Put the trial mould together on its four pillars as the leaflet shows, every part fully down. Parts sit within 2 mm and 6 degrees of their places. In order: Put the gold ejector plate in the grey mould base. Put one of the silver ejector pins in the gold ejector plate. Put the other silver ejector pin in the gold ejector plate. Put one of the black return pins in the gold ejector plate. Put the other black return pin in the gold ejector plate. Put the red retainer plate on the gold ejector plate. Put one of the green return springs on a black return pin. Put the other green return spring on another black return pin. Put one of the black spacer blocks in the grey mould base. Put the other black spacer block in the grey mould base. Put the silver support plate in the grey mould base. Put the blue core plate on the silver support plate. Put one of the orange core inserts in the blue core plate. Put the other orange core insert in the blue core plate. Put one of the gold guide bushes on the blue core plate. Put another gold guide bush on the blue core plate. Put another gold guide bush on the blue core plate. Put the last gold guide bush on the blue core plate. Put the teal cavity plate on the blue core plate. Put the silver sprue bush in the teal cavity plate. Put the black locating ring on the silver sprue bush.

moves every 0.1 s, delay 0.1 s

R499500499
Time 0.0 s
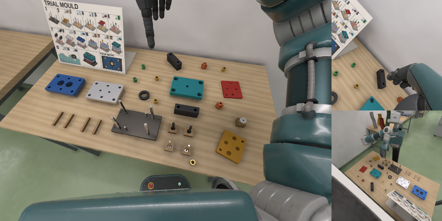C560 R489548334500600500494500600096t515488623i521606624m504606625r487607622l472604602e565536318

R499498499
R499492499e501494500
R499485498e501486500
R498479498e501479500
R498474498e500476500
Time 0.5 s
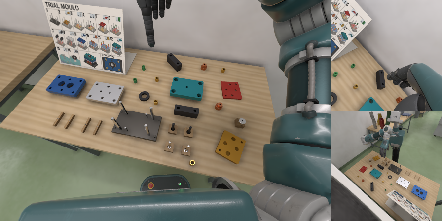C561 R489548334499600500494500600096t515488623i521606624m504606625r487607622l472604602e564534317

R499471499e500474499
R499474499e500477499
R499479499e501481500
R499480498e501481500
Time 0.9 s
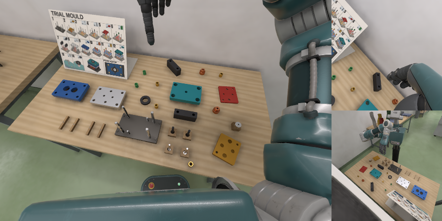C560 R489546334499600500495500600096t515488623i521606624m504606625r487607622l472604602e564533317

R499480498e501481500
R499480498e501481500
R498479499e501480500
R498479499e501480500
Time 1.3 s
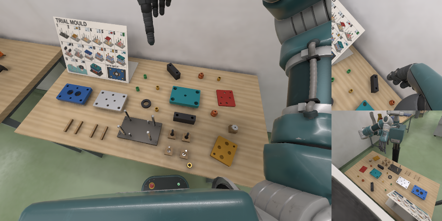C560 R489546334499600500494500600096t515488623i521606624m504606625r487607622l472604602e564535317

R499480498e501481500
R499481498e501482500
R499485499e502484501
R499492499e502489500
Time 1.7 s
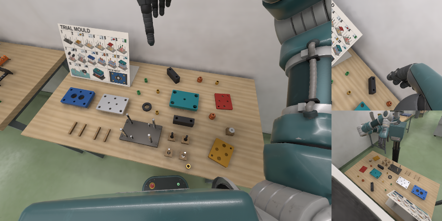C560 R489547334499600500494500600096t515488623i521606624m504606625r487607622l472604602e564534317

Re502497500
hold
hold
hold
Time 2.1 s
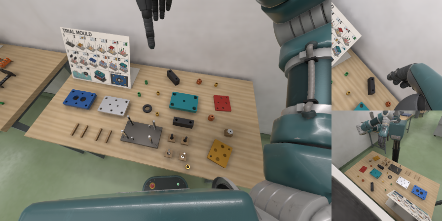C560 R489549334499600500494500600096t515488623i521606624m504606625r487607622l472604602e565536317

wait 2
R498501497499500500500
R498504496497499501500
R499507494495498502500e508503498
R500510492493497503500e512502496
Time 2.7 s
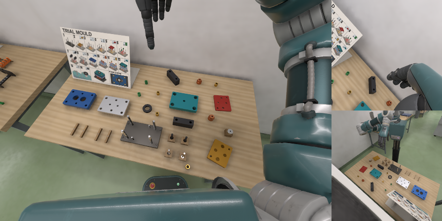C560 R489550333499600497493503600096t515488623i521606624m504606625r487607622l472604602e566537317

R500512490491497504500e515502495
R499515487489497505500e515504495
R498516484487497507500e518506494
R498517481484498508500e520507493
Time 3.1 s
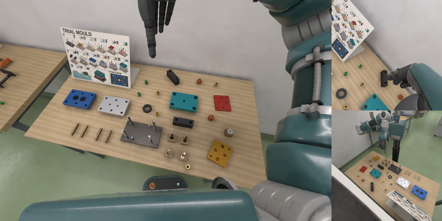C560 R489555329493598483489516598096t515488623i521606624m504606625r487607622l472604602e572538315

R499517477481498509500e521508492
R499516474479499511500e523509490
R499513471477500513500e525510488
R499509469475502514500e526509486
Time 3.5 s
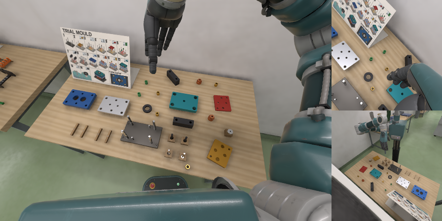C560 R488562318480588457482540590096t515488623i521606624m504606625r487607622l472604602e581541311

R498504468472504516500e529509483
R497498468470507518500e528509481
R496491471468509519500e528511480
R497484475466512519500e528511478
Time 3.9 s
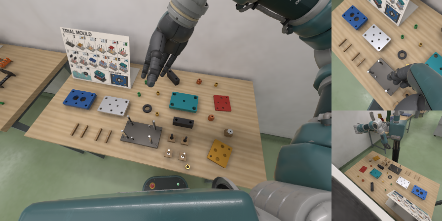C560 R487563306461562432476565572096t515488623i521606624m504606625r487607622l472604602e589543306

R497478482464515520500e529511475
R499472490463518521500e529512472
R501469501461521521500e528511470
R505468513459524521500e528511467
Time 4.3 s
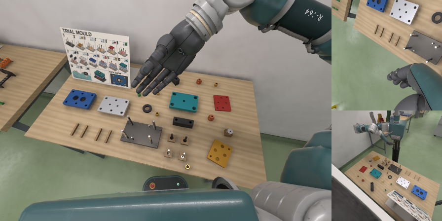C560 R485550298433501426463586535096t515488623i521606624m504606625r487607622l472604602e603548294

R510469525458527520500e525510466
R517474537457529519500e525510463
R525483546456530518500e522508462
R533494553455532517500e521510460
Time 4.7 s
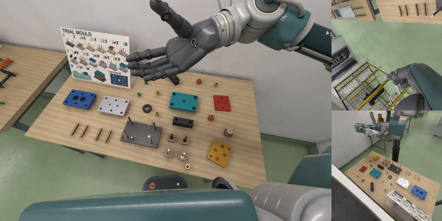C560 R490536313420447473445583499096t515488623i521606624m504606625r487607622l472604602e613552279

R541506555455532516500
R548519554454532515500
R554532549454532514500
R558545540454531513500
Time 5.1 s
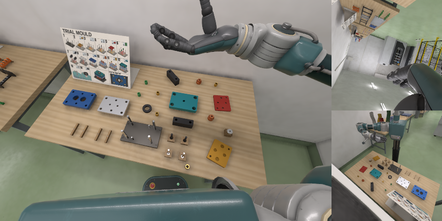C560 R506539336435435540425564482096t515488623i521606624m504606625r487607622l472604602e618556267

R560556528454530512500
R559563516454528512500
R556567502455526511500
R551570488456525511500
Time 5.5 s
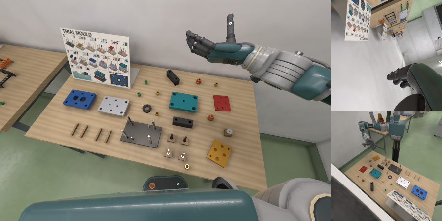C560 R536566352478481596407533485096t515488623i521606624m504606625r487607622l472604602e623556247

R546572475455525513500
R541571462454524515500
R534565451454524516500e498498463
R525557444457522516500
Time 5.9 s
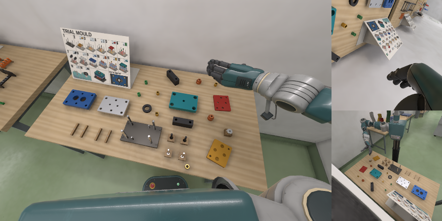C560 R558598341510544589401511506096t515488623i521606624m504606625r487607622l472604602e623551232

R516547440459520516500
R509540440462518515500
R502529444467516513500e494513468
R498522449471514512500e493524467
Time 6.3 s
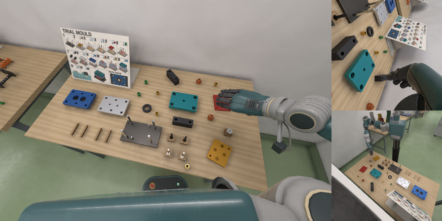C560 R564617318515584553404500528096t515488623i521606624m504606625r487607622l472604602e621549223

R495515453474512512500e492516473
R494511459478510510500e494500480
R494507468482507508500e495498487
R494504476486505506500e496500491
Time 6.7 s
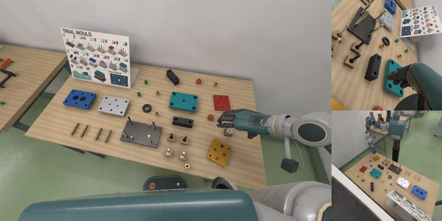C560 R563625297506598516411498545096t515488623i521606624m504606625r487607622l472604602e618554212

R495502483490504504500
R496501489494503503500
hold
R499500499499500500500
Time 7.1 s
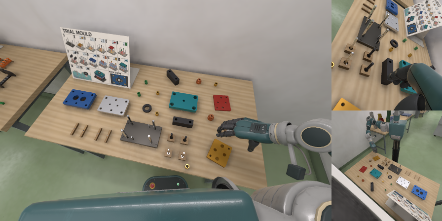C560 R562626288500600501414499551096t515488623i521606624m504606625r487607622l472604602e617554208

hold
hold
hold
hold
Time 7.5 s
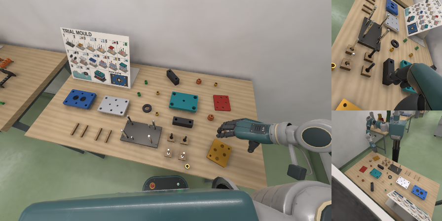C560 R562626288500600500414500551096t515488623i521606624m504606625r487607622l472604602e617553208

R498500500
R497500501
hold
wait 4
Ri501500500m501500500r500484501l500495502
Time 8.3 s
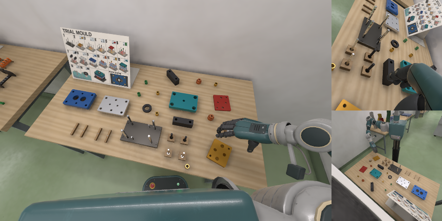C560 R561626288500600500414500551096t515488623i521606624m504606625r487607622l472604602e617553209

Ri502500500r500456492l502471507
Ri502500500m502500500r502438465l506442491
Rr503453448l507442463
Rr502479458l505468455
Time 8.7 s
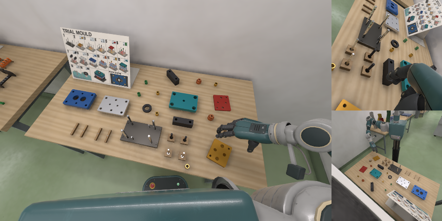C560 R561626288500600500414500551096t515488623i523606624m506606625r489543589l478546593e617553209

Rl501493470
Rl500501487
Rr500500498
R500511500r500500498l500501497
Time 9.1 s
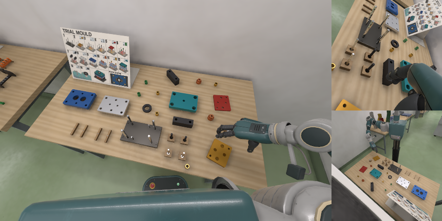C560 R561626288500600500414500551096t515488623i523606624m506606625r490539569l479539562e617553209

R501526500l500500499
R502540501r500500498
R503547502e509506525
R504550502500501500500r500501499
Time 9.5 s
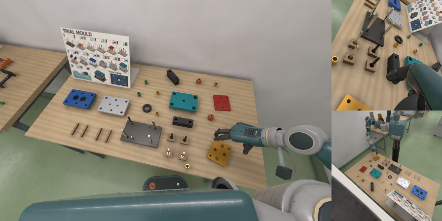C560 R563641289499600500414500551096t515488623i523606624m506606625r490539567l478539560e620554216

R504550501r500501499e508503538
R503543500e506499539
R501533500e505502533
R500519500e502502519
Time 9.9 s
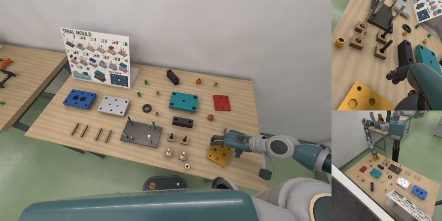C560 R564659289499600500414499552096t515488623i523606624m506606625r490540566l478539560e622555231

Re501501507
R498500499
R497499499500500499500
hold
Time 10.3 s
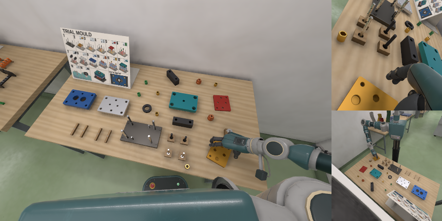C560 R565661289500600500414500552096t515488623i523606624m506606625r490540566l478539560e623556234

R498499500
R498500500
R497510500
R496523499
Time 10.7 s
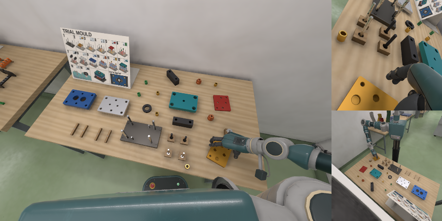C560 R565663289500600500414500552096t515488623i523606624m506606625r490540566l478539560e623556236

R497527500
R497522500
R497513500
R497504499501500500500
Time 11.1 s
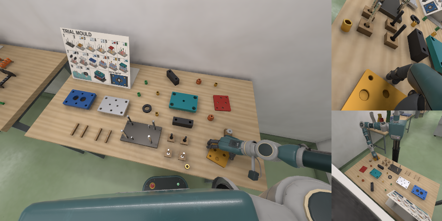C560 R564672289500600500414500552096t515488623i523606624m506606625r490540566l478539560e623559245

hold
hold
hold
R498501499499500500500
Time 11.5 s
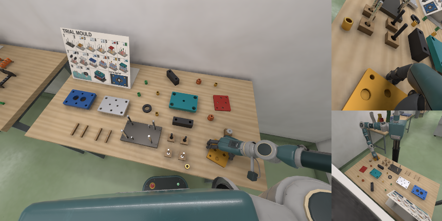C560 R564672289500600501414499552096t515488623i523606624m506606625r490540566l478539560e623559245

R498502498t500503501i500494501m501497500
R498502498t500508501i500492501m500491500
R498502499t500511501i501493500m501488500
Rt500503501i501495500m501493501
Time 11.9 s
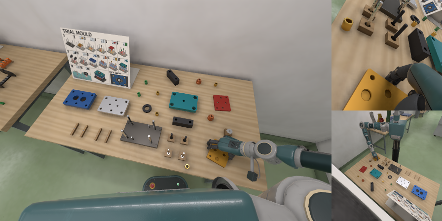C560 R564673289499600500415499552093t515493624i523599625m506603624r490540566l478539560e623560246

Rt500499500i500499500m500493501
Rt500508501i500496501m500496501
Rt500520502i499491502m500491501r500500498l501501498
Rt501530502i499486502m500486501r500500497
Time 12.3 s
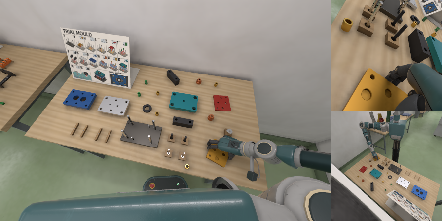C560 R564673289499600500415499552091t515494624i524598625m506601624r490540566l478539560e623560246

Rt501530501i499483502m500484501r500500497l501500497
Ri499482502r500500497l501500497
R500502499499500499500r500500497
R500501499r500500497l500500498
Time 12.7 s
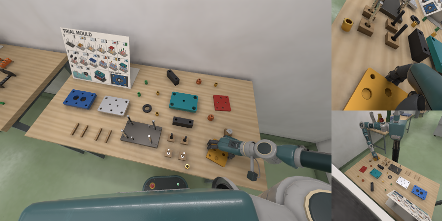C560 R564672289499600500414499552088t515496625i524599625m506600625r490540562l479540556e623560246

R500499499r500500497l500500498
R499498499
R499496499r500501497l500501498
R498492499
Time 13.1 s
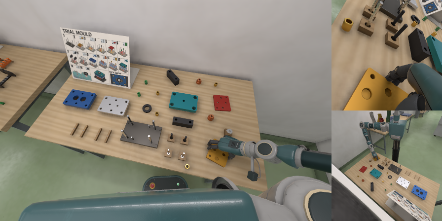C560 R564672289499600500414499552087t515496625i524598625m506599625r490540559l479540553e623559245

R498488499
R497488499t502529501r500501499l500501498
R498488500
hold
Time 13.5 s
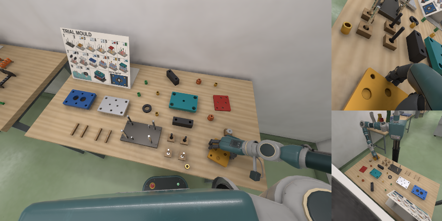C560 R564668289500600500414500552087t515496625i524598625m506599625r490541557l478541551e623558241

R497496500r499501499
hold
hold
hold
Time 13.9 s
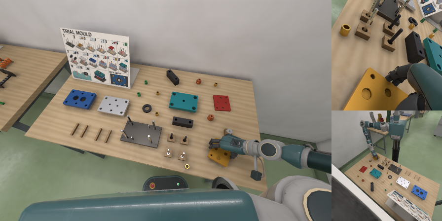C560 R564668289499600499414500552088t515496625i524598625m506598625r490542556l478541551e623557240

hold
R497498499
R496497499
hold
R496498499
hold
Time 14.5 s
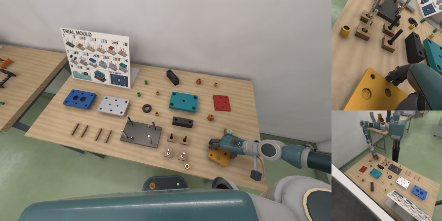C560 R564667289500600499414500552088t515496625i524598625m506598625r490542556l478541551e623557240

hold
R497491500
R496484501
R493479503
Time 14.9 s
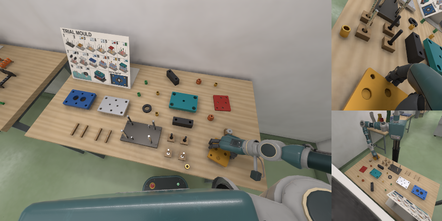C560 R564666289500600500414500552088t515496625i524598625m506598625r490542556l478541551e623557239

R490478506500499500500
R485477510500498500500
R480478515500498500500
R474479520500497500500
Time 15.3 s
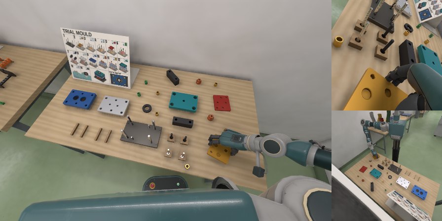C560 R560657292500600500414500550087t515496625i524598625m506598625r490542556l478541551e623556237

R469480523500497500500
R465482524500497500500
R463484523500496500500
R462487522500496500500
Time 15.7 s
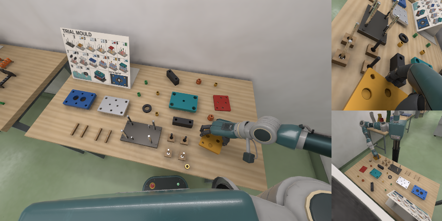C560 R547649302500600499411500546087t515496625i524598625m506598625r490542556l478541551e622559249

R460489521500496500500
R458490519500496500500
R458491516500495500500
R457492514501495501500
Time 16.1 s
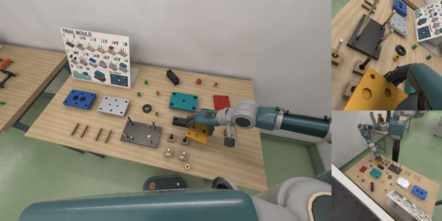C560 R531645310500600499409501541087t515496625i524598625m506598625r490542556l478541551e617563268

R457492512501496501500
R456491510500496500500
R455491507500496500500
R455491505500495500500
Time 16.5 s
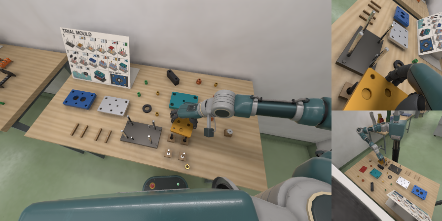C560 R513642316500600499406500535087t515496625i524598625m506598625r490542556l478541551e608568286

R455492503500495500500
R455491501501496500500
R454492498501496500500
R454493496500496501500e465506530
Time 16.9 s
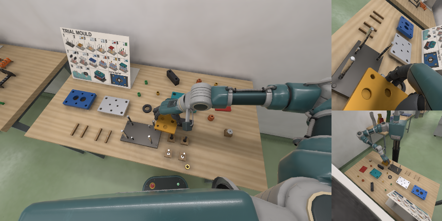C560 R495639317500600499404500529087t515496625i524598625m506598625r490542556l478541551e595572300

R454494494500496501500e464505528
R456495493501496500500e463506525
R457497490500496500500e463507522
R463500490500497500500
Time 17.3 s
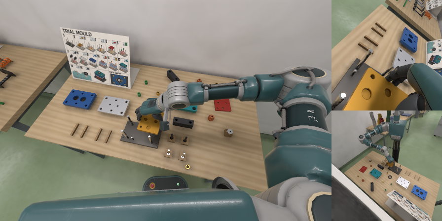C560 R479637315500600499403500524087t515496625i524598625m506598625r490542556l478541551e583574309

R470503491500497501500
R481506494
R490507496501499500500
R496505497
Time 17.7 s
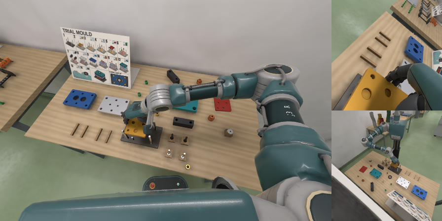C560 R466639312499600498402500520087t515496625i524598625m506598625r490542556l478541551e571578314

hold
hold
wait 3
R500499499
R501499499
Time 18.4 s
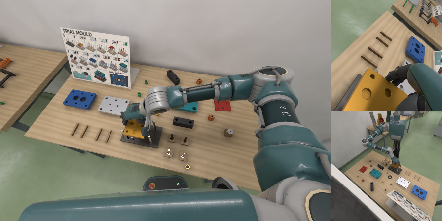C560 R466640311500600499402500520087t515496625i524598625m506598625r490542556l478541551e571579314

hold
hold
hold
R498506499501501501500
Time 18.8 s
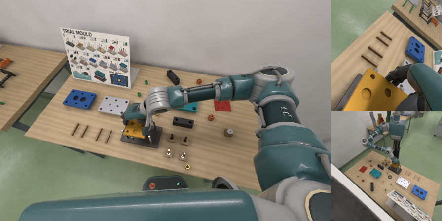C560 R466640312500600499402500520087t515496625i524598625m506598625r490542556l478541551e571579314

R498515500503502502500
R499525500
R499530500
R499530499
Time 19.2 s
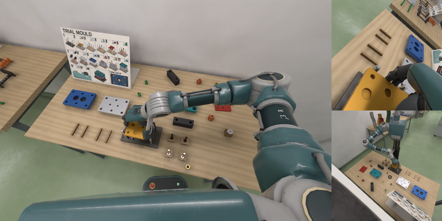C560 R466648312498600501402498521087t515496625i524598625m506598625r490542556l478541551e571586312

R499525498
R499514498
Rt500530500i498482501m500488499r500501499
R499499499
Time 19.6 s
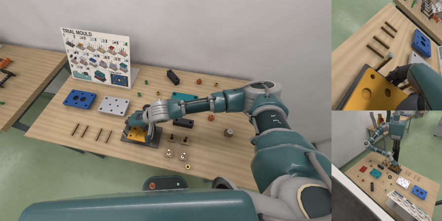C560 R466657312498600501402498521087t515496625i524598625m506598625r490542556l478541551e570590310

hold
hold
R499503499
R499507499500500499500
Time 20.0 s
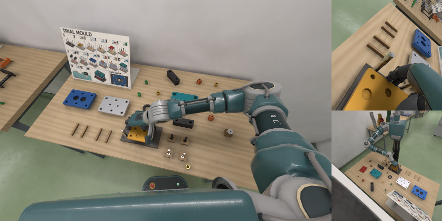C560 R466657312498600501402498521087t515496624i523598625m506598625r490543556l478542551e570590310

R499509499t502529501
R499509499e498502500
R499514498e498505498
R500519498e497508497
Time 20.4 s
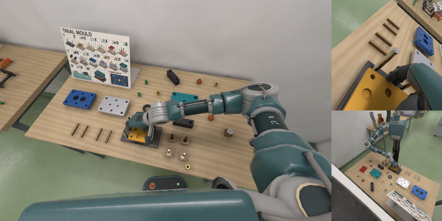C560 R466661312499600501402498521087t515495624i523597625m506598625r490543556l478542551e570591309

R500519499
R499513499
R499506499
hold
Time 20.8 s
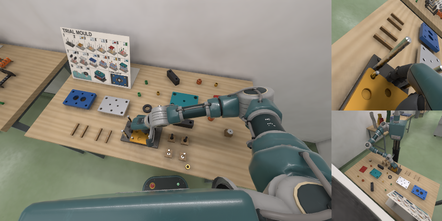C560 R466668312499600501402498521087t515495624i523597625m506598625r490543556l478542551e568595308

R499500499
hold
Rt501529501i500484502m500489500
hold
R499501499t500521501i500488501m500492500
R499500499t500507501i499496500m500497500
Rt500499500i499500500m500501500
Rt500499500i499501500m500501500
Rt500499500i500502500m500502500
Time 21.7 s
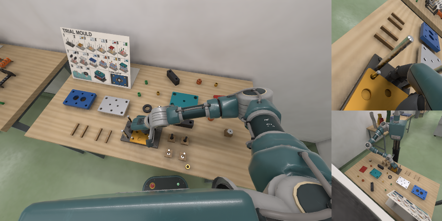C560 R466668312499600501402498521092t515492624i523599625m506600625r490543556l478542551e568595308

Rt500499500i500502500m500502500
R500498499t500496499i500502500m500506500r500499501l500499501
R500488499t500494499i500503500m500507500r500499502
R499475499t500496499i500504500m500505500r500498506l500499504
R499463499i500504499r500499504
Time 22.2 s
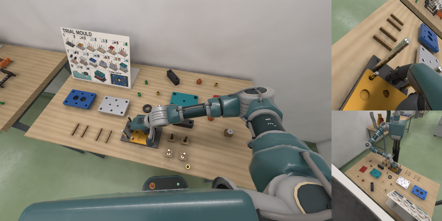C560 R466663312498600501402498521096t515487623i524604625m506607625r490541558l478540552e569593309

R499457499l501499506
R499454499i500501500r500498503l501500503e504473510
R499455499r500498503l500500503e503472510
R499463499r500499503l500500502e502476508
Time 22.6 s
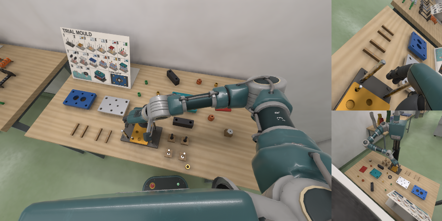C560 R466645312498600502402498521096t515487623i524606624m506607625r490539563l478540557e571583313

R499472499
R499484499r500501502
hold
Rl501499501
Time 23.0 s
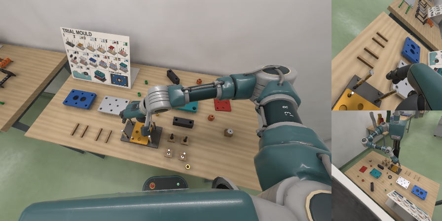C560 R466637312498600501402498521096t515487623i524606624m506607625r490540565l478539559e572578314

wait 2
Rm500499501
Ri498500500m499487500
Ri495500500m498461491
Ri493500500m499445468
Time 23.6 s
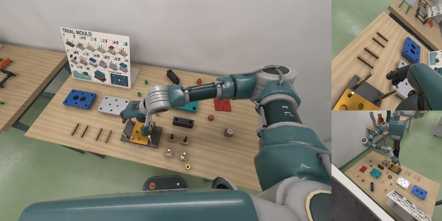C560 R466637312499600501402498521096t515487623i522606624m506598625r490540566l479539560e571578314

Ri494500500m501454454
Rm501477461
hold
hold
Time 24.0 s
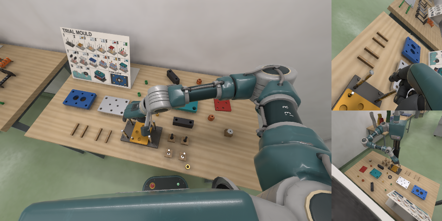C560 R466637312499600501402498521073t515487622i516606624m506544576r490540566l479539560e571578314

hold
hold
R512499491500494500500t500510502i499490502
R528500483500488500500t500516502i499485502
R541500476500483500500t500517501i500484501
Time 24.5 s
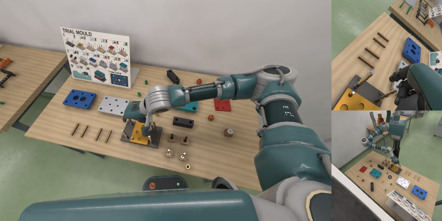C561 R468637311499600501402498518069t515489623i515603624m506543575r490540566l479539560e574577313

R547500472500479499500t500513500i500488500
R549500471500477499500t500511500i500489500
R549501471499477499500t500513500i500488500e537476475
R549502471499478499500t500514500i500488500e536480471
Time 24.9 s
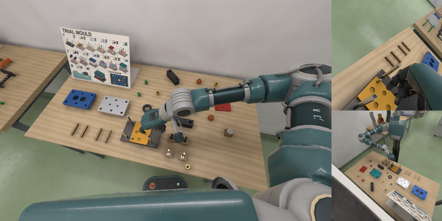C560 R489638299499600501401499486038t515510624i515583625m506543575r490540566l479539560e593567303

R549503471499478499500i500488500
R548505471499478499500t500509500i500490500
R545508473499479499500t500507500i500494500
R533513480500484499500t500502500i500496500
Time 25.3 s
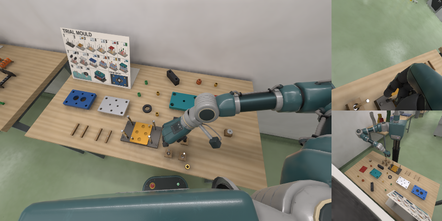C560 R510640288499600501410500456017t515524624i515569626m506543575r490540566l479539560e607564289

R520515487500490499500t500499500
R509511494499495499500t500504499i500493499m500500499l500500499
Rt500502500i500499500l500501500
hold
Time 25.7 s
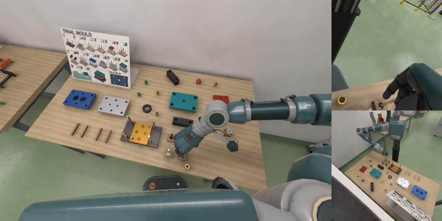C560 R518644284500600500416500445012t515527624i515564625m506543574r490540566l479539559e609565285

hold
R499514498
R499527499l500499500
R500529499e494509507
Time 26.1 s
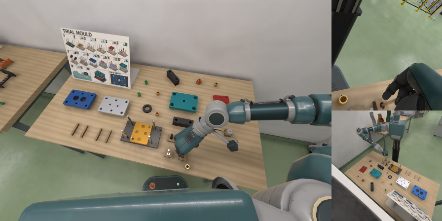C560 R518648284500600500416500445012t515527624i515566626m506543574r490540566l479540560e608567287

R499522499e495506506
R499512499e498504502
Re501503498
hold
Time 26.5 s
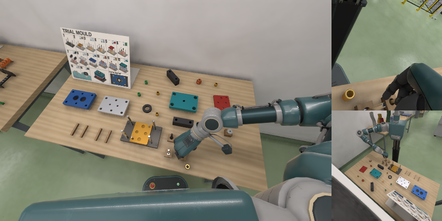C560 R518656284500600500416500445013t515527624i515566626m506543574r490540566l478539560e606569288

hold
hold
Rt500505500i500494500
hold
Rt500505500i500494500
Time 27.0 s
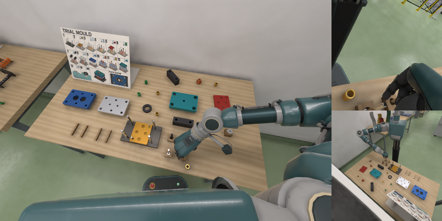C560 R518655284500600500416500445009t515529624i515563626m506543574r490540566l478539560e606569288

Rt500505500i501494500
Rt500505500i501494500
Rt500505500i501493500
Rt500505500i501494499
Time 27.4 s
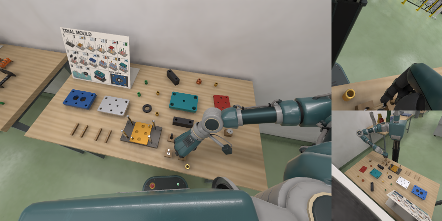C560 R518655284500600500416500445000t515535625i516556626m506543574r490540566l478539560e606569288

Rt500503499
Rt501507497i501492496m500500498r500501498l501501498
Rt501509496i501491496m501500497r500500497
R499492499t501511497i501491497m501500497r500500497l501501497
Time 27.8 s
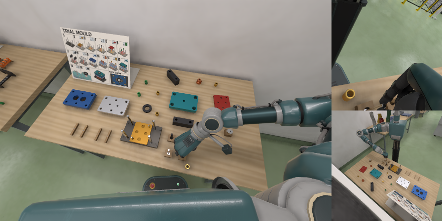C560 R518655284500600500416500445000t515535624i517554626m506543573r490540565l479539559e606569288

R499479499m500500497r500500497
R496467500t501510498i502490497m500500497r500500497l501500498
R491461503t501509497m500500497r500500497l500500498
R482459509
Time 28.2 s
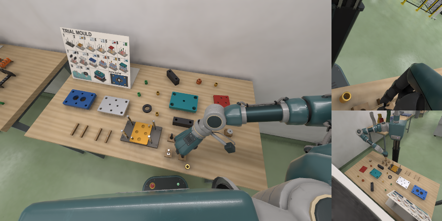C560 R517646284500600500416500445000t515537625i517555626m506543569r490540561l479540556e608564287

R471461516m500500497r500501497l500500498e482484525
R462465521
R457469524m500500497r500501498l500501498
R456473525
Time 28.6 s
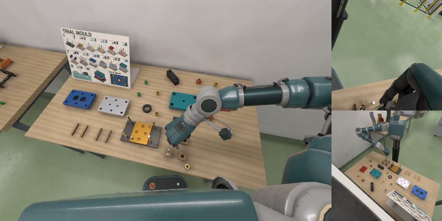C560 R505630292500600500416500445000t515537624i517554626m506543566r490541558l479540554e598559300

R455476526500500500500t502509497m500501498r500501498l500501498e461489534
R454482526
R454491525500500500500
R459503523m500501499r499502499l500501499
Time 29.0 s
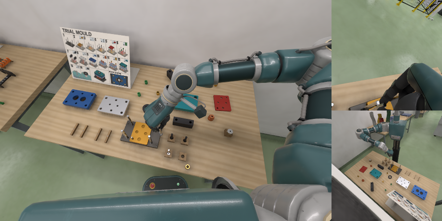C560 R486621303501600499416500445000t515537624i517554626m507544563r490542556l478541551e581555313

R466517519
R474532514e472517512
R482545509e479524507
R489548505e485527503
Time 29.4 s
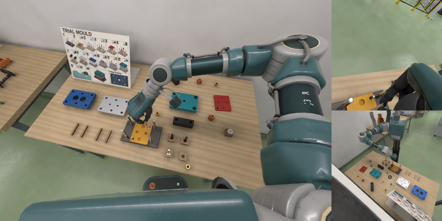C561 R473630310501600499416500445000t515537624i517554626m507545563r490543555l478542551e568562318

R495543501e491525500
R499529500
R500513499
hold
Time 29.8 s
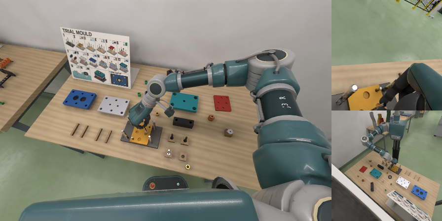C561 R472646311500600499416500445000t515537624i517554626m507545563r490543555l478542551e565570318

hold
R498503498497500503500
R498506498495500505500
R499509498497500504500
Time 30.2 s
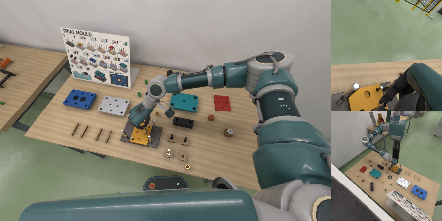C560 R471646311499600498417498445000t515537624i517554626m507545563r490543555l478542551e566571318

R499509499499500502500
R499506499
hold
hold
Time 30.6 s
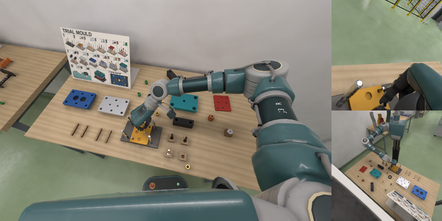C560 R471650311495600494417493445000t515537624i517554626m507545563r490543555l478542551e567576316

R499501499t502507498i501492497
Rt501502499i500497499
Rt500499500i500501500
Rt500499500i500502500
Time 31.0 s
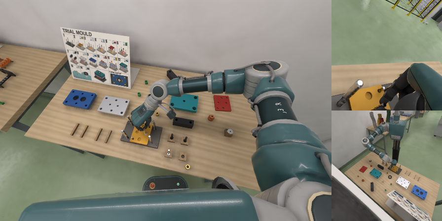C560 R471650311495600495417493445000t515536624i517555626m507545563r490543555l478542551e567576316

Rt500499500i500502500
R499498498t500498500i500502500
R501489497t500494500i499507500m500500502r500499501l500499501
R504479495t500497500i499504500r500499502
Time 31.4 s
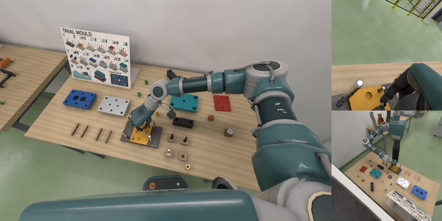C560 R471649311495600494417493445003t515534624i517557626m507545563r490543555l478542551e567575316

R510474490501500499500t500493500i499507499m500499507r500498506l501499503e514480499
R517476484t500496500i499505499m500499504r500499504l501498506e520479496
R526483476501500498500t500497500m500499507r500499506l501499504
R534490470501500498500m500500505r500499505
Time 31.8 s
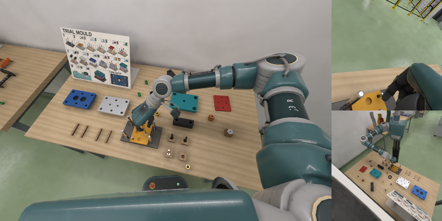C560 R477639306496600496417494445012t515527624i516565625m507544568r490541561l478540555e576567314

R537496467502500498500m500499504l500500502
R537501467502500498500m500500502
R534506469501500498500r500500501e529493480
R530510473501500498500l501500501e525496481
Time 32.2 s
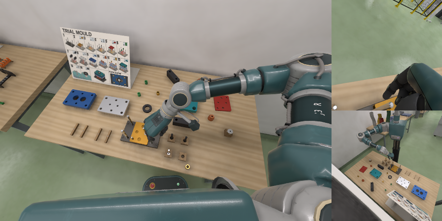C560 R490638295498600499416497445013t515527624i515566625m507543573r490540565l478540558e586565308

R521513481501500498500r500500501l501500501e517503485
R512514488e509506491
R504510494l500500501e503503497
Re500502499
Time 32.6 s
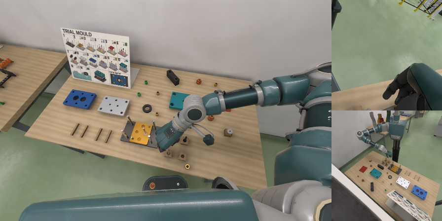C560 R501644287500600500416500445013t515527624i515566625m507543574r490540566l479540559e594565303

hold
hold
R500513500
R500526501
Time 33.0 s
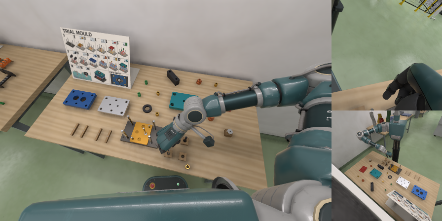C560 R501645287500600500416500445013t515527624i515566625m507543574r490540566l478540559e594567303

R500528500
R499521499
R499512499
hold
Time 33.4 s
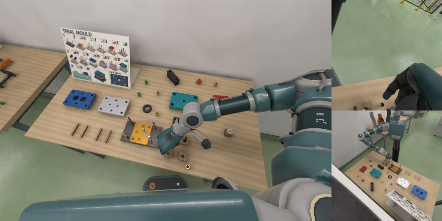C560 R501655287500600500416500445013t515527624i515566625m507543574r490540566l478540559e592572303

hold
hold
Rt500505500i500496500
hold
Rt500505500i500496500
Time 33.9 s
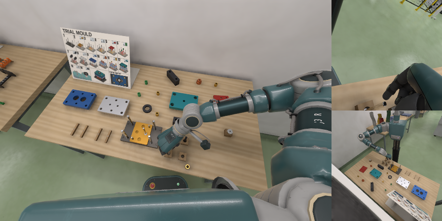C560 R501656287500600500416500445008t515530624i515564625m507543574r490540566l478540559e592572303

Rt500504500i500496500
Rt500504500i500496500
Rt500504500i500496500
Rt500504500i501496500
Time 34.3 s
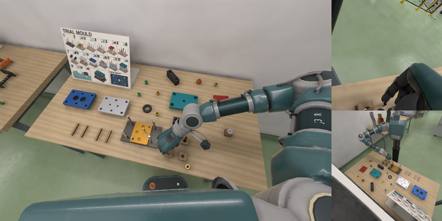C560 R501656287500600500416500445001t515535624i516559625m507544574r490540566l478540559e592572303

Rt500504500i501496500
Rt500504500i501495500
Rt500502499i500498499
Rt501506498i501494498m500500499r500500498l501500499
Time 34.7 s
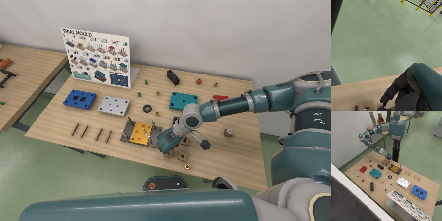C560 R501656287500600500416500445000t515537625i516557626m507544574r490540566l478540559e592572303

Rt501508497i501492497m500500497r500500497l501500497
R499492498
R499479498t501509497i501492497m500500497r500500497l501500497
R498467499m500500497r500500497
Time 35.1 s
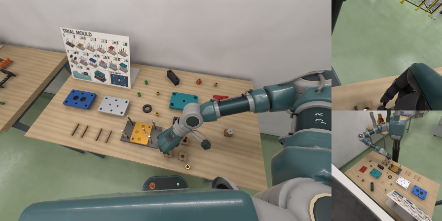C560 R501652287500600500416500445000t515538624i516556625m507544571r490540563l479540556e593570302

R498461499m500500497l500500498e506476499
R496457500500500499500m500500497r500500497l500500498e505475500
R492452504500502499500e503476500
R484453509500505500500m500500497r500501497l500501498e497477504
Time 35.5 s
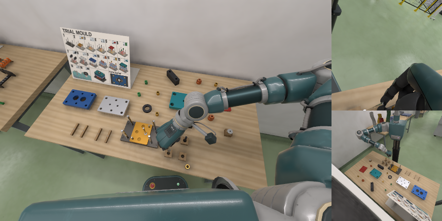C560 R500634288500600500416500446000t515538624i516556625m507544567r490540560l479540554e595560302

R474459514500509500500e487479512
R464470520499512499500m500500497r500501498l500501498
R456480526499515500500e467486523
R452492530500517500500
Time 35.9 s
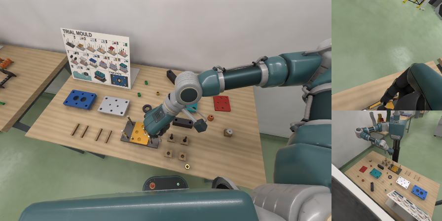C560 R486621296501600499408500461000t515538624i516556625m507544564r490541557l478541552e585553310

R450500531501518500500t500508498m500501499r500501499l500501499
R452510528500517501500
R457521525500516501500
R466534520501513501500t501508497r499501499e467517513
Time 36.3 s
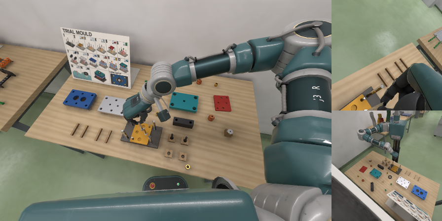C560 R467624308500600498401500484000t515538624i516556625m507545563r490542556l478542551e569553318

R475545515501509500500
R485548509501506500500
R493544504
R498531500501501501500
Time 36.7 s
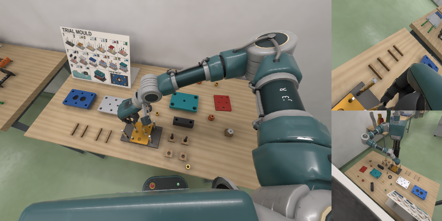C561 R460641313500600499400500493000t515538624i516556625m507545563r489542556l478542551e560563321

R500515498
hold
hold
R499500499
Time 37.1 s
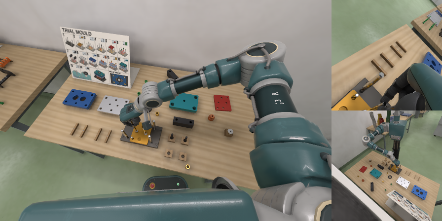C560 R460645313500600499400500494000t515538624i516556625m507545563r489542556l478542551e559566321

R499502500500500501500
R500505500500500502500
R501508500499500503500
R500509499e501503499
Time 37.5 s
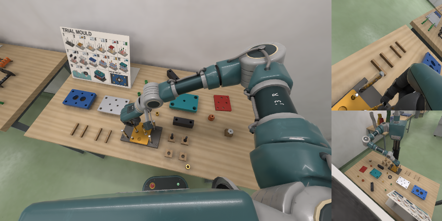C560 R460646314498600499400498494000t515538624i516556625m507545563r489542556l478542551e560567320

R499508499e498501500
Re498501500
hold
hold
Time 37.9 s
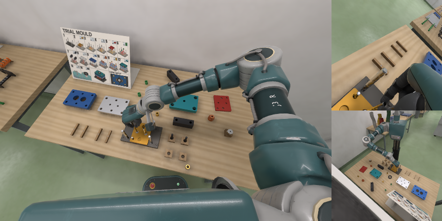C560 R460650314496600498400496494000t515538624i516556625m507545563r489542556l478542551e560569320

hold
R499500498t501504499i501496499
R499501498t500501500i500499500
Rt500499500i500501500
Rt500498500i500501500
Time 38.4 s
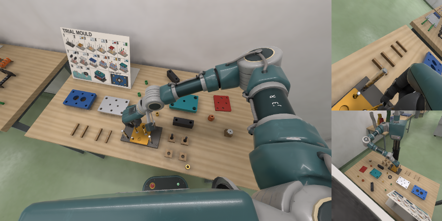C560 R460650314496600498400496494000t515537624i516557626m507545563r489542556l478542551e560570320

Rt500498500i500502500
R500498499t500497500i499503500
R502486499t500494500i499506500m500498503r500500503l500499503
R505474498t500498500i499502500m500497505r500499504
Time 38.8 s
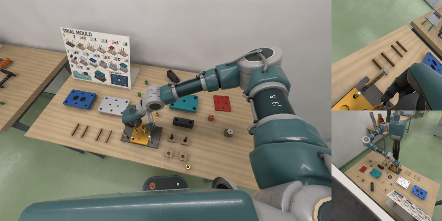C561 R460648314496600498400496494004t515533624i516561626m507544564r489542557l478542551e561568320

R514472496t500494500i499506500m499499507r500498507l501498506
R524479494500500499500i500504500l501499503
R537490492m500500504r500500504
R547500490501500498500m500500502r500500502l500500502e542491482
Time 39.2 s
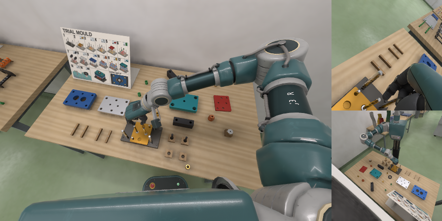C560 R471639312497600499400497494012t514528624i515566626m506543571r490541563l478540556e572562317

R553506489m500500502r500500502e545492477
R554507489m500500502e547492472
R554509489500500498500m500500502r500500501l501500501
R550510489m500501502
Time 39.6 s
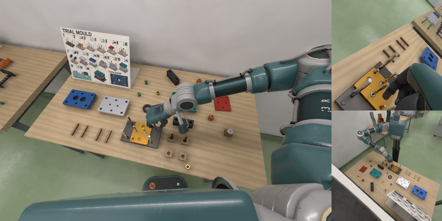C560 R493642308498600500400498494012t514527624i515566626m506542573r490541565l478540558e591559306

R537513491500500498500l501500501
R523514494r500500501l500499501
R510510497500500499500
hold
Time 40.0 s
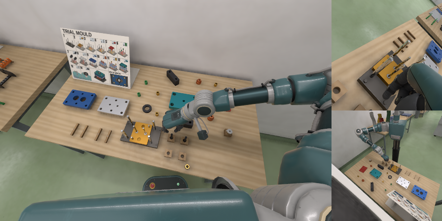C560 R505647306500600500400500494013t514527624i515566626m506543574r490540566l478539559e599560298

hold
hold
R498513500
R498526500
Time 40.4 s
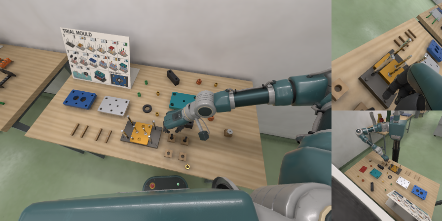C560 R505649307500600500400500494013t514527624i515566626m506543574r490540566l478539559e599561299

R498529500e491514507
R499521500
R499511499
R499504498
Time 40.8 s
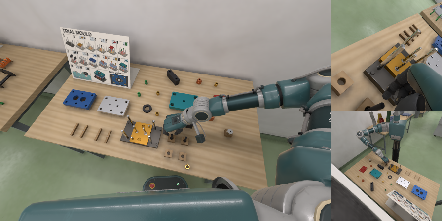C560 R505658307500600500400500494013t514527624i515566626m506543574r490540566l478539559e596565300

hold
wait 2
R499499498t501502500i500497500
Rt501505500i500494500
hold
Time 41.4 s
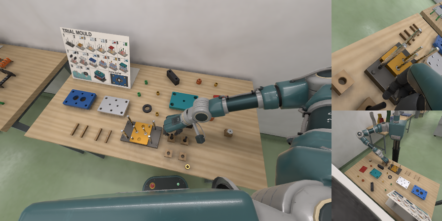C560 R505658307500600500400500494012t515528624i515566626m506543574r490540566l478539559e596566300

Rt500504500i500494500
Rt500504500i501494500
Ri501494500
Rt500504500i501494500
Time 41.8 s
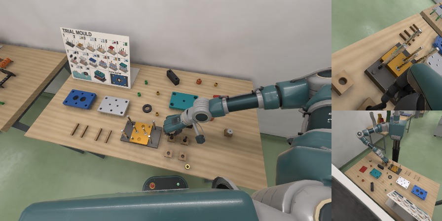C560 R505658307500600500400500494002t515534624i516557626m506544574r490540566l478539559e596566300

Rt500501500i500497499
Rt500505498i501494497m500500499r500500499l501500499
Rt501509497i502491496m500500497r500500497l501500497
R499498499
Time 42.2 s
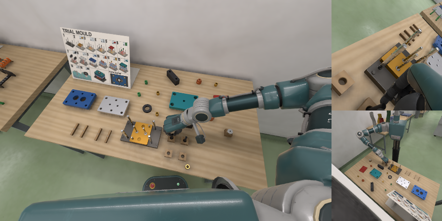C560 R505658307500600500400500494000t515534624i516555625m506544574r490540566l479539559e596566300

R499487499m500500497r500500497l501500497
R499474499m500500497r500500497l501501497
R498465498m500500497
R498461498m500500497r500500497l500500498
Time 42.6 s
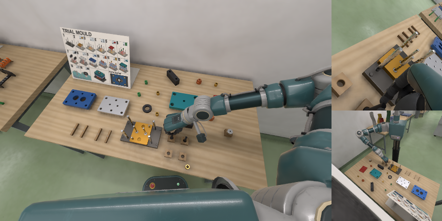C560 R505651307500600500400500494000t515535624i517555625m506544570r490540562l479540555e599561298

R495456498m500500497r500501497l500500498e506476495
R490452498e501474498
R481455498m500500497r500501497l500501498
R471462497
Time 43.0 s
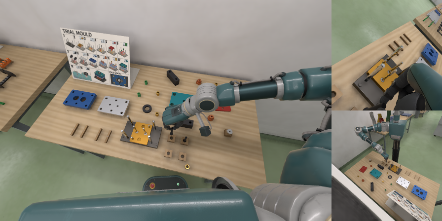C560 R502633307500600500400500494000t515535624i517555625m506544566r490541559l479540553e599552298

R460473497
R451484496499500499500i500492497m500501498r500501499l500501499e460490533
R446495496e451496535
R446505496e449503532
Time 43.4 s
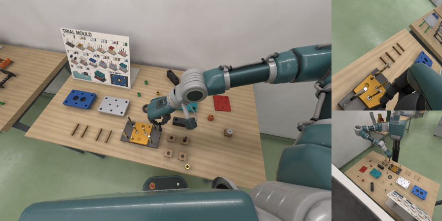C560 R485622305501600499400501494000t515535624i516555625m506544564r490542557l478541551e583547311

R453517495r500501499
R461528495
R472540496
R481547498
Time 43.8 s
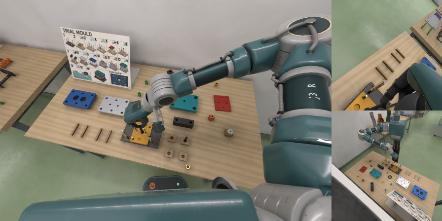C560 R467631304501600499400501494000t515535624i516555625m507545563r490543556l478541551e565556320

R490545498
R496537499
R499521499
hold
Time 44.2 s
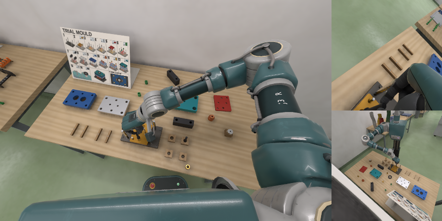C560 R464648304501600499400501494000t515535624i516555625m507545563r490543556l478541551e562568320

R500500498500500500500
hold
hold
R498503499
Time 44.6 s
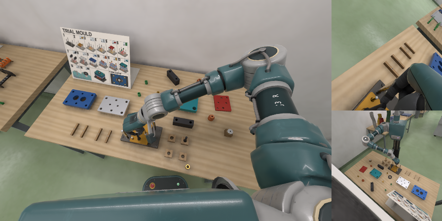C560 R464648304501600498400501494000t515535624i516555625m507545563r490543556l478541551e562568320

R497507499500500499500e494499502
R498510499e494502501
R498509499
R499506498
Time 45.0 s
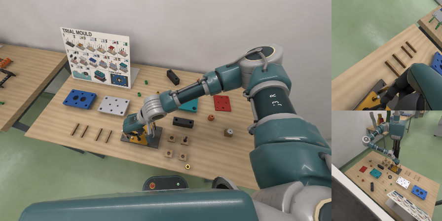C560 R463651304502600498400501494000t515535624i516555625m507545563r490543556l478541551e560569320

hold
hold
hold
R499500499t501504499i501496499
R499501499t500499500i500499500
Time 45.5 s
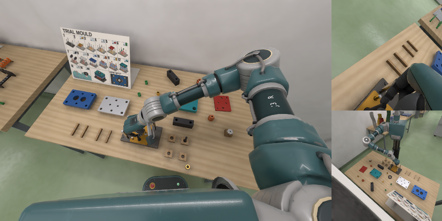C560 R463653304502600498400501494000t515535624i516555625m507545563r490543556l478541551e560570320

Ri500501500
Rt500498500i500501500
Rt500498500i500502500
R500497499t500497500i499503500
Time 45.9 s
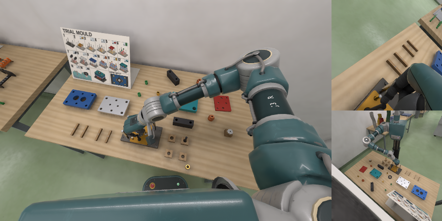C560 R463653304502600498400501494003t515533624i516557626m507545563r490543556l478541551e560571320

R502485499t500495500i499508500m500498503r500500503l500500502
R505472499t500499500i499504500m500498504r500499504l500499503
R514466499t500497500i499507500m500499507r500498507l501498506
R525469498l500499504
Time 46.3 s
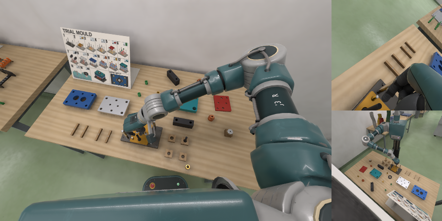C560 R465647304501600498400501494009t515529624i515562626m507543566r490542558l478541552e562566320

R539478498r499500503
R550488498500500500500i500501500m500500502r500500502l500500502e548478479
R555498498m500500502r500500502
R556504497501500500500m500500502
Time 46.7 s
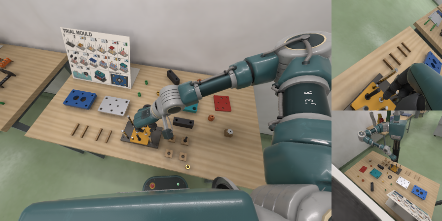C560 R483637304501600499400501494013t515527624i515567626m507543571r490541564l478540557e583555311

R555509497m500500502r500500502l501500501e552501459
R555511497m500500502r500499501l501500501e551510453
R554513497e548512449
R551514498500500500500l500500501e540511449
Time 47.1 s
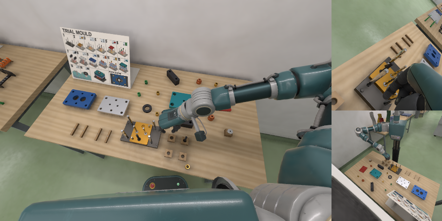C560 R506641303500600500400500495013t515527624i515567626m507543574r490540566l479540559e604557292

R539515498e527513459
R525514499
R511508499
R503503500
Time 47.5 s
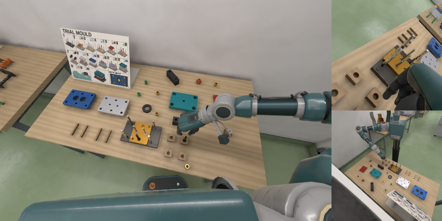C560 R521647303500600500400500495013t515527624i515567626m507543574r490540566l479540559e612561281

R499500499
hold
hold
R499514499
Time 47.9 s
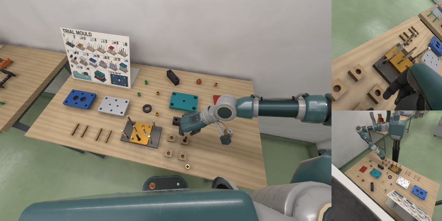C560 R522647303500600500400500495013t515527624i515567626m507543574r490540566l479540559e612561281

R500527499500499500500
R500529499
R499521499
R499512498
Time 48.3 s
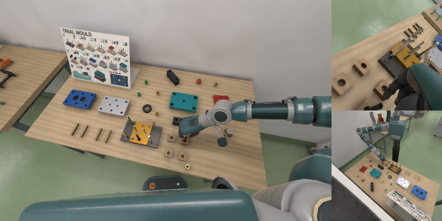C560 R522657303500600499400500494013t515527624i515567626m507543574r490540566l479540559e610565284

hold
hold
R498499499
hold
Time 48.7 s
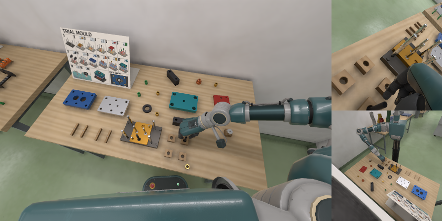C560 R522659303500600500400500494013t515527624i515567626m507543574r490540566l479540559e610566284

hold
Rt500502500i500496500
Rt500505500i500494500
Ri501494500
Rt500504500i501493500
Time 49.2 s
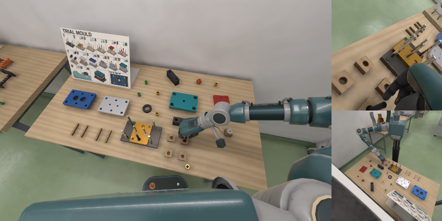C560 R522658303500600500400500494008t515530624i515562626m507543574r490540566l479540559e609566284

Rt500504500i501494500
Rt500504500i501494500
Rt500504500i501493499
Rt500501500i500497499
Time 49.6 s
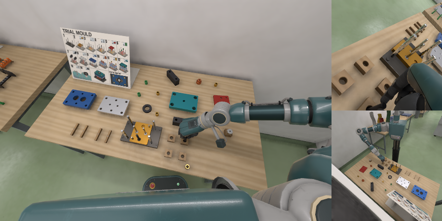C560 R522658303500600500400500494001t515534624i516556626m507543574r490540566l479540559e609566284

Rt501505498i501493497m500501499r500501499l500500499
Rt501509497i501491497m500500497r500500497l500500497
R499498499l501500497
R499485499t501509497m500500497r500500497
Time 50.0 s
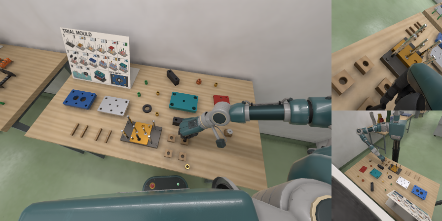C560 R522658303500600500400500494000t515534624i516555626m507543572r490540564l478540557e610566284

R498471499m500500497r500500497l501501498e508485491
R493462501m500500497r500500497l500500498
R485459503m500500497r500500497l500500498
R472460508m500500497r500500497l500500498
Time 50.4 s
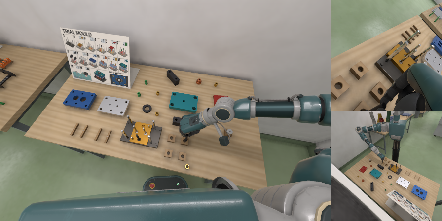C560 R520646304500600500400500494000t515535624i516555626m507543568r490540561l479540555e611560283

R460462512
R452467515i502491497m500500497r500501498l500501498e472486540
R450471516e466484541
R448475516
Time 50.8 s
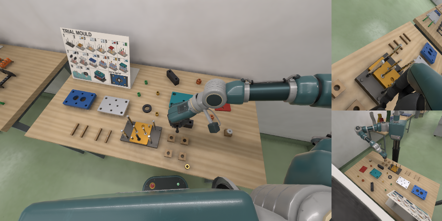C560 R504632309501600500400500494000t515535624i516555626m507543565r490540558l479541552e600554298

R448479516499501500500m500501498r499501499l500501499
R447486516
R448495516e454497531
R454509513t501508498m500501500r500501499
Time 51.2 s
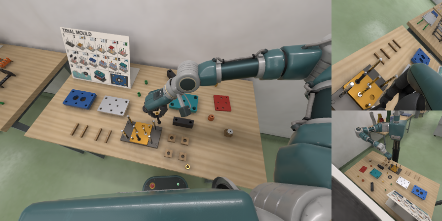C560 R483624316501600498400501494000t515535624i517555626m507544563r490541557l478542551e581551313

R463522511
R474538507
R483548505e478530508
R491548502e485529504
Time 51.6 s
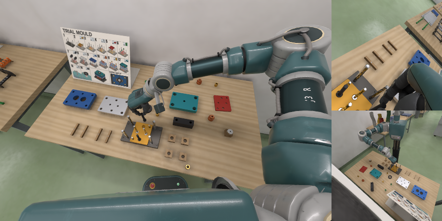C561 R469635321501600498400501494000t515535624i517555626m507545563r490542556l478542551e568560319

R496539500e489522502
R499523498
hold
hold
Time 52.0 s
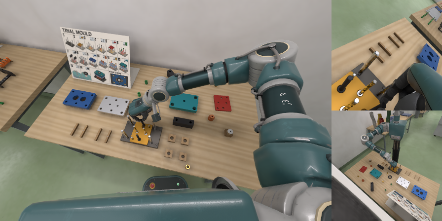C561 R467648321501600498400500494000t515535624i517555626m507545563r490542556l478542551e565565319

hold
hold
R499503500500500504500
R499506500499500507500
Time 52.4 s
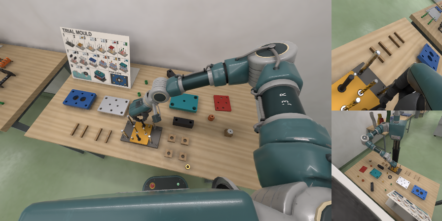C560 R467648321500600499400500494000t515535624i517555626m507545563r490542556l478542551e566566319

R500509499499500506500
R500509498
R499507498
hold
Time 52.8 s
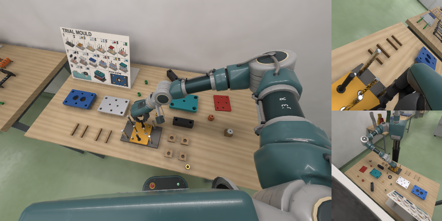C560 R467651321493600497400493494000t515535624i517555626m507545563r490542556l478542551e567570317

hold
hold
Rt501506498i500493497r500501500
R499500499t500502499i500498499
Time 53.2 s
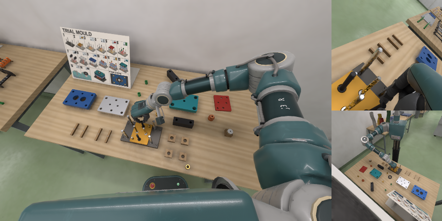C560 R467652321493600497400493494000t515535624i517555626m507545563r490542556l478542551e567571317

Rt500499500i500501500r500499500
Rt500499500i501501500r500499500
Rt500498500i500502500
R499498499t500498500i500502500
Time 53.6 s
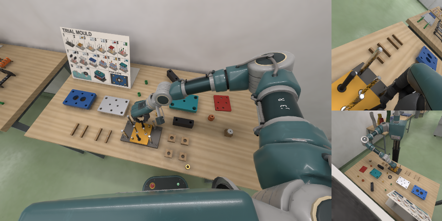C560 R467652321493600497400493494003t515533624i517556626m507545563r490542556l478542551e567571317

R501486499t500495500i499507500m500499502r500500501l500499501
R503472500t500495500i499509499m500501504r500498503l500500503
R509467502t500497500i499507499m500500505r500499506l500498505
R515471504500501499500i499503500m500499503l500499503e517481495
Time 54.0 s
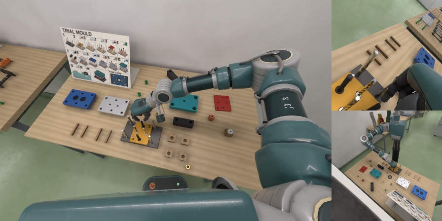C561 R468645322493600498400493494011t515528624i516564625m507545566r490540558l478541553e571566317

R525483507m499497505r500500503l501498504e525487490
R533494510500501499500m499498504r500500502e530497485
R542504513500501499500m500500505r500500502l501499503e535504480
R547508515500501499500m500500502r500500502e534505478
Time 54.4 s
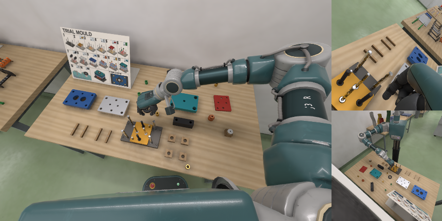C560 R480639326494600498400494496011t515528624i515566626m506543571r490540563l479539558e583563311

R549510516500502499500m500500502r500500502
R549510516m500500501r500500502l500500501
R550511516501501499500m500501501
R551511517501501499500
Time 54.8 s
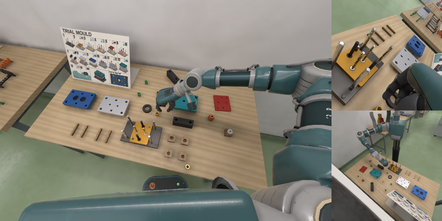C560 R501643333495600498400494498011t515528624i515566626m506543574r490540566l479539559e596567301

R550511517500502499500e520503479
R550510517500502499500
R550510517
R551510516500501498500
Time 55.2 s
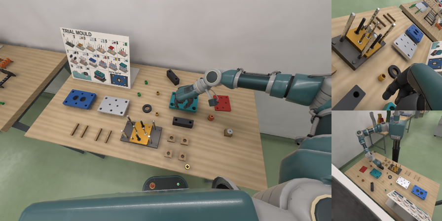C560 R523648341495600499400495500012t515528624i515566626m506544574r490540566l479539560e603568292

R551510516500502498500
R550510517e506502491
R550511517501502499500
R550510517
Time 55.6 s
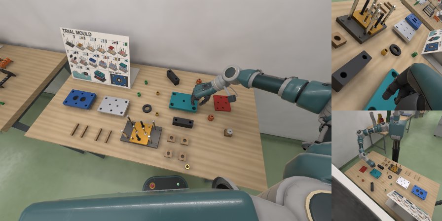C560 R544652348497600499400497502012t515528624i515566626m506544574r490540566l479539560e606570288

R550511516500502498500
R550510516
R549510516501501499500e494507506
R547509516501501499500e491507509
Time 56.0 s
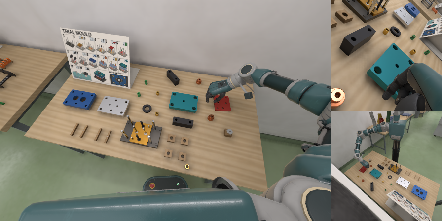C560 R566657356498600499400498505012t515528624i515566626m506544574r490540566l479539560e605573288

R541508513e489509510
R532506510500501498500e488509511
R518503505500501499500
hold
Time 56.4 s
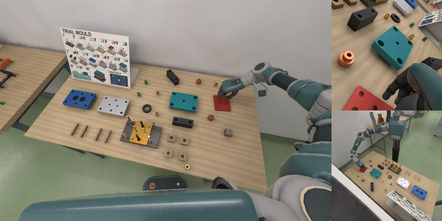C561 R582660361499600500400499506012t515528624i515566626m506544574r490540566l479539560e601576291

hold
hold
hold
hold
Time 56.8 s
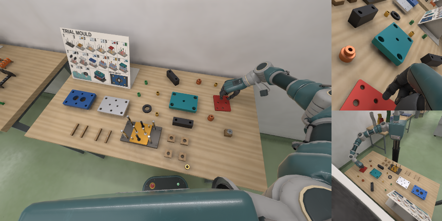C560 R582661361499600500400499506012t515528624i515566626m506544574r490540566l479539560e602576291

Rt500496501i500506501m500500504
Rt500484502i500519502m499501519
Rt500470501i502530501m497528544
Rt501469499i506530498m498551545
Rt500475497i506521496m500557528
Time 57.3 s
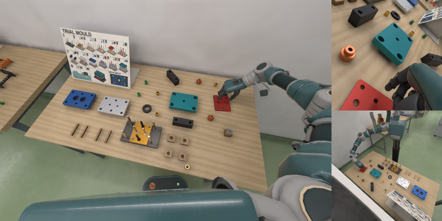C560 R582661361499600500400499506065t515501626i518596627m504567618r490540566l479539560e602576291

Ri506510497m502535507
Rm502517500
hold
R499502499
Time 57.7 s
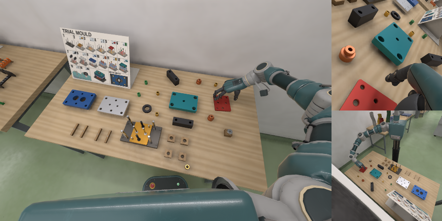C560 R582660361499600500400499506096t515488623i523601626m506604626r490540566l479539560e602576291

R500513499
R500525499
R499528498
R499522498
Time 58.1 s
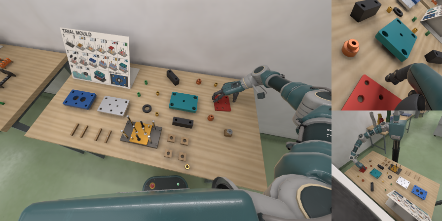C561 R583669362499600500400499506096t515488623i523601626m506606626r490540566l479539560e597582293

R499511498
hold
hold
hold
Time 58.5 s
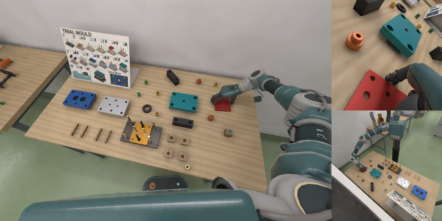C560 R583672361499600500400499506096t515488623i523601626m506606626r490540566l479539560e596584294

hold
R497499499500500499500
R496499499
R496502498m500501500
R498506498
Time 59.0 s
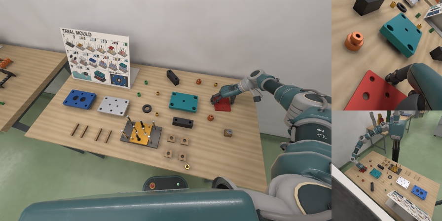C560 R582672362499600500400499506096t515488623i523601626m506606625r490540566l479539560e596584294

R498506498
Rt500507501i501500499m500497500
R498505498t500509502i501495500m500491501
Rt500509501i500494499m500489500
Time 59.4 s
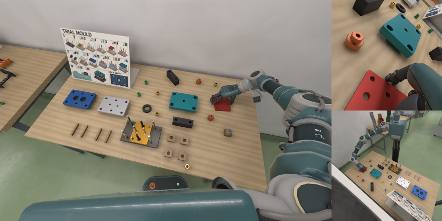C560 R582673362498600500400498507096t515490623i524599626m506605624r490540566l479539560e595585295

Rt500504501i500497499m500493501
Ri500506498m500493501
Rm500493501
Rt500515503i500494501m500492502r500500499l500500499
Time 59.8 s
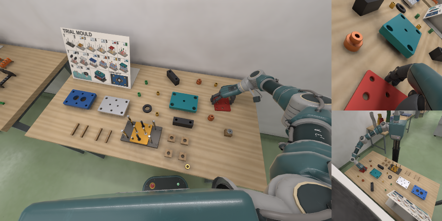C560 R582673362498600500400498506096t515491624i524603625m507602624r490540566l479539560e595585295

Rt501528502i499483502m500485501r500500497l501500497
Rt501539501i499479502m499480501
Rr500500497l501501497
Ri499482501r500500497l501500497
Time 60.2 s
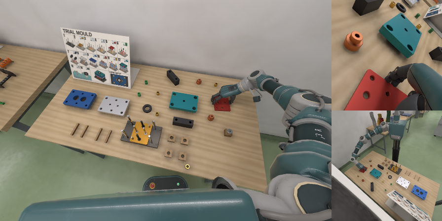C560 R582672363499600500400499506088t514496625i524598626m506599625r490540563l479539557e595585295

Rt502535500r500500497l500500498
Rr500500497l500500498
hold
Rr500501497l500501498
hold
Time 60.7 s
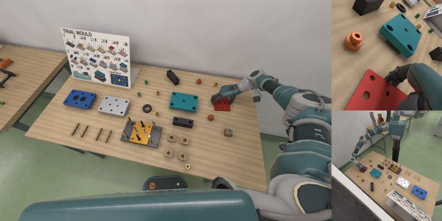C560 R582672363499600500400499506088t514496625i524598625m506599625r490540559l479539554e595585295

hold
R499504497i499481502r499501498l500501499
R499502497
R500500498
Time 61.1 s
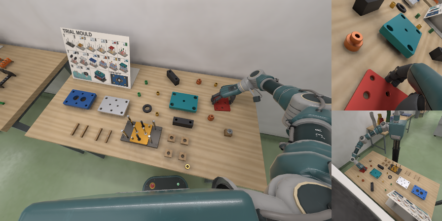C560 R582672362499600500400499506087t514496625i524598625m506599625r490541557l479541552e596585295

R500499498m500484500r500502499l500501499
R499497498
R499495497
R499491498
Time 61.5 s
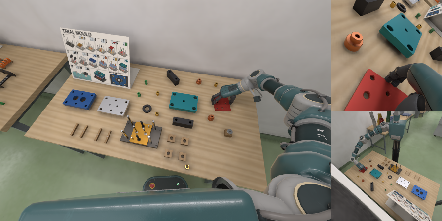C561 R582672361499600500400499506087t514496625i524598626m507598625r490543556l478542551e596584293

R499488498
R498488499e502492501
R498489499
R498492499
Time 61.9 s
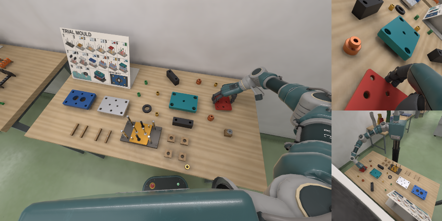C560 R582668361500600500400500506087t515496625i524598626m507598625r490543556l478542551e598581293

hold
hold
hold
R498496494500501500500
R497492489
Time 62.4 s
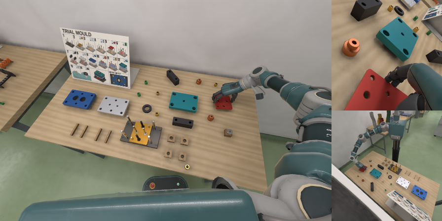C561 R582667361500600500400500506087t515496625i524598626m507598625r490543556l478542551e599580293

R497488483500501500500
R495486479500502500500
R495484476
R494482475500502501500
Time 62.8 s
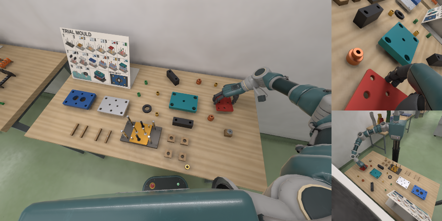C561 R580663354500600500400500509087t515496625i524598626m507598625r490543556l478542551e608574283

R494482474500502501500
R493482474500502501500
R494482474499502500500t503534500i498480501
R494483474499503500500
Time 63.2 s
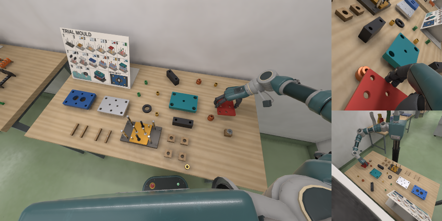C560 R579657345499600500401499511087t515496625i524598626m507598625r490543556l478542551e613570275

R494483474
R494482474500502501500
R494482474500502501500
R494482474500503501500
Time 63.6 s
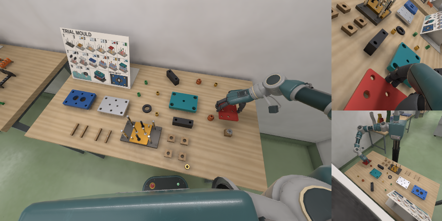C560 R576649334499600499401499515087t516496625i523597625m506598625r490543556l478542551e619564262

R494482474
R494483474499502500500
R494484476499502500500t500535500
R495486479500502500500
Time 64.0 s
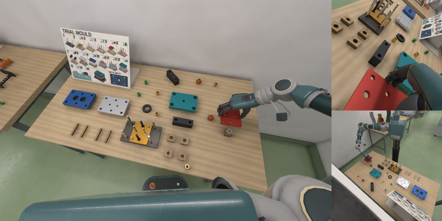C560 R574642323498600499402499518087t516496625i523598625m506598625r490543556l478542551e622559252

R495488483
R496491486500501500500
R497494492
hold
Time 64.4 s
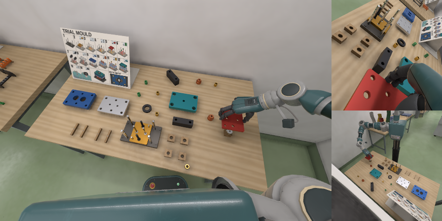C560 R573638317498600499402499520087t515496625i523597625m506598625r490543556l478542551e623557246

hold
hold
B500502500
B500508500
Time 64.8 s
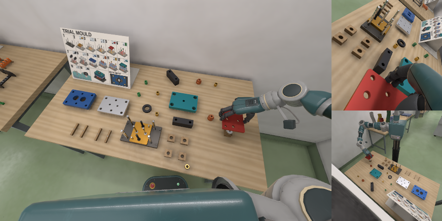C560 R573638317498600499402498520087t515496625i523597625m506598625r490543556l478542551e622557246

B500518500
R497498499500500500500 B500529500
B501538500
B501546500
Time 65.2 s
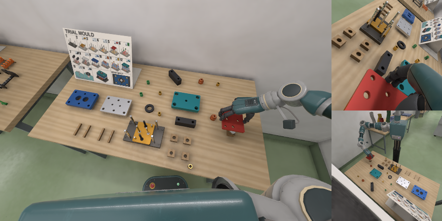C560 R572638317498600499402498520087t515496625i523597625m506598625r490543556l478542551e619557246

B501553500
B501560500
B501564499
Rt500534500 B501568499
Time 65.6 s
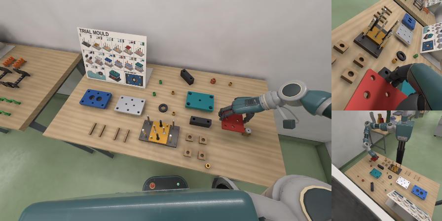C560 R572638317498600499402498520087t515496625i523597625m506598625r490543556l478542551e618557246

B501571500
B501572500
B501572500
B501570500
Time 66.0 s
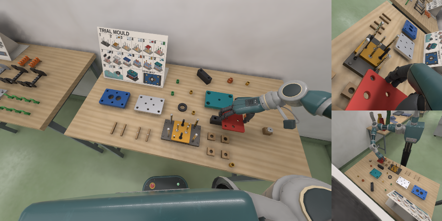C560 R573638317498600499402498520087t514496625i523597625m506598625r490543556l478542551e619557246

B500567500
B500563500
B501558499
B501551499
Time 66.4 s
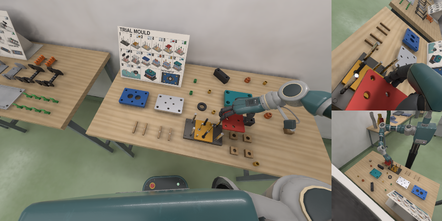C560 R573638317498600499402498520087t514496625i523597625m506598625r490543556l478542551e620557246

B501543500
B500535500
B501526500
B500516500
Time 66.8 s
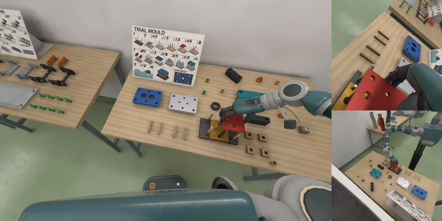C560 R574638317498600499402498520087t514496625i523597625m506598625r490543556l478542551e622557246

hold
hold
hold
R498504499 B500501500
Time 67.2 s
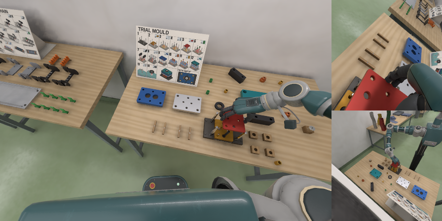C560 R574638317498600499402498520087t514496625i523597625m506598625r490543556l478542551e623557246

R497509499
R497512500
R499511500501499500500
R500507499
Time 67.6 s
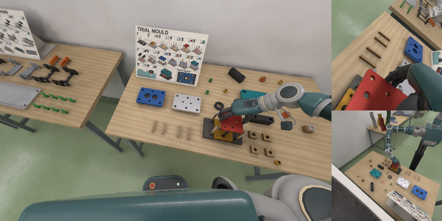C560 R573642317498600499402498520087t514496625i523597625m506598625r490543556l478542551e623558248

hold
hold
hold
R499499499t502534500i499479501m500485499
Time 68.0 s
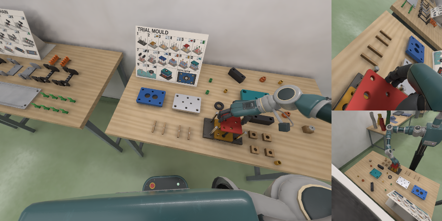C560 R573643317498600500402498519087t514496625i523597625m506598625r490543556l478542551e622558248

hold
R499503497502502499500
R499506496503503499500
R499508496503502499500
R499508498
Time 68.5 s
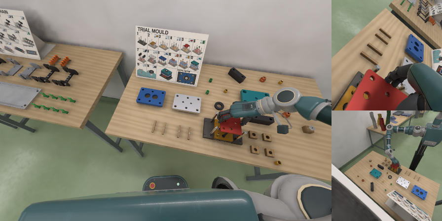C560 R573646317499600502402498522087t514495624i524597625m507598625r490543556l478542551e622558247

R499511499
R499515499
R499518498
R499518498
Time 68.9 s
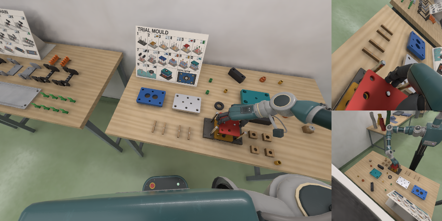C560 R573651317499600503402498522087t514495624i524597625m507598625r490543556l478542551e622559250

R499516499
R499515499t503534500
R499513498503500499500
R499512497506500498500
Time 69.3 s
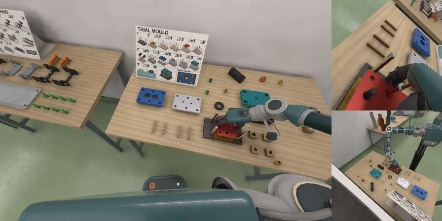C560 R574658317499600503402498522087t514495624i524597625m507597625r490543556l478542551e622561252

R498510497508500498500
R499510497509500498500
R499510497508500498500t502533501i499481502m500487500
R499510497506500498500
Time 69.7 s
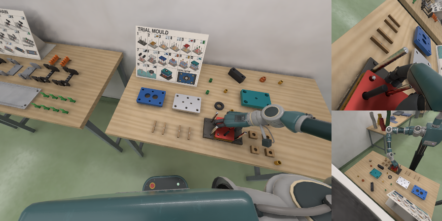C560 R574663317501599515402498522087t514495624i524597625m507597625r490543556l478542551e622562252

R499506498
Rt502534500i498479501m499486499
hold
hold
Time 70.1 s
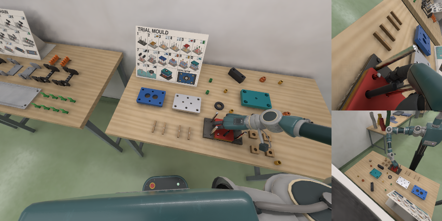C560 R574665317502598519402498521087t514495624i523597626m506597625r490543556l478542551e622562252

Rt501517502i500490501m500493500
Rt501500500i501500500m501500500
Rt500499500i500501500m500501500
Rt500499500i500501500m500501500
Rt500499500i500501500m500502500
R499497499t500498500i500500501m500502500
R499486499t501495499i500505499m500508500r500498504l500499503
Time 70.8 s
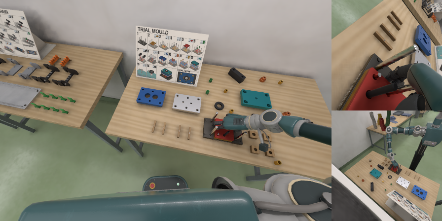C560 R574666316503598519402499522093t514492624i524600625m506601625r490543556l478542551e622562252

R499473500i500505499m500506501
R499465499r500498507l501498506
R498462499r500500504l500499503
R498462500r500500504l500500503
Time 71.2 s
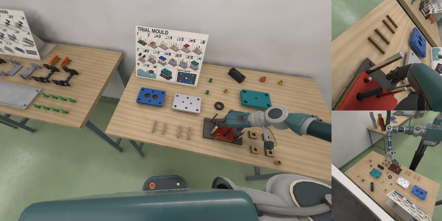C560 R574657316503598519402499522096t515488623i524605624m507607625r490541560l478540554e622558247

R498462502500501500500t500502501i500494501m500497500r500499504l501499503
R498467507499503500500t500508501i500488501m500491500l501499503
R497474514498505501500t500511501i500486501m500488500
R494486526497509501500t500512501i500488500m500488500
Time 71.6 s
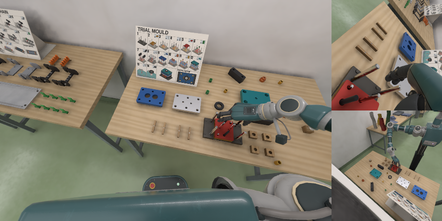C560 R574640319503598518403499524090t515493624i524596625m506601625r490540566l479539559e623554242

R492496538497512501500t500512500i500489500m500488500
R491504548497515501500t500512500i500489500m500488500
R491509553496518501500t500512500i500488500m500488500
R490511554496519501500t500512500i500490500m500488500e490519545
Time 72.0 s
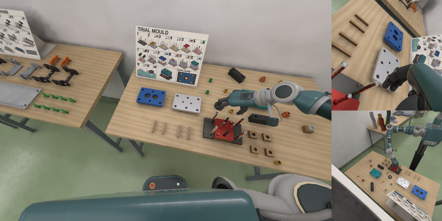C560 R571639335504599512409499542060t515508624i524581626m506585626r490540566l479539559e621561255

R490511553496518501500t500510500i500495500m500493500e487515545
R491510553497518501500t500503500i500497500m500495500
R491511553497519502500t500503500i500499500m500497500
R491511553498519502500t500501500i500498500
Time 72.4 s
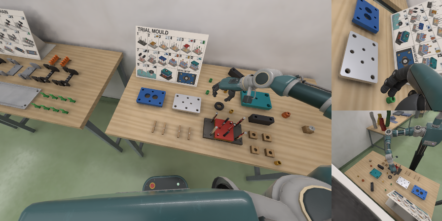C560 R568644354504600505421500562042t515518625i524574626m506576626r490540566l479539559e617566269

R492512551498518502500t500509499i500495499m500495499r500501498l500500499
R493517543498515502500t500502500i500499500m500499500r500501500l501500500
R494522533499512501500i500502500l500500501e477513530
R497526519500507500500r500500501l500500501e482513521
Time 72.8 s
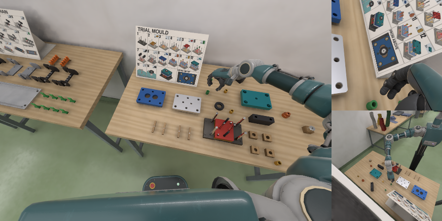C561 R564649375501600500439501579033t515523624i523570625m506572625r490541565l479539559e607573285

R499525509501504500500
R500518501t500499500
hold
hold
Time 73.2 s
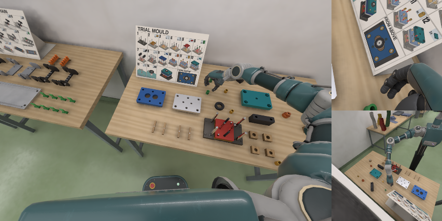C561 R564659381500600499445501584038t515521625i524573625m506573625r490541566l479539560e602577291

hold
hold
R498511500
R498523500500499500500
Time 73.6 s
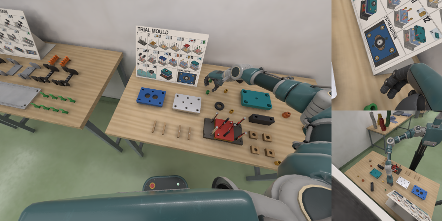C560 R564660382500600500445500584038t515521624i524574625m506573625r490541566l479539560e601578291

R497526499
R498519498
R498509498
hold
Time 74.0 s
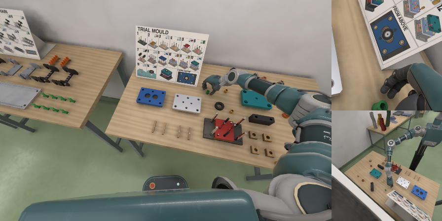C561 R563669381500600499445501583038t515521624i524574625m506573625r490541566l479539560e598583292

R499499499
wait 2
R499499498
Rt500503500i500497500m500497500
Rt500505500i500495500m500495500
Rt500505500i500495500m500495500
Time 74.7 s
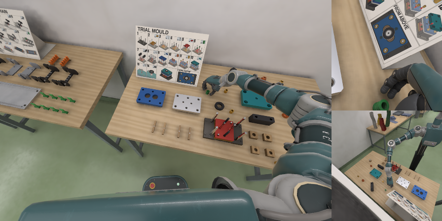C561 R563669381500600499445500583037t515521624i524573625m506572625r490541566l479539560e598583292

Rt500505500i500495500m500495500
Rt500504500i500495500m500495500
Rt500504500i500495500m500495500
Rt500504500i500495500m500494500
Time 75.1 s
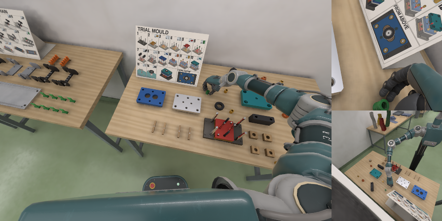C561 R563669381500600499445501583022t515528625i524565625m506565626r490541566l479539560e598583292

Rt500504500i500495500m500494500
Rt500504500i500495500m500494500
Rt499500500i500495500m500499500
Rt500502500i500498500m500498499
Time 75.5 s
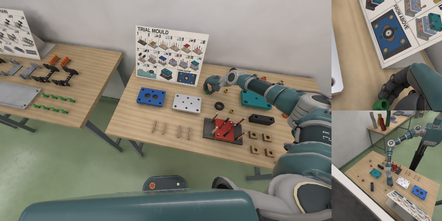C560 R563669381500600499445500583015t515530625i524560626m506559626r490541566l479539560e598583292

Rt500507498i500498499m500496498r500500499l500500499
Rt501512497i499497499m500494498r500500497l501500497
Rt501511497m500495498
R499496498i499497499r500500497l501501497
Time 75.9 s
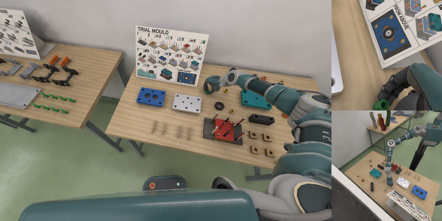C560 R563669381500600499445501583013t515531625i524559626m507559626r490541565l479539559e598583292

R499484496500501500500t501509498m499495498r500500497l501500497
R500470493500503500500r500500497l500500498
R502464483500507500500r500500497l500500498e521472486
R505466471500511500500e526471476
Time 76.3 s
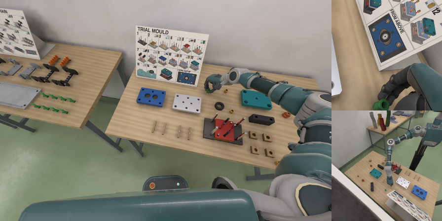C561 R564663380500600499446500584013t516532625i524560626m506559626r490540561l479539555e601579290

R507473457500516500500t500510497i499495498m500494497r500501497l500501498e529480463
R509479448499520500500t500511497i499494498l500501498e528488455
R509482444499522500500t501512496m500493497e525488453
R509482445500522500500r499501498l500501499e521485454
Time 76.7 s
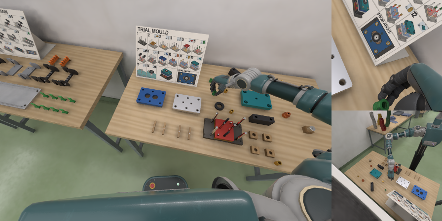C560 R568651362500600500469500595012t515532625i523559625m506559626r490541558l479540552e615569271

R509483445500522500500l500501499
R510483445499523500500
R510485446499522500500
R509488450499520500500
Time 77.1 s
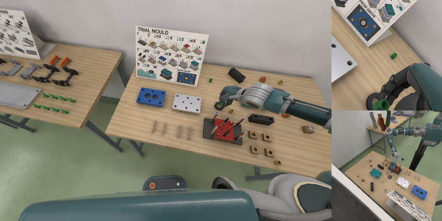C560 R572644340500600500501500600012t516532624i524559625m506559626r490542556l478541551e621561254

R506497462499515500500
R503505477499509500500
R501506490499504500500t500510498i499496499m500494498r500501499
R500503496t500508498m500495498
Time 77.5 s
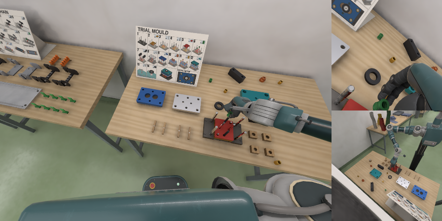C560 R575643326499600500519500598012t516532624i524559625m506559626r490542556l478541551e622558248

Rr500501500
hold
hold
R500503500501500499500
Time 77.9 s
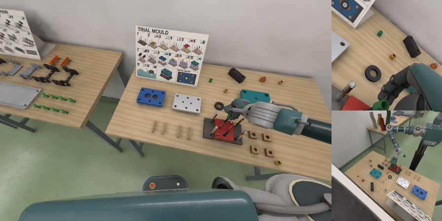C560 R575643326499600500520501598013t515531625i523559626m507559626r490543556l478541551e622558248

R501507500
R501510499501500499500
R500510499
R499515499
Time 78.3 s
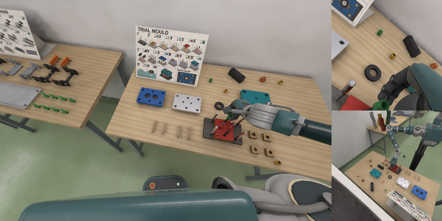C560 R576647326501600501520499598013t515531625i523559626m507559626r490543556l478541551e622559249

R498520499
R499524499
R499525498
R499521498
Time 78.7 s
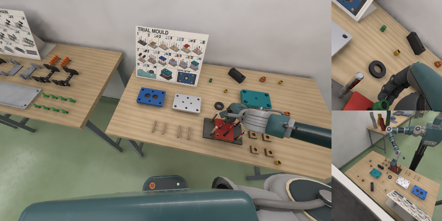C560 R576654326501600501520499598013t515531625i523559626m507559626r490543556l478541551e622562252

R499514499
R499506499
hold
hold
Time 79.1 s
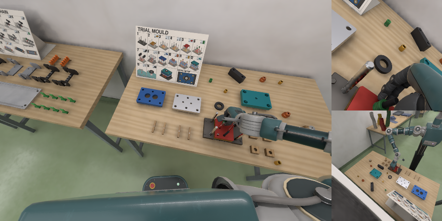C560 R576661326501600501520499598013t515531625i523559626m507559626r490543556l478541551e621565255

Rt500505499i500498499m500498499
R499499500t500499500i500499500m500499500
Ri500501500m500501500
Rt500499500i500502500m500502500
R499499499t500498500i500503500m500503500
R499497499t500497500i500503500m500503500
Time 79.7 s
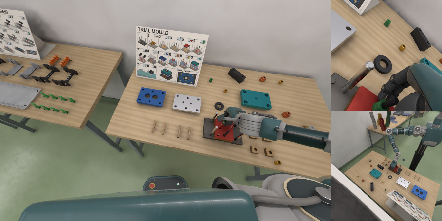C560 R576661326501600501520499598016t515529625i524561626m507561626r490543556l478541551e621565255

R499486499t500493500i500509500m500509500r500499502l500499501
R499474499t500494500i500509500m500509500r500497504l501498505
R499468499r500498506l500499504
R499470502t500501500i500500499m500500499r500499503
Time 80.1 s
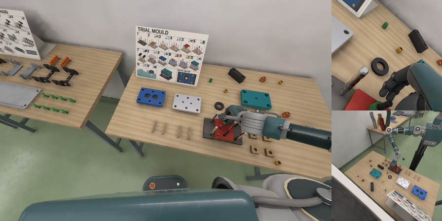C560 R576655326501600501520499598030t515524625i524568626m507569626r490541558l478540553e622563252

R498478512500501500500t500498500i500503500m499503500r500500502l500500502
R498488523500503500500m499503499r500500502
R498498537500504500500m500503500
R498504548500504500500r500500502l500500502e491516536
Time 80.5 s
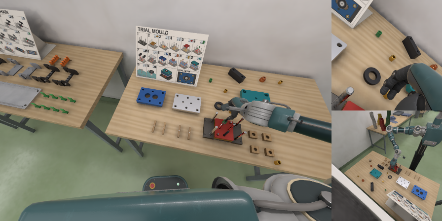C560 R576646333501600501523499597036t515521625i524573625m506573625r490540563l478540557e621563256

R497508553500505500500r500500502
R497508555500505500500r500500502
R497509553500505500500r500500502l501500501
R498508553501505500500
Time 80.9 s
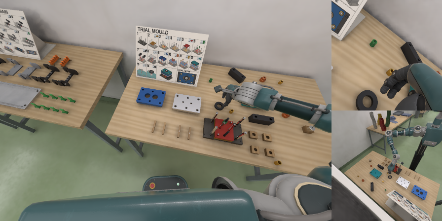C560 R575649355500600500529500596038t515521625i524573626m507573625r490540565l478540558e615571272

R497508553501506500500
R497509553501506500500
R497509553501505499500e470513539
R498509553500505499500e466510539
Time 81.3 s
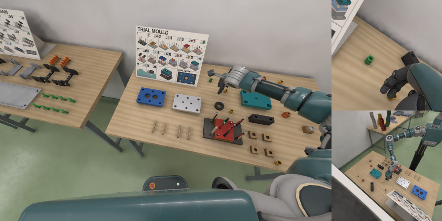C560 R574653378499600500537500593038t515521625i524573626m507573625r490540566l479540559e604577289

R498508553500505500500e461511539
R498508550501505500500e457513538
R498506543501505499500e457511532
R498505532501504499500e462509525
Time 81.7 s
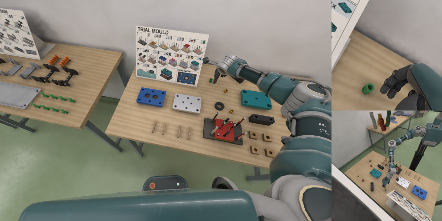C561 R573657399499600499543501590038t515521625i524573626m507573625r490540566l479540559e587581303

R499503517
hold
hold
hold
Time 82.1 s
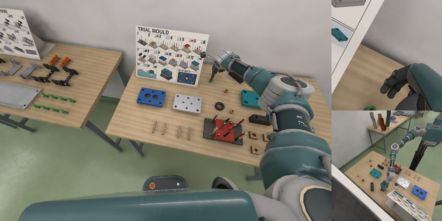C561 R573658406500600500545500589038t515521625i524573626m507573625r490540566l479540559e582582306

hold
hold
R498513499
R497525498
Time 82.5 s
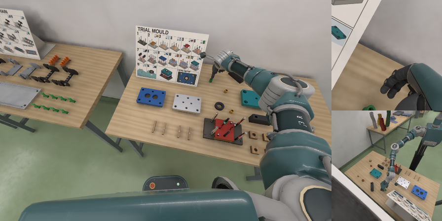C561 R573658406500600500545500589038t515521625i524573626m507573625r490540566l479540559e580583307

R497528498
R498520499
R499511498
hold
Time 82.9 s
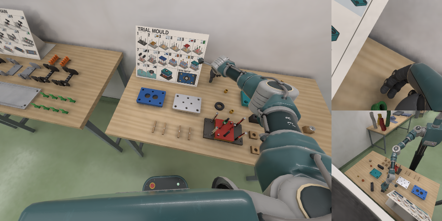C561 R573669406500600500545500589038t515521625i524573626m507573625r490540566l479540559e575588308

hold
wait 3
R498498498
hold
hold
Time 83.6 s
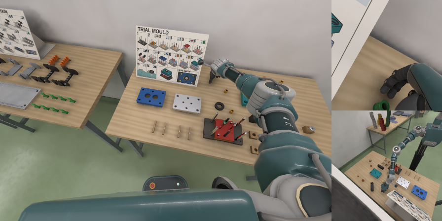C561 R573669406500600500545500589038t515521625i524573626m507573625r490540566l479540559e575588308

hold
Rt500507500i500494500m500495500
hold
Rt500507500i500494500m500495500
Rt500506500i500494500m500495500
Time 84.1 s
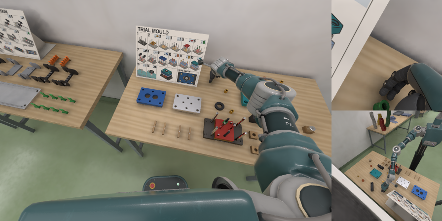C561 R573669406500600500545500589027t515527625i524568626m507569625r490540566l479540559e575588308

Rt500505500i500494500m500495500
Rt500505500i500494500m500495500
Rt500506500i500494500m500494500
Rt500506500i500494500m500495500
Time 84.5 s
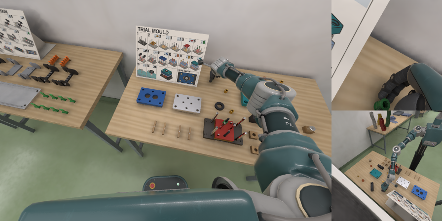C561 R573669406500600500545500589015t515532625i524561626m507563626r490540566l479540559e575588308

Rt500503499i500498499m500499499
Rt501508497i499497498m499498498r500500499
Rt501512496i499495498m499496498r500500497l500500498
Rt502514496i499494498m499494498
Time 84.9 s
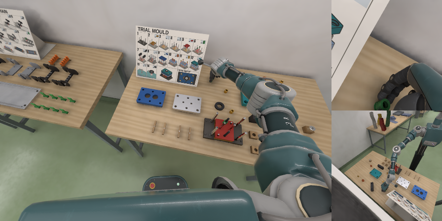C561 R573669406500600500545500589012t515534625i524560625m506562625r490540565l479540559e575588308

R499495497t501512496r500500497l501500497
R499489495i498493498m500493497r500500497
R499484485500504500500l501501498
R499482471500509500500r500500497l500500498e531488485
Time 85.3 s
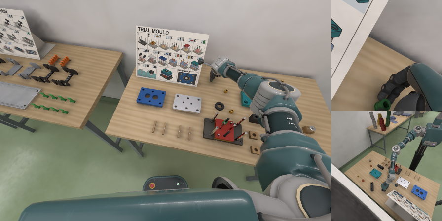C561 R573666404500600500547500588012t515534624i524559626m506562625r490540562l479540556e580586306

R500482457500512500500e537487479
R500481448500515500500i499494498m500494498r500501497l500500498e537488475
R499481443499517500500e532490475
R498482443499517500500r500501498l500501498e528491475
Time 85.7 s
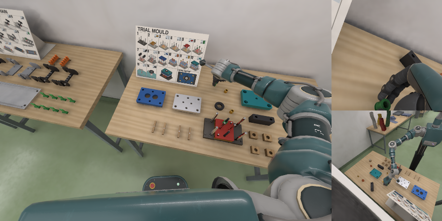C561 R573659387500600501562499579012t515534624i523559626m506562625r490541559l479540553e592582299

R498482444499517500500e524491477
R498482443499517500500r500501498l500501498e521492478
R499481443499517500500e519492478
R499481443499517500500e517492479
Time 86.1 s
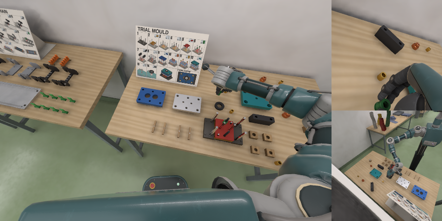C560 R572651364500600501579499562012t515534624i524559626m506562625r490542557l478541551e603578289

R499482443498517500500r499502499e515492480
R499482443498517500500e514492480
R499482443499518500500e513493480
R498482443499518500500e512493481
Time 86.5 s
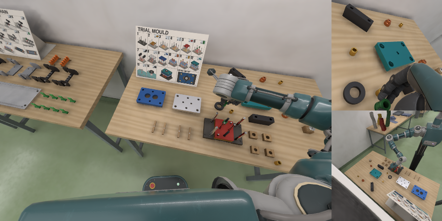C560 R573643339500600501593500538012t515534624i524559626m506562625r490543556l478541551e611574278

R498482444499517500500e511493481
R498482444499517500500e511491481
R499489449499515500500
R499499459498512500500
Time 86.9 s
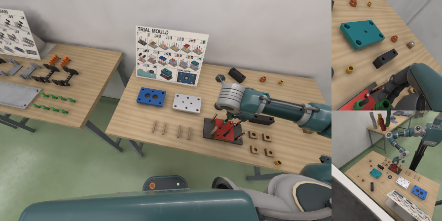C560 R572637319500600502598500518012t515534624i524559626m506562625r490543556l478541551e615572272

R499510472498509500500
R498519483499506500500
R498519492
R499511496
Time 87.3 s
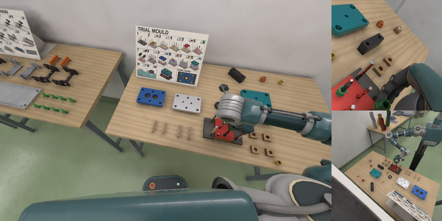C560 R573642309500600500600500506012t515534624i524559626m506562625r490543556l478541551e616573269

hold
hold
hold
hold
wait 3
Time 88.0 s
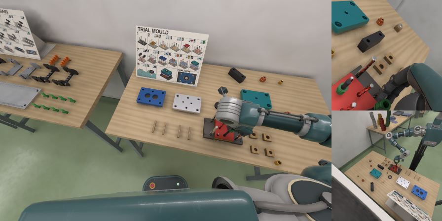C560 R573643308500600500600500506012t515534624i524559626m506562625r490543556l478541551e616573269

R499500500
hold
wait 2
R496503499501500498500
R494507499501500497500
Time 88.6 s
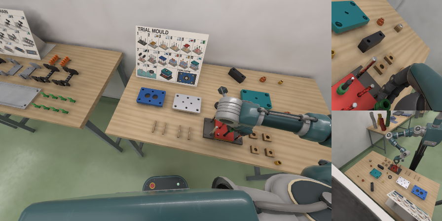C560 R573643309500600500600500506012t515534624i524559626m506562625r490543556l478541551e616574269

R495509499501500497500
R498510499
R500515498
R500520498
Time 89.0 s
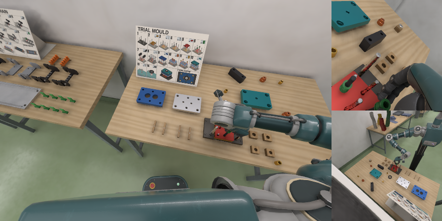C560 R572648309503600501600497506012t515534624i524559626m506562625r490543556l478541551e614577271

R499524499
R498525499
R499520499
R499514498
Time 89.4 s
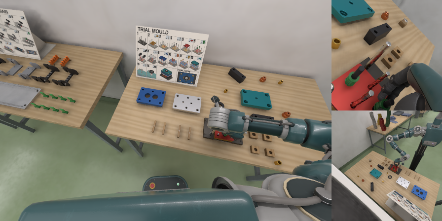C560 R572659309503600501600497506012t515534624i524559626m506562625r490543556l478541551e612582272

R499507499
hold
hold
R499499499t502509498i499495499m500495498
Rt501503499i500498499m500498499
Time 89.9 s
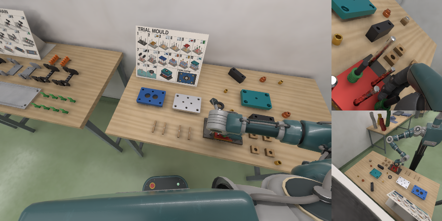C560 R572661309503600501600497506012t515534624i524559626m506562625r490543556l478541551e611583273

R499499499t500499500i500501500m500501500
Rt500499500
Rt500499500i500502500m500502500
R499497499t500498500i500503500m500503500
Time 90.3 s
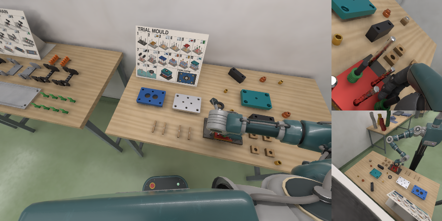C560 R571660309503600501600497506015t515532625i524561626m506563626r490543556l478541551e611583273

R499485499t500494500i500507500m500506500r500499501l500499501e504490499
R499471499t500491500i500510500m500509500r500499502e506484498
R499459500m500505500r500498506l500499504
R499453499i500504500r500499504
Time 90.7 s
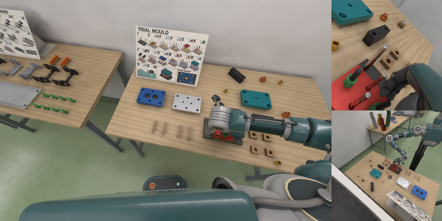C560 R571650309503600502600497506032t514524625i524570626m506572625r490542558l478540552e613578272

R499457499r500499506l501499506
R499467499t501499500r500499505
R499482500l501499504
R499493500
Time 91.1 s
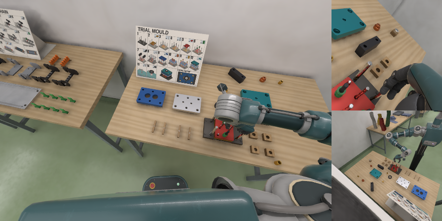C560 R572636309503600502600497506034t515522625i524571626m506571625r490540565l479539558e615573271

Rr500500501
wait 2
Rt500496500i500505501m500502500r500500501
Rt500486502i499516502m500511502r500497512l501499504
Rt500474501i498527500m499522502r498512541l501501526
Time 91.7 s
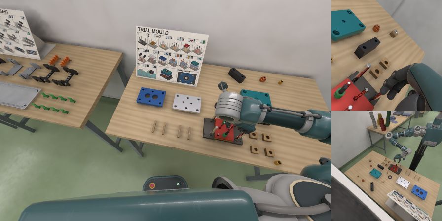C560 R571636309503600501600497506038t515520625i524574626m506572626r490540567l479539560e615573271

Rt500472498i497526498m498524501r497542553l497524546
Rt500480496m498524498r498565540l491558539
Ri499508497r500548516l493559517
Ri500503499r501528500l496541496
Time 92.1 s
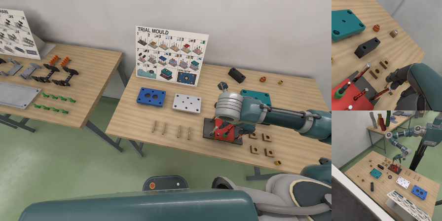C560 R571636309503600501600497506096t515491624i521603625m505602627r487589624l473577610e615573271

Rr500511498l500516494
Rt500499500i500501500l500507497
B504496508
B511489523
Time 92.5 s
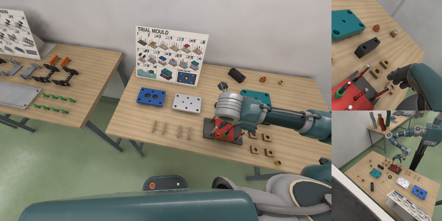C560 R571636309503600501600497506096t515488623i521606624m504606625r488606622l472604603e615573271

R500500500 B520481542
B527475557
B530472564
B530472563
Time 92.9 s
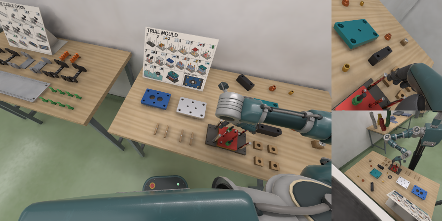C560 R572636309503600502600497506096t515488623i521606624m504606625r488606622l472603603e616573271

B526476554
B519483539
B509492520
hold
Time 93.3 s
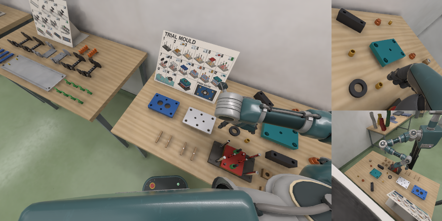C561 R571636308503600501600497506096t515488623i521606624m504606625r488606622l472603603e614573270

hold
hold
hold
hold
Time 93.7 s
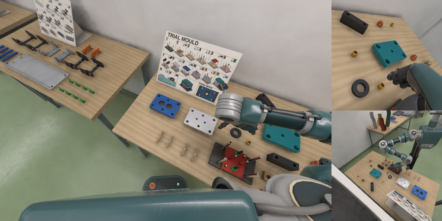C560 R572636309503600502600497506096t515488623i521606624m504606625r488606622l472603603e616573271

hold
hold
hold
hold
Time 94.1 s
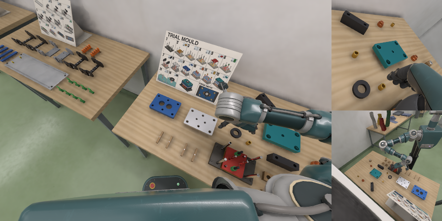C560 R572636309503600501600497506096t515488623i521606624m504606625r488606622l472603603e615573270

hold
R510502507500499500500t500509502i500496501m500496500r500496500l500496502
R523505516500498500500t500514502i500491502m500491500r500491500l500492504
R534507524500497500500t500516501i500488501m500488500r500489500l500489505
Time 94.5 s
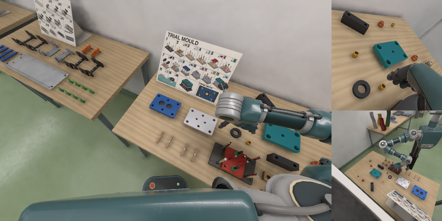C560 R575637311503600501600497507096t515492624i521603625m504604625r488604622l472599605e617571268

R539509528500496501500t500511500i500488500m500488500r500489500l500488503
R541509530500496501500t500509500i500491500m500488500r500489500l500489502
R542509531501496500500t500505500i500490500m500488500r500489500l500496500
R542509531501496500500t500505500i500491500m500494500r500490500l500498500
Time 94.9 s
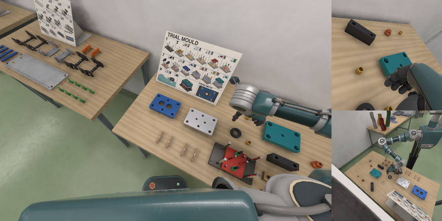C560 R589640321502600500599498512069t515506625i521590626m504590625r488591622l473585609e618568263

R542509530501496500500i500497500m500495500r500496500l500499500
R542509530500495500500t500503500i500497500m500497500r500497500
R542510530500495500500t500499500i500500499m500499500
R541510531501496500500t500504500i500496500m500499500
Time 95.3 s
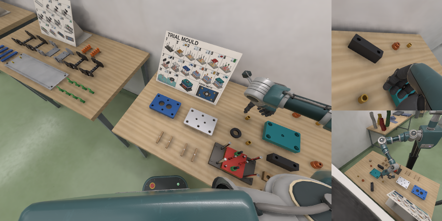C560 R609645336501600500598499519055t515511625i521582626m504582626r488582622l472583609e619567263

R541509531501496500500t500501500i500499500m500499500
R542509531501496500500t500502500i500498500e495504514
R542509531501496500500i500501500
R541508531501496500500i500501500
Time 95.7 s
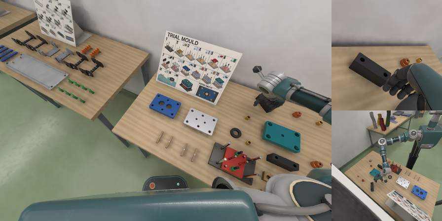C560 R627649349500600500597500524052t515513625i521579625m504581626r488581622l472583609e617569268

R539508529500496500500i500501500
R533507525501497500500
R525505519501497500500
R513503510
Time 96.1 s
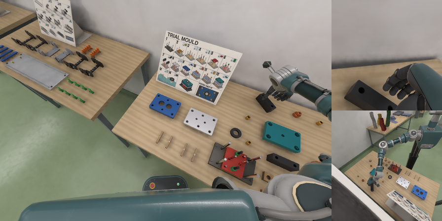C560 R641653360500600500596501529053t515513625i521580625m504581626r488581622l472583609e613573274

hold
hold
hold
hold
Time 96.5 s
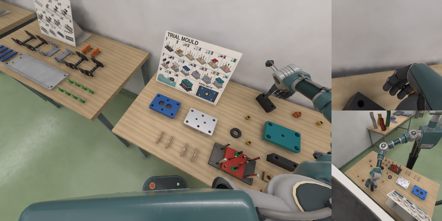C560 R645654363500600500595500531053t515513625i521580625m504581626r488581622l472583609e612574277

hold
hold
R498513500
R498525500500501499500
R498528500
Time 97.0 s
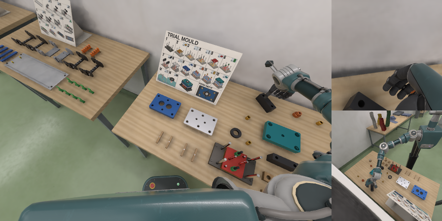C560 R645657363500600500595500530053t515513625i521580625m504581626r488581622l472583609e610577279

R499520499
R499510498
hold
R499499498
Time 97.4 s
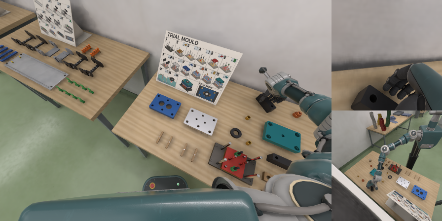C561 R645665363500600500595500530053t515513625i521580625m504581626r488581622l472583609e608580280

hold
hold
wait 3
R498498498
hold
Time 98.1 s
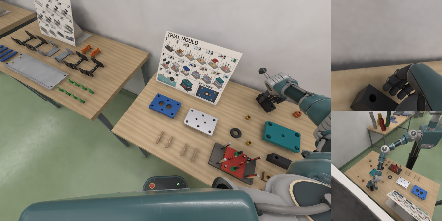C560 R645665363500600500595500530053t515513625i521580625m504581626r488581622l472583609e608580280

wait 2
Rt500505500i500495500m500495500r500495500l500496500
hold
Rt500505500i500495500m500495500r500495500l500496500
Rt500505500i500495500m500495500r500494500l500496500
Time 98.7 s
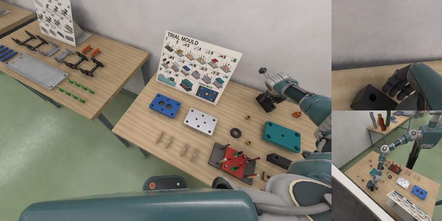C560 R645665363500600500595500530046t515516625i521577625m504577626r488578622l472580609e608580280

Ri500495500m500495500r500494500l500495500
Rt500504500i500495500m500495500r500494500l500495500
Rt500505500i500495500m500495500r500494500l500495500
Rt500505500i500495500m500495500r500494500l500495500
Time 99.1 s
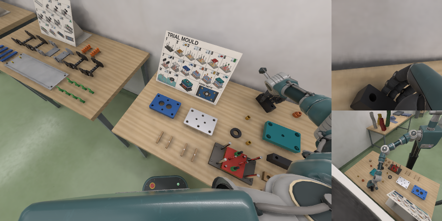C560 R645665363500600500595500530034t515522625i521570625m504570626r488570622l472574609e608580280

Rt500505500i500495500m500495500r500494500l500495500
Rt500502500i500499500m500499500r500498499l500494500
Rt501516496i500493498m500497498r500496499l500494500
Rt502530490i500486496m500493497r500495498
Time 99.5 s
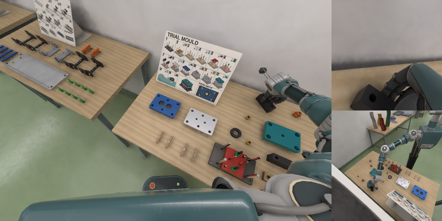C560 R645665363500600500595500530029t515523625i521567626m504567626r488567622l472567609e608580280

Rt504540483i499481493m500490496r500494498
Rt503538484i499480493
R498494498t503538484i499479493m500488496r501494498l500498500
R497485496500502500500i500478492
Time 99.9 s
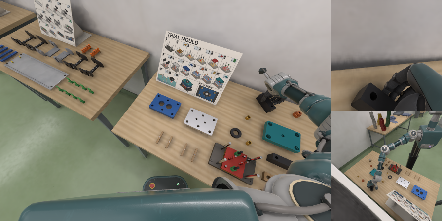C560 R644665363500600500595500530026t516526624i520567625m504567625r487566622l472564609e608580280

R492476488500505500500
R483472475500510500500t502537484e514482482
R477469464500515500500e516479477
R473469459500518500500e514481477
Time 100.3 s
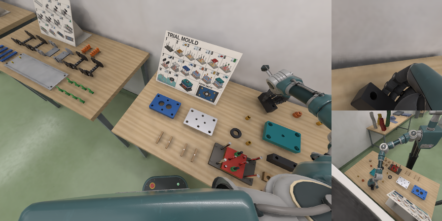C561 R640657356501600500598499520026t517526625i521567626m504567625r488566622l472562609e614573272

R471471456499519500500e512483477
R470473455499519501500
R470473455499519501500
R470472455499520500500
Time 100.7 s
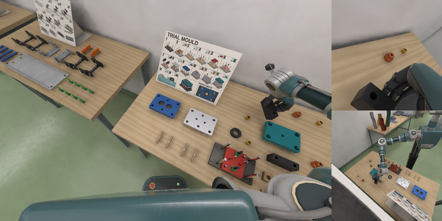C560 R629645338500600501600500493026t517526625i521567626m504567625r488566622l472562609e619566262

R469473455499520500500
R470474455499520501500
R473476459498518501500t501537484
R477479466498515501500
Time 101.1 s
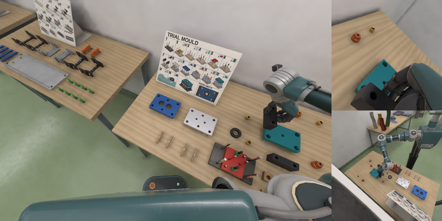C560 R618636322501600501595500469026t517526625i521567626m504567625r488566622l472562609e621562256

R484486477499510500500
R492493489
hold
hold
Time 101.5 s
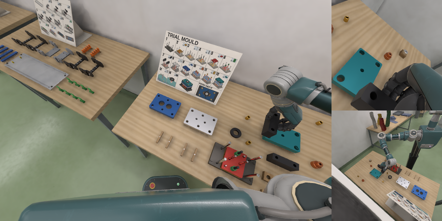C560 R612630313501600500589499455026t517526625i521567626m504567625r488566622l472562609e622559253

hold
Rt500537484
B497502500
B487507500
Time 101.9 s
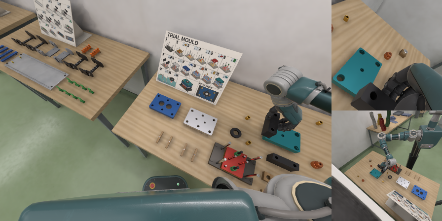C560 R612630313500600499589499455026t516526625i521567626m504567625r488566622l472562609e621559253

B474514500
R497496495 B461521501
B451526501
B446529501
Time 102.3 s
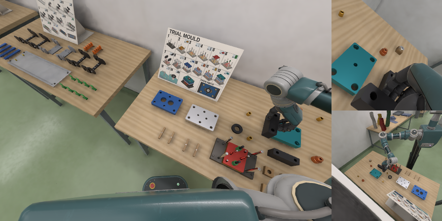C561 R611630311500600499589499455026t516526625i521567625m504567625r488566622l472562609e620559248

B446529500
B451526500
B459522501
B470516501
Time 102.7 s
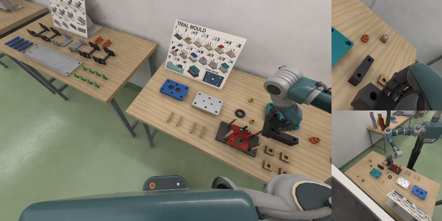C560 R612630313500600500589499455026t516526625i521567625m504567625r488566622l472562609e621560252

B484509501
hold
Rt499537484
hold
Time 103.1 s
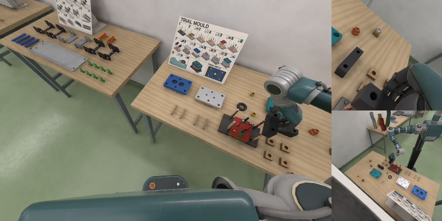C560 R612630313500600500589499455026t516526625i521567625m504567625r488566622l472562609e622560255

hold
hold
hold
hold
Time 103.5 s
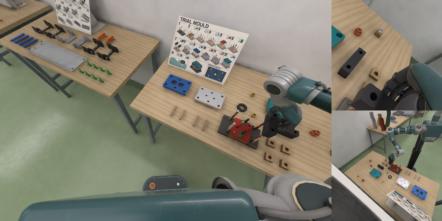C560 R612630312500600499589499455026t515526624i521567625m504567626r488567622l472562609e621559253

hold
hold
R500506499499499500500
R500513499498498501500
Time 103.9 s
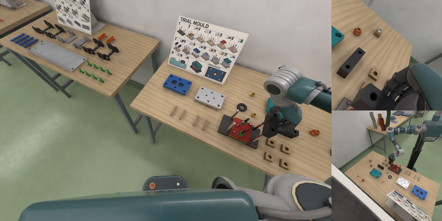C560 R612630313500600499589499455026t515526624i521567625m504567626r488567622l472562609e621560253

R500513499
R499510499499500500500
R499513499
R498518499
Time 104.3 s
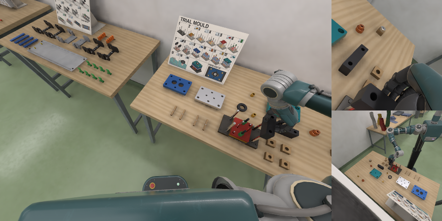C560 R612636313500600497590499456026t515526624i521567625m504567626r488567622l472562609e621562255

R499523499
R499526499
R499528499
R499528499
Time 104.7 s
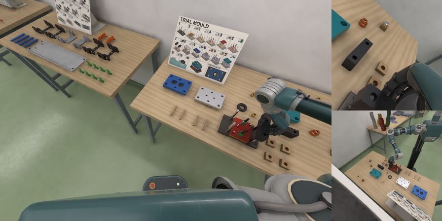C560 R612647313500600497590499456026t515526624i521567625m504567626r488567622l472562609e620565258

R499527499
R499524499
R499518498
R499512498
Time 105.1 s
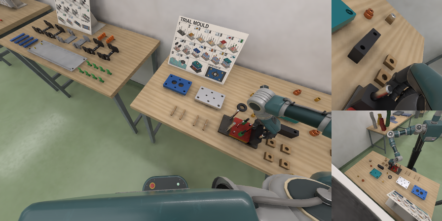C560 R612659313500600497590499456026t515526624i521567625m504567626r488567622l472562609e619570261

R499505499
R499500499
hold
hold
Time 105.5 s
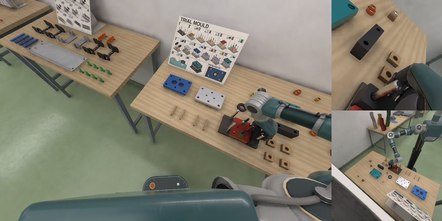C560 R612661313500600497590499456026t515526624i521567625m504567626r488567622l472562609e618571261

Rt500520494i499489497m501494498r500497499
Rt500501500i500499500m500499500r500500501
Rt500499500i500501500m500501500r500501500l500501500
Rt500499500i500502500m500502500r500502500l500502500
Rt500499500i500502500m500502500r500502499l500503500
R499497499t500498500i500502500m500503500r500503500l500504500
R499486499t500492500i500508500m500507500r500508500l500511500
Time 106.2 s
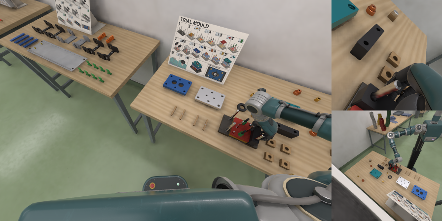C560 R612661313500600497590499456032t515523625i521570626m504570626r487569622l472565609e619570261

R499472499t500493500i500507500r500507500l500512500
R500462499500498500500t500496500i500504500l501510500
R502459499500496500500t500501500i500499500m500500499r500500499l501504500
R508462500501490500500t500496500i500504500m500505500r500505500l500506500
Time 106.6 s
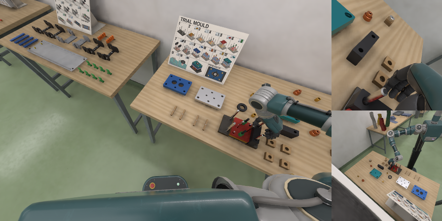C560 R612651313500600497590499457045t515517625i521576626m504576626r487576622l472576609e620566258

R513470501500484500500m500505500
R516481502500481500500m500504500r500504500
R518490502501479500500t500499500
R521498502501475500500
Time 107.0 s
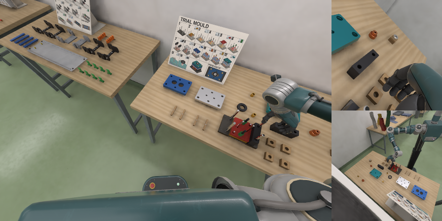C560 R617639314500600497597499476052t515513625i521580626m504580626r487581622l472582610e622559251

R525502502501470500500
R527504503501467500500
R529505503501465500500e500483473
R530505503501465501500e498485477
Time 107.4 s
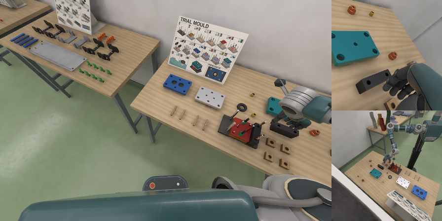C560 R628639315501600498599499517052t515513625i521580626m504580625r487581622l472582610e623552241

R530505503501465501500
R530507503501465501500
R529508504502466501500
R526513503501470501500
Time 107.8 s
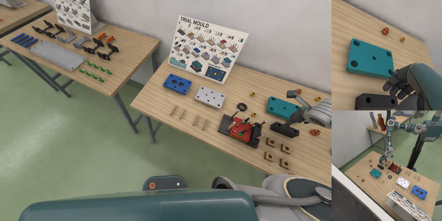C560 R642642318500600499573501568052t515513625i521580626m504580625r487581622l472582610e622544234

R522518502501474500500
R516523502502482500500
R509525501502490500500
R503517500501496500500
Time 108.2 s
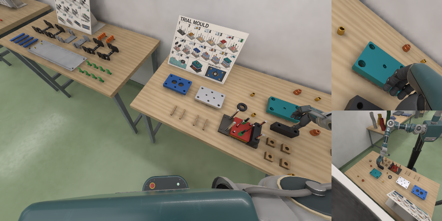C560 R650649319500600500549500587052t515513625i521580626m504580625r487581622l472582610e622546237

hold
R498499498500500499500
hold
hold
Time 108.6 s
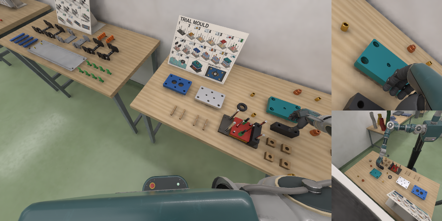C560 R651653319500600500546500589052t515513625i521580626m504580625r487581622l472582610e622548240

hold
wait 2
R497501499
hold
R497501499
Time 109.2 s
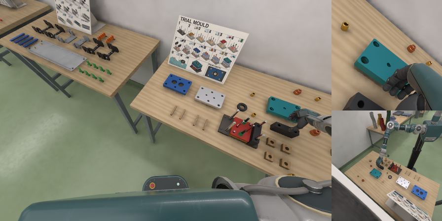C560 R651653319500600500546500589052t515513625i521580626m504580625r487581622l472582610e622548240

R497500499
hold
hold
R497513499
R497525498
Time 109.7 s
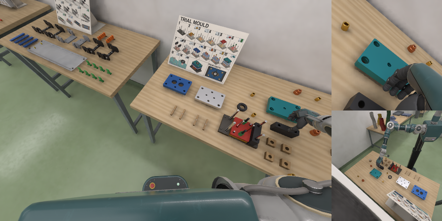C560 R651654319500600500546500589052t515513625i521580626m504580625r487581622l472582610e622550240

R497528499
R498520498500500500500
R498511498
R498503498
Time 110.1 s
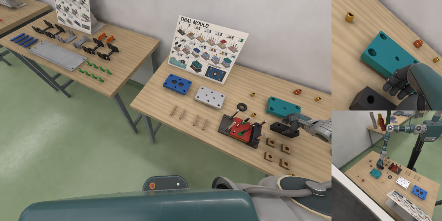C560 R651664319500600500545500589052t515513625i521580626m504580625r487581622l472582610e622555244

hold
hold
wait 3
R499500497
hold
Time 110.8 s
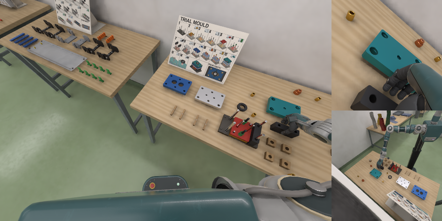C560 R651664319500600500546500589052t515513625i521580626m504580625r487581622l472582610e622555244

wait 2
Rt500503500i500497500m500497500r500497500l501498500
Rt500506500i500495500m500495500r500495500l501496500
Ri500495500m500495500r500495500l500496500
Rt500505500i500494500m500495500r500495500l500496500
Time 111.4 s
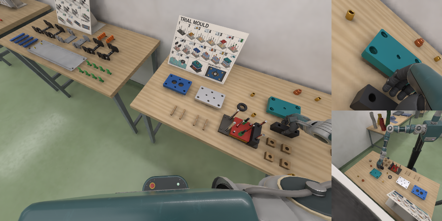C560 R651664319500600500546500589047t515516625i521578626m504578625r487578622l473580610e622555244

Rt500505500i500494500m500495500r500495500l500496500
Rt500505500i500494500m500495500r500495500l500496500
Rt500505500i500494500m500495500r500495500l500496500
Rt500503500i500494500m500495500r500495500l500496500
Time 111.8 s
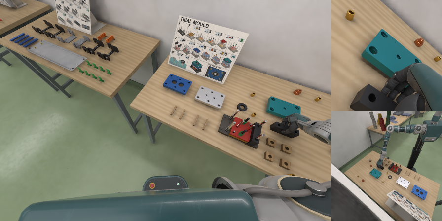C560 R651664319500600500546500589034t515522625i521570626m504571625r487572622l473575609e622555244

Rt500500499i500494500m500495500r500495500l500496500
Rt500500499i500498499m500495500r500495500l500496500
Rt501510498i500495498m500498499r500493500l500493500
Rt502526493i500489496m500497498r500495500l500492500
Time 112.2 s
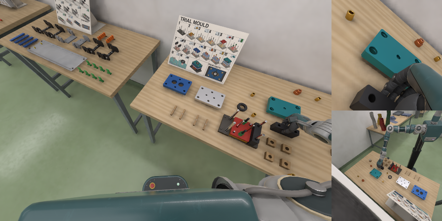C560 R651664319500600500546500589030t515521625i521566626m504566626r487566622l472570610e622555244

Rt504538486i499482494m500493496r500496499
Rt504541483i499480493m500491496r501493498
R497497499t504539485i499479493
R497484499t503538485
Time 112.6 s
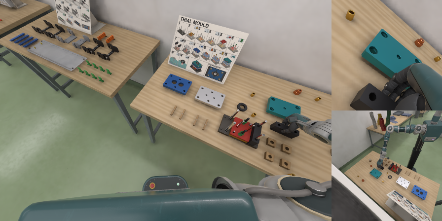C560 R651664319500600500545500589026t516525624i520566625m504566625r487565622l472562609e622555244

R496468498500499500500i500478492
R492453498500496500500i500477492
R485446499500492500500e497468481
R475446500500487500500t500537485r501493497
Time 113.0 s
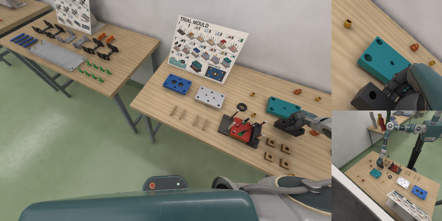C560 R650653319500600500543500590026t517526625i520567626m503566625r487564622l472562609e622548240

R466451501500481500500
R457461501500474500500
R450468502500470501500
R444478503500466501500
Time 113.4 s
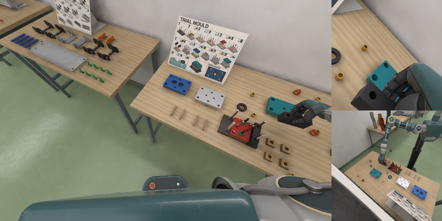C560 R636633319500600500513500599026t517526625i519567626m503566625r488564622l472562609e620537228

R442487503500464501500t499537485m501491497r500494498
R442493503501464501500
R442496503500464501500
R441499503500464501500
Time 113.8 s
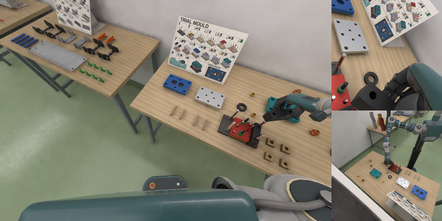C560 R613628320500600500464500593026t517526625i519567626m504566625r487564622l472562609e621543227

R441500503500464501500
R443501502500465500500t498537485
R447502502500467500500
R459505501500474500500
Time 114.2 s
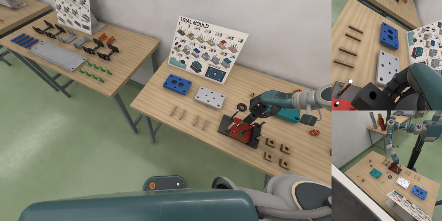C560 R590629321500600499423501564026t516526625i519567626m504566625r487564622l472562609e622550236

R473507500500483501500
R487504499500492500500
hold
hold
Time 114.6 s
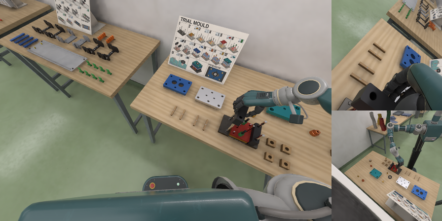C560 R581632321500600499411500546026t515526624i519567626m504566625r487565622l472562609e623553241

hold
hold
R499498500
R499498501
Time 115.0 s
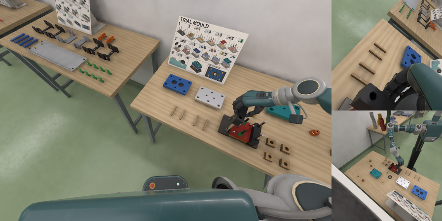C560 R581632322500600499411501546026t515526624i519566626m504566625r487565622l472562609e623553241

hold
hold
Rt498536485i501477492r502492497
hold
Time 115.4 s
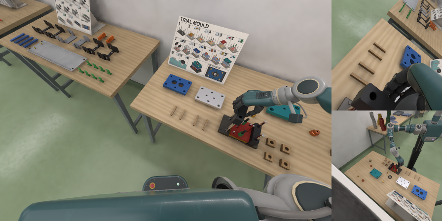C560 R581631322500600499411501546026t515526624i520566626m504566625r487565622l472562609e623553241

R499500499501498500500
R499505499501494501500
R499509499501494501500t500537485i499480493r500492497
R498509499501497500500
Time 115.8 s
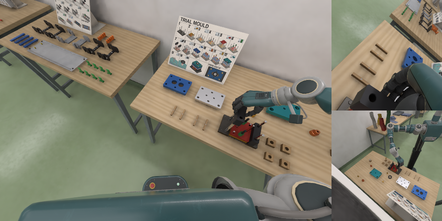C560 R581634322499600500409499541026t513525624i522565626m504566625r488566622l472562609e623554243

R499511498
R499515498
R499523498
R499529500
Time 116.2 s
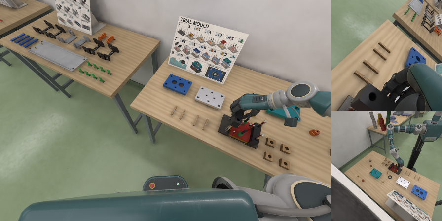C560 R581641322499600500409499540026t515525624i522566626m504566625r487565621l472562609e623556245

R500529499
R499529498
R499528498
R499527498t499537485i499478492
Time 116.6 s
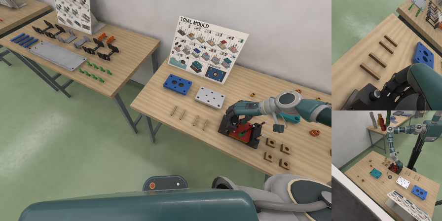C560 R581653322499600500409499541026t515525624i522566626m504566625r487565622l472562609e622560250

R499522498
R499516499
R499509499
hold
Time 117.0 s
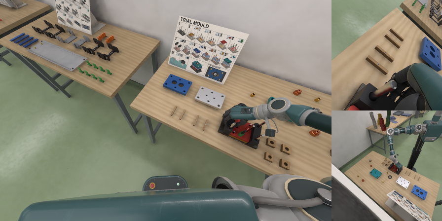C560 R581661322499600500409499540026t515525624i522566626m504566625r487565622l472562609e621563253

hold
Rt499529490i499483494m501493497r501495498
Rt499510498i500494499m500498500r500498499
Rt500499500i500501500m500501500r500501500l500501500
Ri500501500r500501500l500502500
Rt499499500i500502500m500502500r500502500l500503500
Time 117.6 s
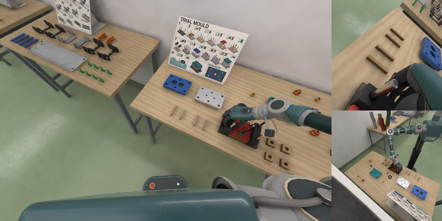C560 R581661322499600500408499540029t516523625i522568626m504567626r487566622l472563609e621563253

R499497499t499498500i500502500m500502500r500502500l500503500
R499485499t499495500i500505500m500506500r500506500l500507500
R499471499t500492499i500508499m500509499r500509500l500514500
R499463499t500495499i499506499m500506499l500511500
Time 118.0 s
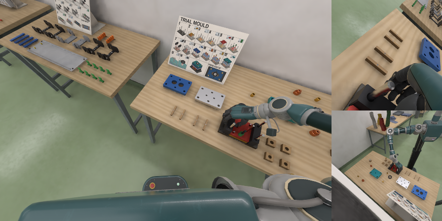C560 R581655322499600501408499540040t515519625i522573626m504573625r487573622l472572610e622561251

R498462499t500498500m500502500l500507499
R497466503499503500500t500501500i499500500
R496474507499507500500l500501500
R493483514500515500500t500501500
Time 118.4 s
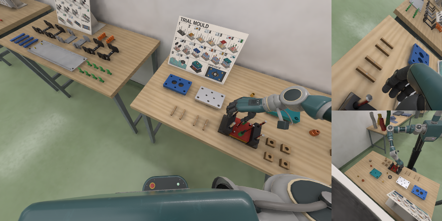C560 R580642324500600500410500544044t515517624i521576625m504576625r487577622l472578609e623556246

R491492521500522500500
R489499525500526500500
R488502527500528500500
R488504527500529500500
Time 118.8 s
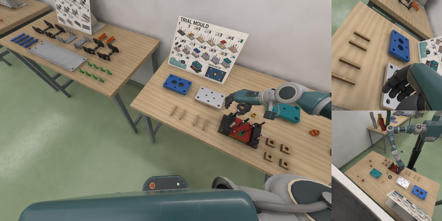C560 R577640334500600500431500573043t515517624i521576625m504576625r487577622l472579609e622558249

R488505526501528499500
R488506526501528499500
R488507527501529500500
R488509528501530500500
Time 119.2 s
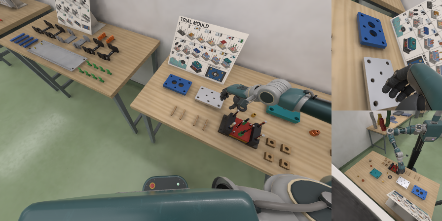C560 R572643345499600500466500594043t515517624i521576625m504576625r487577622l472579609e621564257

R488511530501531499500
R487513533500534499500
R486517535500536499500e478532541
R486522535501537498500e471534545
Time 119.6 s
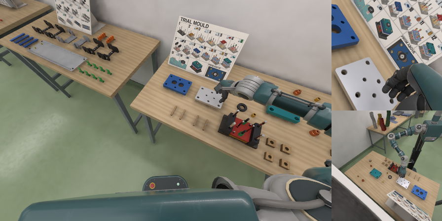C560 R567649359499600500513500599043t515518624i521576625m504576625r487577622l472579609e614576272

R488525529501532498500
R491528518500522499500
R496524509500512499500
R499513502
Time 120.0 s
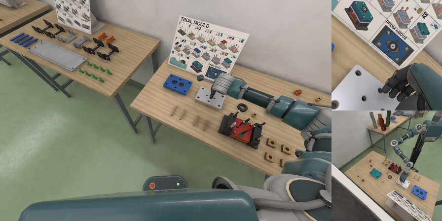C561 R564658368500600501544499590043t515518624i521576625m504576625r487577622l472579609e605585282

hold
hold
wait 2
Rt500499500i500502500m500501500
Rt500488501i500515499m500508500r500503500
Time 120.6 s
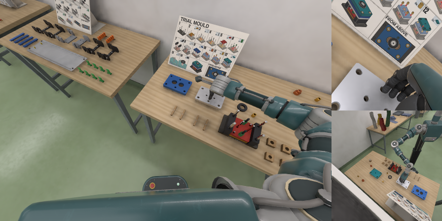C560 R564660368501600501545498589043t515518624i521576625m504576625r487577622l472579609e603587283

Rt499470498i500532494m500524498r500517499l499508499
Rt500457489i500541488m500541490r500532495l499519495
Rt498462484i500535485m500540487r500541488l497534485
Rt499475485i500522488m500530485r500536485l496537476
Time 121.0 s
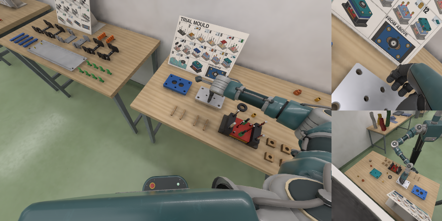C560 R564660368501600501545499589096t515489623i521606620m504600623r487594621l471587608e603587283

Rt501489491i500511492m500516491l499526480
Ri500505496m500507495r500510493l501511489
Rt501498497l501503496
Re500495503
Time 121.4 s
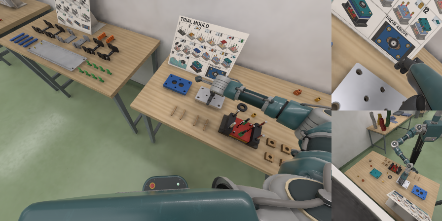C560 R564660368501600501545498589096t515465608i521629607m504630608r487630605l469624585e603587283

Re500488507
Re501482510
Re500480512
R499499499e499480512
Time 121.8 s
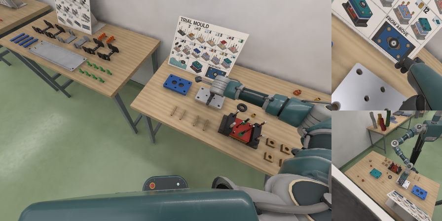C560 R564660368501600501545498589096t515464606i521630607m504630608r487630605l469625583e603581287

Re498480512
Re498480511
Re497480511
Re495481512
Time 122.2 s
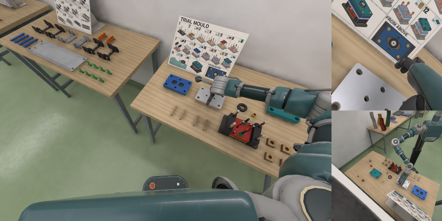C560 R564660368501600501545498589096t515464606i521630607m504630608r487630605l469625583e603573292

Re494479513
Re493479513
Re492479513
Re490481513
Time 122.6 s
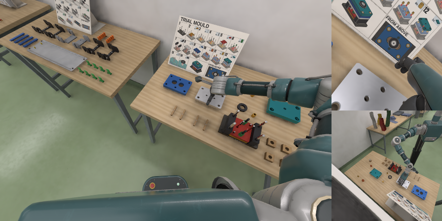C560 R564660368501600501545498589096t515464606i521630607m504630608r487630605l469625583e601566295

R500499499e493486509
Re496492505
hold
hold
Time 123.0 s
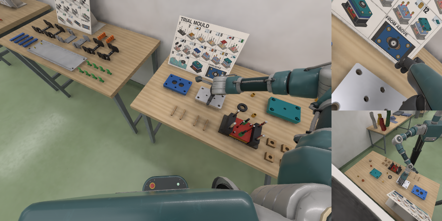C561 R564659368501600501545498589096t515464606i521630607m504630608r487630605l469625583e598559299

hold
R498512499500501500500e499516499
R498525499e498528498
R500528499500501500500e497529498
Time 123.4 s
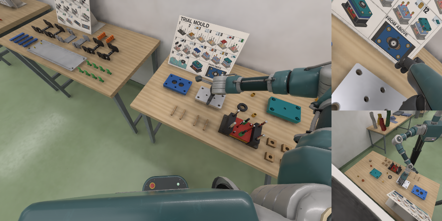C560 R564663369501600501546499589096t515464606i521630607m504630608r487631605l469625583e598565299

R500520499e497520499
R499510499
hold
hold
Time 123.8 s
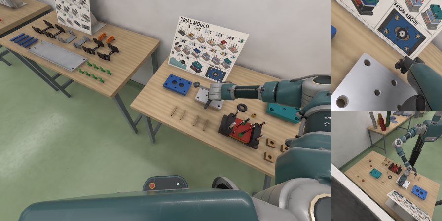C561 R564671368501600501546499589096t515464606i521630607m504630608r487631605l469625583e597570298

hold
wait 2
R500499498
hold
R500499499
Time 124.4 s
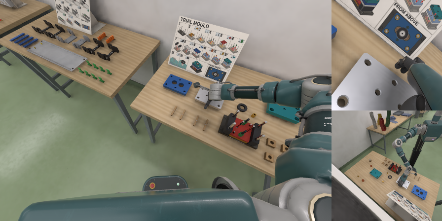C560 R564671368501600501546499589096t515464606i521630607m504630608r487631605l469625583e597570298

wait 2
Rt500503503i500497503m500497503r500498502l501498502
Rt500504505i500495504m500495504r500495504l501497504
Ri500495504m500495504r500495504l501497504
Rt500503503i500495504m500495504r500495504
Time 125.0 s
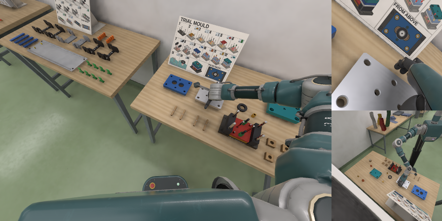C560 R564671369501600501546499589096t515467610i521626610m504627611r487627607l470623586e597570298

Rt500503502i500496503m500496504r500496504l501498503
Rt500503502i500496503m500496504r500496504l501497503
Rt500503502i500496503m500495504r500496504l501496504
Rt500503502i500497503m500494504r500495504l501495505
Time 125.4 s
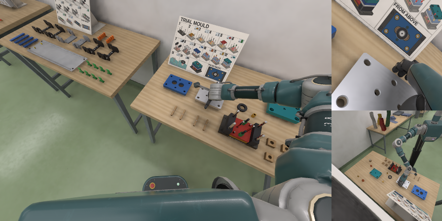C560 R564671369501600501546499589096t515470613i521621614m504622616r487622612l471618591e597570298

Rt500503502i500497503m500494504r500494504l500494505
Rt500503502i500496503m500495503r500493504
Rt500503502i500494504m500495503r500494504l500495504
Rt500504502i500494503m500499500r500497502l500495504
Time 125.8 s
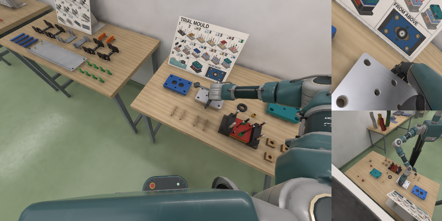C560 R564671369501600501546499589096t515475616i521617618m504615620r487615617l472611597e597570298

Rt500504502i501500500r500500499
Rt500505503m500501499r500501499l500495504
Rl500494504
Rt500504502
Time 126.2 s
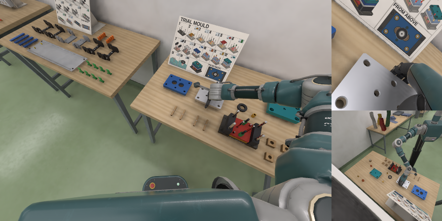C561 R564671369501600501546499589096t515480619i521617618m504615620r487615617l472605602e597570298

Rt500505503i500499500l500498501
hold
Rt500504502
Rt500505502i499500500
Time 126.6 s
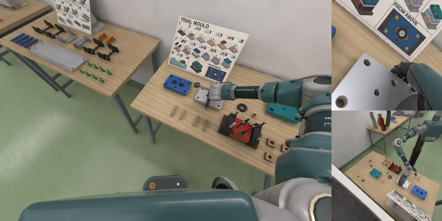C561 R564671368501600501546499589096t515485622i521616618m504615620r487615617l472602604e597570298

Rt500505502i500501500l500501500
hold
Rt500501500
Rt500512503i500492503m500496501r500497501l500505496
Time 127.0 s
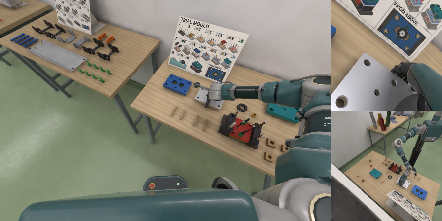C560 R564671368501600501546499589096t515488623i521618618m504616620r487616617l472603603e597570298

Rt501528504i499485505m500492502r500495502
Rt501540502i499480506m500488502r500493502
Rt501538502l500502499
Rm500488502r501493502
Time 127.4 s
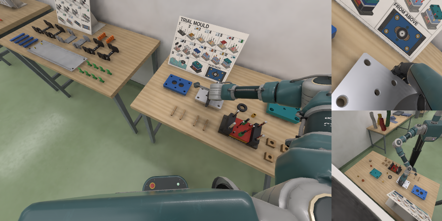C560 R564671369501600501546498589096t515495624i521615618m504614620r487614617l472608599e597571299

Rt500534502
Rr501494502
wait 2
R499498499
R499497499
R499495499
R499492499
R499489499
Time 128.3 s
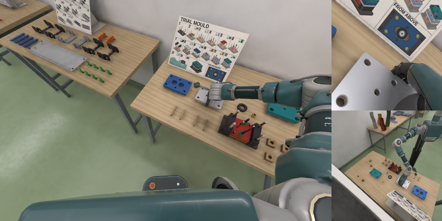C561 R564670368501600501546499589096t516494624i521615618m504614620r487614617l472608600e597570298

R499488499t499535501i500482505m501488502
R499488499
R499488500
hold
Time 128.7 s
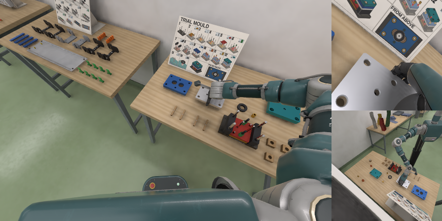C561 R564667368501600501546499589096t515494624i521614619m504614620r487614617l472608600e598569297

hold
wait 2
Rt498535501r500493502
R498497498
hold
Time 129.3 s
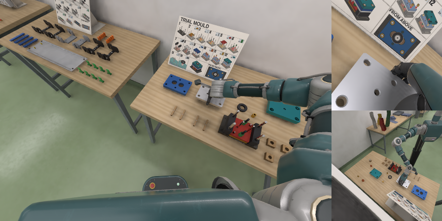C561 R564666368501600501546499589096t515494624i521614619m504614620r487614617l472608600e598568297

hold
hold
R499489499
R499481499
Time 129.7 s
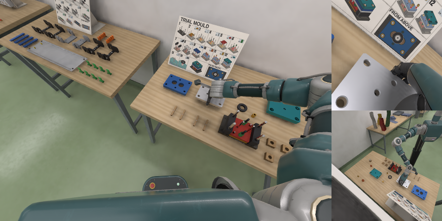C561 R564665368501600501546499589096t515494624i521614619m504614620r487614617l472608600e599568296

R500473498
R500472496e507485495
R502471494
R502470493
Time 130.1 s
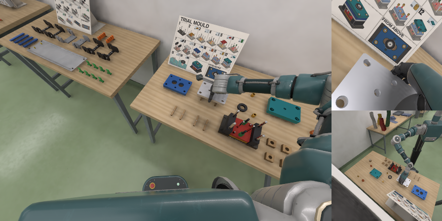C561 R564654367501600501546499589096t515494624i521614619m504614620r487614617l472608600e602561294

R505470489
R507471485
R511472479
R514474474
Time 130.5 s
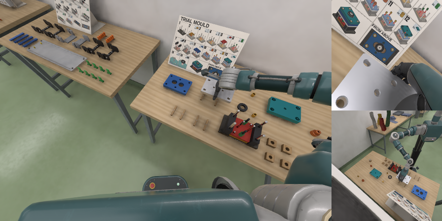C561 R568643361501600501547499588096t514494624i521614619m504614620r487614617l472608600e609557285

R517479468e521493465
R519485464e520496462
R520491462e518499459
R520497462
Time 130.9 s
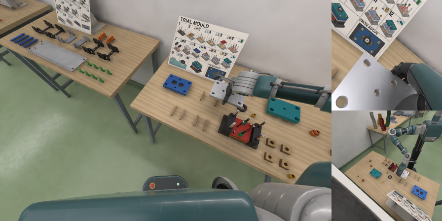C560 R576637348501600501547498588096t514494624i521614619m504614620r487614617l472608600e617556270

R520499462t500535502i500484505
R520500462
R521500461
R521500462
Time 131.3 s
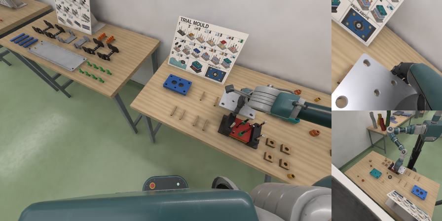C560 R585638332501600501547498589096t515493624i521614619m504614620r487614617l472608600e622558250

R520500463
R518500465e498505451
R514500472e497505458
R510500479
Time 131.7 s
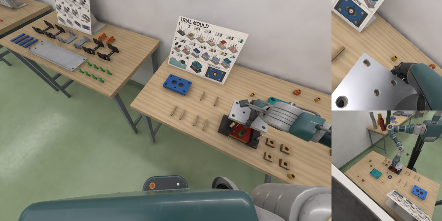C560 R593639319501600501547499588096t515493624i521614619m504614620r487614617l472608600e622559231

R505499489
R501498496
hold
hold
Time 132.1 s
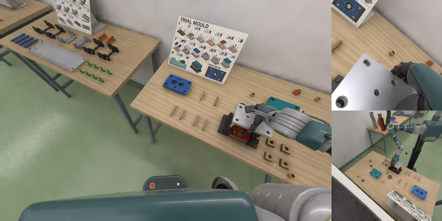C560 R595639316501600501546499589096t515494624i521614619m504614620r487614617l472608600e622559227

hold
hold
R500504498501500500500
R501510498501500501500
R501512498501500501500e501496504
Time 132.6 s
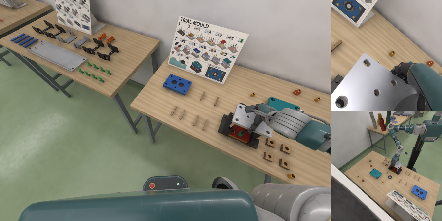C560 R595640316501600502546498589096t515494624i521614619m504614620r487614617l472608600e622559227

R500509499e501494508
R499510499e501495511
R499513499e501497513
R499517499
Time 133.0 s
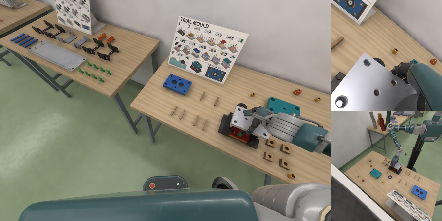C560 R596646316500600502546498589096t515493624i521614619m504614620r487614617l472608600e622557232

R499518499
R499517499
R499516498
R499514498
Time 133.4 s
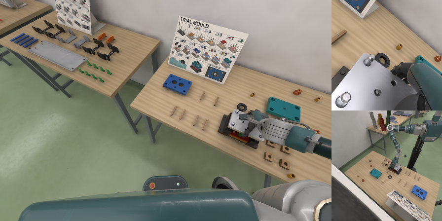C560 R596655316500600502546498589096t515493624i521614619m504614620r487614617l472608600e623558238

R499510498
R499504499
hold
hold
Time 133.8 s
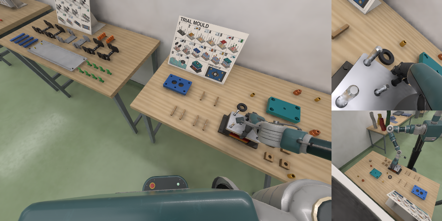C560 R596659316500600502546498589096t515493624i521614619m504614620r487614617l472608600e623558241

R499500499t500526503i500489504m500491502r500494502
Rt500508502i500496502m500497501r500498501
R499499498t500499500i500501500m500501500r500501500
Rt500499499i500501499m500501499r500501499l500502499
Rt500499499i500501498m500502498r500502498l500503498
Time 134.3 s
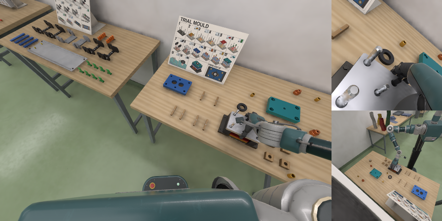C560 R596659316500600502546498589096t515491624i521616618m504615620r487615617l472608600e623558241

Rt500499499i500502498m500502498r500502498l500503498
R499499499t500495498i500506496m500506496r500506496l501504496
Rt500484493i500512491m500511492r500509494l499510491
Rt500478487m500511492r500512491l498513487
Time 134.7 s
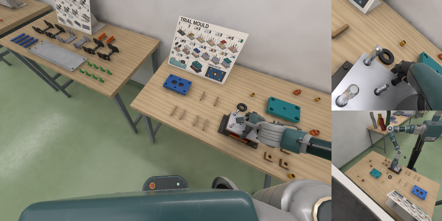C560 R596659316500600502546498589096t515488622i522620615m504620617r487619613l472612597e623558241

Rt501481487i500507494
Rt498490492i500502498m500503497
Rt499496496
Ri499500501
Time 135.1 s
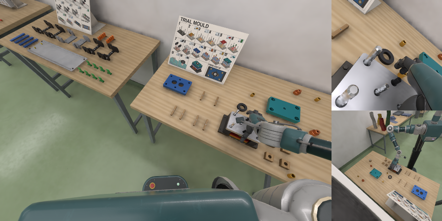C560 R596659316500600502546498589096t514466609i522629607m504629609r487630606l470623586e623558241

R499497499
R497485501
R494472504t500499498i500501499m500501499r500501499l499502497e501495487
R486467511e501496496
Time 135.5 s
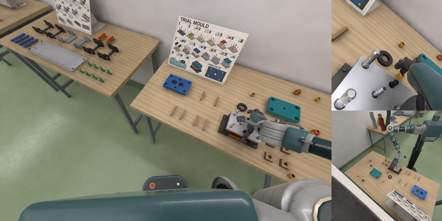C560 R595653317500600503546498589096t515465607i521629608m504629609r487630605l470623586e623557238

R478470519
R468479531m500501500
R462488538
R458498541
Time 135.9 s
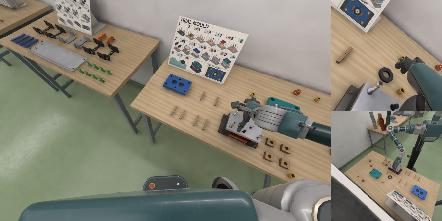C560 R583644328499600502546498589096t515464606i521630607m504631608r487631605l470623586e622559251

R458504541
R458507540500500499500
R458509539
R458510539e471510556
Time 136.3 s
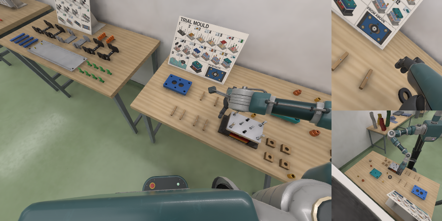C560 R566647345500600502547498589096t515464606i521630607m504631608r487631605l470623586e614563276

R458510539e468509552
R458509540e465509548
R458509540e462510544
R458509539
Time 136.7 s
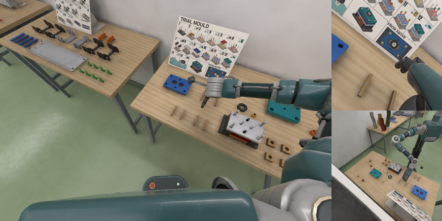C560 R549651362500600502547498588096t515464606i521630607m504631608r487631605l470623586e599567297

R458510539501500499500
R458510539
R458510539
R459509539e450512526
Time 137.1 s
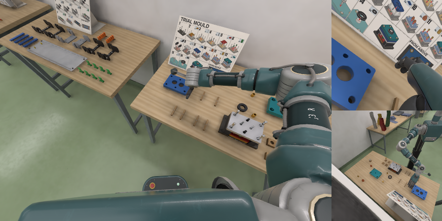C561 R532655379501600502547498588096t515464606i521630607m504631608r487631605l470623586e580573310

R460509537e449511522
R466507532e453511517
R473506525e462510511
R486503513
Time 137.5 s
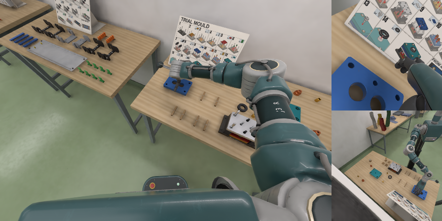C561 R518659393501600502547498588096t515464606i521630607m504631608r487631605l470623586e562577317

R495500504
R500499499
hold
hold
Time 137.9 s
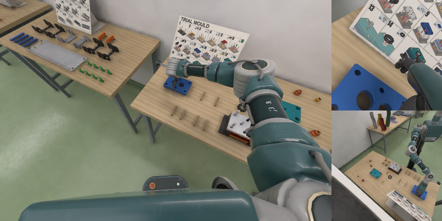C561 R516659394501600502547497588096t515464606i521630607m504631608r487631605l470623585e560577318

hold
R498513499501500499500
R498525499
R498527498
R499519499
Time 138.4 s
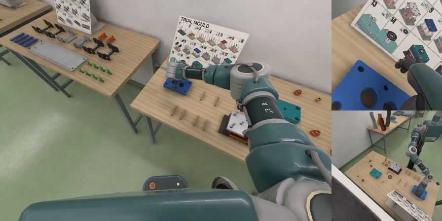C561 R516666394502600503547497588096t515464606i521630607m504631608r487631605l470623585e557582317

R500510499
R499503499
hold
hold
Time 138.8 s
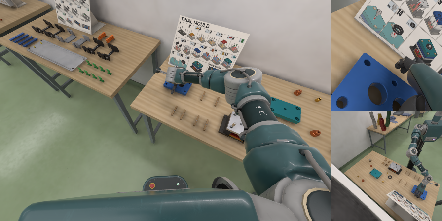C561 R516670394502600503547496588096t515464606i521630607m504631608r487631605l470624585e556584317

hold
Rt501504505i500494505m500494505r500495504l502495506
hold
Ri500494505m500494504r500495504l502495505
Rt500503502i500495504m500495504r500495504l501495505
Rt500503502i500495504m500495504r500496504l500495505
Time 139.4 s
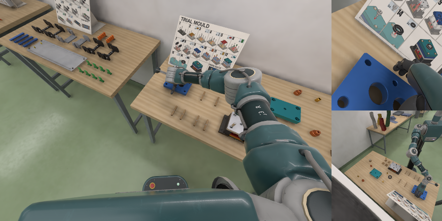C561 R516670394502600503547496588096t515468611i521624612m504624613r487625609l472617592e555584317

Rt500503503i500495504m500496504r500496504l500495504
Rt500503502i500494504m500495504r500495504l500495504
Rt500503502i500494504m500495504r500494504l500495503
Rt500504502i500494504m500494504r500494504l500495503
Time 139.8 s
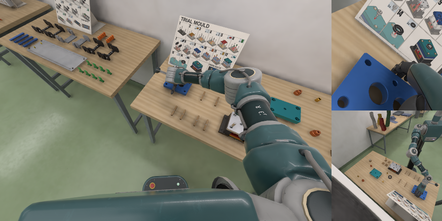C561 R516670394502600503547496588096t516472614i521617617m504618619r487620614l472610598e555584317

Rt500505503i501500500m500494503r500494503l500495503
Rt500505503i500500499m500494503r500495503l500496503
Rt500505503m500494503r500495503
Rt500505503m500499500r500501500
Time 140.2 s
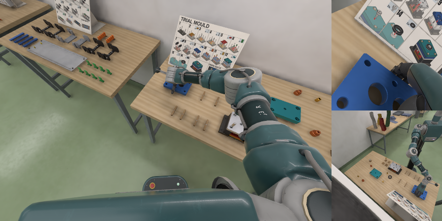C561 R516670394502600503547496588096t515478617i521616618m504613622r487613618l472605602e555584317

Ri500501499m500500499r500501499l500499501
Rt500505503i500502499l500499501
R499499498t500505503
Rt500505502i500502499l500498501
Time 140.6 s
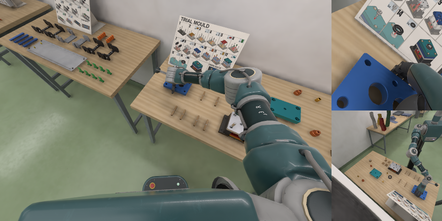C561 R516670394502600503546496588096t515483621i521617617m504614621r487614617l472603603e555584317

Rt500505502l500497502
Rt500505502
Rl500501500
Rt500512503i500494503m500495501r500498501l500507495
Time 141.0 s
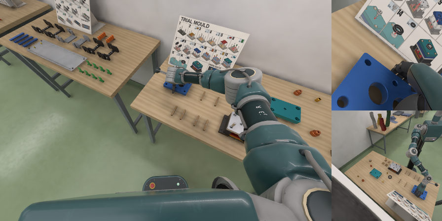C561 R516670394502600503546496588096t515487623i521618616m504614621r487614617l472601604e556584317

Rt501528504i500487505m500491502r500496501
Rt501541502i500482506m500487502r500494502
Rt501537502m500486502r501493502
Rt500534501
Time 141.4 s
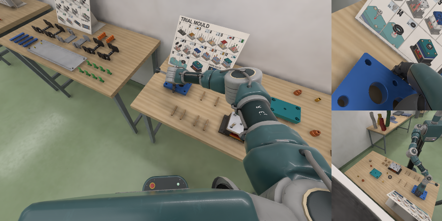C561 R516670394502600503546496589096t516494624i521614618m504613621r487614617l473605602e556584317

hold
Rm500486502
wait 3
R500497499
R500495499
R499492499
R499489499
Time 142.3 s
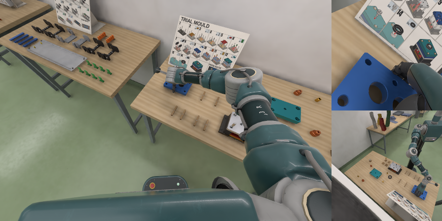C561 R516670394502600503546497588096t516494624i521614618m504613621r487614617l473605602e556583316

R499487499
R499488499e501492502
R499488499t498533501m501486502
R499491499
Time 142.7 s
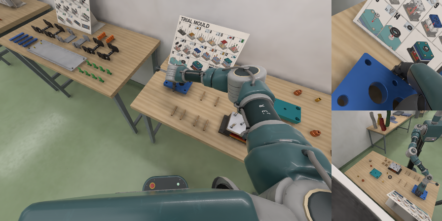C561 R516666394502600503547496588096t516493624i521614618m504613621r487614617l473605602e557581317

hold
hold
hold
R499489498
R500482498
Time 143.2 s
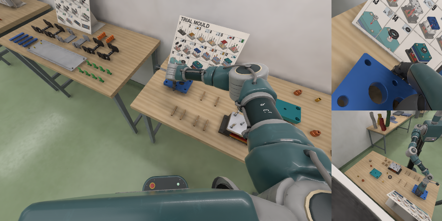C561 R516665394502600503547497588096t516493624i521614618m504613621r487614617l473605602e558580317

R502476497
R503477494
R506475492
R509476489e517485498
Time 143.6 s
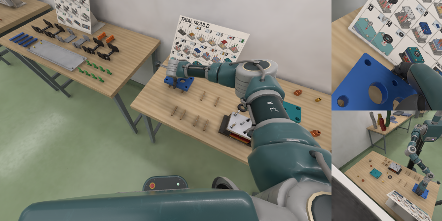C561 R517657392502600503547496588096t516493624i521614618m504613621r488614617l473605601e564575317

R514476484e523484495
R518477480e526485493
R522479476e531486489
R525482474e534488485
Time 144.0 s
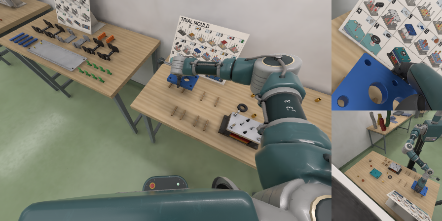C561 R524648386502600504547496588096t516493624i521614618m504613621r488614617l473606601e575569314

R526485472e533490483
R526488471i499486504m501485502r500493503e532492481
R527490471e530493480
R527492471e530493478
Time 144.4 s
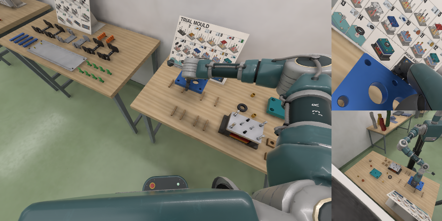C561 R535644375502600504546496588096t516493624i521614618m504613622r487613618l472606601e589565306

R527493471i499487504r501491503e529495476
R527494471e528496474
R528494471e527493473
R527494470
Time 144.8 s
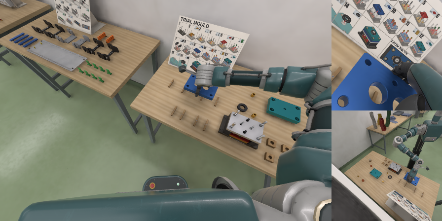C561 R547642363502600504547496588096t516493624i521613618m504613622r487613618l472606601e601563295

R527494470
R527494471
R527494471
R527494471
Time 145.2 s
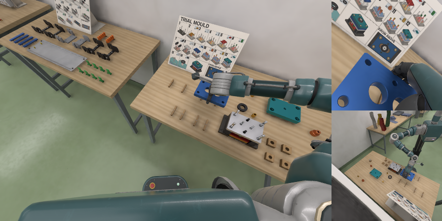C561 R557640353502600504547496588096t516493624i521613618m504613622r487613618l472606601e609561285

R527494471
R527494470
R527494470
R527494471
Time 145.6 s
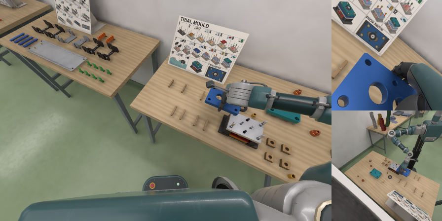C560 R570639340502600503546496588096t516493624i521613618m504613622r487613618l472606601e619560265

R527494471
R527495471
R527496471
R527496471
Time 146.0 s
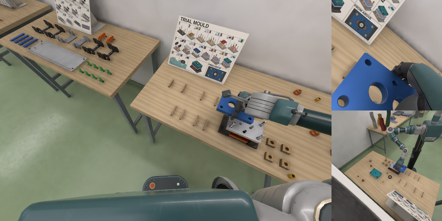C560 R582637329502600503546496588096t516493624i521613618m504613622r487613618l472607601e622558246

R526497472
R523499475
R516502481t498533502i500488504m500485503e499497471
R510503488e499499482
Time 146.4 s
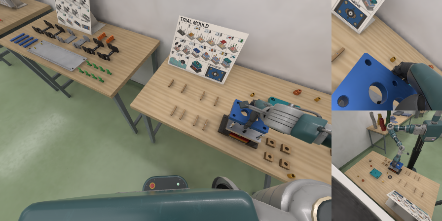C560 R592638319502600503546496588096t516493624i521613618m504613622r487613618l472607601e622555233

R504501494e500500490
Re499500495
hold
hold
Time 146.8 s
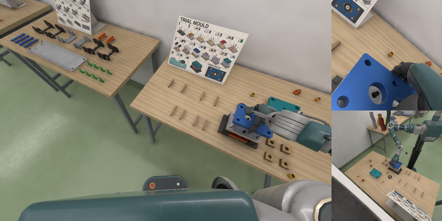C560 R595639316502600503546496588096t515492624i521613618m504612622r487613618l472607601e622555228

hold
R499503500501499500500
R500509501
R500511500
R499509499
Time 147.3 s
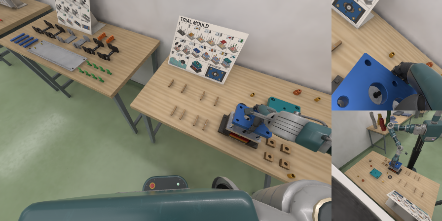C560 R596642317502600504546496589096t515492624i521613618m504612622r487612618l472607601e622556230

R498511498
R499514498
R500518500
R499517500
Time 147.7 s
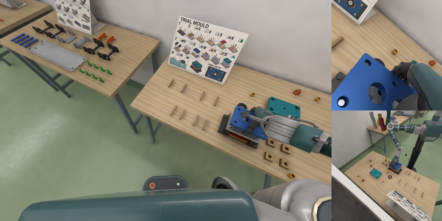C560 R596648316502600504546496589096t515492624i521613619m504612622r487612618l472607601e623557235

R499514499
R499510499
R499505499
hold
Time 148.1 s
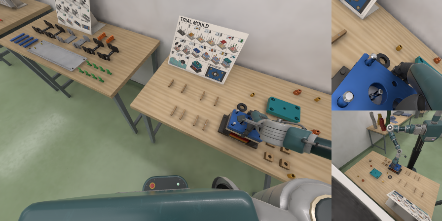C560 R595655316502600504546496589096t515492624i521613619m504612622r487612618l472607601e623557239

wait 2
R499500499t499517502i500495502m501493501r500496501l500501500
Rt499500500i500500501m500500501r500500501
R499499499t500499499i500501499m500501499r500501499
Rt500499500i500501499m500502499r500502499l500502499
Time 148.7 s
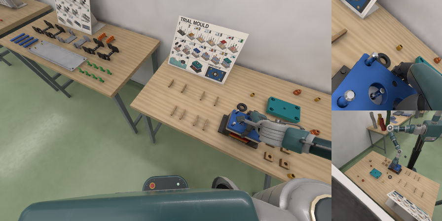C560 R596655317502600504546495589096t515490623i521614618m504613623r487613618l472607600e623557239

Rt500499499i500502498m500502498r500502498l500503498
Rt500498499i500503498m500503498r500503498l500503498
Rt500490495i500510493m500508494r500508494l500508493
Rt501481490i500512492m500510492r501509493l499512489
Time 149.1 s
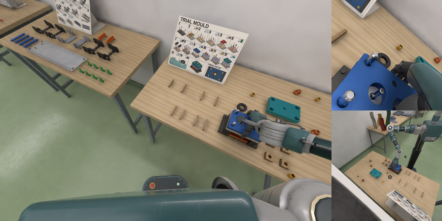C560 R596655317502600504546496589096t515488622i521617616m504616620r487616616l472611598e623557239

Rt500480488i500510493m500510492r500512490
Rt499486490i500505496m500508493
Rt499494494i500502498r500505496l499505495
Rt500497497i500501499l499503496
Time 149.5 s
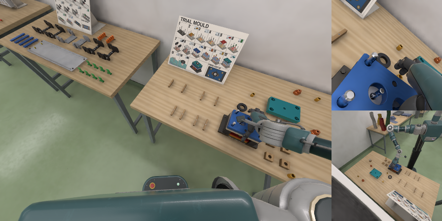C560 R596655317502600504546496589096t515466609i521629608m504628610r487629606l470622587e623557239

hold
R499496499t500499499
R499480500
R499463500
R499455499
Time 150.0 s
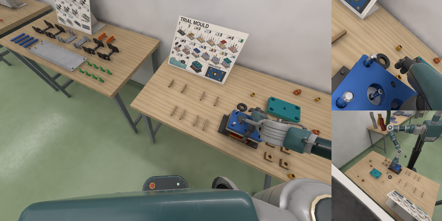C560 R596652316502600504546496589096t515465608i521629607m504629609r487630605l470622587e623557237

R498459498
R499475499
R499491500
hold
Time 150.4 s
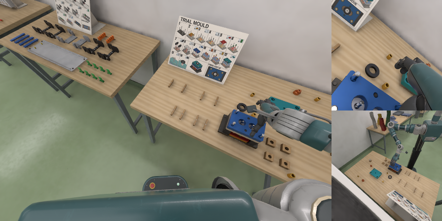C560 R596636317502600504546496589096t515464607i521629607m504629609r487630605l470622587e622554227

hold
hold
R499499499
Ri500500501
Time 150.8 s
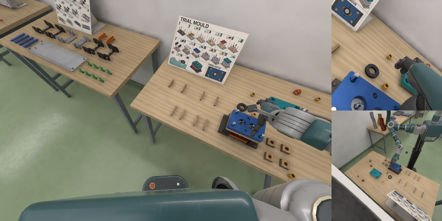C560 R596636317502600504546496589096t515464607i521629607m504629609r487630605l470622587e622554227

Rt500502502i501497504m501499501r500499501
Rt502508508i502492509m501494506r499481508l500495505
Rt502515512i502484512m502487511r500434502l503460519
Rt499519512i501476513m502483512r502419476l507427503
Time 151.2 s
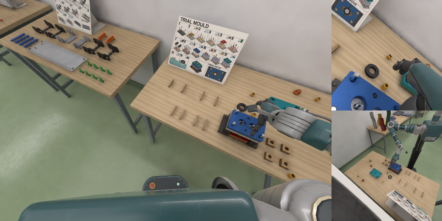C560 R596636317502600504546496589096t517472615i523622616m505623615r487602615l471611598e622554227

Rt500516508i501485508m502484510r503438452l508427468
Rt500509504i501493504m501489506r502474460l505460456
Rt500504502r501495481l502490472
hold
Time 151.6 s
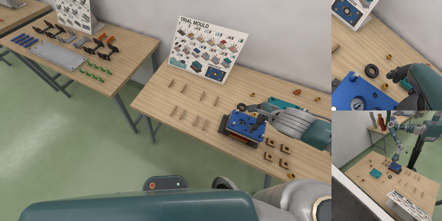C560 R596636317502600504546496589096t516487623i524607624m507607625r489540568l478539564e622554227

Rr501500498l501500498
Rr500500499l501500498 B500497500
B500493500
Rl500500498 B499488499
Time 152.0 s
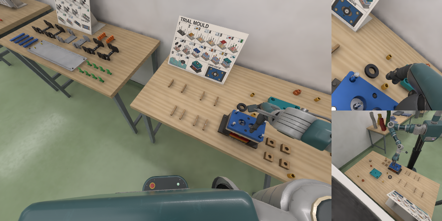C560 R596636317502600504546496589096t516488623i524605624m507606625r490540566l479539562e623554227

B499482499
B498477499
Rl500500499 B498473499
B497469499
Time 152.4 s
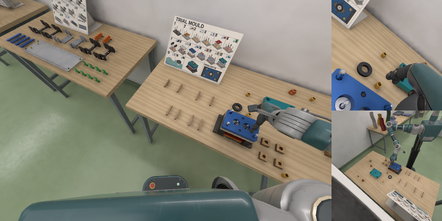C560 R596636317502600504546496589096t516488623i524605624m507606625r490540566l479539560e621554227

B497465499
B497461499
B497458499
B497456499
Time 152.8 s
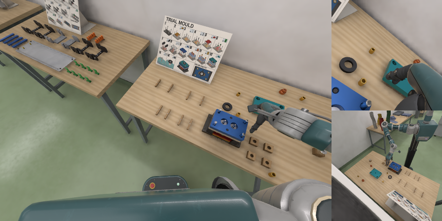C560 R596636317502600504546496589096t516488623i524605624m507606625r490540566l479539560e622554227

B497454498
B497452498
B496451498
B496451499
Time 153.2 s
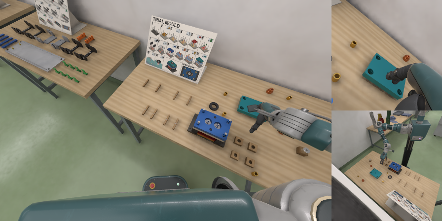C560 R596636316502600504546496589096t516488623i524605624m507606625r490540566l479539560e622554227

B496451498
B497451498
B497452498
B497454499
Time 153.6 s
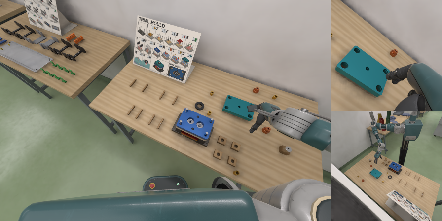C560 R596636317502600504546496589096t516488623i524605624m507606625r490540566l479539560e619554227

B496457499
B496460499
B497463499
B498466499
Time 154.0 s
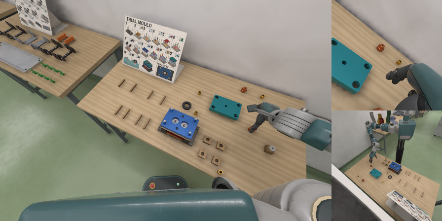C560 R595636317502600504546496589096t516488623i524605624m507606625r490540566l479539560e620554227

B498470499
B498475499
B498479499
B499484499
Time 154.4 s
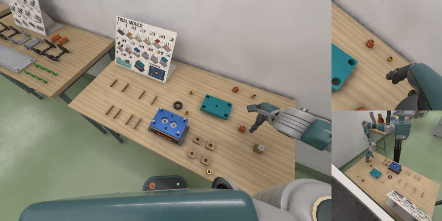C560 R595636316502600504546496589096t516488623i524605624m507606625r490540566l479539560e621554227

B499489500
hold
hold
hold
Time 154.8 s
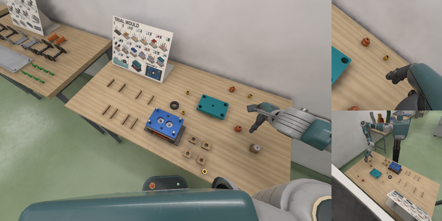C560 R595636317502600504546496589096t516488623i524605624m507606625r490540566l479539560e621554227

hold
hold
R500501500t499503501i500499501
R501508504499499501500t499511501i500493501m500494500
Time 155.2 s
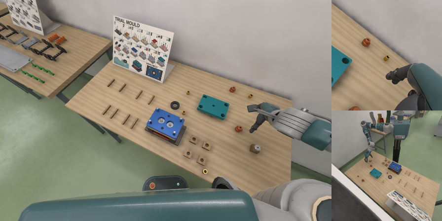C560 R596636317502600504546496589096t515488623i524605625m507606625r490540566l479539560e622554227

R503518509497498501500t500516501i500489501m500488500
R503530509497498501500i500487500m500488500
R502539506498499501500t500510500i500489500m500488500
R500538502t500512500i500489500m500488500
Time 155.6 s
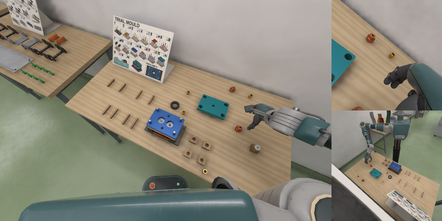C560 R597645320500600501544499590074t515504624i524591625m507594625r490540566l479539560e623555233

R499530500t500514500i500488500m500488500
R499517499t500506500i500489500m500488500
Rt500503500i500495500m500490500
Rt500502500i500495500m500495500
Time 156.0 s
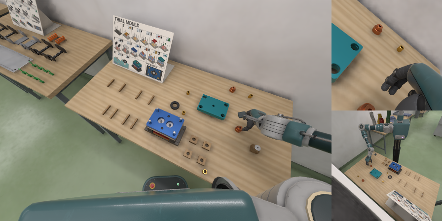C560 R597656320500600500544500590047t515516625i524577626m506578625r490540566l479539560e623557242

Ri500497500m500497500
Rt500499500i500499500m500499500
R498506499t500505499i500497499m500496499r500500499l500500499
R497520499t500502500i500499500m500499500r501500500l501500500
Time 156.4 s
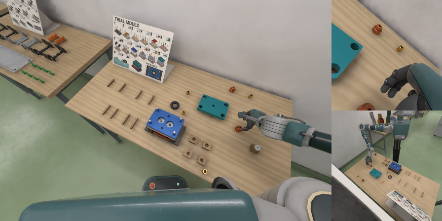C560 R597657320500600500544500590042t515517624i524574625m506574625r490540566l478539560e623558243

R497527498499500500500t500504500i500498500m500498500r500500499
R498525498t500499500i500501500m500501500r500500501
R498516499t500499500i500501500m500501500
Rt500499500
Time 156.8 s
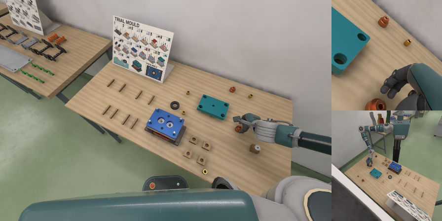C560 R597666320500600499544501590039t515520624i524573625m506573625r490540566l479539560e622560249

R499500499
hold
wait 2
Rt500505500i500495500m500495500
hold
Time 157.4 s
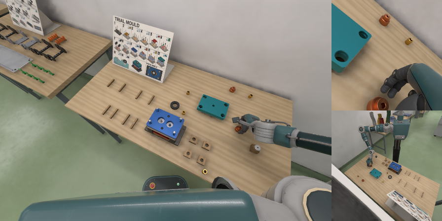C560 R597667320500600499544501590040t515519624i524574625m506574625r490540566l479539560e622561250

Rt500505500i500495500m500495500
Rt500504500i500495500m500495500
Rt500504500i500495500m500495500
Rt500504500i500495500m500495500
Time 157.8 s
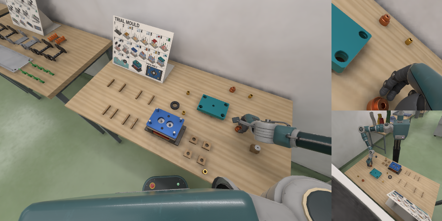C560 R597667320500600499544501590027t515525624i524567625m506567625r490540566l479539560e622561251

Rt500504500i500495500m500495500
Rt500504500i500495500m500495500
Rt500499500i500495500m500495500
Ri500499500m500495500
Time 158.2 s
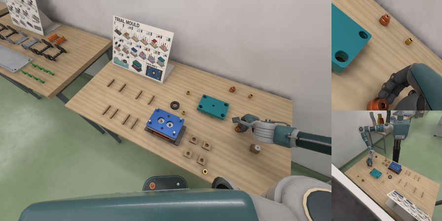C560 R597667320500600499544501590018t515529625i524562626m506561625r490540566l479539560e622561251

Rt500504499i499498499m500499499r500500499
Rt500511498i499497499m500499499r500500498l500500498
Rt501513497i499496498m500498498r500500497l500500497
Ri499495498r500500497
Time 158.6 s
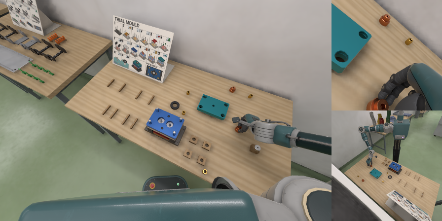C560 R597667320500600499544501590017t515528624i524561625m507560625r490540566l479539559e622561250

R497493500i499494498m499495498r500500497l501500497
R495480502r500500497
R487468507t501511497i499493498r500500497l501501498
R476463512m500495498r500500497l500500498
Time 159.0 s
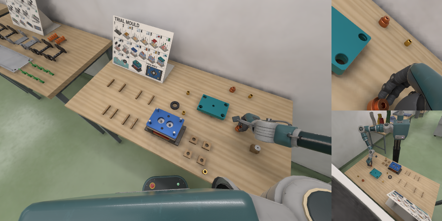C560 R595662320500600499544501590016t515530624i524561625m506560625r490540561l479539555e622559247

R464465516l500500498
R457470519r500501497l500500498
R453476519
R450480517e492503541
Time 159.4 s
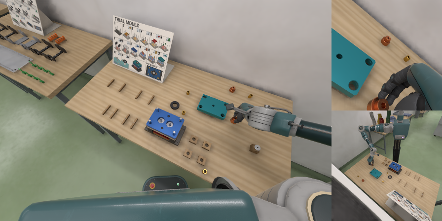C560 R583650327500600500544500590015t515530624i524561625m506560625r490540559l479539553e622560252

R448483513r499501499l500501499e487503546
R447484510e484503547
R446486505e481505546
R446485502r500501499l500501499e477504546
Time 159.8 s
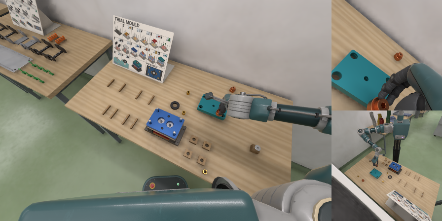C560 R559642333500600500544501590015t515530624i524561625m506560625r490541557l479540552e614562276

R446486498e473504546
R446486494e469504545
R446487490e466506543
R447488486e461507541
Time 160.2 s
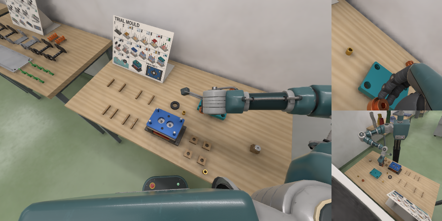C560 R537636331500600500544500590015t515530624i524561625m506560625r490542556l478541551e602564295

R447490482e458509539
R448492478e454512536
R451497476e453513532
R456502476e452514526
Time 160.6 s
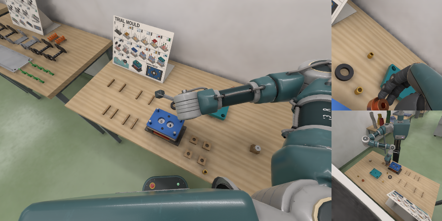C560 R516633324499600500544500590015t515530624i524561625m506560625r490542556l478541551e582569310

R466508480e458507520
R479514486e472505512
R490513493e486503505
R497507497
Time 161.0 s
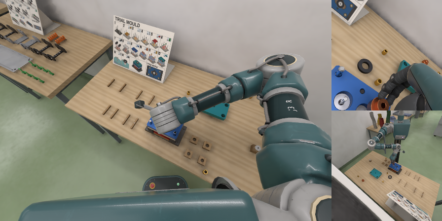C560 R505636317500600500544500590015t515530624i524561625m506560625r490542556l478541551e571571316

hold
hold
hold
R497502499
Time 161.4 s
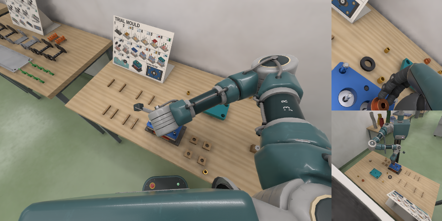C560 R504638317499600500544501590015t515530624i524561625m506560625r490542556l478541551e569572316

R496506500501500500500
R497508500
R499509499
R499513498
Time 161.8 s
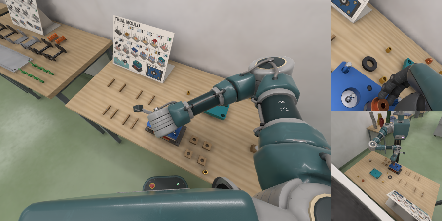C560 R503641317499600500544500590015t515530624i524561625m506560625r490542556l478541551e568574316

R499517499
R499516499
R499512499
R499506499e499499501
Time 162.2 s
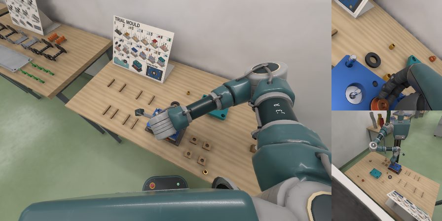C560 R503648317499600500544500590015t515530624i524561625m506560625r490542556l478541551e568578315

Re499498501
R499499499
hold
hold
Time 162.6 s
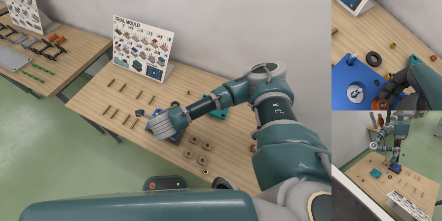C560 R503648317499600500544500590016t515530624i524561625m506560625r490542556l478541551e568577316

Rt500506499i500497499m500497499
Rt500501500i500499500m500499500
Rt500499500i500501500m500501500
Rt500499500i500502500m500502500
Rt500498500i500502500m500503500
R499497499t500497500i500503500m500503500
R501486500t500492500i500509500m500510500r500500503l500500502
R504475502t500499500i500502500m500503500r500499504l500499503
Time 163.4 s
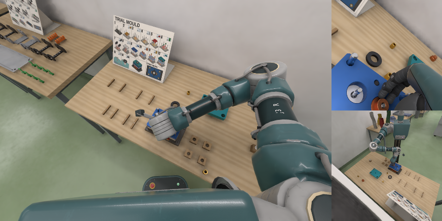C560 R503647317499600500544500590023t515526625i524565625m506564625r490542556l478541551e568576316

R511473507500501499500t500496500i500506500m500506500r500497505l501498506
R518478512t500496500i500505500m500505500r500499506e524478494
R529489519500502500500m500506500l500500503e534478487
R538498525500503500500r500501503l500500502
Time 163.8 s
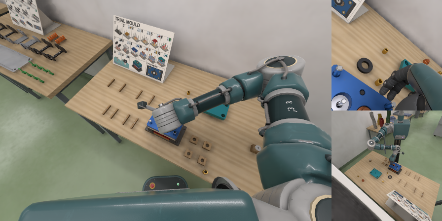C560 R508638320500600500545500590034t515522625i524571625m506571625r490540562l479539556e574570315

R543503529500504500500r500500502l500500502
R545505529500504500500
R545506530500503500500e535491472
R545506530500503500500r500500501e529490474
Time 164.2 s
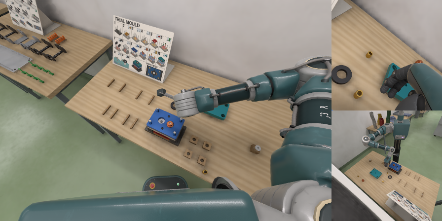C560 R527639334499600500549500587040t515519625i524574625m506574625r490540565l478539559e594564302

R545505531501504500500e525490476
R545506530501504499500
R545506530501503499500
R545506530500503500500
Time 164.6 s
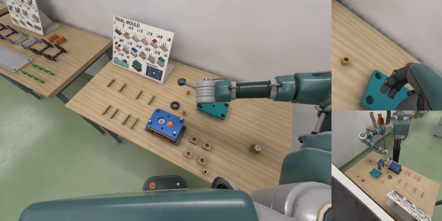C560 R544642346500600500553500585040t515519625i524574625m506574625r490540566l478539559e601561296

R545505530500504500500
R545505530501504500500e508496490
R545506530501504500500
R545505530501503500500
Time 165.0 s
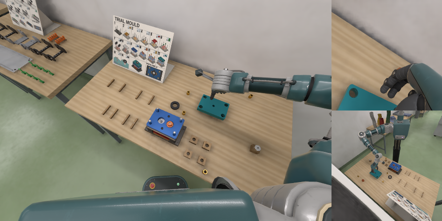C560 R563644359500600499557501582040t515519625i524574625m506574625r490540566l478539559e606560289

R546505530501503499500
R546505530500504499500
R545505530500504500500e494502508
R544506530501503500500e492504511
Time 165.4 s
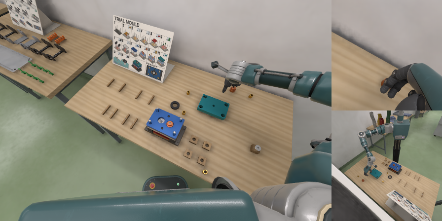C560 R585647374500600499562501578040t515519625i524574625m506574625r490540566l478539559e606561290

R542508528501503499500e490507512
R537511525501503499500e487511515
R525515517
R513518509501501500500
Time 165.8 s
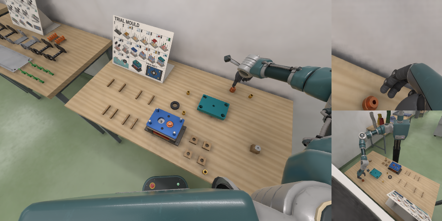C561 R602652385500600499565500576040t515519625i524574625m506574625r490540566l478539559e601564294

R503512502
hold
R498499498
hold
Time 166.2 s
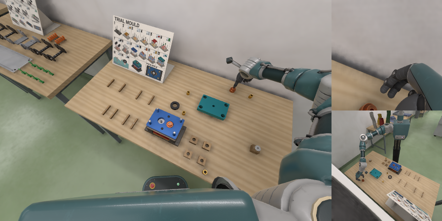C561 R604656387500600500566500576040t515519625i524574625m506574625r490540566l478539559e600566295

hold
R500513498500501499500
R500526498
R500529498
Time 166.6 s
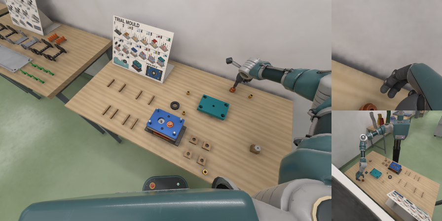C560 R605658387500600500566500575040t515519625i524574625m506574625r490540566l478539559e600567296

R499521498
R499510498500500500500
hold
R499499498
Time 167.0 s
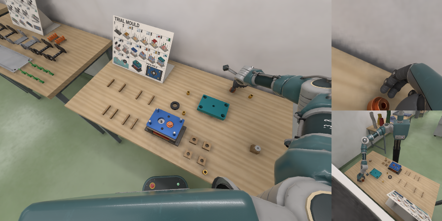C561 R605667386500600500566500575040t515519625i524574625m506574625r490540566l478539559e596573298

R499499498
hold
hold
Rt500506500i500495500m500495500
hold
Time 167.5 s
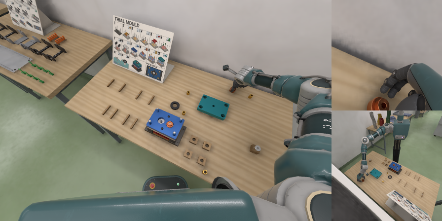C561 R605667386500600500566500575040t515519625i524574625m506574625r490540566l478539559e596573298

Ri500494500m500495500
Rt500505500i500494500m500495500
Rt500505500i500494500m500495500
Rt500505500i500494500m500495500
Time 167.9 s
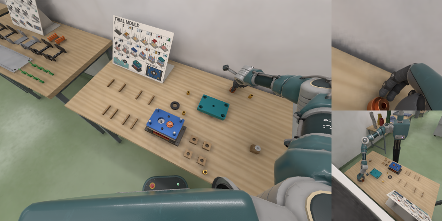C561 R605667386500600500566500575025t515526625i524566626m506567626r490540566l478539559e596573298

Rt500505500i500494500m500495500
Rt500500499i500494500m500495500
Ri499493500m500499500
Rt501507499i499497499m500498499r500500499
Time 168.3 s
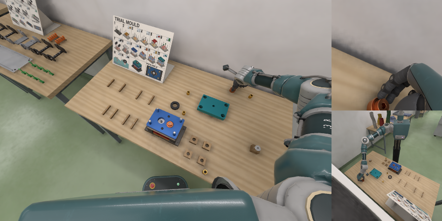C561 R605667387500600500566500575020t515527624i525560626m506562626r490540566l478539559e596573298

Rt501513497i499497498m500497498r500500498l501500498
Rt502516496i499496497m500495497r500500497
R497493497r500500497l501500497
R494482496t502513497i499494498m500493497r500500497e506488497
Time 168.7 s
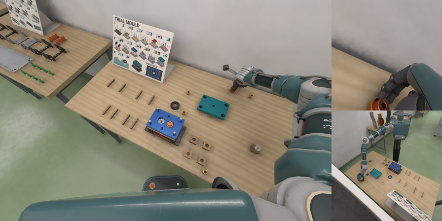C560 R605667386500600500566500575017t515530624i524561625m506564625r490540564l479540557e596573298

R486473492t501509498i498493498m500496499r500500497l500500498e510481494
R475472485i498492498r500500497l500500498
R463477479t501511497r500500497l500500498
R455483475l500501498
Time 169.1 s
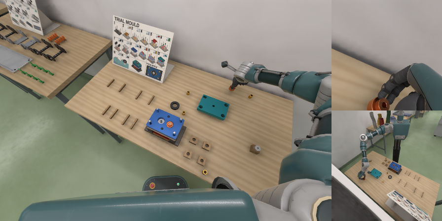C561 R595657381500600500566500575016t515531624i524561626m506562625r490540560l479540554e602565294

R451488472r500501497l500501498
R450489472l500501498e500495501
R450489472e499495502
R449489472r499501499l500501499e496498505
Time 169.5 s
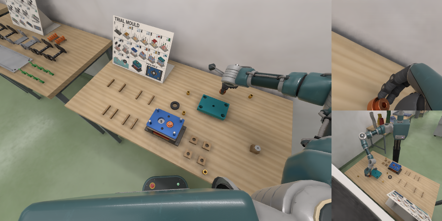C560 R578653371501600500566499575016t515531624i524561626m506562625r490541557l478541552e603564292

R449489471e493500508
R449489472e490498512
R449489472r500501499
R450489472
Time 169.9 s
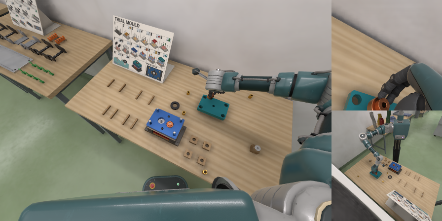C560 R557648360500600500566499575016t515531624i524561626m506562625r490542557l478542551e601563296

R450489472
R450490472e478503520
R450489472e474502522
R450489472e470502523
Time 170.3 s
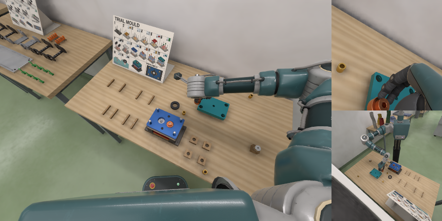C560 R534644347500600500566500575016t515531624i524561626m506562625r490542556l478542551e591564305

R450489472
R450489471
R450489471
R450490471e456508520
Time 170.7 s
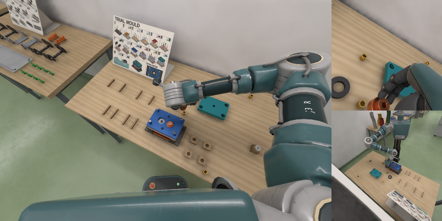C560 R517640336500600500566500575016t515531624i524561626m506562625r490542556l478542551e580566312

R451491472e451499520
R452492474e446485520
R461496478e452483515
R474503485
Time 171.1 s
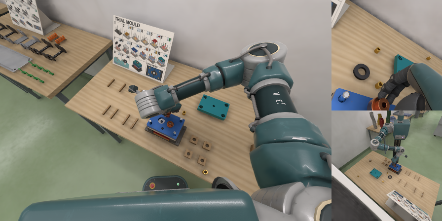C560 R496636324500600500566500575016t515531624i524561626m506562625r490542556l478542551e555564322

R487506491
R495504496499500500500
hold
R499499499
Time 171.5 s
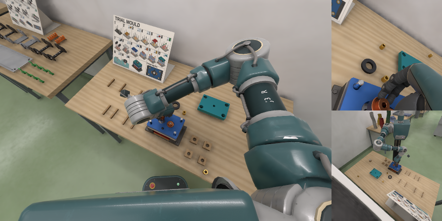C560 R492638322500600499566500575016t515531624i524561626m506562625r490542556l478542551e550565322

hold
hold
R499503499502500497500
R498507498503500495500
R498509498
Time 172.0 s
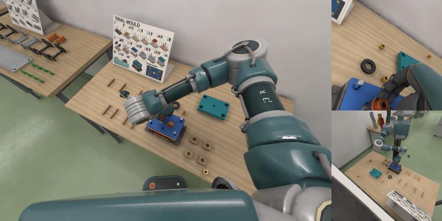C560 R492640322504600501566497575016t515531624i524561626m506562625r490542556l478542551e548567323

R498509499
R500514499
R500518498
R499516499
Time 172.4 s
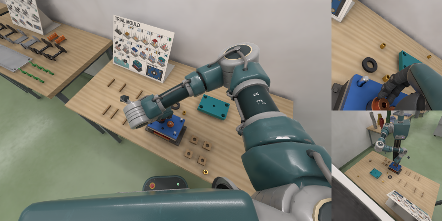C560 R492645322505600502566496575016t515531624i524561626m506562625r490542556l478542551e547570322

R499511499e496504499
R499506499
hold
hold
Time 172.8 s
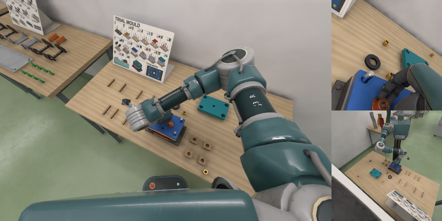C560 R492649323504600502566496575015t514531624i524561626m506562625r490542556l478542551e546572322

Rt501507498i499494498
R499501499t500502499i500498499m500499499
Rt500499500i500501500m500501500
Rt500499500i500501500m500501500
Rt500498500i500502500m500502500
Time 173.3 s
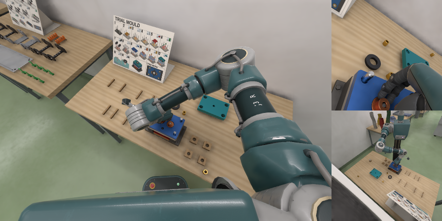C560 R492649323504600502566496575017t514530624i524562626m506563625r490542556l478542551e546572322

R500499499t500499500i499500500m500501500
R502488500t500495501i500503500m500503500
R507476502t501489501i500510500m500509500r500498503l500500502
R518472505t501489500r500498506l500499503
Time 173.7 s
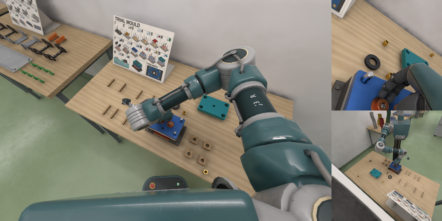C560 R493645323504600502566496575023t514527624i524565626m506566625r490542556l478542551e548569322

R530477509t501495500r500500505l500499503e535477497
R542486514r500500503l501497504e546478492
R549494518r500500502e553480487
R553501519500500500500r500500502l501499503e556486481
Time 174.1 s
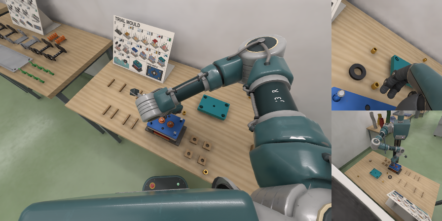C560 R507638328504600502566496575039t515520624i524573626m506573625r490541562l478539556e566560319

R552504519r500500502e554490477
R552507518500500501500r500500502l500500502e548492474
R551510518r500500502e546492473
R551510518l500500502e542494471
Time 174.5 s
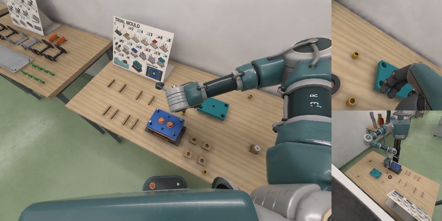C560 R529640336503600501566497575038t515520624i524573626m506573625r490541565l479539558e586556309

R551508519r500500501e540497469
R552509518500500500500
R552509518
R552509519
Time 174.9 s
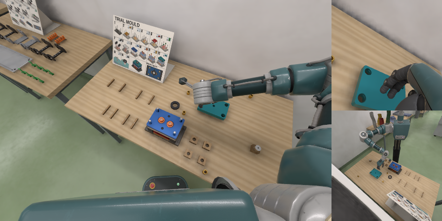C560 R548643344503600501566497575038t515520624i524573626m506573625r490541566l479539560e598555299

R551510519501500501500
R551510519e521510470
R552509518e517511474
R553509518500500500500
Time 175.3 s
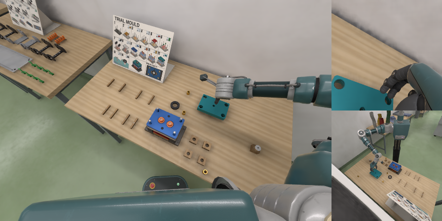C560 R573648353502600501566498575038t515520624i524573626m506573625r490541566l479539560e610559285

R552509519
R551509519
R551510518
R551509518500500501500e500502500
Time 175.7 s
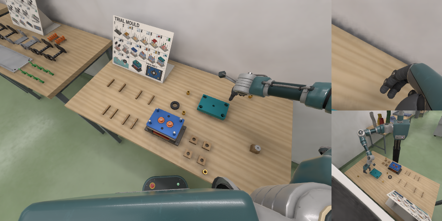C560 R595653362501600500566499575038t515520624i524573626m506573625r490541566l479539560e612560280

R552509518e497502505
R551508519e494504510
R548509517
R542507515
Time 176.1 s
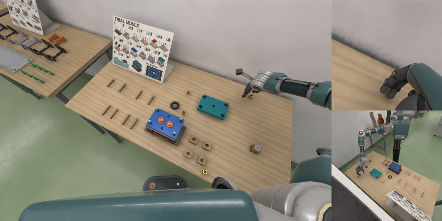C560 R617657370500600499566500575038t515520624i524573626m506573625r490541566l479539560e610562283

R533505512501500500500
R518502506
R505500501
hold
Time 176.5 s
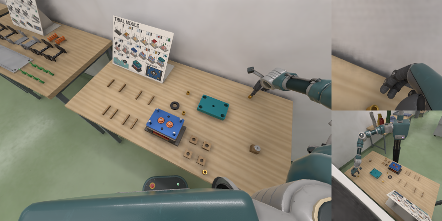C561 R628660374500600500565500576038t515520624i524573626m506573625r490541566l479539560e608565286

hold
hold
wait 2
R498499498
hold
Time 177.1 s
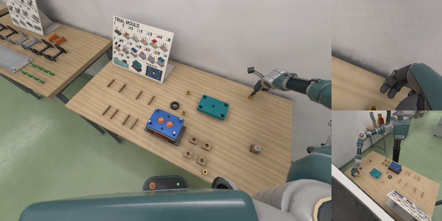C560 R628660374500600500566500576038t515520624i524573626m506573625r490541566l479539560e608565286

R498499498
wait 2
R500513497
R501525496
R501527496
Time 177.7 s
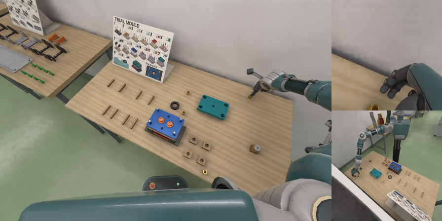C560 R629663374500600500566500576038t515520624i524573626m506573625r490541566l479539560e608566286

R499519498500500500500e490511512
R499510498e493507508
hold
hold
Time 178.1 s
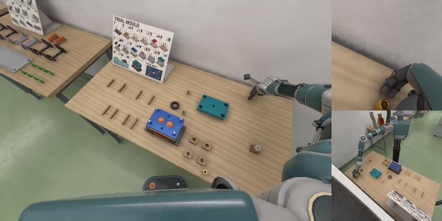C561 R629670373500600500566500576038t515520624i524573626m506573625r490541566l479539560e604570289

R498499498
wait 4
R498498498
hold
hold
hold
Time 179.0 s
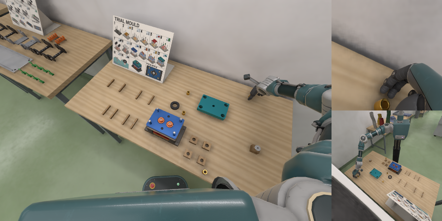C560 R629670374500600500566500576038t515520624i524573626m506573625r490541566l479539560e604570289

Rt500505500i499493499m500495500
hold
Rt500505500i500494500m500495500
Rt500504500i500496500m500495500
Rt500504500i500496500m500495500
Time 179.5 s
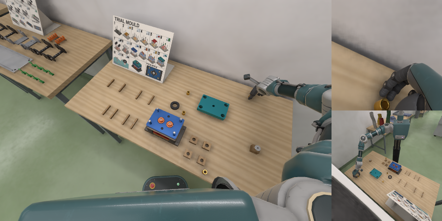C560 R629670374500600500566500576027t515525624i524567625m506568625r490541566l479539560e604570289

Rt500504500i500495500m500495500
Rt500505500i500495500m500495500
Rt500504500i500495500m500495500
Rt500505500i500495500m500495500
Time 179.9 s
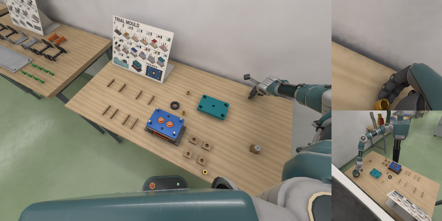C560 R629670373500600500566500576016t515530625i524561626m506561625r490541566l479539560e604570289

Rt500499500i500499500m500495500
Rt500503499i500498499m500499499
Rt501508497i499496498m500498498r500500499l500500499
Rt501513496i499494498m500497498r500500497l501500497
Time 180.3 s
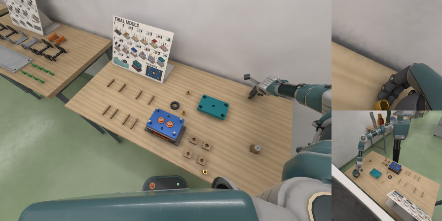C560 R629670373500600500566500576014t515530624i524560625m506559625r490541566l478539560e604570289

Rt501510498i499495499m500497499
R497495498r500500497l501501497
R495489497500499500500i499494498r500500497l501501497e505498494
R488484494500496500500m499496498e510494487
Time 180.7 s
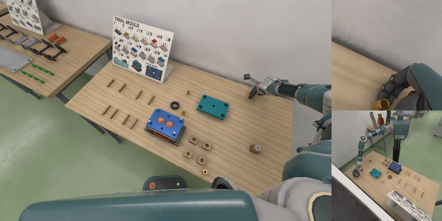C561 R628669373500600500565500576013t515532625i524560626m507559625r490541562l479540556e606569288

R476484487500491500500r500500497l500500498
R463485482500486500500t501510497l500500498
R454485478500482500500r500501497l500500498
R450485477500481500500t502511497i498494498l500501498
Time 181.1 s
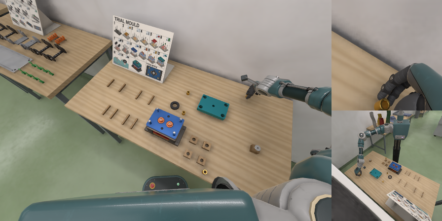C560 R615662367501600500550500586012t515532624i524560626m506559625r490541559l479540553e612565279

R449485476500480501500t502512497i498493498m500496499r500501498
R449485476500480501500l500501499
R449485476500480501500r499501499l500501499e507492485
R449486477500480500500t501511497i498492497m500495498
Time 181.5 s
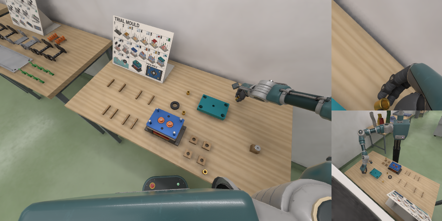C560 R597657359500600501527499596012t515533624i524560626m506559625r490542557l479541552e616562272

R449486477499480500500
R449486476499480500500
R449485477500481501500
R450485477500481501500
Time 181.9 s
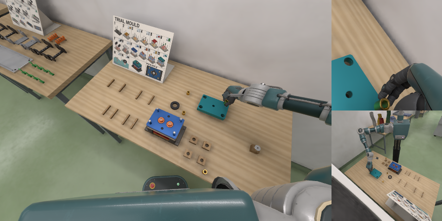C560 R574650348501600500496500600012t515532625i523560626m506558625r490542557l478542551e618560267

R449485477500480501500
R449485476500480500500e499496504
R449486476500480500500e497495509
R450485477500480500500
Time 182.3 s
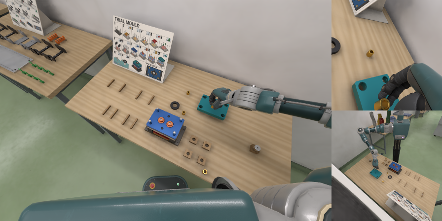C560 R553644339501600501467499595012t515532625i523560626m506558625r490542557l478542551e618559268

R450486477499480501500
R450485477499480501500
R449485476500481500500
R450486477500481500500e489495525
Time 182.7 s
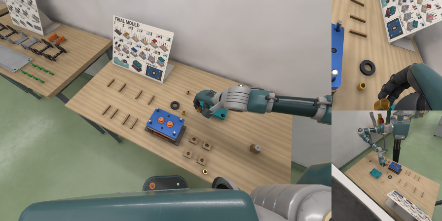C560 R533638330500600501442500582012t515532625i523560626m506558625r490542557l478542551e615558276

R453489478500482500500e486493528
R461494482500485501500
R474502487500490501500t500511496m500496498r500501499
R486505492500495500500
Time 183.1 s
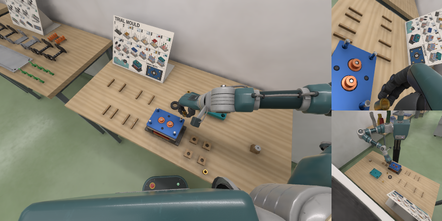C560 R517636322500600501426499567012t515532625i523560626m506558625r490542556l478542551e609556286

R495503496500498500500
hold
R499500499t500508498i500494498m500498499
hold
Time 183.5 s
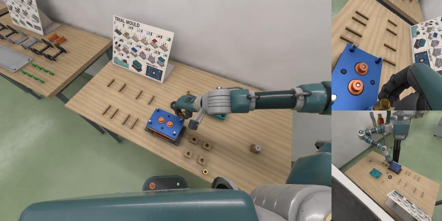C560 R516637322500600501425499566012t515532624i524560625m506558625r490543556l478542551e608557287

hold
Ri499495499
hold
hold
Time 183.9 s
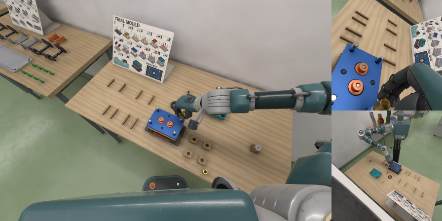C560 R516637322500600501425499566013t514532624i524560626m506559625r490543556l478542551e608557287

R500500500
hold
hold
hold
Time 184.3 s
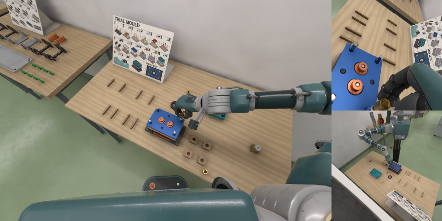C560 R516637322500600501425499566013t514532624i524560626m506559625r490543556l478542551e608557287

R499505498500500503500
R500509498500500505500t502509498i498494498
R501511498
R499510499
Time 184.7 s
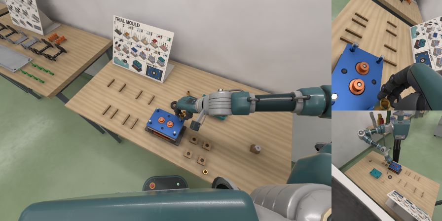C560 R516640322495600501425496566013t514532624i524560626m506559625r490543556l478542551e609559285

R498513498
R498516499
R499516499i499493498
R499512499m500497499
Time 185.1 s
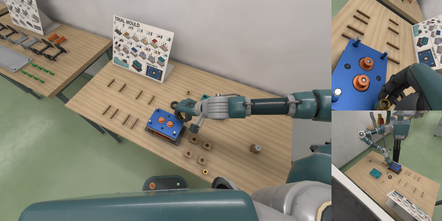C560 R516646322495600500425496566013t515532624i524560626m506559625r490543556l478542551e609563286

hold
Rt502510497
Rt502511497m500496498
Ri498492497
hold
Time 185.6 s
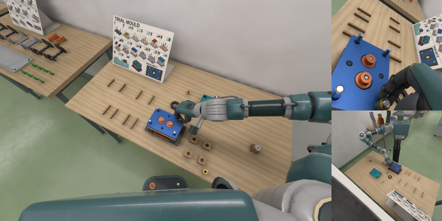C560 R516647322495600501425496566012t515532624i524560626m506558625r490543556l478542551e608564286

hold
Rt501506499i499496499m500498500
Rt500501500i501500500m500500501
Rt500499500i500501500m500501500
Rt500499500i500502500m500502500
Rt500498500i500502500m500503500
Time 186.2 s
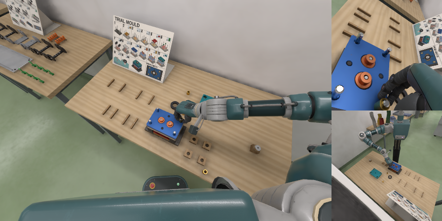C560 R516647322495600501425496566016t515530625i524562626m506560625r490543556l478542551e608564286

R499497499t500497500i500503500m500503500
R500487500t500492500i500509500m500509500r500499504l500500502
R501477503500499500500t500499500i500502500m500503500l500499503
R502477509t500496500i500505500m500506500r500498507l501497504
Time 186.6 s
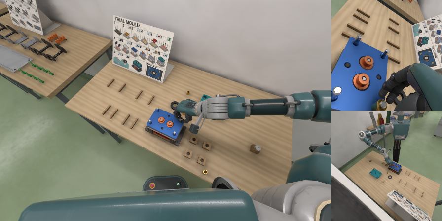C560 R517643322495600501425496566028t515525625i524568626m506567625r490542559l478541553e609561285

R503483517500498500500t500495500i500505500m500507500r500500504l501498505e499479504
R506496527500496499500r500501503l500500503e495483510
R509506536500495499500r500500502l500500503e492492512
R512515542499495499500e491503513
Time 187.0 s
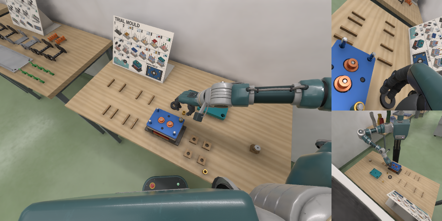C560 R519641333496600500421497562038t514520625i524573626m506573625r490542564l478540557e607556289

R513518545500494499500e489507515
R512519546501494499500r500499501l501500501e485506519
R512519546501494499500e483511519
R512519545501494499500r500499501
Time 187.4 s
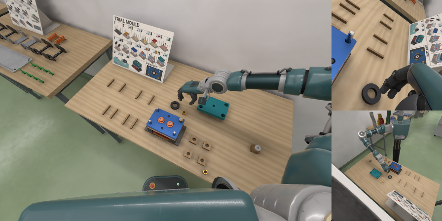C560 R525648353498600499417498555038t514520625i524573626m506574625r490540565l479539559e601559296

R512519545501494499500r500500501
R512520545500494499500
R512518544501494499500
R510515537501495499500
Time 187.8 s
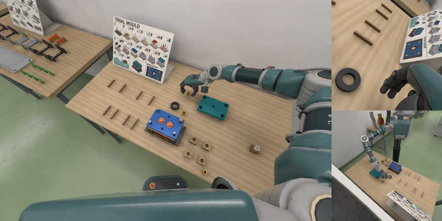C561 R530657372499600499412499548038t514520625i524573626m506574625r490540566l479539559e592572302

R507512528501496499500
R504506514
hold
R500499499
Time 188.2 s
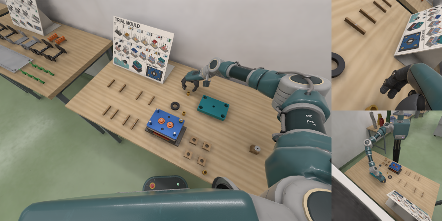C561 R533661380499600499410500544038t514520625i524573626m506574625r490540566l479539559e587578304

R499499499
hold
hold
hold
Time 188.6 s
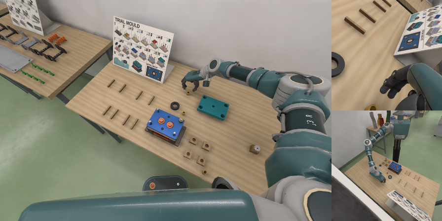C561 R533661380499600499410500545038t514520625i524573626m506574625r490540566l479539559e587578305

hold
hold
R499498499
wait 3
R499513498
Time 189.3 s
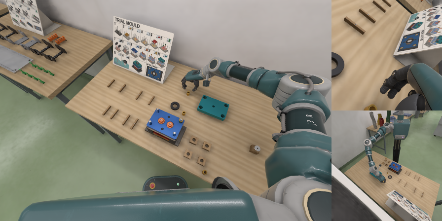C561 R533661380499600499410500545038t514520625i524573626m506574625r490540566l479539559e587577305

R499525498500499499500
R499528498
R499520500501500500500
R499511498
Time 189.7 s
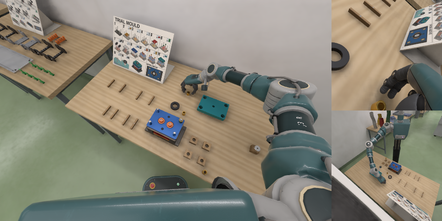C561 R533671380500600499410500544038t514520625i524573626m506574625r490540566l479539559e583584305

hold
hold
hold
Rt501504500i500495500m500497500
Rt501506500i500493500m500495500
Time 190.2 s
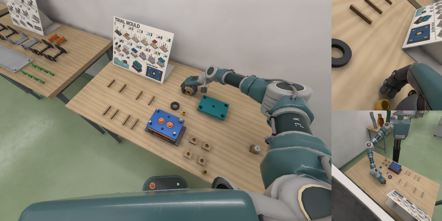C561 R533672380500600500410500544038t514520625i524573626m506573625r490540566l479539559e583585305

R499499499t500506500i500492500m500495500
Rt500506500i500492500m500495500
Rt500505500i500492500m500495500
Rt500505500i500492499m500495500
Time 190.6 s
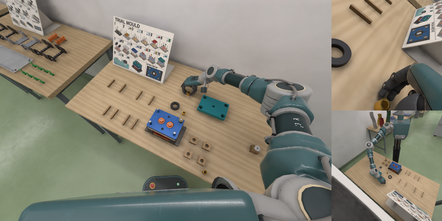C561 R533672380500600500410500544023t515527625i524563626m506567625r490540566l479539559e583585305

Rt500505500i499492499m500495500
Rt500501500i499497500m500495500
Ri499499499m500495499
Rm500495500
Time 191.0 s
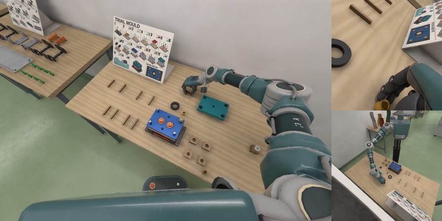C561 R533671380500600500410500544016t515529625i524558626m506562626r490540566l479539559e583585305

Rm500495500
Rt500504499m501500500
Rt501508498i500496499m500500499
Rt501512497i499495499m500498498r500500497l500500498
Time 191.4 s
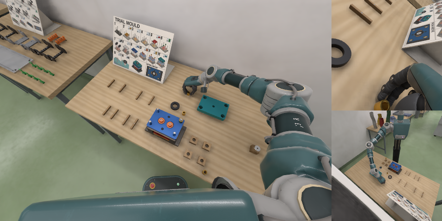C561 R533672380500600500410500544015t515529625i524559625m506558626r490540566l479539559e583585305

R499497498m500496498
R498484497t501509498i499494498m500496498r500500497l501500497
R495471495500499500500r500500497e510480501
R489463490500498500500t501509498l501501497
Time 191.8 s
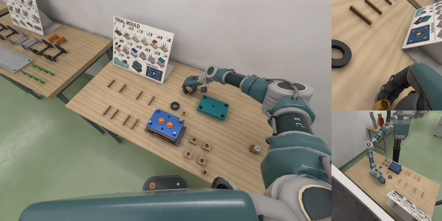C561 R532668379500600500410500544013t515531625i524559626m506558625r490540563l479539557e585581304

R480464482500497500500r500500497
R472470472500496500500t501510497i498494498r500500497l500500498
R466475466500494500500t501512497i498493498m500495498l500500498
R462478463499494500500r500501497l500500498e504482501
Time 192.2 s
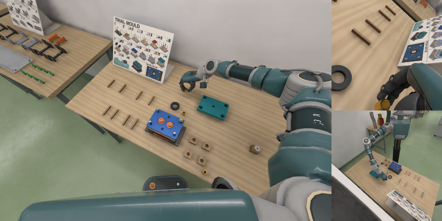C561 R525656373500600500409500540012t515531625i524558626m506558625r490540560l479540554e590573304

R461479463499494500500l500501498e500480504
R461480462500494500500e498481505
R461480462500493501500r500501499l500501499e495484506
R461479462500493501500
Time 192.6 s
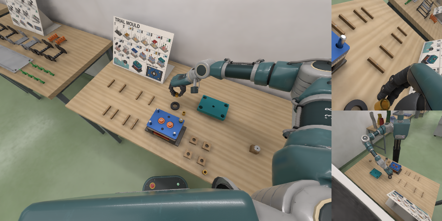C561 R508646356500600500405500531012t515531625i524559626m507558625r490541557l479541552e590562306

R462480462499494500500
R463482464499495500500r499501499l500501499
R466486467500495500500
R475494476500496500500
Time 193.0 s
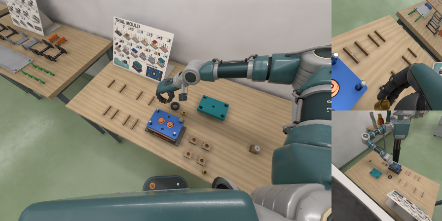C560 R495639343499600500403499524012t515531625i524559626m507558625r490542556l478541551e587558309

R485502484500497500500e491499506
R493504492
hold
hold
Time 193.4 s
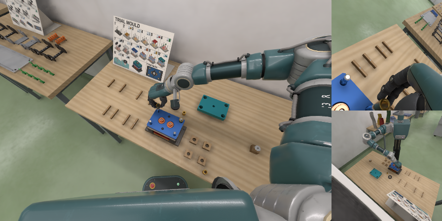C561 R488638336499600500402499519012t515531625i524559626m507558625r490542556l478542550e583556311

hold
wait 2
R499501499
hold
hold
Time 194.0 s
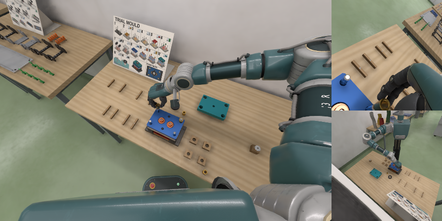C560 R488638336499600500402499519012t515531625i524559626m507558625r490542556l478542550e583556311

hold
R498503499496500501500
R498507499494500502500
R498509499495500502500
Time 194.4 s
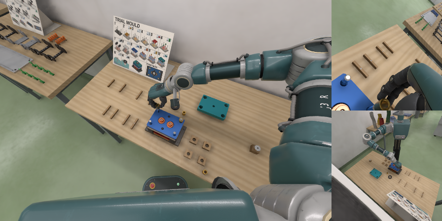C560 R487640336498600495402499519012t515531625i524559626m507558625r490542556l478542550e583558311

R499509498
R499512498t502512497i498492497r500501500
R499517498e496506502
R499516499e495508502
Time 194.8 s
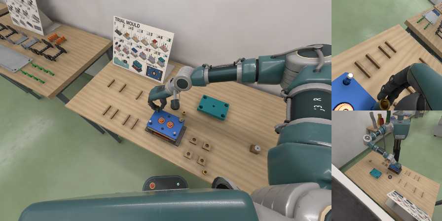C560 R487645336497600493402498519012t515531625i524559626m507558625r490543556l478542550e582561312

R499512499e497507501
R499506498
hold
hold
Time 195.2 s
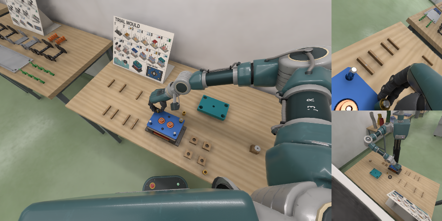C561 R487649336497600494402498519013t515531625i524559626m507558625r490543556l478542550e581563312

Rt501506499i499496499m500498499
R499499499t500499500i500499500m500499500
Ri500501500m500501500
Rt500499500i500502500m500502500
Rt500498500i500502500m500502500
R500497498t500497500i500503500m500503500
R502485499t500493499i500509499m500509500r500498504l500498503
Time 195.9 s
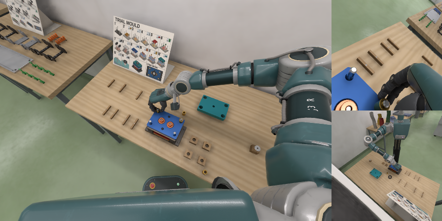C560 R487649336497600493402498519018t515528625i524562626m507561625r490543556l478542550e581563312

R505473500501499500500t500500499i500502500m500502500l500499503
R514473502501497499500t500497500i500505500m500506500r500499503
R525483504501494499500t500495500i500507500m500507500r500498504l501499505
R538496508502492499500l501500503
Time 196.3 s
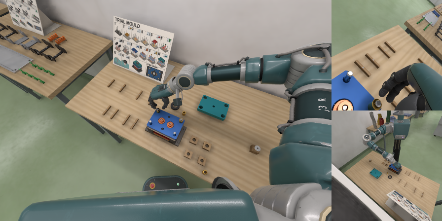C560 R491640336497600494402498518026t515526624i524566626m507566625r490541559l478541553e585559310

R548507510502490499500i500504500r500498503l500500503e526512478
R553513510502489499500t500499500r500500502l500500502e524511478
R550517509503489499500r500500502
R540525508503491499500
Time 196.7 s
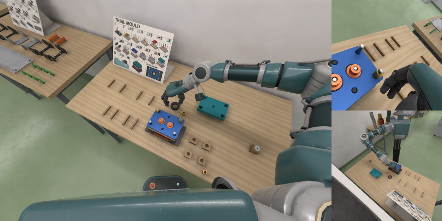C560 R512643341499600497400499502038t515520624i524573626m507573625r490539564l478540558e598564299

R529533506502493499500r500500502l501500501
R517538503r500501501
R507535500501498500500r500501501l500499501
R501521499l500499501e495511502
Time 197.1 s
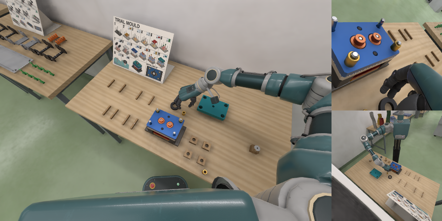C560 R523656344500600500400500494038t515520624i524573626m507573625r490540565l479540559e598573297

R500507499e497501503
Re499498502
hold
hold
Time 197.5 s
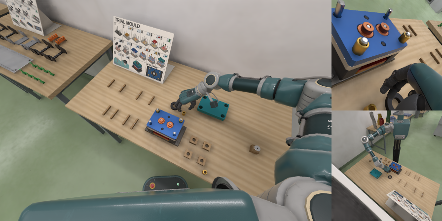C560 R524660344500600500400500493038t515520624i524573626m507573625r490540566l479539560e597573298

hold
R498514499499500499500
R498527499
R498529498
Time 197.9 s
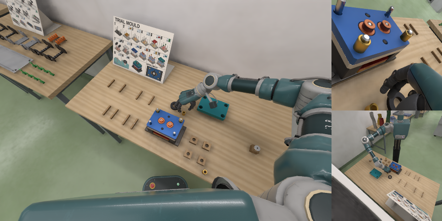C560 R523664344500600499400500493038t515520624i524573626m507573625r490540566l479539560e596574298

R499521499
R500511498
hold
hold
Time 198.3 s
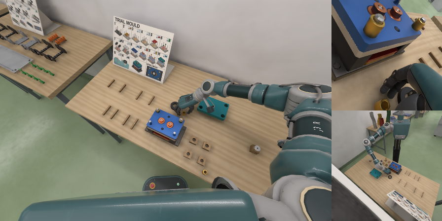C560 R523671344500600499400500493038t515520624i524573626m507573625r490540566l479539560e594580299

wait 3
Rt500505500i500493500m500495500
hold
Rt500505500i500493499m500495500
Rt500504500i500493499m500495500
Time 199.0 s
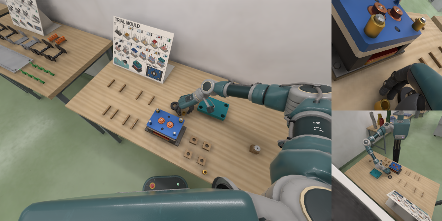C560 R523671344500600499400500493029t515524624i524567626m507569625r490540566l479539560e594579299

Rt500504500i500494500m500495500
Rt500504500m500495500
Rt500505500i500495500m500495500
Rt500505500i500494500m500495500
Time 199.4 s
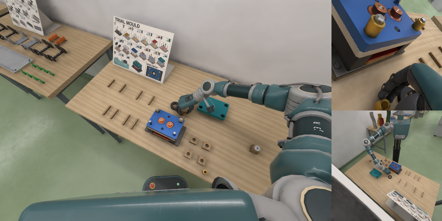C560 R523671344500600499400500493018t515529624i524561626m507563625r490540566l479539560e594579299

Rt500505500i499494500m500495500
Rt500502499i499498499m500499499
R499500499t501507498i499497498m499498498r500500499l500500499
Rt501512497i499496498m499497498r500500497l501500497
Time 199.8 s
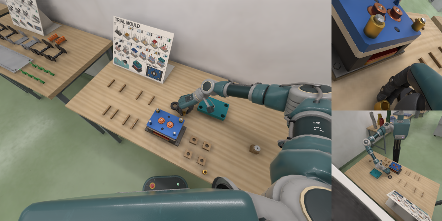C560 R523671344500600499400500493014t515530625i524558626m507560625r490540566l479539560e594580299

Rt501513496i499494498m500495498
Rr500500497l501501497
R498491499i498493498m500494498r500500497l501501497
R497476498t501511497
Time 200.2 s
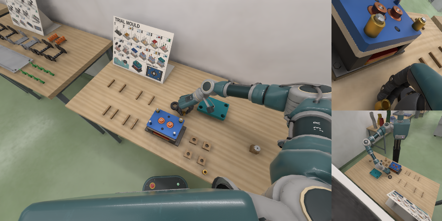C560 R523671344500600499400500493012t515532624i524558626m507560625r490540562l479540556e594579299

R494461496r500500497l500500498e509477499
R488452492e509471500
R478452488r500501497l500500498
R468457482
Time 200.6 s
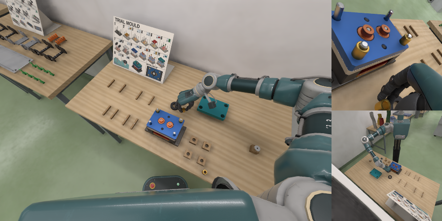C560 R520655342500600500400500494012t515532624i524558626m506559625r490540559l479540554e597569298

R461465478
R456474475m500495498r500501499l500501499
R453481473e482485518
R451485472e476487521
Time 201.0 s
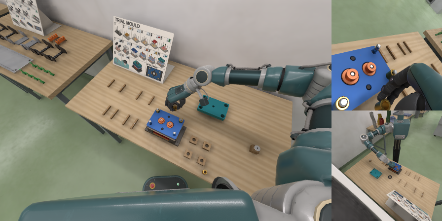C560 R504642333501600499400501494012t515531624i524558626m506559625r490541557l479541552e593562304

R451488472500500501500r499501499l500501499e474488521
R453491472
R461495476
R472501483
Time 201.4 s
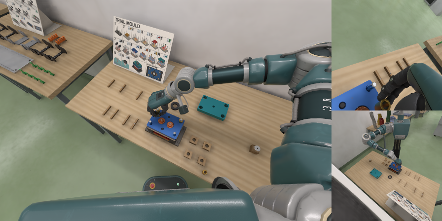C560 R485638322500600499400500493012t515531624i524558626m507559625r490542556l478542551e581558313

R485504491
R494503496
R498500498
hold
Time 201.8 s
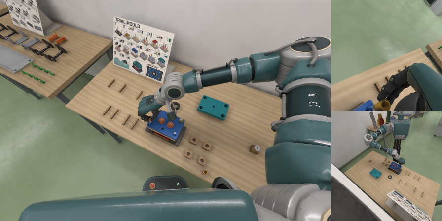C560 R479639319500600499400500493012t515531624i524558626m507559625r490542556l478542551e578559314

hold
hold
R499503499498500502500
R499506499497500503500
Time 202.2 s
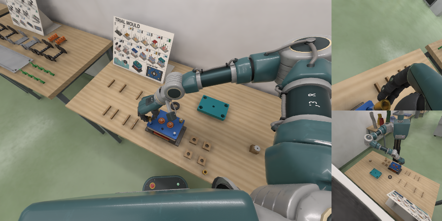C560 R479639318499600499400499493012t515531624i524558626m507559625r490542556l478542551e578559314

R500508499
R499509498500500501500
R499513498
R499516498t500512497r500501499e497507501
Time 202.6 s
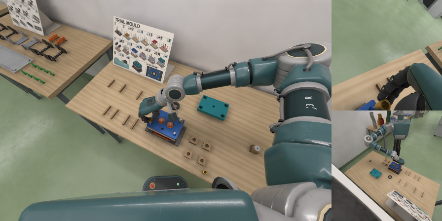C560 R479642318496600497400496493012t515531624i524558626m507559625r490542556l478542551e578562314

R499516499
R499512499
R499506499500500500500
hold
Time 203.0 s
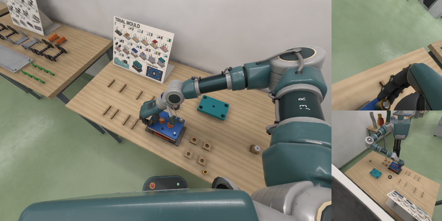C560 R479648318496600497400496493012t515532624i524558626m507560625r490543556l478542551e577565314

hold
Rt500509498i499494498m500496499
Rt500503499i500498499m500499499
Rt500499500i500501500m500501500
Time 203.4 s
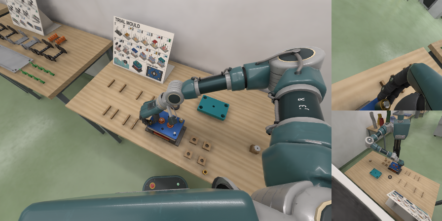C560 R479648318496600497400496493013t515531625i524558626m507560625r490543556l478542551e577565314

Rt500499500i500501500m500501500
Rt500498500i499502500m500502500
R500497498t500498500i499502500m500502500
R502485497t500495500i500507500m500505500r500499501l500499501
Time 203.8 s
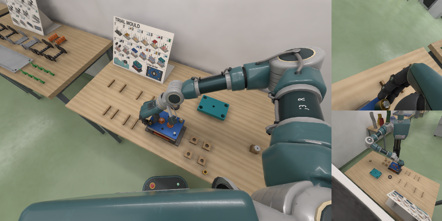C560 R479648318496600497400496493018t515529625i523561626m507562625r490543556l478542551e577565314

R505473496t500498500i500504500m500502500r500499502
R512471492t500494500i500508500m500506500r500498506l501497503
R521476488500500499500t500493500i500508500m500508500r500500505l501499505
R533485483t500494500i500507499r500499503l501499503e531487479
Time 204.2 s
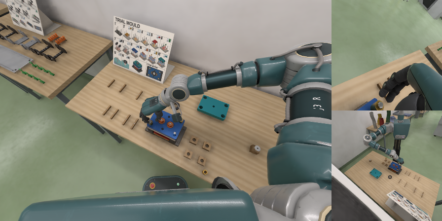C560 R485637316496600497400496493031t515523625i523570626m507569625r490541561l478539554e585559310

R543494479501500498500r500500502l500500502
R549499476r500500502l500500502
R550500475501500498500r500500502
R550501475r500500502
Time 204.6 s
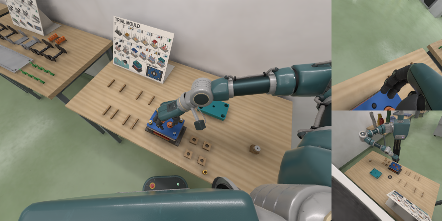C560 R504636307498600499400498494038t514520625i523573625m507573625r490541563l478539557e602556295

R548503476r500500502l500500502e537500448
R541509480500500499500r500500502e529501453
R531515484501500498500
R519522490r500499501l501500501
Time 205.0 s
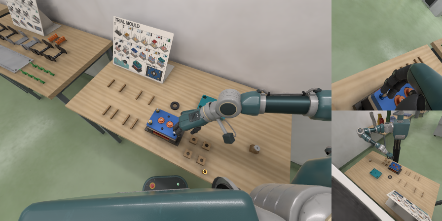C560 R522639300499600500400499494038t514520625i523573625m507573625r490541565l478539559e614557277

R509525495e504513491
R503517498
R500506498
hold
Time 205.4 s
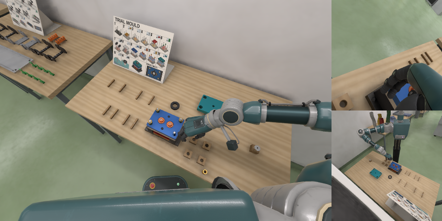C560 R525646298500600500400500494038t514520625i523573625m507573625r490540566l479539560e615560275

hold
hold
hold
B492496500
B479490500
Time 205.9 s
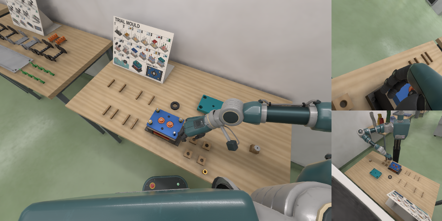C560 R525646298500600500400500494038t514520625i523573625m507573625r490540566l479539560e616560274

B464483501
R501499494 B454477500
B448474500
B449474500
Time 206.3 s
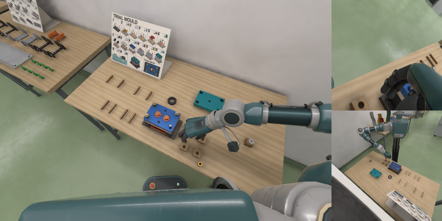C561 R526646297500600500400500494038t514520625i523573625m507573625r490540566l479539560e618560270

B455478501
B465483501
B479490501
hold
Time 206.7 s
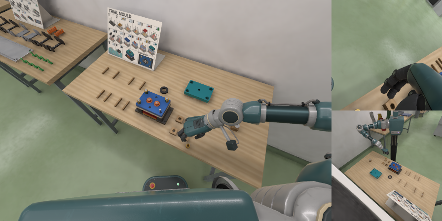C560 R524646299500600500400500494038t514520625i523573625m507573625r490540566l479539560e614561277

hold
hold
hold
hold
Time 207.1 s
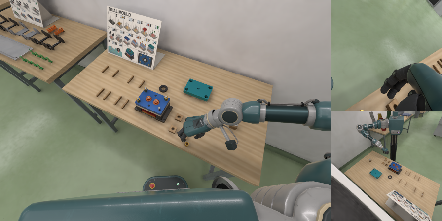C561 R525646298500600500400500494038t514520625i523573625m507573625r490540566l479539560e615560274

hold
hold
hold
hold
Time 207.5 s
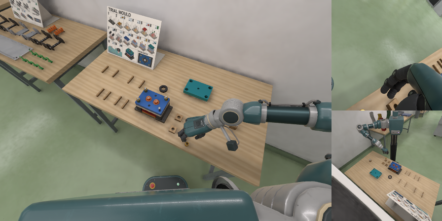C560 R525646298500600500400500494038t514520625i523573625m507573625r490540566l479539560e615561275

R498513500
R498527500
R499536500
R498538500
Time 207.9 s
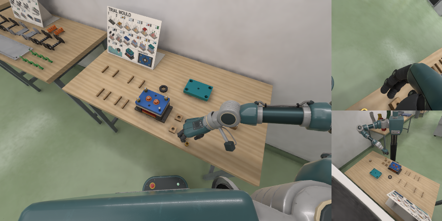C560 R525651299500600500400500494038t514520625i523573625m507573625r490540566l479539560e614563278

R498536500
R499531499e493518506
R499524499e496515502
R499517498
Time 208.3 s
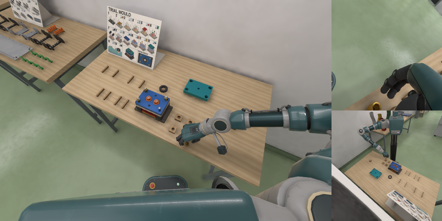C560 R525668299500600499400500494038t514520625i523573625m507573625r490540566l479539560e610571282

R499509499
hold
hold
hold
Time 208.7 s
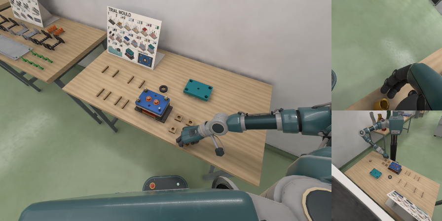C560 R525671299500600500400500494038t514520625i523573625m507573625r490540566l479539560e609573283

hold
Rt501504500i500498500m500497500
Rt501506500i500496500m500495500
Rt500506500m500495500
Rt500505500i500496500m500495500
Rt500505500i500496500m500495500
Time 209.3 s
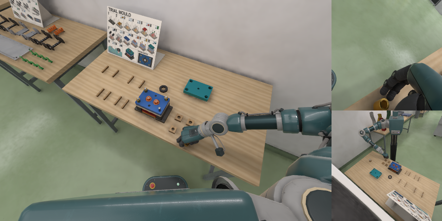C560 R525671299500600500400500494028t515526625i523570625m507568625r490540566l479539560e609573283

Rt500505500i500496500m500495500
Rt500505500i500496500m500494500
Rt500505500i500496500m500494500
Rt500505500i500496500m500494500
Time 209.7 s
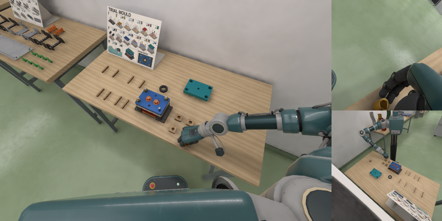C560 R525671299500600500400500494017t515531625i523565625m507562626r490540566l479539560e609573283

Rt500500499i500496500m500499499
Rt500503499i501500500m499498499
Rt500508498i500499499m499496498r500500499l500500499
Rt501513497i499497499m499494498r500500497l500500497
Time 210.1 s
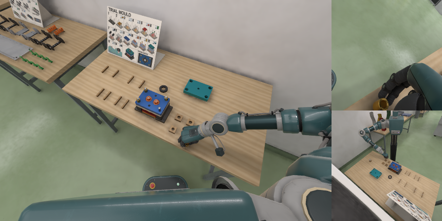C560 R525671299500600500400500494014t515532625i524563625m506559625r490540566l479539560e609573283

Rt501509498m500496499
R498497498i499495499r500500497l501500497
R497484500500501500500t500507498r500500497l501501498
R495469503500503500500m500496498l501501498
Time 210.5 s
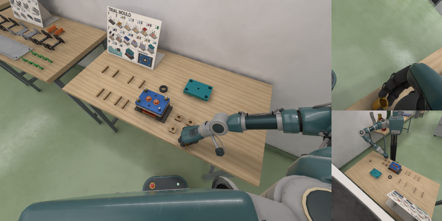C560 R524669299500600500400500494012t516534624i524563625m506558626r490540562l479540556e610572282

R488458510500508500500r500500497l500500498
R481454517500514500500
R474458526500521500500r500501497l500500498
R469465532500526500500
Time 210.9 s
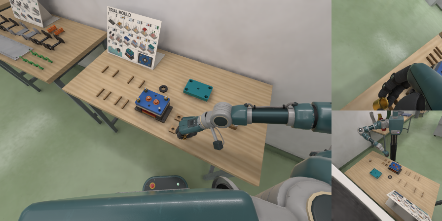C560 R518651307500600500401500513012t515534624i524563625m506558625r490540559l479540553e611567282

R465473536499529500500
R462478537499531500500t500508498m500497499r500501499l500501499
R461481539500532500500t500510497i499495498e472515533
R461482539501532500500i499494498m500496498r500501499l500501499
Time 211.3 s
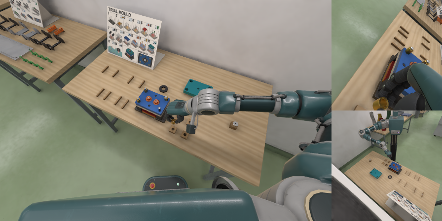C560 R503641322500600499416500554012t515534624i524563625m506558625r490541557l478541552e602572293

R464485537501531500500t501511496m500495498r499501499l500501499
R468489533500528500500
R478497522500519500500r499501499
R487504511501510500500r500501499
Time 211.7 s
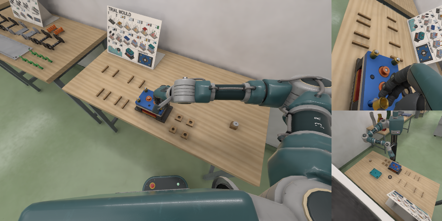C560 R491636335499600499440500580011t515534624i524563625m506558625r490542556l478542551e590577303

hold
R498502499t500507498i499496499m500497499
hold
hold
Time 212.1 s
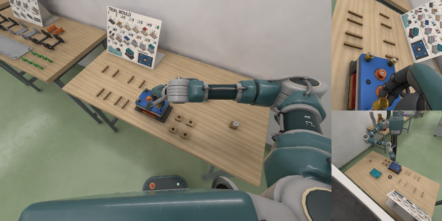C560 R489637337499600500444499583012t515534624i523563625m507558626r490543556l478542551e586579305

R499500499
hold
R500500499
R500500499
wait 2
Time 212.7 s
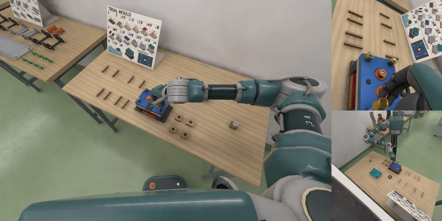C560 R490638337499600500444499583012t515534624i523563625m507558626r490543556l478542551e586579305

R501504499503501500500
R503508498506501501500
R502509497505500501500
R500509498
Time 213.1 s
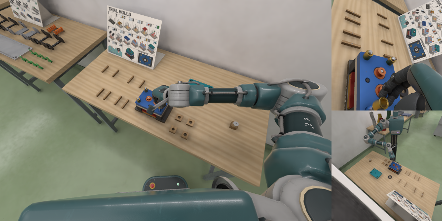C560 R491640337498600506444494583012t515534624i523563625m507558626r490543556l478542551e587582303

R499513499
R499517499e499505498
R499516499
R499512499
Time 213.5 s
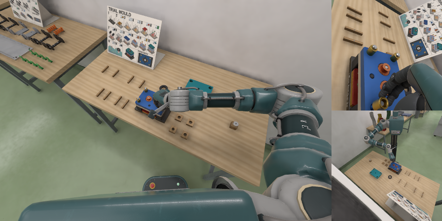C560 R491646337498600506444494583012t515534624i523563625m507558626r490543556l478542551e587584303

hold
hold
Rt501507498i499494498
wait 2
Rt500504499i500498499m500498499
Rt500501500i500501500m500501500
Rt500499500i500501500
Rt500498500i500502500m500502500
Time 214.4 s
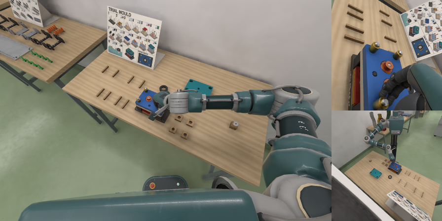C560 R491648337498600506444494583013t515533624i524564625m507559626r490543556l478542551e587585302

Rt500498500i500502500m500502500
R499498499t500497500i500503500m500503500
R502488502500502500500t500492500i500508500m500511500r500499504l501498502
R508479506500505500500t500491500m500511500l500499503
R519479515500510500500i500504500r500497504l501498506
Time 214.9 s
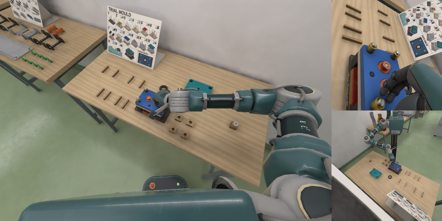C560 R492644338498600506447494585030t515525624i524572625m507569626r490542559l478540553e588583302

R530485524500516500500r500499505l500500504
R538493532500521500500i500499500r500499505l500500502e514491492
R543500535500523500500r500500504l500500502e512493492
R544506536500524500500e509497493
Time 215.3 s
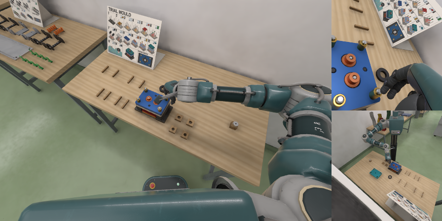C560 R507640351499600506472494596035t515522624i524572625m507572626r490540564l478540557e593580299

R544509535500524499500r500500502
R543511535500524499500r500500501l500500501
R544511535500524500500
R543513535500524500500
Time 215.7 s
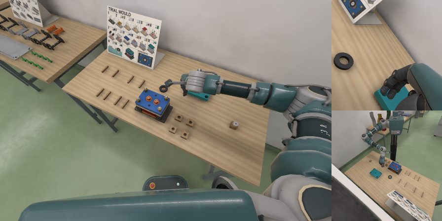C560 R526644366501600505506495600035t515522624i524572625m507572626r490540566l478540559e595581297

R543516534500523500500e495504503
R540520532500522500500l501499501e491505506
R537523530501520500500
R526526521501515499500
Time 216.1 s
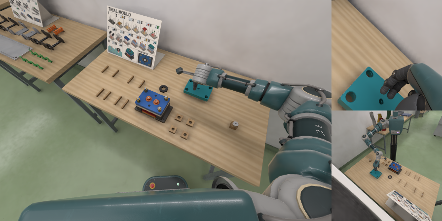C561 R544653380501600504537496593035t515522624i524572625m507572626r490540566l479539560e592583299

R515524511501509499500
R504515503
R500505500
hold
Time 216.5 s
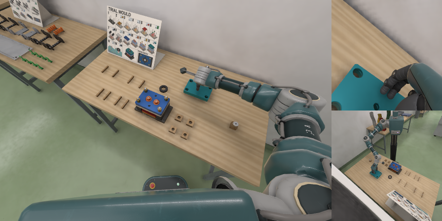C561 R548660384502600505545495589035t515522624i524572625m507572626r490540566l479539560e589587299

hold
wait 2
R498499499
hold
hold
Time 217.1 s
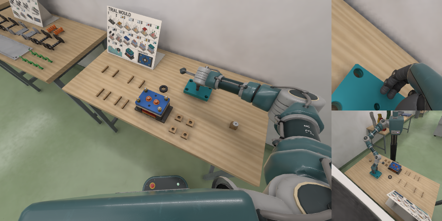C561 R548660384502600505545495589035t515522624i524572625m507572626r490540566l479539560e589587300

hold
Rt500498501i500503501
Rt500485502i500519500m500510500r500500506l500500501
Rt500464497i499536494m499530497r499508526l500500515
Rt500451486i498544487m498546489r496544547l497520540
Rt500458481i497536484m498541486r494580534l492562538
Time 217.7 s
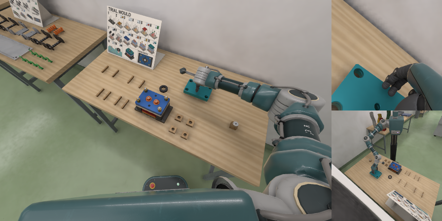C561 R548660384502600505545495589083t515498625i523599623m506592625r492543584l479538569e589587300

Rt498476485i498522488r499580510l490583507
Rt500492492i499511492m499514491r503544494l491564485
Rt501497497r503516493l499526484
Rr501507496l501508492
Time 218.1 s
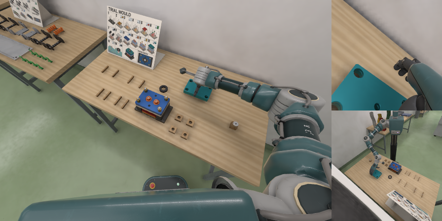C561 R548660384502600505545495589096t514465608i521628609m505626611r486624609l469617592e589587300

Re499494504
Re499484508
R499498499l500501499e499479510
Re497477512
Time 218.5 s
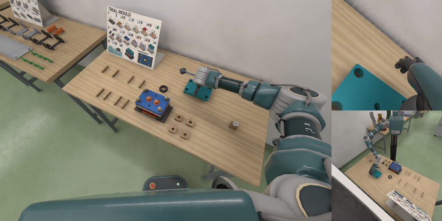C561 R548660384502600505545495589096t515464607i521630607m504630608r487631605l469625584e589582302

Re496476512
Re494476512
Re493477511
Re491477512
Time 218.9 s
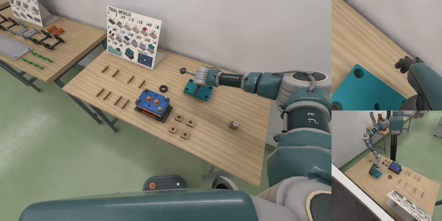C561 R547659384502600505544495589096t515464607i521630607m504630608r487631605l469625583e587574306

Re489477512
R499499498e487478512
Re485478512
R500500499e488484509
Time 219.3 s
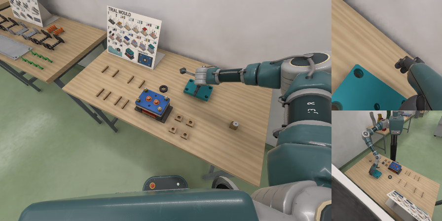C561 R547660383502600505544495589096t515464607i521630607m504630608r487631605l469625583e583564310

R500499499e494491504
hold
hold
hold
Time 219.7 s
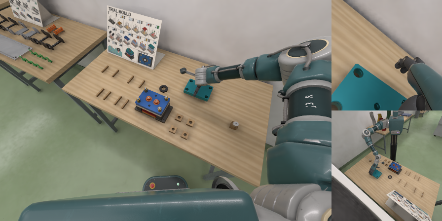C561 R548659383502600505544495589096t515464607i521630607m504630608r487631605l469625583e580559312

hold
R499512499e500517499
R499525499e501531496
R499528498499501500500e499533496
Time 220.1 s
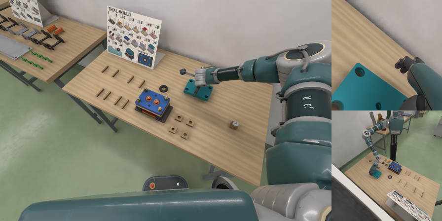C561 R548664383502600504544495589096t515464607i521630607m504630608r487631605l469625583e581565312

R499519499
R498510499
R499503499
hold
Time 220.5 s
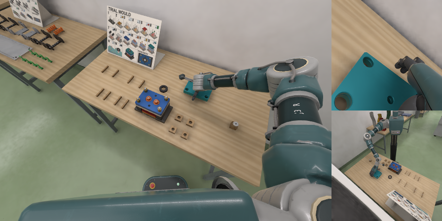C561 R548670383502600504545495589096t515464607i521630607m504630608r487631605l469625583e580571311

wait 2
Rt500503502i500497503m500497503r501496503l501497503
Rt500505505i500495505m500495505r501494505l501496505
hold
Ri500496504m500495504r500495504l501498503
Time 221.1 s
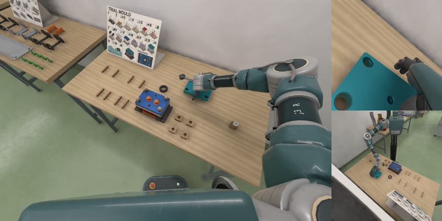C561 R548670383502600504545495589096t515467610i521626610m504627612r488626608l470622587e580571311

Rt500503502i500495504m500495504r500495504l501496504
Rt500503502i500494504m500495504r500495504l501495505
Rt500503502i500494504m500495504r500495504l501496504
Rt500503502i500495504m500495504r500495504l501497503
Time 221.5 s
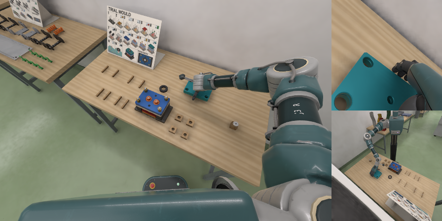C561 R548670383502600504545495589096t516471613i521620615m504621617r488621613l471617592e580571311

Rt500503502i500496503m500494504r500494504l500496504
Rt499503502i500495504m500494504r500494504l500495504
Rt500504502i500499500m500494503r500494503l500495504
Rt500504502m500494503r500499500l500495503
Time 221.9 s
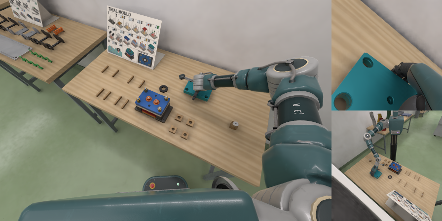C561 R548670384502600504545495589096t515475616i521616619m504614622r488614618l472612597e580571311

Rt500504502m500499500l500495503
Rt500504503l500495504
Rt500504503i500501500l500495504
Ri500501500
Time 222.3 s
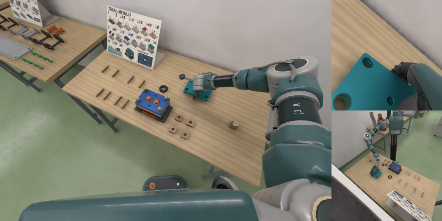C561 R548670383502600504545495589096t515480619i521616618m504614622r488614617l472606601e580571311

Rt500506503l500497502
Rt500506503l500497502
Rl500497502
Rt500502501i500498501l500499501
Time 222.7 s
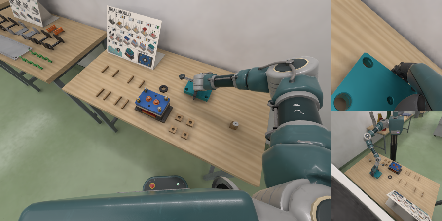C561 R548670383502600504545495589096t515486622i521617618m504614622r488615617l472602604e580571311

Rt500515503i500491503m500494501r500498501l500505497
Rt501531505i500485506m500490502r500496502l500506496
Rt501542503i500480506m500486502r500493502
Rt501537502i500481506m500486502r500492503
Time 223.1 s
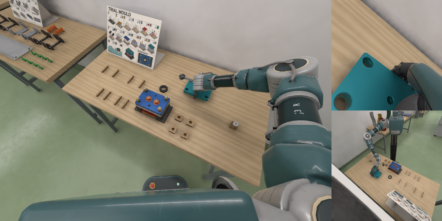C561 R548670383502600504545495589096t515491624i521615618m504613622r488614617l472605602e580571311

Ri499480506m500485502
hold
Rt500535502r500492503
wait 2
R499499498
R499498498
R499496499
R499493499
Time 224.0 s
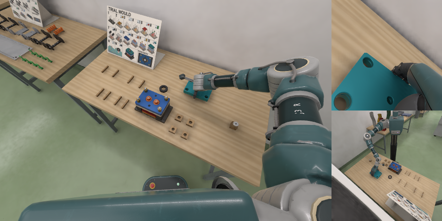C561 R548670383502600504545496589096t516493624i520614619m504613622r488613618l472607600e580570311

R499490499
R499486500
R498486500t498535502i500482505m501486502
R498486499
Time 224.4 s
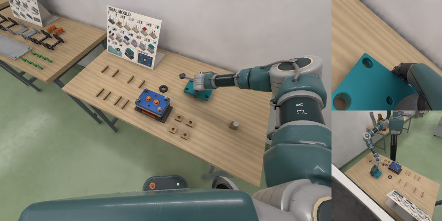C561 R548668383502600504545496589096t516492624i520613619m504612622r487613618l472607600e581569310

R499490499
hold
hold
R499496499
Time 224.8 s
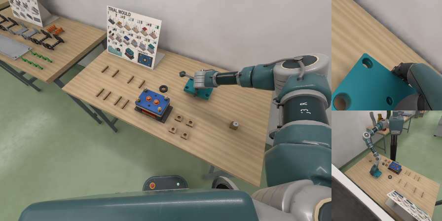C561 R547665383502600504545496589096t516492624i520613619m504612622r487613618l472607600e582568310

Rt497535502r501493502
hold
hold
hold
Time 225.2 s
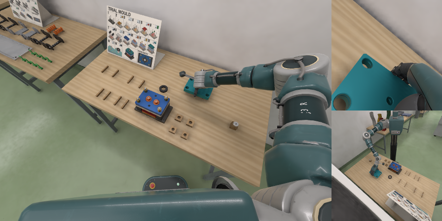C561 R547665383502600504545496589096t515492624i521613619m504612622r488613618l472607600e582568310

R499490499
R499485498
R498481498
R496482497
R494480497e502490500
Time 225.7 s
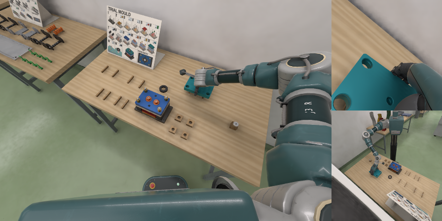C561 R547661383502600504545496589096t515492624i521613619m504612622r488613618l472607600e583565310

R493480496e501490501
R492480495e499490502
R490481494e501491500
R486480493i500484505m501486502e498491502
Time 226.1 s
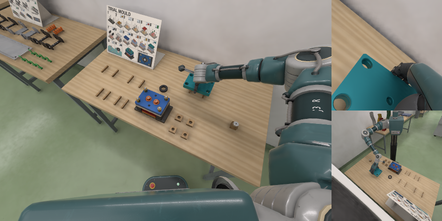C561 R544654381502600504545495589096t515492624i521613619m504612622r488613618l472607600e584561310

R484481491e498493502
R480480491e496492503
R476481488e494493504
R472482487e489493507
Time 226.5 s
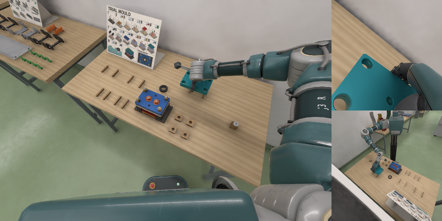C561 R538647378502600504545495589096t515492624i521613619m504612622r488613618l472607600e583557311

R470484486e487494508
R469486485e486496509
R469486485e486498508
R468488484500499500500e485499508
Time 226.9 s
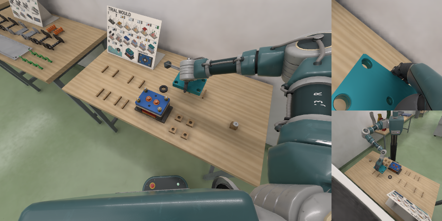C561 R526642373502600504545495589096t515492624i521613619m504612622r488613618l472607600e578555314

R468490484e482499509
R468491484e480498511
R468491484m500485502e478500509
R467491484e477501509
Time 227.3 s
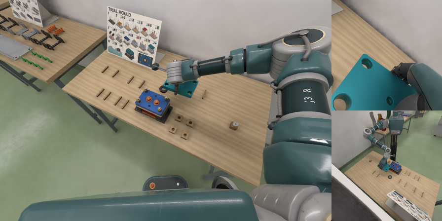C561 R513639367502600504545495589096t515492624i521613619m504612622r488613618l472607600e570555317

R467492484e477500510
R467492484e476501508
R467492484e474501509
R468493484e473501507
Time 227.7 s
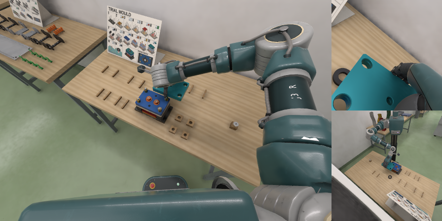C561 R500637360502600504545495589096t515492624i521613619m504612622r488613618l472607600e560555321

R468494485e473502506
R468496484e473504505
R469497485e473505504
R474499487e474504503
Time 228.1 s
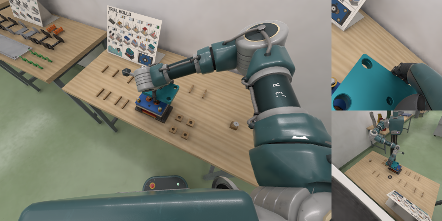C561 R487636354502600504545496589096t515492624i521613619m504612622r488613618l472607600e549557323

R479502490
R487504493
R493504496
R497502497
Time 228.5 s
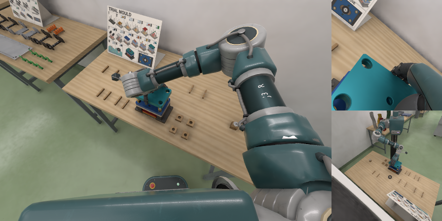C561 R479638351502600504545496589096t515492624i521613619m504612622r488613618l472607600e543559323

hold
Rt499534503i499485505m501484503
hold
hold
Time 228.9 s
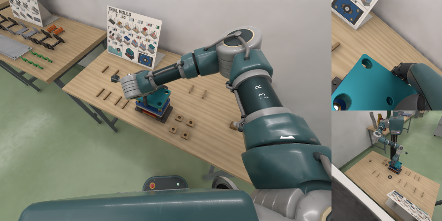C561 R479639351502600504545496589096t515492624i521613619m504612623r488613618l472607600e543560323

hold
hold
hold
R500497499
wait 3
R499503498502500500500
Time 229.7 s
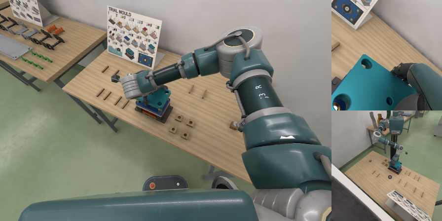C561 R479639351502600504545496589096t515491624i521613620m504612623r488613618l472607600e543560323

R499508498503500501500
R499509498
R499507500
R499510499
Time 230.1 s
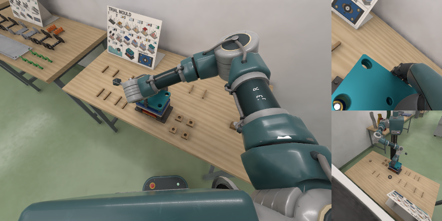C561 R479644351501600506545494589096t515491624i521613620m504612623r488613618l472607600e543563323

R499513498
R499512498e497509499
R499509499e495504500
R499503499
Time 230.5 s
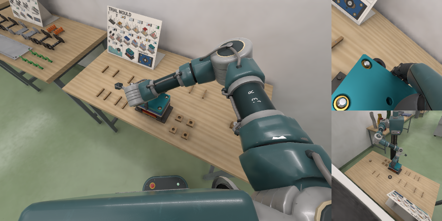C561 R479650351501600506544494589096t515491624i521613620m504612623r488612618l472607600e541566323

R499499499
hold
Rt500535503i500486504r500492502
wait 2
R500500499t500517503i500493502m500492501r500496501
Rt499500500i500500501m500500501r500501500
Rt500499500i500501500m500501500l500501499
Rt500499499i500502499m500502499r500502499l500502499
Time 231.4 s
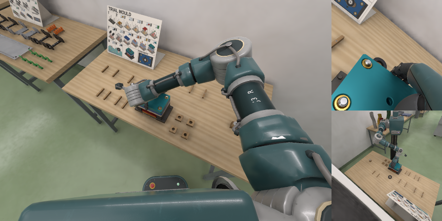C561 R479650351501600506544494589096t515488623i521615619m504613623r487613618l472607600e541566323

Rt500499499i500502498m500502498r500502498l500503498
Rt500499498i500503497m500503497r500503498l500503498
Rt499491495i500508493m500509493r500508494l500509492
Rt502482490i500513490m500513490r500510493l499510491
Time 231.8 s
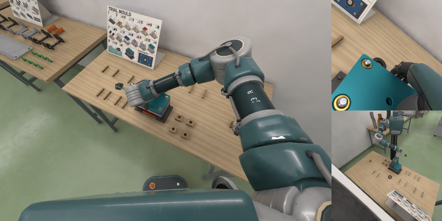C561 R479650351501600506545494589096t515486621i521618616m504617619r487617615l472612597e541566323

Rt502480488r500512490l498512488
Rt498488491m500508493
Rt499495495i500501499r500505496
Rt499497497m500502498l500502498
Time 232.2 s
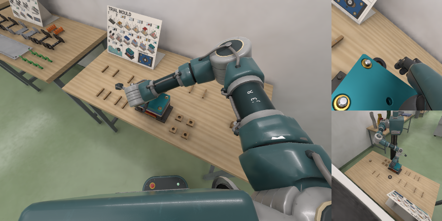C561 R479650351501600506545494589096t515467610i521629608m504628610r487629606l470623585e541566323

hold
R499497499
R499487499
R499476499
R499471499
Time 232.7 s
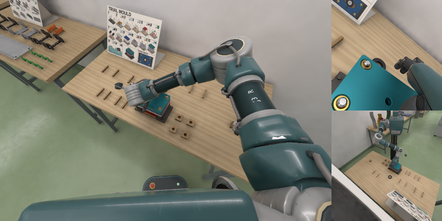C561 R479646351501600506545494589096t515465607i521628608m504630609r487630605l470625584e542563323

R499474499500500500500e504482501
R499484499
hold
hold
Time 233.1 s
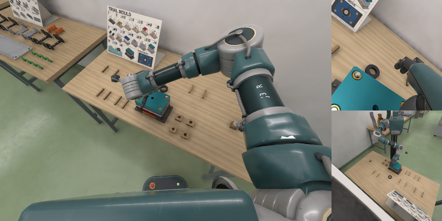C560 R479638351501600506545494589096t515465607i521628608m504630609r487630605l470625584e543559324

hold
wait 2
Rt500502502i501497503m500499501r500498501
Rt501508507i502492508m501493506r500476509l501492508
Rt501515512i502485513m502487511r500433501l503462521
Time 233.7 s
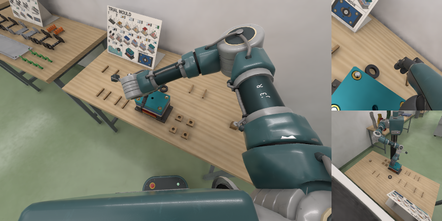C561 R479638351501600506545494589096t515467610i522626611m504628611r487623609l470623586e543559324

Rt498519512i502484511m502484512r502421475l507427507
Rt500516509i501486508m502483510r503441452l508426472
Rt501509504i501491504l506456456
Rt501504502i500495502m500494503l502487469
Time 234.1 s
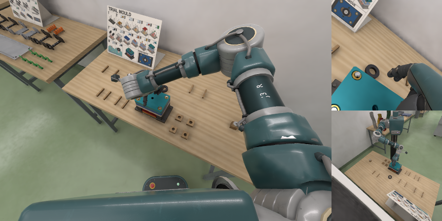C561 R479638351501600506545494589096t515487623i524608623m507608624r490541571l478539572e543559324

Rl500499489
Rl501500496
R500499498t500508501i500493501m500497500r500500499l501501498
R507497497t500512501i500488501m500491500
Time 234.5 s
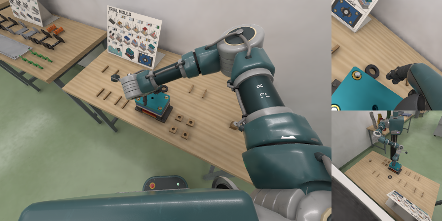C561 R479638351501600506545494589096t515490624i524604625m506606625r490540567l479539560e543559324

R516495495t500511501i500485501m500488500
R532497491t500512500i500487500m500488500
R545502488499500500500t500513500i500487500m500488500e543496493
R552506486t500513500i500488500m500488500e548495490
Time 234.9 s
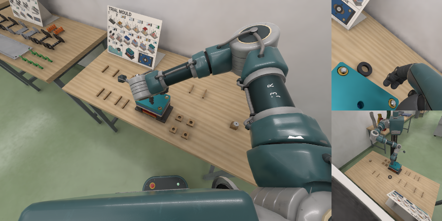C561 R489637349501600506545494589072t515503624i524587625m506593625r490540566l479539560e551557323

R554508485499500500500t500506500i500495500m500488500e550496486
R553509485499500500500t500504500i500496500m500495500e550497483
R553508487499500500500t500503500m500495500e549496480
R553510486t500503500m500497500e549498476
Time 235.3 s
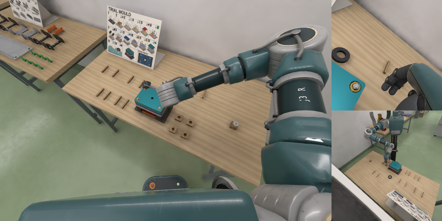C560 R511640344500600505544495589052t515513624i524579625m506581625r490540566l479539560e570556318

R553510485499500500500t500503500i500498500
R553510485498500500500t500510499i500494499m500495499r500500498l500500498e555512460
R553509486t500501500i500499500m500499500r500499500l500500499e557519451
R554509486i500502500l500500501e550515448
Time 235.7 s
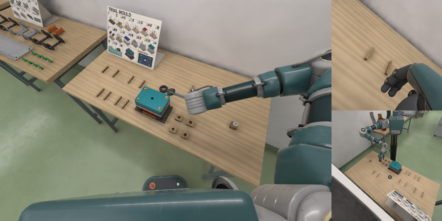C560 R534645338500600503544498590040t515520624i524574625m506576625r490540565l479539559e592558305

R553510486500500500500r500500501l500500501e545509445
R553509486499500500500
R553510486
R553509486e527500443
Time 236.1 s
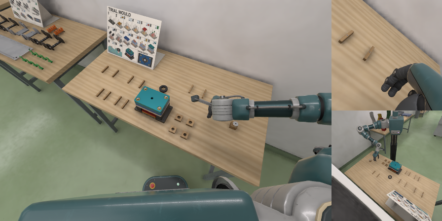C560 R559650333500600502544499590046t515516624i524577625m506577625r490540566l478539560e614561278

R554510486
R554509486499500500500
R551508487
R543507489
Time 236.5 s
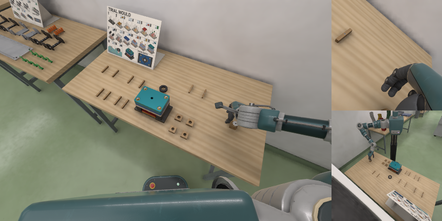C560 R582654327500600500544500590046t515516624i524577625m506577625r490540566l478539560e621560256

R533506491
R518503495
R506500498
hold
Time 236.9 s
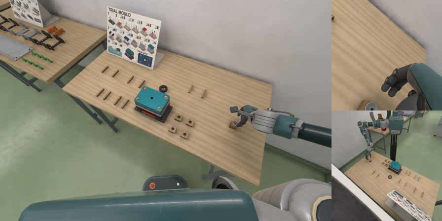C560 R591655325500600500544500590046t515516624i524577625m506577625r490540566l478539560e622559249

hold
hold
R499513499499501500500
R498527499
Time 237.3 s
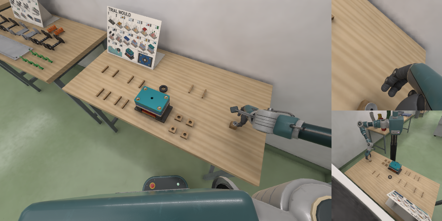C560 R591657325500600500545500589046t515516624i524577625m506577625r490540566l478539560e622559251

R498529499
R499522499
R499511499
hold
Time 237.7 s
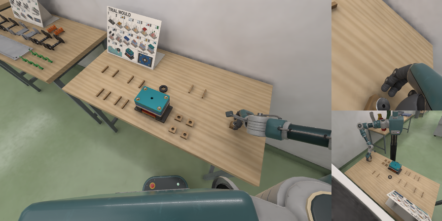C560 R591667325500600499545501589046t515516624i524577625m506577625r490540566l478539560e621562257

hold
Rt500503500i500498500m500497500
Rt500506500i500496500m500495500
Ri500496500m500495500
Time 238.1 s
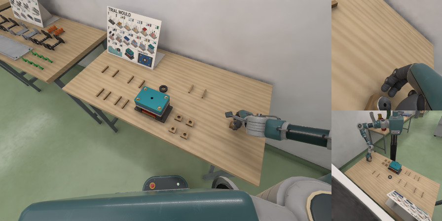C560 R591667325500600499545501589041t515519624i524576625m506574625r490540566l478539560e621562257

Rt500505500i500496500m500495500
Rt500504500i500496500m500495500
Rt500504500i500496500m500495500
Rt500504500i500496500m500495500
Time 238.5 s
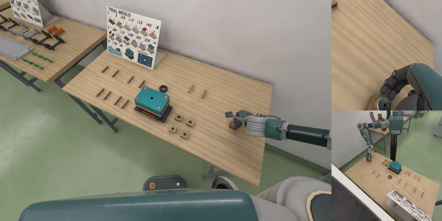C560 R591667325500600499545501589030t515524624i524570625m506568625r490540566l478539560e621562258

Rt500504500i500496500m500495500
Rt500505500i500496500m500495500
Rt499500500i500496500m501500500
Ri500496500m500500499
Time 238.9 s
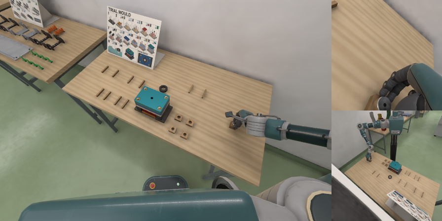C560 R591667325500600499545501589024t515526625i524566625m506565626r490540566l478539560e621562257

Rt500500499i500496500
Rt501508498i500499499m500495498
Rt502514497i499497499m500493498r500500497l501500497
R499498498
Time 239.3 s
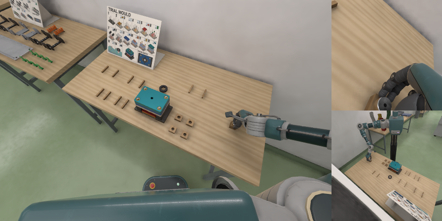C560 R591667325500600499545501589023t515527624i524565625m507566625r490540565l479539559e621562257

R499486499t501513497i499495499m499492498r500500497
R498473500t501511497m499491497r500500497l501500497
R493464501t501513497i499492498
R487464501t501514496m500492497r500500497
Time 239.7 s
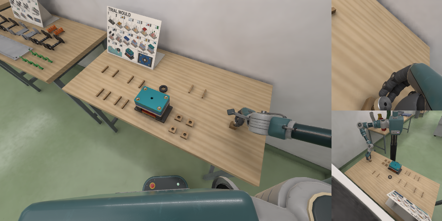C560 R590658325500600499545501589021t515529624i524565625m506565625r490540561l479539555e622560252

R474470505t501516495i499492497m500491496r500500497l500500498
R463478509l500500498
R453484512r500501497l500501498
R448488513
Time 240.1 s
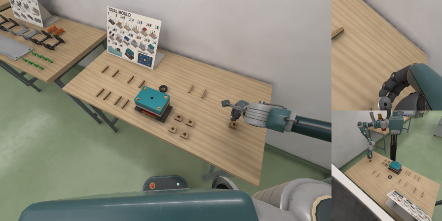C560 R579648328500600500545500589021t515529624i524565625m506564625r490540559l479539553e621560254

R445489513
R445490512r499501499l500501499e481505551
R446490512e476503552
R446489512
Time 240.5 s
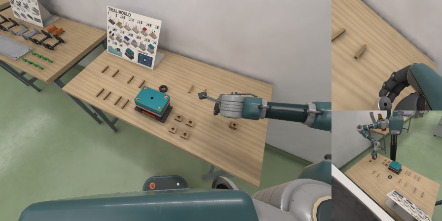C560 R554644334500600500545501589021t515529624i524565625m506564625r490541557l479541552e612563280

R445489512r500502499l500501499
R446489512
R446489512e461504543
R446489512500499500500e458502540
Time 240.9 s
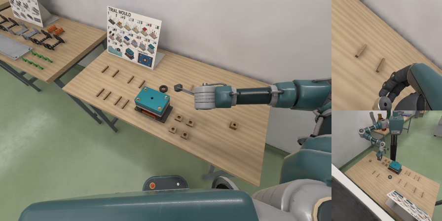C560 R532639339500600499545501589021t515529624i524565625m506564625r490543556l478542551e597566299

R445489513e456500537
R446489513
R446489513
R446489512
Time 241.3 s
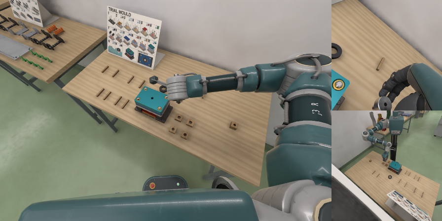C561 R510635345500600499544501590021t515529624i524565625m506564625r490543556l478542551e578567313

R446489512e451499522
R447490512e449497519
R450493511
R457499509
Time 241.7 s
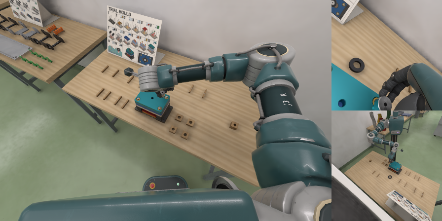C561 R488631350500600499544501590021t515529624i524565625m506564625r490543556l478542551e558566321

R471507506
R484512503
R494509500
R498504499
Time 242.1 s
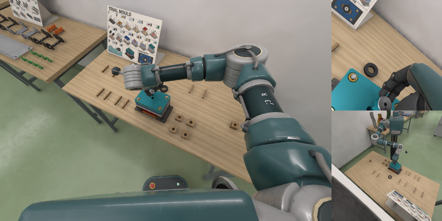C561 R480635352500600499544501590021t515529624i524565625m506564625r490543556l478542551e550569322

hold
hold
hold
R498504499501500498500
R498508498501500497500
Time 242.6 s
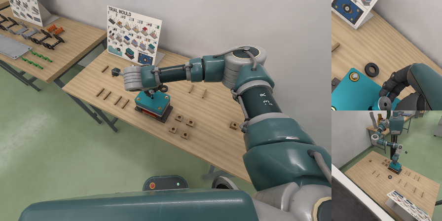C561 R480635352500600499544501590021t515529624i524565625m506564625r490543556l478542551e550570322

R498510498
R499509499
R499510499500500499500e495502500
R499512498
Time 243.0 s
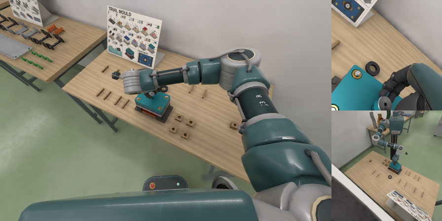C561 R480639352502600500544499590021t515529624i524565625m506564625r490543556l478542551e547572322

R499511499
R500510499
hold
hold
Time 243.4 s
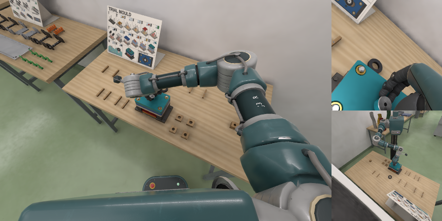C560 R480644352503600500544499590021t515529624i524565625m506564625r490543556l478542551e547574321

hold
R499501499t500512497i499494498m500493497
Rt500504499i500498499m500497499
Rt500499500i500501500m500501500
Rt500499500i500501500m500501500
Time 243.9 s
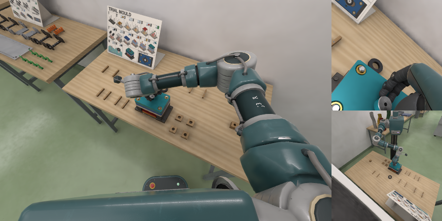C560 R480644352503600500544499590021t515529624i524565625m506564625r490543556l478542551e547574322

Rt500498500i500502500m500502500
R499499499t500497500i500502500m500502500
R499491499t500493500i500506500m500506499r500499501l500499501
R500483501t500495501i500503501m500504500r500499502
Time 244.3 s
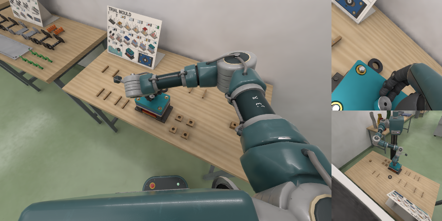C560 R480644352503600500544499590025t515527624i524567625m506567625r490543556l478542551e547574322

R504482510t500492500i500508500m500508500r500498506l501498505
R508487520500500501500t500489500i500512500m500511500l500499504
R512495533t500485500i500516500m500515500e509492500
R516501542t500485500i500515500m500515500r500500502l501498503e507493500
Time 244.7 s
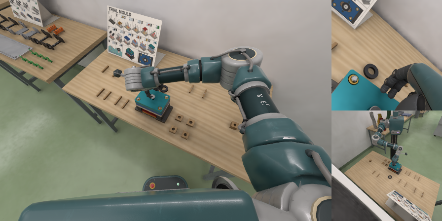C560 R482637358502600500544499590049t515515624i524579625m506579625r490541561l478540555e550570322

R518506546501500501500r500500502l501499503
R517510546r500500502l501499503
R516518542500500501500r500500502
R514526537500500501500r500500502l500500502
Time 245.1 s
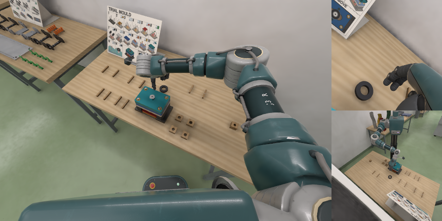C561 R489641378501600500544500590073t515503624i524591625m506591625r490540564l479539558e551571321

R511534529501500501500e488518498
R507540520r500500501e486521496
R503538510e485521496
R500532502
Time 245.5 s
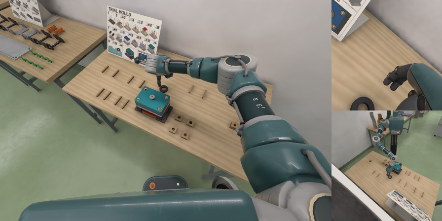C561 R494655389500600499544501590074t515502624i524591625m506591625r490540566l479539560e546579320

R499518499
R499507498
hold
hold
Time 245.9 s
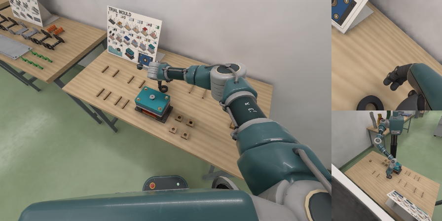C561 R494662390500600500544500590074t515502624i524591625m506591625r490540566l479539560e544582319

R499513498
R500525498500500501500
R499527498
R499519499
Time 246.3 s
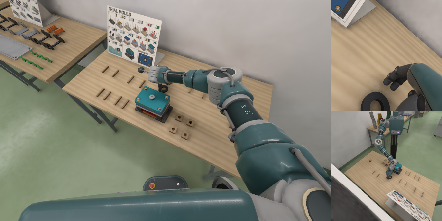C561 R494669390499600500544501590074t515502624i524591625m506591625r490540566l479539560e543585318

R499510498
R500503499
hold
R499501499
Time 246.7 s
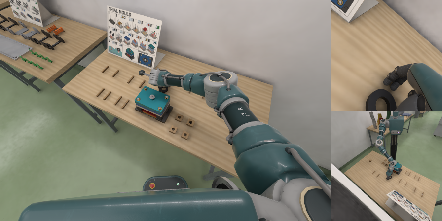C561 R494672390499600500544500590074t515502624i524591625m506591625r490540566l479539560e541588317

hold
Rm501501501
R499501498m501502501
R499502498
R499504498
R499505498499500500500
hold
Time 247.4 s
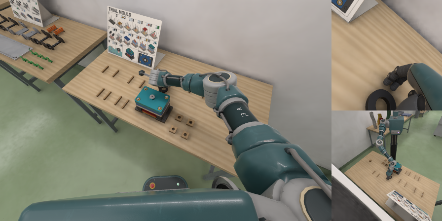C560 R494673390500600501545499589074t515502624i524591625m506590625r490540566l479539560e540588318

R499504498t500506500i500494500m500495501
hold
Rt500506500i500494500
Rt500506500i500494500m500495500
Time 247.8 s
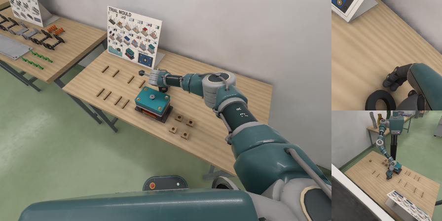C560 R494673391500600501545499589066t515506624i524586625m506589625r490540566l479539560e540588317

Rt500506500i500494500
Ri500495500
Rt500505500i500494500m500495500
Rt500501500m500495500
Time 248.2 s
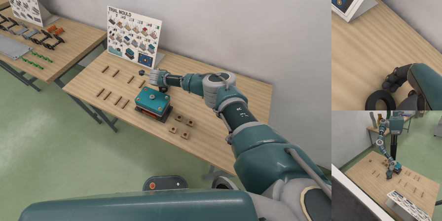C560 R494673391500600501545499589060t515510624i524583625m506586625r490540566l479539560e540588317

R498504496499500500500
Rm500496500
R498504496m500496500
Ri499495500m500496500
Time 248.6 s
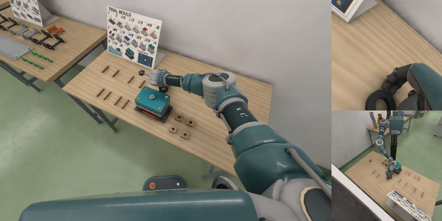C560 R494673391500600501545499589056t515510624i524582625m506580625r490540566l479539560e540588317

Rm500496500
Rm500496500
Rm500499500
Rm500501500
Ri500499500
Rt501508500i499497500m500497500l500500499
Rt501514499i499493499m500494499r500500497l501500497
Rt502519498i499490499m500491498
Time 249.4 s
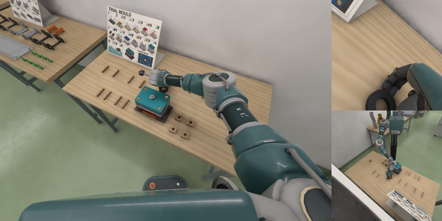C560 R494673390500600501545499589053t515512624i524581625m506578625r490540565l479539559e540588317

Rr500500497l501501497
Rt501518498i500493500m500489498r500500497l501501497
R499503498t501518498
R499502498r500500497l500500498
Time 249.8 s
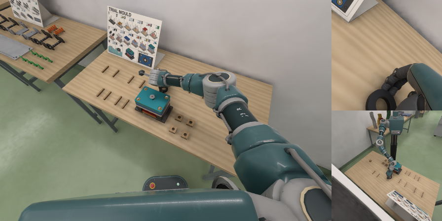C560 R494673390500600500545500589050t515513624i524578625m507578625r490540561l479540555e540588318

R499494497r500500497l500500498
R498480497e508486505
R498462496r500501497l500501498e514476508
R497450493e517472508
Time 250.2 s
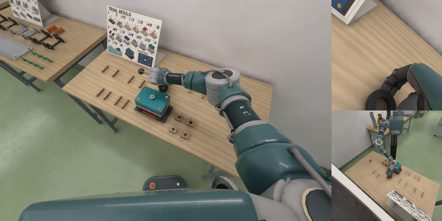C561 R494665389500600500545500589049t515513624i524578625m507578625r490541558l479540553e544583318

R495447486e517472507
R492449480e516474505
R488455472r499501499l500501499e513478503
R485462464e510481502
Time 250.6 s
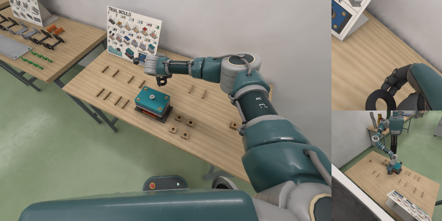C561 R491645382500600500545500589049t515513624i524578625m507578625r490541557l479541552e551572321

R482471457e504487502
R481479452e501493501
R480487451e496498501
R481493454e492501501
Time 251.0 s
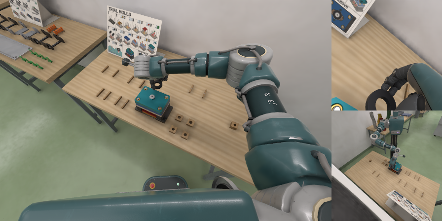C561 R485636366500600500545500589049t515513624i524578625m507578625r490542556l478542551e553569321

R484501463e491503501
R489508475e492507500
R494510487
R498505495
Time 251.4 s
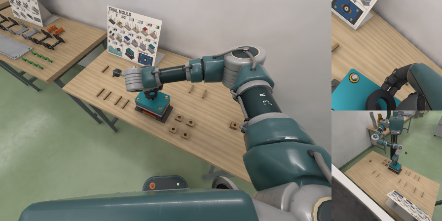C561 R480638352500600500545500589049t515513624i524578625m507578625r490542556l478542551e549571322

hold
hold
Rt500518497r500501500
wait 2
R499501499501500500500
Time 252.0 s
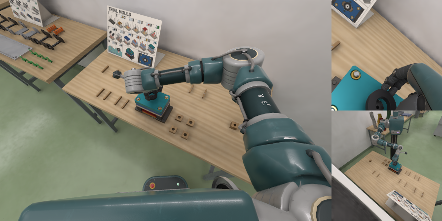C561 R480638352500600500545500589049t515514624i524578625m507578625r490543556l478542551e549571322

R499504499502500500500
R499508498502500500500
R499510498
R500511499
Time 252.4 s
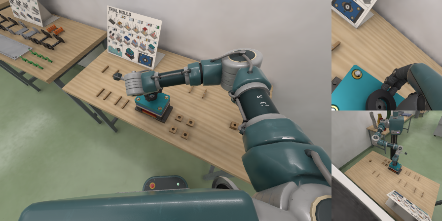C561 R480640352500600502545499589049t515514624i524578625m507578625r490543556l478542551e549572321

R499510499
R499506499
hold
hold
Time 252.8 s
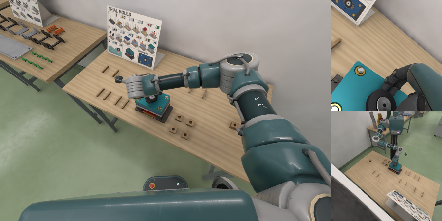C561 R480644352500600502545499589051t514512624i524578626m507578625r490543556l478542551e549574321

Rt500509499i500497500m500494499
Rt499500500i500499500m500499500
Rt500499500i500501500m500501500
Rt500499500i500502500m500502500
Rt500499500i500503500m500503500
R500498499t500498500i500503500m500503500
R502487499t500492500i500508500m500510500r500499502l500499503
R508476500t501492500i500508500r500498506
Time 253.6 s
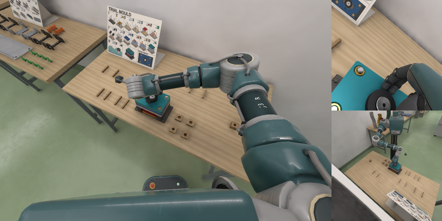C561 R481642352500600502545499589060t514509624i524583626m507583625r490542557l478541552e550573321

R519473501t501495500r500499505l501498506e522481500
R532477502i499503500e531480497
R543482504t500501500r500500502l500500503
R550486504r500500502l500500502
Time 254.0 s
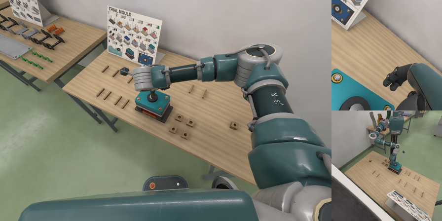C561 R493632354500600502545498589071t515504624i524589626m507590625r490541562l479539557e562566320

R553488505r500500502l500500502
R553488505r500500502e548488479
R553489505r500500502e546487476
R551490504e545488473
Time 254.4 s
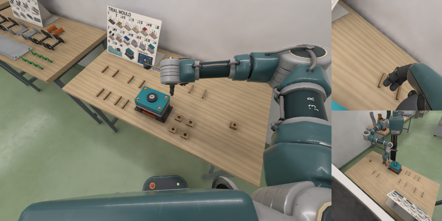C561 R515628356499600502545499589070t515504624i523590626m507590625r490541565l478539559e582561311

R543491504r500499501e537491475
R533493502r500499501e526494480
R517495501
R505498500
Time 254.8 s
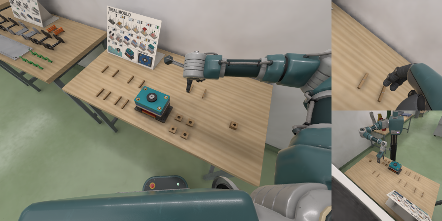C560 R529625358499600502545499589070t515504624i523590626m507590625r490540566l478539559e592559304

hold
hold
hold
hold
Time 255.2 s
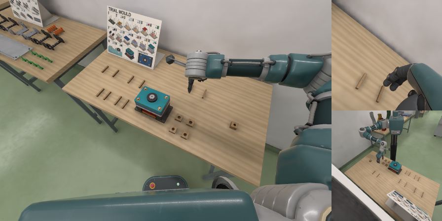C560 R530625358500600502545499589070t515504624i523590626m507590625r490540566l478539559e594558303

hold
hold
hold
hold
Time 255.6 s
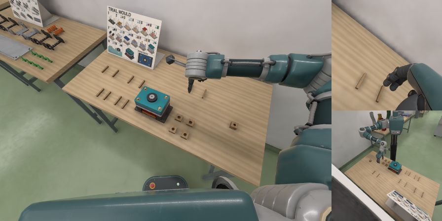C560 R530625358500600502545499589070t515504624i523590626m507590625r490540566l478539559e594558303

hold
hold
hold
hold
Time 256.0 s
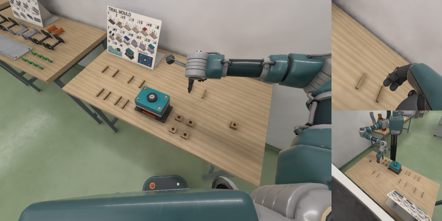C560 R530625358500600502545499589070t515504624i523590626m507590625r490540566l478539559e594558303

done
